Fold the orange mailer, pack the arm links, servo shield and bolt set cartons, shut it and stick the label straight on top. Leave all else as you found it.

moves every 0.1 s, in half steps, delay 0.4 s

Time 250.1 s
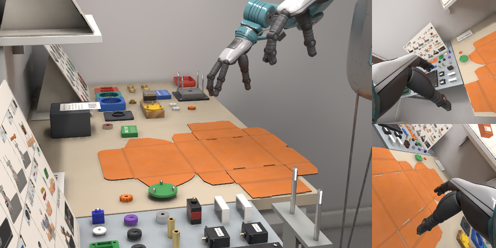C518 R532583584500600500418500443096t515488623i521606624m504606625e596537656 L551544492500600500582500557096t515512623i521394624m504394625e619503450

hold
B498497496
B492489486
B484478474
B476468462
B470460451
B465455444
B463452441
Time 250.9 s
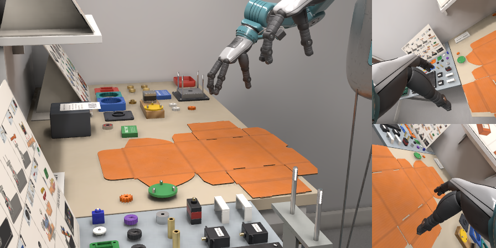C518 R533583591500600501416500446096t515488623i521606624m504606625e598538660 L550544498500600501584499554096t515512623i521394624m504394625e617503453

B463452441
B465455444
B469460450
B475467459
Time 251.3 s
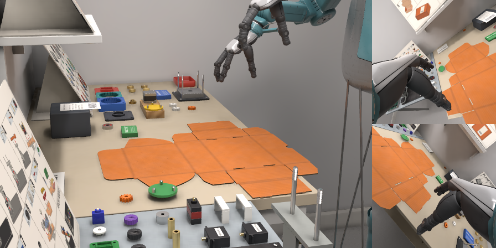C518 R543583632500600500409500459096t515488623i521606624m504606625e615537687 L544544538501600500591499541096t515512623i521394624m504394625e605503480

B482476470
B489486482
hold
hold
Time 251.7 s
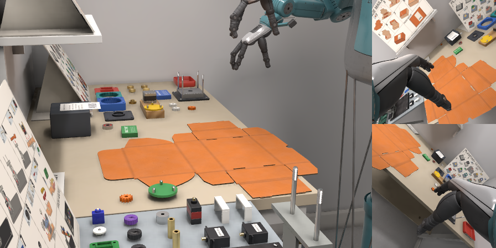C518 R560583674500600500403500475096t515488623i521606624m504606625e642537717 L546543581500600500597500525096t515512623i521394624m504394625e596503515

hold
hold
hold
hold
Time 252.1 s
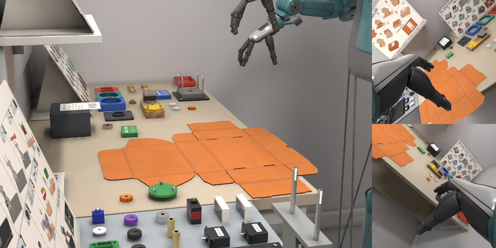C518 R566583684500600500402500479096t515488623i521606624m504606625e652537726 L548543592500600500598500521096t515512623i521394624m504394625e594503527

hold
R476492461501500496500 L497512457500500498500t500499500i500501500m500502500
R454484425501498494500 L496524416501498494500t500496501i500505501m500505500
R442478409503498494500 L492530395503498492500i500505501
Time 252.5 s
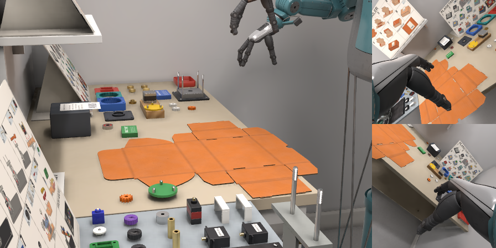C518 R566583684500600500402500479096t515488623i521606624m504606625e652538726 L548543592500600500598500521096t515512623i521394624m504394625e594503527

R442480411501500492500 L491528397503500492500t500492501i500507501m500505500
R444480413501500494500 L495526400501500492500m500505500e543506424
R444478411501498494500 L496526402501498492500t500498500i500501500m500501500e544502432
R443476407501498494500 L495528400501498494500t500492501i500505501m500503500e545504439
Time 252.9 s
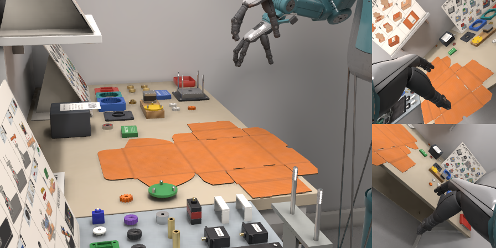C518 R560581674503600501402503478096t515488623i521606624m504606625e641540725 L547547580503600500598497522096t515510624i521398625m504397625e597505519

R443476407501498494500 L493530397501498494500t500499500i500501500e546506443
R444478409501498494500 L495530398501498492500t500494501i500503500
R444480411501498494500 L495528400501498492500t500489500i500506500m500505500
R444480411501498494500 L495528400501498494500t500503499i500499499m500501500
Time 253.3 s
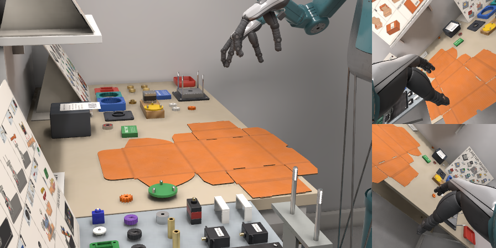C518 R548577655508600502403509478096t515488623i521606624m504606625e618548712 L546553559508600502597491522087t515504624i521402626m504401625e606507503

R444480411501498494500 L493528399501498494500
R444480411501498494500 L493528399501498492500m500498500
R442482411501498494500 L492528401501500492500i500498500e530500479
R437490416501500496500 L482532406501500494500t500501500e516498489
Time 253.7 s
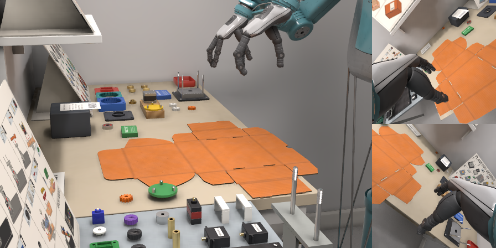C518 R536572636514599504404514477096t515488623i521606624m504606625e598550693 L545559537514599503596486523074t516495625i521408626m504405625e615508492

R437498428498500498500 L473534418501498496500
R458502458 L480524452
R484500487 L492508485
R500500502500500502500
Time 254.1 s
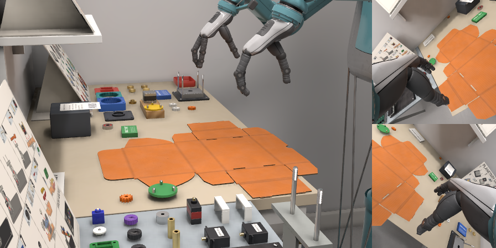C518 R524568617519598505405520476096t515488623i521606624m504606625e585544672 L543565516519598505595481523084t515503624i521404625m504404625e623509486

hold
R498504500 L500502500
R498512500e503512494 L498510500e500520502
R500524500e503530492 L500522500e502546502
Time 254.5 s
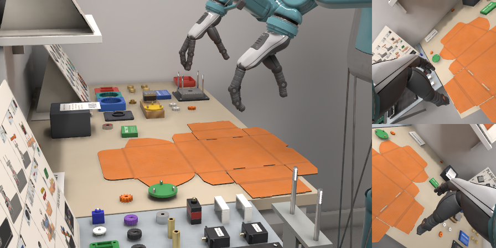C518 R517568609520598505405521476096t515488623i521606624m504606625e579538661 L540569507520598505595479524085t515503624i521404625m504404625e623510487

R500538500500500498500e501546492 L500538500500500498500e500566502
R498548500e499556492 L500550500e500574502
R498556500e503560494 L498558500e500578502
R500552500e501558496 L500550500e500570502
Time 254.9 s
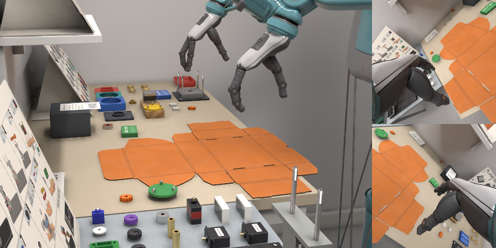C518 R517570609520598505405521476096t515488623i521606624m504606625e580539661 L540570507520598505595479524085t515503624i521404625m504404625e623511487

R502546500e500554498 L500546500e500564500
R500542500e498552498 L500542500e498558500
R500540500e496550497 L500540500e498558498
R500540500e496552497 L500540500e498558498
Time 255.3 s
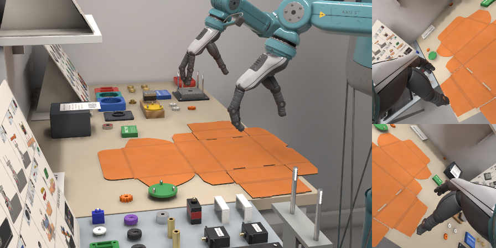C518 R516581609521598506405521476096t515488623i521606624m504606625e580550659 L540581507521598505595478524085t515503624i521404625m504404625e623527487

R500542500e497554495 L500542500e498560500
R500542500e497554495 L500542500e498562500
R500536500e497552495 L500536500e498562500
R500526500e493548495 L500526500e496558499
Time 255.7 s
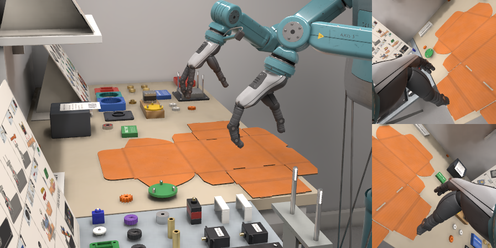C518 R517590609521598506405521476096t515488623i521606624m504606625e580561659 L540590507521598505595479524085t515503624i521404625m504404625e623540487

Re497530493 Le498540502
hold
R500496500500500502500 L500498500500500502500
R502502500
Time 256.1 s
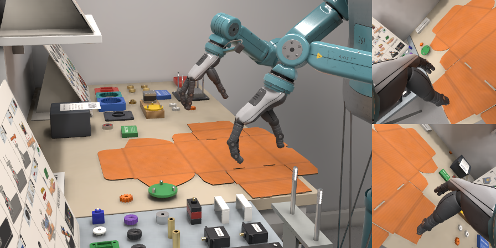C518 R517598609521598505405521476096t515488623i521606624m504606625e579573658 L540599507521598505595479524085t515503624i521404625m504404625e622553487

hold
L500504500
R498530498e502502513 L500530498
R499568494e501504529 L499566494500500498500
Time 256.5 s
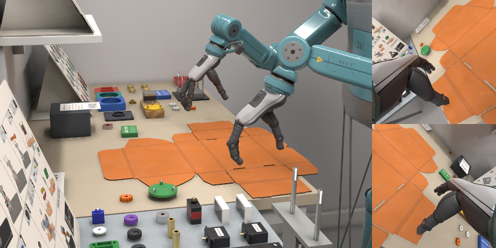C518 R517598609520598505405521476096t515488623i521606624m504606625e578577657 L540599507520598505595479524085t515503624i521404625m504404625e622558487

R499578494498500498500e500504535 L499576494
R500560498e499502528 L500560498
R519532507e509508530 L515532507
R543512520500502500500 L534512516500502502500
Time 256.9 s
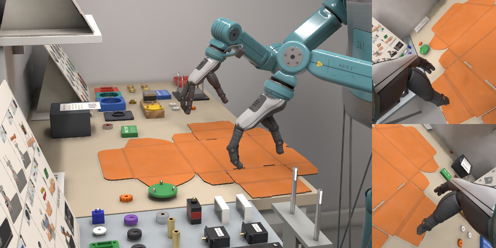C518 R517603609520598505405521476096t515488623i521606624m504606625e579577658 L540604507520598505595479524085t515503624i521404625m504404625e623559487

R560506527500504500500 L549504523500504500500
R564506527500504498500 L553502525500504498500
R564504527501504496500m500498501 L551502525500504498500
R564504529501504496500m500497501 L551502525
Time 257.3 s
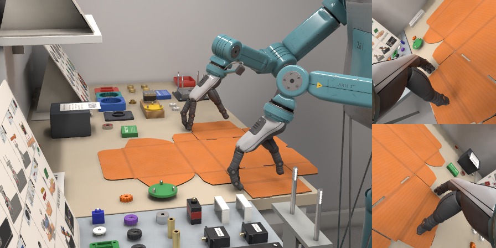C518 R519613609520598505405521476096t515488623i521606624m504608625e579578664 L542614507520598505595479524085t515503624i521404625m504403625e624563489

R547504520 L538502517500502498500
R523504510m500496501 L517502507
Rm500496501
Rm500496501
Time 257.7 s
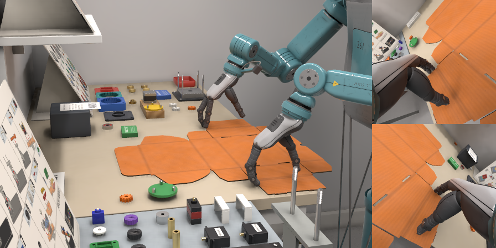C518 R532613614519598503404520479096t515488623i521606624m504609625e586584673 L552614512520598504596480521085t515503624i521403625m504403625e632563485

R502504502m500496501 Li500501500
R493488503500496500500m499495501 L500486512498506500500
R479464505497488504500 L498464526495512503500
R469460505492480509500m500499500 L497464544493520507500
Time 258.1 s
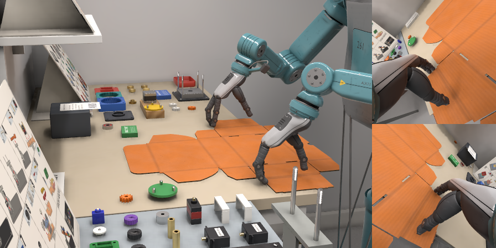C518 R536613616520598503404520479096t515488623i521606624m504608625e590586676 L556614514520598504596479521085t515503624i521403625m504404625e635563484

R468480507488474512500m500502500 L502486557490526509500
R470496509487472514500m500503499 L507502564488530510500i500499500
R470500511487470514500 L507506564488530512500
R470500511487470514500 L507506566488530512500
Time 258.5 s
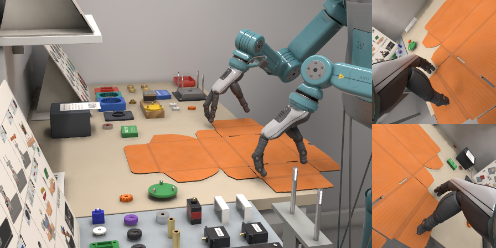C518 R533608617517598503405517473096t515488623i521606624m504603626e588584677 L555609517519598501597482515084t515503624i521404625m504403625e634563484

R470502511487470514500 L507506566488530510500
R470500511485470516500 L507506564488530510500
R470500511485470516500 L507506564488530510500
R470500511487470514500 L509508564488530510500
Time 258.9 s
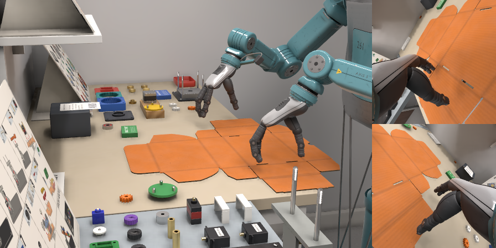C518 R526607618507600497412505452096t515488623i521606624m504606625e588582683 L556609530510599489599490495085t515503624i521403625m504403625e632565486

R470500511487472514500 L509508564488530510500
R470500511487472514500 L508512558490526510500
R470500511487470516500 L506522548492522509500
R468502511487470516500 L503530529495514505500
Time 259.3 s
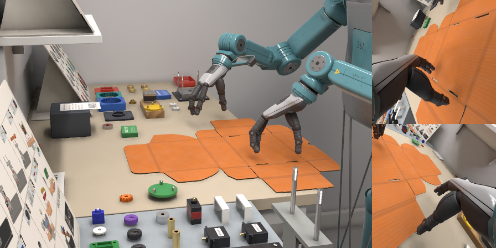C518 R520607620498599488425490434096t515488623i521606624m504606625e589581689 L558610544498598479596496474085t515503624i521403625m504403625e629569491

R468502511487470514500 L502532511e501506504
R468500511487470514500 L502524502
R470502511487472514500
R477502506490480510500 L501518496
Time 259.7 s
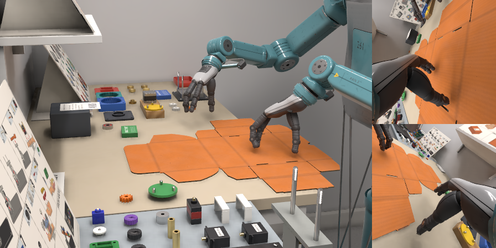C518 R513607622491597477443476421096t515488623i521606624m504606625e588578692 L559614555487596473590500457085t515503624i521403625m504403625e626573496

R489502502497490506500 Li503499500
hold
L503518496499500496500t502499501i504498500
hold
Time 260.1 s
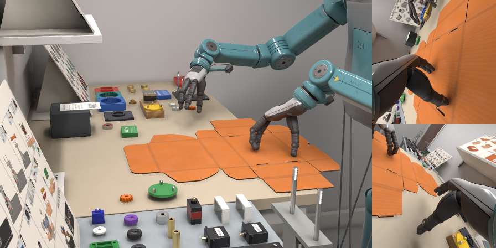C518 R506607624487593466463464414096t515488623i521606624m504606625e584576689 L559616556485595473590502456085t514503624i519405625m504403625e626574496

Lt502498501i504498500
L503518496i505498500
R496502497
hold
Lt502498500
Li505497500
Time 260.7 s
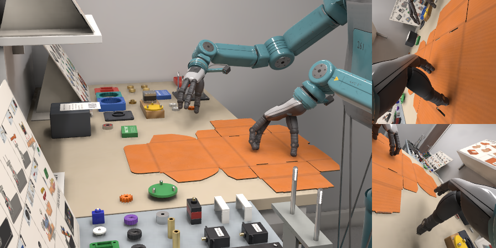C518 R506607624487593465466463414096t515488623i521606624m504606625e583576688 L559616556485595473590501456085t514503625i520405625m504403625e626574496

hold
Rt501501500i500501500
Rt524515503i501507497m500505500
Rt552545494i503523487m500519496 Li505497500
Rt558574475i504532479m501533488
Rt531590456i504529478m501534484
Rt492578455m501524486
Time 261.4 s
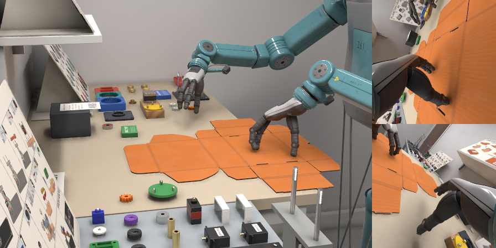C518 R505607624487593465466463414096t515488623i521606624m504606625e583576688 L559616556485595473590502456085t515503624i521404625m504403625e626574496

Ri502508492m500515488
Rt483520487i501505495m500508492
Rt492507496i501504495
R496510499t496503498i500501498 L502518498500502498500
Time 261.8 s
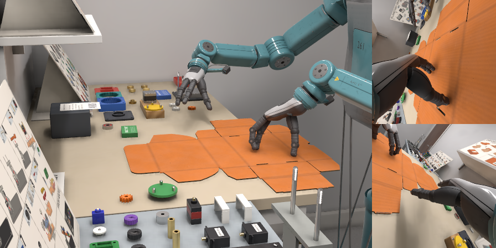C518 R505607624487593465466463414065t579555604i525633608m504637615e583576688 L559616556485595473590502456085t515503624i521404626m504403625e626574496

R486534498t497502499m500501499 L507514497507502507500
R479556494t498501500i501504495 L509510495513502516500t502497501
R477564492 L509508493516504523500
R478560488500502502500 L509506495514504523500i501501500
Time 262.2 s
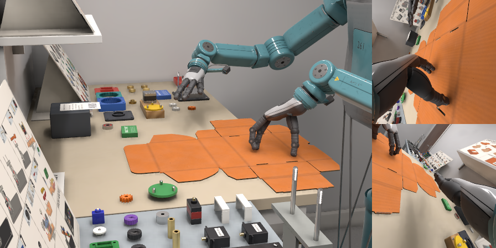C518 R505607624487593465466463414029t558602574i526640601m504652603e583576688 L559616556485595473590502456085t515503624i521404626m504403625e626574496

R478548472 L507506497i500502500
R482534452t501499500i500503496 L502506498i499503500
R487520435
R494508426t500500501i500499500 Lt503498500i498503500
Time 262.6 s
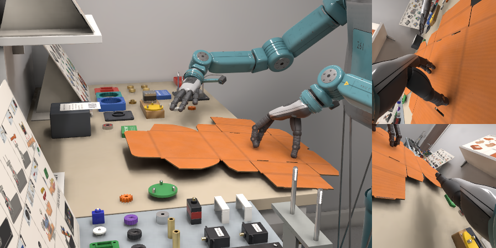C518 R502617623487593465466463414027t556604574i526640601m504653602e581576682 L559615556474595481588515455086t514503624i525401625m504403625e633574493

R501500423i500503496 Li498503500
R506500432 L498506498498498498500i497503500
R503498460 L494504499492498486500t504499500i497502501
L492504501486498477500
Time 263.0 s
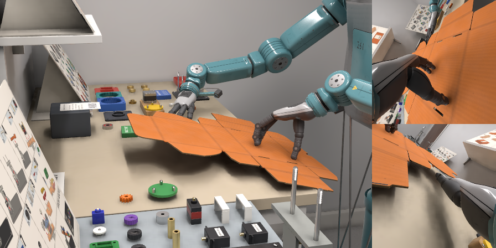C518 R498625614486593465466462414028t556604574i527641600m504653602e577575670 L560615556469594485587521455085t514502625i524402625m504403625e637575491

Ri500499500 L492504501480498472500
R504490503500494500500i501503496 L492504499479496470500t499501500i499502500
R511462506504482499500t500501499 L492508499479496468500t497502500
R518440511509472497500t501501498 L492510497481496470500i500501500
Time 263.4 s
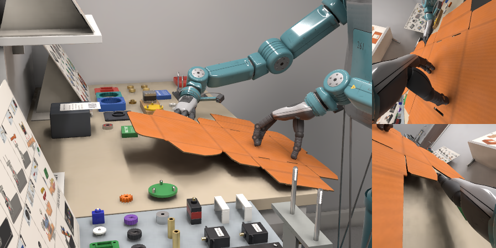C518 R499625601486593465466462414028t556604575i526641601m504653602e576574662 L560615556472594482588517455084t516501624i522403625m504403625e635574492

R522434514513466496500t502501497 L497514493487496480500
R525442510513464496500t503501497i500499500 Li502500501
R532458505513464496500i500503496 Li502499501
R539480507513464498500t503500497i500503496
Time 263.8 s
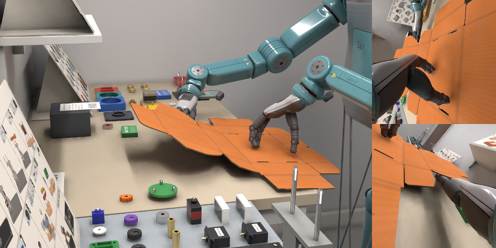C518 R500622601488593466470464411028t554604576i527640601m504653602e575573664 L558614557489595470589495454083t517502624i520405625m504403625e623573498

R539496507513464498500 Li502500500
R536506504514464500500t505499499
R532512501516466501500t504499500 Li502499500
R534514506518472503500e496494501 Li502499500
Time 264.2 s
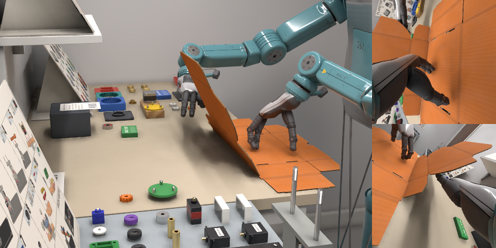C518 R506610604497597474493474404026t554605575i527639602m504653602e570567666 L558614557496594466589488455084t515503624i520405626m504403625e620572500

R549508512522484504500t505498501e512516537
R547506522519496505500 Li502499500
R502514535506504501500t505497501
R455526551492506499500t504498501
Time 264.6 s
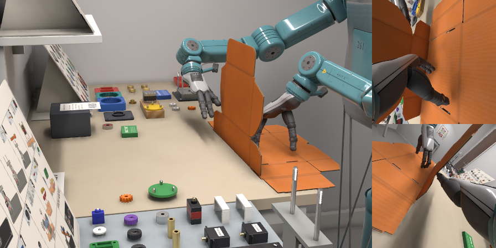C518 R514610605503599484518484403026t553606572i526640601m504653602e569563664 L558614557496594466589488455085t515503624i520404626m504403625e620572500

R445538562486504498500
R467538563486502498500t499500501i502503496 Li502499500
R508514548490500498500t498501500
R542492525496500499500i502503495 Li503499499
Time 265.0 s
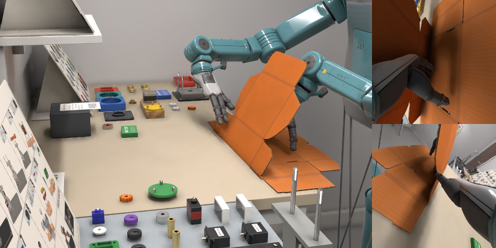C518 R520612611501600496523495403027t556604573i526640601m504653602e571566671 L558614557496594466589488455085t515503624i521404626m504403625e620573500

R557480498i502503496
R553478473500504500500t501500500i502503495
R542478456500512500500 Li502499500
R533482451498522498500i502504494
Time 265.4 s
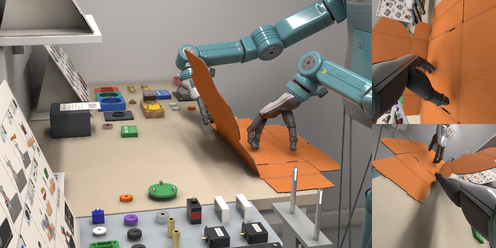C518 R514618622503599486521486403029t557603574i526641600m504653602e570565673 L558614557495594466589488455085t515503624i521404626m504403625e620573500

R529490450498530498500t499500500i500503496 Li502499501
R522492465500528500500m501502498e521514520
R504482513504510501500t498500500i500503496m501502497
R484472556506490499500
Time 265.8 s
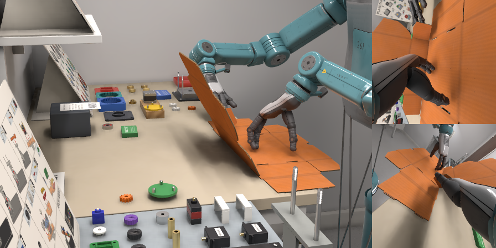C518 R525614619502599487516486402028t558603574i527641600m504652604e578573683 L558614557496594466589488456085t515503624i521404625m504403625e620573500

R475466575508482499500m500501498
R478468567508482499500m500501499
R487482538i500502497m500500501
hold
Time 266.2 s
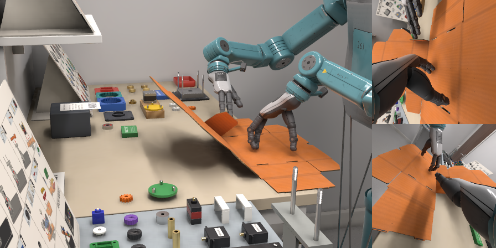C518 R530611613500599488500488401029t556604574i527642599m504653602e582575687 L558614557496594466589488456085t515503624i521404625m504403625e620573500

R498502500
Rt500501500i500503496
hold
Rt500500501i500499500
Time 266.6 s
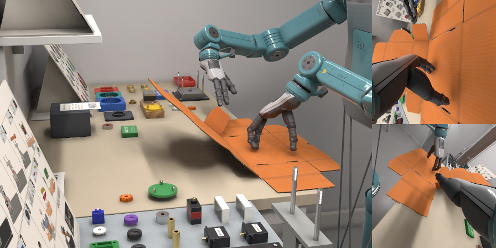C518 R526604627501600492511492401030t555604574i527642599m505654601e578569691 L558614557496594466589488456085t515503624i521404626m504403625e620573500

Rt513489507i499494507m500496504 Li501498500
Rt523462524i497482516m500484513
Rt510432541i496477518m500467520
Rt473411545i496475516m499465518
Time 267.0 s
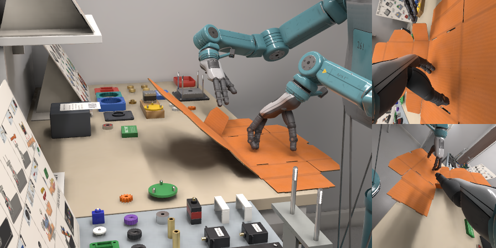C518 R526604627501600492511492401029t556604574i526642599m505654602e578569690 L558614557495594466589488456085t515503624i521404626m504403625e620573500

Rt442416528i497479511m500469510
Rt452447511
Rt473471498 Li502498499
Rt491489497i500498501
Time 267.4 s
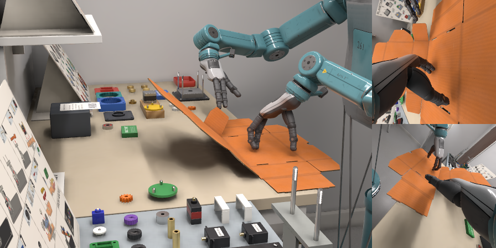C518 R526604627501600492511492401044t576573595i524626613m505638615e578569690 L558614557496594466589488456085t515503624i521404626m504403625e620573500

R509498493502498502500t492502499i500496501m500495500 L501516492497502493500
R545494473503496505500t494511500i500491501m500490500 L496516489501516492500
R579490453503492507500t496515501i500488501m500487500 L492518485506528489500
R593488445503490507500t498514500m500487500 L492522485508532487500
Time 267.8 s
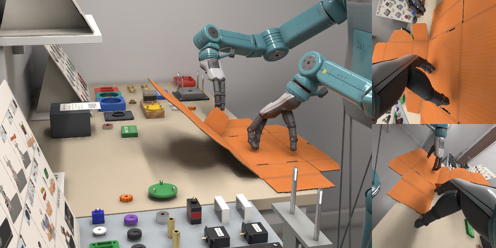C518 R526604627501600492511492401096t523493625i521606624m504607625e578569690 L558614557496594466589488456085t515503624i521404626m504403625e620573500

R595490445505490507500t499507500i500491499m500487500 L492524485508532487500i503497500
R593490445505492507500t500505500i500491499m500495500 L491526484508532487500
R594492447503492507500t500503500i500496500m500495500 L491526484508532487500i505495500
R596500451501492508500m500499500 L492528485508532487500
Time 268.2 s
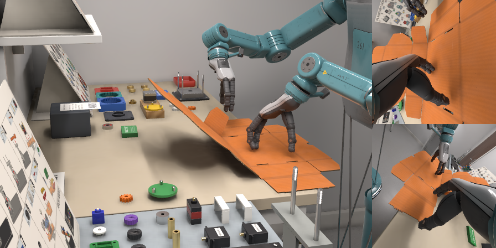C518 R535603621498600494514494401083t516499624i521596626m505598625e581571692 L557614556493595470583489445084t515503624i520405625m504403625e621571497

R598510460501494508500t500509500i500496500m500496500 L492530485506532487500i505494500
R601520467498498510500t500501500i500497500m499498500 L492532486504534487500i505494500
R602528473496500511500t500506500i500496500m500497500 L494532487504534487500
R602532475496500511500t500497500i500501500m499500500 L494534489504534487500
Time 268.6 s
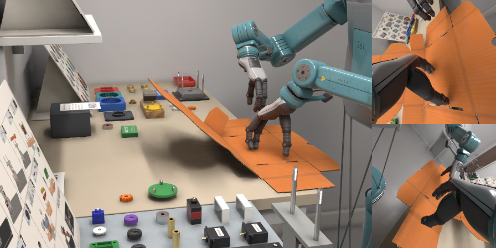C518 R555601610492600497521499402064t515507624i521586625m505587625e585575692 L554614553490598481567492426084t515503624i520406625m504403625e623566492

R592536473496498513500i500501500 L495534491502530488500
R566552473495498517500m500501500 L501530496498518489500e482498513
R535570473494500523500 Lt499498500
R498580475493500529500 Lt499498500i502501500
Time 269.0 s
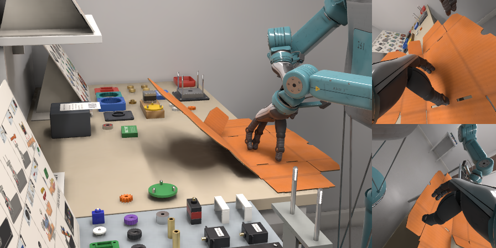C518 R577604602484599496523500403057t515512624i521584625m504584625e592581692 L552615551490599493547498412085t515503624i521403626m504403625e623563490

R471572479493500531500 Lt498498500i502502500
R460544483493500527500 Lt498497500i501503500
R464508488495500519500 Li501504501m500500502
R471468493499500506500 Li500505501
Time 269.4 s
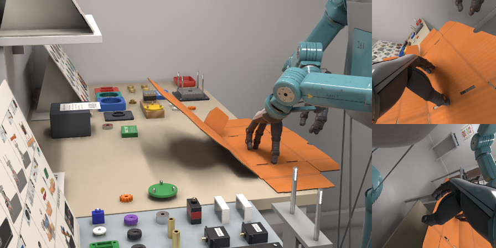C518 R591615596471595493523500403060t515510624i521584625m504584625e604589691 L550616550492600498535501406088t516504624i523399625m504404624e620562491

R470440499501500494500 Lt498496501
R457430501503500484500 Lt498496501i500506501m501500502
R445432503506502479500 Lt498495501i500507501
R435440503506504475500 Lm502500502
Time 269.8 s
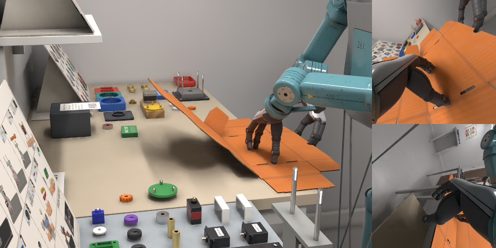C518 R585624592454588489523500403060t515510624i521584625m504585625e608591691 L550616550492600498535501406088t516505624i523399624m504404624e620562491

R424452503507504473500m497497500 Lt497495501i499507501
R416468504507502471500e444468474 Lt497495501i499508501m503500502
R415484502507502471500m497496500 Li499508502
R416506496504502478500m497495500 Lt497494501
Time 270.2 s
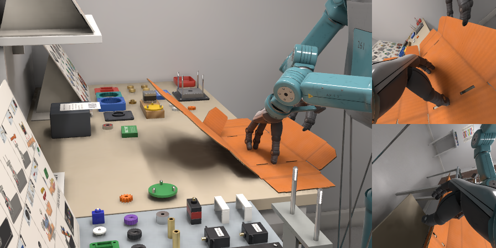C518 R579611593462592490525500403061t515510624i521584625m506587625e597587688 L550616551492600498535502406088t516504624i522400625m503404625e620562491

R436516497m497495500 Li499508502
R490506523499504508500m497495500 Li499508501m504500502
R536498549495504519500 Lt498496501i499504501m502500501
R549510567494502525500m499498500 Lt499493501i499505501m501502500
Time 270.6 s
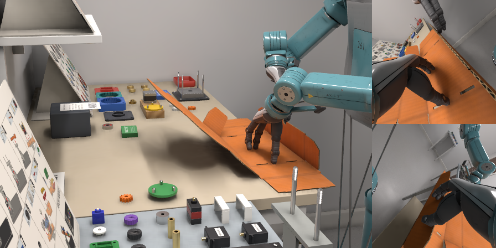C518 R565605593481598495525500403061t515510624i521584625m505587625e585580682 L550616551492600499536502407086t516504624i522402625m503404625e620562491

R542526574493502529500 Lt499489501i499507501m501504500
R532538576493500529500 Lt500484501i499510501m501506500
R521538579495500528500m501501500
R500532581495500528500m502502500 Lt500485501i500510501m501505500
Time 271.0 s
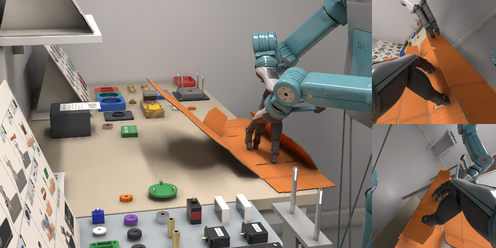C518 R562606597478597494523499403059t515510624i521584625m502582625e587580686 L550616551492600499536502407086t516504625i522403626m503404625e620562491

R486524571494500523500 Lt500488501i500508501m501504500
R485512540m501502500 Lt500490501i500507501m501503500
R494504513499500504500 Lt500492501i500506501m501502501
Lt500495501i501504501m501501501
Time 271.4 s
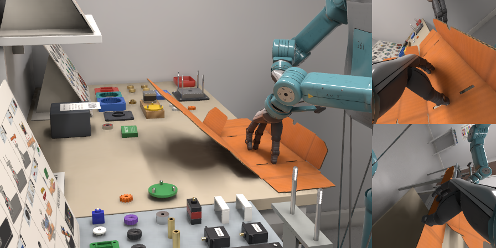C518 R569612613458590490523499403059t515510624i521584625m502582625e603578708 L551616550492600499535502406085t516503625i521402625m503404625e620562491

R498502500 Lt499496501i501503501m501500501
R488502498 Lt499498501i501502501
R465498500500498498500
R445494499 Lt499496501i500503501
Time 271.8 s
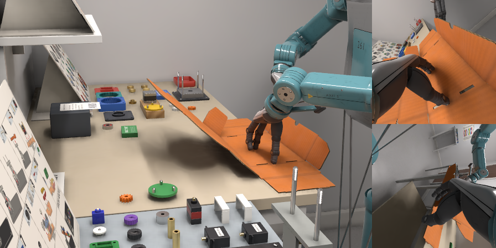C518 R567614623448585487523499403060t515510624i521584625m504584625e609571718 L551616550492600499535501406085t516503625i520402625m503405625e620562491

R439490490500498498500 Lt499492501i500506501m501502501
R441486476503500496500 Lt500487501i500509502m501504501
R450482463504500490500 Lt500484501i500511502
R461480453502500486500 Li500511501
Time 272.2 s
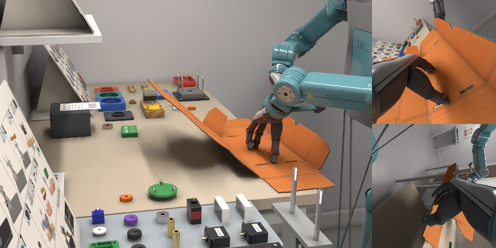C518 R564614623448585487524499403060t515510624i521584625m504584625e608570718 L551616550492600498535501406085t516503625i521402625m504405625e620562491

R477480445503500482500
R492482440505500481500
R508484439505502481500m500501500 Lt500485501i500510501
R519488463502502486500 Lt500487501i500509501
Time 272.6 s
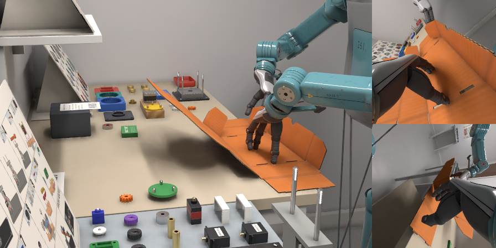C518 R552611619452587488525500403060t515510624i521584625m504584625e598572711 L551616550492600499535501406084t516503625i521402626m504405625e620562491

R518494527492500497500 Lt500488501i500508501m501503500
R514498584485500504500 Lt499490501i500507501m500502500
R518508607486504508500 Lt499492501i500506501
R523516603492506509500 Lt499494501i500505501m501501501
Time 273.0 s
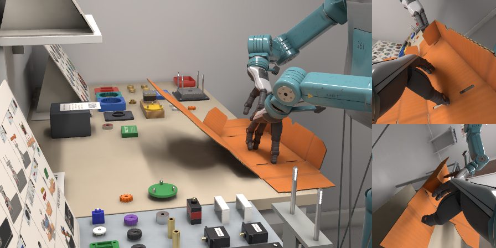C518 R551607607463593490524500403060t515510624i521584625m504584625e588575698 L551616550492600499535501406085t516503625i521402625m504405625e620562491

R528526598498510510500 Lt500495501i501504501m501500501
R527536590500514512500 Lt500496501i501503501
R519550568497514518500
R507562544494512523500
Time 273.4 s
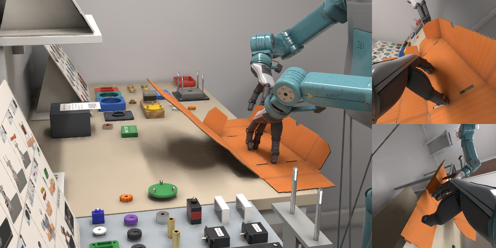C518 R555607619462591484523493403060t515510624i521585625m504585625e597570712 L551616550492600498535501406085t516503625i520402625m503405625e620562491

R495572519489510527500e555532501 Lt499494501i500505501m500501501
R483572503487510528500e550560482 Lt499491501i500506501m500502501
R465562494488508524500e527560472
R453540490493506519500e498542473 Lt500490501i500507502
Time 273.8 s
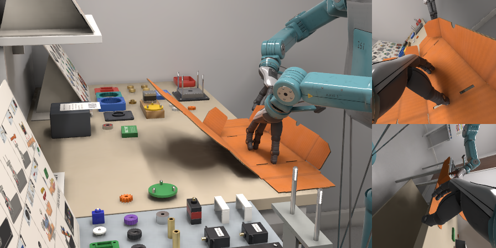C518 R561614638452587486515492401060t515510624i521585625m504585625e612556728 L551616550492600498535501406085t516503625i521402625m504405625e620562491

R451502492499502508500e476512486
R462466496502498498500e467484503 Lt500491501i501507501
R475438502505496495500e469460517 Lt500489501i501508501
R486422500508496491500 Lt500487501i501509501m501504500
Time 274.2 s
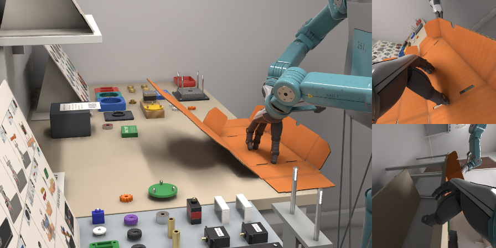C518 R557627640435574483510486402060t515510624i521585625m504585625e620565726 L551616550492600498535501406085t516503625i520402625m503405625e620562491

R492416488508494487500m499499500 Lt500488501
R496418475509492483500 Lt500489501i500508501m501503500
R498422465511492482500 Lt499490501i500507501m501502501
R497426459512492478500 Lt499492501i500506501
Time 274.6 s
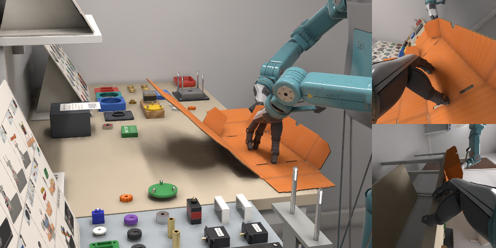C518 R549622639434573483511487401060t515510624i521585625m505585625e615563725 L551616550492600499535501406085t516503625i520402625m503405625e620562491

R499430449513490474500 Lt499494501i501505501m500501501
R498438439513490472500m499501500 Lt499495501i501504501m500500501
R496452430512490467500 Lt499496501
R492464426512492466500m500502500 Li501503501
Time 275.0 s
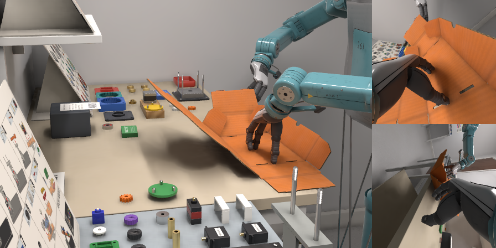C518 R549605635442580485516493401060t515510624i521585625m504583625e606557726 L551616550492600498535501406085t516503625i520402625m504406625e620562491

R491474423510494465500 Lt499495501i501504501
R488486425509498469500 Lt499493501i501505501m501501501
R488506429506500475500 Lt500491501i500507501
R489524435505500483500 Lt500489501i500508501m501502501
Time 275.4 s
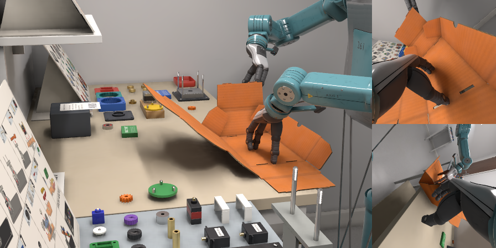C518 R549592623461592490522498402060t515510624i521585625m504583625e590562713 L551616550492600498535501406084t516503625i520402625m504406625e620562491

R491544444
R494558452
R498568463 Lt499490501i500507501
R500566474 Lt499491501i500506501m500501501
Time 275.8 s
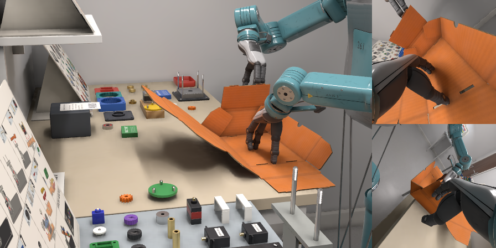C518 R548589607483598495524500403060t515510624i521585625m504584625e576564693 L551616550492600498535501406084t516503625i520402625m504406625e620562491

R498554489 Lt500492501
R492538509 Lt500493501i501506501
R485504528i501498501m500499500
R480474545 Li501505501
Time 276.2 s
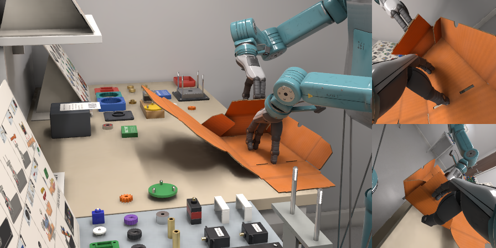C518 R548598596486599495525498403061t515510624i521586625m504585625e575568683 L551616550492600498535501406084t516503625i520402625m504406625e620562491

R476452555i501492501 Lt500494501
R476448559i500492501
R475456565 Lm501500501
R475468573i499500500
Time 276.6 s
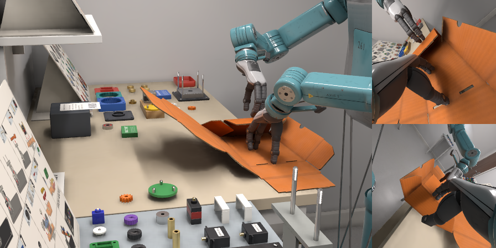C518 R548600596487599493525496403064t515510624i521591625m504585625e576569684 L551616550492600498535501406084t515503625i520402625m503406625e620562491

R474478579i499502499
R478484569
R485492540500500498500
Ri500501500
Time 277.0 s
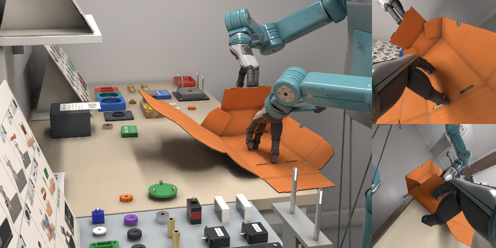C518 R544590609486599496525499403059t515509624i522582626m504584625e575563692 L551616550492600498535501406084t516503625i520402625m504406625e620562491

hold
hold
R498502500
Rt500499500i500501500m500501500
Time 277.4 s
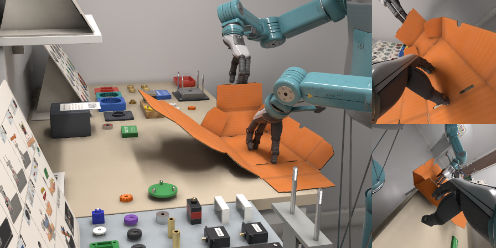C518 R540586622486599496525499403060t515509624i521584625m504584625e578559700 L551616550492600498535501406084t516503625i520402625m504406625e620562491

R497474506500504500500t500493500i500506500m500507500
R498436512500508500500t500488500i500512500m500512500
R502434511498516500500t500484500i500516500m500516500
R509462506496528497500t500484499i500515499m500516500
R512488500494536497500
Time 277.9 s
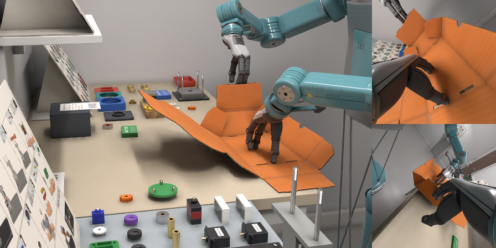C518 R540586622486599496525499403060t515509624i521585625m504584625e578559700 L551616550492600498535501406084t516503625i521402625m504406625e620562491

R515498494494536497500i500504499
R517502485494536497500
R520504475496536497500
R521504469496536497500
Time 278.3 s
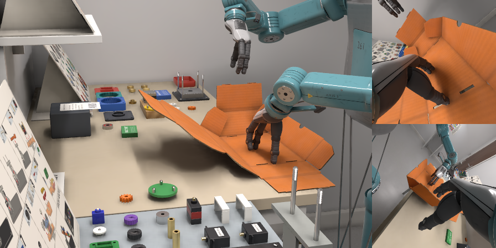C518 R541574624486599496512498401094t515493624i521602625m504601625e577555703 L551616550492600498535501406084t516503625i521402625m504406625e620562491

R524504464496536499500
R525506462494536499500
R525506460494538497500
R523504459494538497500
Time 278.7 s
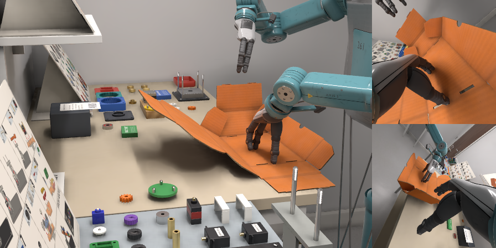C518 R545574621487599497485495401096t515488623i521606624m504606625e580556706 L551616550492600498535501406084t516503625i521402625m504406625e620562491

R523504459496536497500
R525506460496536497500
R525508460496536497500
R523512459496536497500
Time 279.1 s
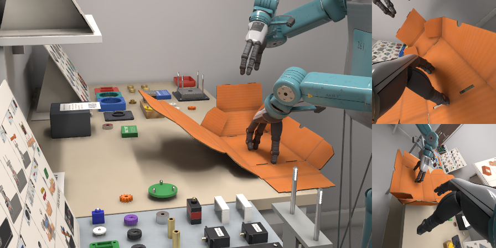C518 R551575614487599497459492409096t515488623i521606624m504606625e579560701 L551616550492600498535501406084t516503625i520402625m504406625e620562491

R523516461496536497500
R525522460496536497500
R525526460496536499500
R525532460496538499500
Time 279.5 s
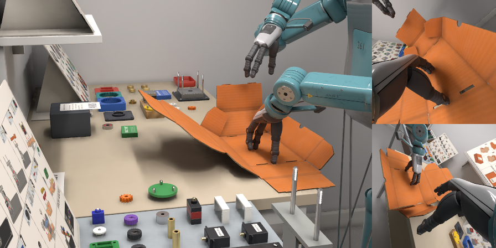C518 R557576605488599497436490424096t515488623i521606624m504606625e575565689 L551616550492600498535501406084t516503625i521402625m504406625e620562491

R525536460494538497500e513524433
R525538460494536497500e500502441
R525540460497534495500e462448449
R518554467502530488500e452432461
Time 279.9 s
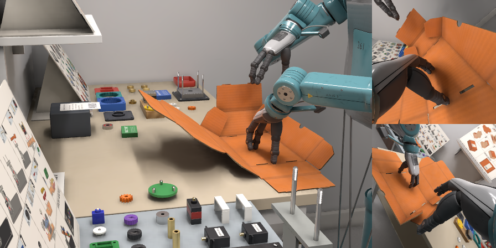C518 R562580597488599497417489445096t515488623i521606624m504606625e574571674 L551616550492600498535501406084t516503625i521402625m504406625e620562491

R508572477504524478500e476460476
R504584487505514470500e493490495
R497586493508504467500e503506509
R485570495507500469500
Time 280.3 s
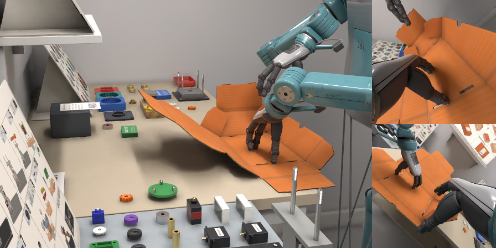C518 R569588588490599497405489469096t515488623i521606624m504606625e573570661 L551616550492600498535501406084t516503625i520402625m504406625e620562491

R475548494504500474500
R463518490503500484500
R451494488
R445482487
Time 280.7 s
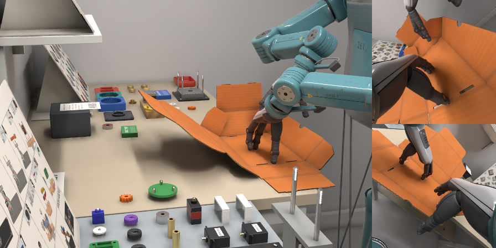C518 R571604585508600502402509481096t515488623i521606624m504606625e570565658 L550616550492600498535501406084t516503625i521402625m504406625e620562491

R443486486
R461502491t501503501
R486520498
R504532503t501506502
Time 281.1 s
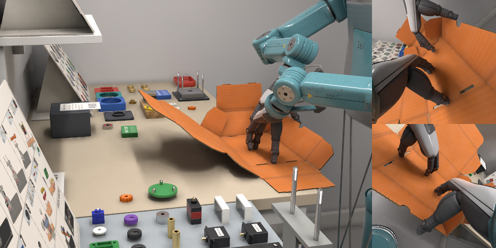C518 R564609583521598505404522481096t515487623i521606624m504606625e570565658 L550616550492600498535501406084t516503625i521402625m504406625e620562491

R507538505e507512507
R507546505t502512504
R505550507t503515506 Lm501501501
R499546506t503519507
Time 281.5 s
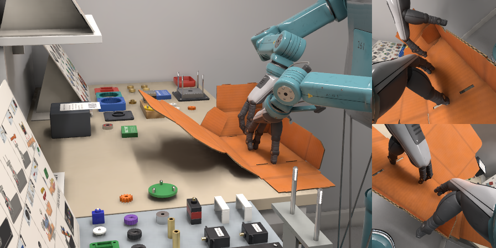C518 R557608581521598505404522481096t514482621i521606624m504606625e569563657 L551616550492600498535501406084t516503625i520402625m504406625e620562491

R489538504t504523508
Rt505528510
Rt505532511
Rt506535511
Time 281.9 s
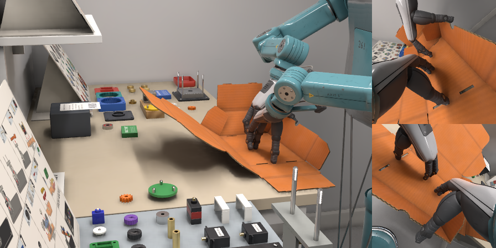C518 R561611581524597505405524479096t513476618i521606624m504606625e570565658 L551616551491600498535501406084t515503625i520402625m503405624e620562491

R499524506500504514500t506539512
R516508511495504528500t507541512
R527492511494504537500t507542511
R529482509493502539500
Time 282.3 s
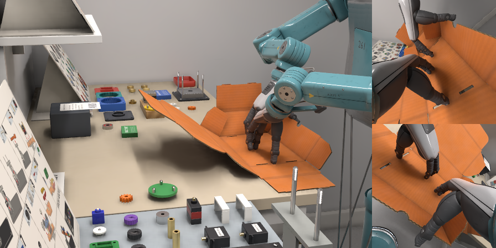C518 R561612582523597504405523479096t513472616i521606624m504606625e570565658 L551616550492600498535501406084t515503625i520402625m503405625e620562491

R510482504493502527500t505527505
R481486495496502513500t504516502e492488497
R463488492500502502500t502505500
R461484489503500496500t500496499
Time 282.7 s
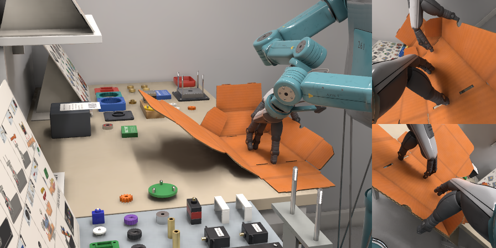C518 R566609583505600501402505480096t516494624i521606624m504606625e571567659 L551616550492600498535501406084t515503625i520402625m503406625e620562491

R463490492504500489500t499490499
R465500492506500479500t498488499
R469510493507500473500t497488498
R475516494507500471500t497490498
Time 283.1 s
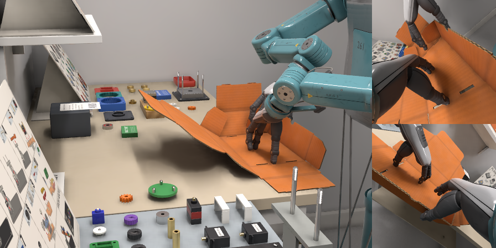C518 R562606582498600499402497480079t520512628i521606624m504606625e570565659 L550616550492600498535501406084t516503625i520402625m504406625e620562491

R487522496506500479500t497492497
R498528500502500490500t498493498
R508532503t498496498
R510532504t499497499
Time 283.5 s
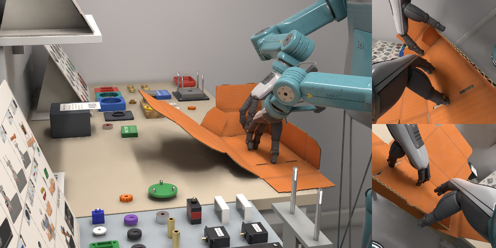C518 R557606581513599503403514480094t518497626i521606624m504606625e568563658 L550616550492600498535501406084t516503625i520402625m504406625e620562491

R510530502
R508530501t499500500e506508503
R508530503t500502501
hold
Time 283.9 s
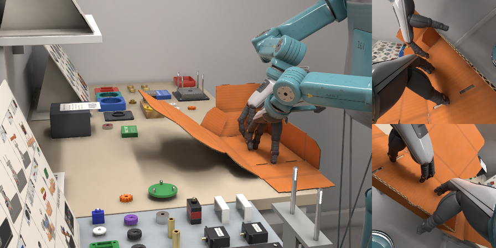C518 R557611581520598505404521481096t515488623i521606624m504606625e569564657 L550616550492600498535501406084t516503625i520402625m504406625e620562491

Rt501503501m501499502
Rt501504501
Rm502498503
Rt501503501 L505498497t500496501i501503501m501499501
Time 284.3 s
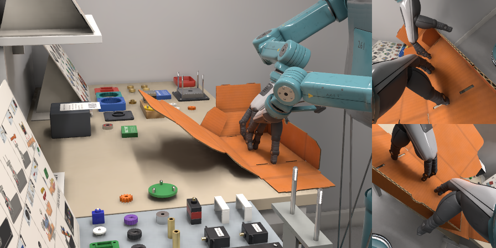C518 R558613581517599504403517481096t514487622i521606624m503607624e570565658 L551616550492600498535501406084t516503625i520402625m503406625e620562491

Rt501502501 L505454497t500502500i501498501m501494501
L500412498t500510498i501492499m501490500
Rt502503500 L503394494498502500500t500512497i500491498m500490499
Rt502503500m502499502 L526420478497502506500
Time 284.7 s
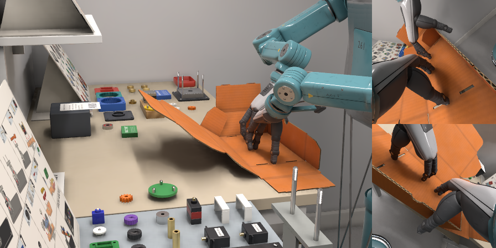C518 R558613581516599503403516481096t515489623i521606624m503607624e570565658 L551616550492600498535501406084t515502625i520402625m503405625e620562491

L554452456496504513500t500504499m500497500
L575478440495506517500
Rm502500502 L584494435495506519500
Rt500501500 L586500436495506519500
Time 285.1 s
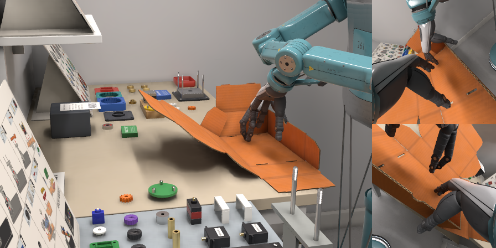C518 R558613581516599503403516481096t516491624i521606624m504606625e570565658 L552598549493600496534498406096t515510624i521397625m504395625e619556488

L586500436495506519500
Rt499501500 L584500435495506519500
Rt499501500 L584502437495506519500
Rm502501502 L575518442494506521500
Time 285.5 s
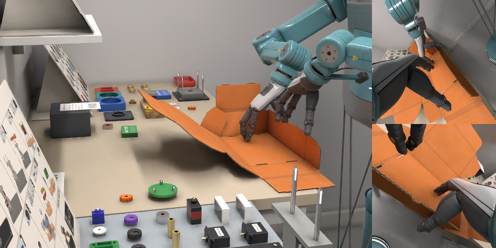C518 R558613581515599503403516481096t517491623i521606624m504606625e570565658 L569593537479597492531499405096t515513623i521396625m504393625e637549476

L563544450494506525500
L536568466494504525500
L511584486494500523500
L485580495495500515500
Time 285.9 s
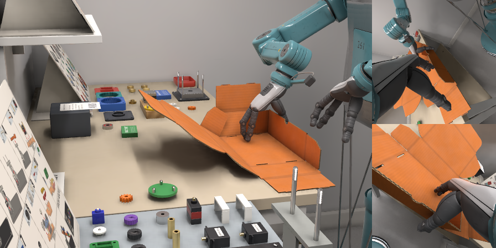C518 R558613581515599503403515481096t516492623i521606624m504606625e570565658 L586593523463592489527500404096t515512623i521396625m504393625e664532470

L463556492499500504500
L443528486501500494500
L435506491502500490500
L433496501504500490500
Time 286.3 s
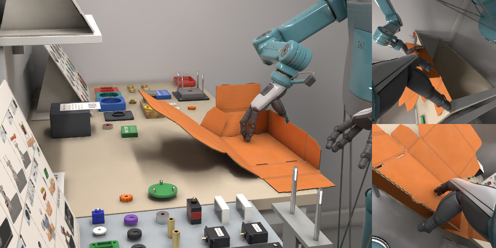C518 R558613581515599503403515481096t516492623i521606624m504606625e570565658 L593608518447584486525500403096t515512623i521396625m504393625e673524470

L435492511504500489500m499500500e451540504
Rm502501501 L441492526503500484500
L449490540503498480500
L461492550505498481500m498499500
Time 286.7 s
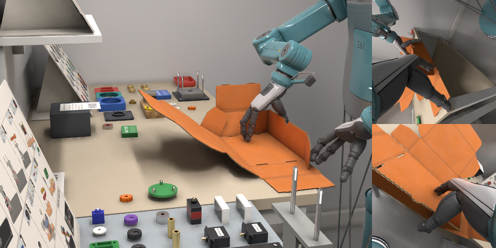C518 R558613581515599504403515481096t516492623i521606624m504606626e570565658 L581613516450586487525500403096t515512623i521396625m505394625e666535470

L474496558505500483500
L488496533504498487500
Rm502502502 L505490470504494489500m500499499
L516486420506492491500
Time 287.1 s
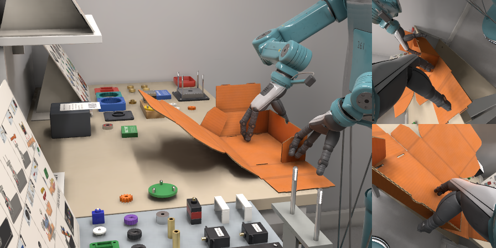C518 R558613581515599504403515481096t516492623i521606624m504606625e570565658 L570611523461591489525500403096t515512623i521396625m504395626e654544472

L519484402505492493500
L514486419505492493500m501500500
Rm502502501 L505494458
L498500487
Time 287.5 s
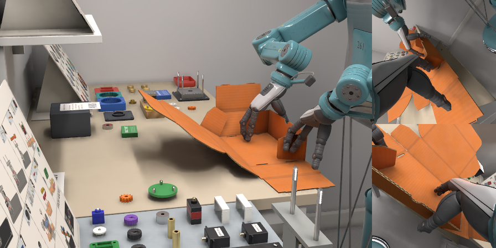C518 R558613581515599504403515481096t516492623i521606624m504606625e570565658 L570608524470595492527500404096t515512623i521396625m503394625e649547473

hold
hold
hold
hold
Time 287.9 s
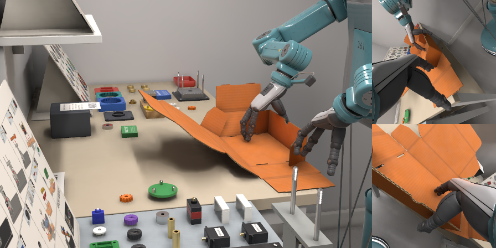C518 R558613581515599504403515481096t516492623i521606624m504606626e570565658 L573606511473596494531502405096t515512623i521396625m504393625e656541471

L496506497
Rm502502500 L494506497
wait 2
Rm502502501
hold
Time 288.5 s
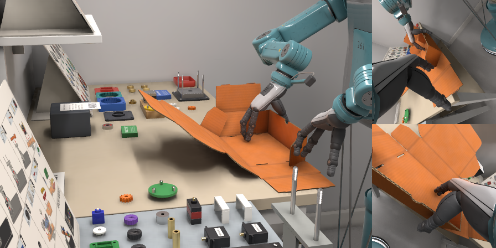C518 R558613581515599504403515481096t516492623i521606624m504606626e570565658 L573606510474596493531502405096t515512623i521396625m504394625e655541471

Rm502502502
hold
Lt500504498i500493497m500498499
Lt500512494i500485492m500491495
Lt499519489i500478486m500486491
Lt498519487i500478484m500480486
Lt498513489
Rm502502502 Lt501507493m500490492
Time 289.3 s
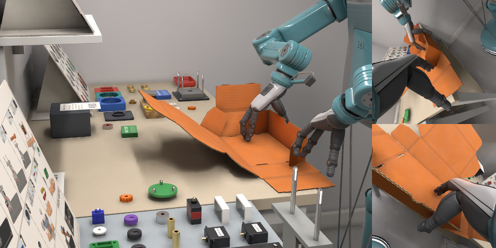C518 R558613581515599504403516481096t516492623i521606624m504607625e570565658 L572606510474596493531502405096t515513623i521396625m504393625e655541471

hold
Li500499499m500498498
hold
Lt500500499
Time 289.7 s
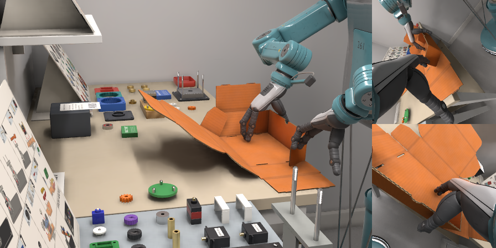C518 R558613581515599504403516481096t516492623i521606624m504606625e570565658 L572607510474596493531502405096t514533610i521373610m504374612e655541471

hold
hold
hold
hold
hold
hold
Rm502503501
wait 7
L491494490510490491500t500497503i500504503m500503503
L487486484517480483500t500496505i500506505m500505504
Rm502503500 L485482481522476479500m500505505
L485482481522476479500t500497503i500505504m500505504
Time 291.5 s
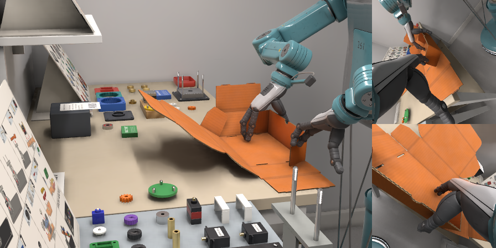C518 R558613581515599504403515481096t516492623i521606624m504606625e570565658 L572607510474596493531502405096t515536606i521370607m504370608e655541471

L483484479521476481500t500497502m500504503
L483486481521474481500t500497503
L484488485522474479500t500497502i500503502m500502501
Rm502502502 L484488487522476479500t500501500i500500501m500500501
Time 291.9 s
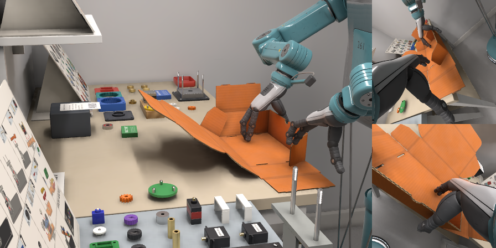C518 R558613581515599504403515481096t516492623i521606624m504607625e570565658 L571603508485599503545509411096t515532611i521376612m504374613e654542471

L484492487522476479500t500499500i500502501m500501501
L484494489521476481500t500492504i500506502m500504501
L481494491521476481500t500499500i500499499m500500499
L481496491522476479500m500499499e485502504
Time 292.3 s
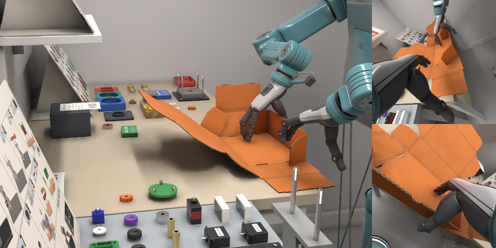C518 R558613581515599504403516481096t516492623i521606624m504607624e570565658 L568600505498599517562515423096t515529613i521379614m504378615e651543472

L483498495522476479500e487498502
L483500495519476481500e489504502
L483502495519476481500
L482502497522474479500
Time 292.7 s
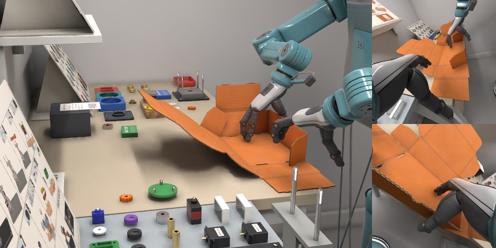C518 R558613581515599504403515481096t516492623i521606624m504607625e570565658 L566598503507594533577516438096t515526615i521381615m504379615e649544472

L482504499522474479500
L484506499521476481500
L484508501521476481500
L482508501522476479500
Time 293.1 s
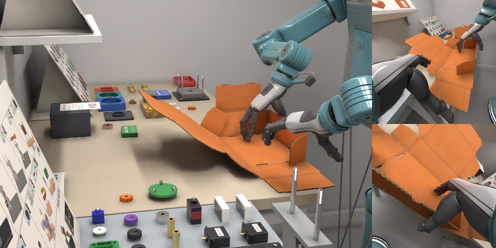C518 R558613581515599504403515481096t516492623i521606624m504606625e570566658 L563597503513586549589512455096t515529613i521378614m504378615e646545473

L482510501522476479500
L483510503521476481500
L483512505521474481500
L483514505521474481500
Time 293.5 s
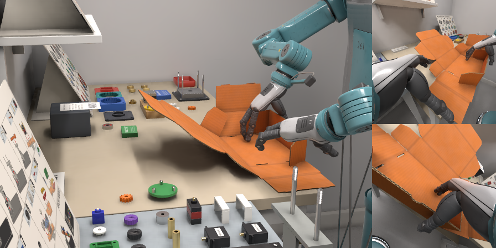C518 R558613581515599504403515481096t516492623i521606624m504607625e570566658 L560597504515575565596504474096t515529613i521378614m504378615e644547474

L483516505522476479500
L483516507522476479500
L482516509521476481500
L482516509521476481500
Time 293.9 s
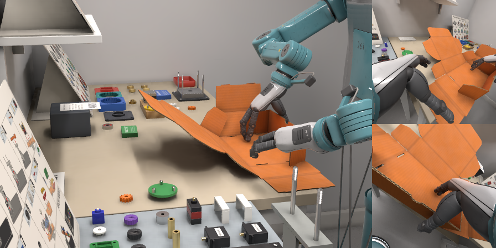C518 R558613581515599504403515481096t516492623i521606624m504607625e570566658 L556598505511561578599493492096t515529613i521378614m504378615e642550475

L482516509522476479500
L482516509522474479500
L481518517519474481500
L481522527519476483500
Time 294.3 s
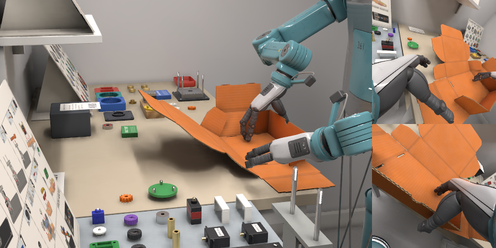C518 R558613581515599504403515481096t516492623i521606624m504607625e570566658 L553601508504546589597478507096t515529613i521378614m504378615e642552476

Rm502502502 L479524549514484488500
L485520566507494493500
L506500558
L530478540
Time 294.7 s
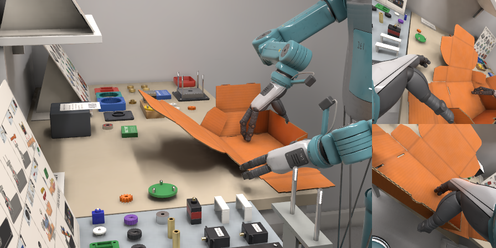C518 R558613581515599504403515481096t516492623i521606624m504607625e570566658 L549604511493532594590462520096t515529613i521378614m504378615e641554477

Rt501501500 L544468528
Rm502503501 L546470528500500500500i500502501
L538474537
L528476547
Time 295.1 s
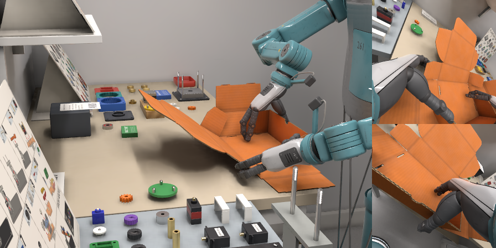C518 R558613581515599503403515481096t516492623i521606624m504606626e570566658 L549605523489528595588457522096t515529613i521377613m504378615e641556478

L509482554i501503502
L488490557
L470502556
Rt499500500 L463510549
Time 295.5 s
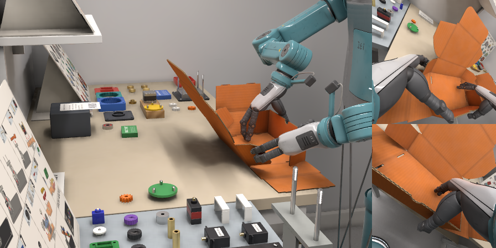C518 R558613581515599504403515481096t516493623i521606624m504606626e570566658 L558598530488528595587458523096t515529613i521377613m504378615e650550474

Rm502503500 L475510528
L488504510
Li499500500
Li499499499
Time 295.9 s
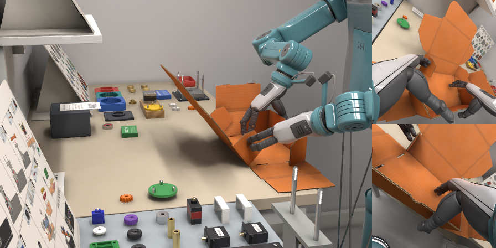C518 R558613581515599504403515481096t516492623i521606624m504606626e570566658 L555597542489528595588457523096t515529613i521378614m504378615e646548474

hold
hold
Lm500500501
Rm502502502
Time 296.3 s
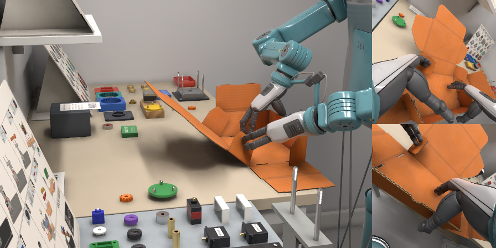C518 R558613581515599504403516481096t516492623i521606624m504607625e570566658 L553597544489528595588457523096t515529613i521379614m504378615e642550475

hold
Rt500501500
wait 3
Rt501500500
hold
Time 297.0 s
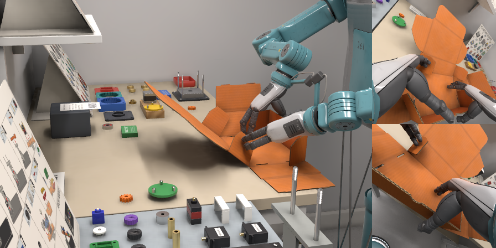C518 R558613581515599504403515481096t516492622i521606624m504606625e570566658 L553597544489528595588458523096t515529613i521379614m504378615e642549475

hold
hold
Lm501500499
hold
hold
Lm500499500
Rt499500500
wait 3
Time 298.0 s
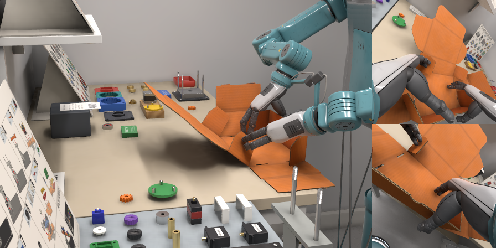C518 R558613581515599504403515481096t516492622i521606624m504606625e570566658 L553597544489528595588457523096t515529613i521379614m505378614e642549475

hold
hold
hold
Lm499501501
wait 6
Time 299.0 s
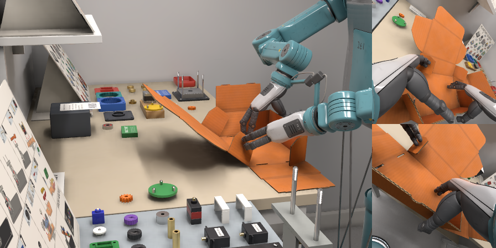C518 R558613581515599504403515481096t516492622i521606624m504606625e570566658 L553597544489528595588458523096t515529613i521379614m504378615e642549475

hold
Rt501500500
hold
Rm501502501
hold
hold
Lm500500499
hold
Rm502502501
Rt499500500
Lm500499500
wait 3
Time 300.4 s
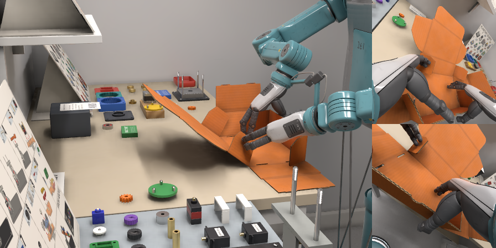C518 R558613581515599504403515481096t516492622i521606624m504607625e570566658 L553597544489528595588458523096t515529613i521379614m504378614e642550475

hold
Lm500500501
Rm502502502
L488496490507500505500
L470480475518498513500
L460474463525494520500
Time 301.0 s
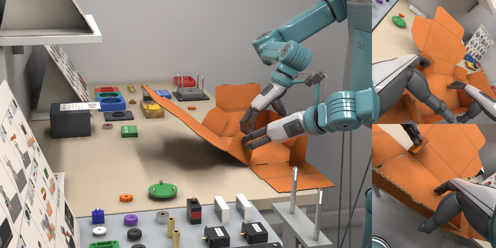C518 R558613581515599504403515481096t515492622i521606624m504607625e570566658 L553597544489528595588458523096t515529613i521379614m504377614e642550475

L460474461528494525500m501499500
Rt501500500 L477494470522496524500
L500522488509496520500e523562534
L520530503502498513500m500500499e532548528
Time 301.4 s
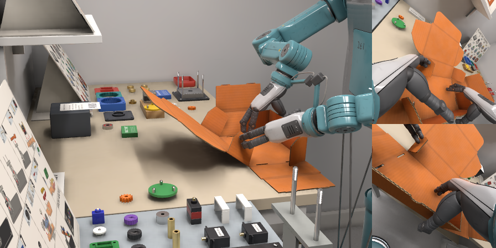C518 R558613581515599504403515481096t515492622i521606624m504606625e570566658 L551595542487522597589460521096t515529613i521379614m504378615e643554476

L531516511e536526514
L536502516499500504500m499501500e540514505
L539500519499500506500e542512503
Rm502503500 L541504521499500506500m496503501
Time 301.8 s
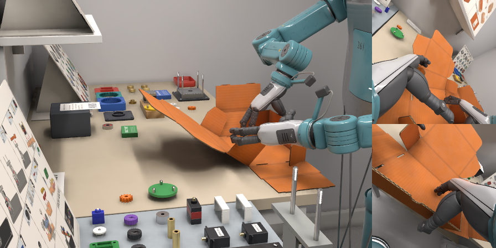C518 R558613581515599504403515481096t516492622i521606624m504606626e570565658 L546593536482506598594473519096t515529613i521379614m505377615e647568483

L541510521499500508500
Rt499500500 L535514520498502512500m495503501
L527518519497502518500
L518524515496502524500m495502501
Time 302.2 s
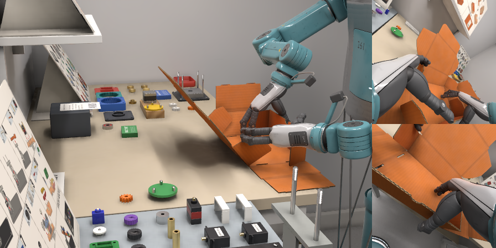C518 R558613581515599503403515481096t516492622i521606624m504606626e570565658 L554593539481505598596479520096t515529613i521379614m507376614e655572485

Rm502502502 L510528510495502528500
L505532507495502530500
L503532507495500532500m497502501
L503526509496500524500
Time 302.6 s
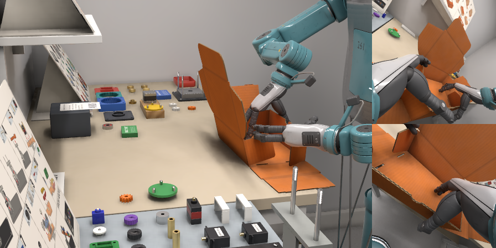C518 R558613581515599504403516481096t516492622i521606624m504607625e570566658 L562595543480506598597490520096t515529613i521379614m505377615e664577489

L501516506
L497510504500502500500
hold
hold
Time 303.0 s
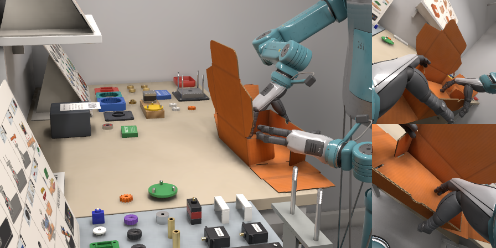C518 R558613581515599504403515481096t516492622i521606624m504607625e570566658 L564600544479506598597514520096t515529613i521379614m504378615e666587501

Rm502502501
hold
Rt501500500
hold
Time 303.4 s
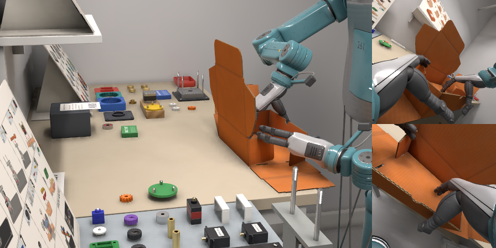C518 R558613581515599504403515481096t516492622i521606624m504607625e570566658 L564602545479506598596520520096t515529613i521379614m504378615e666590504

Rm502501502
hold
hold
hold
hold
hold
Rt499501500
Lm497501501
hold
hold
hold
Rm502501501
Lm496502500
hold
hold
hold
hold
hold
hold
Rt501500500
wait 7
Rt499500500
hold
hold
Rm501501501
Lm496501501
hold
hold
hold
Rm502501502
hold
hold
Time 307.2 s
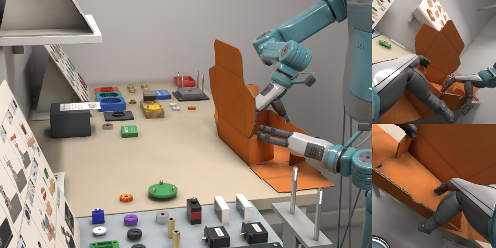C518 R558613581515599504403515481096t516493622i521606624m504607625e570566658 L564602545479506598596520520096t515529613i521379614m504377615e666590504

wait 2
Rt501500500 Lm496501500
hold
R506512503t500508503i500496501m501496501 Lm496502500
R511472504501500492500i500491501m500490500
R516432503498500500500t499506502i500488501m500487500 L498504502
R514416500495500515500t499501500i500488500m499489499e484468497
R510428500493498529500t499498500i500488500m500489500e486468498 Lt500501500i500499500
R506434503492492533500i500488500m500488500e487472504 Lt500498501i500502501m499502500
R498438512493486529500i500488500m500488500e484474520 Lt500497502m500502501
R490448525494476521500t500499500i500489500m500488500e484470546 Li500503502
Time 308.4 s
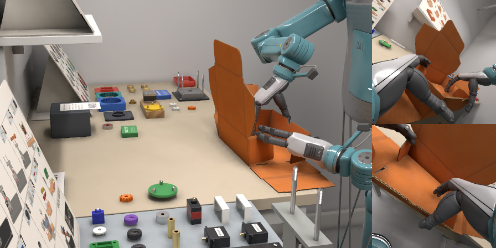C518 R560606582515599503403515481084t516499625i521597625m504598625e569564658 L564602545479506598596520520096t515529613i521379614m504378615e666590504

R482458533498468514500t500498500i500495500m500490500
R479466537499464508500i500496500m500495500 Lt500498501i500502501
R477468539499462504500t500502500m499500500 Lt500497501i500502501m498503502
R475468538501462504500t501520502i500488498m500496499 Li500502501
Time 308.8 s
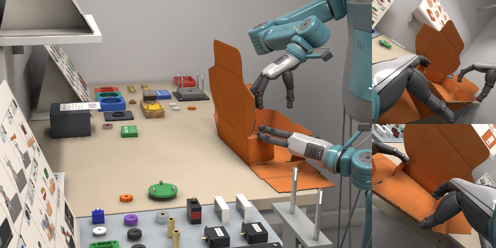C518 R561591583493600498403492475071t515497625i521582625m504584625e566557659 L564602545479506598596520520096t515529613i521380614m505378615e666589504

R475468538501462506500t500501500i500499500m500498500
R477470539499462506500t500503499 Lm498503502
R477474539499462504500t500502498 Lt499500500m498503502
R475480538501462504500 Lt499501500
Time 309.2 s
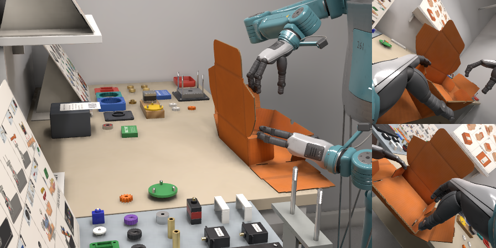C518 R556583590486599493414485452065t515496625i521575625m504576625e564551675 L564602545479506598596520520096t516526615i521382616m506378615e666589504

R475486538501462504500t500509499e529466570
R475492538499462504500t500512500
R477498539499462506500t500512499i500493498m500497499 Li500499500
R477504539499462506500t500501500i501500500m500501500
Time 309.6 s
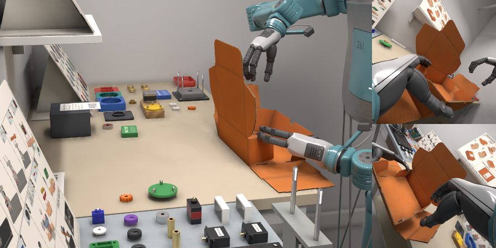C518 R551576598484598489431481430055t515504625i521574625m504574625e567544693 L564602545479506598596520520096t516524615i521383617m506379617e666589504

R475506538501464504500t500503500i500501500m500501500
R475506540501464504500i500504501
R475506538501462506500
R475508538501462506500
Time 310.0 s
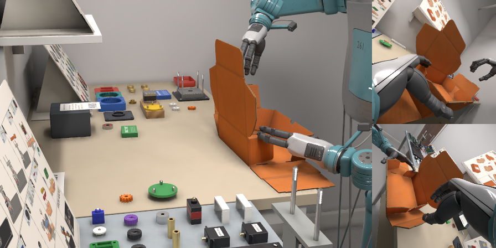C518 R546574606484598485455479413042t515516624i521573625m504574625e574538707 L564602545479506598596520520096t515525615i521383617m506380617e666589504

R475510538501462506500
R477510539501460506500
R478512537499460506500
R476526532499462506500
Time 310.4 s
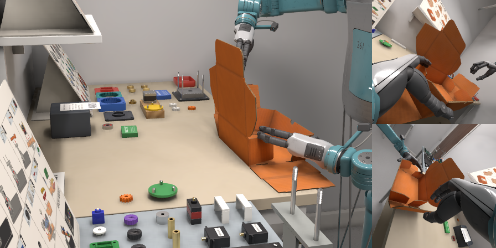C518 R541575614485597481481478404041t515518624i521574625m504574625e579535713 L564602545479506598596520520096t515525615i521382616m506380617e666589504

R476546522501466504500
R481568507502478502500
R488578490502490502500
R494566477504496503500e486522475
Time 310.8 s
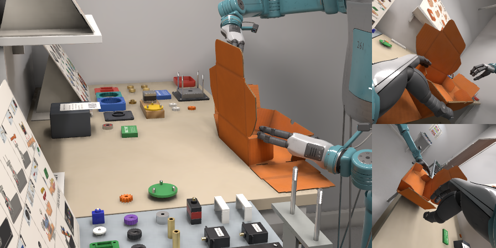C518 R536577623486596477509478403040t515519624i521574625m504574625e580537714 L564602545479506598596520520096t515525615i521382616m506380617e666589504

R498542465508498503500
R503512458509500506500
R508490453511502506500
R510476453521504508500
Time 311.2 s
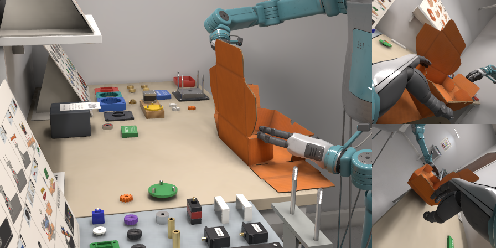C518 R532590624489596475526478406040t515519624i521574625m504574625e577544709 L564602545479506598596520520096t515525615i521382616m506380617e666589504

R510472453525506508500
R508472453517506507500
R508478455509502506500
R508486453503500507500e481484468
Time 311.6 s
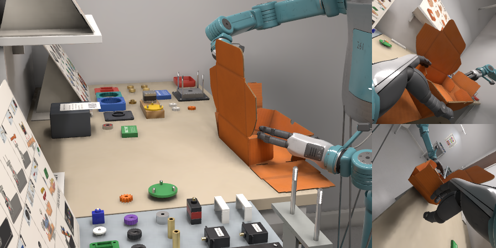C518 R533594616486597481527485405040t515519624i521574625m504574625e573544703 L564602545479506598596520520096t515525615i521382616m506380617e666589504

R508492451499500506500
R510498451497500508500
R509502457
R506502475499500504500
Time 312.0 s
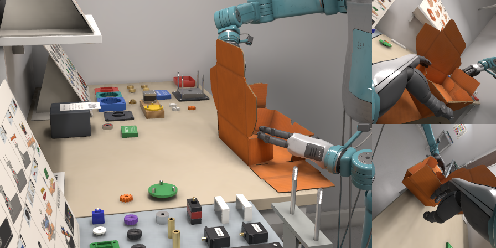C518 R534589607480598494524499403040t515519624i521574625m504574625e567539695 L564602545479506598596520520096t515525615i521382616m506380617e666589504

hold
hold
Rm500500501
hold
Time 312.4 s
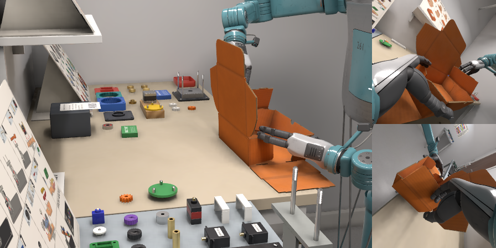C518 R536588597476597494524500403040t515519624i521574625m504574625e564538689 L564602545479506598596520520096t515525615i521382616m506380617e666590504

Lt500496502i500503502m498504502
R500502500 L497506504t500484507i500511505m498508503
R500502498 Lt501470509i500520506m498513503
Rm500501500 L495508505t502464508i500523505m498515503
R500502498500500502500 L495510505t501473505i500515503m498510502
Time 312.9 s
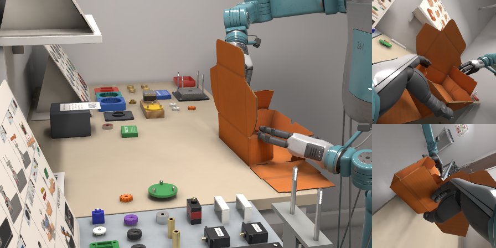C518 R536588596475597493524500403040t515519624i521574625m504574626e564538689 L564602545479506598596520520096t515525615i521382616m506380617e666590504

R500502498 L497512504t500482502i500513504m497513505
R502502498m500501499 L498512502t499492501i500504504m497511506
R503502496500498500500 L498514502t498499501i500499503
R501508494 L498510502t499512500i500493501m498500501
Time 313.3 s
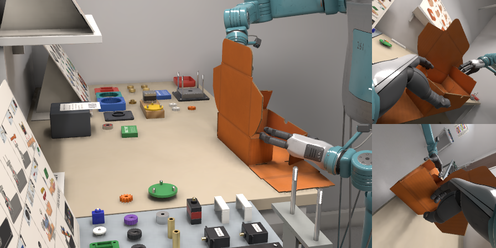C518 R537588596475597493524500403040t515519624i521574625m504574626e564538688 L564603545479506598596520520092t516502623i521401623m507390620e666590504

R503522484500500502500 Lt499517498i501492498m498500500
R506538479m500501500 L500502502t500518497i501488497m499495500
R505534483500500500500m500501501 Lt500517495i501483494m500490498
R501520494 Lt500516494i500479490m500487495
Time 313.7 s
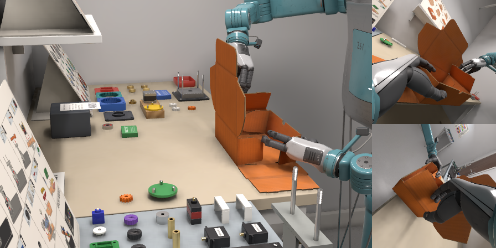C518 R537588595474596493525500403040t515519624i521574625m504574625e564538688 L563605545479506598596519520070t516489626i521409627m506401625e665590505

R500510500 Li500482490
R500498500500500500500i501503501m500499500 Li500485490m500495497
Li500494495
R500500500 Li500501500m500499500
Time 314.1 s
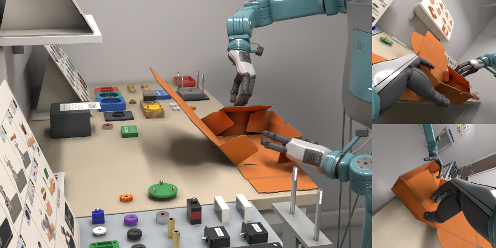C518 R538593591473596492525499403040t515519624i521573625m504575625e564541686 L563606545479506598596519519096t515510623i522394624m504396625e665591506

Ri500503500 Li500504501
Ri500503500 Li500502500
Ri500504500
R502502502504500501500 L502498500i500497497
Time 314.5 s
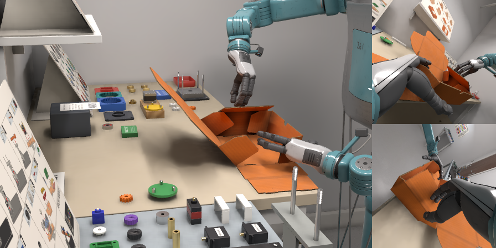C518 R538593591473596492525499403040t515519624i521573625m504575626e564541686 L563606545479506598596519519096t515520619i521379617m504386621e665591506

R502512500 L502496500500500502500i500496496
R505532495 Li500496497
R505550493i501503501 Li500500499
R503562496 Li500502500
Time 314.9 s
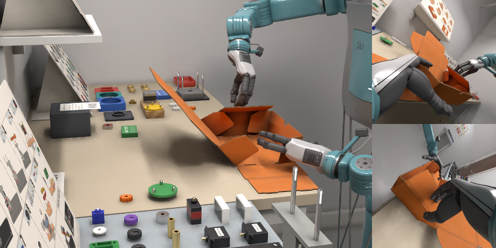C518 R538593591473596492525499403040t515519624i521573625m504574625e564541686 L563606545479506598596519519096t515520619i521387621m504385621e665591506

R501572504
R499586508
R494504499500500500500i503511504
R493502503502500498500i503514506
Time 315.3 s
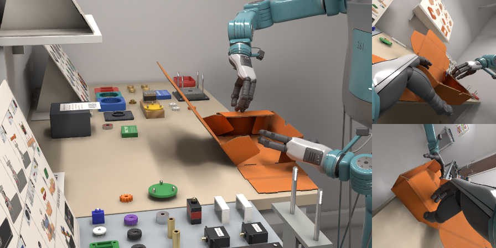C518 R538596590473596491525498403040t515519624i520573624m504574625e564543684 L564605545479506598596520519096t515520619i521384619m504385621e665590506

R495508495i504513504
Ri502508501
hold
hold
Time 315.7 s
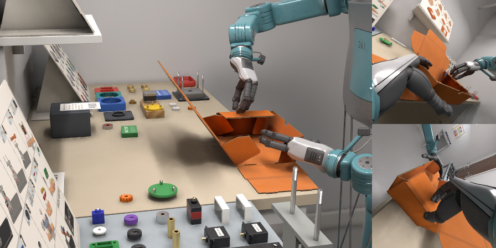C518 R538596588473595487525494403038t515519624i520569623m504574625e564545685 L564605545479506598596520519096t515520619i521387619m504385621e665591506

R500512502
R500508502i501505500
Ri501504500
R500506502
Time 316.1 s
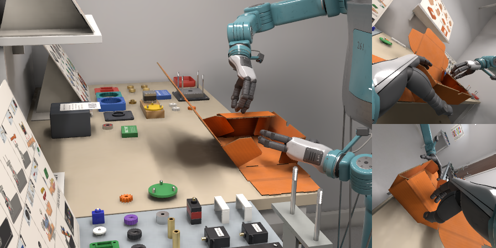C518 R538596588473595486525493403041t515519624i522576626m504574625e564545685 L564605545479506598596520519096t515520619i521387619m504385621e665591506

R500504502i500502500
R500500500500500500500
Ri500501500
Ri500500499
hold
R500500500500500500500i500499500
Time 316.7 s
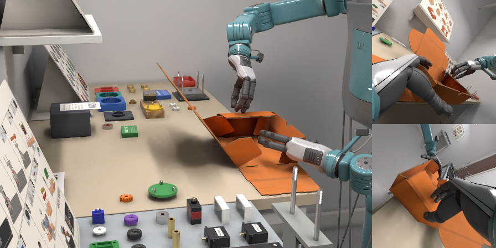C518 R538595588473595487525494403042t515519624i522578626m504574625e564545685 L564605545479506598596519519096t515520619i521387619m504385621e665591506

Ri500499501
Ri500498501
hold
Rt500499500i500499500m500501500 Lt500499500i500498499
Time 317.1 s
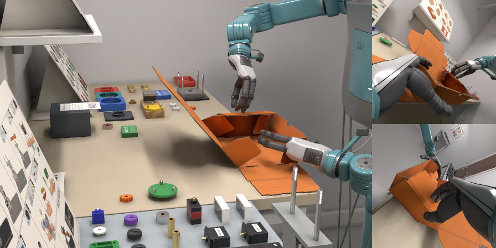C518 R538595588473595486525493403042t515519624i522577625m504574625e564545685 L564605545479506598596519519096t515520619i521387619m504385621e665591506

Rt500494500i500506500m500507500 L500498502493500493500t500494503i500503503m500505503
Rt500488500i500513499m500512500 L499492504482502485500t500495503i500508505
Rt500484500i499521499m500516500 L499488504475502478500i500505504m500505503
Rt500482500i499527497m500517500 L499488506472502475500t500496502i500506503m500505502
Rt500482500i500528496m500518500 L499488508471504477500t500494502i500505502m500502501
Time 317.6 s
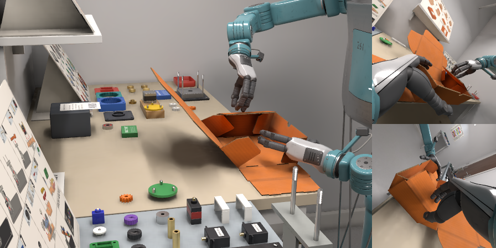C518 R538595588473595486525493403041t515519624i521576626m504574625e564545685 L564605545479506598596520519096t515520619i521386619m504385621e665591506

Rt500484498i501523494m500516499 L499490508471504477500
Ri501515494 L499494508473502477500t501495501i500505501m500501500
Rt500496499i501506497 L499496506473502477500t501496501i500503501m500502500
Ri501503498m501503500 L500496502479500480500t501502500i500497499m500501501
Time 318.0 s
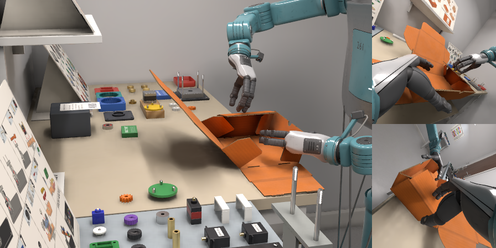C518 R538595588473595486525493403074t515503625i520593625m504591626e564545685 L564604546483524596598508516096t515516621i521391623m504391624e665581493

Ri502501499
Ri503498500
Ri503498501 Lt502500500i500499500
Ri501498501
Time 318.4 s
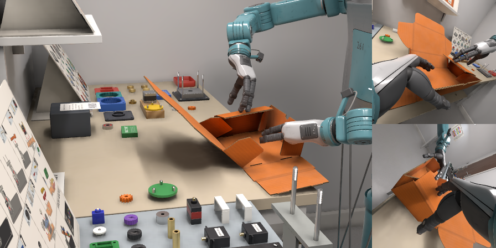C518 R538595588473595486525493403096t515488623i520614621m503605625e564545685 L564603548491545589599494513096t514510623i521398625m504393624e655562478

R500500500500500500500i500498500 L500500500500500500500t500499500
Ri500498501m500499500
R500502500i500498501
R498506500502500500500i500498500
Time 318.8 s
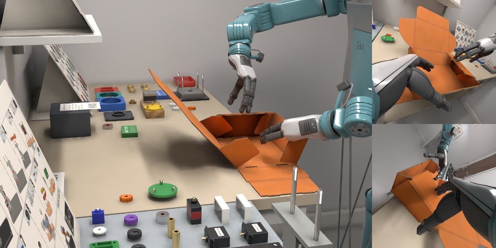C518 R538595588473595486525493403096t515488623i522610622m504607625e564545685 L564603547493549587599491514096t515513623i521394624m504393625e652557476

Ri500498501 L500502502493502493500
Ri500496501 L499502506483502483500
R498504502 L497504506475502478500
Ri500495501 L497508506471502477500
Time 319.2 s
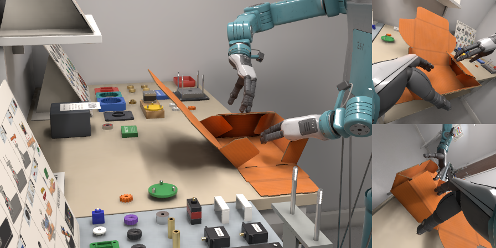C518 R538595588473595485525492403096t515488623i522608623m504606625e564545685 L564603547492549587599491514096t515512623i521395624m504393625e652557476

L497514504473502477500
L497520506477502480500e464504508
L497528504484500485500
Ri500501499 L498532502491500494500
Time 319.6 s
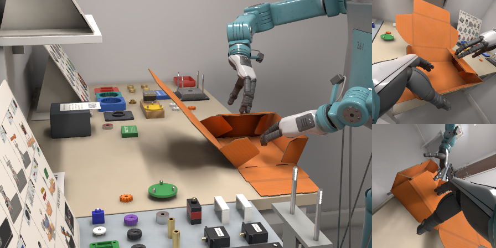C518 R538595588473595486525493403096t515488623i521606624m504606625e564545685 L564604548499558581597482514096t515512623i521395624m504393625e648554475

R501480504504508499500i500502499 L500526500
R505444507505520493500
R507422505506530489500i501505498
R508424503506534489500i501506498 Lm497498500
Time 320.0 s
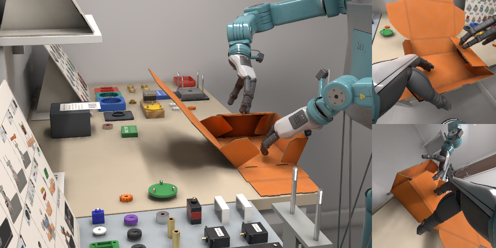C518 R538595588473595485525492403096t515488623i521603625m504606625e564545685 L564608549509570571594471517096t515512623i521395624m504393625e642555477

R512442500502534490500 Lm497497500
R515466494499534492500i500504499 Lm496497500
R515484492499536494500e497486493 Lt498498501
R518494489497538493500e497492491 Lm496496500
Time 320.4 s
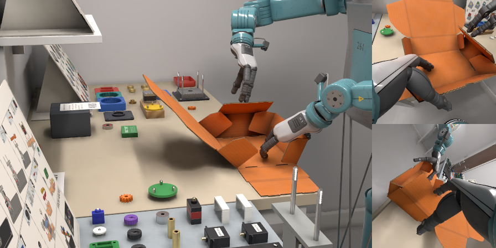C518 R539585589476597492512494401096t515488623i521601626m504606625e563540686 L564610548508572569595473517096t516513622i521395624m506395625e642556477

R520500489495538495500 Lt498497500m496496500
R520504489497536495500 Lt498495501m496496500
R518506489497536495500 Lm495496500
R518506487497536495500 Lt499497501
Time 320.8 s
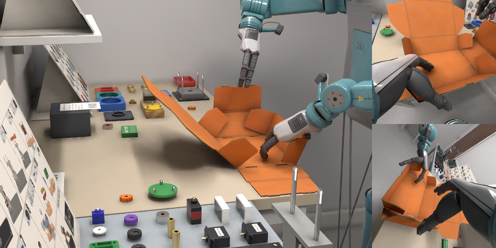C518 R542577589480598498486495401096t515488623i521606624m504606625e562535685 L564610549508572569595473517096t516514622i521395624m506395625e642556478

R518506489495536495500 Lt499496501
R518508489495536495500 Lm495495500
R518510489497538495500 Lt500495501
R518510487497538495500 Lt500497500
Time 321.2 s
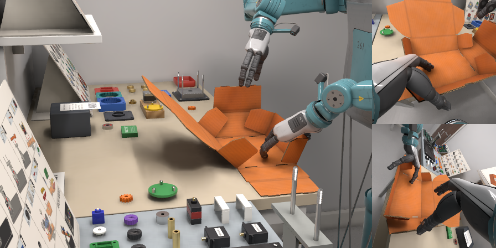C518 R547577587483599500459493409096t515488623i521606624m504606625e562536682 L564610549508572569595473517096t515512623i521395624m505395625e642556478

R518512487497536495500e495510459 L502514500m495494499
R518516489497536495500e497510459
R518518489496536497500 Lt499498500
R518520489496536497500 Lt499499500m495493499
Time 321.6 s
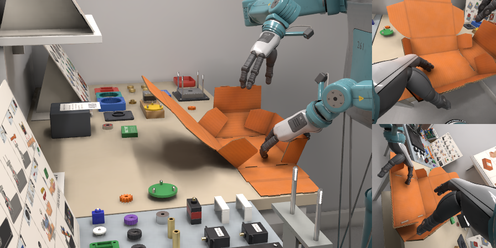C518 R551579585487599501436492424096t515488623i521606624m504606625e561540675 L564610549508572569595473517096t515510623i521395624m505395626e642556478

R518524489497536495500
R518526489497536495500 Lm495493499
R518530489497536495500
R518534489497536495500 Lm495492499
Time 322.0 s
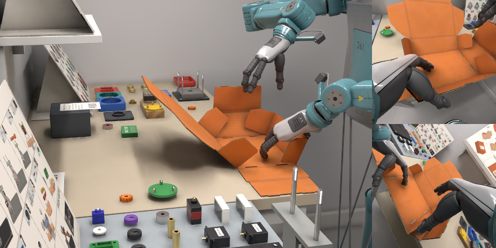C518 R555582582490600501417492444096t515488623i521606624m504606625e560543666 L564610549508572569595473517096t516508623i521395624m504395626e642556478

R512548490497532495500e514532464
R504564490498524498500e516534476
R493570493498516498500e516532491 Lm495491499
R483564495499506496500 Lt500499500
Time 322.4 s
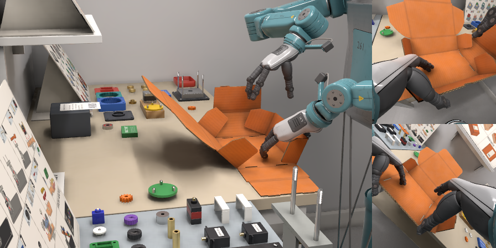C518 R560587580494600500405494469096t515488623i521606624m504606625e562549657 L564610549508572569595473517096t515508623i521395624m504395625e642556478

R470546495502500490500 Lm495491498
R461522493503500482500
R461512493505500472500 Lt501500500m495491498
R466514494506500466500
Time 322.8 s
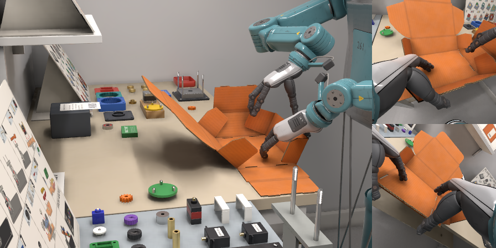C518 R561599578496600499401496487096t515488623i521606624m504606625e566556651 L564610549508572569595473517096t515508623i521395624m504395625e642556478

R480522497504500474500 Lt500503501
R498528500502500488500 Lt499504501m495490499
R508532503t501505502 Lt499504500
R510538504t501509503
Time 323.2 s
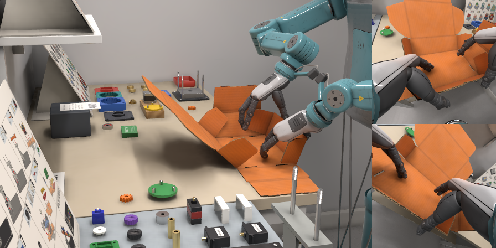C518 R555606577509600502401509488096t515487623i521606624m504606625e566557652 L564610549508572569595473517096t515507623i521395624m504395625e642556478

R508542503t502514505 Lm495491498
R505546505t502518507e505516505
R499542506t503519507
R497532504t504521508 Lt500497501m495500500
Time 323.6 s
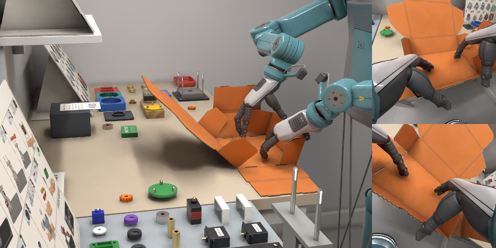C518 R555609577522597504403522488096t514478619i521606624m504606625e567558651 L564610549508572569595473517096t515512623i521395624m504394625e642556478

Rt504526509 Lm495502501
R493530505t505530510m500499502 Lt501496501m495503501
Rt506533511m500498502 Lm495505502
R501520504501502508500t506534510 L500518498m495506502
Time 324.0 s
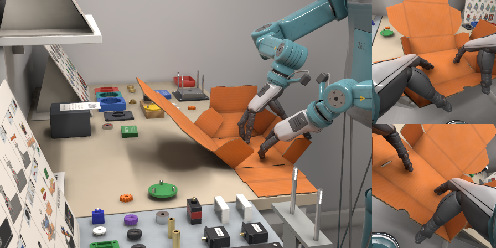C518 R557612577521598503403522487096t513475617i521606624m504607624e567560652 L564610549507572569595474517096t515514622i521395624m504386623e642556478

R515508505499500520500t506535509m500497502 L500522498t500497501m495507502
R524492502495500530500t506533508 L502524498m495509503
R529478499494502535500m500499500 Lm495511503
R513476496495502528500t505513502m500501499 Lt499493502m495512503
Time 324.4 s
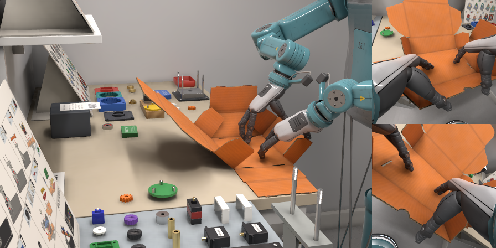C518 R557612577520598503403520487096t513477618i521606624m504608624e567560652 L564610549507572569595474517096t515513623i521395624m504386623e642556478

R485478493498500514500t504503500 Lm495512503
R465478492t502496500 Lt497492502m494513503
R459480491500500498500t501493499e488476498 Lt497492502m494514503
R459486491502502488500t500493499e490476498 Lt496493502m494514503
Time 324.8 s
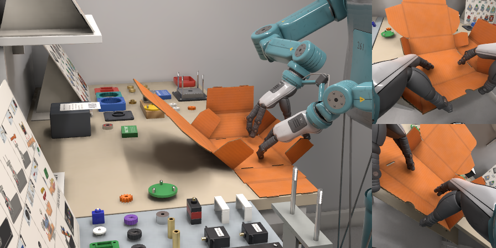C518 R562610577502600500401502486085t516506627i521606624m504605626e568561652 L563610548506572569595476518096t517515622i521395624m505387624e642556478

R463498492504500478500t499492498 Lm494515503
R468508495505500472500t499492498 Lt500502500
R472516495507500471500t499493498 Lt501505499m494515503
R485522495504500476500t499495499 Lt501506499
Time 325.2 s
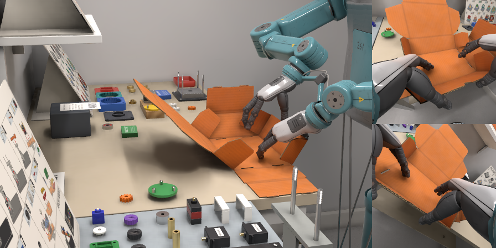C518 R557606576497600499401497486088t519503627i521606624m504606625e566558651 L562610548506572569595476518096t516510623i521395624m505389624e642556478

R500526498t498497499 Lm494513502
R510530504
R511530504
R510530502t499502500
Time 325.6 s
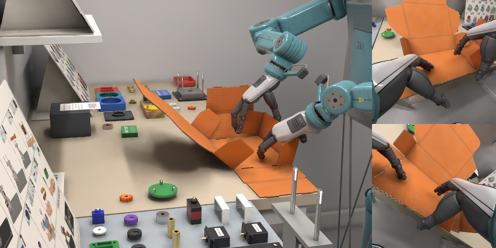C518 R551606575516599503402516487096t518492624i521606624m504606625e566556650 L562611548506572569596476517096t514509624i521395624m505393625e642556478

R510530502 Lm493510502
R510530502t500503501 Lm493509502
hold
Rt500503501m501499503 Lm494508501
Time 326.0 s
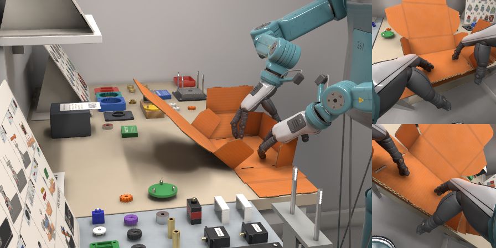C518 R552612575521598504403521487096t516488623i521606624m504606625e567558650 L562611548506572569596476517096t515512623i521395624m505396626e642556478

R506524503
Lm493507501
Rt501502500 Lm493506501
Rt501502500m501499503
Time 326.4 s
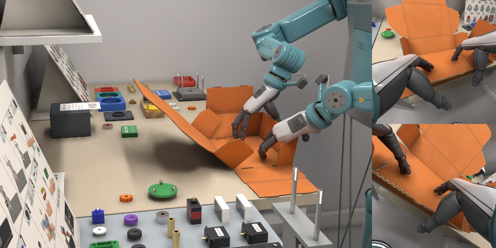C518 R553613575517599503402517487096t515489623i521606624m503607623e568560650 L563610548506572569596476517096t515512623i521395624m504396626e642556478

Lm493505501
Rm502498503
hold
Rt501500500 Lm493505501
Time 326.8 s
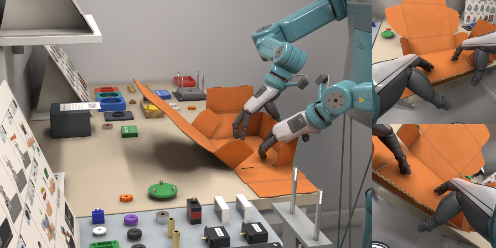C518 R553613575516599503402516487096t515492623i521606624m504607624e568560650 L563610548506572569596476517096t515512623i521395624m504396625e642556478

Lm493504501
L508520501502500488500
hold
L508522501m494504502
Lm494503502
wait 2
Lm494502501
hold
Lm494501501
hold
Lm494501500
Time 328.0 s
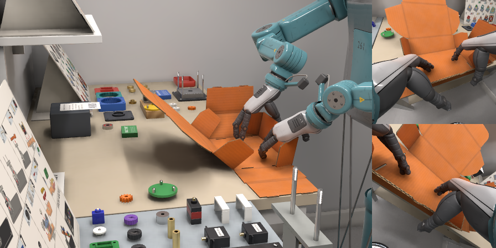C518 R553613575515599503402515487096t516492623i521606624m504607625e568560650 L563610548506572569595476517096t515512623i521395624m504395626e642556478

Lm494500500
hold
hold
Lm494500501
Rt499500500
hold
Lm494499501
hold
Rt500501500
hold
Rm502497501 Lm493499501
Rt501500500
hold
Lm493498501
hold
Lm493498500
Rm502497503
Lm493497500
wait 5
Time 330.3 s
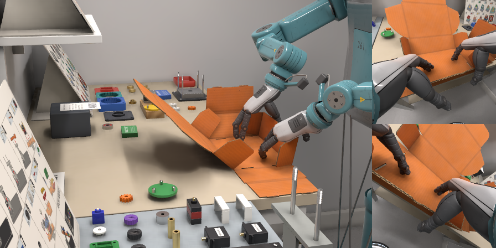C518 R553613575515599503402515487096t516492623i521606624m504607625e568560650 L563610548506572569595476517096t515512623i521395624m504394625e642556478

Rt500501500m502497502
hold
hold
Lm493497500
Rm501496502
hold
hold
Lm493496500
hold
hold
hold
Rt499500500
hold
hold
hold
hold
Rt500501500
hold
Rm502496503
Rt501500500
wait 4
Rm501496502
Lm494496500
hold
hold
R504526503t500505502i500495501m501491501 L505478497t500502500i500498499m493494499
R502528502t499505502m501490501 L503438492506500489500t500508496i500492496m493488495
R502528502m501490501 L486424485519496497500t500511494i500487492m498486491
R504526501m502491501 L477440480528494501500t503514491i500483490m505489490
Rm502491502 L471454477534492504500i500487491m506494494
L468460476536490504500t499506496i500494495
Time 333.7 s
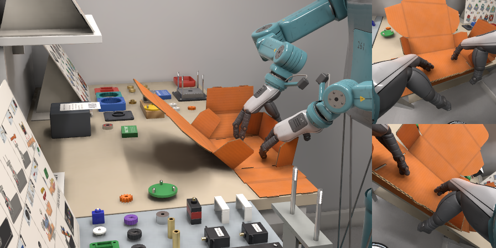C518 R552613575515599503402515487096t516493623i521605624m504606625e567560650 L564609548508572569595473517096t515513623i521395624m501391625e642555477

L468466476535490506500m502500500
L468468476535490506500t498501499
L459476477536490504500
L451486475536488504500
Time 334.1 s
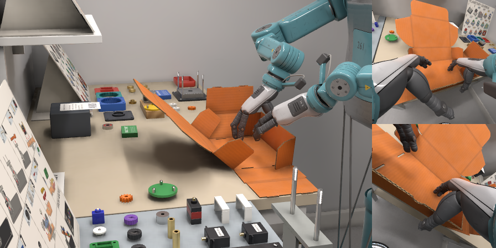C518 R551613575516599503402516487091t515495624i521601625m504602624e567559650 L560594545504559581594471516096t517527615i521380616m502378615e644550475

L442502474534488504500
Rm502492503 L434514472534488504500
L437526475532490505500
L451534479527492509500
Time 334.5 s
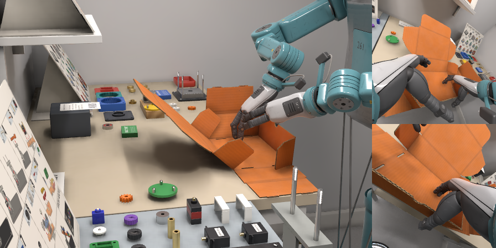C518 R551613575516599503402516487091t515496624i521601625m504602625e567559650 L553586541496536593594471515096t515528614i521379614m504377615e646553476

L477540490514494511500
L506542501504496511500e509530520
L525526506e526512500
L533508508499500504500
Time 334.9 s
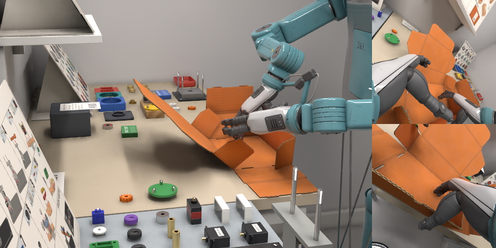C518 R551613575516599503402516487090t515496624i521601625m504601625e567559650 L540587535488512598594470515096t514527614i521379614m504378615e640566484

L539500511497500506500
Rt500501500 L543502511499500508500
L543506511499500508500m498501500
L539508511498502510500
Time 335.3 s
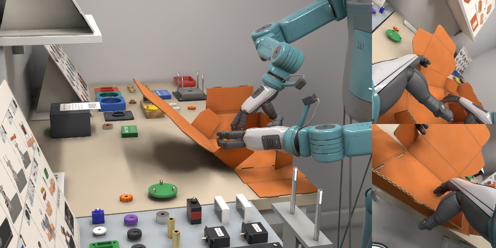C518 R551613575516599503402516487090t515496624i521601625m504601625e567559650 L539594535484505599596476516096t514527614i521379614m505377615e641574489

R510526504502498488500 L531514509497502518500
Rm502493502 L521520508498502524500m498501501
L511526504497500528500
R510526502 L508528503497500530500m498502501
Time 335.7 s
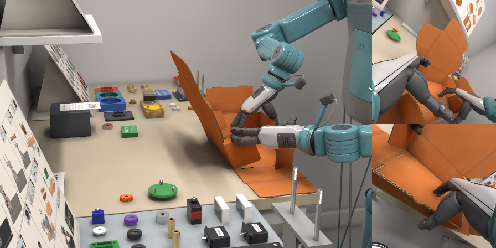C518 R551613575516599503402516487090t515496624i521601625m504601625e567559650 L548594537484506599597482517096t514528614i521379614m506377615e650575488

Rt500501501m502494503 L505530505495500530500m498502500
L505528505495500528500
L504520503497500518500m497501500
L500512502
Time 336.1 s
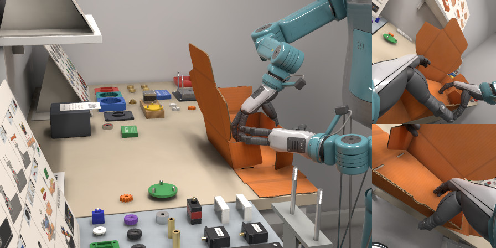C518 R551613575516599503402516487090t516496624i521601625m504601625e567559650 L553597538483505598599499517096t514528613i521379614m505377615e655582494

hold
Rm501494502
hold
R510520502i500496501m501496501
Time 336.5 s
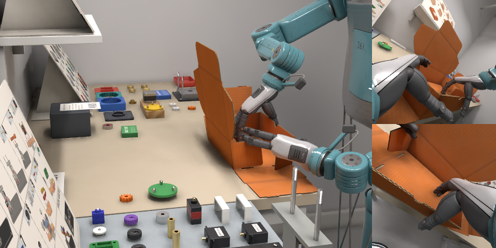C518 R551613575516599503402516487091t515495625i521601625m504601626e567559650 L554601539482506598597520517096t514528613i521379614m505378615e654589503

R515482505501498492500t499500500i500491500m500492500e493488505
R520442503500498498500t500499500i500487500m500489500e485470506
R512416500495498515500i500490500m500490499
R508424501493496527500i500489500m500489500 Lm496500501
R501434504493490531500t500499500i500488500m500488500 Lt502501500
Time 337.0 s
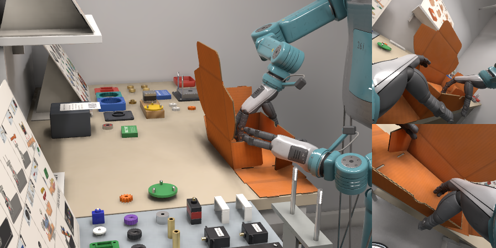C518 R551613575516599503402516487091t515496625i521600625m504602626e567559650 L554602539482506598596521517096t514528613i521379614m505378615e654589503

R496438510495484530500i500489500m500488500
R490444521496476522500t500507501i500497500m500498499
R483454530500468514500t501526501i500489498m500495498e484462558 Lt501500500
R478462533503464507500t500503500i500497500m500496500
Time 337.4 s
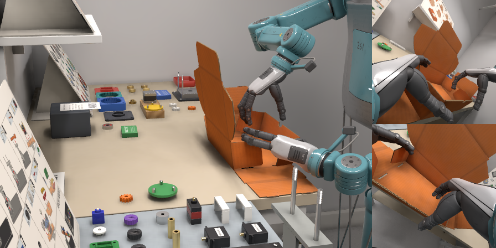C518 R554599575506600501401506485078t515495625i521586626m504589626e565553651 L554602539482506598596521517096t514528613i521379614m505378615e654589503

R478466533504462503500t500502498 Lm496502501
R480468535504462503500t500499498 Lm496502500
R480468535504462503500t500506499m500499500
R478470535504462503500t500511500 Lt500499500
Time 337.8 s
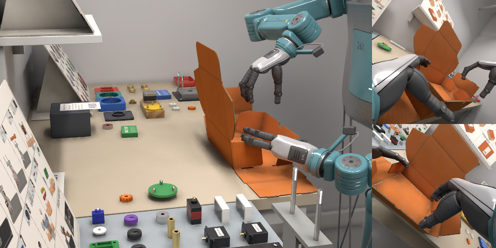C518 R551587579488599497406488468061t515502626i521576625m504580625e561547660 L554602539482506598596521517096t515529613i521379614m504377615e654589503

R478472535504462503500t500505500i500499500m500498500
R478476535504464503500t501519498i500488498m500493499
R478482535504464503500t500502500i500501500m499500500e516472560
R476488534504462503500t499501500i500502500m500501500
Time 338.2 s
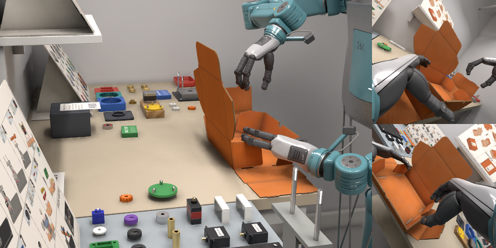C518 R547579587486599497419487443052t515507624i521574626m504575625e561540675 L554601539482506598596521517096t516529613i521379614m504378615e654589503

R478492535504462503500t499498501i500507501
R478498537504462503500m500502500
R476500534504462503500t500502500m500501500 Lt501501499
R476502534504462503500
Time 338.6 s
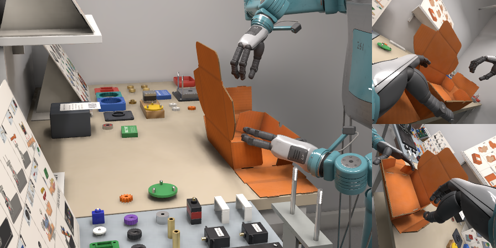C518 R542574594485599495438487423033t516521624i521567625m504571625e564535688 L554601539482506598596521517096t515528614i521379614m504378615e654589503

R478504535504462503500
R478504537504462503500 Lt501501499m498500500
R478504535504462503500 Lt500497502i500503501m500502500
R478506535505462505500 Lt500496503i500503502m500502501
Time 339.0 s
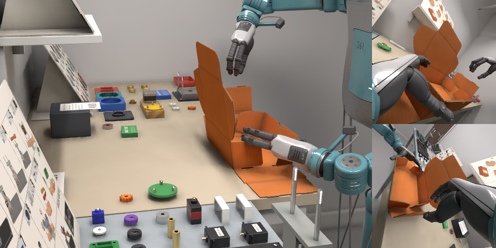C518 R538573601484599494462488408040t515519625i521574626m504574625e568532698 L554601539482506598596521517096t515529613i521379614m504378615e654589503

R478508533505462505500
R477522530506462503500
R478540525504466503500 Lt500497501i500502501m498502501
R482564509502476502500 Lt500497501
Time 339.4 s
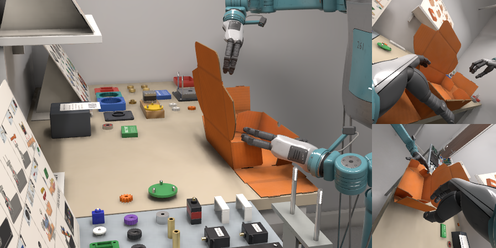C518 R533573609484598492489490401040t515519624i521574626m504574625e570532702 L554602539482506598596521517096t516530612i521379614m505378615e654589503

R487578494502488502500 Li500502501m498503502
R492570478504496503500e488520474 Lt499498501i500502501m498503502
R497546467508498503500e485508469 Lt499499501i500501501
R501514458509500506500e482498464
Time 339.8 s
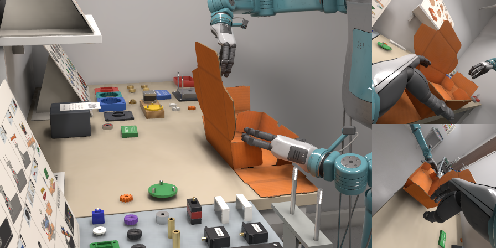C518 R528578615484598490516493402040t515519624i521574626m504574625e570535701 L554602539482506598596520517096t516526615i521382616m506379615e654589503

R504494454509502506500e482490464 Lt500501500
R504482452e483486467 Lm498502501
R504480452501500504500e485488467
R504486452499500506500e489492470
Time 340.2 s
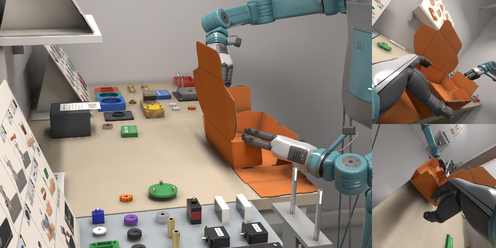C518 R526592612483598492523496403040t515519624i521574626m504574625e568540696 L554602539482506598596520517096t515524616i521384617m506380617e654589503

R506492450497500506500e489496470 Lm498501501
R508498451497500508500 Li500499500
R510502455499500508500
R507502471
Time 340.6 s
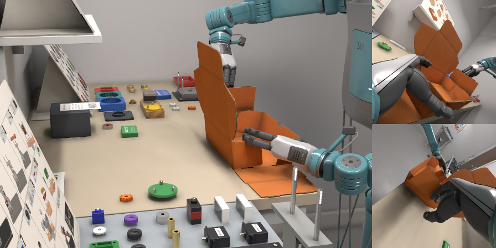C518 R527589602480598496522500402040t515519624i521574626m504574625e564538688 L554602539482506598596520517096t515525616i521384617m506381617e654589503

hold
Li500501500
hold
hold
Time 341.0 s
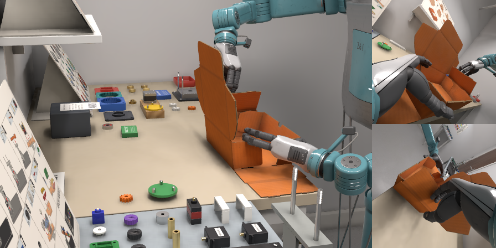C518 R529588592475597495522500402040t515519624i521574626m504574625e562538682 L554602539482506598596520517096t515525616i521383617m506381618e654589503

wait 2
R502500500
hold
Rm500501501
Rm500501500
hold
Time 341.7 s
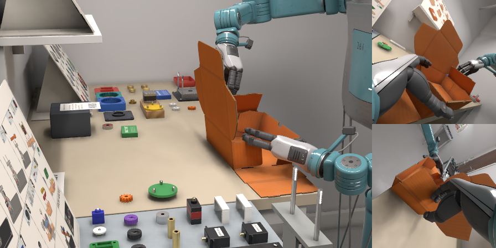C518 R529588590475597494522500402040t515519624i521574626m504574625e562538681 L554602539482506598596520517096t515525616i521384617m506381618e654589503

Lt500492504i500505503m498504502
L498504498t500479507i500514505m498509503
L499504496503498496500t501470508i500519506m498512503
L496504497t501473506i500516504m498511502
L496506497500498498500t501478503i500513503m498511503
L496506497t500482502i500512504m498511505
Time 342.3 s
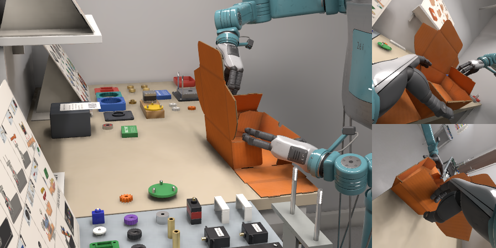C518 R529588590475597494522500402040t515519624i521574626m504575625e562538681 L554602539482506598596520517096t515524616i521385618m506382618e654589503

Rm500500501 L499506496t499494501i500504503m498507504
L499506496t499502502i500501503m498508504
L498504498t499503501i500500501m499511501
Rm500500499 Lt500502500i500504499m500509501
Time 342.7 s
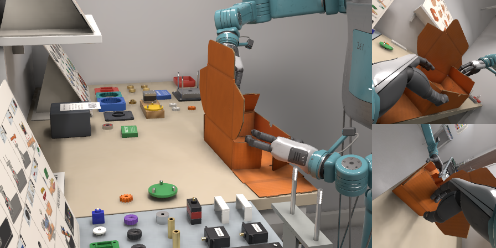C518 R529588590475597494522500402040t515519624i521574626m504575625e562538681 L554602539481505598596520518083t516496624i521405624m506393621e654589503

Lt500501499i500503498m500505500
Lt500503499i501499498
Lt500504499
hold
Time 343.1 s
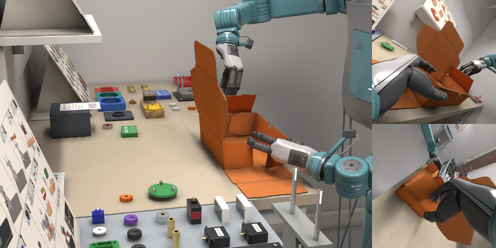C518 R529588590475597494522500402040t515519624i521574626m504575626e562538681 L554603538480505598596520518073t515493626i521409628m505403626e654589503

Rm500500501
hold
hold
Lt500501500
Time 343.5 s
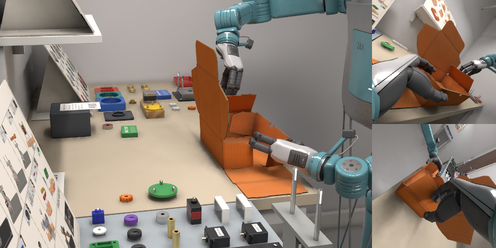C518 R529588590475597494522500402040t515519624i521574626m504574625e562538681 L554603538481505598596519518072t516496625i521411626m505408626e654589503

R500502500m500501500 Li500499500
R501506496500502502500
R503508492 Lt500516496i500478495m499479496
R503508492500502502500 Lt500519495
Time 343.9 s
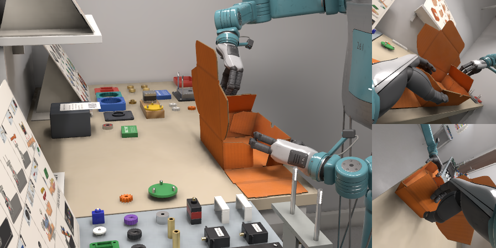C518 R529588590475597494522500402040t515519624i521574626m504574626e562538681 L554603538481505598596519518074t515498625i521410626m505408626e654589503

R503510492 Lt500515496i500487497m499486498
R503512492 Lt500497502i500505503m499506502
R503510494 Lt500498502i500503502m499505503
Lt500503498i500496498m498497499
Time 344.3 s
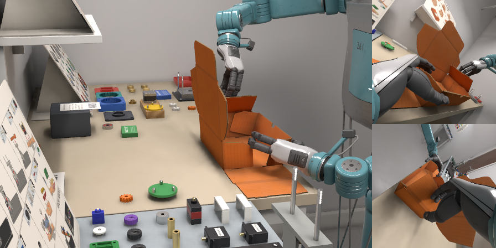C518 R530589589474596494521500402040t515519624i521574626m504574626e562538681 L554603538481505598596520518093t516506624i521399624m505398625e654589503

Lt500507496i500493496m498492497
R500500500i500502500 L500500500500500500500t500506497i500493496m498492496
Li500493496m498494497
Ri500503500 Li500494497
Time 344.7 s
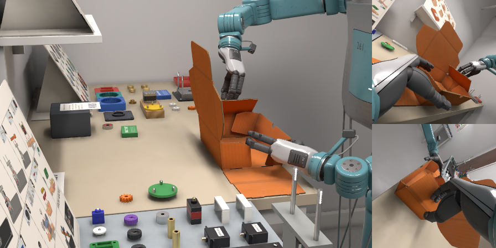C518 R530591588473596494520500402039t515519624i521573625m504575626e562539680 L554603538480506598596520518096t515512623i521394624m505395625e654589503

R498496502 Li500495497
hold
R498502498
R501508494 Lm499501501
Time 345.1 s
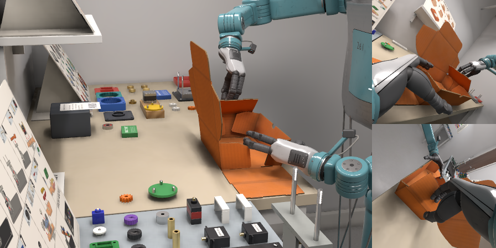C518 R530591588473596494520500402040t515519624i521573625m504575626e562539680 L554603538480506598596520518096t515519620i521391623m504386621e654589503

R501510494
R501512494i501501500 Lm500502501
R501514496 Lm500502501
R503516496 Lm500502501
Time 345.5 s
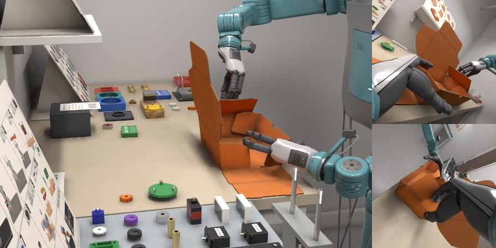C518 R530591588473596494521500402040t515519624i521575625m504575626e562539680 L554603538480506598596520518096t515519620i521390623m504385620e654589503

R503516496
R503516496i500502501
R503516496 Lm500501500
R504520499
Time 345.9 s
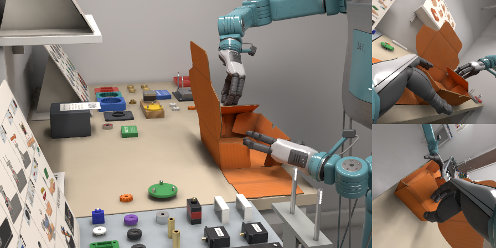C518 R530592587473596494520500402040t515519624i521574625m504575626e561540679 L554603538480506598596520518096t515519620i521390623m504386622e654589503

R504524499i501505501
R504526499
R504526501
R498500502500500500500i502506501
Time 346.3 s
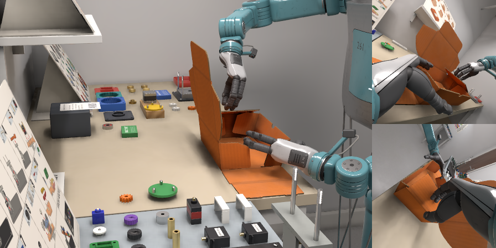C518 R531594586473596493520499402039t515519624i521572625m504575626e562541678 L554603538480506598596520518096t515519620i521390623m504387622e654589503

R498496502502500500500
hold
Ri501504501
hold
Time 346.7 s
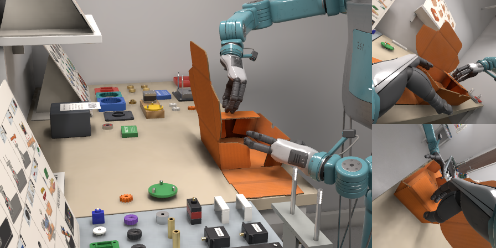C518 R531595585473596493520498402039t515519624i520573625m504575626e562542678 L554603538480506598596520518096t515519620i521390623m504388622e654589503

hold
Ri500502500 Lm500499500
R502504502502500498500 L502496500500502498500t500501499i500496497m500498499
L508482499498506487500t500505496i500491493m500493495
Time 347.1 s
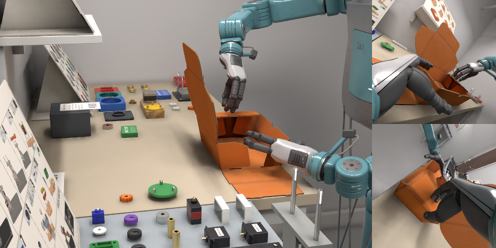C518 R531594586473596493520499402041t515519624i522576626m504575626e562541678 L554603538480506598596520518096t515519620i521390623m504388622e654589503

Ri500501500 L512466500498508477500t502509495i500490493m500492494
R502504500502498500500i500499500 L506458499497508471500t499507495i500491493m500493495
L492458499497508469500i500495496
R500504500502500500500 L472464497497506471500
Ri500499500 L456474495498504475500t500501500
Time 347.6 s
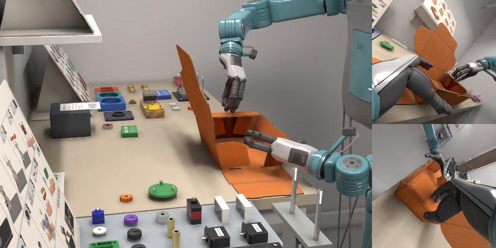C518 R531594586473596494520499402041t515519624i521577626m504575626e562541678 L554602538483507598597516516096t515520619i521388621m504385621e655588501

L450490494499502484500
Ri500499500 L455504492499502492500
Ri500498500 L478514496500502500500
L500518500
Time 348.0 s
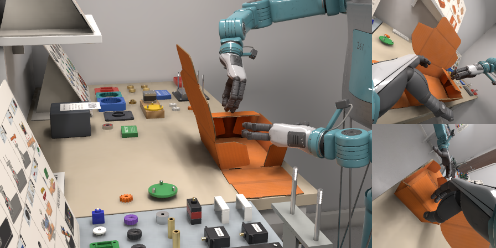C518 R531594586473596494521500402041t515520624i521576626m504575626e562541678 L553593538490512599599495510096t515526614i521379615m504379616e653577489

L514518500499502504500
Ri501499500 L518514501499502506500
L520516503499502506500
L518520503500500510500
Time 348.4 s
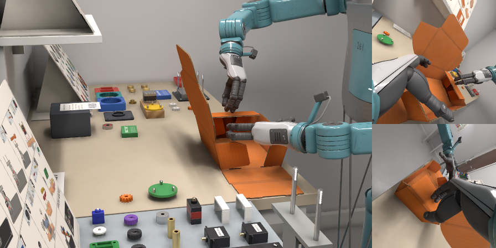C518 R531594586473596494520500402041t515520624i521575626m504575626e562541678 L545593536493513599599488508096t515528614i521379614m504378616e644575489

L512524502499500520500e508522522
L506528501499500528500m498501500e501530533
R500500502 L504530501499500532500
R500498500 L502530502499498530500
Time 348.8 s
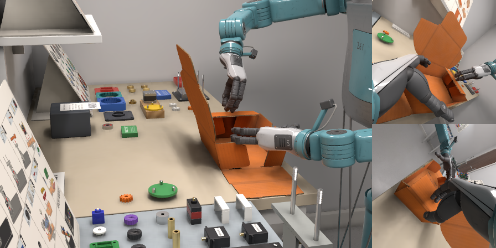C518 R531594586473596494520500402040t515520624i521574626m504575626e562541678 L549597537494513599599492507096t515528614i521379614m505378616e646578491

L497520508499490518500
L494510511499482506500m497500501
L495506515500478498500
Ri500502500 L493504517503478496500m496501501
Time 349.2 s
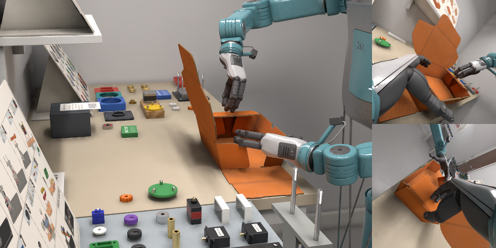C518 R531594586473596494520500402040t515520624i521574625m504575626e562541678 L550601537491513599599512508096t515528614i521379614m505379615e647584497

L493500515502476500500m500501500
L494500513502478500500t499499500m501500500
Ri499503500
L497500504500496500500
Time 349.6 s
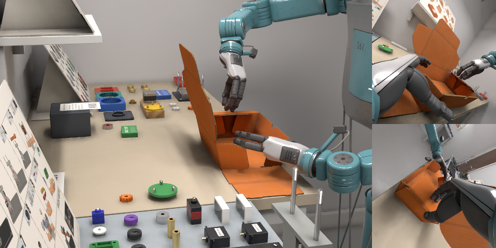C518 R531594586473596494520500402039t515520624i522573625m504575626e561541678 L549604539479513597596520518096t515528614i521379614m503378616e651588502

R500502500 Lt501500499
Ri500502500
hold
Ri501502500
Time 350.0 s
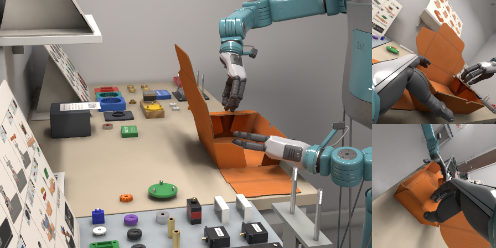C518 R531594586473596494520500402040t515519624i521573625m504575626e561541678 L547604541466512593593520531096t514528614i521379614m503379616e656591506

L502498502
Lt502502498
Lt503502499
Lt504502499
Ri501501501
Lt503500500
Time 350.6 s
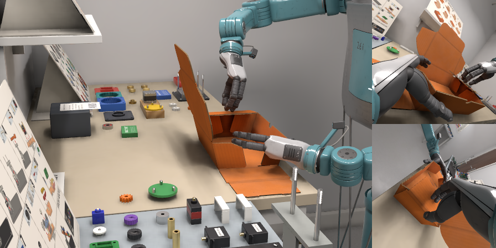C518 R531594586473596494520500402040t515519624i521575625m504575626e561541678 L547604542465512593593520532096t513527614i521379614m503379616e656591506

hold
hold
L504480499504504490500
L511462496509510481500
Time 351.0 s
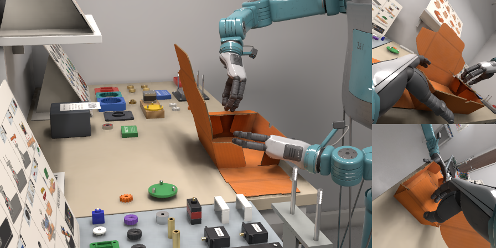C518 R531594586473596494520500402040t515519624i521575625m504575626e561541678 L548604542466512593593520532096t516529613i521379614m503379616e656591506

Ri500501500 L509456493510514475500t500499500
L504458490511516471500t499498501
L494458485511516471500e469434434
L483464481509518473500t499499501e456440450
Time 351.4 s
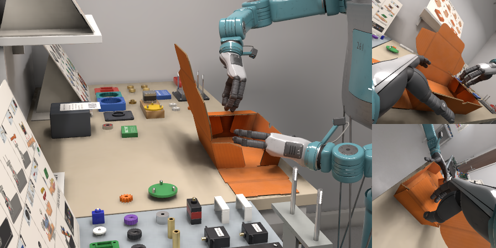C518 R531594586473596494520500402040t515519624i521575626m504575626e561541678 L548601542468512594594515530096t517529613i521379614m503379616e656590504

L461480477507516481500
L447496477506512491500
L462502487
L485500495
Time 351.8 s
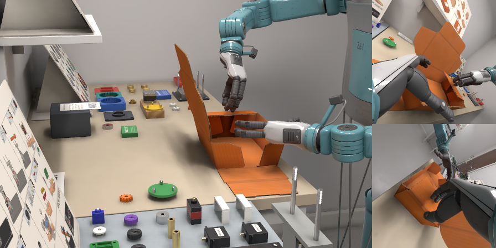C518 R531594586473596494520500402040t515519624i521575625m504575626e562541678 L549592539481509598598494519096t516527614i521379614m503379616e653578490

hold
Ri499500500
hold
hold
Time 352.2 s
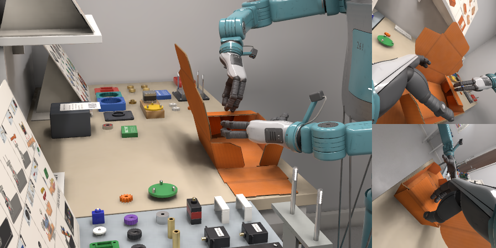C518 R531594586473596494521500402040t515519624i521575625m504575626e562541678 L541591536489507599598487512096t516527614i521379614m503379616e642574489

L502504500
Ri501500500 L502510500500502502500
L502512500
L502512500500502502500
L504512501500502502500
L504512501500502502500
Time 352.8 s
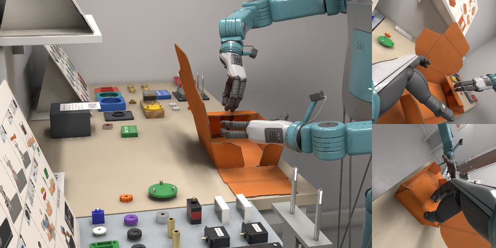C518 R531594586473596494521500402040t515519624i520574625m504575626e562541678 L541591536489507599598487512096t516527614i521379614m503379616e642574489

L504512501500502502500
L506508501500502502500
L508506503500502502500
L508504503500502502500
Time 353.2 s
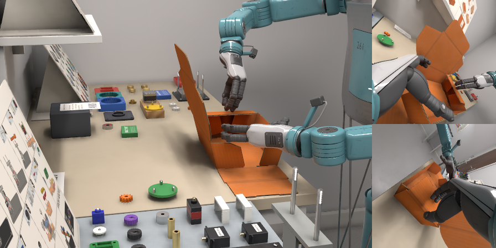C518 R531594586473596494520500402040t515519624i521574625m504575626e562541678 L542593536490507599599489510096t516527614i521379614m503379616e641576491

L509506506500502502500m500500499
L509506506500502502500
L510506504
L510508504500502500500m499500500
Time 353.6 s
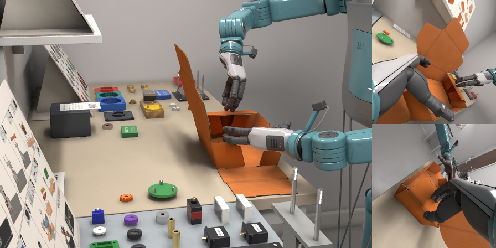C518 R531594586473596494520500402040t515519624i521574625m504575626e562541678 L543595536492507599599490509096t516527614i521379614m504379616e642577492

L510508504500504500500
Ri500501501 L510508504
L508510501502502502500
L506512501m498500501
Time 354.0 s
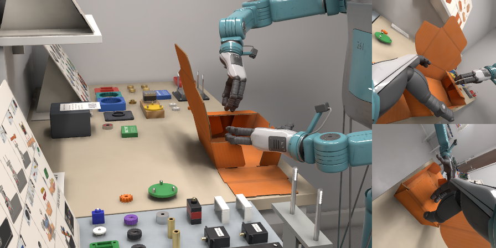C518 R531594586473596494520500402040t515519624i521574625m504575626e562541678 L545596537493508599599492508096t516527614i521379614m505379615e643578492

Ri500501500 L504512501500500502500
Lm497501501
L500506502m496501500
L500506502502502498500
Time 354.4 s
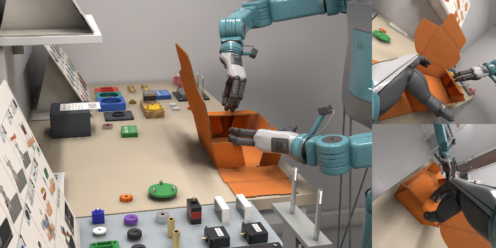C518 R531594586473596494520500402040t515519624i521574626m504575626e562541678 L547597538495508600600494506096t516527614i521379614m506378615e644579493

Lm495500500
hold
L498500502m495500500
L496484497503500494500
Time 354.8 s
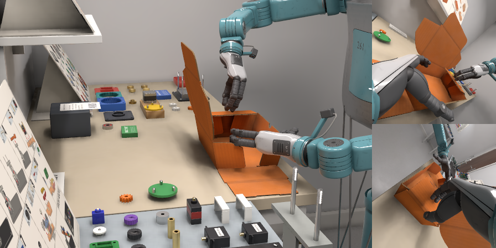C518 R531594586473596494520500402040t515519624i521574626m504575626e562541678 L548598538494509599600496506096t516527614i521379614m506379616e644579493

Ri501501499 L491466492503498492500
L477460482504496489500m499500500
L468470474506492487500m502500500e481474481
L475498478504492489500m503500500
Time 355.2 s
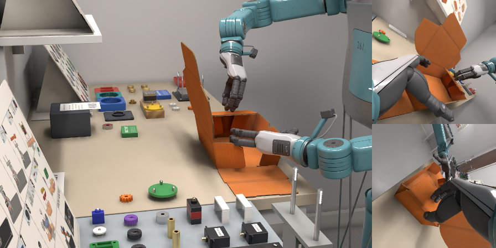C518 R531594586473596494520500402040t515519624i521574626m504575626e562541678 L548598538495509599600497506096t516527614i521379614m504378616e644580493

L490520490
Ri500502501 L501522504
L506516511502500502500
L510512514499502504500
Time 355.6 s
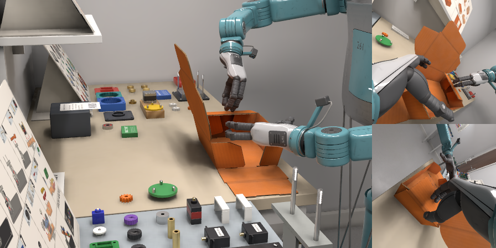C518 R531594586473596494520500402040t515519624i521574625m504575626e562541678 L543591534492506599599490509096t516527614i521379614m501379616e642575490

L514512515499504504500
L516510513499504504500
Ri500501500 L516512513499504504500
L515516509500504502500m497501500
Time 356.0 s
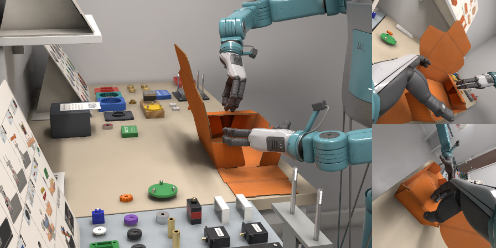C518 R531594586473596494520500402040t515519624i521575625m504575626e561541678 L543595534490506599599488510096t516527614i521379614m505378616e642576491

L513516504502506502500
L508514501m496501500
Ri500500501 Lm495500500
hold
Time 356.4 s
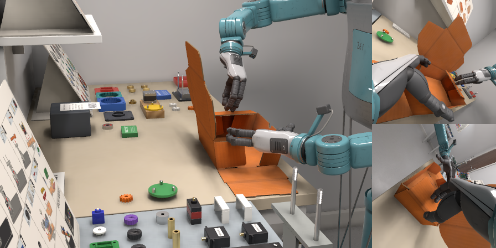C518 R531594586473596494520500402040t515519624i521575625m504575626e561541678 L546596537492506600599492508096t516527614i521379614m506378616e643578492

Lm494499500
L500508500500500498500
Ri500501500 L500516500497502508500m494499500
Ri500501499 L500526500495502517500m494500500
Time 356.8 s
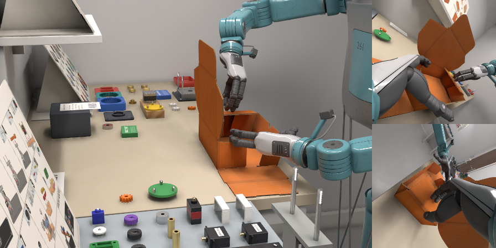C518 R531594586473596494520500402040t515519624i521575625m504575626e561541678 L547598537495506600600495506096t516527614i521379614m506379616e644579493

L502532498492502523500m493500500
L502532500492502521500
L499524504496494511500m492499499
L496516510500486502500
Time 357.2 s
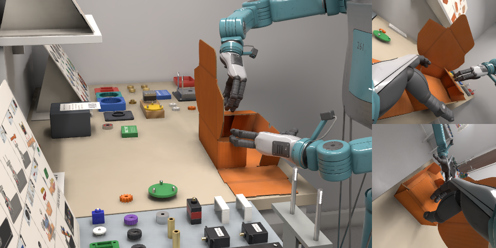C518 R531594586473596494520500402040t515519624i521574626m504575626e561541678 L547599537495507600600499505096t516527614i521379614m506379616e643580494

L494512511501482496500
L494512511501482494500m491499499
L496512511503482494500
L496512511503480494500
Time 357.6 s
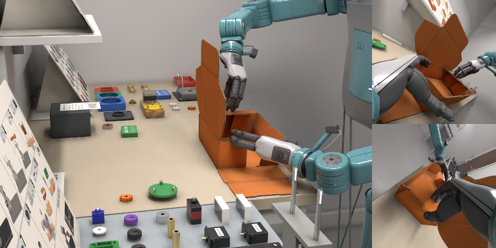C518 R531594586473596494520500402040t515519624i521574625m504575626e561541678 L548603538492511599598517506096t516527614i521379614m506380616e643585500

L496512511503480492500m491500500
Ri500500501 L496512511503482492500
L496512510m491501500
L497512506503496492500e503498496
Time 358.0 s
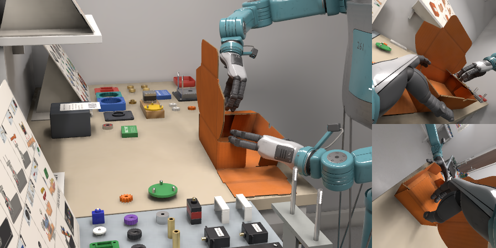C518 R531594586473596494520500402040t515519624i521575625m504575626e561541678 L546603540479511597596519518096t516527614i521379614m505378615e648588502

L498512502m490503501e499496492
hold
Lm490503501
Ri501501500 Lm490503501
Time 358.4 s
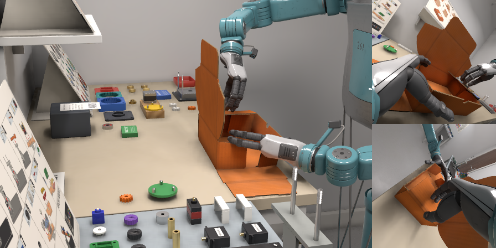C518 R531594586473596494520500402040t515519624i521574626m504575626e561541678 L546603542468511594594519529096t515528614i521379614m505377615e653590505

L498512502503498492500m490503501
L497512504503494492500m490504501
L497512506505490493500
L495512507505488493500
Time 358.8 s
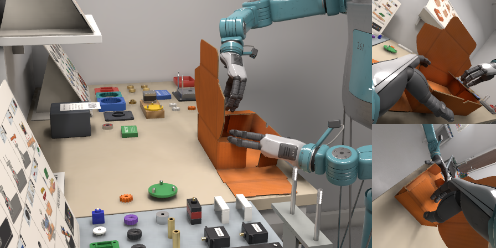C518 R531594586473596494520500402040t515519624i521574626m504575626e561541678 L545603542468511594594519530096t515528614i521379614m505377615e653590504

L496514510503490492500t500499500
L496514510503490492500
Ri500501499 L497514508505490493500
Lt501500500
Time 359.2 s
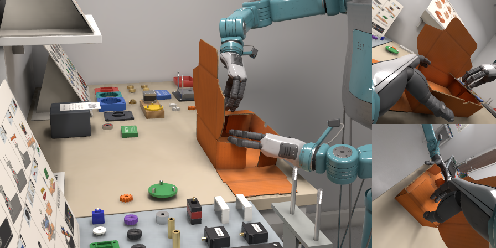C518 R531594586473596494520500402040t515519624i521574626m504575626e561541678 L545603543463511592592519534096t515528614i521379614m504378616e654590505

Lt502501500
hold
hold
R498502500
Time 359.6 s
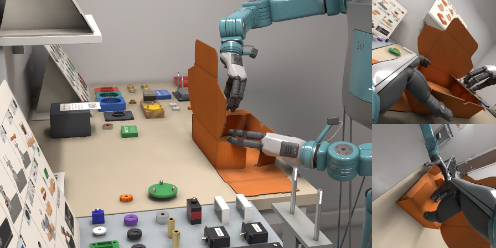C518 R531594586473596494520500402040t515519624i521574625m504575626e561541678 L544603544457511590590519540096t513526614i521379614m504378616e656592507

R498506502500498500500i500501501
R496510501 Lt502500500
R495514503502498498500
R495514503
R493514503502498500500 Lt501500499
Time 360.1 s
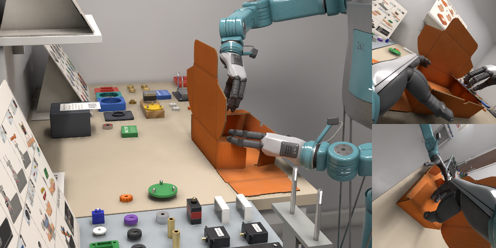C518 R531594586473596494521500402040t515519624i521574625m504575626e561541678 L544603544457511590589520540096t515527614i521379614m504378616e656592508

R493514503
R493514503500498500500
R493514503i499498500 Lt500504498
R493512503502498500500 Lt499506497m491504501
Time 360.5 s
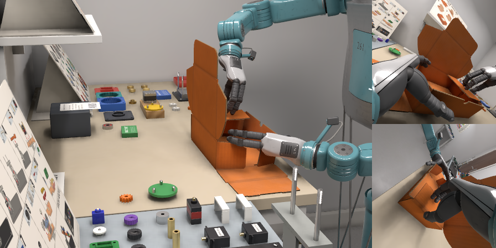C518 R530596587474596495522501402041t515519624i521576626m504575626e562542678 L544603544457511590589520540096t516527614i521379614m504378616e656592508

R491512503 Lt499506497
R492514501
R492514501i500497500 Lt500502499m494502501
R493510503 Lt500498502i500502501m498502501
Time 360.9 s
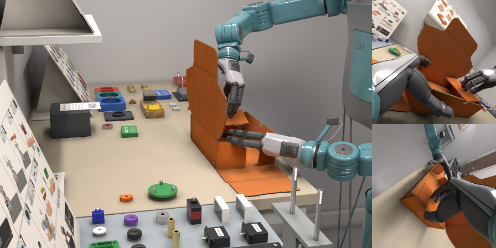C518 R530598587473596494523501403041t515519624i521576626m504575626e562543678 L544603544457511590589520540096t516525615i521379614m504378616e656592508

Lt500495503i500504502m500502501
R496504501
Ri501497499 Lt500496502
hold
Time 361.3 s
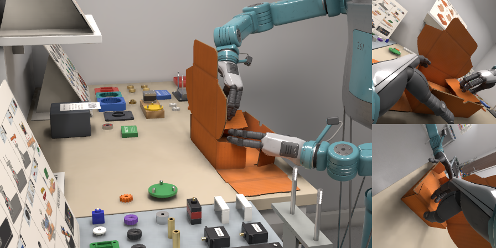C518 R529600587473596494524501403041t515519624i521575626m504575626e562544677 L544603544457511590589519540096t515531612i521379614m504378616e656592508

Li500499500
R495514503 L498508502503498494500t500501500
R491528505500498500500i500496500 L497510504i500498499m495501500
R484536501 L497512506503498496500
R478536496 L497512506i500501500m495504502
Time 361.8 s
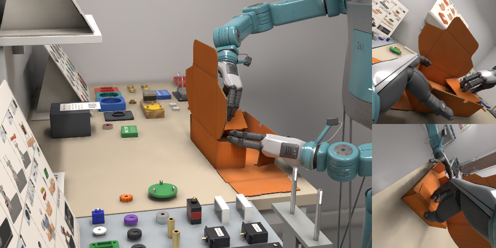C518 R528600587473596495524501403041t515519624i521575625m504575626e562545677 L544604544457511590590518541096t515525615i521383616m509378616e656592508

R477534494 L498512502503498494500t500500499i500499499m495502501
R474532496 Li500501501m495504503
R474532498502498502500 Lt500501499i500497499m497500500
R473532502501500504500i499498500 Lm496500500
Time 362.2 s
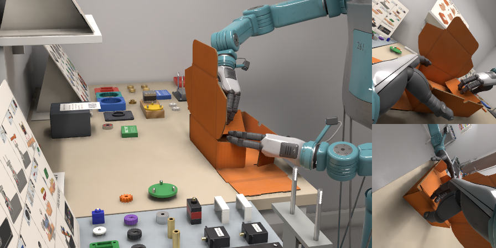C518 R527604588473596494525501403040t515519624i521574625m504575626e563547676 L543604545456511589589518541096t515526615i521381616m509378615e656593509

R479530503501500506500m500499500 Lm495500500
Lm494501501
Lm493502501
Lm492503501
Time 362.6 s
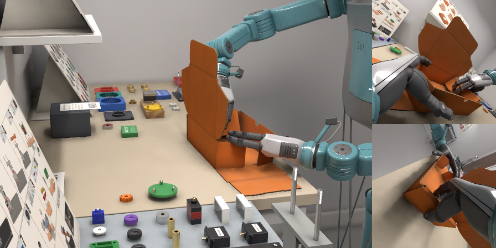C518 R522610586473596493526501403040t515519624i521574625m504575626e563550671 L543604545456511589589518542096t515526615i522382616m510378616e656593509

R498502500500500500500 L498502500500500500500m491504501
Ri500496499m500499499
Lm491503501
R498502502 Lm490503501
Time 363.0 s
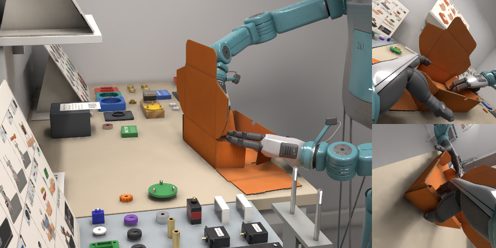C518 R520613586471595493526501403041t515519624i521575626m504575626e563552670 L543604545456511589589518542096t515527614i522380615m510376615e656593509

hold
R502496502500502498500i501496500 L498512498505500493500
R508486501501502494500 L498522498508500487500
R506488501501502496500 L499526496509498485500
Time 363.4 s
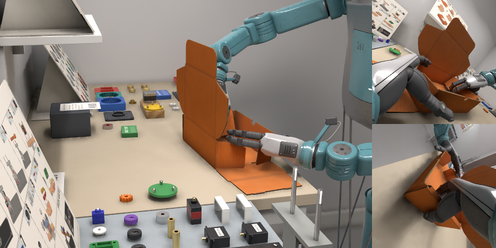C518 R520613586471595493526501403041t515519624i521575625m504574625e563552670 L543604545455511589589520542096t515527614i522379615m506379615e656593509

R492506501500502502500t500501500m500500501
R482522501499500506500 Lm489502502
R479524503498500510500 L500522500
R483520503499500508500 Lm488503502
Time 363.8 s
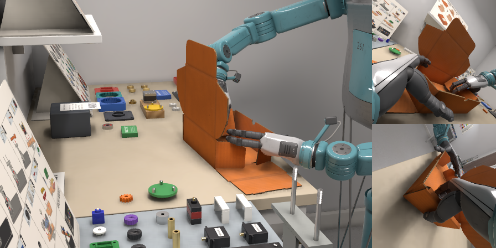C518 R521611586472596493525500403041t515519624i521574625m504574625e563551670 L543603545456511589589519542096t515527614i522379615m506379615e656593509

R489512502499500504500i499497500
Ri499498500 Lm487504502
hold
Lm486505501
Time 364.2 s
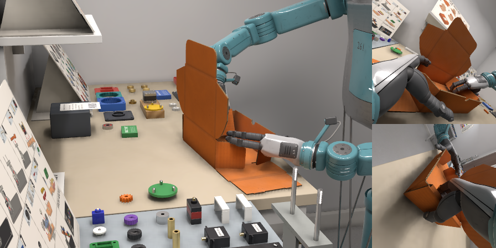C518 R519614586469595492525500403040t515519625i522574625m504574626e564553670 L543604545455511589589518543096t515527614i522379615m509377616e656593509

R496504501500500500500t500505500 Lm485506501
R493504503500498500500i500499500
Rt500501500 Lm485505501
R493502503502498500500t501512497i500489498m500493498 Lm484505501
R495502503502498500500t502527491i499478494m500488496
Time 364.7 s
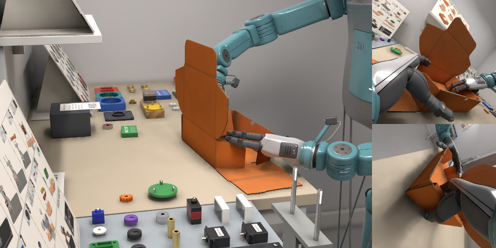C518 R518615586467594492525500403040t515519625i521573626m504575626e564554670 L543604545455511589589519543096t515527614i522379615m508378616e656593509

R493502503500498500500t504538484i499472490m500485495 Lm483505501
R493502505500496500500t504535485i499474491
Rt504535485i499473490m501488496 Lm482506500
R496502501502498498500i499472490m501488497
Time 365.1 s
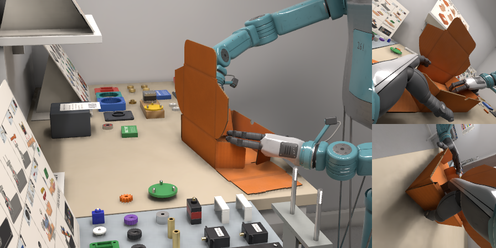C518 R518614587467594491527500404033t516525624i521572626m504574625e564554670 L543604545455511589589519543096t515527614i522379615m507378616e656593509

R496502501502498498500 Lm482506500
R494502501500496500500
R493502503 Lm483505501
R495502503502496500500 Lm483505501
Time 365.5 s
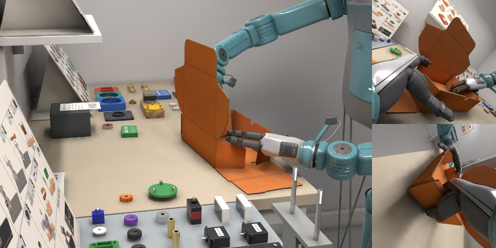C518 R517614587467594490529500404025t516530623i521570625m504570624e564554670 L543604545455511589588519543096t515527614i522379615m506379616e656593509

R495502503
R493502503502496500500t502531486i499471489m500487495
R493502505
R495502505502496500500
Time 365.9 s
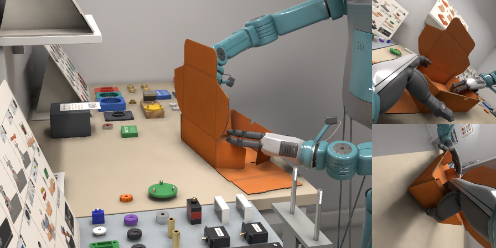C518 R517614588468594489531499405024t516531623i521570625m504570625e564554670 L543603545455511588588520543096t515527614i522379615m504379615e656593509

R495502505i498473490
R495504505502496498500
hold
Rt501530487i498471489
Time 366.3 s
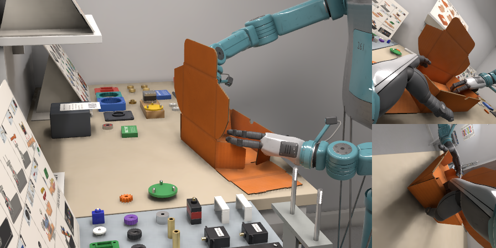C518 R516614588468594488533500406024t517531623i523570625m504570625e564554669 L543603545455511588588520543096t515527614i522379615m504378615e656593509

R495502505
hold
hold
R497500504502498500500 L500522500511502486500
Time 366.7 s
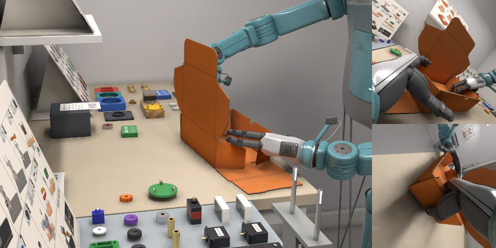C518 R516614588468594488535499406024t517532623i522570625m504570625e564554669 L543603545455512588588520543096t515527614i522379615m504378615e656593509

R498498502 Lm483506502
R498498500502496500500 L498520500
hold
R498500500
Rt500530487 Lm485506501
Lm485506500
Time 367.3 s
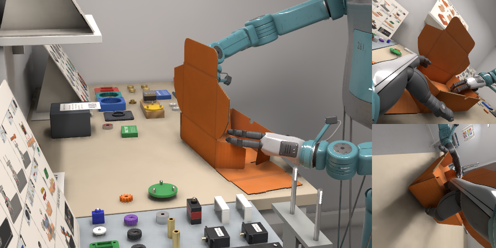C518 R516613588468594488535500406023t517532623i522570625m504570625e564554669 L543603545455511589589519542096t515527614i522379615m504378616e656593509

Lm486506500
hold
R498498500 Lm486505500
hold
R498498500
R498498500 Lm487504501
Rt499530487
hold
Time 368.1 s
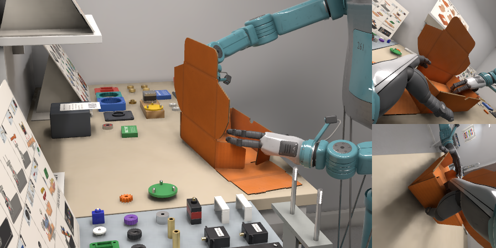C518 R516613588468594488536501407023t517531623i522570625m504569625e564553668 L543603545455511589588519543096t515527614i522379615m503380616e656593509

Lm487504501
hold
R504502501500502500500
R516504501500506500500
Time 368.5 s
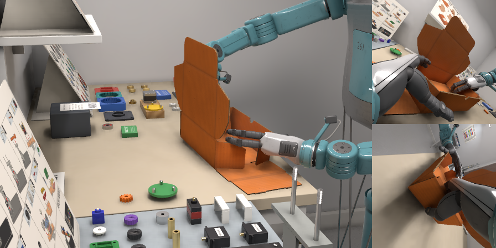C518 R516612588468594489536501407023t517531623i522570625m504569625e564553668 L543603545455511589589519543096t515527614i522379615m503379616e656593509

R524506502500510498500 Lm488505501
R528508503498512498500
R528506501500510500500e502492527
R528506501500510500500e500490522
R528504501500512498500e501492518
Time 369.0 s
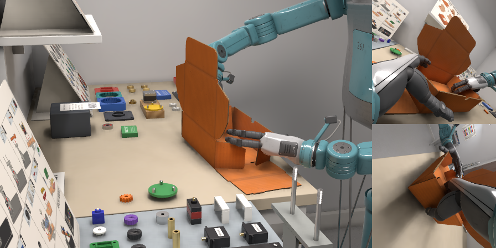C518 R518612588467594490532501405023t517531623i522570625m504569625e564553670 L543603544455511589589519543096t515527614i522379615m503378616e656593509

R531504499500512498500e501494516
R523504498500508498500
R514504498
Lm488505500
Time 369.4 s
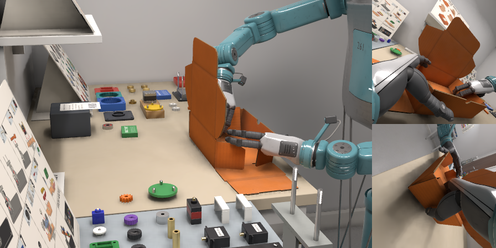C518 R523613588466594492523500403023t516531623i522570625m504569625e564552676 L543603544455511589589519543096t515527614i522379615m504378616e656593509

R505502497
hold
R498502500500500500500
Lt501500500m488503501
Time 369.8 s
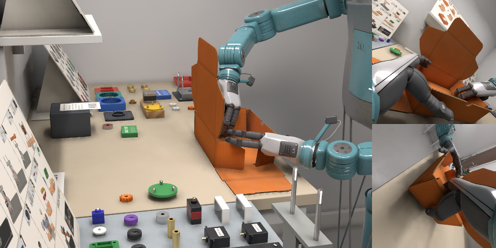C518 R527613589466594495517500401023t516530623i522569625m504568625e564551678 L543603544456511589589519542096t515527614i522379615m504379616e656592508

Rt499530487m501489496
hold
R498502500500500500500
hold
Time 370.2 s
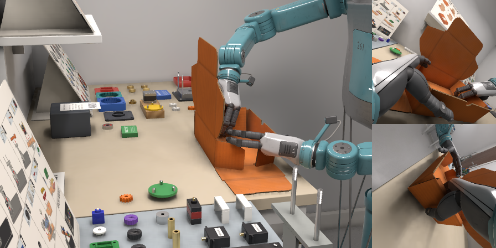C518 R527613589466594495516500401023t516531623i522569625m504568625e564551678 L543603544456511589589518542096t515527614i522379615m504379615e655592508

hold
Lm489505501
Rt499522492i498480493m500492497
Rt499507498i499494498m500498499
Rt500499500i500501500m500501500 Lt500501500
Rt500499500i501501500m500501500
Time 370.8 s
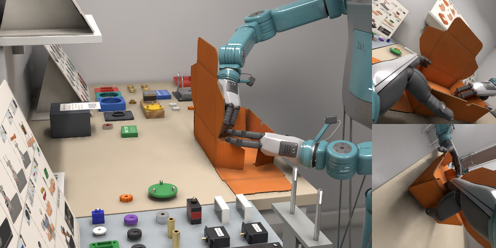C518 R526613589465594494515500401023t516531623i522569625m505569625e564551679 L543603544456511589589518542096t515527614i522379615m504378615e655592508

Rt500499500i501501500m500501500
Rt500499500i501501500m500501500 Lm488504502
Rt500498500i500502500m501502500
hold
Rm501501499
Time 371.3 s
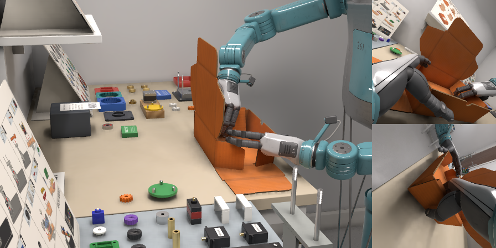C518 R527613589465594495516500401029t516528623i522572626m504571625e564551678 L543603544456511589589518542096t515528614i522379615m505379615e655592508

Lt500499499
Ri500499499 Lm487505501
L500520502508496489500t501500499
L499520504508494489500
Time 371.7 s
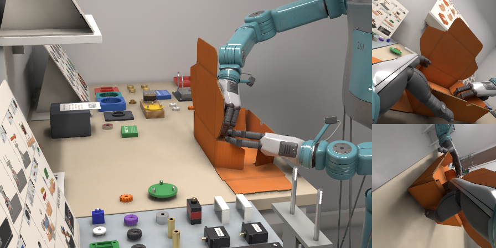C518 R527613589466594494516500401034t516526623i522575626m505574625e564551678 L543603544456511589589518542096t515528614i522379615m505378616e655592508

Ri501498500 L497520506508494489500t500505498
Rm499499500 L497520504508494489500t499506497
Rt500498501i499501501m499501501 L497520504508494489500m487505501
Rt500504500i498498500m499500501
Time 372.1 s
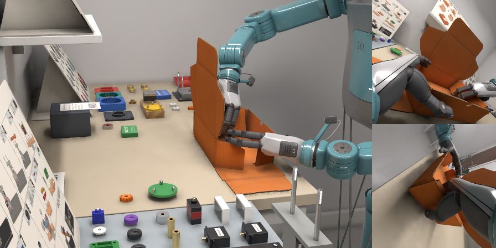C518 R527613589466594494516500401034t515526623i522575625m505574624e564551678 L543603545454511588588518543096t516523615i522379615m504378616e656593509

Rt501510498i498494499m500498500 L499520504508496489500m487505500
Rt501511497i499492498m500496499
Rt501509498i500494499m500496499
Rt501505500i500497500m500498500
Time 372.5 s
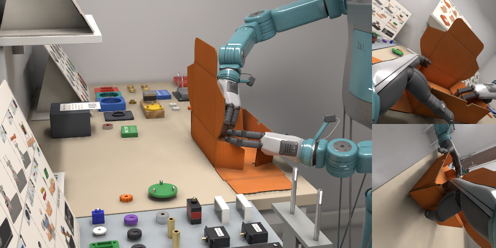C518 R527613589466594495516500401036t515524624i522575626m504575625e564551678 L542603545451511587587518546096t515530612i522379615m504379616e656593510

Rt501501500i500500501m500501500
R501500494t501500500i500501500
R507500493i500501500
R514502492500500498500t501501500i500501500 Lt501499500
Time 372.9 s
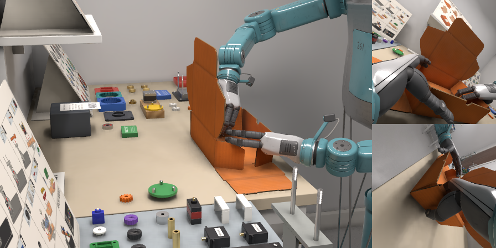C518 R526613589466594495516500401029t515528623i521571625m504572624e565551679 L542603545450512586586518547096t514530612i522379615m504379616e657594510

R515504492500502498500t501502500m500501501
R515502492500504498500i500501500 Lm487503501
R514502492500504498500t502503500
R511502494500504500500 Lt501501500
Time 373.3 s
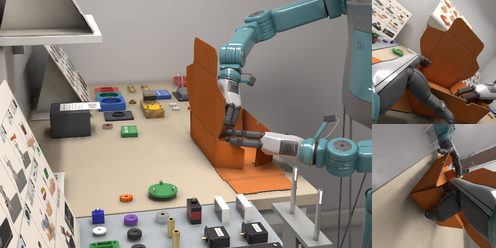C518 R527613589465594495516500401034t514524624i521573625m504573625e564551679 L542603545451512586586518547096t514530612i522379615m504379616e657594510

R511502494500504500500 Lt500502499
R509500497500504500500 Lt500501500m499500500
Lt500498502m509497500
R502500498500502500500 Lm511497499
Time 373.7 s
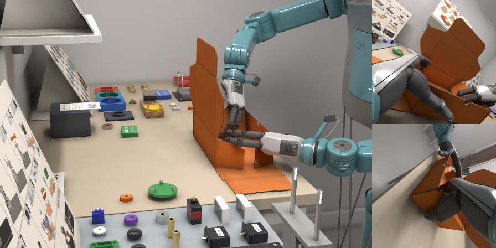C518 R530613588466594496514500401038t514521625i521574625m504574626e565552679 L542604546450512586586517547096t515529612i522379615m500379616e657594510

Lt500497502m510497499
hold
Lm502500500
L500496500t500497502i500505503m500504503
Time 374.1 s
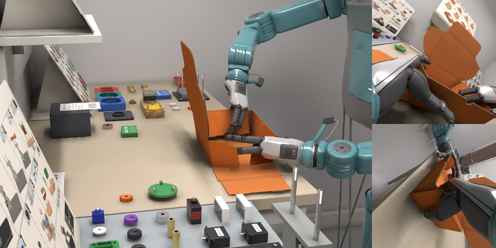C518 R532613587466594496511500401038t515522625i521575625m504575626e565552679 L542606546450511586587513548096t515529613i522379615m497380616e657594510

L502470498t500492505i500510506m500509506
L504446499500502502500t500488507i500513508m500512508
L502444498491508505500i500512507m500512507
L496452499482512509500i500511505m500512504
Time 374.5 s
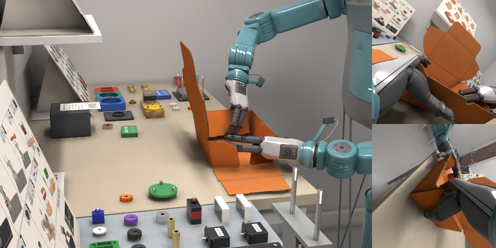C518 R532613587466594496511500401038t515522625i521575625m504575626e565552679 L542606546450511586587512548096t515527614i522379615m504378616e657593510

L492466499476516512500t500497502i500512503m500513502
L494476501472518511500t500496502i500510501m500511500
L492482501472520511500t500493503i500510500m500512500
L492486501471520513500t500489502i500511500m500512500
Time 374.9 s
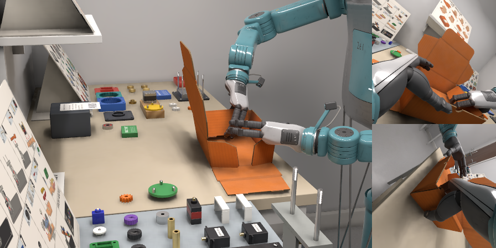C518 R532613587466594496511500401037t515522625i521575625m504575626e565552679 L542596545453513587588517545096t515516621i521392623m504391624e657589503

L490488500471520513500t500490501i500511500m500511500e469474479
L491488503469520513500t500491500i500505500m500505500
L490488500469518513500t500490500i500503500m500504500
L491490503472518511500t500497500m500501500
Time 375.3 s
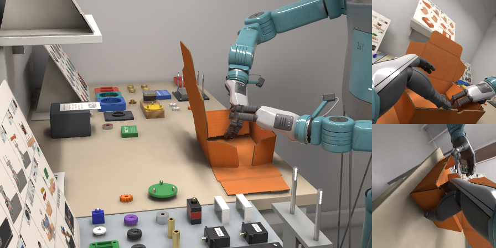C518 R532613587466594496511500401037t515522625i521575625m504575626e565552679 L541591545463527589591532528089t515510624i521407625m504406625e651583495

L491490503472520511500t500483500i499513499m500507499
L491490503471520513500t500498500i500501500m500501500
L491492503471518513500t500496500
L491492505471518513500
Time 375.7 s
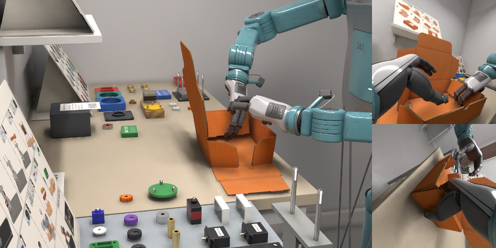C518 R532613587466594496511500401037t515522625i521575625m504575626e565552679 L540589546472544586589545506068t515497624i521415626m504414625e644578491

L491494503470520511500
L491494503472520511500
L493494503471520513500
L493496505471518513500
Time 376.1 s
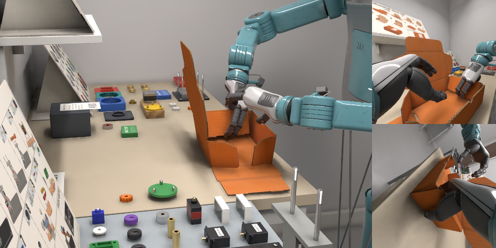C518 R532613587466594497511500401037t515522625i521575625m504575626e565552679 L538588546479559578584552483060t515491625i521417626m504416625e638574490

L493496505471518513500
L491498505471518513500
L493500505470520511500
L493500505470520511500
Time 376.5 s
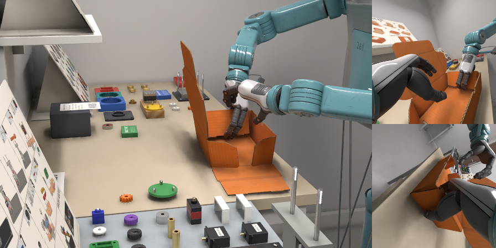C518 R532613587466594497511500401037t515522625i521575625m504575626e565552679 L537587546483573567574554460061t515491625i521416626m504416625e631569489

L493502505471518513500
L493504505471518513500
L495506505471520513500
L495506505471520513500
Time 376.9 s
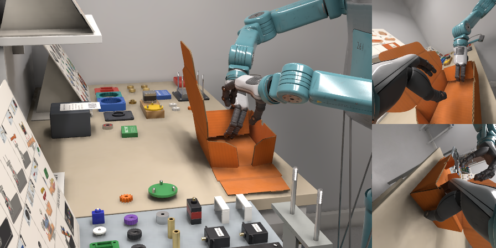C518 R532613587466594497511500401037t515522625i521575625m504575626e565552679 L535587547485584552562549439061t515491625i521416626m504416625e625566490

L495508505472518511500e477478502
L493508505472518511500
L495510503471520513500
L495512505471520513500
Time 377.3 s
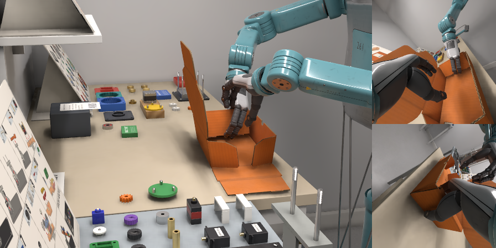C518 R532613587466594496511500401037t515522625i521575625m504575626e565552679 L534589547482592535548540422061t515491625i521416626m504416625e620562491

L495516505469518513500
L495518505469518513500
L497524506471520513500
L497536504474518512500
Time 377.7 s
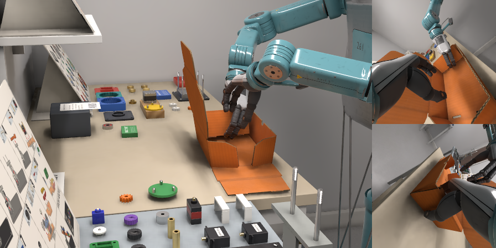C518 R532613587466594496511500401037t515522625i521575625m504575626e565552679 L532591548477596518532525409061t515491625i521416626m504416625e615558492

L497560504483512507500
L497576504491506505500
L500582500496502501500
L500574500
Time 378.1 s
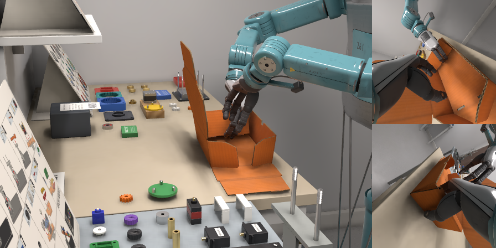C518 R532613587466594496511500401037t515522625i521575625m504575626e565552679 L531596548469595501517507402061t515491625i521416626m504416625e612557494

L500558500502500500500
L500540500
R500500500 L502528498500500500500
hold
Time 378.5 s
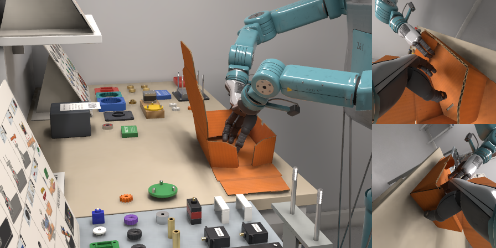C518 R532613587466594497511500401037t515522625i521575625m504575626e565552679 L531611548466594496513501401061t515491625i521416626m504416625e612562497

Lt501499500i501498500
Li501497500
R494502499 Lt502498500
R486500500
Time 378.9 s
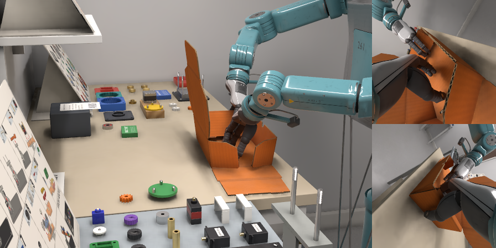C518 R532613587466594496511500401038t515522625i521576626m504574626e565552679 L531615549465594498513503401061t514492624i520417625m504416625e613565499

R475500502500498500500 Li502497501
R467500501 Li502497501
R467500503500500502500 Lt503498500
R467500503500498502500
R471502503500498502500 Li502496501
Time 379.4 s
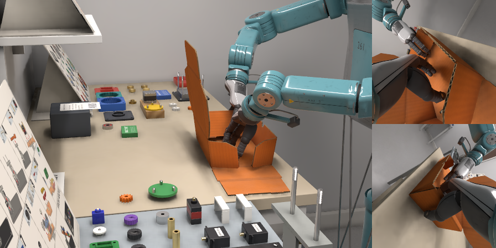C518 R531613587466594496511500401037t516523625i521576625m504574626e565552678 L531615549465594498513503401061t514491624i520417625m504416625e613565499

R480504501499500508500t499497500i500496500m500498500
R490506500499500516500i500495500 Lt503498501
Ri500495500 Li502496501
Ri500495500 Lt503498501
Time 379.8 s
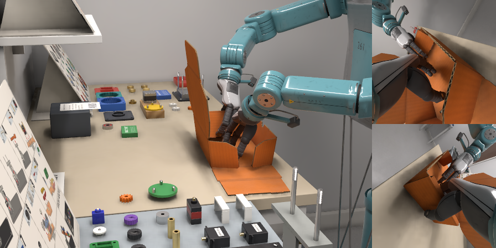C518 R525613587465594496513500401036t516524625i521576625m504574626e564551677 L531615548465594498513503401060t514491624i521416625m504416625e613565499

Rt500499500
R496502499i500495499 L496504499500500500500
Li502495500
L498504502
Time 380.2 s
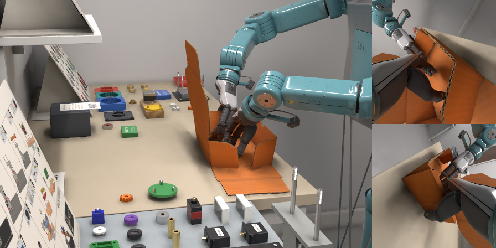C518 R523613587458591495513500401036t515522625i521574626m504573626e564552677 L530615548465593499513503401060t515491624i521416626m504416625e613565499

Li499502499
hold
Li498504499
R500502502 Lt501501500
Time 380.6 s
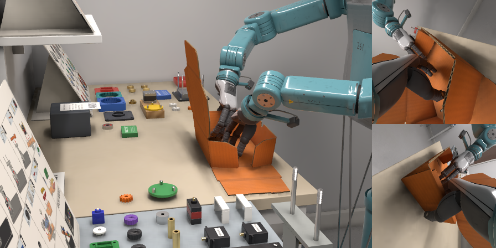C518 R522613587458591495513500401036t515521625i521571625m504572626e564552677 L530615548464593499513504401060t516490625i523413626m504416625e613565499

R500504502499500504500i499498500
R501506504498500514500
R503508505496498522500 Lt501502499i500499500
R504508503496498526500i500499500
R502508500496500522500i500498499
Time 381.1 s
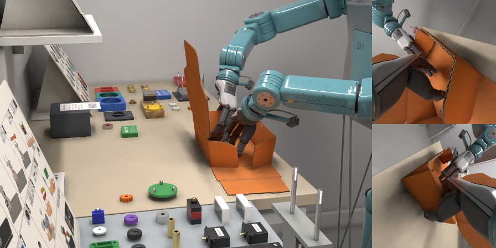C518 R522613587458591495513500401036t515521625i521571625m504572626e564552677 L530615548464593498513503401058t516489625i521416625m504416625e613565499

Ri501499499 Lt501502500
hold
Lt501503500
hold
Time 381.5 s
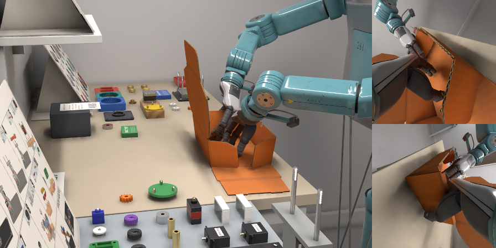C518 R523614588446584492514500401036t515521625i520572626m504572626e567555680 L530615548464593498513503401059t515489624i521416625m504416625e613565499

R500502502501500504500i500498500 L500504498
R499502506500498514500 L500508498t501503501
R496506510499498518500 L500512498
R497508508497500518500i500497500 L500516498
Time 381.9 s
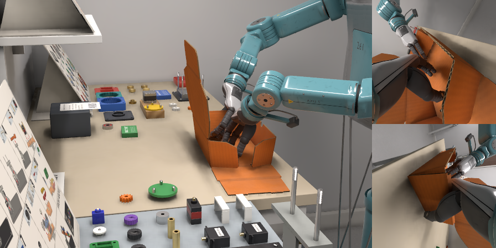C518 R522614588442581492513499401036t515521625i521572625m504572626e568557681 L530615549464593498513503401060t515490624i521416625m504416625e613565499

R497508504497500518500 L500518498
R497514504499500518500
R499516504499500516500i500496500
hold
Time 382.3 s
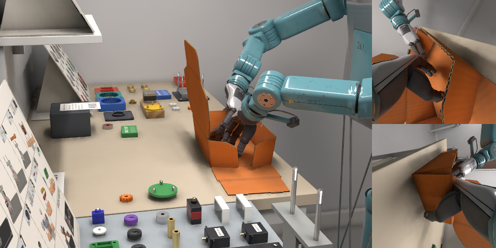C518 R522614588435575490514500401037t515521625i521574625m504572626e569560683 L530615549464593498513503401060t515491624i521416625m504416625e613565499

Li501500500
Ri499496500 L499518496t503503500i501500501
hold
R499520506i499496499 Li501500501
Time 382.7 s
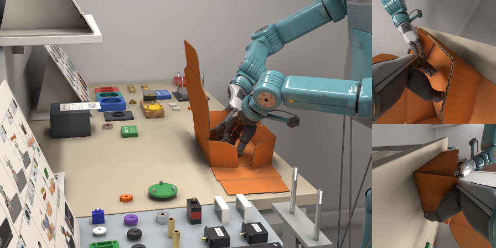C518 R522613588429569489514499401036t515521625i522573626m504572626e572564684 L530615549464593498513503401060t514491624i520416625m504416625e613565499

R499522506
R499522506i500497499
R499524504
R499526504
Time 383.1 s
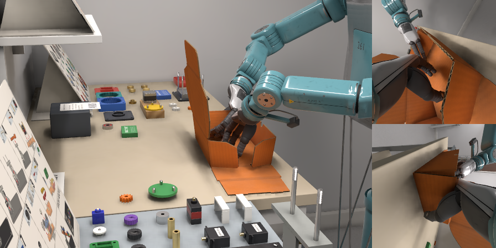C518 R522613588429570490514500401036t515521625i521572626m504572626e572564684 L530615549464593498513503401060t515491624i521416626m504416625e613565499

Lt503502501i501499500
R499528506
hold
R499528506500500510500
Ri501498500 Li501499500
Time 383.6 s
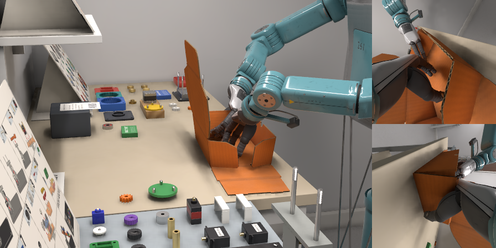C518 R522613588429570490514499401036t515521625i521572625m504572626e572564683 L530615549464593499513504401060t515491624i521416626m504416625e613565499

hold
Rt500505500i500499500m500495500
Rt500506500i500500499m500494500 Lt503503500
Ri499500500m500494500
R499526506t500505500i500499500m500494500
Rt500505500i500501501m500499500
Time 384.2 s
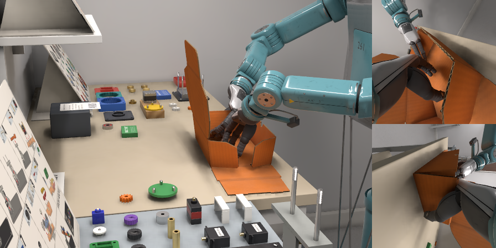C518 R522613588430570490514500401036t515521625i521571626m504572626e572564683 L530615549464593498513503401060t515491625i521416626m504416625e613565499

Rt500505500i500501500m500500499
Rt501511497i500492499m500494498 Lt503503499
R499526506499500508500t503525490i500481495m500488496
Rt505538482i499473491m500484494
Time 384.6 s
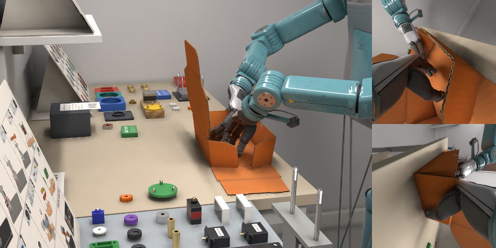C518 R522613588430570490514500401028t515527625i521572625m504567626e572564683 L530615549464593498513503401060t515491625i521416626m504416625e613565499

Rt505537481i499477491 Lt503503500
R499524504t505538481i499479491m501487494
Rm501488495 Li501499500
R499522504i500481492 Lt503502501
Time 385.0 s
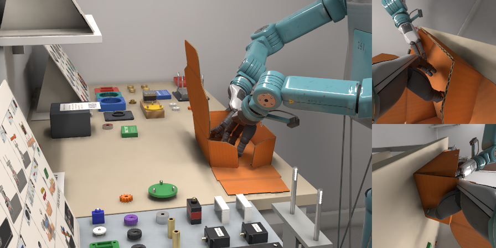C518 R522614588430571491513500401021t515530624i521568625m504564625e572564683 L530615549464593499513503401060t515491624i521416625m504416625e613565499

hold
hold
hold
hold
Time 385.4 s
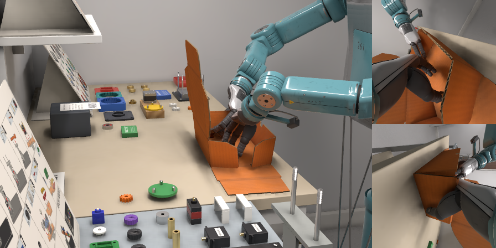C518 R522614588430571493512501401013t514533624i520562624m504560624e572564683 L530615549464593499513504401061t515491624i521416625m504416625e613565499

R499522504496494510500 Lt503503501
hold
hold
hold
R499518504495494507500
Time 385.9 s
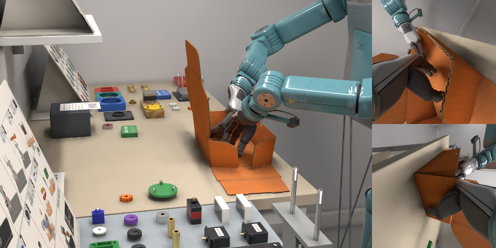C518 R522614588430571493512501401013t515533624i521562624m504560624e572564683 L530615549464593498513503401060t515491624i521416625m504416625e613565499

R499516504
R499512504
R499510504
R497506504495494505500
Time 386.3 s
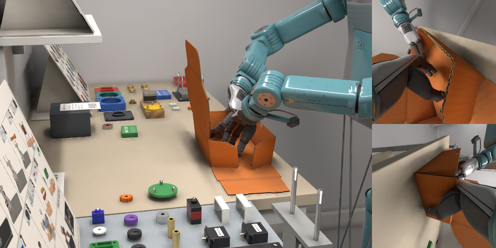C518 R522614588430571493512502401013t515533624i521562624m504560624e572564683 L530615549464593498513503401060t515491625i521416625m504416625e613565499

R499504504
Lt502503500
Li500499500
hold
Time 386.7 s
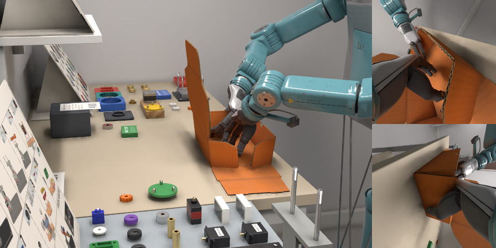C518 R522614588430571493512502401013t515533623i521562624m504560624e571564683 L530615549464593498513503401060t515491625i522416625m504416625e613565499

hold
R498502502496496499500 Lt502503500
R497500504497496493500 Li499500500
R498500502497496491500 Lt502503499
R498498500498496489500
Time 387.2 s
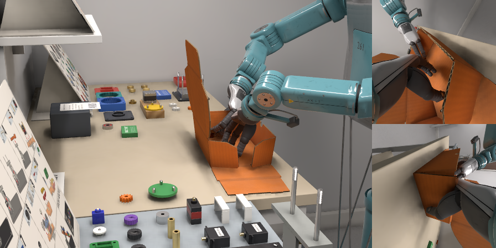C518 R522614589430571493512502401013t515533623i521562624m504560625e571563683 L530615549464593498513503401060t515490625i521415625m504416625e613565499

R498498500498496487500t505534483i499480492
R498496500498498487500 Li501500500
R500496500499500492500
R500498498 Lt503502501
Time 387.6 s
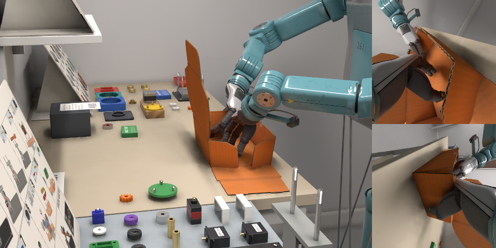C518 R522614589435575493513501401012t515535623i521562624m504561625e570561683 L530615549464593498513503401061t515491624i521416625m504416625e613565499

hold
hold
R498498498501500496500
R498496498501500494500e492484499 L501520496
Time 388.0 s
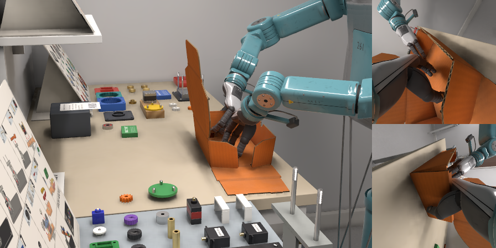C518 R522614589440579492514500401012t515535623i522563624m504561624e568558683 L530615549464593499513504401061t515492623i521416625m504416625e613565499

R500494498501500494500e492482499 L501522496
R500494498 Lt502501501i501500501
R500496498501500496500
hold
Li500499501
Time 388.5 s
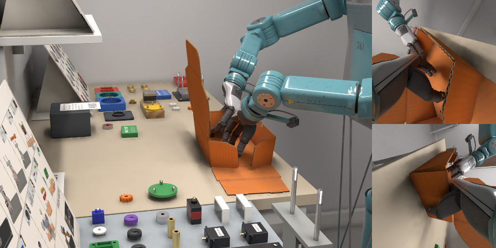C518 R522613589441580492514500401012t515535623i522563624m504561624e567556682 L530615549464593498513503401061t515491624i521416625m504416625e613565499

hold
R500500498500500500500t504531485i498482492
R501508496498500510500t503525489i499486494m501490496
R503516496496500522500t502521492i499488496m501492497
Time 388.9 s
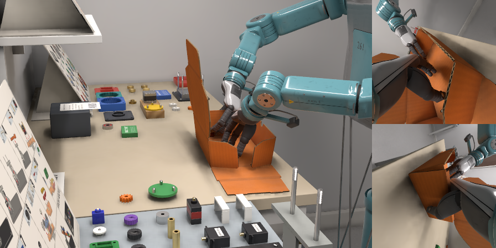C518 R522613589443582492514500401012t515535623i522562624m504561624e567555682 L530615549464593499513504401061t515491625i521416626m504416625e613565499

R503518496496500526500t502519493i500490496m500493497 Lt502501500
R503522496496500522500t502517494i500492497m500494498 Li501498499
R502522498500500512500t501517494i500493498m500495498 Lt503500500
Rt501517494i500495499
Ri499496499m500497499 Li501498500
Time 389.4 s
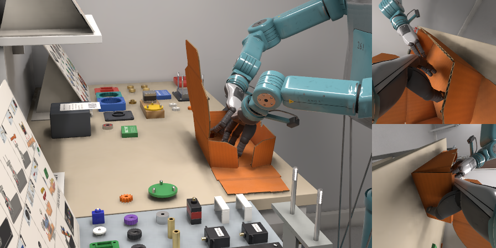C518 R522614589434575491514500401013t515534624i521562624m505561624e569559683 L530615549464593499513503401060t515491625i521417626m504416625e613565499

Rt501516495
Rt502520493i499494498m500496498
Rt504532486i500486494m500491496
R500522502t505538482i500482492m500489495
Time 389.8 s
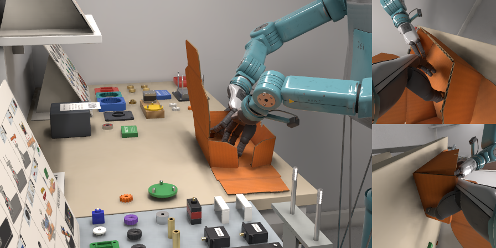C518 R522613588431572491513500401014t515531624i521562624m504560624e571562683 L530615549464593498513503401061t515491624i521416625m504416625e613565499

R500520502t505539481i499481492m500488495
Rm501489495
Ri499483493
R500518500
hold
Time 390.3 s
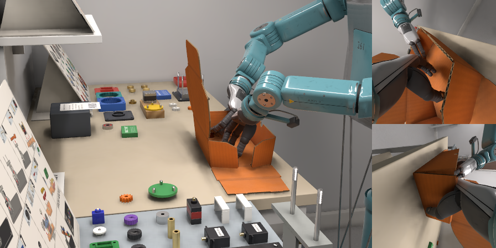C518 R522614588431572491513500401010t515533624i521559623m504558624e571562683 L530615549464593498513503401061t515491624i521415625m504416625e613565499

R500518500
Lt504500500i502499500
hold
Li502499501
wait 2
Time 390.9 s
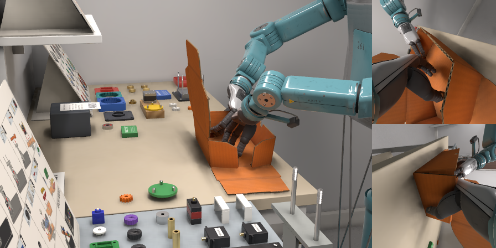C518 R522614588431572492512501401009t515534624i521558623m505557624e571562683 L530615549463593498513503401061t515491624i521415625m504416625e613565499

hold
R500522500 Lt503500501i501499500
R500524500
R500526500
R500528500 Li500499500
R500530500
hold
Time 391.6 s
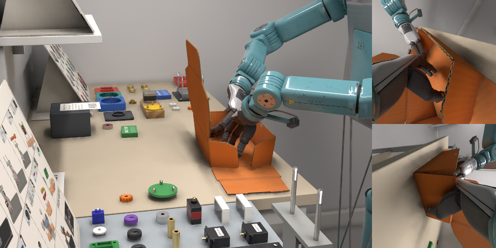C518 R522614588431572492512501401009t515534624i521558623m505557624e571562683 L530615549463593499513504401061t515491624i522416626m504416625e613565499

Lt503500500
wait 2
R500530500t504533485i500488495m500492497 Li501499500
R500530498t503529488i500491496m500494497
R500532498t503526490i500493497m500495498
Rt503524491i499494498
R500532498t503522492i499495498m500496498
R500532498t502522492
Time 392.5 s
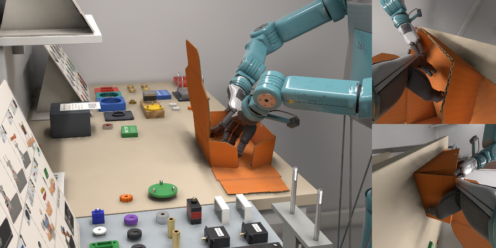C518 R522614588431572492512501401009t515533624i521557623m505557624e571562683 L530615549463593498513503401060t515491624i521416625m504416625e613565499

Rt502521492i500496498m500497498
R500532498t502520493i500496499
hold
Ri500497499m500497499
Rt502519494 Lt504499500
R500528500t502518494i500498499m500498499 Li502499500
R500524500t502517495i500499499
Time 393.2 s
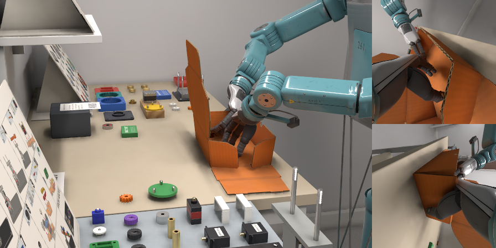C518 R522614588431572491513500401011t515531624i520558623m504557624e571562683 L530615549463593498513503401061t515491624i521416625m504416625e613565499

R500522500t502516495m500498499
R500518500i500499500
R500514500t502515496
R500512500 Li501500500
R500512500t501514496 Lt503499501
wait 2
Rt501524492i500492497m500494498 Li500500501
Rt503536483i500483493m500490495
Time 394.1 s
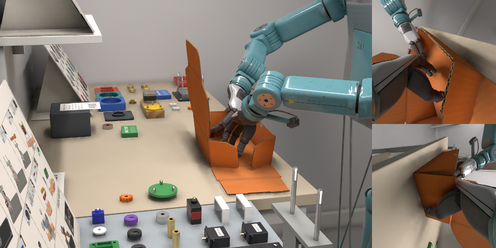C518 R522613588431571491513500401013t516532624i521560624m504558624e571562683 L530615549463593498513503401061t515491624i522415625m504416625e613565499

Rt504539480i499482491m500489494
Rt504540479i499483492m501488494
Ri499488495m501491497
Rm501492497
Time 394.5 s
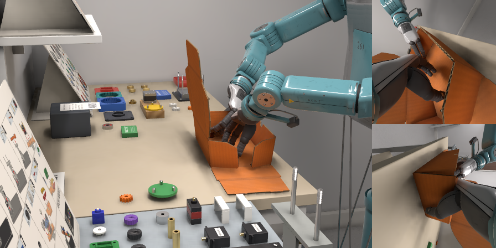C518 R522613588430571491513500401011t516532624i521559623m504558624e571563683 L530615549464593498513503401060t515491625i521416625m504416625e613565499

hold
Ri500488494
hold
Li501500499
Rt503536482i498491495m500493496
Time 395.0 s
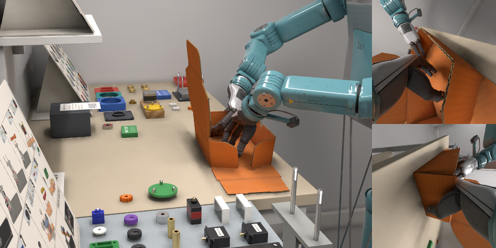C518 R522613589430571493512501401003t516535624i520553622m505553623e571563683 L530615549464593498513503401060t515491625i521416626m504416625e613565499

R502516498t502532485i498493497m500495497
R500518498t502529488i498495498m500496498 Lt503499500
R500522498t501527489i500497499m500497499
R501524496t501525490i500497499 Li500501501
R500526498t502524491
R500528498t502523491
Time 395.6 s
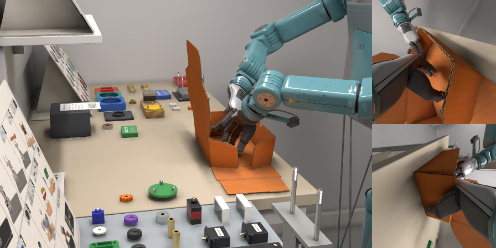C518 R522613589430571493512501401004t516535624i521553622m505553623e571563683 L530615549464593498513503401060t515491625i521415625m504416625e613565499

R500530498i500498499m500498499
R500532498
R500534498t502522492
Li501500500
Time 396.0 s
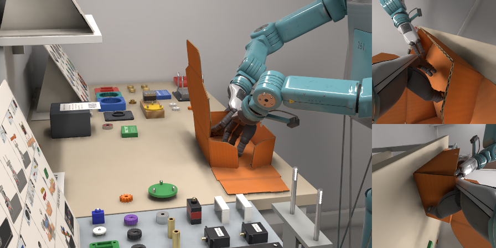C518 R522613588430571492512501401005t515534624i521553622m505553623e571563683 L530615549463593498513503401061t515491624i521416625m504416625e613565499

R500532498i500499499
Lt504499500
Rt503521493i499500500m500499499
R501532496t503518494i500502501m499500500
R501534496t502516495
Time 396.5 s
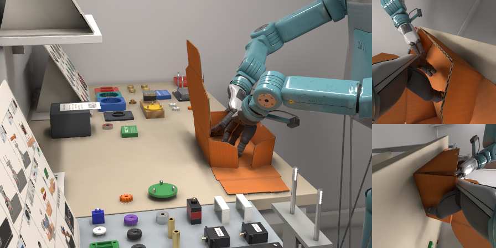C518 R522614588431572492512501401005t514533624i521553622m505553623e571563683 L530615549463593498513503401061t515491624i521416625m504416625e613565499

R499534494t502516495i500503501m500501500 Lt504498500
R499536494t502515496
Rt503515496i500502501
R499536494
Ri500501500 Lt504498501
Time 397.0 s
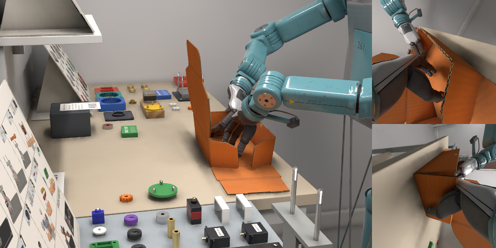C518 R522614588431572492512501401008t514532625i521555622m504554623e571563682 L530615549463593498513503401061t515491624i521416625m504416625e613565499

Rt503516496i500501500
Rt503516496 Lt505498501
Li502500500
Rt504520494i500498499m500499500
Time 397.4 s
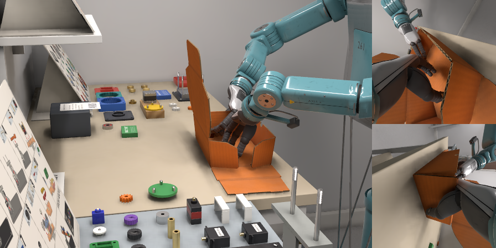C518 R523614588431572491513500401012t513530625i521557623m504555623e571563682 L530615549463593499513503401061t515491624i521416625m504416625e613565499

Rt505532488i500490496m500495498 Lt505498500
Rt507544478i499483492m500490495
R498534498
Rt507543479 Li501500501
Lt504497501
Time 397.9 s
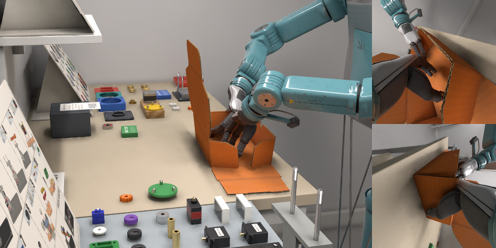C518 R523614587431572491513500401012t513529625i521558623m504555623e571563682 L530615549463593498513503401061t515491624i521416625m504416625e613565499

R499532496t508542479
hold
hold
hold
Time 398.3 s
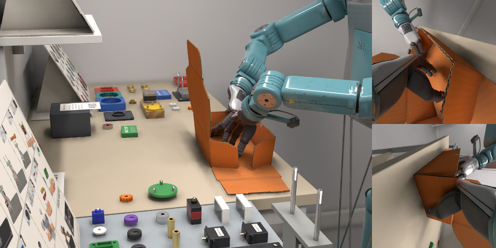C518 R523614588431573493511501401003t512532624i519550620m504551622e571563682 L530615549463593498513503401061t515491624i522416625m504416625e613565499

R498532498498494510500t507537483i502494498m501496499
R498532498502494511500t506533486i502496499m501498499
R498532498506494511500t506530488i501497499m501498499
R498532500507494509500t505528489i500498499m500499499
R498532500507496509500t504526490i500499500m500499500 Lt503497499i500499499
R498532500509498510500t504525491i500499500
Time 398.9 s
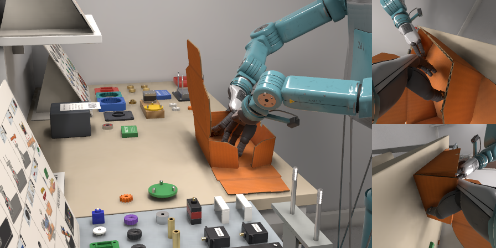C518 R523614588431572494511502401003t513532624i519550620m504551622e571563682 L530615549463593498513503401060t515491625i521416626m504416625e613565499

R498532502509496508500t504524492i500499500m500499500
R498532502509496508500t504523492
hold
Rt503522492i500498499 Lt504498501i501501501
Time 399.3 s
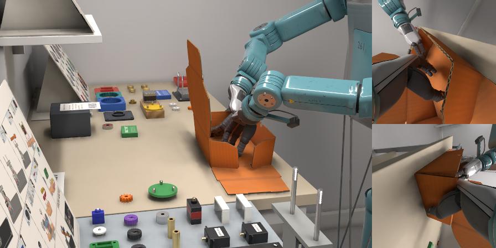C518 R522614588430571497513508401004t513533624i520552621m505552622e570562681 L530615549463593498513503401060t515491625i521416626m504416625e613565499

Rt503521492
hold
Rt503521493i500499500m500499500
R498534500503500507500t503520493 Li501501500
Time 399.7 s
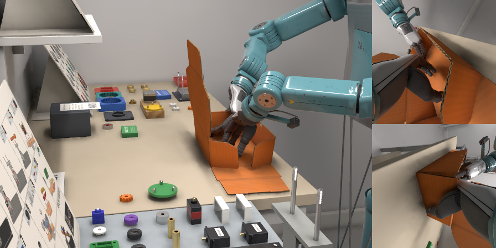C518 R522614589429571499514513402004t514534624i521554622m505553623e569561679 L530615549463593498513503401061t515491624i521415625m504416625e613565499

hold
R498536502503498507500t503519494
R498538502505498507500
Ri500499500
R498540502505500507500m500499500
R498542502t503518494
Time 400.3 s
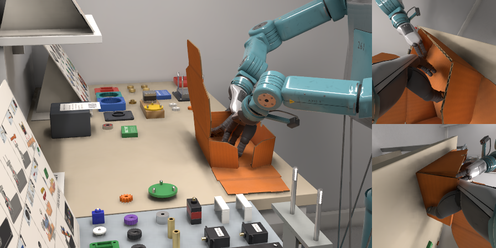C518 R522614589429571500513513402005t514534624i521554623m505553623e569561679 L530615549463593498513503401061t515491624i521416625m504416625e613565499

R498542502505500509500
hold
hold
R498540502502500511500
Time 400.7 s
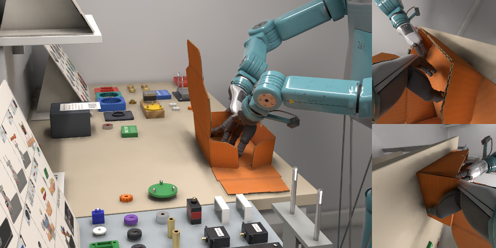C518 R522615589430571501514515402005t513534624i521555623m504553623e569560679 L530615549463593498513503401061t515491624i521416625m504416625e613565499

R496540501502500513500 Lt505497501i501500501
R496538501502500513500
R496538501502500514500
R496536501501500516500 Lt505497500
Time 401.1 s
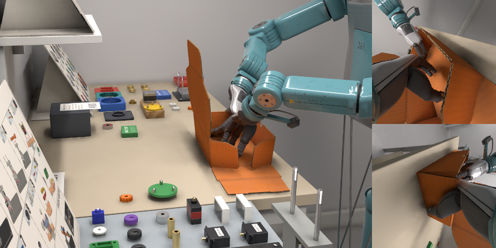C518 R522615589430571501514516402005t513534624i521555623m504553624e568560678 L530615549463593498513503401061t515491624i521416625m504416625e613565499

R494536501503500517500
R494534501503500517500 Li501500500
R494534501501500516500
R494534501501500516500
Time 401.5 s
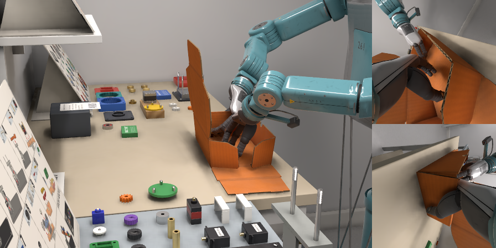C518 R522614589428570501514515402005t514534624i521555623m504554624e569561679 L530615549463593498513503401060t515491625i521416626m504416625e613565499

hold
R496536501 Li501500499
hold
R496534501t501521492i500496498m500497498 Lt504497500
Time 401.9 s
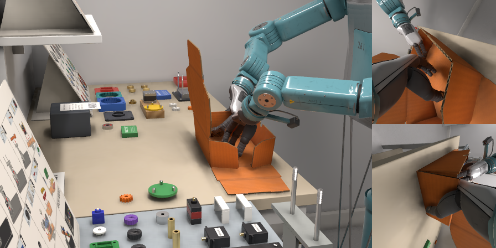C518 R522614589427568501513516402005t516534624i521555623m504554624e569561679 L530615549463593498513503401060t515491625i521416626m504416625e613565499

R496530499502500511500t503533484i499488494m500493496
R498524500503500507500t504538480i499484492m500491495
R498518498501500504500 Li501501501
R499512496502500502500
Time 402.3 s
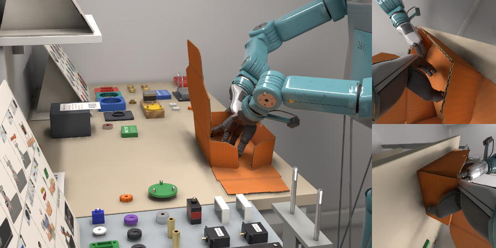C518 R522614589426568501513516402005t516535624i521555623m504554624e569561679 L530615549463593498513503401060t515491624i521415625m504416625e613565499

R499506496502500500500t505537480
R501502494503500496500
R501502494508500499500
R499502492514500502500
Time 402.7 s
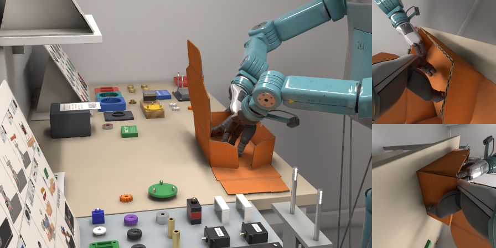C518 R522614589428570502513517402003t516536624i520555623m503553624e569561679 L530615549464593498513503401061t515491624i521415625m504416625e613565499

R500502490518500503500e486484473
R500502490518502501500
Rt503535481i500482491 Lt504495500i500499500
R499502496508504501500
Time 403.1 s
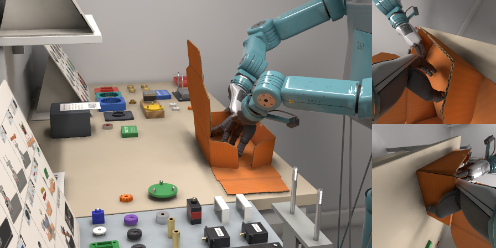C518 R522614589429570504514520403003t516537624i520556623m503554624e568559678 L530615548464593498513503401061t515491624i522416625m504416625e613565499

Lt505494500i500496500
hold
Rt502532483i499483492 Li500495501
R498506498505504505500t501527487i499487494m501493496
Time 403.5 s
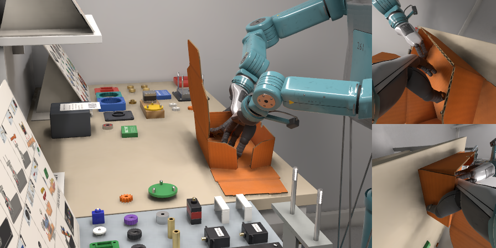C518 R522614588428569508515527405003t517538623i520557623m503554624e566557675 L530615548463593499513504401060t515492624i521419625m504416625e613565499

R498508498504502511500t500523490i500489496m501494497 Lt506494500i501495501
R498508498504500513500t499521492i501491497 Li501494500
R500512498504500515500t498519493m501495498 Lt506494500
R500516498t497518493m501496498 Lt506494501i501494500
R500520498504502513500t496517493i499492497 Lt506494501i501494500
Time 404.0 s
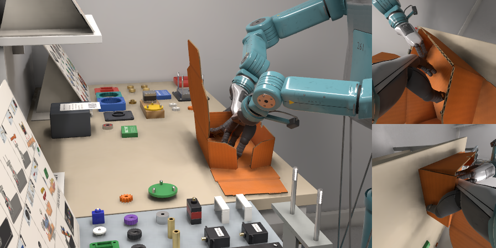C518 R522614588427568507515527405003t517538623i519557623m503554624e566557675 L530615548463593499512504401060t514492624i521418625m504416625e613565499

R500522498t496516493 Li501493500
R502526498t499517493i500494498m500497499
R502530498504500513500 Lt506494500
R502532498504500515500
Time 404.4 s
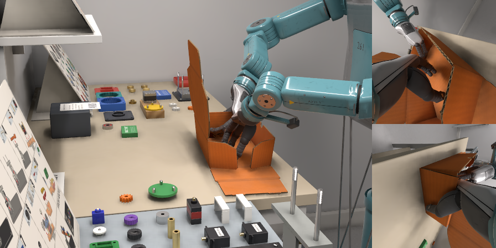C518 R522613588425565506515527405004t518537624i521558623m504554624e567558675 L530615548463593499513504401060t515491624i521417625m504416625e613565499

Rt498516494i500495498
hold
hold
R502532498500502512500
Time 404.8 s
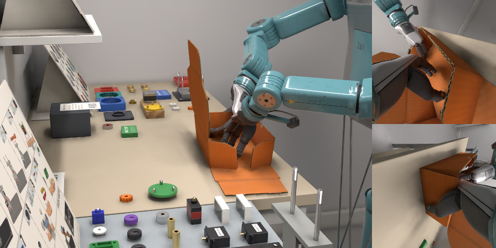C518 R522614588424565506516527405004t519537624i521557623m505554624e567558675 L530615548463593498513503401060t515491625i521416625m504416625e613565499

R502530498494504511500
R502530500492504511500i499496499
R504528501492504509500 L502518502
R504528501492502509500 L502492502
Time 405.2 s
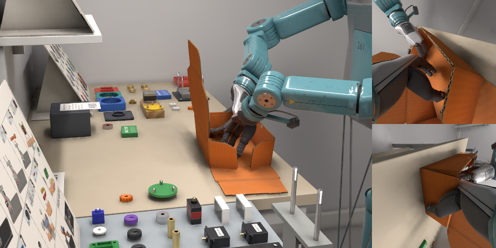C518 R522614588424565506516527405004t519537624i521557623m505554624e567558675 L530615548463593498513503401060t515491625i521416625m504416625e613565499

R504526501492502509500 L501462504
R504526503492502509500 L492434509501500494500t503498500i500501500
R503526505490502509500 L490424512500500488500t497503500i499504500
L484424520500502486500t495505500
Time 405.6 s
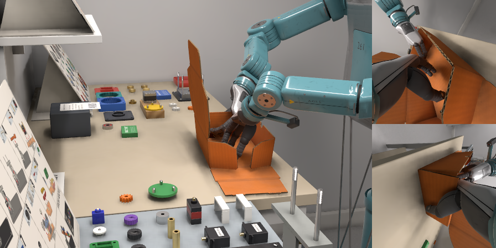C518 R522614588426567504513520403004t518536624i521556623m505554624e567559677 L530615548464593498513503401060t515490625i521414625m504416625e613565499

L481426527499502484500i500503500
L477440541499500484500
L474456556499500484500i500501500
L472478568501500484500
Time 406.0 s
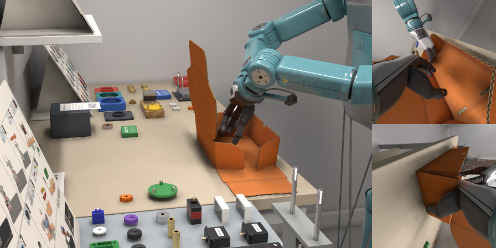C518 R523614587427568500512513402005t516537624i520557623m504556624e569561678 L529602550469595498513502401058t519487625i521413625m504416625e610560498

L471494572502500488500e454474567
L474506571502500490500
L477510565501500492500
L483524550
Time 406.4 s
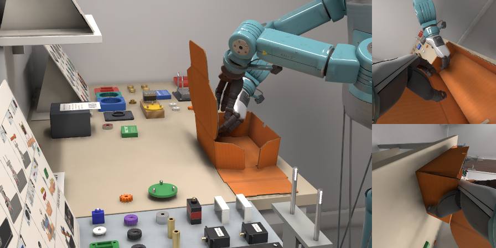C518 R523614587427568500512513402005t516537624i520557623m504556624e569561678 L525590560481598498512500401060t516490625i521415625m504416625e599552507

L490532533
L496526513500500500500
hold
L498502500
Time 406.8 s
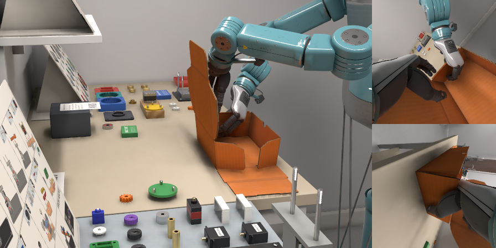C518 R523614587427568500512513402005t516537624i520557623m504556624e569561678 L520591575488599499512500401060t515490625i521415625m504416625e590548522

hold
hold
hold
hold
L498504500
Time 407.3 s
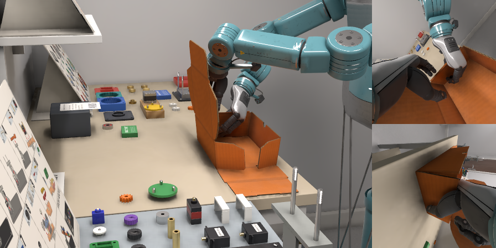C518 R523614587427568500512513402005t516537624i520557623m504556624e569561678 L519595578488599499512500401060t515490625i521415625m504416625e589549526

hold
L498502500
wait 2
L501504496501496496500
L503506494501492492500
L503508492499492492500
L503510494499494494500
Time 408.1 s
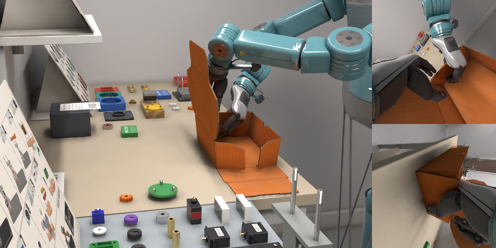C518 R523614587427568500512513402005t516537624i520557623m504556624e569561678 L519595577488599499512500401060t515490625i521415625m504416625e589549526

L501514496500496498500
L500516498
L500520498
L498524500
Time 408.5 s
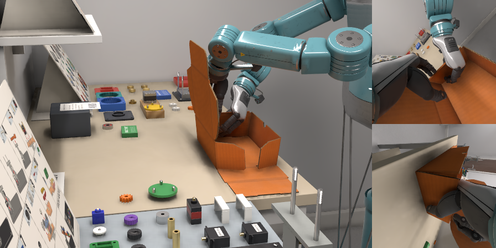C518 R523614587427568500512513402005t516537624i520557623m504556624e569561678 L520596576493600499516500401060t515490625i521415625m504416625e590550526

hold
hold
hold
R501520506498500500500t502523490i500491496m500493497 L505494493t500495500i500506501m500505501
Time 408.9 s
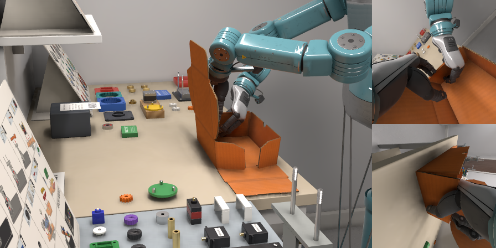C518 R523614587427568500512513402005t516537624i520557623m504556624e569561678 L521597576493600500518502402060t515490625i521416625m504416625e590551525

R499516506493498491500t502525489i500490496 L516468489t500490499m500505500
R499510506490496486500i500490496 L536456470493500503500t500491500i500505500m500505500
R499504504491496484500 L558460447493500505500t500496500i500505500m500506500
R500502502491496480500m501492497 L568472434493500503500t500501500i500502500m500501500e551500403
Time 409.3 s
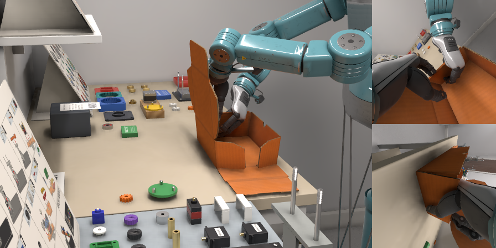C518 R523614587427569499513513402005t516537624i520557623m504556624e569561678 L521597577493600501518502402060t515490625i521416625m504416625e590551526

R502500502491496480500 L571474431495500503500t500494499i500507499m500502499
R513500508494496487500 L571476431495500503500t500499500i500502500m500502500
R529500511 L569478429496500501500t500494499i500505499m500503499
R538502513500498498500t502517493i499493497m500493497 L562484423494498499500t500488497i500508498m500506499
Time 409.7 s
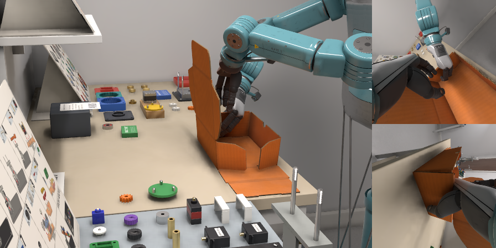C518 R523614587436576493516505401004t515538623i521557623m504557624e568558680 L530589568490599497518498402044t516482625i521423626m504423625e595551513

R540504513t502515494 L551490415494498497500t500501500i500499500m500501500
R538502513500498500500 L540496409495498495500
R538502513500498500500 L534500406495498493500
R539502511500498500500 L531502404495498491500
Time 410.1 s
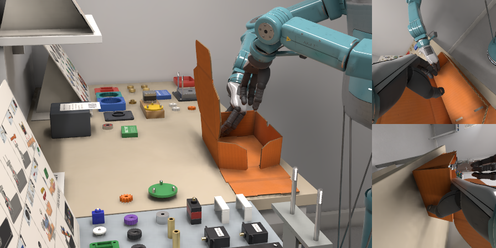C518 R527614588442581489519500402004t516539623i521558624m505557625e567556683 L544584553488599493519495402037t516478624i521428625m504425625e607550495

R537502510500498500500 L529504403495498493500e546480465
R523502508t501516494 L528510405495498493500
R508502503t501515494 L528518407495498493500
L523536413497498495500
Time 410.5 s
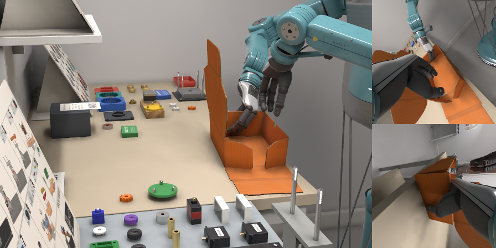C518 R536614591442581488520500402004t517539623i520558624m505557625e570558688 L553583534491599489520491402039t515480624i521427625m504426625e619548484

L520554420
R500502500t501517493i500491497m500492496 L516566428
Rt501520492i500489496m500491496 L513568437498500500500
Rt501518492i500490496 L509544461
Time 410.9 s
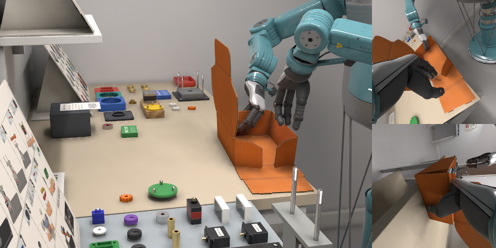C518 R540614592442581488521500402004t517539623i520558624m505557625e572559690 L559586513496599486521487403039t515480624i521426625m504426625e629545478

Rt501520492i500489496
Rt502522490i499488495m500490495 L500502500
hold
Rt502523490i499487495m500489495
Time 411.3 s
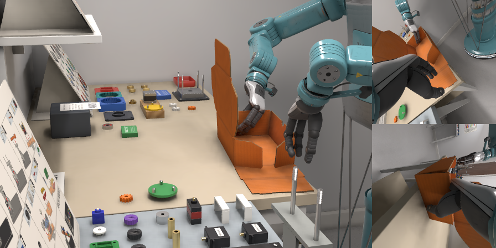C518 R540614592442581488521500402004t517539623i521558624m505557625e572559690 L562599499496599485521486403039t515480624i521426625m504426625e636547476

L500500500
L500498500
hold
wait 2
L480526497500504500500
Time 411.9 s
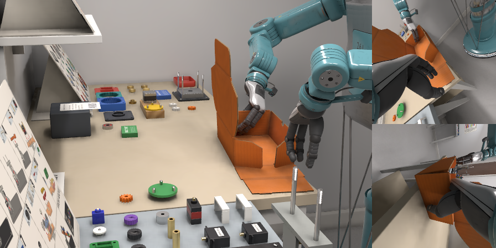C518 R540614592442581488521500402003t516539623i520558624m504557625e572559690 L563600498496599485521486403039t515480624i521426625m504426625e636548476

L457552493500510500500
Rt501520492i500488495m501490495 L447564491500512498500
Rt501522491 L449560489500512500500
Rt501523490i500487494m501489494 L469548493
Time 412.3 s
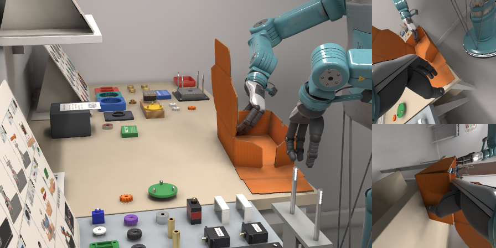C518 R540614592442581488521500402003t516539623i520558624m504557625e572559690 L562600498496599485521486403039t515480624i521426625m504426625e636547476

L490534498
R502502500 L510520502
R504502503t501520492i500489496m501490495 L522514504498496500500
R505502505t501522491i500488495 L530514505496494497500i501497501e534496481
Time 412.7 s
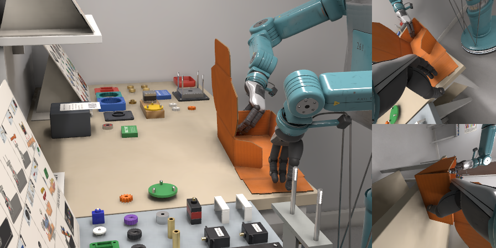C518 R540614592442581488521500402003t516539623i520558624m504557625e572559690 L552613496495599486513487402039t515480624i521426625m504426625e624553483

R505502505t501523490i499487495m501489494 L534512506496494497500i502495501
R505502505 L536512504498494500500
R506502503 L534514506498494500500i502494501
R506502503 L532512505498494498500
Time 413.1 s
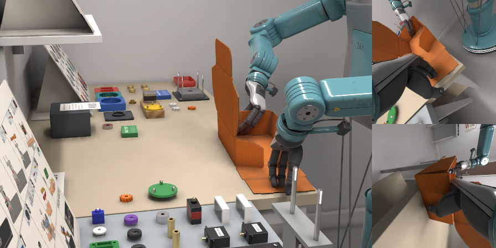C518 R540614592442581488521500402003t516539623i521558624m504557625e572560691 L553615497495599486515487402038t515480624i520429624m504426625e625555484

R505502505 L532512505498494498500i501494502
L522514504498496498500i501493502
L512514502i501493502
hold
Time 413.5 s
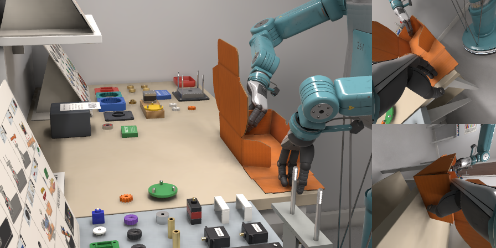C518 R542614593442581488521500402003t516539623i520558624m505557625e573560692 L559615499495599485519487403038t515480624i521428624m504426625e632554480

Li502492501
Rt501517493i500490496m500491495 Li502491501
Rt500506498i500497499m500497499
R498500500t500499500i500501500m500501500 Li502490501
Rt500499500i500501500m500501500
Rt500498500i500502500m500502500
Rt500498500i500502500m500502500 Li503489502
Rt500493500i500506500m500507500
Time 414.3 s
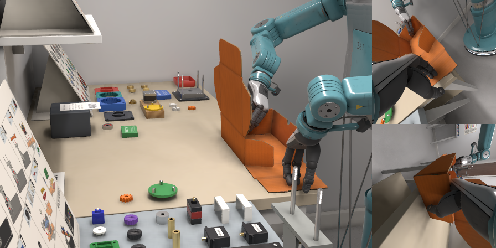C518 R542614593442581488521500402004t515539623i520558624m504558625e573560692 L562614499495599486522487403039t515480624i521428625m504426625e636553478

Rt500487501i500513501m500512500
Rt500482501i501518501m500516500 Li502489501
Rt500480500i501520501m500517500 L508516501i502488501
Rt500484500i501515501m500513500
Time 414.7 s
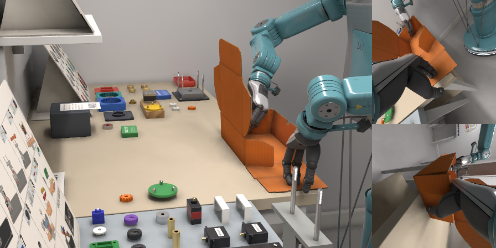C518 R542614594442581488521500402010t515536624i520561624m504561625e573560692 L562614499495599486522487403039t515480624i521427625m504426625e636553478

Ri500507500m500508500 Li502488501
Ri500501500 Li502488501
Li502487501
hold
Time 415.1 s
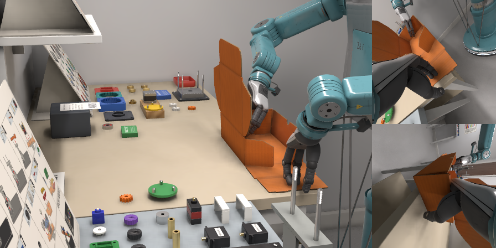C518 R542614594442581488521500402049t515516624i521581625m504579625e573560692 L562614499495599486522487403039t515480624i521427625m504426625e636553478

R500500500
Li502487501
R500498500
R500496500
R498484500
R498470500 Li502486500
R500454498e487468504
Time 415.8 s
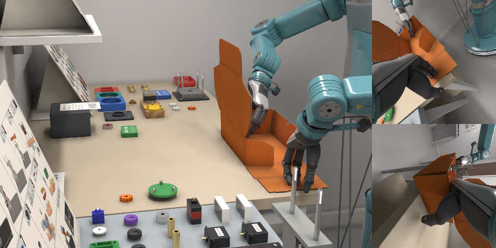C518 R542614594442581488521500402060t515509624i521585625m504584625e573560692 L562614499495599486522487403039t515480624i521427625m504426625e636553478

R500440498e483462503
R501426496 Li502488501
R502420488
R509436457498498498500
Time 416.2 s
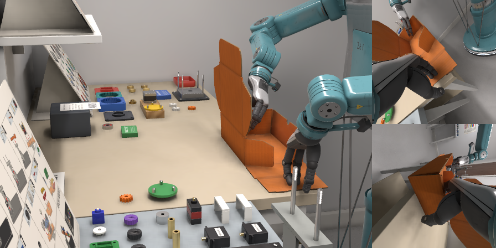C518 R542609594442581488521500402060t515509624i521585625m504584625e573558693 L562614499495599486522487403040t515480624i521426625m504426625e636553478

R517462424497498495500
R522484404495498495500
R526496397495498495500 Li501489502
R526500395495496495500
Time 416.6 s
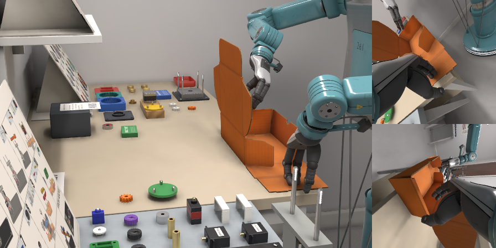C518 R543593592442581488521500402060t515509624i521585625m504584625e569550693 L562614499495599486522487403040t515480624i521425625m504426625e636553478

R526500395494496497500e494508404
R526500395494498497500 Li501489501
R526500395494498497500
R526502397495498495500
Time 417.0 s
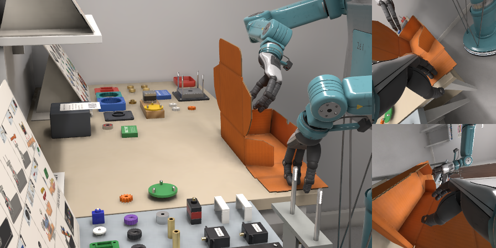C518 R548590571446582484523496403060t515509624i521585625m504584625e564551676 L562614499495599486522487403040t515480624i521425625m504426625e636553478

R525506401495496495500
R520528416494496497500 Li501490500
R515554438
R505576468
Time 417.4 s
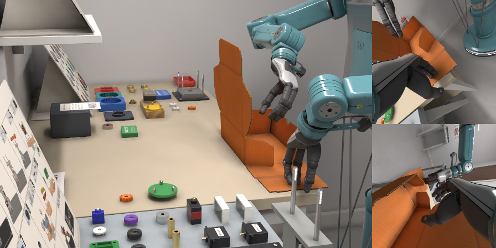C518 R554590549448583480524492403060t515509624i521585625m504584625e564553655 L562614499495599486522487403040t515480624i521425626m504426625e636553478

R501586494498500500500 Li501490501
R494580513
R490562525
R480536535
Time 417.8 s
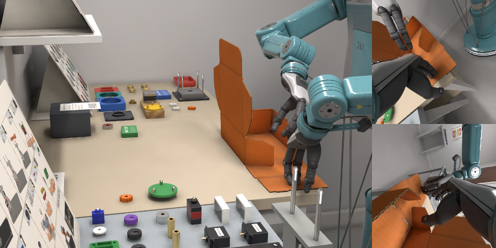C518 R558597532451584477525489404060t515509624i521585625m504584625e569557639 L562614499495599486522487403040t515480624i521425625m504426625e636553478

R475516542e485498542 Li501491501
R472506548
R474504548502500498500
R476510543511506496500i500499500m499498500
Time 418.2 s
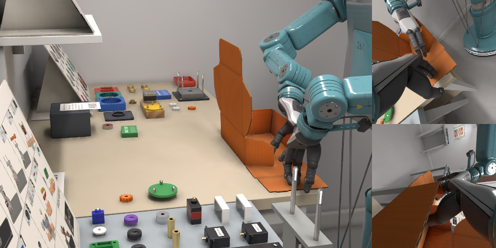C518 R557612536451584477525488404060t515509624i521585625m504584625e573565640 L562614499495599486522487403040t515480624i521425625m504426625e636553478

R484520532517510495500m499498500 Li502495501
R495530517513508494500 Li502495501
R497534508507504493500 Li502496501
R495534507 Li502497500
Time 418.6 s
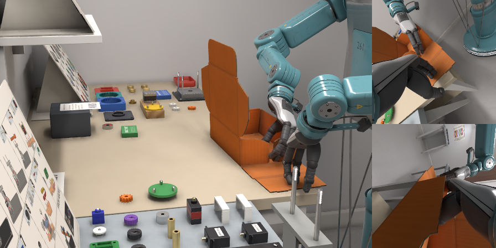C518 R552613545451584478525489404061t515509624i521585625m505586625e570564649 L562614500495599486522488403042t515480624i521422626m504426625e636553478

R493534507503500496500t505499501i502500500 Li502498500
hold
Rt507498501 Li502499501
Rt508498501 Li502500501
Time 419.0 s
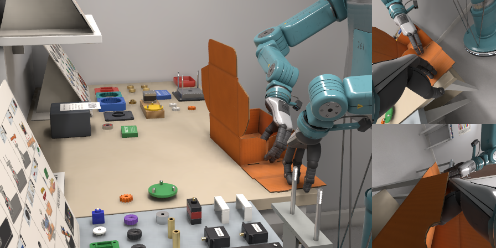C518 R552615548454588485521494402059t511510624i520584625m504585625e569563649 L562614500495599486522488403042t515480624i521422626m504426625e636553478

Rt509498501i503500501
R493530507502498498500 L505518497i502500500
R491522507502492498500t510498501i504500501 L505522495
R489514506502488498500t510497500 L505524495i501501500
R489506504500488498500t509497500i503500500 Li501501501
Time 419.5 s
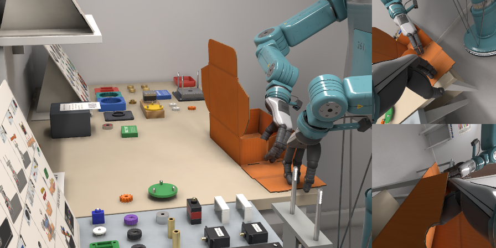C518 R552615548454588486520495402059t511510624i520584625m504585625e569563649 L562614500495599486522488403041t515480624i521423626m504426625e636553478

R487502502500490498500
R486502502500494498500t505496500 Li501501501
R484504499498496498500t503495500 Li501501501
R484504501498498498500t500496500i499499500
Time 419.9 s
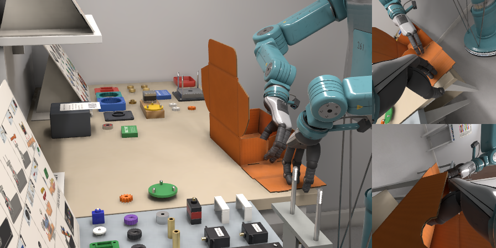C518 R551615548455588484525496403059t515511625i522585626m504585625e568561649 L562614500495599487522488403041t515480624i522424625m504426625e636553478

R486506502t498496500 Li501502501
R487506504500500500500t497497500i498499499
R491508505500500502500t497498500 L507524493i500502500
R493516503t497500500 Li500502500
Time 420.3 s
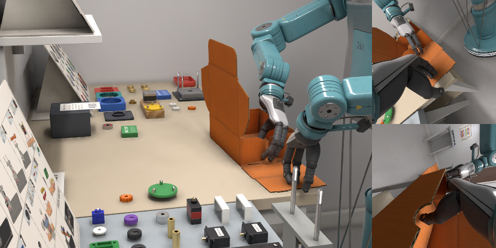C518 R549614548457588483529496405060t521510624i524585626m504585625e567558649 L562614500495599487522489403041t515480624i522425625m504426625e636553478

R498524500t497501500
R496532501i499501500
R496536501t499503501
R493534503t501504501
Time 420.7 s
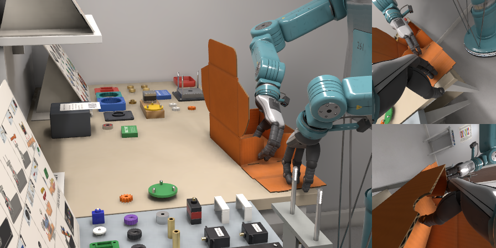C518 R547614549456588482529495405063t518506624i522583625m504585625e567558649 L562614500495599487522489403040t515480624i522425626m504426625e636553478

R491534503t503505501i500502501
Rt504504501i501498501
Rt504509500i501495500m500497499
Rt504515500i501491500m500495499
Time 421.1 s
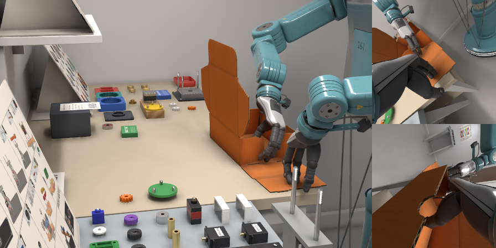C518 R548615549456588482529495404064t513505624i520583625m504585625e567558649 L562614500495599487522488403040t515480624i521425626m504426625e636553478

Rt504520499i501488499m500494499 Li502502500
Rt505518500i501489500m500496500
Rt506512499m500496500
Rt505505500m500496500
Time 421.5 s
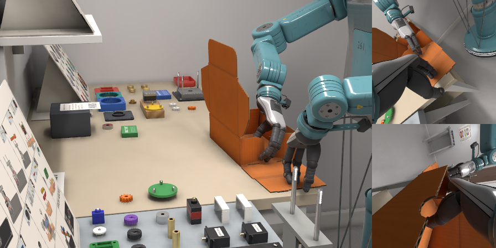C518 R548615549456588482529495405064t511505624i520582625m504584625e567559649 L562614501495599487522488403040t515480624i521425626m504426625e636553478

Rt505502500i501492500
Rt505500500
hold
Ri501493500
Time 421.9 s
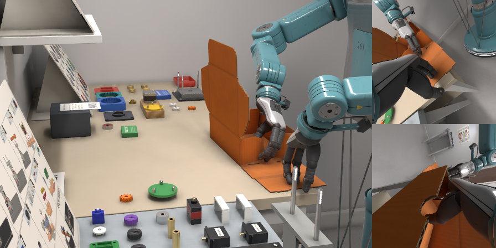C518 R548615548456588480530493405048t510517624i520580625m504579625e567559649 L562614500495599487522489403040t515480624i521425625m504426625e636553478

Rt505499501i501494500 Li501503500
Rm500500501 Le505524509
Rt505498501 Le506538515
Ri501495500 Le505542517
Li501503501e505542519
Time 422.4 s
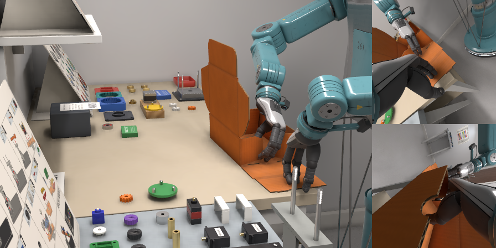C518 R548615548457588479531492405046t510517623i520579625m504577625e567559649 L562614500495599487522489403040t515480624i521425625m504426625e636553478

Le502542523
Le502542525
Le500542526
Li502504500e499542530
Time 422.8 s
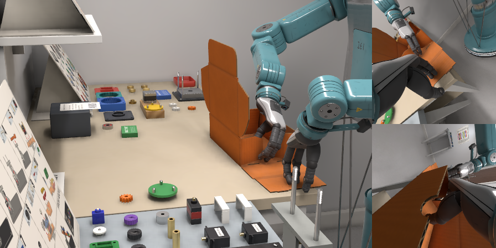C518 R548615548457588479530493405046t510517624i520579625m504577626e567559649 L562614501495599487522489403040t515480624i521425625m504426625e636559480

Rt505497501 L515508494494498501500e520532516
L534482502497496508500
L552474515499494520500
L565484525501492531500i499498500
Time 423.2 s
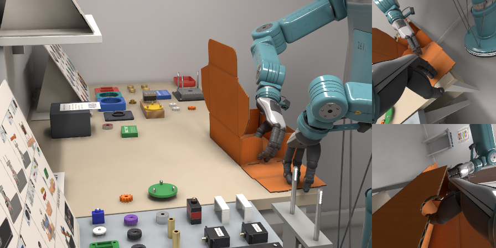C518 R548615548457588479530493405046t510517624i520579625m504577626e567559649 L562614501494599487522489403040t515480624i521425626m504426625e636567485

Ri501496501 L574502531503492533500
L574506533505492531500i498497499e634500509
L568510532505492531500e630516536
L564516527504490533500i500499500e626524558
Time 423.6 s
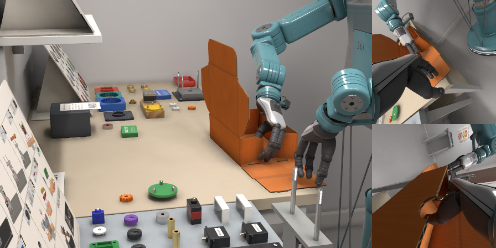C518 R548615548456588480530493405047t510516624i520579625m504577626e567559649 L571611502485598486527491404038t515480624i523429626m504426625e647571485

L550532517502490535500
L522554504500490535500
L497570495498490534500
L485578491498490534500
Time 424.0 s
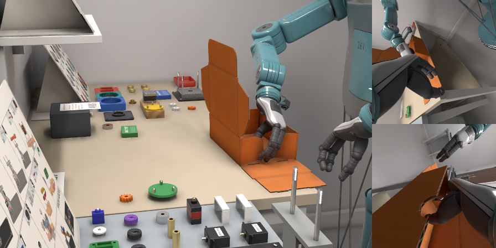C518 R548615548457588479531492405047t510516624i520578625m504577626e567559649 L585611509462591487534501406040t515480624i521426625m504426625e675571486

L471566489497492528500
L450536483497496516500
L446496483
L468454484499502496500
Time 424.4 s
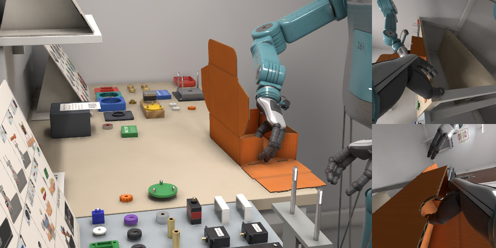C518 R548615548457588479531492405047t510516624i520578625m504577626e567559650 L588622510440578483540511409040t515480624i522426625m504426625e693578502

L484426489498504487500
L480416499499506480500
L471416505502508476500
L465418512502508474500e428468437
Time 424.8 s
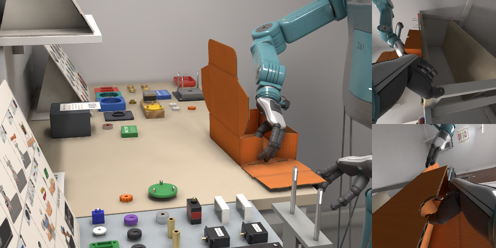C518 R548615548457588479531492405047t510516624i520578625m504577626e567559650 L580626507433572481541514410040t515480624i522426625m505426625e689585507

L462424522503508470500m499499501e410468442
L454432533503510468500e393470451
L449442540503510470500
L446450544503508470500
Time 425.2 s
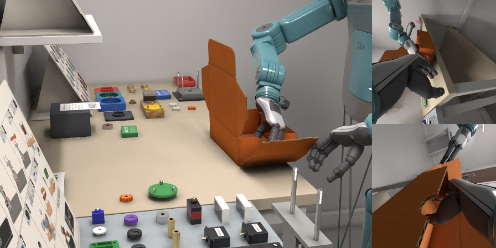C518 R547615548456588479530493405047t510516624i519578625m504577626e567559649 L576609507443580484537508408040t515480624i522426625m505426625e682578494

L445456549505508472500
L444460555506508475500
L455478535506506479500m499499499
L483506483
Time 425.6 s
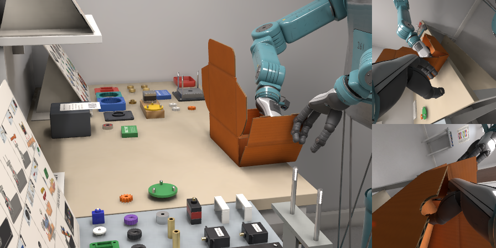C518 R547615548456587479530493405047t510516624i519578625m504577626e567559649 L567595515461591489532502405040t515480624i522426625m504426626e660572484

L504530442
L512544427m500499500
R494514509504500501500 L510550431m501499500
R494476511500498502500 L507556436
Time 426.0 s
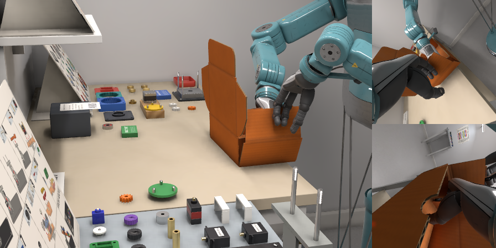C518 R547615548456587479530492405045t510517624i519579626m504575625e567559650 L559589523477597493527500404040t515480624i522426625m504426625e636569487

R494434509495496503500e480464523 L506548450
R499402504491494505500t502495500i500508500m500507500 L504524476
R497412520t501498500i500506500m500505500 Lm500501500
R483444554505500495500t500496500i500508500m500507500
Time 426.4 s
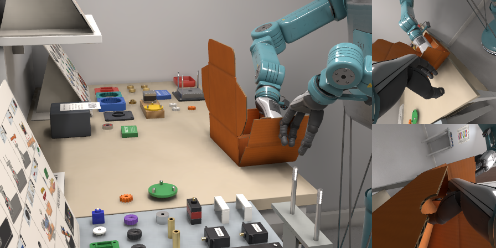C518 R547615549456587480530493405047t512516624i520578626m504577626e567559650 L561598509477597494527500404040t515480624i522426625m504425625e643569484

R474474583513504486500t500497500
R471492597517506483500 L500500500
R474516591517506483500
R480548572515504486500
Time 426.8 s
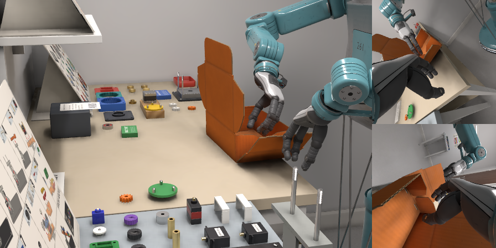C518 R546598552455586475533490406054t515512624i521581626m504582626e563551656 L562603504477597494527500404040t516480624i522426625m504425625e645569484

R486574546510504490500 L500502500
R494588521505502495500e510532500
R499584506
R500564500498498500500
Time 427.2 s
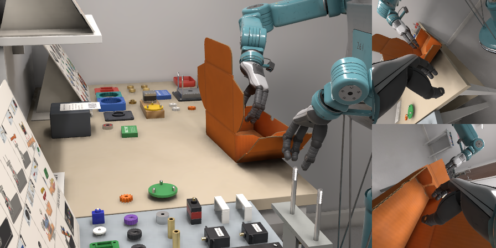C518 R541598572464592487529497404060t515509624i521584626m504585626e561545669 L562603504477597493527500404040t516480624i522426625m504426625e645569484

R500540500
R499530506
hold
Ri502503500
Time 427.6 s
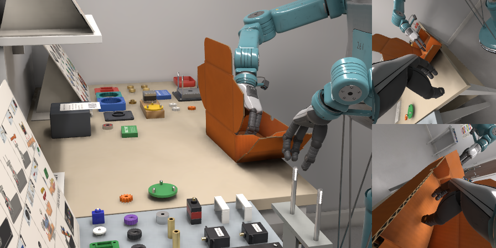C518 R540615576467594489528499404060t515509624i521584626m504585626e563551671 L562603504477597493528500404040t516480624i522426625m504426625e645569484

Lm500499501
Rt502501500i503504500
hold
L494504499
Rt502501501i503504501
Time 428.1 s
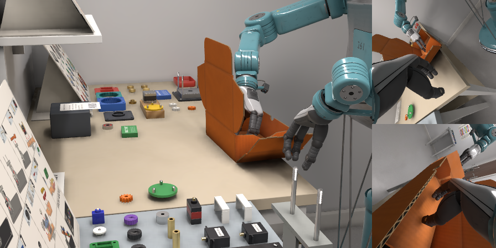C518 R540615576467594488528497404060t514509624i520583625m504585626e564553671 L562603504476597494527500404040t516480624i522426625m504426625e645569484

Ri503504501
L496502499
Ri503504501 Lm501500499
L496502501
Ri503505500 L489492516
L481480537498500502500
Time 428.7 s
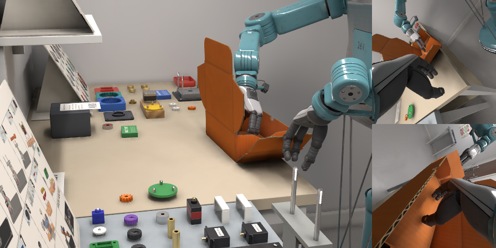C518 R540615576467594488528497404059t515509624i521583625m504585626e564553671 L562603504476597494527500404040t516480624i522426625m504425626e645569484

Rt502500500 L476474547497500504500
Ri503505500 L475474549499500504500m499499500
L476474547
Ri503506501 L478470547500500502500
L478470547
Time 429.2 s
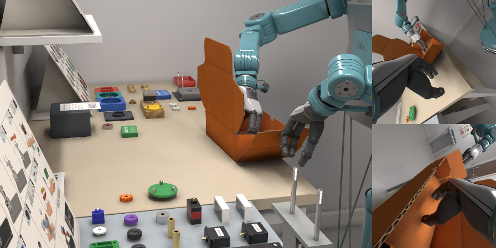C518 R540615576467594488528497404059t515510625i521583625m504585626e564553671 L560601508476597493527500404040t516480624i522426625m505426625e643570485

L476470547m500500501
L475476549
L475486553
L475494553
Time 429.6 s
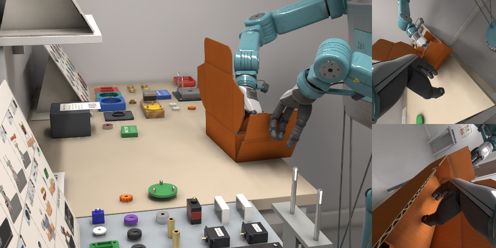C518 R539615576467594488528497404059t515510624i521584625m504585626e564553671 L555594518474596492527499404040t516480624i522426625m504425625e637570487

Rt501499501 L475498553
Ri503507500 L475506553
L475514553
L478528547
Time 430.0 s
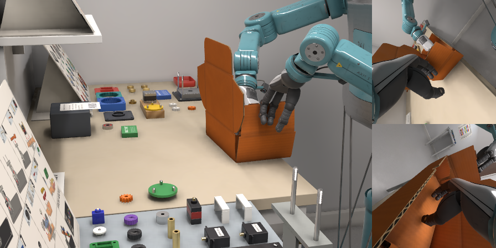C518 R539615576467594487528497404059t515510624i521583626m504585626e564553671 L551589529474596492527499404040t516480624i522426625m504426626e629570491

L483542538m500497500
Rt501498500 L488554524
L492564513i500496500m500500499
L495562505i500495501
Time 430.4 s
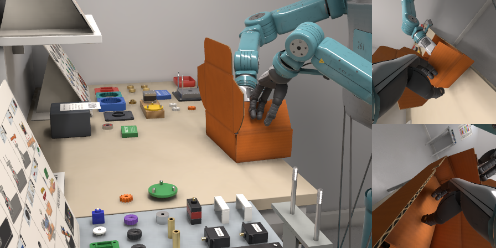C518 R539615576467594488528497404059t515510625i521583626m504585626e564553671 L546590540474596492528499404039t516480624i522426625m504428625e622572497

Ri503507499m500502499 L498572498i500488503e520528514
R500530500t502495500i504506499 L499578496
Ri504504500 L497578493i501483503
Rt502496500 L500546490497500508500i500495500
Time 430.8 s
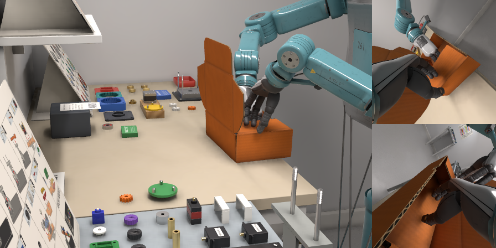C518 R539615576467593488528497404058t515511625i521585626m504583626e564553671 L544597547473596493527501404036t516480624i521435623m504425625e621575501

L504538490496500513500i500499500
Ri502504500 L502526490496498510500i500505500m500501501
Li500506500
Lm500502501
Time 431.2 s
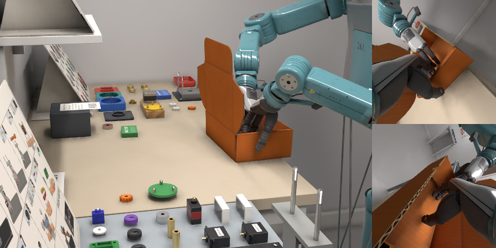C518 R539615576467594488528498404061t515509624i522585625m504584625e564553671 L544610547474596493527500404043t515481624i521422626m504425625e624580504

Li500504499
Ri502504501 Li500504499
Ri501504501 Li500504499
Lm500501499
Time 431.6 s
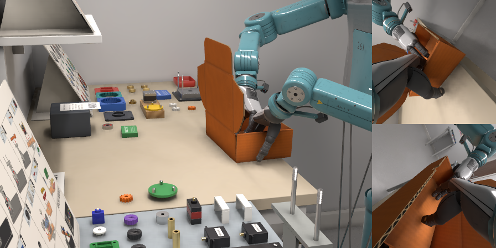C518 R540615575467594488528497404061t515509624i522585625m504585625e564553671 L544614546467594491528500404043t515481624i521422626m504425626e629582503

Lt500497500i500501500m500502499
Lt500496500i500499500
Lm500501500
Lt500496500
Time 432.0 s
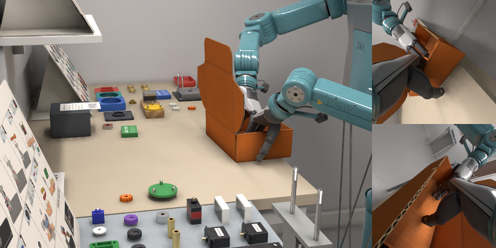C518 R540615575467594487528497404061t515509624i522585625m504585625e564553671 L544615546468594490528500404041t515481624i521425625m504426626e629582503

Rt503498501
Lt499497500m500501500
Lt499497500
Rt503498500 Lt500497500
Lt500497500
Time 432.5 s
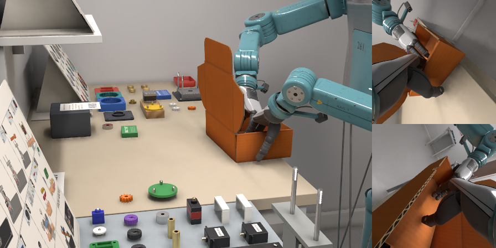C518 R540615575467594487528497404061t515509624i521584625m504585625e564553671 L544614546468594490528500404037t516476624i521423625m504426626e629582503

Lt500497500
Lt500497500
Lt500497500
Lt500497500
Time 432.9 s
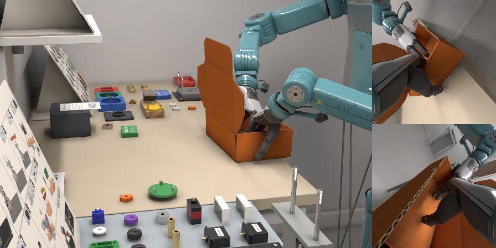C518 R540615575467594488528497404061t515509625i521585625m504585625e564553671 L544614546468594490528500404034t515473624i521423625m504426626e629582503

hold
Lt500498500
Lt500498500
Ri502504501 Lt500498500
Lt500497500
Rt504499500 Lt500498499i500503500m500502499
Lt501483494i499513498m500508498
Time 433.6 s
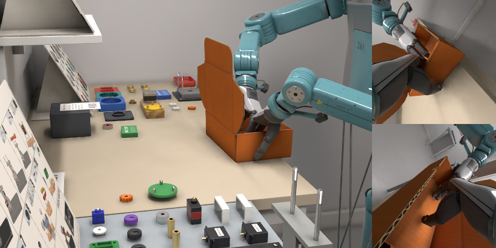C518 R540615575467594487528497404061t515509624i521585625m504585625e564553671 L544614546468594490528500404028t515467624i521423625m504426626e629582503

Lt503470486i499523495m500513496
Lt505465481i499526492m501515495
Rt504499501i501504500
Lt505466482m501512496
Rt504500501 Lt504470483i500512496
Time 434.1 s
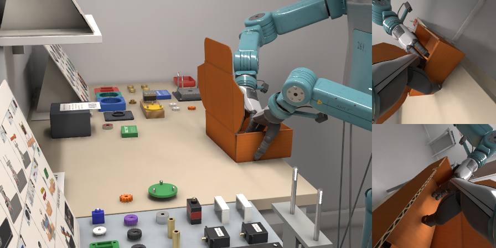C518 R540615576467594487529496404061t515509624i521584626m504585625e564553671 L544615546468594490528500404025t515466624i521425625m504426625e629582503

Ri502505499 Lt504471484
Rt504501500 Lt504470483
L496496511m500506498
hold
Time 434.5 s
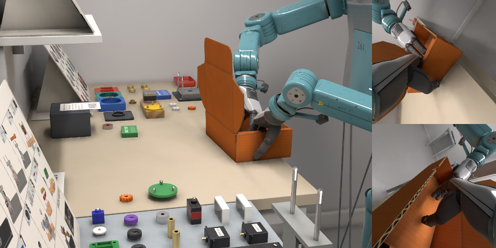C518 R540615575467594487529497404061t515508624i521583626m504585625e564553671 L545615544468594490529499404004t516457621i520439622m505438622e629582503

L496496511502502502500
hold
Rt504501501i501504501
hold
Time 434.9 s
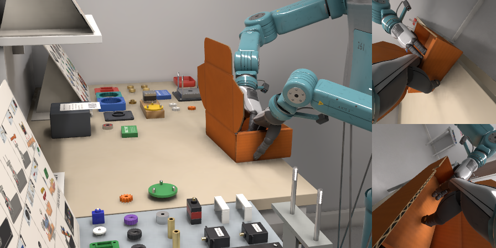C518 R540615575467594488528498404061t515508624i521584625m504585625e564553671 L545615544468594489529499404004t516457621i521439623m505438622e629582503

Rt504502500 Lm500507497
Lt504471483
L496494511
hold
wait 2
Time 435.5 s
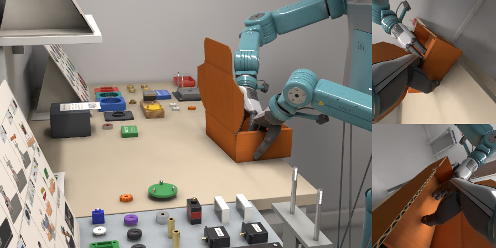C518 R540615575467594488529497404061t515509624i521584625m504585625e564553671 L545615544467594490528499404004t516457622i521439623m505438623e630582503

Rt505503501
Lt504471484
hold
Lm500508496
L496494511501502504500t503476487i500509497m500506497
L498496514497502518500t502480491i500506499m500505498
L500496514493500529500t501483492i500503499m500504498
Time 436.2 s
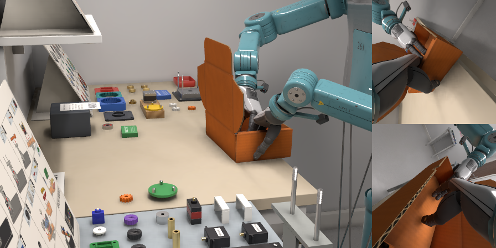C518 R540615576467594487529497404061t515509624i521585625m504585625e564553671 L545615544467594489528499404004t516457622i521439623m505438623e630582503

Ri502504501 L502498514492500533500t501485494i500502500m500503499
L502500513492502533500t501485494i499500500m500502499
L500502514493502529500t501486494i500499500
L500506514496502526500t501485493m499501499
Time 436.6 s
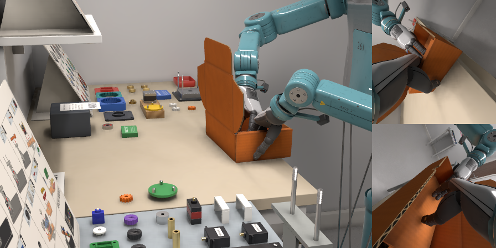C518 R540615576467594488529497404061t515509625i521585625m504585625e564553671 L545615544463592488528499404005t516458622i521439623m505438622e631582502

L500508514496502524500t501485494i500502499
L500512514497502520500t499484494m500499500
Lt500484494m500498502
Rt504503500
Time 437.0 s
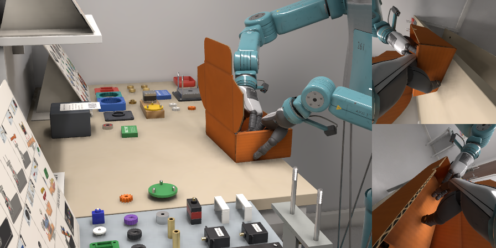C518 R540615576467594487529497404061t515509625i521584626m504585625e564553671 L545615545443580482528499404006t516460623i521439623m505439622e640585501

hold
Ri501504500 L500514510
R501514506t505497500i501510499m500505500 L498512510500504502500
R509474510t505491500i502516498m500510500 L497508508504504489500i500499500
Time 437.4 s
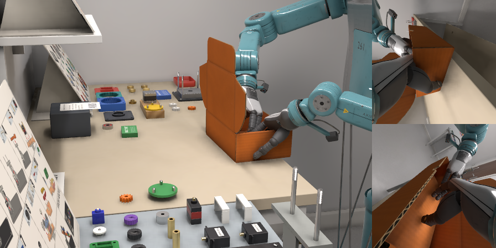C518 R540615576467593487529497404061t515509625i521584626m504585625e564553671 L544614545436574480529500404008t518462624i521440623m504439622e644587502

R512428512t505488500i502517498 L490504509508504479500
R505394517t499492500i500505500 L478500508506504479500t501486495i500506499m500504499
R503394529500502500500t496497500i499497501e492440537 L467498517505506485500t502489496i500508498
R498400538500506498500i498494501e497440542 L453498526503510492500
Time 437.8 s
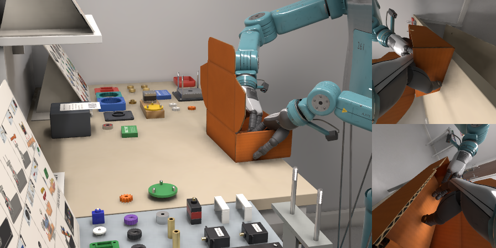C518 R540615577468594488529498404064t517509625i521589626m504587625e564553671 L544615546438576482528499404007t517460623i521440623m504437624e643587502

R493412552499512494500t497500500e504450549 L453500528500510498500t502488496m500505499
R491432567500522490500e514462563 L471500515t502487495
R486452581498530487500i500499500e521474568 L491500505i500508498
R484462584498534486500e528480574
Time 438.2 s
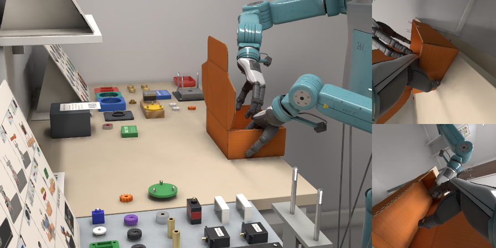C518 R541594581467594489527498404082t517499625i522597625m504595625e562543678 L539615549449585487524500403005t516457623i521438623m504437624e633584503

R483470586498534486500e532482572
R483470586498534486500
R483472586498534486500
R484470584498534486500
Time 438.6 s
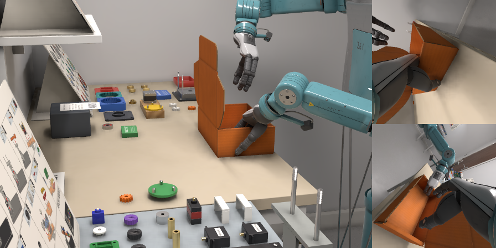C518 R539580596472596493510496401081t515499625i521595625m504595625e564534691 L534615552449585489521500402005t517457623i521438624m504437624e626583507

R484470584500534486500 Lt502486495i499509497m501505498
R483470586500534486500
R483470586498534487500
R483472586498536487500
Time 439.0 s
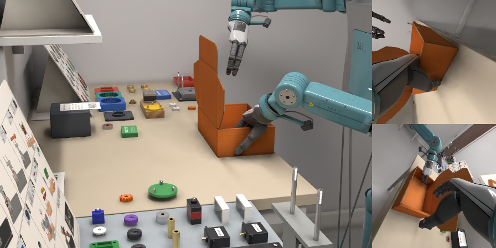C518 R536574615481598497484494401081t515499625i521594625m504595625e572531706 L534615552449585489521500402005t517457623i521438624m504437624e626583507

R483470586498536486500 L500502500
R483470586498534486500e537482531
R486476573500528488500e530484523
R493488539501516494500
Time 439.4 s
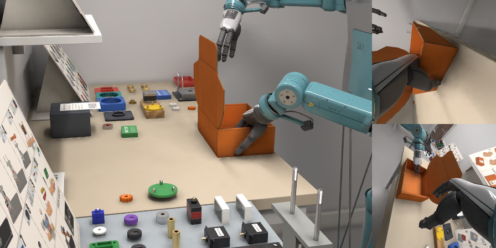C518 R533567634491600500459496409081t515499625i521594625m504595625e581528717 L534614552449585489521500402005t517457623i521438624m505437624e626583507

R498496512
hold
hold
B502502500
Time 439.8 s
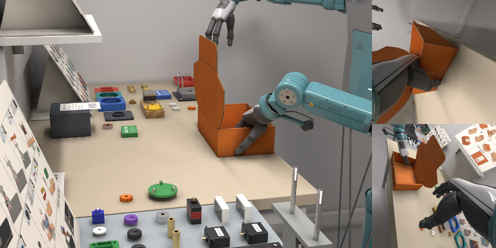C518 R530561650500600500439500421081t515499625i521594625m504595625e589525724 L534614552449585489521500402005t517457623i521438624m505437624e626583507

B510508500
B522517500
Lt503487494i500510496m500506498 B533525500
B540530499
B542532499
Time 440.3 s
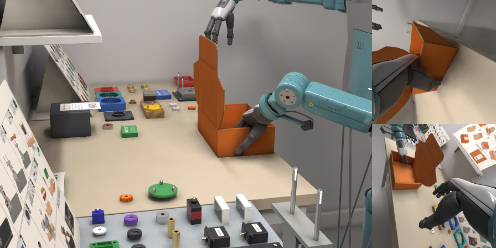C518 R530561651500600500439500421081t515499625i521594625m504595625e590525724 L534614552449585489521500402005t517457623i521438624m505437624e626583507

B539530500
B530523500
B518514500
hold
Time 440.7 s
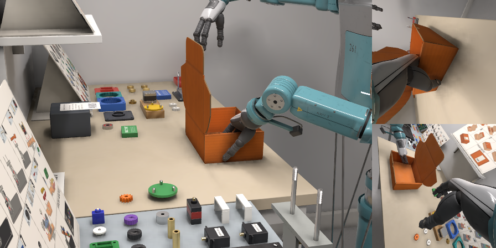C518 R520561638500600500439500421081t515499625i521594625m504595625e579525712 L523615539448585489521500402005t517457623i521438624m505438624e615583494

hold
R502500502
hold
hold
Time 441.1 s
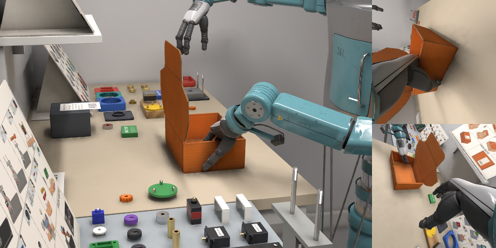C518 R508561625500600500439500421081t515499625i521594625m504595625e568525698 L512615526449585489521500402005t518457623i521438623m505438624e604583481

hold
L500500500t502488496i499509497m500504499
Lt501494498i500504499m500502499
Lt500501500i500499500m500499500
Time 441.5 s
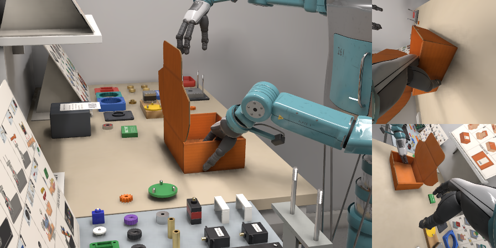C518 R509561625500600500439500421081t515499625i521594625m504595625e568525699 L512615526449585489521500402005t518458623i521438623m505438624e604583482

hold
Lt500502500i500498500m500498500
Lt500502500i500498500m500498500
L500498500t500504500i500496500m500496500
Lt499516501i500489501m500490501
Lt498522501i500483502m500485501
Lt498525501i500479502m500481501
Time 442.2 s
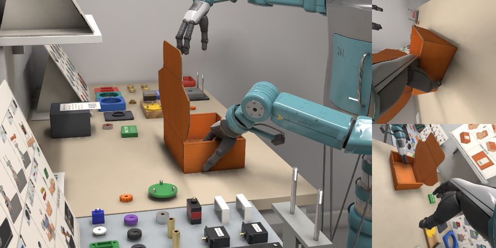C518 R508561625500600500439500421081t515499625i521594625m504595625e568525699 L512615526449585489521500402009t518460623i521436624m505436624e604583481

Lt499518500m500487500
Li500493500m500494500
Li500500499
Lt500502500i500503499m500501500
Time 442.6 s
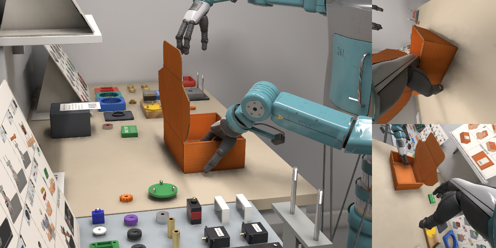C518 R508561625500600500439500421081t515499625i521594625m504595625e568525699 L512614526449585489521500402039t516476625i521422625m505424625e604583481

Li500504500
Li500502500
hold
hold
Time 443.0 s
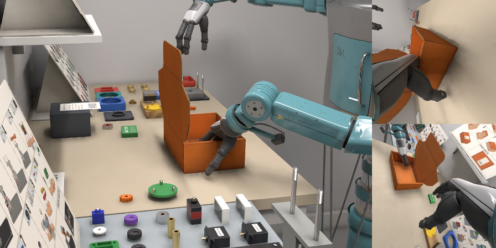C518 R508561625500600500439500421081t515499625i521594625m504595625e568525699 L512614526449585489521500402061t516490624i521414625m505415625e604583481

L500498500
L500488500
L500474500
L500462500
L502452500
L504438501
L506424501
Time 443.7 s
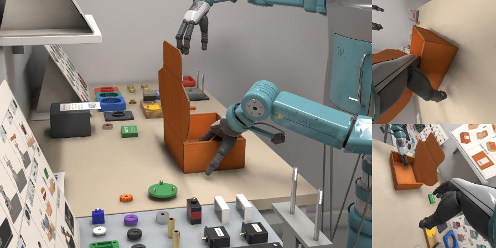C518 R508561625500600500439500421081t515499625i521594625m504595625e568525699 L512613526449585489521500402061t515491625i521416625m505415625e604583481

L509418493500498498500
L515416484503494496500
L522428463508486491500
L530446442511478486500
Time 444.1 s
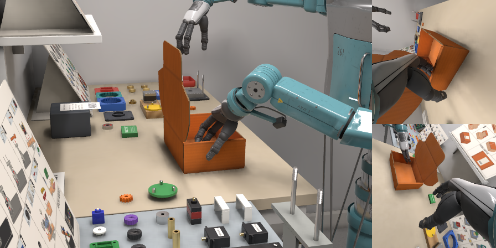C518 R508561625500600500439500421081t515499625i521594625m504595625e568525699 L513603526448585489521500402061t515491625i521416625m505415625e602580479

L532462428511474484500
L533470425511472482500
L535472425511472482500
L535472423511472482500e530484469
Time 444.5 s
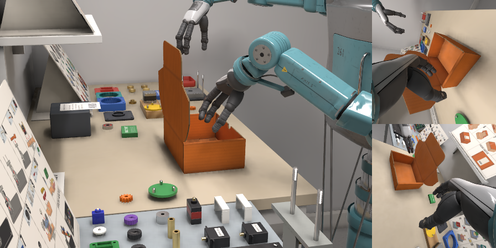C518 R508561625500600500439500421081t515499625i521594625m504595625e568525699 L516586523452587488526501403061t515491625i521416625m505415625e599574475

L533472423511472484500
L533474423511472484500
L533474423511472482500
L533474423513472482500
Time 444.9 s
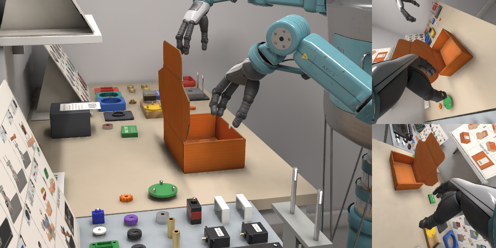C518 R508561625500600500439500421081t515499625i521594625m504595625e568525699 L524579507466593488545505411061t516491625i521416625m505415625e605570466

L533472423513472482500
L535474423511472482500
L535474423511472482500
L533474423511472484500
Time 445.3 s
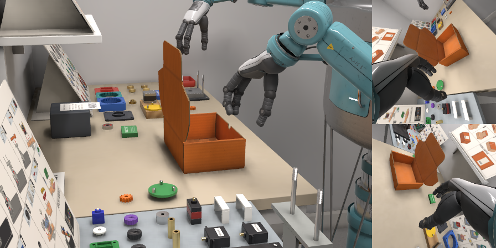C518 R508561625500600500439500421081t515499625i521594625m504595625e568525699 L532573490480597490563505423061t516491625i521416625m505415625e612565460

L524480445508480487500
L510492477
hold
L500500502498500500500
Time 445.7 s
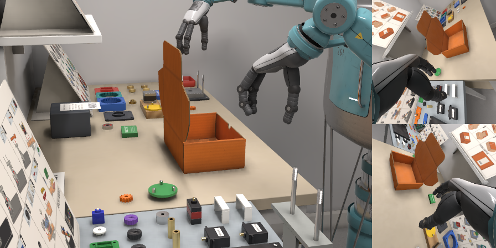C518 R508561625500600500439500421081t515499625i521594625m504595625e568525699 L540567474494600497578503438061t516491625i521416625m505416625e618559454

hold
hold
hold
hold
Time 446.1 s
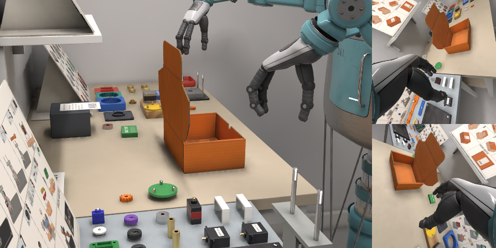C518 R508561625500600500439500421081t515499625i521594625m504595625e568525699 L543565467500600501583500445061t516491625i521416625m505416625e620556452

L504500501
hold
R502498500
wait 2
R500502500 L500502500
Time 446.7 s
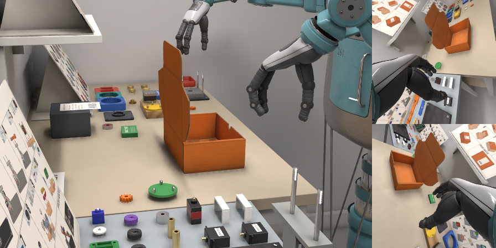C518 R508561625500600500439500421081t515499625i521594625m504595625e568525699 L544565467500600500584500445061t516491625i521416625m505416625e620556452

R498512500e496524499 L498512500e500510498
R498530500e492552499 L498528500e503520494
R498546500500500498500e490568498 L498544500500500498500e506530491
R498554500e492570499 L498552500e510536490
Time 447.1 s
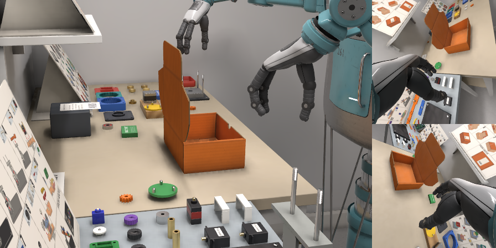C518 R509561625500600500439500421081t515499625i521594625m504595625e568525699 L544565467500600500584500445061t516491625i521416625m505416625e621556452

R498550500e492566501 L500550500e508536489
R500544500e492560501 L500544500e506536491
R500542500e494556501 L500542500e506536491
R500540500e494556501 L500540500e506534491
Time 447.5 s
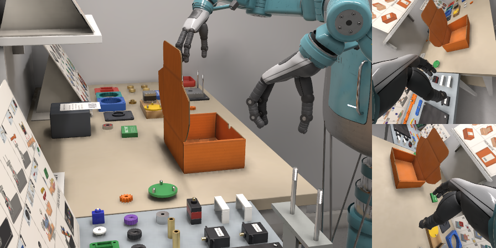C518 R508569625501600500438500421081t515499625i521594625m504595625e567534699 L543572467501600500583499445061t515491625i521416625m505416625e621560451

R500538500e492556501 L500538500e506530491
R502534500e492554501 L502534500e506526489
R502524500e490552498 L502524500e504522489
R502508500500500502500e492536499 L502508500500500502500e503508492
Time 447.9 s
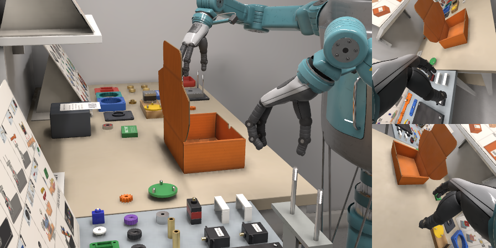C518 R508579625500600500439500421081t515499625i521594625m504595625e566547699 L543582467501600500584499445061t516491625i521416625m505416625e623568449

hold
R502498500 L502498500
hold
hold
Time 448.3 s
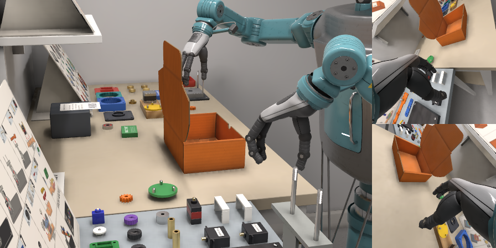C518 R508585625500600500438500421081t515499625i521594625m504595625e564559699 L544588467501600500584499445061t516491625i521416625m505416625e624574447

B500500499
B505500489
B513502473
B522503457
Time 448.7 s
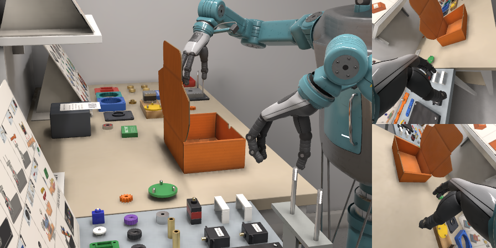C518 R509584625500600500438500421081t515499625i521594625m504595625e564560699 L544588467500600500584500445061t516491625i521416625m505416625e624574446

B528503445
B532503437
B533504435
B531504439
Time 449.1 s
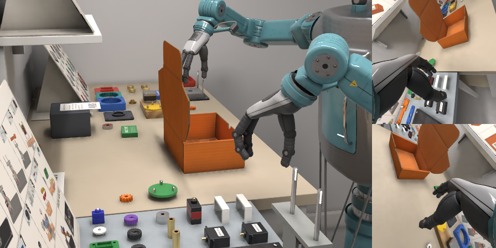C518 R508584631499600500434500425081t515499625i521594625m504595625e566560701 L534588472500600500580500441061t516491625i521416625m505416625e617574446

B526503448
B519502460
B511501476
hold
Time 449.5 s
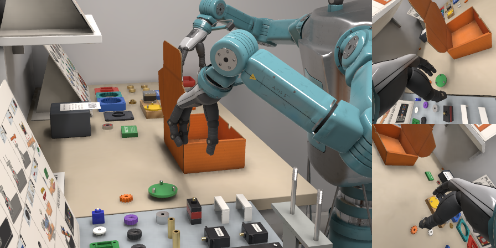C518 R506584652499600500421500439081t515499625i521594625m504595625e576560709 L501588490500600500568500426061t515491625i521416625m505416625e579574450

hold
hold
hold
hold
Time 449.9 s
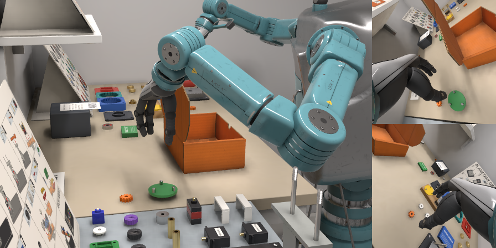C518 R507584664500600500415500447081t515499625i521594625m504595625e584560714 L485588504500600500560500420061t516491625i521416625m505416625e554574456

hold
L474504498504486499500t500502500i500498500m500498500
L448510497509472495500t500508500i500493500m500492500
L436512495511466496500t500513500i500487500m500487500
L436512495513466498500t500516499i500487500m500484500
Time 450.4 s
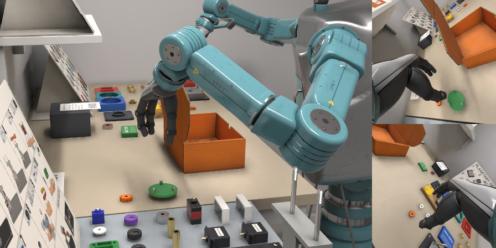C518 R507584664500600500415500447081t515499625i521594625m504595625e584560714 L486588503500600500560500420061t516491625i521416625m505416625e555574456

L438512495513466498500t500514498i500486499m500486500
L438512495511466496500
L438512495511466496500
L438512495511466498500t500502500
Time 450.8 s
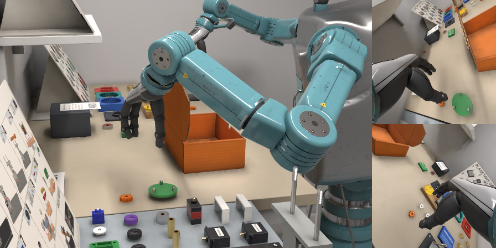C518 R507584664500600500415500447081t515499625i521594625m504595625e584560714 L478589503502600505572502431074t515497625i521409626m505409625e550576459

L438512495511466498500
L438512495511466498500
L438512495511466498500
L438512495511466498500
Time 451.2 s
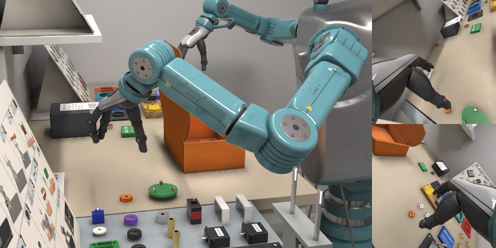C518 R507584664500600500415500447081t515499625i521594625m504595625e584560714 L464592502503599515587505451096t515511623i521395624m504395625e544578464

L438512495511466496500
L438512495511466496500
L438512495511464498500
L440514496511464498500
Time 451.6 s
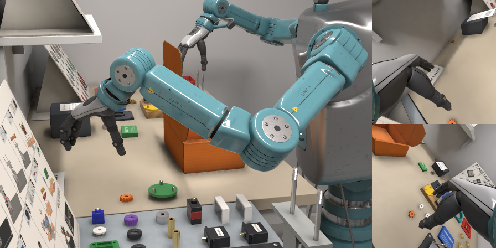C518 R507584664500600500415500447081t515499625i521594625m504595625e584560714 L451594502501597523596505474096t515512623i521395624m504395625e537580470

L440514498511466498500
L442512496511468498500
L464506498506480499500
hold
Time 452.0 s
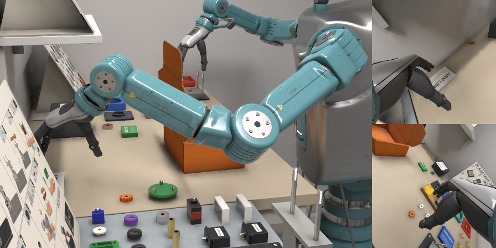C518 R507584664500600500415500447081t515499625i521594625m504595625e584560714 L437597501498595531600502500096t515512623i521395624m504395625e529579477

hold
hold
hold
hold
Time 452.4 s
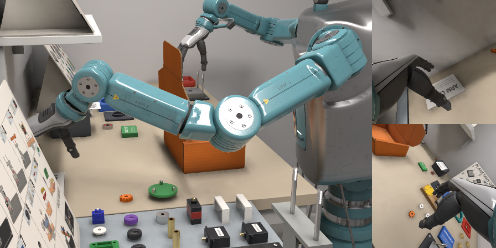C518 R507584664500600500415500447081t515499625i521594625m504595625e584560714 L426599501493593537598499520096t515512623i521395624m504395625e523576485

L498500498
hold
hold
L500500500
hold
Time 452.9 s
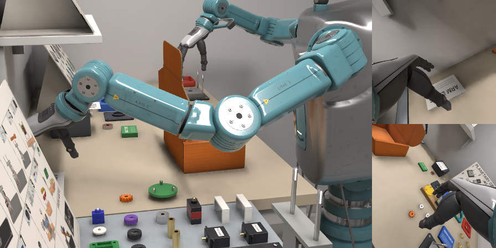C518 R507584664500600500415500447081t515499625i521594625m504595625e584560714 L426599501492593537598500521096t515512623i521395624m504395625e523577485

hold
L498540502t500495501i500505501m500505500
L497578506500502500500t500489501i500511501m500511500
L497586506i500511501m500512500
L500566502500502500500t500489500i500511500m500512500
L500536500t500488500i500511500m500512500
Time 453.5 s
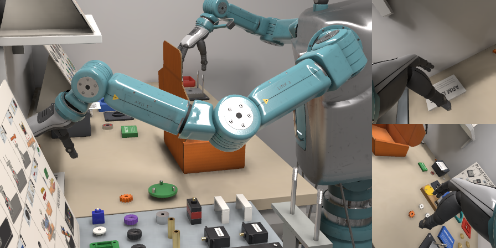C518 R507584664500600500415500447081t515499625i521594625m504595625e584560714 L426599500492593537598500521096t515512623i521395624m504395625e523576485

L500512500t500487500i500510500m500512500
Lt500492500i500510500m499512500
Lt500499500i500499500m499500500
Lt500492500i500503500m499501500
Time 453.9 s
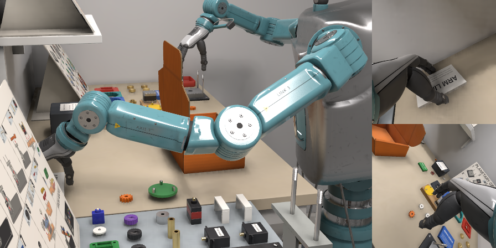C518 R507584664500600500415500447081t515499625i521594625m504595625e584560714 L426615501493593537598500519075t516499624i521409626m505409625e524582487

Lt500483500i500507500m499503500
Lt501478499i499512500m500505500
Lt501480499m500506500
Li499513499m500507499
hold
L502500500
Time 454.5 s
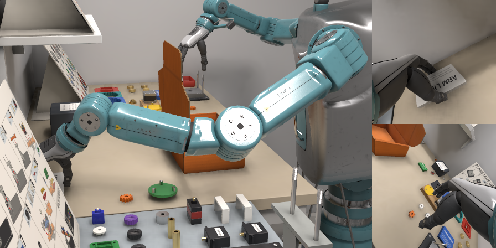C518 R507584664500600500415500447081t515499625i521594625m504595625e584560714 L425615501492593537598501519066t515493624i521413626m505413625e525583487

L502468500
L506432503
L525418519
L552432537
L571446549
L578448554
L577444558
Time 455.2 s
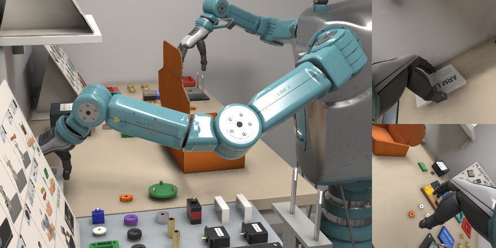C518 R507584664500600500415500447081t515499625i521594625m504595625e584560714 L426609501493593537598500519065t515493625i521414625m505413625e524581486

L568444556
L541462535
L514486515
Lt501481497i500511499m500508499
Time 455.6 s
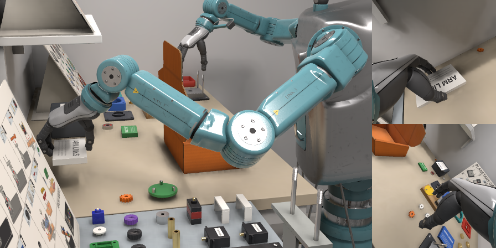C518 R507584664500600500415500447081t515499625i521594625m504595625e584560714 L439596511492593536598500520065t515493625i521414625m504413625e530583480

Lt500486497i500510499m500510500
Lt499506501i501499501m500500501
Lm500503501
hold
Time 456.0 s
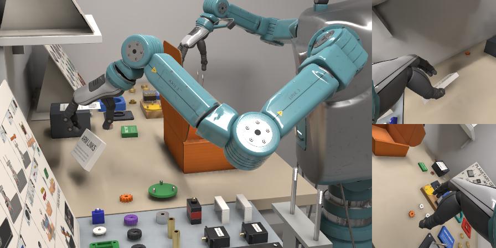C518 R507584664500600500415500447081t515499625i521594625m504595625e584560714 L449588519493593536598500520043t516478624i520424625m505418624e531584478

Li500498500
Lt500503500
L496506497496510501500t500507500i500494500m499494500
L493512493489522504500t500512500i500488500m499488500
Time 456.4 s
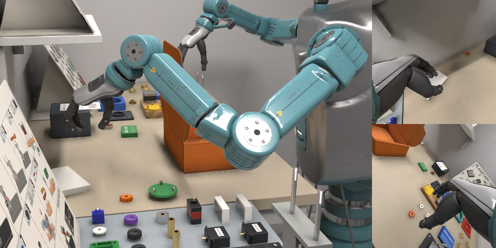C518 R507584664500600500415500447081t515499625i521594625m504595625e584560714 L449588519493593537598500519037t516476624i521427625m505423625e531584479

L490516490485528508500t500516500i500484500m500484500
L490518490485530508500t500518500i500482500m500482500
L489520492485532508500t500518500i500484500m500482500
L489518492483532507500t500518497i500483497m500482499
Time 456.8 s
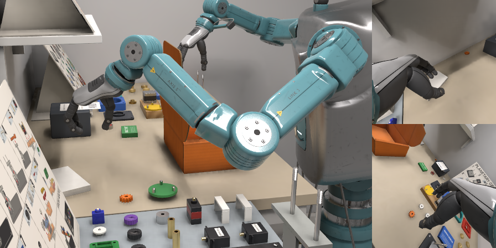C518 R507584664500600500415500447081t515499625i521594625m504595625e584560714 L448588519494593536599500516043t515482624i521424625m504424625e531583478

L490518490483530507500t500518493i500484493m500482495
L490518490485530508500t500516492i500483490m500483492
L490518490485532508500t499517490i500482487m500486490
L489516492485532508500t499517487i500482486m500483487
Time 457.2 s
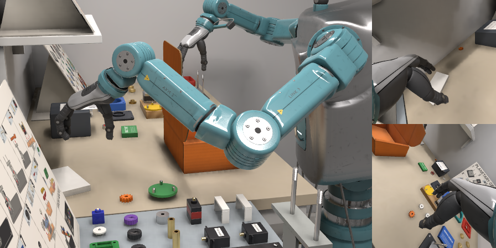C518 R507584664500600500415500447081t515499625i521594625m504595625e584560714 L446592516496596526600506494085t515503625i521402626m504403625e531582477

L487516492485530506500
L485516493485530506500
L485514495485530508500t501503497
L484514497483532507500t501501499
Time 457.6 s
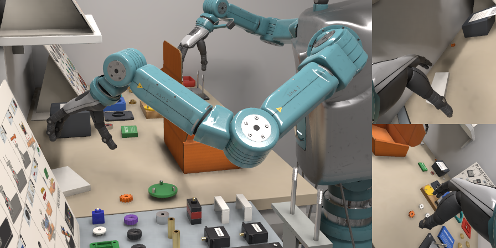C518 R507584664500600500415500447081t515499625i521594625m504595625e584560714 L444596514495599515595509470096t515524617i521382617m504382618e531581477

L482514497483532507500
L482516499485530508500
L484516499485530508500
L484514499485532508500
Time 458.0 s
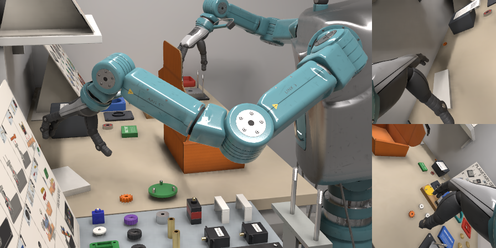C518 R507584664500600500415500447081t515499625i521594625m504595625e584560714 L441600512493600505585509448096t514536606i521371607m504370608e528580479

L482514499483532507500
L482514497483530507500
L488510498489520504500
L494504499496508501500
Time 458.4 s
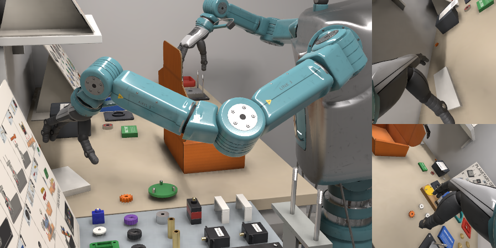C518 R507584664500600500415500447081t515499625i521594625m504595625e584560714 L437603511487599496570506429096t515536606i521371607m504370608e525577483

hold
hold
hold
hold
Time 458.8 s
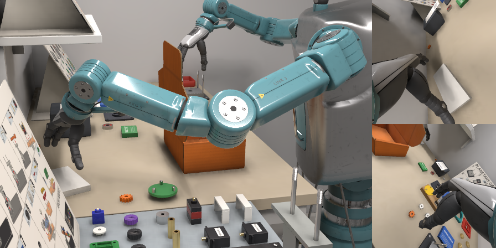C518 R507584664500600500415500447081t515499625i521594625m504595625e584560714 L433605510481598488554500416096t515536606i521371607m504370608e521575487

L500528500500498500500
L500558498500496500500
L500564498
L500550500
L502530500
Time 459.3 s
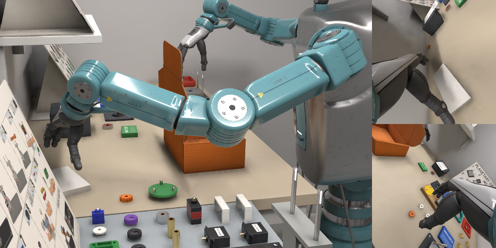C518 R507584664500600500415500447081t515499625i521594625m504595625e584560714 L433606510481597488554500416096t515536606i521371607m504370608e521574487

hold
L500500500
hold
hold
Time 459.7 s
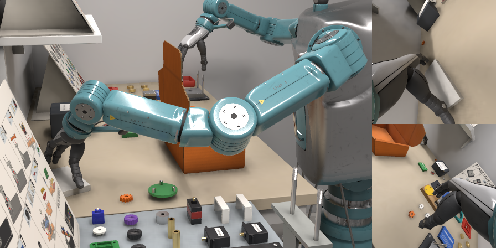C518 R507584664500600500415500447081t515499625i521594625m504595625e584560714 L433617510482598488555500417096t515536606i521371607m504370608e522579488

hold
hold
L498500502
hold
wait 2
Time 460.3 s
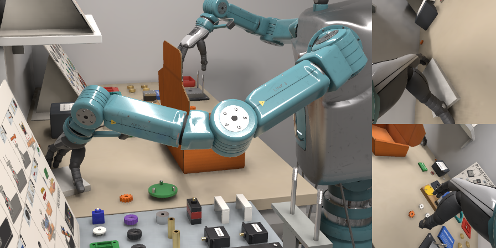C518 R507584664500600500415500447081t515499625i521594625m504595625e584560714 L433618510481597488555500417096t515536606i521371607m504370608e523580488

Lt500495505i500505505m500506505
Lt500489509i500511509m500511509
Lt500489509i500511509m500512509
Lt500491507i500512509m500512509
Lt501503499i500507505m500512508
Lt500503497i500502500m500500499
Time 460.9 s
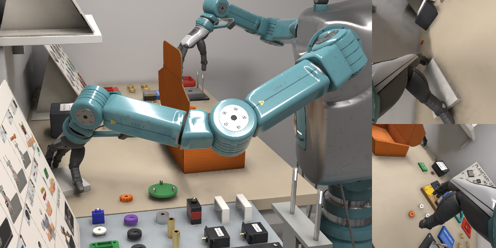C518 R507584664500600500415500447081t515499625i521594625m504595625e584560714 L433618510481597488555500417096t515535607i521371608m504371609e523580488

Lt500497500i500504500m500499497
Lt500487506i500505501m500499497
Lm500503500
Lt500493504i500503502m500502501
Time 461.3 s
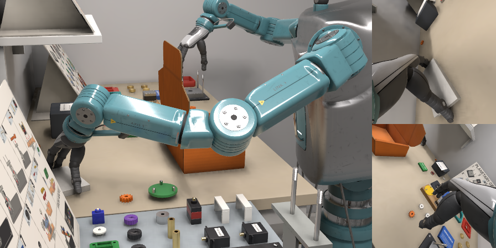C518 R507584664500600500415500447081t515499625i521594625m504595625e584560714 L433618511481597488555500417096t515528614i521381617m504383620e522580488

Li500505503m500503501
Lt499494503i500509504m500506503
Lt499491504i500511505m500508503
Lt499489505i500512506m500508504
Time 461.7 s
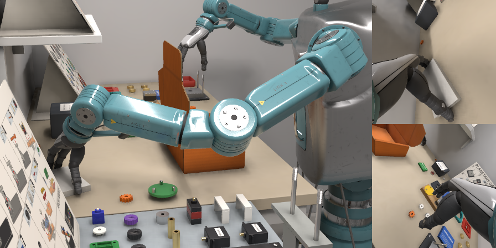C518 R507584664500600500415500447081t515499625i521594625m504595625e584560714 L433618510482597487555500417096t515526615i521382616m504383618e523580488

hold
Lt500487505i500512505m500508502
hold
L504482501
L510446502
L530422503
L562428505t498489505i500513506m501509503
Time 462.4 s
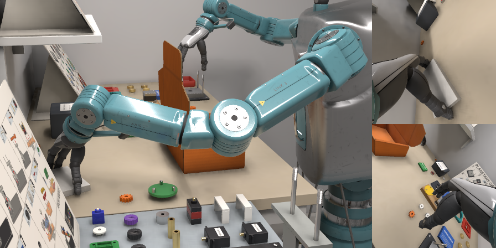C518 R507584664500600500415500447081t515499625i521594625m504595625e584560714 L433618511481597488555501417096t515525616i521382617m504383620e523580488

L586440509
L592442510
L587434511e542486446
L577424511
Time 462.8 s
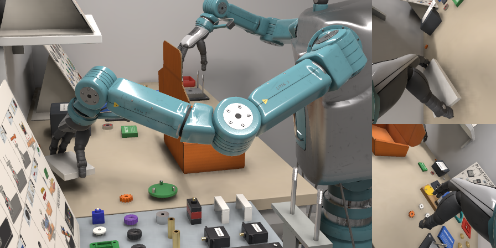C518 R507584664500600500415500447081t515499625i521594625m504595625e584560714 L438607511481597488555500417096t516524616i521382617m504383619e524578485

L570418516
L566414519
L552432517
L525466508
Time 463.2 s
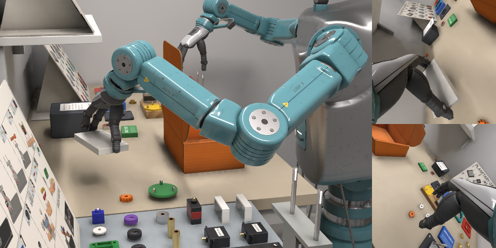C518 R507584664500600500415500447081t515499625i521594625m504595625e584560714 L456593513481597487555500417096t515525616i522382618m505384620e533578472

hold
hold
L500498500t501488504i498512504
hold
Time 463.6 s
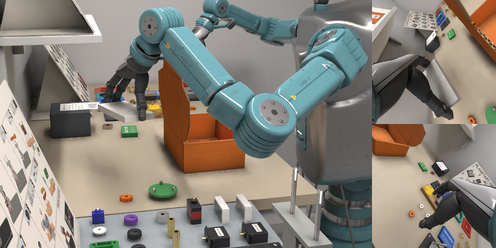C518 R507584664500600500415500447081t515499625i521594625m504595625e584560714 L468578517481597487555500417096t515525616i522382618m505384620e535572468

B500500501
B499497509
Lt497489504i500513505m499509502 B498491524
B497486541
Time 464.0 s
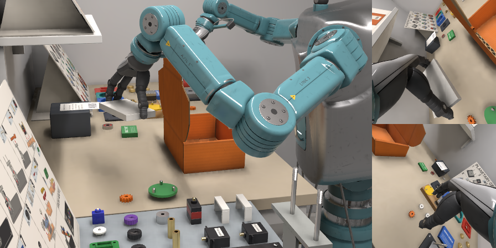C518 R507584664500600500415500447081t515499625i521594625m504595625e584560714 L469578517482597488555500417096t516525616i522382617m505384620e535572468

B496481555
L500500500 B496478563
B496477565
B496478563
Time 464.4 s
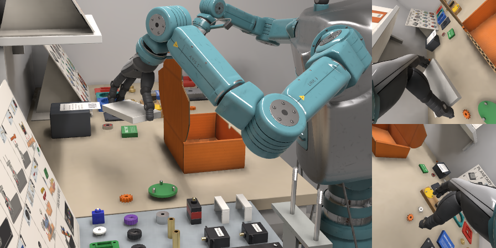C518 R504584660500600500418500443081t515499625i521594625m504595625e580560714 L473578512482598487559500419096t517524616i521382617m504383620e539572467

B496481556
B497485544
Lt497490504m501509502 B498491528
B499496511
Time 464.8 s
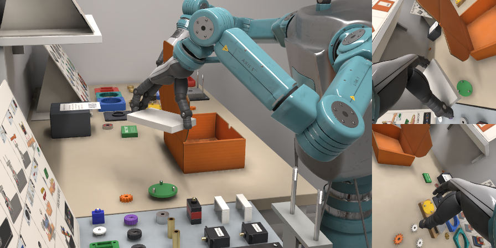C518 R493584646500600500430500428081t515499625i521594625m504595625e558560714 L491578494485598484573500432096t516524616i521382617m504383620e564572463

hold
hold
hold
hold
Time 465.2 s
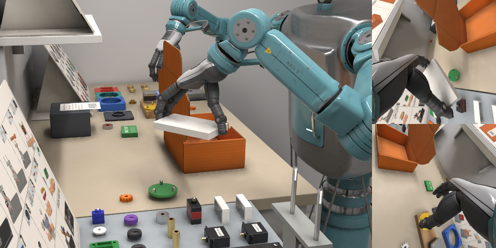C518 R487584637500600500439500420081t515499625i521594625m504595625e542560711 L503578486487598482581500441096t515524616i521382617m504383620e582572463

hold
R496506538500486502500t500497500i500503500m500503500 L543514507500510500500
R491514576501472504500t500492499i500508500m500509500 L585528514500518500500
R493516590501466506500t500489498m500511500 L602532519500522500500t500490504i499513505m499510502
R491516588501466506500i500507499 L597534525500522500500
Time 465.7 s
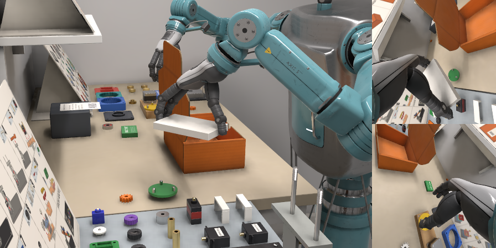C518 R488584637500600500439500421081t515499625i521594625m504595625e542560711 L503578486487598482581500441096t514524616i522382617m505383620e582572463

R489518589501466504500i500504499m500504500 L584532545500524498500
R488516591503466505500 L569526569500524498500
R488516591503464505500 L544518589500524498500
R488518591503464505500 L519514601500524498500
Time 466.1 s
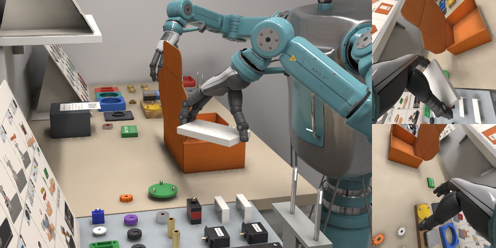C518 R486587649497600500453498412095t515492624i521602625m504602625e550557716 L517583488485597483574500433096t514524616i522382617m505383620e598572459

R488518591503464507500 L492508604500524500500
R491518590503464507500 L476506603502524500500
R491518590503466505500 L466504604502524500500
R488518591503466505500 L464504603500522500500
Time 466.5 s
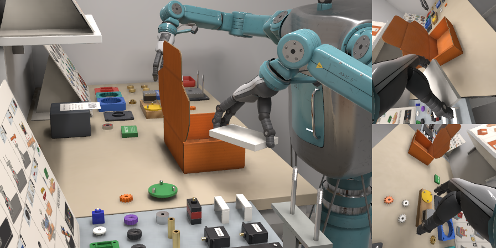C518 R484590669493600499477498403096t515487623i521606624m504606625e554554718 L531588502482597486562500421096t515524616i521382617m504384620e610569457

R488518593503464505500 L464504601500522500500
R489516587503466505500 L464504601502522500500
R495510554504478503500 L464506601502522500500e413522572
R499504520 L465512598502522500500e427520573
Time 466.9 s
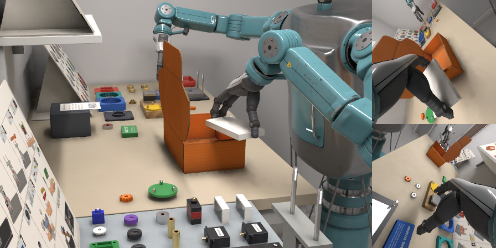C518 R482594688489599498503498400096t515487623i521606624m504606625e551557716 L527590524480597489547500412096t515524616i521382617m504384620e589579464

L470542570502516500500t498491503i500514505e465528553
L473576540502510502500
L479594515
L484592501
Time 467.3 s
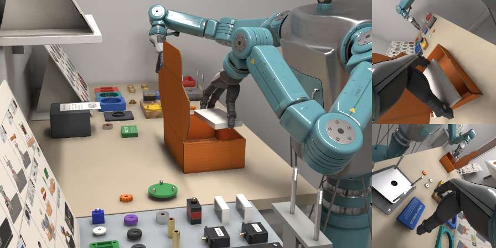C518 R479597705486599495525498403096t515487623i521606624m504606625e542560710 L519591546479598492532499405096t515524616i521382617m504384620e567584478

L490576496500500500500
L497556495
L500530498
hold
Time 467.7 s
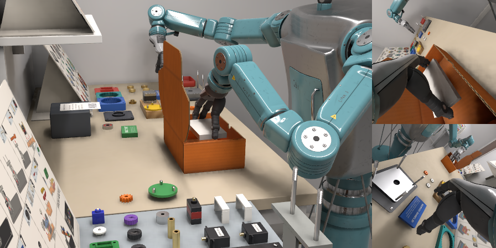C518 R479597705487599496525500403096t515487623i521606624m504606625e541560710 L514605557478598495524500403096t516524616i521382617m504384620e564592486

hold
hold
Lt497491503m501510502
hold
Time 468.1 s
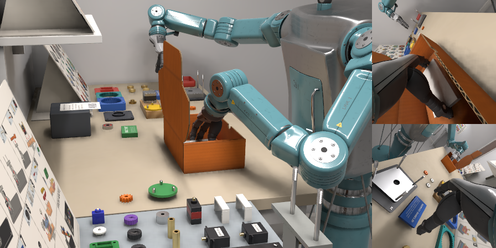C518 R479597705487599497525500403096t515487623i521606624m504606625e541560710 L512617556479598495524500403096t515524616i521382617m504383620e569596486

hold
hold
hold
hold
hold
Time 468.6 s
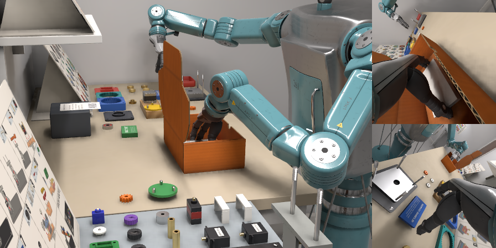C518 R479597705487599497525500403096t515487623i521606624m504606625e541560710 L512617556478598495524500403096t515524616i522382617m504383620e570596486

hold
hold
hold
hold
hold
Lt499492503i500514506m499511503
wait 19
Lt499493503i499515506m500511503
hold
hold
hold
hold
hold
hold
hold
Lt497493502
hold
hold
R503532505
R507562509500502500500
R509570510500504500500e519514509 L500502500
R507562507e513510506
R504554503
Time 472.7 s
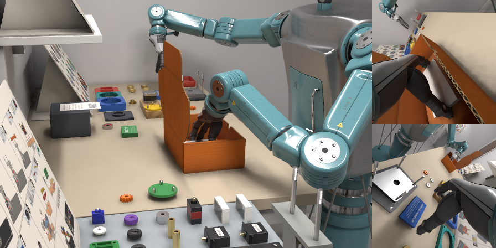C518 R480597705487599497525500403096t515487623i521606624m504606625e541560710 L512617556478598495524500403096t515524616i521382617m504383620e570596486

R500546500
R500528500
hold
hold
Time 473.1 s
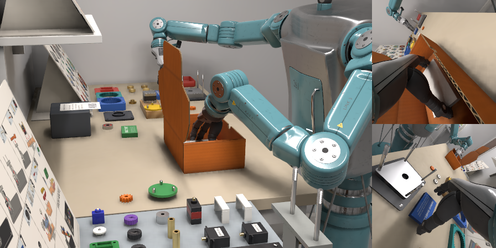C518 R481610707487599497523500403096t515487623i521606624m504606625e544563711 L513617556478597495524500403096t515524616i521382617m504383620e570597486

hold
hold
hold
hold
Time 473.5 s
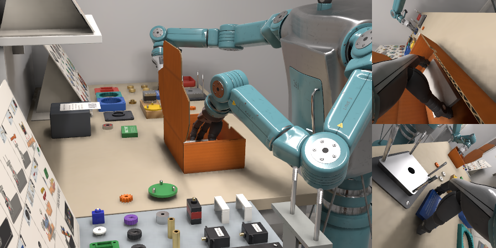C518 R481616707486599497523500403096t515487623i521606624m504606625e544565711 L512617556478598495524500403096t515524616i521382617m504383620e570596486

Rt500511501i500495501m500494500
Rt500516502i500490501m500489500
Rt500517501i500488501m500487500
Rt500514500i500487500m500487500
Rt500501500i500494500m500499500
R498502500t500508501i500496501m500498500
Rt500516501i500493502m500497500
Rt500523500i500489502m500494500
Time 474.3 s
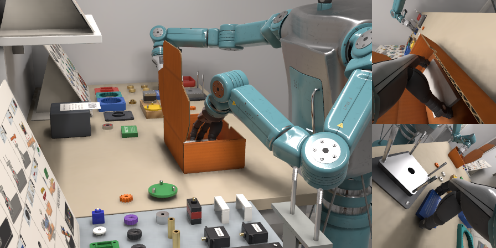C518 R481616707486599497523500403082t515500624i521598625m504597625e544565711 L513617556478598495524500403096t515524616i521382617m504383620e570596486

Rt500521500m500493500
Ri500487501m500492500
Rt501520500
Lt497494502i501516505
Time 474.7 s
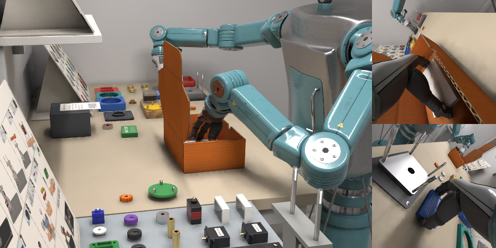C518 R481616707487599497523500403081t515501624i521596625m504597625e544565711 L513617556478598495524500403096t515524616i521382617m504383620e570596486

hold
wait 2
R500464500 Lt496495502i500512505m500509502
R501428496 Lt499498501i500504502m500503501
R502420476 Lt501500500i500499500m500499500
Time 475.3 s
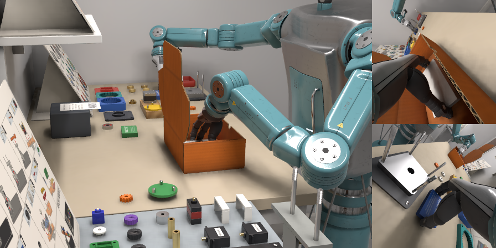C518 R481616707487599496523500403079t515502624i521596625m504596625e544565711 L512617556478597495524500403096t515524616i522382617m504383620e570596486

R504436452 L500494500t500501499i500499499m500499499
R509458424 L502456500t498502499i500499499m500499499
R515478403 L506416503t499503497i500499498m500499498
R520488394 L511398504t501506496i500496496m500494495
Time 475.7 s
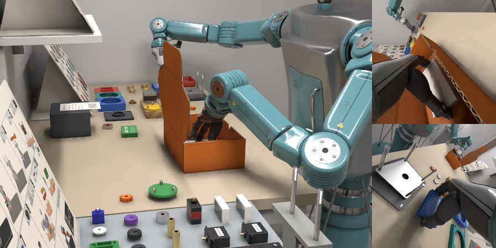C518 R481606706486599497523500403079t515502624i521596625m504596625e545563712 L512617556478597495524500403096t514524616i522381616m504382620e570597486

R522490392 L518398501m500493494
R524490393e509490506 L523406484502492498500i499497498
R528490393 L525420460503484496500t500502499
R530488394 L528450434503476494500m500500499
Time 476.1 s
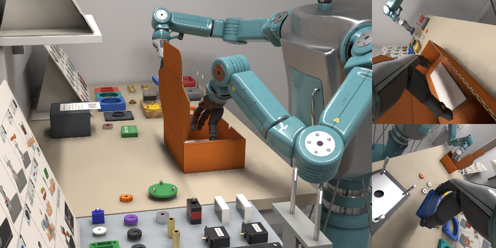C518 R483599689486599498523501403079t515502624i521596625m504596625e549560715 L513605557478597495524500403096t514525615i522379615m504380618e566593486

R528490393 L529476416505468493500
R528488393 L528490407508466491500
R528488393 L526490407506466491500
R528488395t502520499i499487501 L528492407506464491500
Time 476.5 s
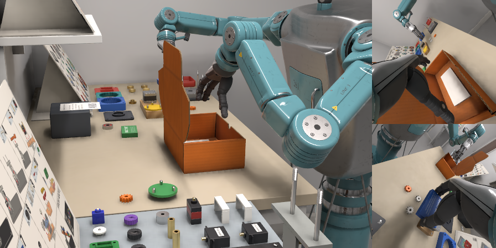C518 R489596666487599498523501403079t515502624i521596625m504596625e551558716 L518587551480598494531501405096t515531612i521376612m504374613e561584483

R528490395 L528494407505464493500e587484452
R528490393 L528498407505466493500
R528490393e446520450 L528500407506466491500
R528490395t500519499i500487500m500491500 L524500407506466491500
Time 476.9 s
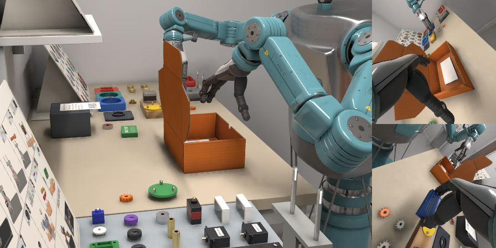C518 R495594644486599498523501403079t515502624i521596625m504596625e546562712 L525584531487599495554503416096t515532612i521376612m504375612e575581470

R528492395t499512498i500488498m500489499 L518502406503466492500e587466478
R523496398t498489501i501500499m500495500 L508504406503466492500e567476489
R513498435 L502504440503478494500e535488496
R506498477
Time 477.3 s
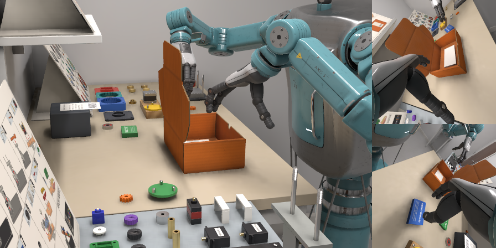C518 R501592621486599498523501403052t517520624i520584626m504589625e535568703 L531583511494600497574503433096t515532612i521376612m504375612e596576461

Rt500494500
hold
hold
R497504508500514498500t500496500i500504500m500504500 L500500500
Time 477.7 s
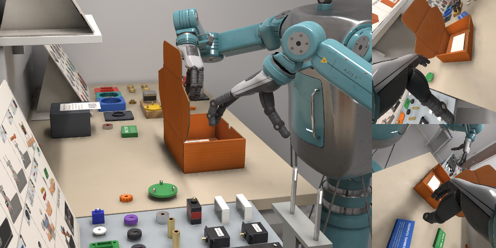C518 R505591604486599498523501403053t515514625i521581625m504583625e524571690 L533584496499600500586501449096t515532612i521376612m504375612e610571458

R493506515499528496500t500491500i500510500m500509500
R491508519498536498500t500486500i500515500m500514500
R491508517498536498500t500486500i500513500m500514500
R491508517499534496500i500509500
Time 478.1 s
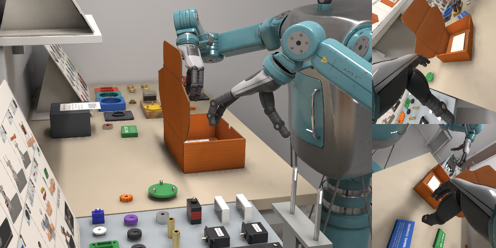C518 R505591604487599497522500403057t515511624i521582625m504583625e524572690 L533584496499600499586501449096t515532612i521376612m504375612e610571458

R491508519499534496500m500504500
R493510519499534496500
R491510519499536496500
R491508517497536495500
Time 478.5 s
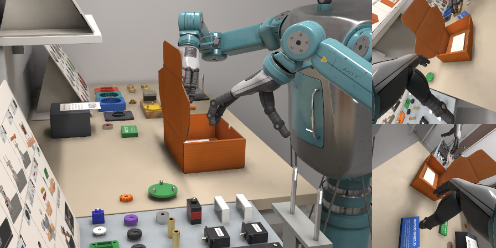C518 R504592608489599499497499400087t515496625i521598625m504598625e527571694 L533584496499600499586501448096t515532612i521376612m504375612e610571458

R491508517496534497500
R491508519498534498500
R491508519499534496500
R491508517499534496500
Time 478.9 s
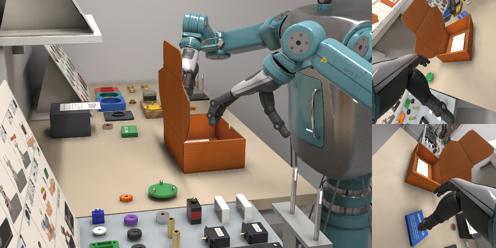C518 R502594612492600501471499404092t515493625i521601625m504600625e531571699 L533584496499600499586501448096t515532612i521376612m504375612e610571458

R491508517499534496500
R493508517499534496500
R493508519499536496500
R491510519499536496500
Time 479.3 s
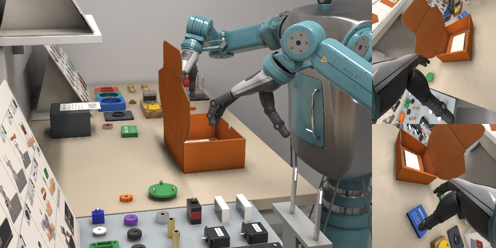C518 R500596616495600501447498415092t515493625i521601625m504600625e534570702 L533584496499600499586501448096t515532612i521376612m504375612e610571458

R491508517501532496500
R494504511500520498500
R499502504
hold
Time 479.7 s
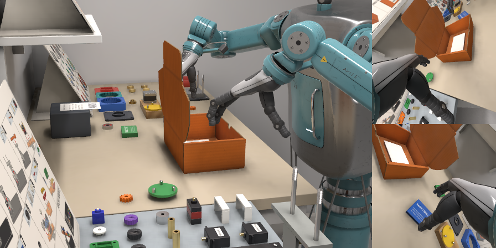C518 R498598619499600500427499432092t515493625i521601625m504600625e536571703 L533584496499600499586501448096t515532612i521376612m504375612e610571458

hold
R499542496500502500500t500502500i500497500m500497500
R499580494500504500500t500508500i500492500m500491500
R501586496t500511500i500488500m500488500
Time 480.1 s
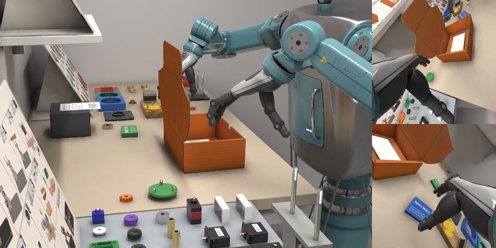C518 R497599621500600500419500441092t515493625i521601625m504600625e536571704 L533584496499600499586501448096t515532612i521376612m504375612e610571458

R500566498t500510500i500489500m500488500
R500538500t500510500i500489500m500488500
Rt500510500i500489500m500488500
R502502500t500510500i500489500m500488500
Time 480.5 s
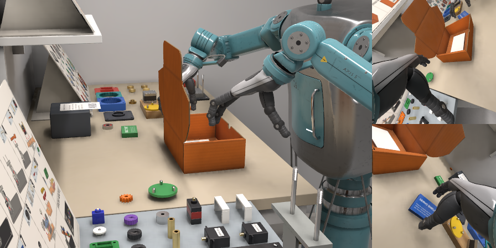C518 R497610621500600500418500443082t515498625i521595626m504595625e538574703 L533584496499600499586501448096t515532612i521376612m504375612e610571458

Rt500510500i500488500m500488500
Rt500499500i500499500m500499500
Rt501507499i500498499m500499499
Rt501515499i500494499m500498499
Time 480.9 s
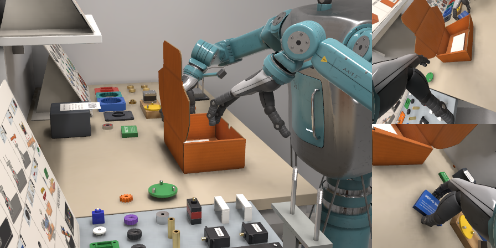C518 R497616620500600500418500443057t515509625i521582626m504580625e540578704 L533584496498600499586501448096t515532612i521376612m504375612e610571458

Rt501520498i499491499m500495499
Rt501518498
Rt501520497i499487498m500491498
R500496500 L499500496
R498466500i500487498e488482500 L499500480502494498500
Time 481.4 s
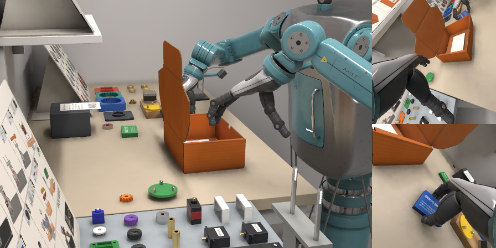C518 R497616620500600500418500443054t515510624i521579625m504579625e540578704 L533584496499600499586501448096t515532612i521376612m504375612e610571458

R498430498 L500502465503488496500
R506408491500502500500 L500502474500490498500
R511404482500504500500 L500500490500496500500
R517402474500506500500
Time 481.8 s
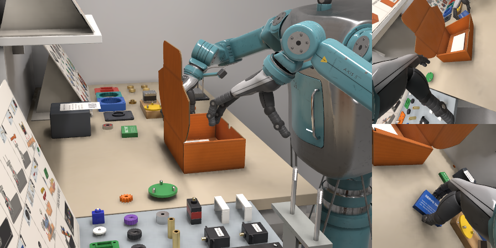C518 R498615620500600500418500442052t515511624i521578625m504578625e540578704 L532584496499600499586501449096t515532612i521376612m504375612e610571458

R520402467500508498500
R521402463500508498500
R521402463502508500500e438440437
R522402463502508500500e448410449
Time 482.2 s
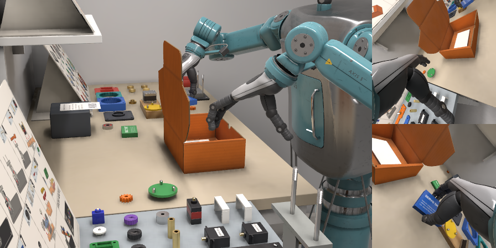C518 R499596618500600500417499444052t515511624i521578625m504578625e534572701 L533584491500600500589500454096t515532612i521376612m504375612e612571458

R522402463500508500500e463388455
R521402463500510500500e476382461
R521408461500510500500t500519497e490380462
R524438443498510500500e496392451
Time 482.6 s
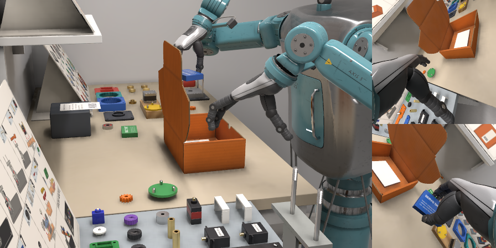C518 R503575610500600500414500449052t515511624i521578625m504578625e521564688 L532584491500600500589500454096t515532612i521376612m504375612e612571458

R527476423498510500500e498406439
R522518417500510500500e492440430
R518548416500508500500e484480418
R518564418498508500500e481504411
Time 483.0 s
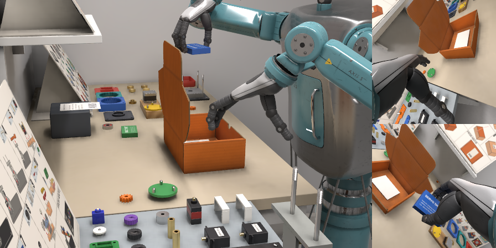C518 R508555602500600500410500456052t515511624i521578625m504578625e515539679 L533584491500600500589500454096t515532612i521376612m504375612e612571458

R518564416498508500500e483512410
R518562416498508502500
R516558416498508502500e497508408
R503540423498510500500e507490422
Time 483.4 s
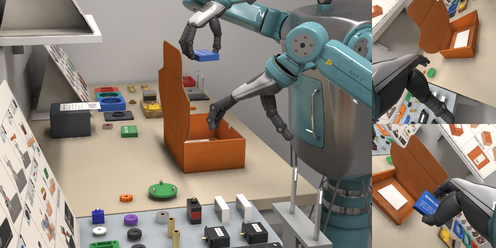C518 R513561584500600501407501462052t515511624i521578625m504578625e513526664 L533584491500600500589500454096t515532612i521376612m504375612e612571458

R491524436500512500500e511488433
R493546456500512500500
R498582473498510502500
R496602485498506502500
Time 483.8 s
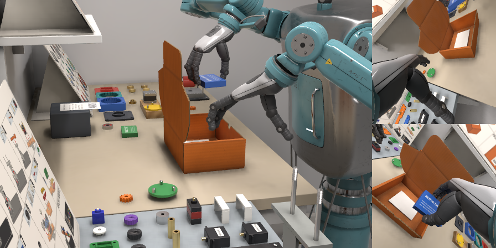C518 R516574566500600500405500468052t515511624i521578625m504578625e511529644 L533584491500600500589500454096t515532612i521376612m504375612e612571458

R492604488
R487598494
R487590496
R492570499
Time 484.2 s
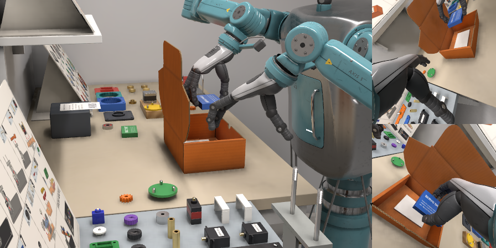C518 R515587558500600500403500476052t515511624i521578625m504578625e511531632 L533584491500600500589500454096t515532612i521376612m504375612e612571458

R498550500
R500526500
hold
hold
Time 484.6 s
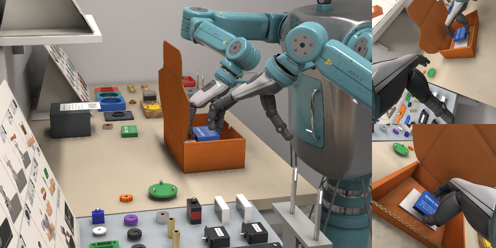C518 R512607556500600500403500477052t515511624i521578625m504578625e510544629 L532584491500600500589500454096t515532612i521376612m504375612e612571458

hold
Rt500510499i500494499m500496499
Rt501500500i500499500m500499500
Rt500499500i500501500m500501500
Rt500499500i500502500m500502500
Rt500499500i500503500m500503500
Rt500498500i500503500m500503500
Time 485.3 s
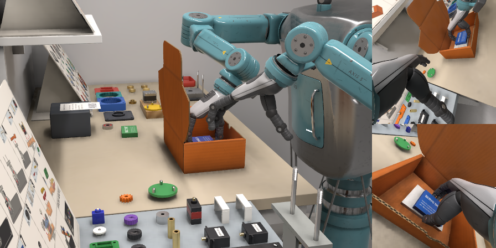C518 R512612556500600500403500477053t515511624i521578625m504578625e510548629 L533584491500600500589500454096t515532612i521376612m504375612e612571458

Rt500493500i500509500m500509500
Rt500490500i500513500m500513500
Rt500493500
hold
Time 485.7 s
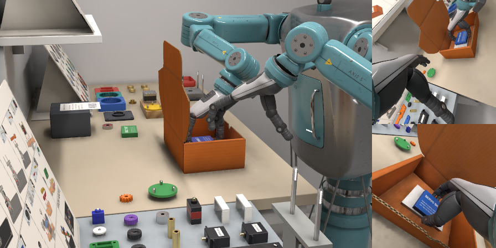C518 R512612556500600500403500477057t515508624i521580625m504580625e510548629 L533584491500600500589500454096t515532612i521376612m504375612e612571458

hold
hold
hold
hold
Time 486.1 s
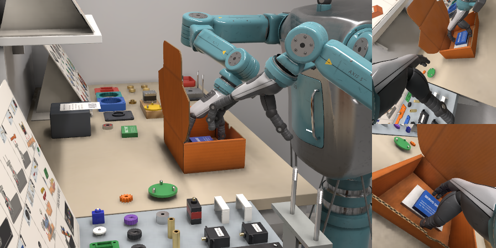C518 R512611556500600500403500477078t515500624i521592625m504592625e510548629 L533584491500600500589500454096t515532612i521376612m504375612e612571458

R500482500
R502452500
R506428501500502500500
R513422504
R517424507e505452505
R519424507
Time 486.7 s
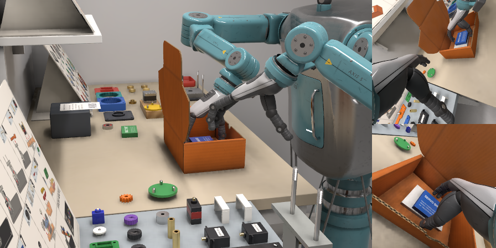C518 R512610556500600500403500477080t515499624i521594625m504594625e510548629 L532584491500600500589500454096t515532612i521376612m504375612e612571458

R513440504
R506472501
hold
hold
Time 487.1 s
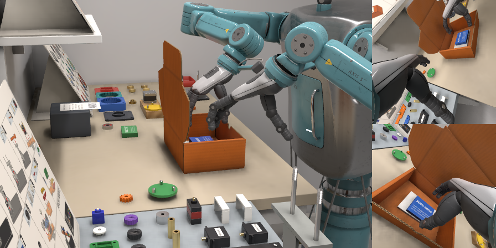C518 R515594557500600500403500477080t515499624i521594625m504594625e510539630 L532584491500600500589500454096t515532612i521376612m504375612e612571458

hold
B497503500
B487511499
B476521498
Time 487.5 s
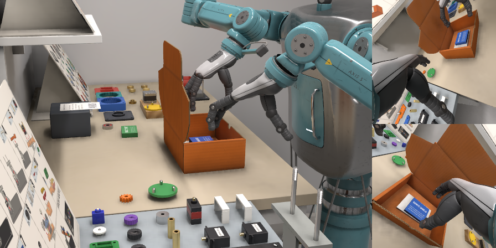C518 R517587558500600500403500478080t515499624i521594625m504594625e511535630 L533584491500600500589500454096t515532612i521376612m504375612e612571458

B468529498
R504498499 B467530498
B473524499
B484514499
hold
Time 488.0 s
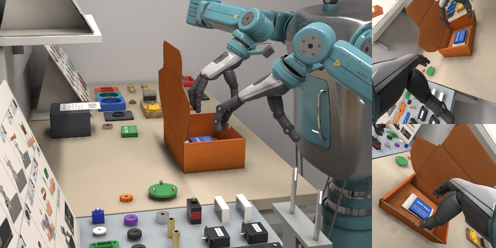C518 R522587555500600500402500478080t515499624i521594625m504594625e517535627 L538584489500600500588500453096t515532612i521376612m504375612e617571454

hold
hold
hold
hold
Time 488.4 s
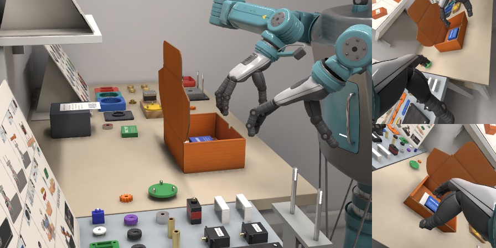C518 R537586547499600500402500478080t515499624i521594625m504594625e531535620 L552584480500600501588501453096t515532612i521376612m504375612e631571447

hold
hold
R485498542502486502500t500496500i500505500m500505500
R469496584503470505500t500490499i500507500m500511500
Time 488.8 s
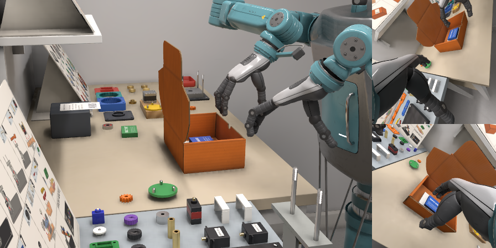C518 R536587547500600500402500478080t515499624i521594625m504594625e531535620 L551584481500600500588500453096t515532612i521376612m504375612e630571447

R461496607503464505500t500490499i500508500m500511500
R462496605503464505500i500507499e507502649
R462496601503464505500
R460496601505464505500
R457498600506464503500
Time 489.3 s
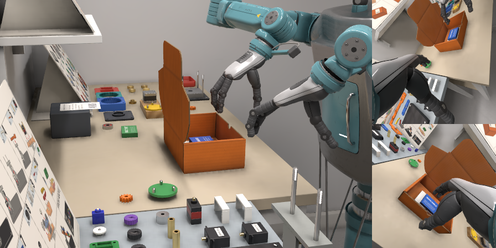C518 R533586556498600501405498468089t515495624i521599625m504599625e529535631 L551584481500600501588500453096t515532612i521376612m504375612e630571447

R453500599504464503500
R453502599503464505500
R451502599503464505500
R449502599505464505500e572516579
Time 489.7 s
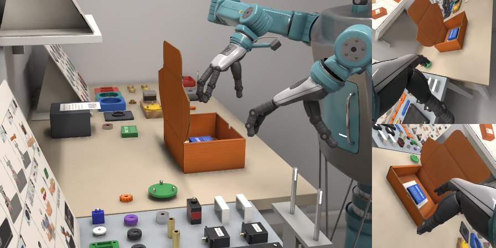C518 R524585578493600502417496444096t515488623i521606624m504606625e533537663 L551584481500600501588501453096t515532612i521376612m504375612e630571447

R447502594505464507500e563510559
R438504579505464507500
R424510556505464505500
R408518529505462505500
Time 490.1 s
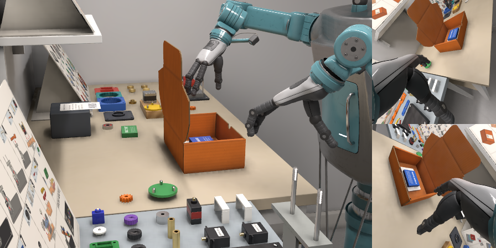C518 R514586599490599502435495424096t515488623i521606624m504606625e548543689 L551584481500600501588501453096t515532612i521376612m504375612e630571447

R399522507505462507500
R401524483505462507500
R407524464505464507500
R414524443505464507500e427510402
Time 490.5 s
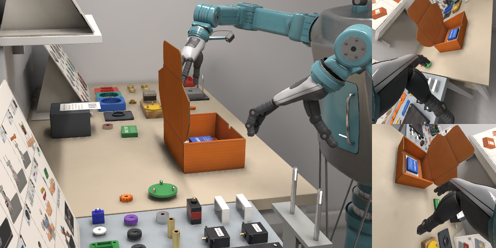C518 R501587616486599502458496409096t515488623i521606624m504606625e556545696 L551584481500600500588500453096t515532612i521376612m504375612e630571447

R420522432505464507500e432508387
R431520431505466507500e441510380
R438520435503470507500e452510376
R453516451503478505500
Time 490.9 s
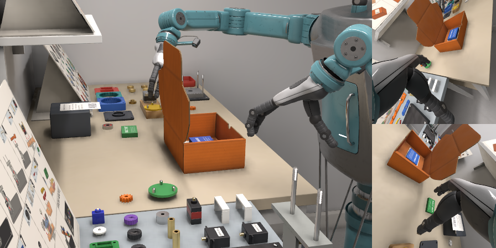C518 R480591613482598500484497401096t515488623i521606624m504606625e543549684 L551584481500600500588500453096t515532612i521376612m504375612e630571447

R477508478
R494500497
hold
hold
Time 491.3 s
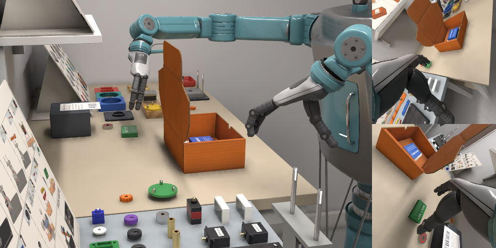C518 R464596599479598497510499400096t515488623i521606624m504606625e530551658 L551584481500600500588500453096t515532612i521376612m504375612e630571447

hold
hold
R498500500
hold
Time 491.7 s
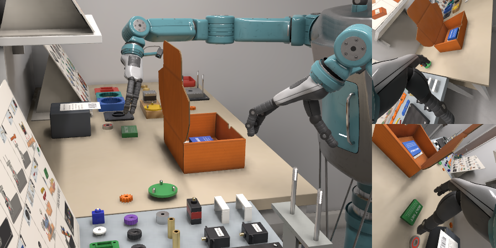C518 R462597596478597497514500401096t515488623i521606624m504606625e529551651 L551584481500600500588500453096t515532612i521376612m504375612e630571447

R498500500
hold
hold
R503532507t500507501i500498501m500497500
R504562515500498500500t500513501i500492501m500492500
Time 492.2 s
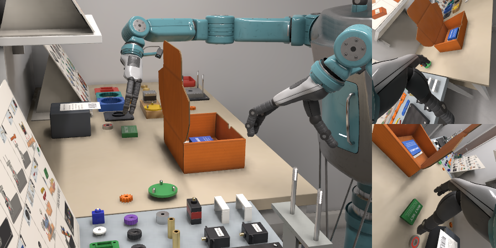C518 R461597596478597497514500401096t515488623i521606624m504606625e529551651 L551584481500600500588500453096t515532612i521376612m504375612e630571447

R501572516t500516501i500489501m500488500
R502562511t500513500i500487500m500488500
R501554504t500513500i500489500m500488500
R500546502t500514500i500489500m500488500
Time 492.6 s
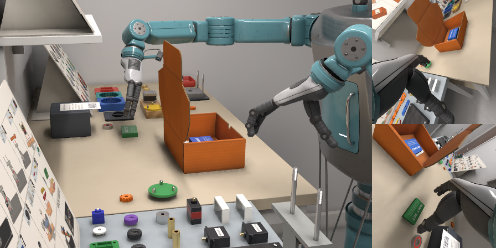C518 R462601597478598497514500401096t515492624i521604625m504604625e529552651 L551584481500600500588500453096t515532612i521376612m504375612e630571447

R500528500t500509500i500488500m500488500
Rt501506500i500499500m501500500
Rt502515499i500496500m501498500
Rt502523498i500492500m501497499
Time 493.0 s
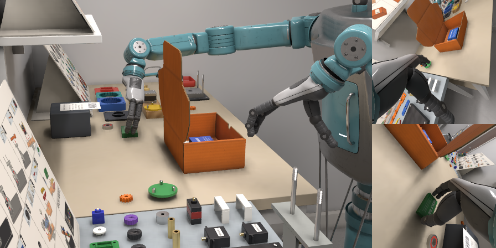C518 R462614599478597497515500401066t515509624i521589625m504589625e530559652 L551584481500600500588500453096t515532612i521376612m504375612e630571447

Rt502524497i499488500m500493499
Rt502522498
hold
hold
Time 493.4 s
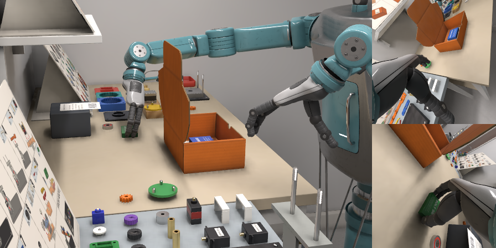C518 R462616599478597497515500401066t514508624i521589625m504589625e530561652 L551584481500600500588500453096t515532612i521376612m504375612e630571447

R500466500 L482502509507510507500t500494504i500506505m500505505
R502430502e501460518 L464506518516518515500t500489506i500511508m500511508
R516418513500510500500e509454554 L456508521519522517500t500488507i500513509m500512509
R538436529500518500500e524464587 L458506521519522519500i500514508m500513508
R557462548500528500500e542474613 L458506521517522519500i500513507m500512506
R571482557498534500500e557480619 L458508521517522519500t501497501i500513504m500513503
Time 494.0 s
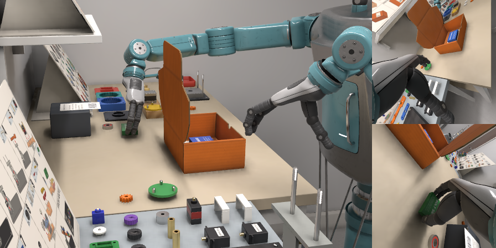C518 R462611599478597497515500401065t515510624i521589625m504589625e530560652 L549584482496600504586505449096t515529613i521378614m504377615e629572447

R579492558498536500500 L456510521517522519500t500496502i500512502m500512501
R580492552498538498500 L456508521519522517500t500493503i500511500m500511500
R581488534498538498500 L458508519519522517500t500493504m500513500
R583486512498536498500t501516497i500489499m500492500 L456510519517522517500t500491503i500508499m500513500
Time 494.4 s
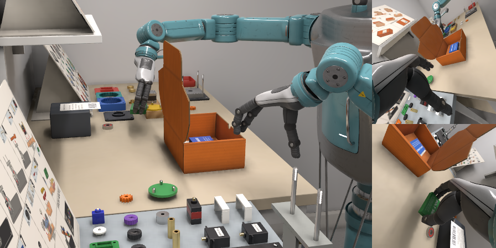C518 R471600607477597501499501400065t515510624i521589625m504589625e534552669 L539586487485597519574524438096t515519619i521394624m504393625e623581450

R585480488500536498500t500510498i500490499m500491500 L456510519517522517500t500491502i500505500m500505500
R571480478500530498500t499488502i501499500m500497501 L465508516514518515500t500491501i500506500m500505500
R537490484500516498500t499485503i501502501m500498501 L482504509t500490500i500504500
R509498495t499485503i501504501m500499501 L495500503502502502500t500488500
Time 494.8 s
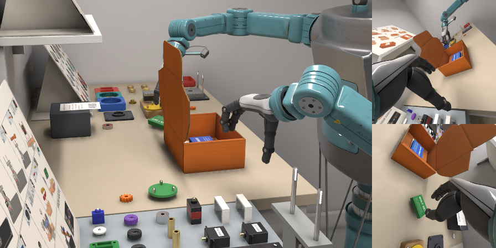C518 R488598616478597507471500404036t516529622i520577625m504582624e548549689 L529587493477591536559542431089t515512623i521408625m504408625e615589456

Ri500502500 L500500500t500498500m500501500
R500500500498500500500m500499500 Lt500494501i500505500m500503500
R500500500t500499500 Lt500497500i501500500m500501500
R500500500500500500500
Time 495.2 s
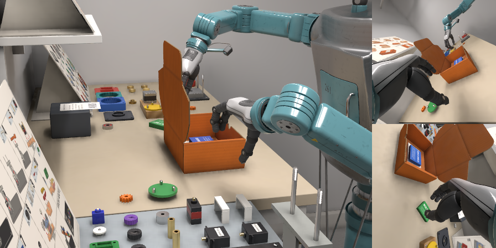C518 R499595614479597511455500411038t515522624i521574625m504577625e553547694 L523588496474585545548552429070t515500624i521415625m504415625e607593461

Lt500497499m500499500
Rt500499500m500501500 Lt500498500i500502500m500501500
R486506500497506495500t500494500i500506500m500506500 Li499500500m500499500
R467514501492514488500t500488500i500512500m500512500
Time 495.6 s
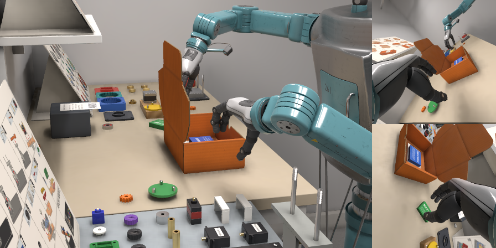C518 R499594614480597510455500411042t515519625i521575625m504575626e553547694 L523588496474585545548552429062t515493625i521417625m504417625e607593461

R457518501489518484500t500484500i500516500m500516500 Li500499500
R455518500489520482500t500486500i500513500m500513500
R453520500489520482500
R453520500489520484500
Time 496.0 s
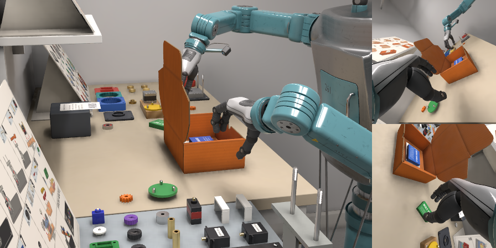C518 R497595614482598509452500412048t515516625i521578625m504579626e553547693 L524588496474585545548552429060t515491624i521417625m504416625e607593461

R467514501492514488500
hold
hold
hold
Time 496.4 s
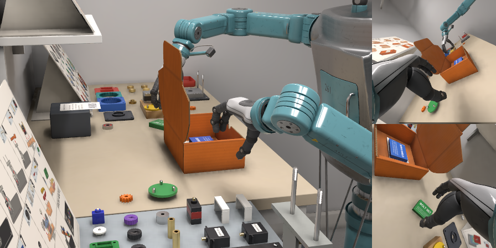C518 R488600613497600502440500420078t515500625i521593625m504593626e548549689 L523588496474585545548552429061t515491625i521416625m504416625e607593461

hold
R498538500t500503500i500496500m500496500
R498572498500498500500t500508500i500490500m500491500
R498576498t500511500i500488500m500488500e495522493
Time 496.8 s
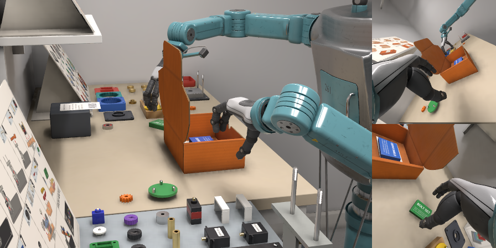C518 R485601613500600500437500423079t515499625i521593625m504594626e546550687 L524588496474585545548552429061t515491625i521416625m504416625e607593461

R500558498t500510500i500488500m500488500
R500532500t500510500i500488500m500488500
R500514500t500509500i500488500m500487500
Rt500509500i500488500m500487500
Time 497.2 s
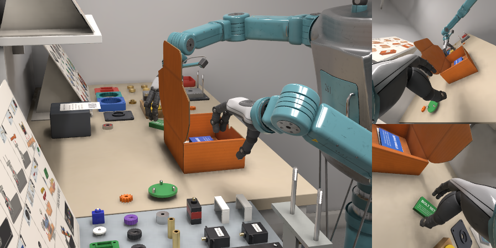C518 R485611613501600500437500422068t515504625i521587625m504588626e546553687 L523588496474585545548552429061t515491625i521416625m504416625e607593461

Rt500510500i500489500m500488500
Rt501503499i500499499m500500499
Rt501511498i500496498m500499498
Rt501518496i500492497m500497497
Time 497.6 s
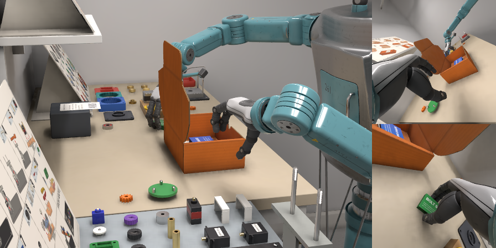C518 R485616613500600500437500422044t515514625i521572625m504573626e545555686 L524588496474585545548552429061t515491625i521416625m504416625e607593461

Rt501519497i499490498
Rt501520497i499488498m500492499
hold
R500496500i500488497 L498500502
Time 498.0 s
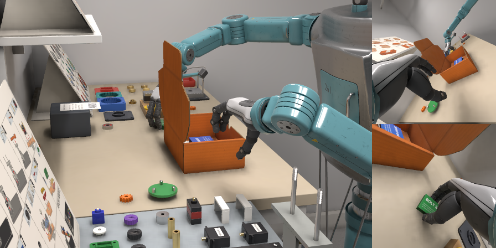C518 R485616613500600500437500422041t515514624i521570625m504571625e545555686 L524588496474585545548552429061t515491625i521416625m504416625e607593461

R502466500 L489502506505506505500
R508430499 L478504510509512510500
R538424494500510500500 L474506512510512512500
R571440488500518500500 L476504512510512510500
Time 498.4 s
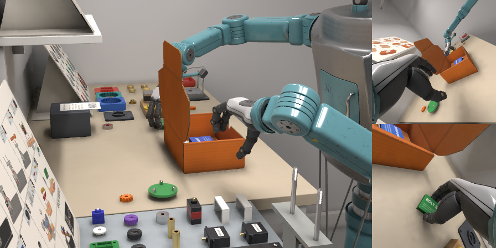C518 R485616613500600500437500422040t515515624i521570625m504570626e545555686 L524588496474585545548552429061t515491625i521416625m504416625e607593461

R591452479500524500500 L485502508507508507500
R593456469500526500500e514476515 L493500503
R582458449500528500500
R565458428500528498500
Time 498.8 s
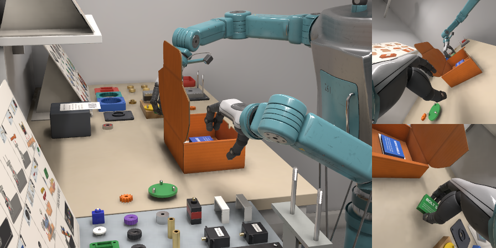C518 R491604612500600500434500425040t515515624i521569625m504570626e547551688 L519589498472580553539560430061t515491625i521416625m504416625e602595464

R549460413500526498500
R537466403500526498500
R524474397500526498500e434468385
R512484393500526500500e443472371
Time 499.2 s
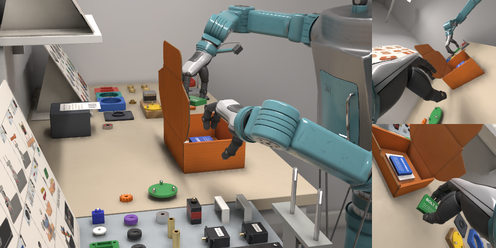C518 R509594604499600500420499439040t515515624i521569625m504570626e549547691 L518589499472579555536562430061t515491625i521416625m504416625e600596466

R506494392500526500500e455478369
R502506391498526500500e468490367
R497522398498524500500e481502375
R493542410500520500500
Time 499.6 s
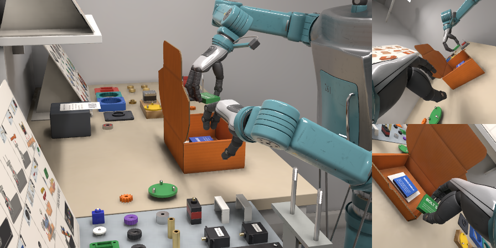C518 R515588583500600500410500456040t515515624i521569625m504570626e536541671 L518589499472579555536562430061t515491625i521416625m504416625e600595466

R485566443500512502500
R482582477
R487574496
R494554501
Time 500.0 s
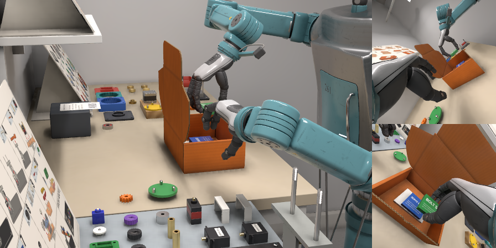C518 R516590560501600500404501473040t515515624i521569625m504570626e528538643 L518589499472579555536562430061t515491625i521416625m504416625e600596466

R500528500500500500500
hold
hold
R500502502t502515498i499491498m500495498
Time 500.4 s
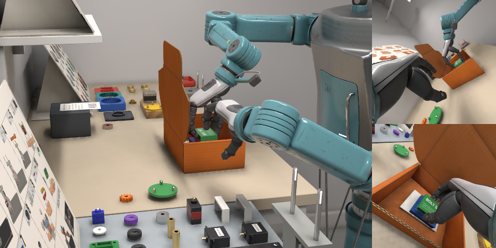C518 R513605555500600500403500477040t515515624i521569625m504570626e528547633 L518589499472579555536562430061t515491625i521416625m504416625e600595466

Rt501505499i500497499m500498499
Rt500499500i500501500m500501500
R500500500t499499500i500501500m500502500
Rt499499500i500502500m500503500
Rt500499500i500503500m500503500
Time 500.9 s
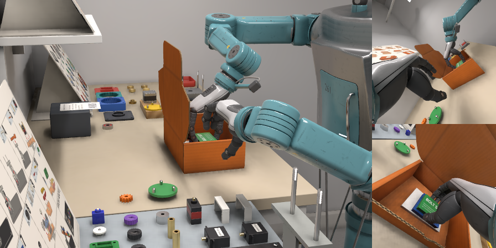C518 R513608555500600500403500477040t515515624i521569625m504570626e528549633 L518589499472579555536562430061t515491625i521416625m504416625e600595466

Rt500496500i500508500m500508500
Rt500491500i500515500m500516500
Rt500487500i500517500m500522499
Rt501484500i500518500m500520499
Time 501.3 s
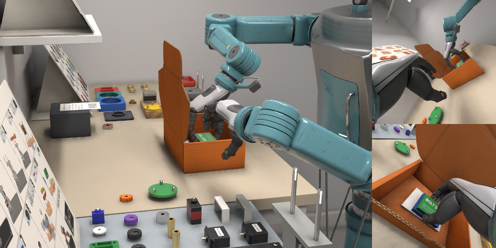C518 R513608555500600500403500477044t515512624i521571625m504572625e527549633 L518589499472579555536562430061t515491625i521416625m504416625e600595466

Rt501486499i500514500m500514499
Rt500492500i500510500m500507501
Rt500499500m500502501
hold
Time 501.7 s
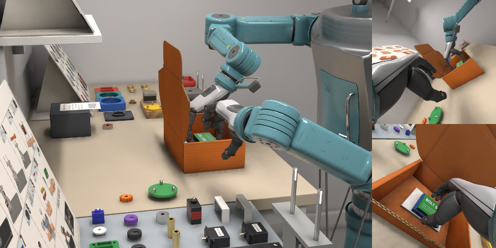C518 R513608555500600500403500477066t514505625i521585625m504587625e527549633 L518589499472579555536562430061t515491625i521416625m504416625e600595466

hold
Rt500501500
hold
hold
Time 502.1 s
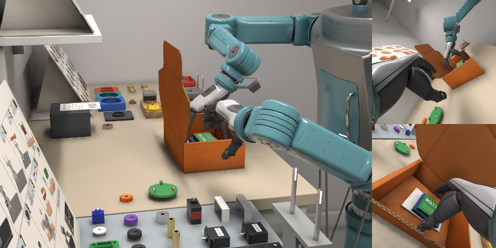C518 R513608555500600500403500477094t515491624i521600625m504601625e527549633 L518589499472579555536562430061t515491625i521416625m504416625e600595466

hold
R500502502
R499506504
R499506506500500502500
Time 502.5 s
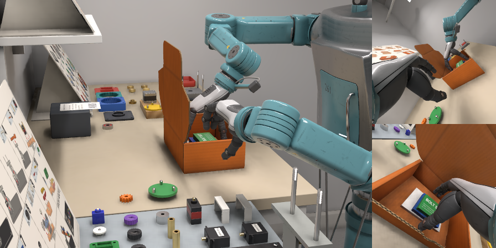C518 R513608555500600500403500477092t515494625i521600625m504600626e527549633 L518589499472579555536562430061t515491625i521416625m504416625e600595466

R499506506
R499506506
R499508506e499496506 L492502499
R499512506 L457508493
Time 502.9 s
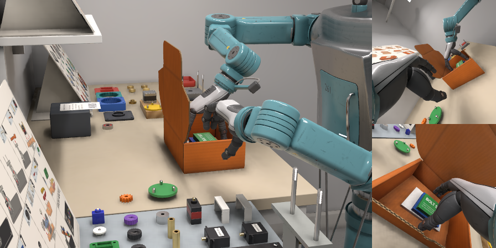C518 R513608556500600500403500477092t515493624i521600626m504600626e527550633 L518589499472579555536562430061t515491625i521416625m504416625e600595466

R497516504 L420514492498498498500
R498524502 L420514519491498494500
R500532500498498502500 L448510546483498493500
R502536500 L500504549485492493500
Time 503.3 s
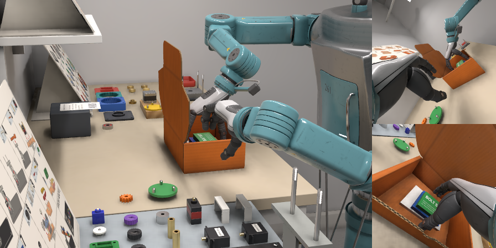C518 R512610557499600500403499477092t515493624i521600626m504600626e527550634 L516590498472579555536562430061t515491625i521416625m504416625e599595466

R500534500500500500500 L547504536492488497500
R502528500 L568510530498484500500i500499500
R504528503m501502500 L565512533500482500500
Rt502502501 L552506550500486502500
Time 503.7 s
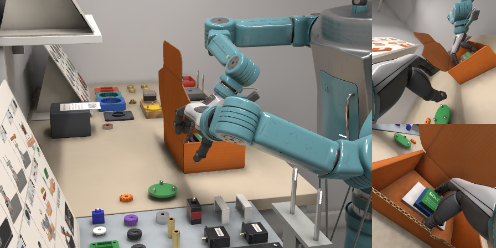C518 R512615557498600499403498476092t515493624i521600626m504600626e527552635 L503592504474584549539555426061t515491625i521416625m504416625e586591471

Rt502503501m501503501 L534494561499492506500
R504528503m501503501 L509482566498494510500
Rt502503501m501504502 L485474566498496512500i502499500
L465478561500496514500
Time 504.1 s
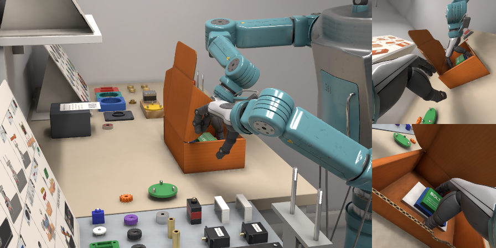C518 R512616557498600499403498477093t514491624i521600626m503599624e527554635 L516594511469585543549553431061t515491625i520415625m504416625e601598467

Rt503504501m502504502 L454488553500496512500i501499500
L451494538500496502500
Rm502505501 L452494520502496490500i499500500
Rt503504501 L461494503506498477500m500497501
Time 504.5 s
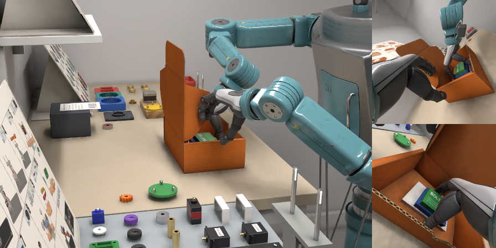C518 R512616557498600499403498477093t514492624i521600626m504599624e527554635 L517590524461583540548555432060t515491625i521416625m504417625e603601469

L470494495507500471500
L483496495506500479500m499497501
Rm501505501 L497500495501500494500
Rt503505501m501506501 L525506496496500513500m499498500
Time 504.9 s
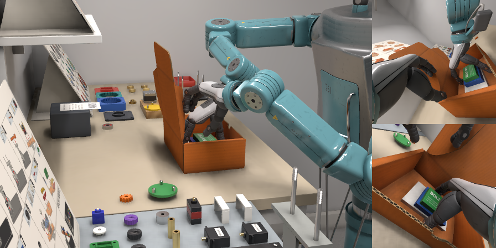C518 R512616557498600499403497477093t515492624i521600626m504599625e527554635 L507588531461583540551555434060t515491625i521415625m505417625e594601475

L552510493492500525500
L567506475487494518500m499499499
L571500455483486505500
Rm501506501 L567496442481478493500
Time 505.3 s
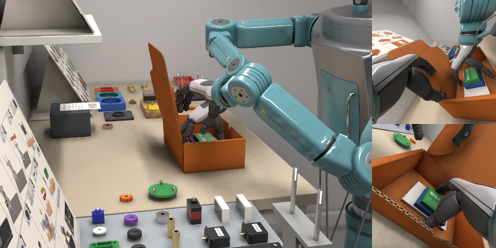C518 R512616557498600499403498477093t515492624i521600626m504599625e527554635 L506587531470586542556551435061t515491625i521415625m504415626e588597476

L559496441482478487500m500501500
L533498461488486490500m501502500
Rt503505502 L509500485495494495500
hold
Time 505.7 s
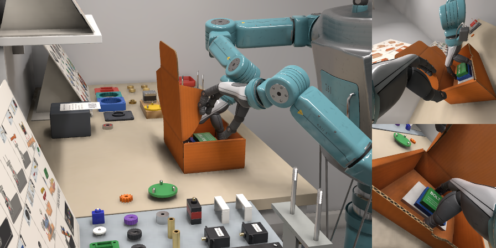C518 R512616557498600499403497477092t515493624i521600626m504600625e527554635 L520588524459586530556550433062t515491625i521415625m503414625e602600469

Rm501507500
Rt504504501
Rt501503501i500498501m500502500
Rt501506501i500495501m500499500 L494504499
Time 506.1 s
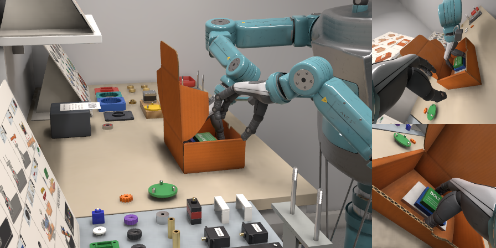C518 R512616557497600499403497477092t515493625i521600626m504600626e527554635 L527587517461590520564542436061t515491625i521415625m504416625e610596462

Rt501510502i499493501m500497500 L494506497
Rt501510502
Rt501509502i500498500
Rt501507501i500499500m501499501 L496502499
Rt501506501i500501500
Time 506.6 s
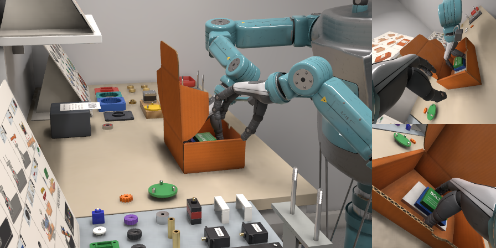C518 R512616557498600499403497477091t514493625i521599626m504599625e527554635 L527587517462590520564542436061t515491625i521415625m504416625e609596462

R504508503t501505501m501500501 L500500502499496494500t500505500i500495500m500494500
R506464503t501502500i500504499m501503501e499472504 L505496507496484485500t500511500i500489500m500489500
R504418503t501496499i500507499m500505501e501448506 L510492512495476479500t500515500i500486500m500485500
R506390501t500492498i500508498m500506500e503436509 L516488515494472477500i500489500
R519398507500498500500e504442513 L514490515494472475500
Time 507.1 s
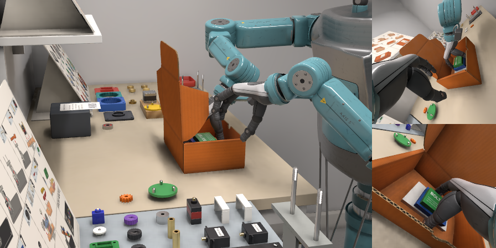C518 R512616557498600499403498477090t514492624i521596626m503599624e527554635 L527587517462590520564542436061t515491625i521415625m504416625e609596462

R539416519498494502500e504454523 L510494512494472475500
R543442534495486505500e506466546 L512494514494472475500
R521472546492476509500e508490574 L514492515494472475500
R497492554490470510500 L512490514494472475500e448460509
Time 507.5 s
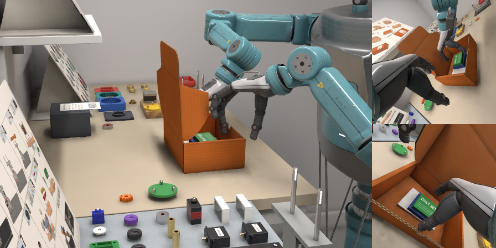C518 R513601557499600500403499477096t515491624i521603625m504604626e528545636 L529586519472595512578530445089t515505625i521401625m504402625e603592462

R486504558490466510500 L509494516494472475500e451446500
R484504556490466512500 L508496524495470479500e453444504
R484504556488466512500 L503500539499468484500e448456522
R482504556488466512500 L495504556499466492500e441460537
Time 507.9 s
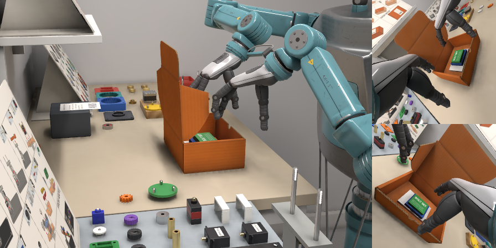C518 R519588564494600496406493467096t515488623i521605624m504606625e529538646 L532584521489599503592512462092t515507625i521400625m504400625e591588465

R480504557488466512500 L487510575500464500500e435456546
R480504555490466510500 L476516583501466504500e436450554
R482504556490466510500 L456520582501468506500e439446559
R482506556488466512500 L439526575501472506500e447444560
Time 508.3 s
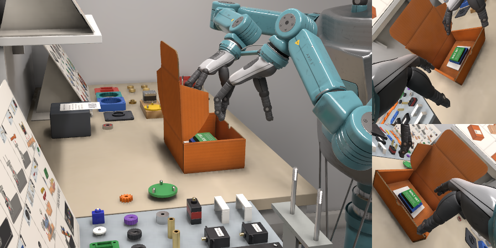C518 R516588575488598485418482446096t515488623i521606624m504606625e535543669 L535584526504600500599496484092t515507625i521400625m504400625e580577468

R482506558488466512500 L425530568501476506500e455446561
R483504552488468510500 L428536553501482506500e467462551
R482500544490472510500 L449546528e485494530
R481502539492476509500 L466554510502498502500e498520512
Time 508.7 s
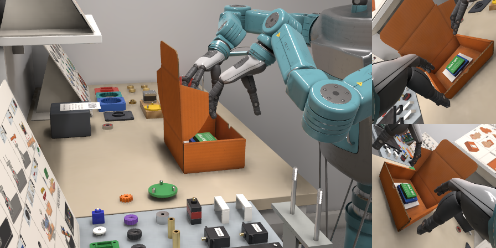C518 R512589587485595474436471429096t515488623i521606624m504606625e548546689 L529587543503600500600497509092t515507625i521400625m504400625e566566479

R479502537492476509500 L477560504e503530505
R478504535489474506500e514540511 L489566502
R474506534489474506500e506546503 L498570502
R464506534487470506500 L502564500
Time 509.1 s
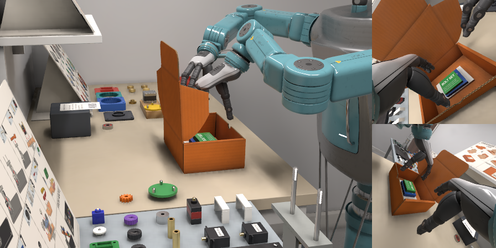C518 R508590598484591463457460419096t515488623i521606624m504606625e559547699 L515595554500600499597501523092t515507625i521400625m504400625e559559489

R452504532483468505500 L502556500
R438506530481466505500 L500548500
R429510524481468505500e441552441 L500538500
R416518504487478502500e431558419 L502528498
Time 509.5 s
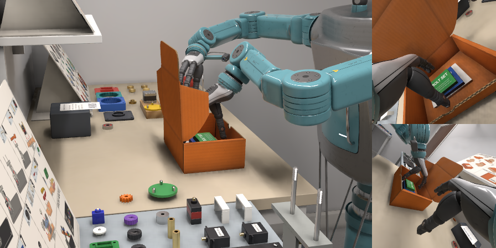C518 R504590605487588454474452416096t515488623i521606624m504606625e562554701 L512608554499600500597501523092t515507625i521400625m504400625e560566490

R408528480e429552405
R437524451510498500500e446528422 L504528499t501498500m501498501
R481516434522502500500
R524504455520508501500 Lt502496501m501496502
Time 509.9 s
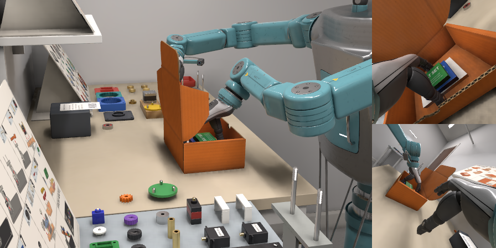C518 R492591611497580440496440420096t515488623i521606624m504606625e553562692 L512616554498600500597502523093t514508624i521400625m504401625e561570490

R557502489510512502500
R574506507502516500500i501501500 Lt502495501
R577508499500518500500 Lm501496502
R568496481498514502500 Lt502495501
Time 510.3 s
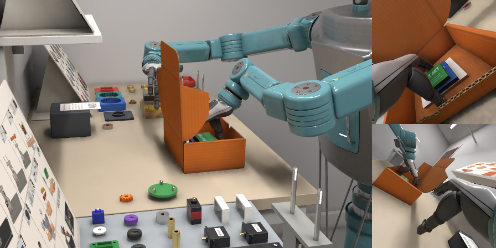C518 R480595603500583444499444417096t515488623i521605624m504606625e542569677 L512616554498600500597502523094t514509624i521400625m504401624e561570490

R557484463497508506500i503500500 Lm501495502
R535472447496504510500e501480506 Lt503495502
R514464440496502510500i503502499 Lt503494502m501495501
R497468445494494509500
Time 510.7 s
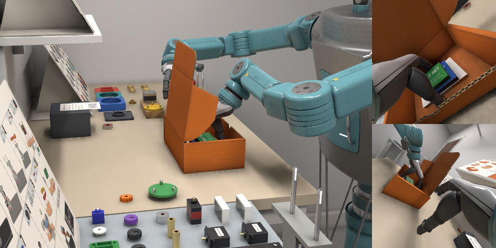C518 R494596602493585448489447416096t515488623i519606624m504606625e553568691 L512616554497600500597502523094t514509624i521400625m504401625e561570490

R487482455492484509500i502506498
R479496468492474509500i500505498 Lm501495500
R478502474490468509500i499504499m500504500
R477506478488464508500 Lt503494501
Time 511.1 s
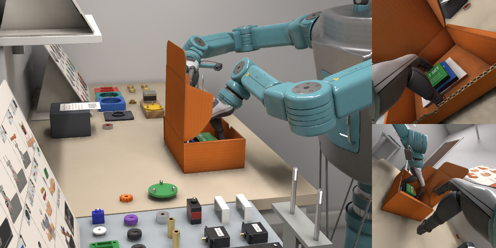C518 R502591592485583447488445417096t515488623i521601626m504606625e554564693 L512616554497600500597503523093t514508624i521400625m504401626e561570490

R477508478488464508500i499502499m500505499 Lm501495500
R477508480490466510500 Lm502495500
R475506481491468515500m500504499 Lt504494501m502495500
R472506483490474521500
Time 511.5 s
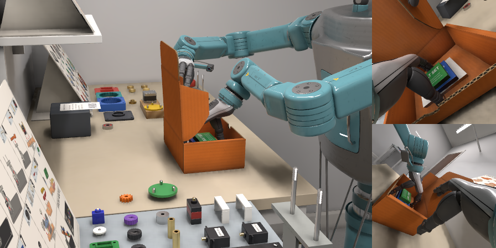C518 R499588585490579440505440420096t515488623i522604625m504603626e548569685 L512616554497600500597503523093t514507624i521400625m504400625e561570490

R472506483490478525500 Lm501495501
R472506485487482526500e479498456
R472508485486484524500m499500500e479498454 Lt504494502
R479512482482488509500e487518445
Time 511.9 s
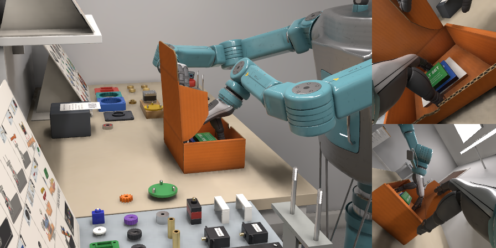C518 R496589580500573432530435430096t515488623i521606624m505607625e541575671 L512616554498600500597502523093t515507624i521400625m504400625e561570490

R490518478475490490500e497536437
R500520478473494477500m499500500e504542442 Lt504493502
R504516478474496473500m499499500e508540453 Lm501494501
R502510486483498481500e507526471
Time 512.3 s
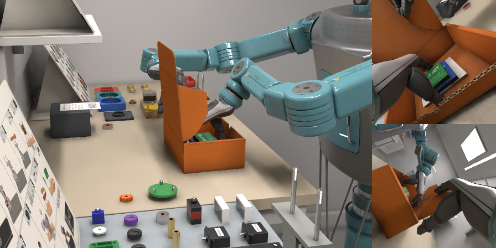C518 R491589577497566425552437442096t515488623i521606624m505608625e536576661 L512616554498600500597502523093t515507624i521400625m504400625e561570490

Rt501500500
Rm499499501
Rt503502501m499499501 Lt504494501
Rt504502501
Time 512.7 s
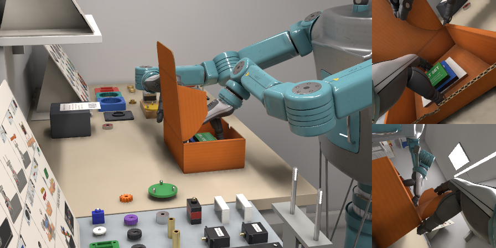C518 R491591572509550414546421459096t514487623i521606624m504608625e536583649 L512616554498600500597502523092t515507625i521400625m504400625e561570490

Lm501494500
Rt504503501
Rt504503501m499499500
Rt505503501m499498500
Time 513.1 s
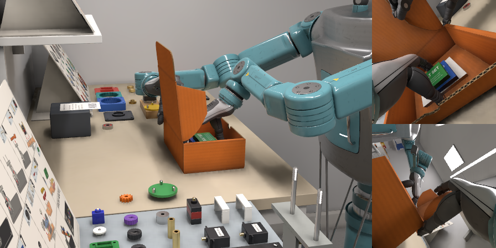C518 R491591572510548413544419461096t513486622i521606624m504607626e536584647 L512616554497600500597502523092t515507625i521400625m504400626e561570490

Rt505503501
hold
Rt505503501
Rt505504501
hold
Rt505504501
Rt505504501
hold
Rt505503500m500498500
hold
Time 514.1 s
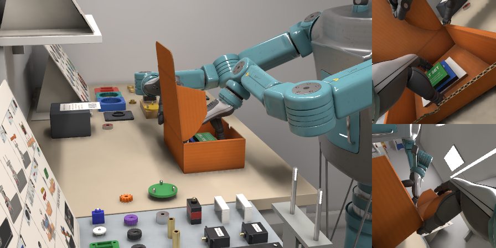C518 R491591572510548413544419461096t515489623i521606624m504607625e536584647 L512616554498600500597502523093t515507624i521400625m504400625e561570490

hold
hold
Rt505502501 Lm501494500
hold
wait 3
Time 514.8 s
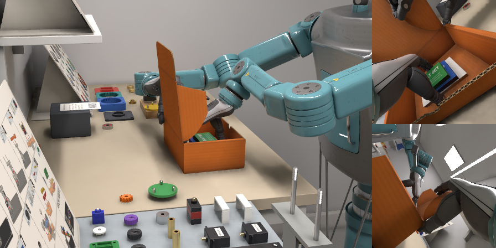C518 R491591571510548413544419461096t516491623i521606624m504607625e536584647 L512616554498600500597502523093t515507624i521400625m504400625e561570490

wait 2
L500486498t501493500i500505500m500504500
L502444498t501494500i500510500m500505500e492466499
Rt504502500 L500406500t499497500i500504500m500511500e488448500
Rm499497501 L510396502t499496500i500504500m500505500e489446502
Rt501501500 L529406507i500502500m500505500e491448505
L545416512500500502500t499494500i500504500m500501500e492432501
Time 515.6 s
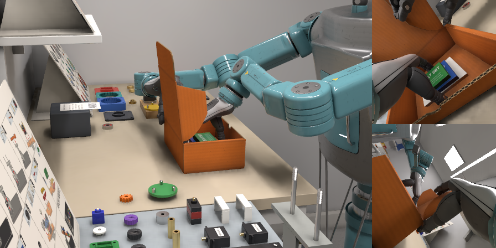C518 R491591571511548413544419461096t517491623i521606624m504607625e536584647 L512613554499600500597501523086t517501625i521403626m504400625e561570490

Rt500501500 L541414511505500507500t499500500i500501500m500502500e499408492
Rt500501500 L521406506509500510500t500497500i500502500m500502500e509398483
Rt499501500 L506402501512502512500t500501500i500500499m500501500e515416482
L498400500514502515500i500500499e515444482
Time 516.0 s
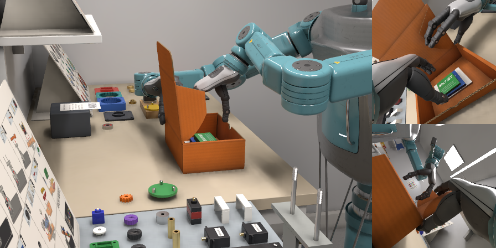C518 R491591571511548413544419461096t519492623i521606624m504606625e536584647 L517593555498600500597502523074t516497625i521409626m504408625e559559490

Rt499501500 L494400499514502515500i500499500e515458486
L494398499514502515500e515464486
Rt499501500 L494400499513502516500e516460491
Rt499497501m500499500 L492408499511502516500
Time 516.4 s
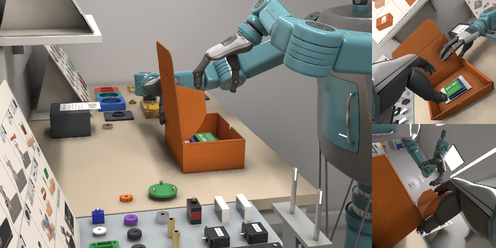C518 R491592571511548413544419461096t517492623i521606624m504606626e536584647 L520572556490599507597508523071t515496625i521411625m504409625e560540487

L494442499
Rt499497500m500499499 L498480500504500503500
Rt500498499
hold
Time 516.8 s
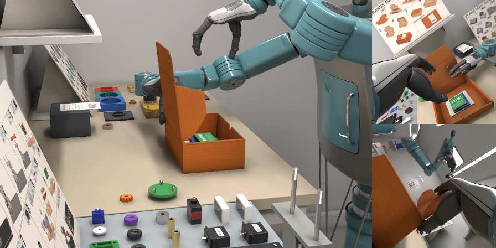C518 R491592571511548413544419461096t516493623i521606624m504606626e536585648 L519550557478596517596518522072t515496625i521410625m504409625e563531485

hold
hold
L500500500
Rt500500501m499500501 L502500500
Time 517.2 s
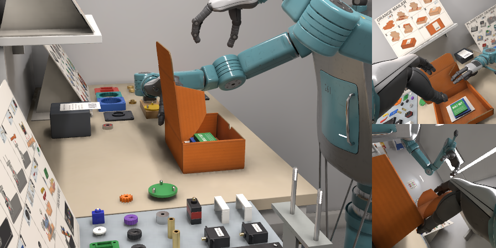C518 R491592571511548413544419461096t515489623i521606624m504606625e536585648 L518545557476595520595519523072t515496625i521410625m504409625e564529484

hold
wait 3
Rt500502500m500499500
hold
hold
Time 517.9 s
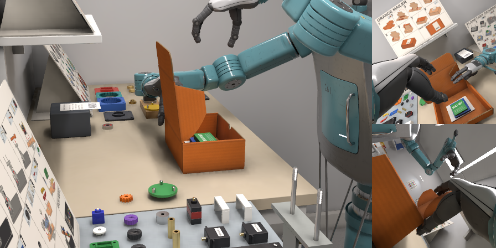C518 R491592571510548413544419461096t515488623i521606624m504606625e536585648 L518545557476595520595519523072t515496625i521410625m504409625e564529484

hold
Rt500499500
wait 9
R502500502500502500500m499500500 L457488493500500498500
R503500505 L415474486501502496500
R501500506 L396476482501502494500
R501500506500502500500 L396482480501502494500
R501500504 L394490478501500494500
L394498478503500494500e483496542
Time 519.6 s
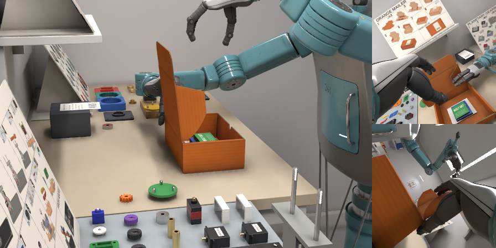C518 R491592572510548413543419461096t514488623i521606624m504606625e537585648 L513544556477595520596518523072t515497625i521410625m504409625e564529485

Rm500499500 L395506476503500494500
Rt501500500 L400512477501500494500
L429540486502500488500
L465564494505500485500
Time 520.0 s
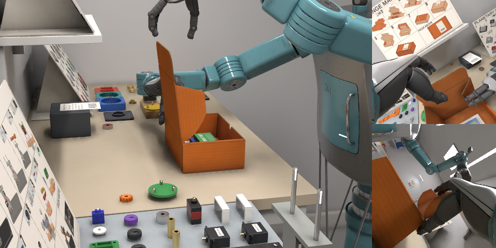C518 R491592573509548413543419460096t514488623i521606624m504607625e537586650 L491540552483596521597512522072t515497625i521410625m504409625e561529491

Rt502500500 L504556501505500485500
L535534506502500486500
Rm500499501 L551512511502500488500
Rt501501500 L553506513504500489500
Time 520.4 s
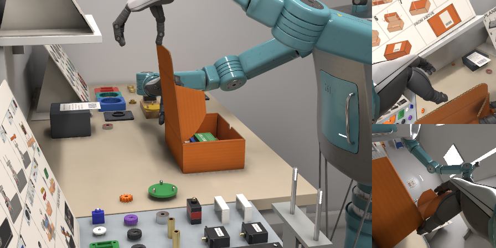C518 R491592573509548413543419460096t515488623i521606624m504607625e538586650 L474546548492597523598503522072t515497625i521410625m504409625e557529502

L553506513504500487500e505498481
Rm499499500 L553512513503500480500t500501499e504496489
R500500500t501502500 L547520510505500472500
Rt502503500 L541532511507500469500t500505499
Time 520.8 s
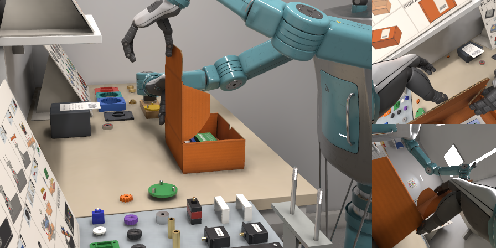C518 R491592573509548413543419460096t516488623i521606624m505606626e538586650 L481553549501597525597493522072t515496625i521410625m504409625e556534500

Rt503504501 L535544510508500467500t500508499
Rt505503501 L529554509505502468500t500510500
Rm493497500 L519562507504502476500t500510500
Rt507502501m492497500 L511560504503500484500t500510500
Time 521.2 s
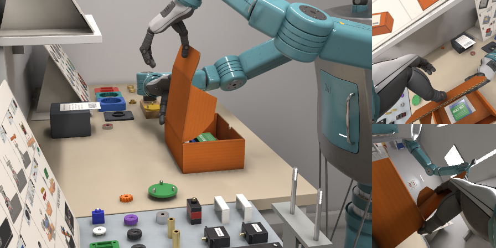C518 R492592573509548413545420461096t513489622i521606624m509607625e538586650 L492556552516594529595477522066t515490624i521410625m504409625e557534497

Rt507502501 L508540503
Rm492497500 Lt499503500
Rm493497500 L500506500t499499500
Lt498497500
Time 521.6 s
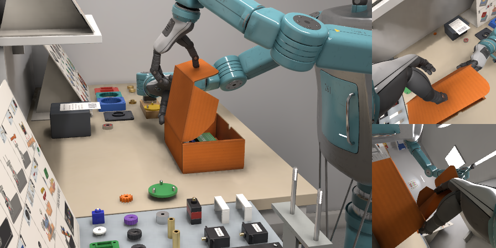C518 R492592573509548413546420461096t513490622i521606624m509607625e538586650 L498565553534588533589458520074t516498624i521410625m504409625e556539499

Lt498496500
Rm497498500 Lt498496500
Lt498496501
Rm498499500 Lt498496501
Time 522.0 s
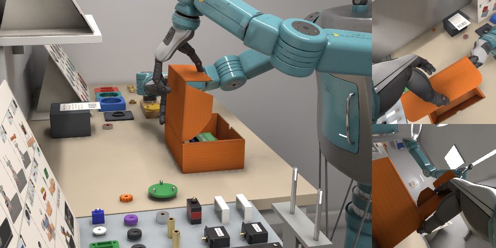C518 R492592573509548413544420461096t516489622i521606624m502606625e537585650 L498569553536587533588456520079t516503624i521410625m504409625e556542498

Rm499499500 Lt498496501
hold
Rm500499500 Lt498497500
Lt498497500
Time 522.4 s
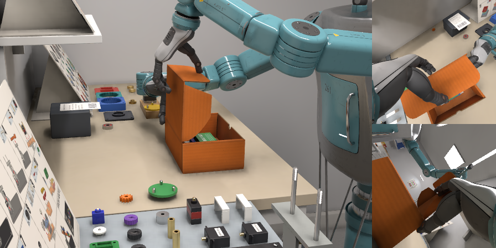C518 R492592573509548413544420460096t516490623i521606624m501606625e537585650 L499569553536587533588456520075t516499624i521410625m504409625e556542498

Rm500499500
Rt502502500m500499500
Rm501499500
Lt499497500
Rt501502500
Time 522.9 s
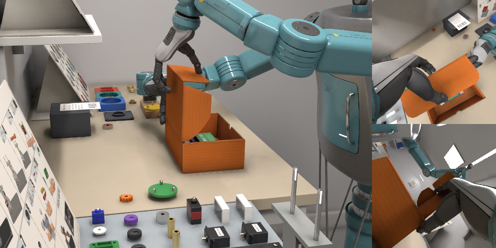C518 R492592573509548413544419460096t517490623i521606624m502606625e537586650 L499569553536587533588456520073t515497625i521410625m504409625e556542498

Rm500500501
hold
Rt500501501
Lt499496500
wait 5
Rm500500499
Rt500501500
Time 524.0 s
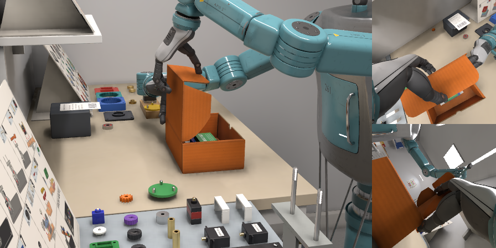C518 R492592573509548413543419460096t516491623i521606624m504606626e538586650 L499569553536587533588456520072t515497624i521410625m504409625e556542498

Rt500502500
Lt499497500
Rt501501500
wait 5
Lt499498500
hold
hold
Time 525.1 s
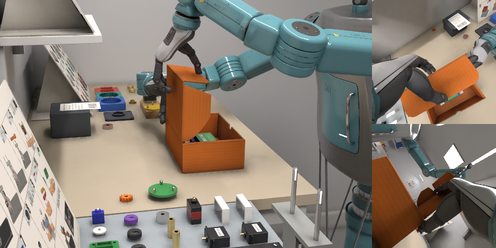C518 R492592573509548413543419460096t516492623i521606624m504606625e538586650 L499569553536587533588456520073t515497624i521410625m504409625e556542498

Rm499500501 L496502499t499497500i500501500m500501500
L496500499t500498500i500507500m500507500
L496500499500502502500t500499500i500512500m500512500
Li500512500m500512500
L496500499t500497500i500499500m499500500
L498498500500500502500t500491501i500499500m500497500
L498498500t500489501
L498500498500502502500t500489501i500503500m500501500
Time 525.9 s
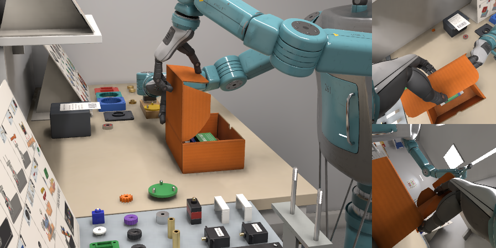C518 R492592573509548413543419460096t516492623i521606624m504606626e538586650 L498569553536588532588457519065t515497624i521418625m504418625e556542498

L498500500500502502500t500492500
Rm500500499 L498502500i500503500m500503500
L498510500500500502500
R499500506 L498518500t499493500i500504500
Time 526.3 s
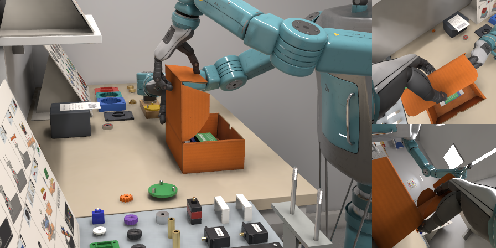C518 R492592573509548412543419460096t516492623i521606624m504606626e538586650 L498568553535588532589458519061t516493625i521418625m504416625e556541498

R499498532500504498500 L498516500500500502500m500503500
R499496563500508498500e521516546 L500510500
R499496587502518498500e538524573 Lt499493499
R498494593504526499500t500498500m500499500e549522592 Lt500492499i500503499
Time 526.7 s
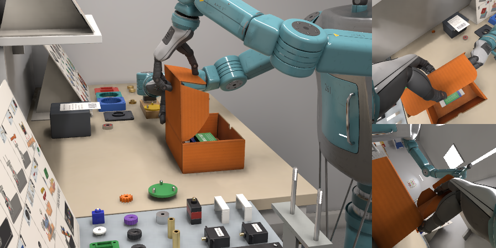C518 R492592573509548413543419460096t516492623i521606624m504607625e538586650 L498569553534588532589459518057t516491625i521420626m504418625e556542498

R492496574511528494500t499496500e539504580 Lm500503499
R482498546519522485500e521486554 L502502500500500502500t500492500i500504500
R478500525523518482500 L514504502498500514500
R477502516526516480500 L530508505494500525500e516508454
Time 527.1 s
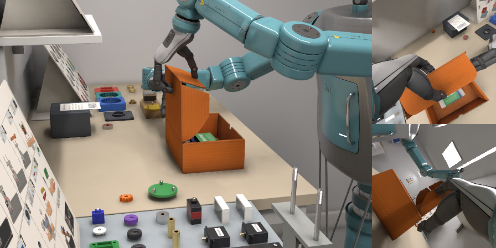C518 R491591587501549413538419455096t516492623i521606624m504607625e542589660 L498570553534589532590459518054t515490625i521422626m504420625e556543497

R478500510526516480500 L537510506493500531500t500493499m500503500
R476502508526514480500 L539514507494500534500
R477504502528512480500 L537516508494500534500
R479504494531512483500 L537518508493500531500
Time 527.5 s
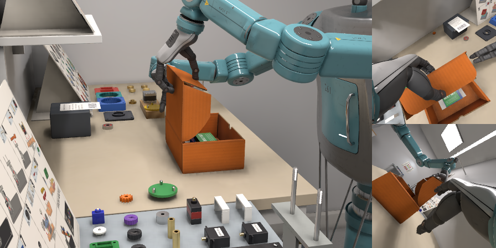C518 R487591597493561421522424439096t515488623i521606624m504606625e547587673 L499571554528591530592466519051t515488625i521423625m504421625e556544495

R484506477533508487500 L537522508493500531500
R487508457534502494500 L535524508493500531500
R493512434535496498500 L535526508493500531500i500504499m500503500
R499514421534492502500 L531526507495500530500
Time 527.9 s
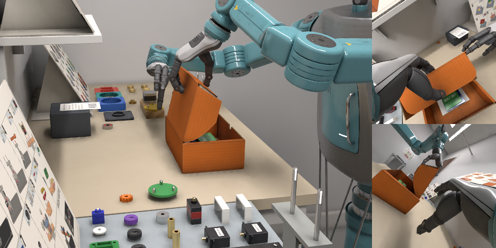C518 R483592598496577436505436423096t515488623i521606624m504606625e545580674 L506573555504597526597491520050t516487624i521423626m504421625e560546485

R502514415534490502500e459462428 L521520506497502518500
R502514415536490502500 L508510501
R500514417536490502500
R502516415534488504500
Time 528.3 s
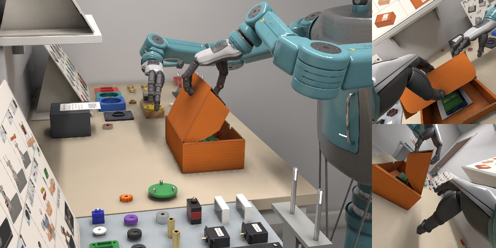C518 R481595588500590457502457410096t515488623i521606624m504606625e538574668 L513577556480596521597516521050t515486624i521422625m504420625e562549481

R510518420532490503500
R518522432530492503500
R527524462518494501500
R534522490506498501500
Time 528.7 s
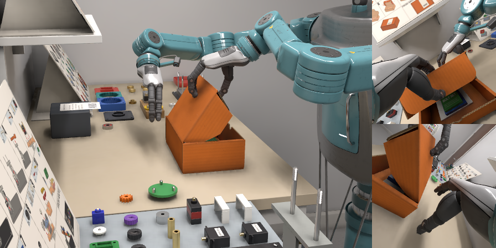C518 R481598571501598482510482402096t515488623i521606624m504606625e530566650 L514579557475595520596521520049t515486624i521423625m504421625e563551480

R524516504
R510504504
hold
R500500500
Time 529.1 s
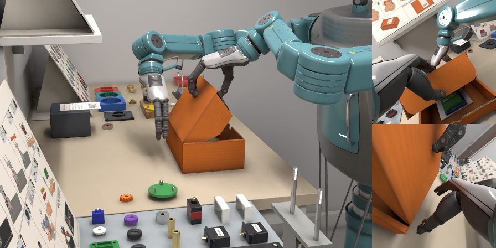C518 R485603560501600500516499401096t515488623i521606624m504606625e528561633 L514579556475595520596521520049t516486624i521423625m504421625e563551480

hold
hold
hold
R500500498
hold
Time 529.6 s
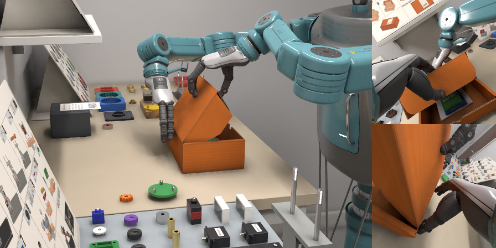C518 R488604561500600499515499401096t515488623i521606624m504606625e528563636 L514579557475595520596521520049t515486624i521423625m504421625e563551480

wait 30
Lt501495500i499504500m500504499
hold
hold
hold
hold
hold
hold
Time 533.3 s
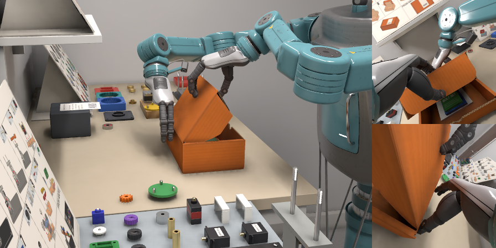C518 R488604561500600499515499401096t515488623i521606624m504606625e529563636 L514579557475595520596521520049t516487624i521424625m504422625e563551480

R502500500 L516516501496498513500e500502498
R506500499 L532528503493498527500
R506502499 L536538504492500533500
R507500497e499494504 L534546506492500533500t499495500
L530552505495500532500
R500500500 L529550507496500526500
L531532509500500500500
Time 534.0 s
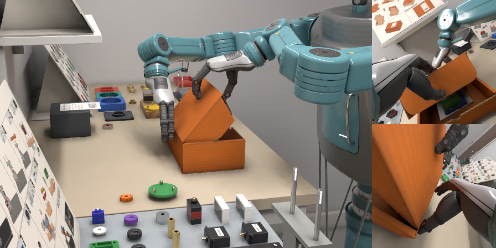C518 R488604561500600499515499401096t515488623i521606624m504606625e529563637 L517581557466592517593531520048t516486624i521424625m504422625e563552480

R498498502 L533512510504500476500e494502509
R493484505 L531516509506500465500t500493500i500504500m500504500e498500502
R487472506 L525530508506500463500m500504500e502510498
R483466505 L515536505508500467500e507516495
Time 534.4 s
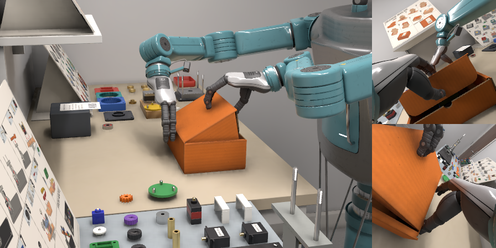C518 R489604560500600499515499401096t515488623i521606624m504606625e528563637 L523590558446583514584552517048t515486624i521425625m504422625e563561483

R489478504 L506524501505500481500t500502500i501497500
L502510500501500492500m500502500
hold
Lt500501500
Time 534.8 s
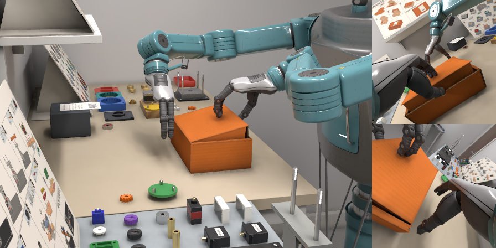C518 R487601561500600499515499401096t515488623i521606624m504606625e528561637 L530595560464592517593532519039t515479624i520429625m504423625e562562484

R500500500 L500500500m500503500
hold
R498496502 L500504500500500498500
R493490503 L502510500501500492500
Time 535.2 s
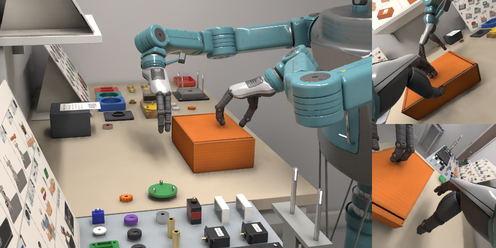C518 R486599562500600499515499401096t515488623i521606624m504606625e528559636 L531598560473594519595524520041t515481624i521426625m504425625e563564483

R493490503 L502512498502500490500
R495494503
hold
hold
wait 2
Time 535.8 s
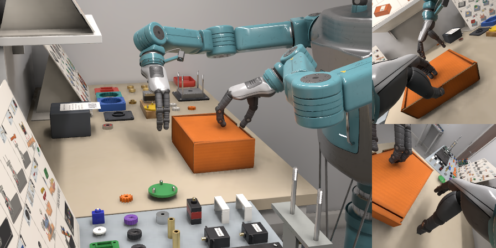C518 R485597562500600499515499401096t515488623i521606624m504606625e528558635 L532599560476595520596520520041t515481624i521426625m504425625e563564483

hold
hold
Lm499503501
hold
hold
hold
hold
hold
Lm499502500
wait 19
Lm499503499
hold
hold
hold
Lm499502500
hold
Lm500502501
hold
hold
hold
L500508500
hold
hold
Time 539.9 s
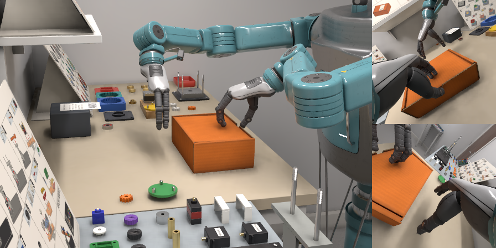C518 R485597562500600499515499401096t515488623i521606624m504606625e528558635 L532599560476595520596520520040t515481624i521426625m504426625e563564482

hold
hold
hold
hold
hold
hold
Lm500501501
hold
hold
hold
hold
hold
hold
hold
Lm499500501
hold
hold
hold
hold
hold
Lm500500501
hold
hold
hold
hold
hold
hold
hold
hold
hold
hold
Lm500499501
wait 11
R495464519498504500500t500508502i500492502m500496501
R489432539496508501500t500514502i500487502m500490501 L498508500
R486438546493518507500t500516501i500484501m500487500 L486508498m499499501
R488468545490526509500t500512500i500488500m500489500 L475508494
R489486543486530508500t500510500i500490500m500488500 L467508490
R489494539485532508500t500512500i500489500m500488500 L467500490m499494503
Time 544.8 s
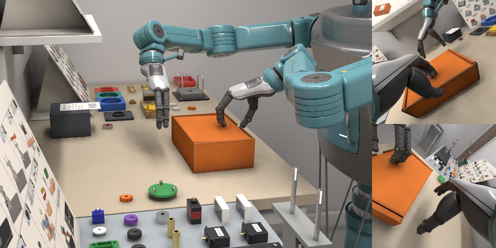C518 R485594564500600499514499401096t515489623i521605624m504605625e528557637 L532599560476595520596520520041t515481624i521426625m504426625e563564483

R490498537486532510500t500513500i500489500m500488500e520508572 L477462492m499493503e499472494
R490498537486532510500t500511500i500489500m500488500 L490424488500502498500e500448488
R492496537486532510500t500510500i500490500m500488500 L505426458496512497500m501499499
R492498535486530508500t500503500i500494500m500493500 L511454423490522496500m501502499
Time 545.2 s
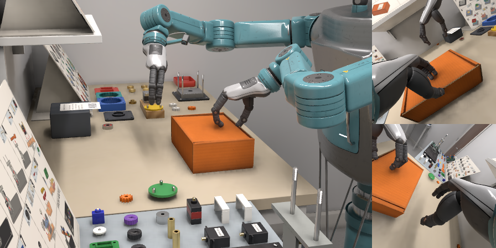C518 R482585573494599492497492400068t515506624i521587626m504591625e529556652 L528599559477595520596520520040t515482625i521426625m504430624e564564481

R490498533486530508500t500503500i500496500m500495500 L513478401489528494500m501502499
R490496535486532510500t500500499m500499500 L514490395487530492500
R492496537486532510500t500505499i500495499m500498499 L516498393487530492500
R492498535486532510500t500502500i500499500m500498500 L516500393487530494500e612486428
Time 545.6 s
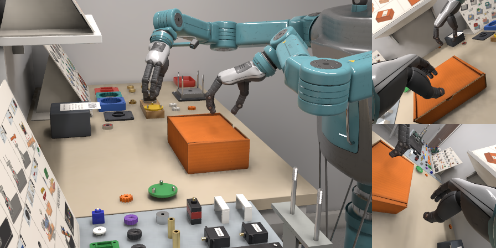C518 R479584581484597485475481405040t515520625i521574626m504575625e534558666 L526587555479596519597518516042t515481624i521426625m503423627e566556477

R490498535486530510500t500504499i500497499 L514500393487530494500e609482442
R490498535486530508500t501509498i500495498m500496499 L514500393487530492500
R492498535486532508500t500500501i500501500m500499500 L516498393487530492500
R492498535486532510500t500497501i500503501 L516500393487530492500
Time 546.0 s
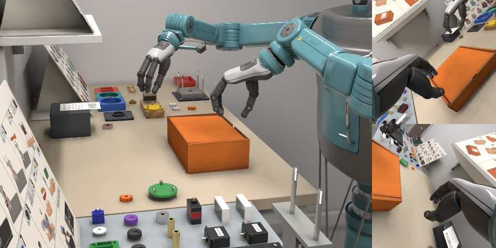C518 R477583588473594480455469416032t515523624i521569626m504571625e539560677 L529584533487598514599514493041t515481624i521426625m504425626e586553456

R490498535488532510500 L516500393487530492500
R490498535488532510500m500501500 L515500401487530494500
R490500533486532510500 L508500439490518496500
R490500535486532510500e514516511 L504500478496506497500
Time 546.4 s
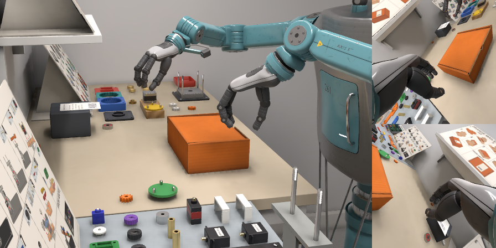C518 R475582596462590478440458432022t516529623i521565624m504568625e545563684 L533584510495600508595507471041t515481624i521426625m504425626e608550446

R486502534486532510500
R483504530486530512500
R475512526485530514500
R466520523487526516500
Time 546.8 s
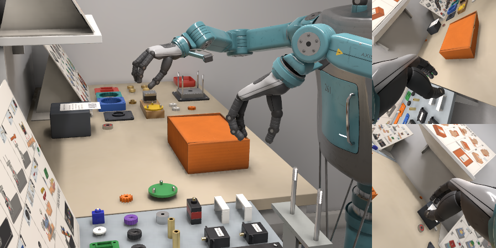C518 R472582603450584480430447452030t515524624i521569625m504569625e549567687 L536584490499600501588501453041t515481624i521426625m504425626e619550444

R449538512488520522500
R439552500492512525500
R458540495495504515500
R486516498499500506500
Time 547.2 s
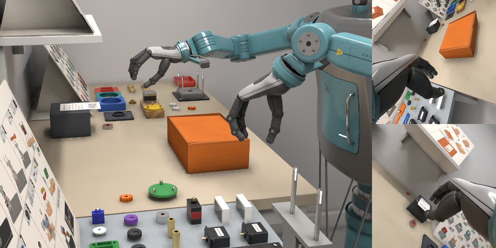C518 R468582610439578484426437475030t515524624i521569625m504569625e551573687 L536584490500600500588500453041t515481624i521426625m504425626e619550444

hold
hold
R467528490
R438550483
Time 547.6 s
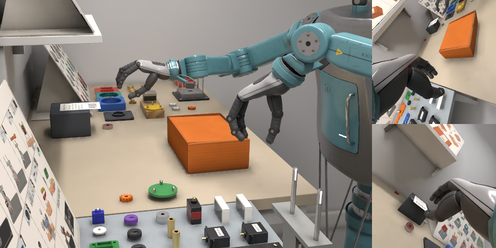C518 R457590611428568485434426487030t515524624i521569625m504569625e551583681 L536584490500600500588500453041t515481624i521426625m504425626e619550444

R432546480500498500500e474514449
R440524486e473502457
R449510489e474496461
R457504491
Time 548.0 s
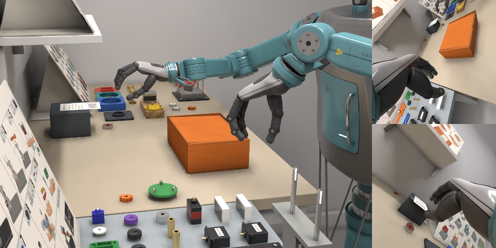C518 R455592611427567485435426486030t515524624i521569625m504569625e550585679 L536584490500600500588500453041t515481624i521426625m504425626e619550444

R473498493
hold
hold
hold
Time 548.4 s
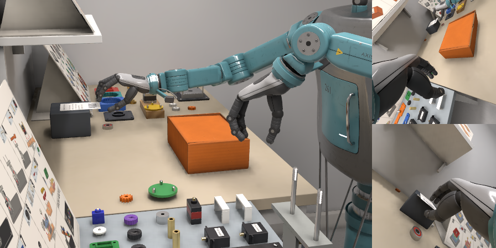C518 R442599607427567484434426486030t515524624i521569625m504569625e545586670 L536584490500600500588500453041t515481624i521426625m504425626e619550444

Rt500505500i500495500m500495500
hold
Rt500505500i500494500
Rt500504500i500494500m500495500
Rt500504500i500494500m500495500
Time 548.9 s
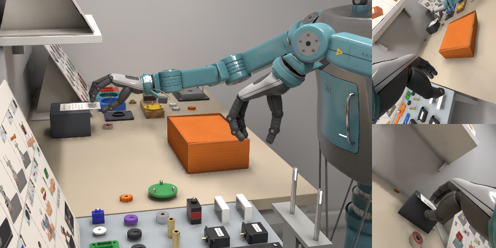C518 R438599607427567484435426486030t515524624i521569625m504569625e543586667 L536584490500600500588500453041t515481624i521426625m504425626e619550444

Rt500504500i500494500
Rt500504500i500494500m500495500
Rt499504500i500494500m500495500
Rt499504500i500494500m500495500
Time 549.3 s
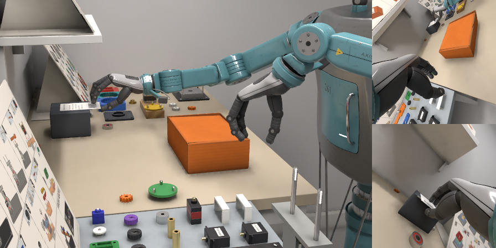C518 R438599607427567484435426486019t516529624i521563626m504564625e543586667 L536584490500600500588500453041t515481624i521426625m504425626e619550444

Rt500505500i500495499m500495500
Rt500505500i500498499m500495500
Rt500502499i500497499m499500500
Rt501508497i500494498m500499499
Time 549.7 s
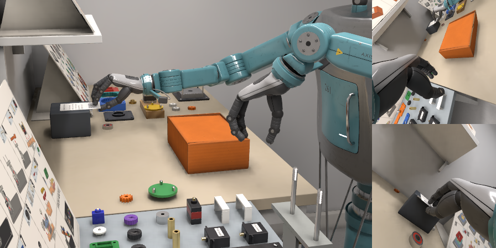C518 R438599607427567484435426486008t516534624i521555626m504558625e543586667 L536584490500600500588500453041t515481624i521426625m504425626e619550444

Ri500493498
hold
Rt500507498i499494498
Rt500507498
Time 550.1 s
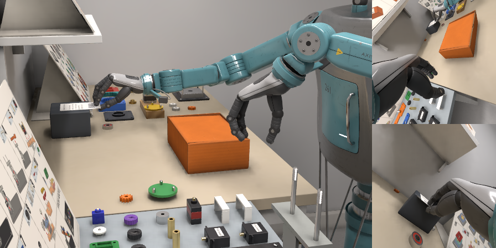C518 R439599607427567484435426486003t515535625i521553626m504554626e543586667 L536584490500600500588500453041t515481624i521426625m504425626e619550444

Rt500509498i499493498m500498499
Rt501510497i499492497
Rt501511497
hold
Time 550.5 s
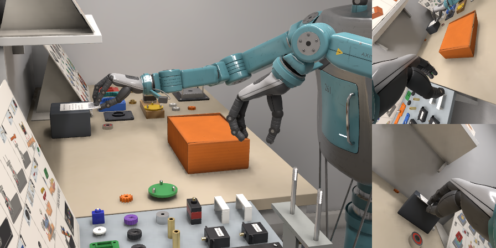C518 R438599607427567484435425486002t515536624i522551626m504554625e543586667 L536584490500600500588500453041t515481624i521426625m504425626e619550444

Rt501513496i499491496m500498499
hold
R504492501t501514495i499489496m500497499 Lt500494500i500505500m500506500
R516472503t501515494i499488495m500497498 Lt500489500i500511500m500512500
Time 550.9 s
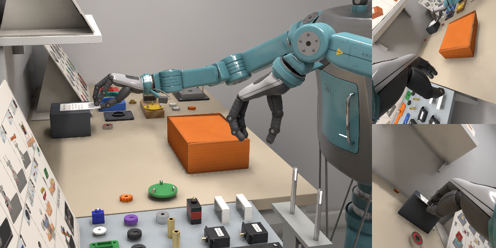C518 R438599607427567484435425486001t515536625i521551626m504553625e543586667 L536584490500600500588500453041t515481624i521426625m504425626e619550444

R526456504 Lt500488500i500512500m500512500
R533446508t501511496m500497498 Lt500498500i500501500m500501500
R531442507 L500500500t501492498i499505499m500503499
R529436507 Lt500497500i500503500m500503500
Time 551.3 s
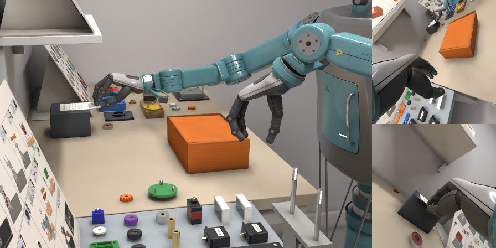C518 R439598607427567484435425486000t515538624i522552626m504553625e543586667 L536584490500600500588500453039t515480624i521426625m504426626e619550444

R533428508 Lt500495499i500505499m500504499
R537422508e501458531 Lt500491497i500507498m500505498
R551430497e502464527 Lt500501500i500499500m500501500
R569450473e502482513 Lt500496499i500502500m500502500
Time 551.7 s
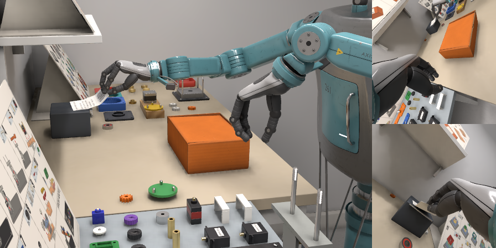C518 R445588608427567484435426486000t515539623i523548625m504553624e544581673 L536584490500600500588500453022t515471624i521434625m504434626e619550444

R581472453500500502500e499502496 Lt499505502i500497501m500498501
R585490439e493516481 Lt500499500i500501500m500501500
R585504431500500502500e487524467 L489500514500494500500t500504502i500498501m500499501
R583506429500498502500e483526457 L473494540500480500500t500502501m500499500
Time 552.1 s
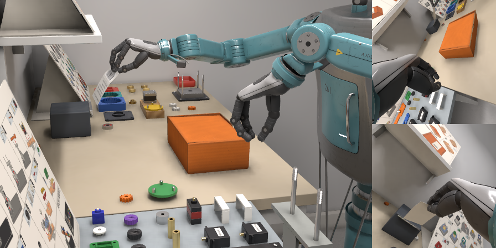C518 R453572609427567484435426486000t515539623i523548625m504553624e545574679 L536584490500600500588500453007t516463622i521442624m504440624e619550444

R583506429500498502500e482528448 L462492558500472500500
R585506431500500502500t503511496i497490495m501496498e480528438 L459490564500468500500t500501500
R585504429500500502500e482528430 L459490564500468502500
R585504429500500502500e483528422 L457490564500468502500
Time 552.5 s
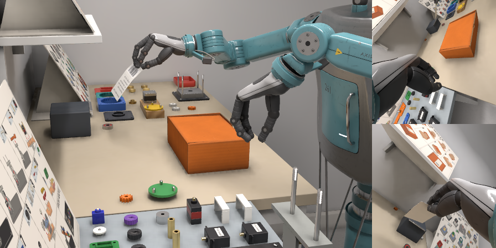C518 R471569597426566484436425486000t515539623i523548625m504553624e544576676 L535584491500600500589500455011t515465624i521440625m504440625e617550444

R583508429500500502500e486528414 L457492564500468500500
R581514429500500502500e491528409 L459492562500468500500
R576524426499498504500e499530409 L459490564500468502500
R568538424499498506500 L459490564500466502500
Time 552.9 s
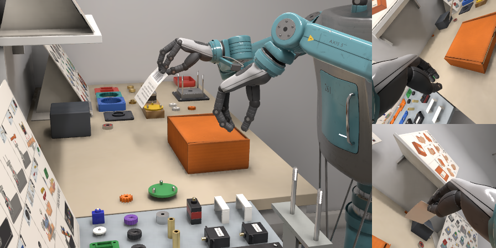C518 R489570582425564483437423486000t515539623i521548625m504553624e540582663 L527582504500600500597500475014t515468624i521439625m504438625e602549448

R558548435499500506500e531552428 L459492564500468500500e426480564
R552554456499500506500e540554454 L459492564502468500500e431478569
R548558480497500508500e543554485 L469492550500476502500
R541560497496500510500e551560509 L485496526500488502500
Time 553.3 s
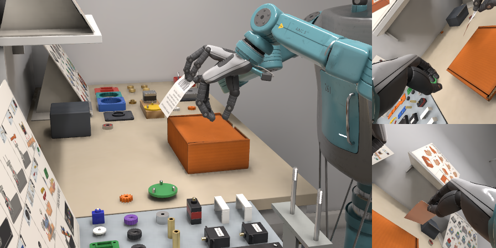C518 R507573567424562483439422486000t514539623i520548624m505553624e538588644 L517580517500600500600500499015t515468624i521439625m504438625e584546458

R534556504498498510500e557560520
R523552506499498508500e547546524 L500500498
R513540504499500504500e528524517
R506520501500500502500
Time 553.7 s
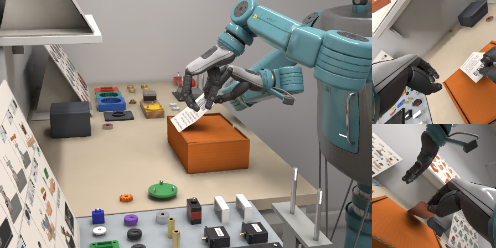C518 R518584557421558482443419487000t514539623i520548624m505553624e545599634 L509579530500600500598500521015t515468624i521439625m504438625e569542472

hold
hold
hold
hold
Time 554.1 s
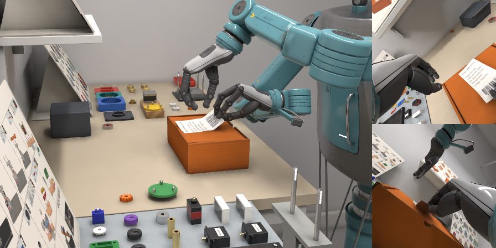C518 R523594558418553481448415488000t514539623i520548624m505553624e555609638 L509578531500600500597500523015t515468624i521439625m504438625e569542473

Rt504511496m500497499
R498500502 L500498498
hold
hold
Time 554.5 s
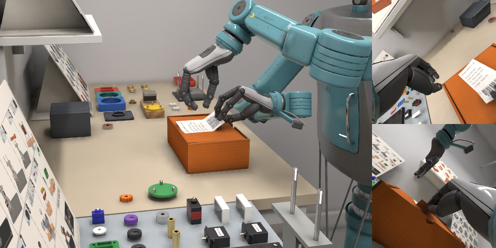C518 R524595557417553481448415488000t514539623i520548625m505553624e555609638 L509578531500600500597500522015t515468624i521439625m504438625e569542473

hold
R503500496496508499500
R505500493492514499500
R508498489492516499500e527520460
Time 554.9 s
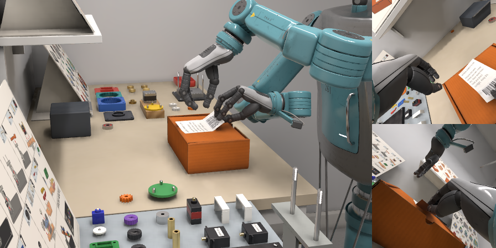C518 R524595558418553481448415488000t515539623i520548624m504553624e555608638 L509578531500600500597500522015t515468624i521439625m504438625e569542473

R508498489492516499500e537524462
R505500495494510499500e528518476
hold
hold
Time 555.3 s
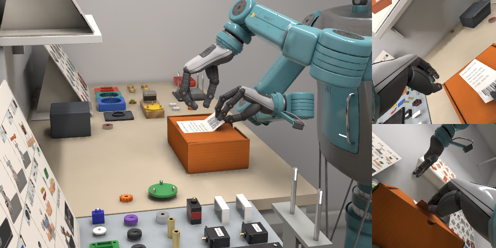C518 R524595557417553484447415494000t515539623i520548624m504553624e557610635 L509578531500600500597500522015t515468624i521439625m504438625e569542473

hold
L495520540
L491540578500500502500
R500502502 L488550595499500504500
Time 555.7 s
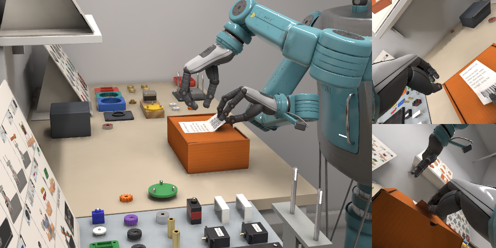C518 R525594556416553487446416500000t515539623i520548624m504553624e562613630 L509578531500600500597500522015t515468624i521439625m504438625e569542473

L489550587499500506500
L493556564e473522552
L495562542e484524534
L496552522
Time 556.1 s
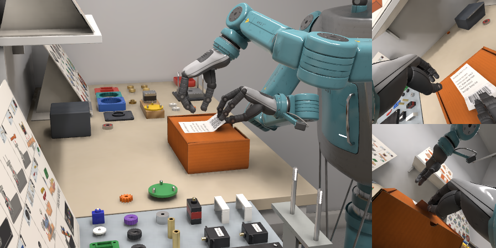C518 R525594556416553487447415500000t515539623i520548624m504553624e562613630 L508584541499600500597501522015t515468624i521439625m504438625e564544478

L499538506
L498520500501500494500
L498516498502500486500
hold
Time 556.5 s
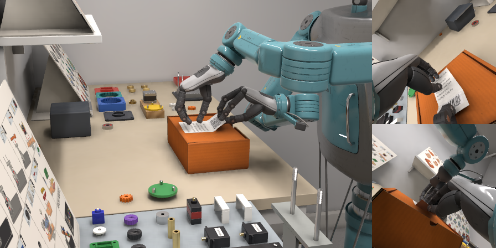C518 R525595556416553487447415500000t515539623i520548624m504553624e562613630 L506596553497600499597503522015t515468624i521439625m504438625e558549490

hold
hold
Lm500500501
Rt504510497m500499500 Li500497501
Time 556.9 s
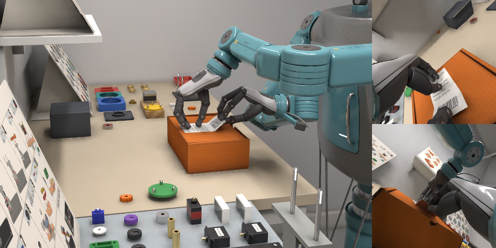C518 R525595556416553487447415500000t515539623i520549625m504552624e562613630 L505597554501600501597499523014t515468624i521440625m504439625e558551491

R498498498t502505499i500495498
R498496498t500499500i500501500m500500499 Lm500499501
R496496497t500499500m500501500 Li501496502
R496496497t500498500i500502500m500502500
R496496499t501498500i500503500m500503500 Li501495502
R496496499t501496500i500504500m500505500
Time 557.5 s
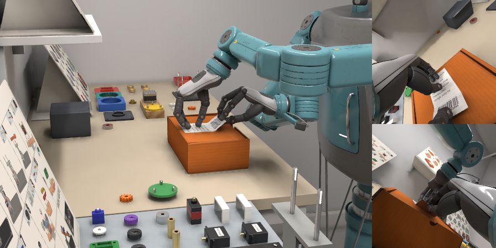C518 R525595556416553487447415500000t514539624i520549625m504552624e562613630 L505597554501600501597499523013t515468624i521441625m504439625e558551491

R496496499t502491500i500512501m500509501 Li500494501
R496496499t502489500i500512501m500509501
R496498511t502490500 Lm499499501
R495500528500496500500t503493500
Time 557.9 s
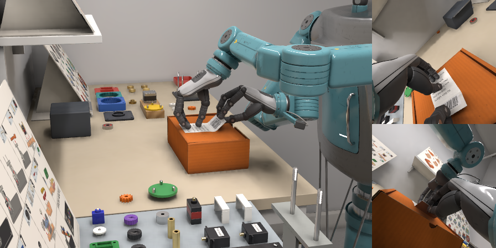C518 R525594556416553487447415500001t513536624i520551625m504554624e561613630 L505597554501600501597499523014t515468624i521441625m504439625e558551491

R496500538500494500500t501496500 Li500494502
R495500544500494500500t497498501i501501500e491494555 Li500494502m500498501
R495502544500494500500t494501501e490492557 Li500493502
R493502543502494500500t493503500e494490558 Lm500497501
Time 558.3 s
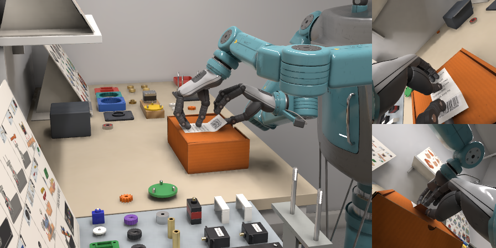C518 R524593557416553487447415500022t516526624i520563625m504563625e561613630 L505597554501600501597499523014t515468624i521440625m504439625e558551491

R486500546502494498500t492504500e494488560 Lm500497501
R477498549505494495500t491505499e491482563 Lm500496501
R469494553507496493500t491505499e487474567
R460492556510496491500t494505499e482466568 Li500493501
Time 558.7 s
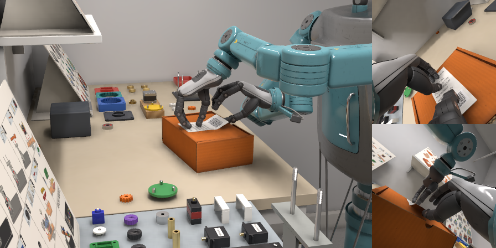C518 R524593564417553483447415498028t521521625i521564626m504564625e560612641 L506597555501600501598499522014t515468624i521440625m504440625e558551491

R450492554510496488500t501503500e482458570
R440490557511496484500t503503500e482450570
R431484559510498479500t503502500e480440568 L505498495i500494502m500498502
R423484560509498473500e479434565 L513474496498500500500
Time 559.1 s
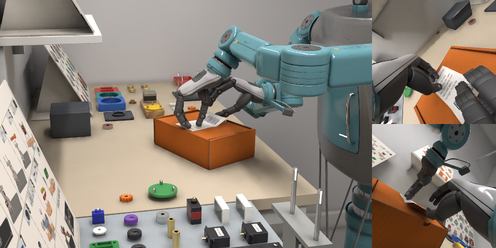C518 R520592574419556481444417493024t513525625i521565626m504564625e558608654 L506597555501600501598499522015t515468624i521439625m504439625e558551491

R428480563509496471500e485426566 L532466503500500500500
R444480566511492469500e494422568 L557476512501500496500i500504499m500502499
R463482565513488470500e505422568 L560502514501500492500i500506499
R475484561513486470500 L549524512
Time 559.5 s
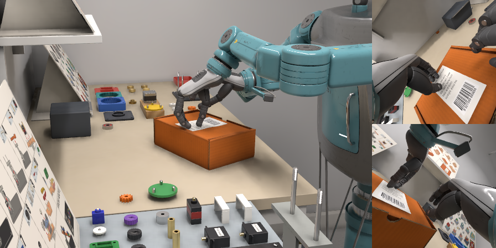C518 R508590587427566483436425485020t514529624i521565626m504564625e554598669 L506597554502600501597498522017t515468624i521436626m504437626e558551491

R484486558515484470500 L529534507501500496500i500503499
R488486557515484470500 L512532502
R490486557515482472500 L504522501499500504500
R490486557513482472500 L504514501496500511500
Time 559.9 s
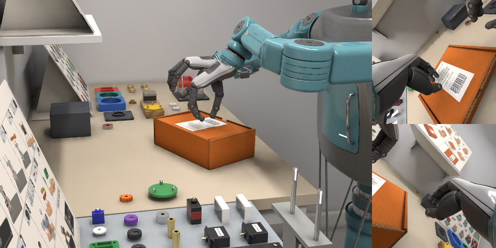C518 R496587600444582486422442476020t515529624i521565626m504564625e552582684 L516593556503600501597497522017t515468624i521436626m504438626e558549490

R488488557513484472500 L504512501496500510500
R489488555515484472500 L502510500497500504500i500498501
R492492537510486479500
R497496516504494490500
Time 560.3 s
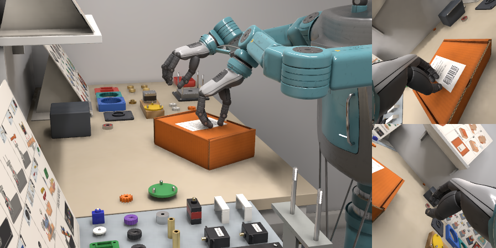C518 R494584613464593491416463460020t515529624i521565626m504564625e556568694 L519598557502600501597497522014t515468624i521440625m504439625e558552490

hold
hold
hold
hold
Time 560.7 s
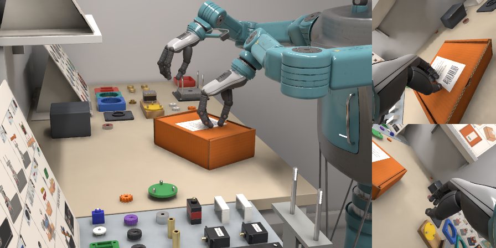C518 R492582624482598496416482448020t515529624i521565626m504564625e558562697 L520598557497600500597503523014t515467624i521439625m504439625e558552490

Li499498501
R498502498
Li500497501
R498502500 Li500497501m501499500
hold
Li500496501
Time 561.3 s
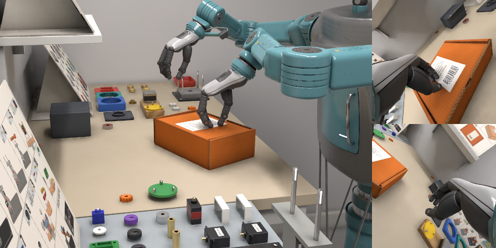C518 R493581624483598496416483448020t515529624i521565626m504564625e558562697 L520598557497600500597503523014t515467624i521440625m504439625e558552490

L500506500
L500490500
L497474506500498498500e497478508
L492472525501494494500i500499500m499500500
L487488542502490490500i500502499
L486510544502492488500
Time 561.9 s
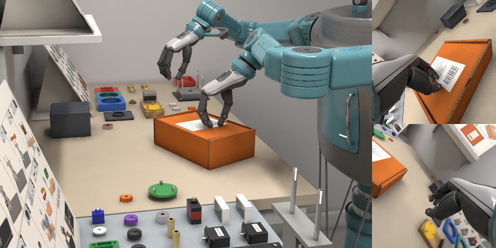C518 R493582624483598496416483448020t515529624i521565626m504564625e558562697 L520598557497600500597503523014t515467624i521440625m505438625e558552490

L488524533503494492500
L495528515
L499524504500498502500
L502514500496500510500
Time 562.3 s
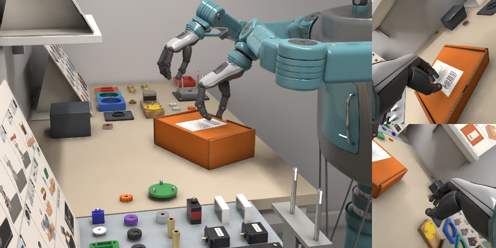C518 R492582624483598496416483448020t515529624i521565626m504564625e558562697 L518594562501600500596499526016t515468624i521437626m504438625e556549496

L504512501496500513500
hold
L502510500
L500510500498502500500
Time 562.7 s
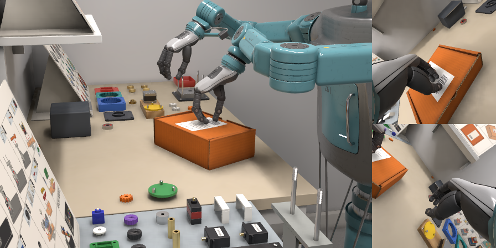C518 R492581624483598496416483448020t515529624i521565626m504564625e558562697 L517598566504600502595496530014t515468624i521439625m504439625e554552501

Li501500501
hold
L500498498t501506501i501495501m500496501
L501460494t501513500i500487500m500490500e501470496
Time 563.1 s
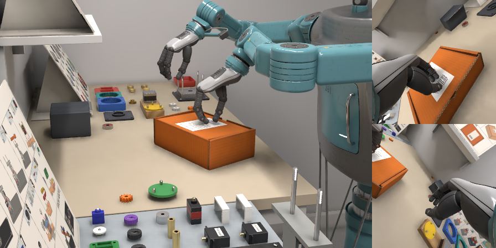C518 R493582624483598496416483448020t515529624i521565626m504564625e558562697 L517598566498600500595502530014t515467624i521439625m504438625e554552501

L503426480500502500500t500517500i500480499m500485500e508436479
L511430449500506500500t500514500i499485500m500486500e522436445
L516456418500510500500i500492500e535466415
L517478401500512498500t500503500i500499500e548486395
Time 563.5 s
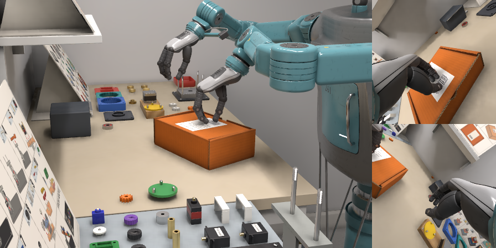C518 R492582624483598496416484448020t515529624i521565626m504564625e558562697 L517598566498600499596502529016t515468624i522439626m504438625e554552501

L517488397500514498500
L517490397498514498500
L518494396498514498500
L517492397500514498500
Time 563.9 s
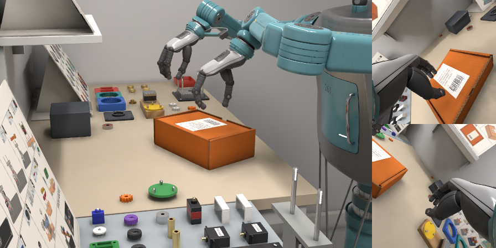C518 R492582624483598496416483448020t515529624i521565626m504564625e558562697 L519585556497600500597503525050t515485625i521420626m504422625e558541490

L519492398500512498500
L519492398498512498500
L517492397498514498500
L518492396500514498500
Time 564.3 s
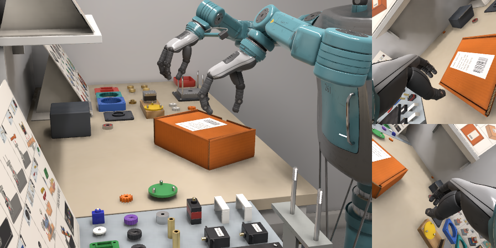C518 R492582624483598496416483448020t515529624i521565626m504564625e558562697 L523583534498600500599502515050t515486625i521421625m504421626e572542469

L518492396500512500500
L518492396500512500500
L515492411500512498500
L509496449
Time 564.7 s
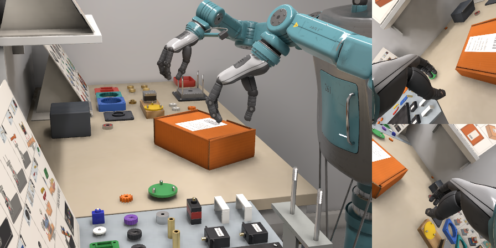C518 R492582624483598496416483448020t515529624i521565626m504564625e558562697 L527581512499600500600501505050t515486625i521421625m504421626e592545453

hold
L500500500498500500500
hold
hold
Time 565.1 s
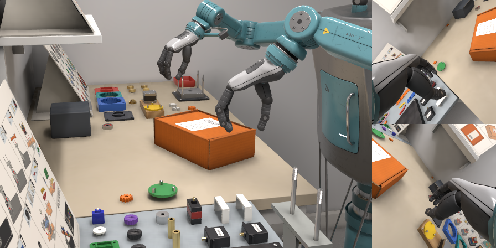C518 R492582624483598496416483448020t515529624i521565626m504564625e558562697 L531579491500600501600500495050t515486625i521421625m504421626e612547446

hold
hold
hold
hold
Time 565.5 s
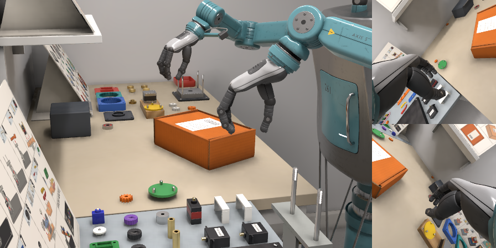C518 R492582624483598496416484448020t515529624i521565626m504564625e558562697 L531579489500600500600500495050t515486625i521421625m504421626e613547445

hold
hold
hold
hold
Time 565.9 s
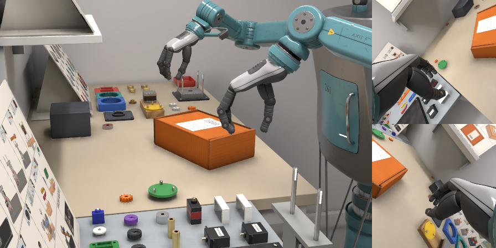C518 R492582624483598496416484448020t515529624i521565626m504564625e558562697 L531579489500600500600500495050t515486625i521421625m504421626e613547445

hold
hold
hold
hold
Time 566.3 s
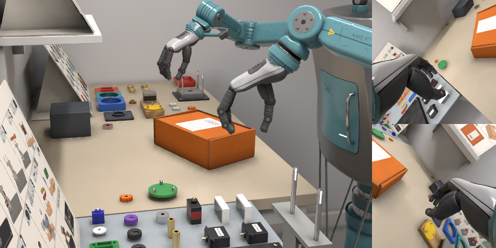C518 R492582624483598496416484448020t515529624i521565626m504564625e558562697 L531579489500600500600500495050t515486625i521421625m504421626e613547445

done
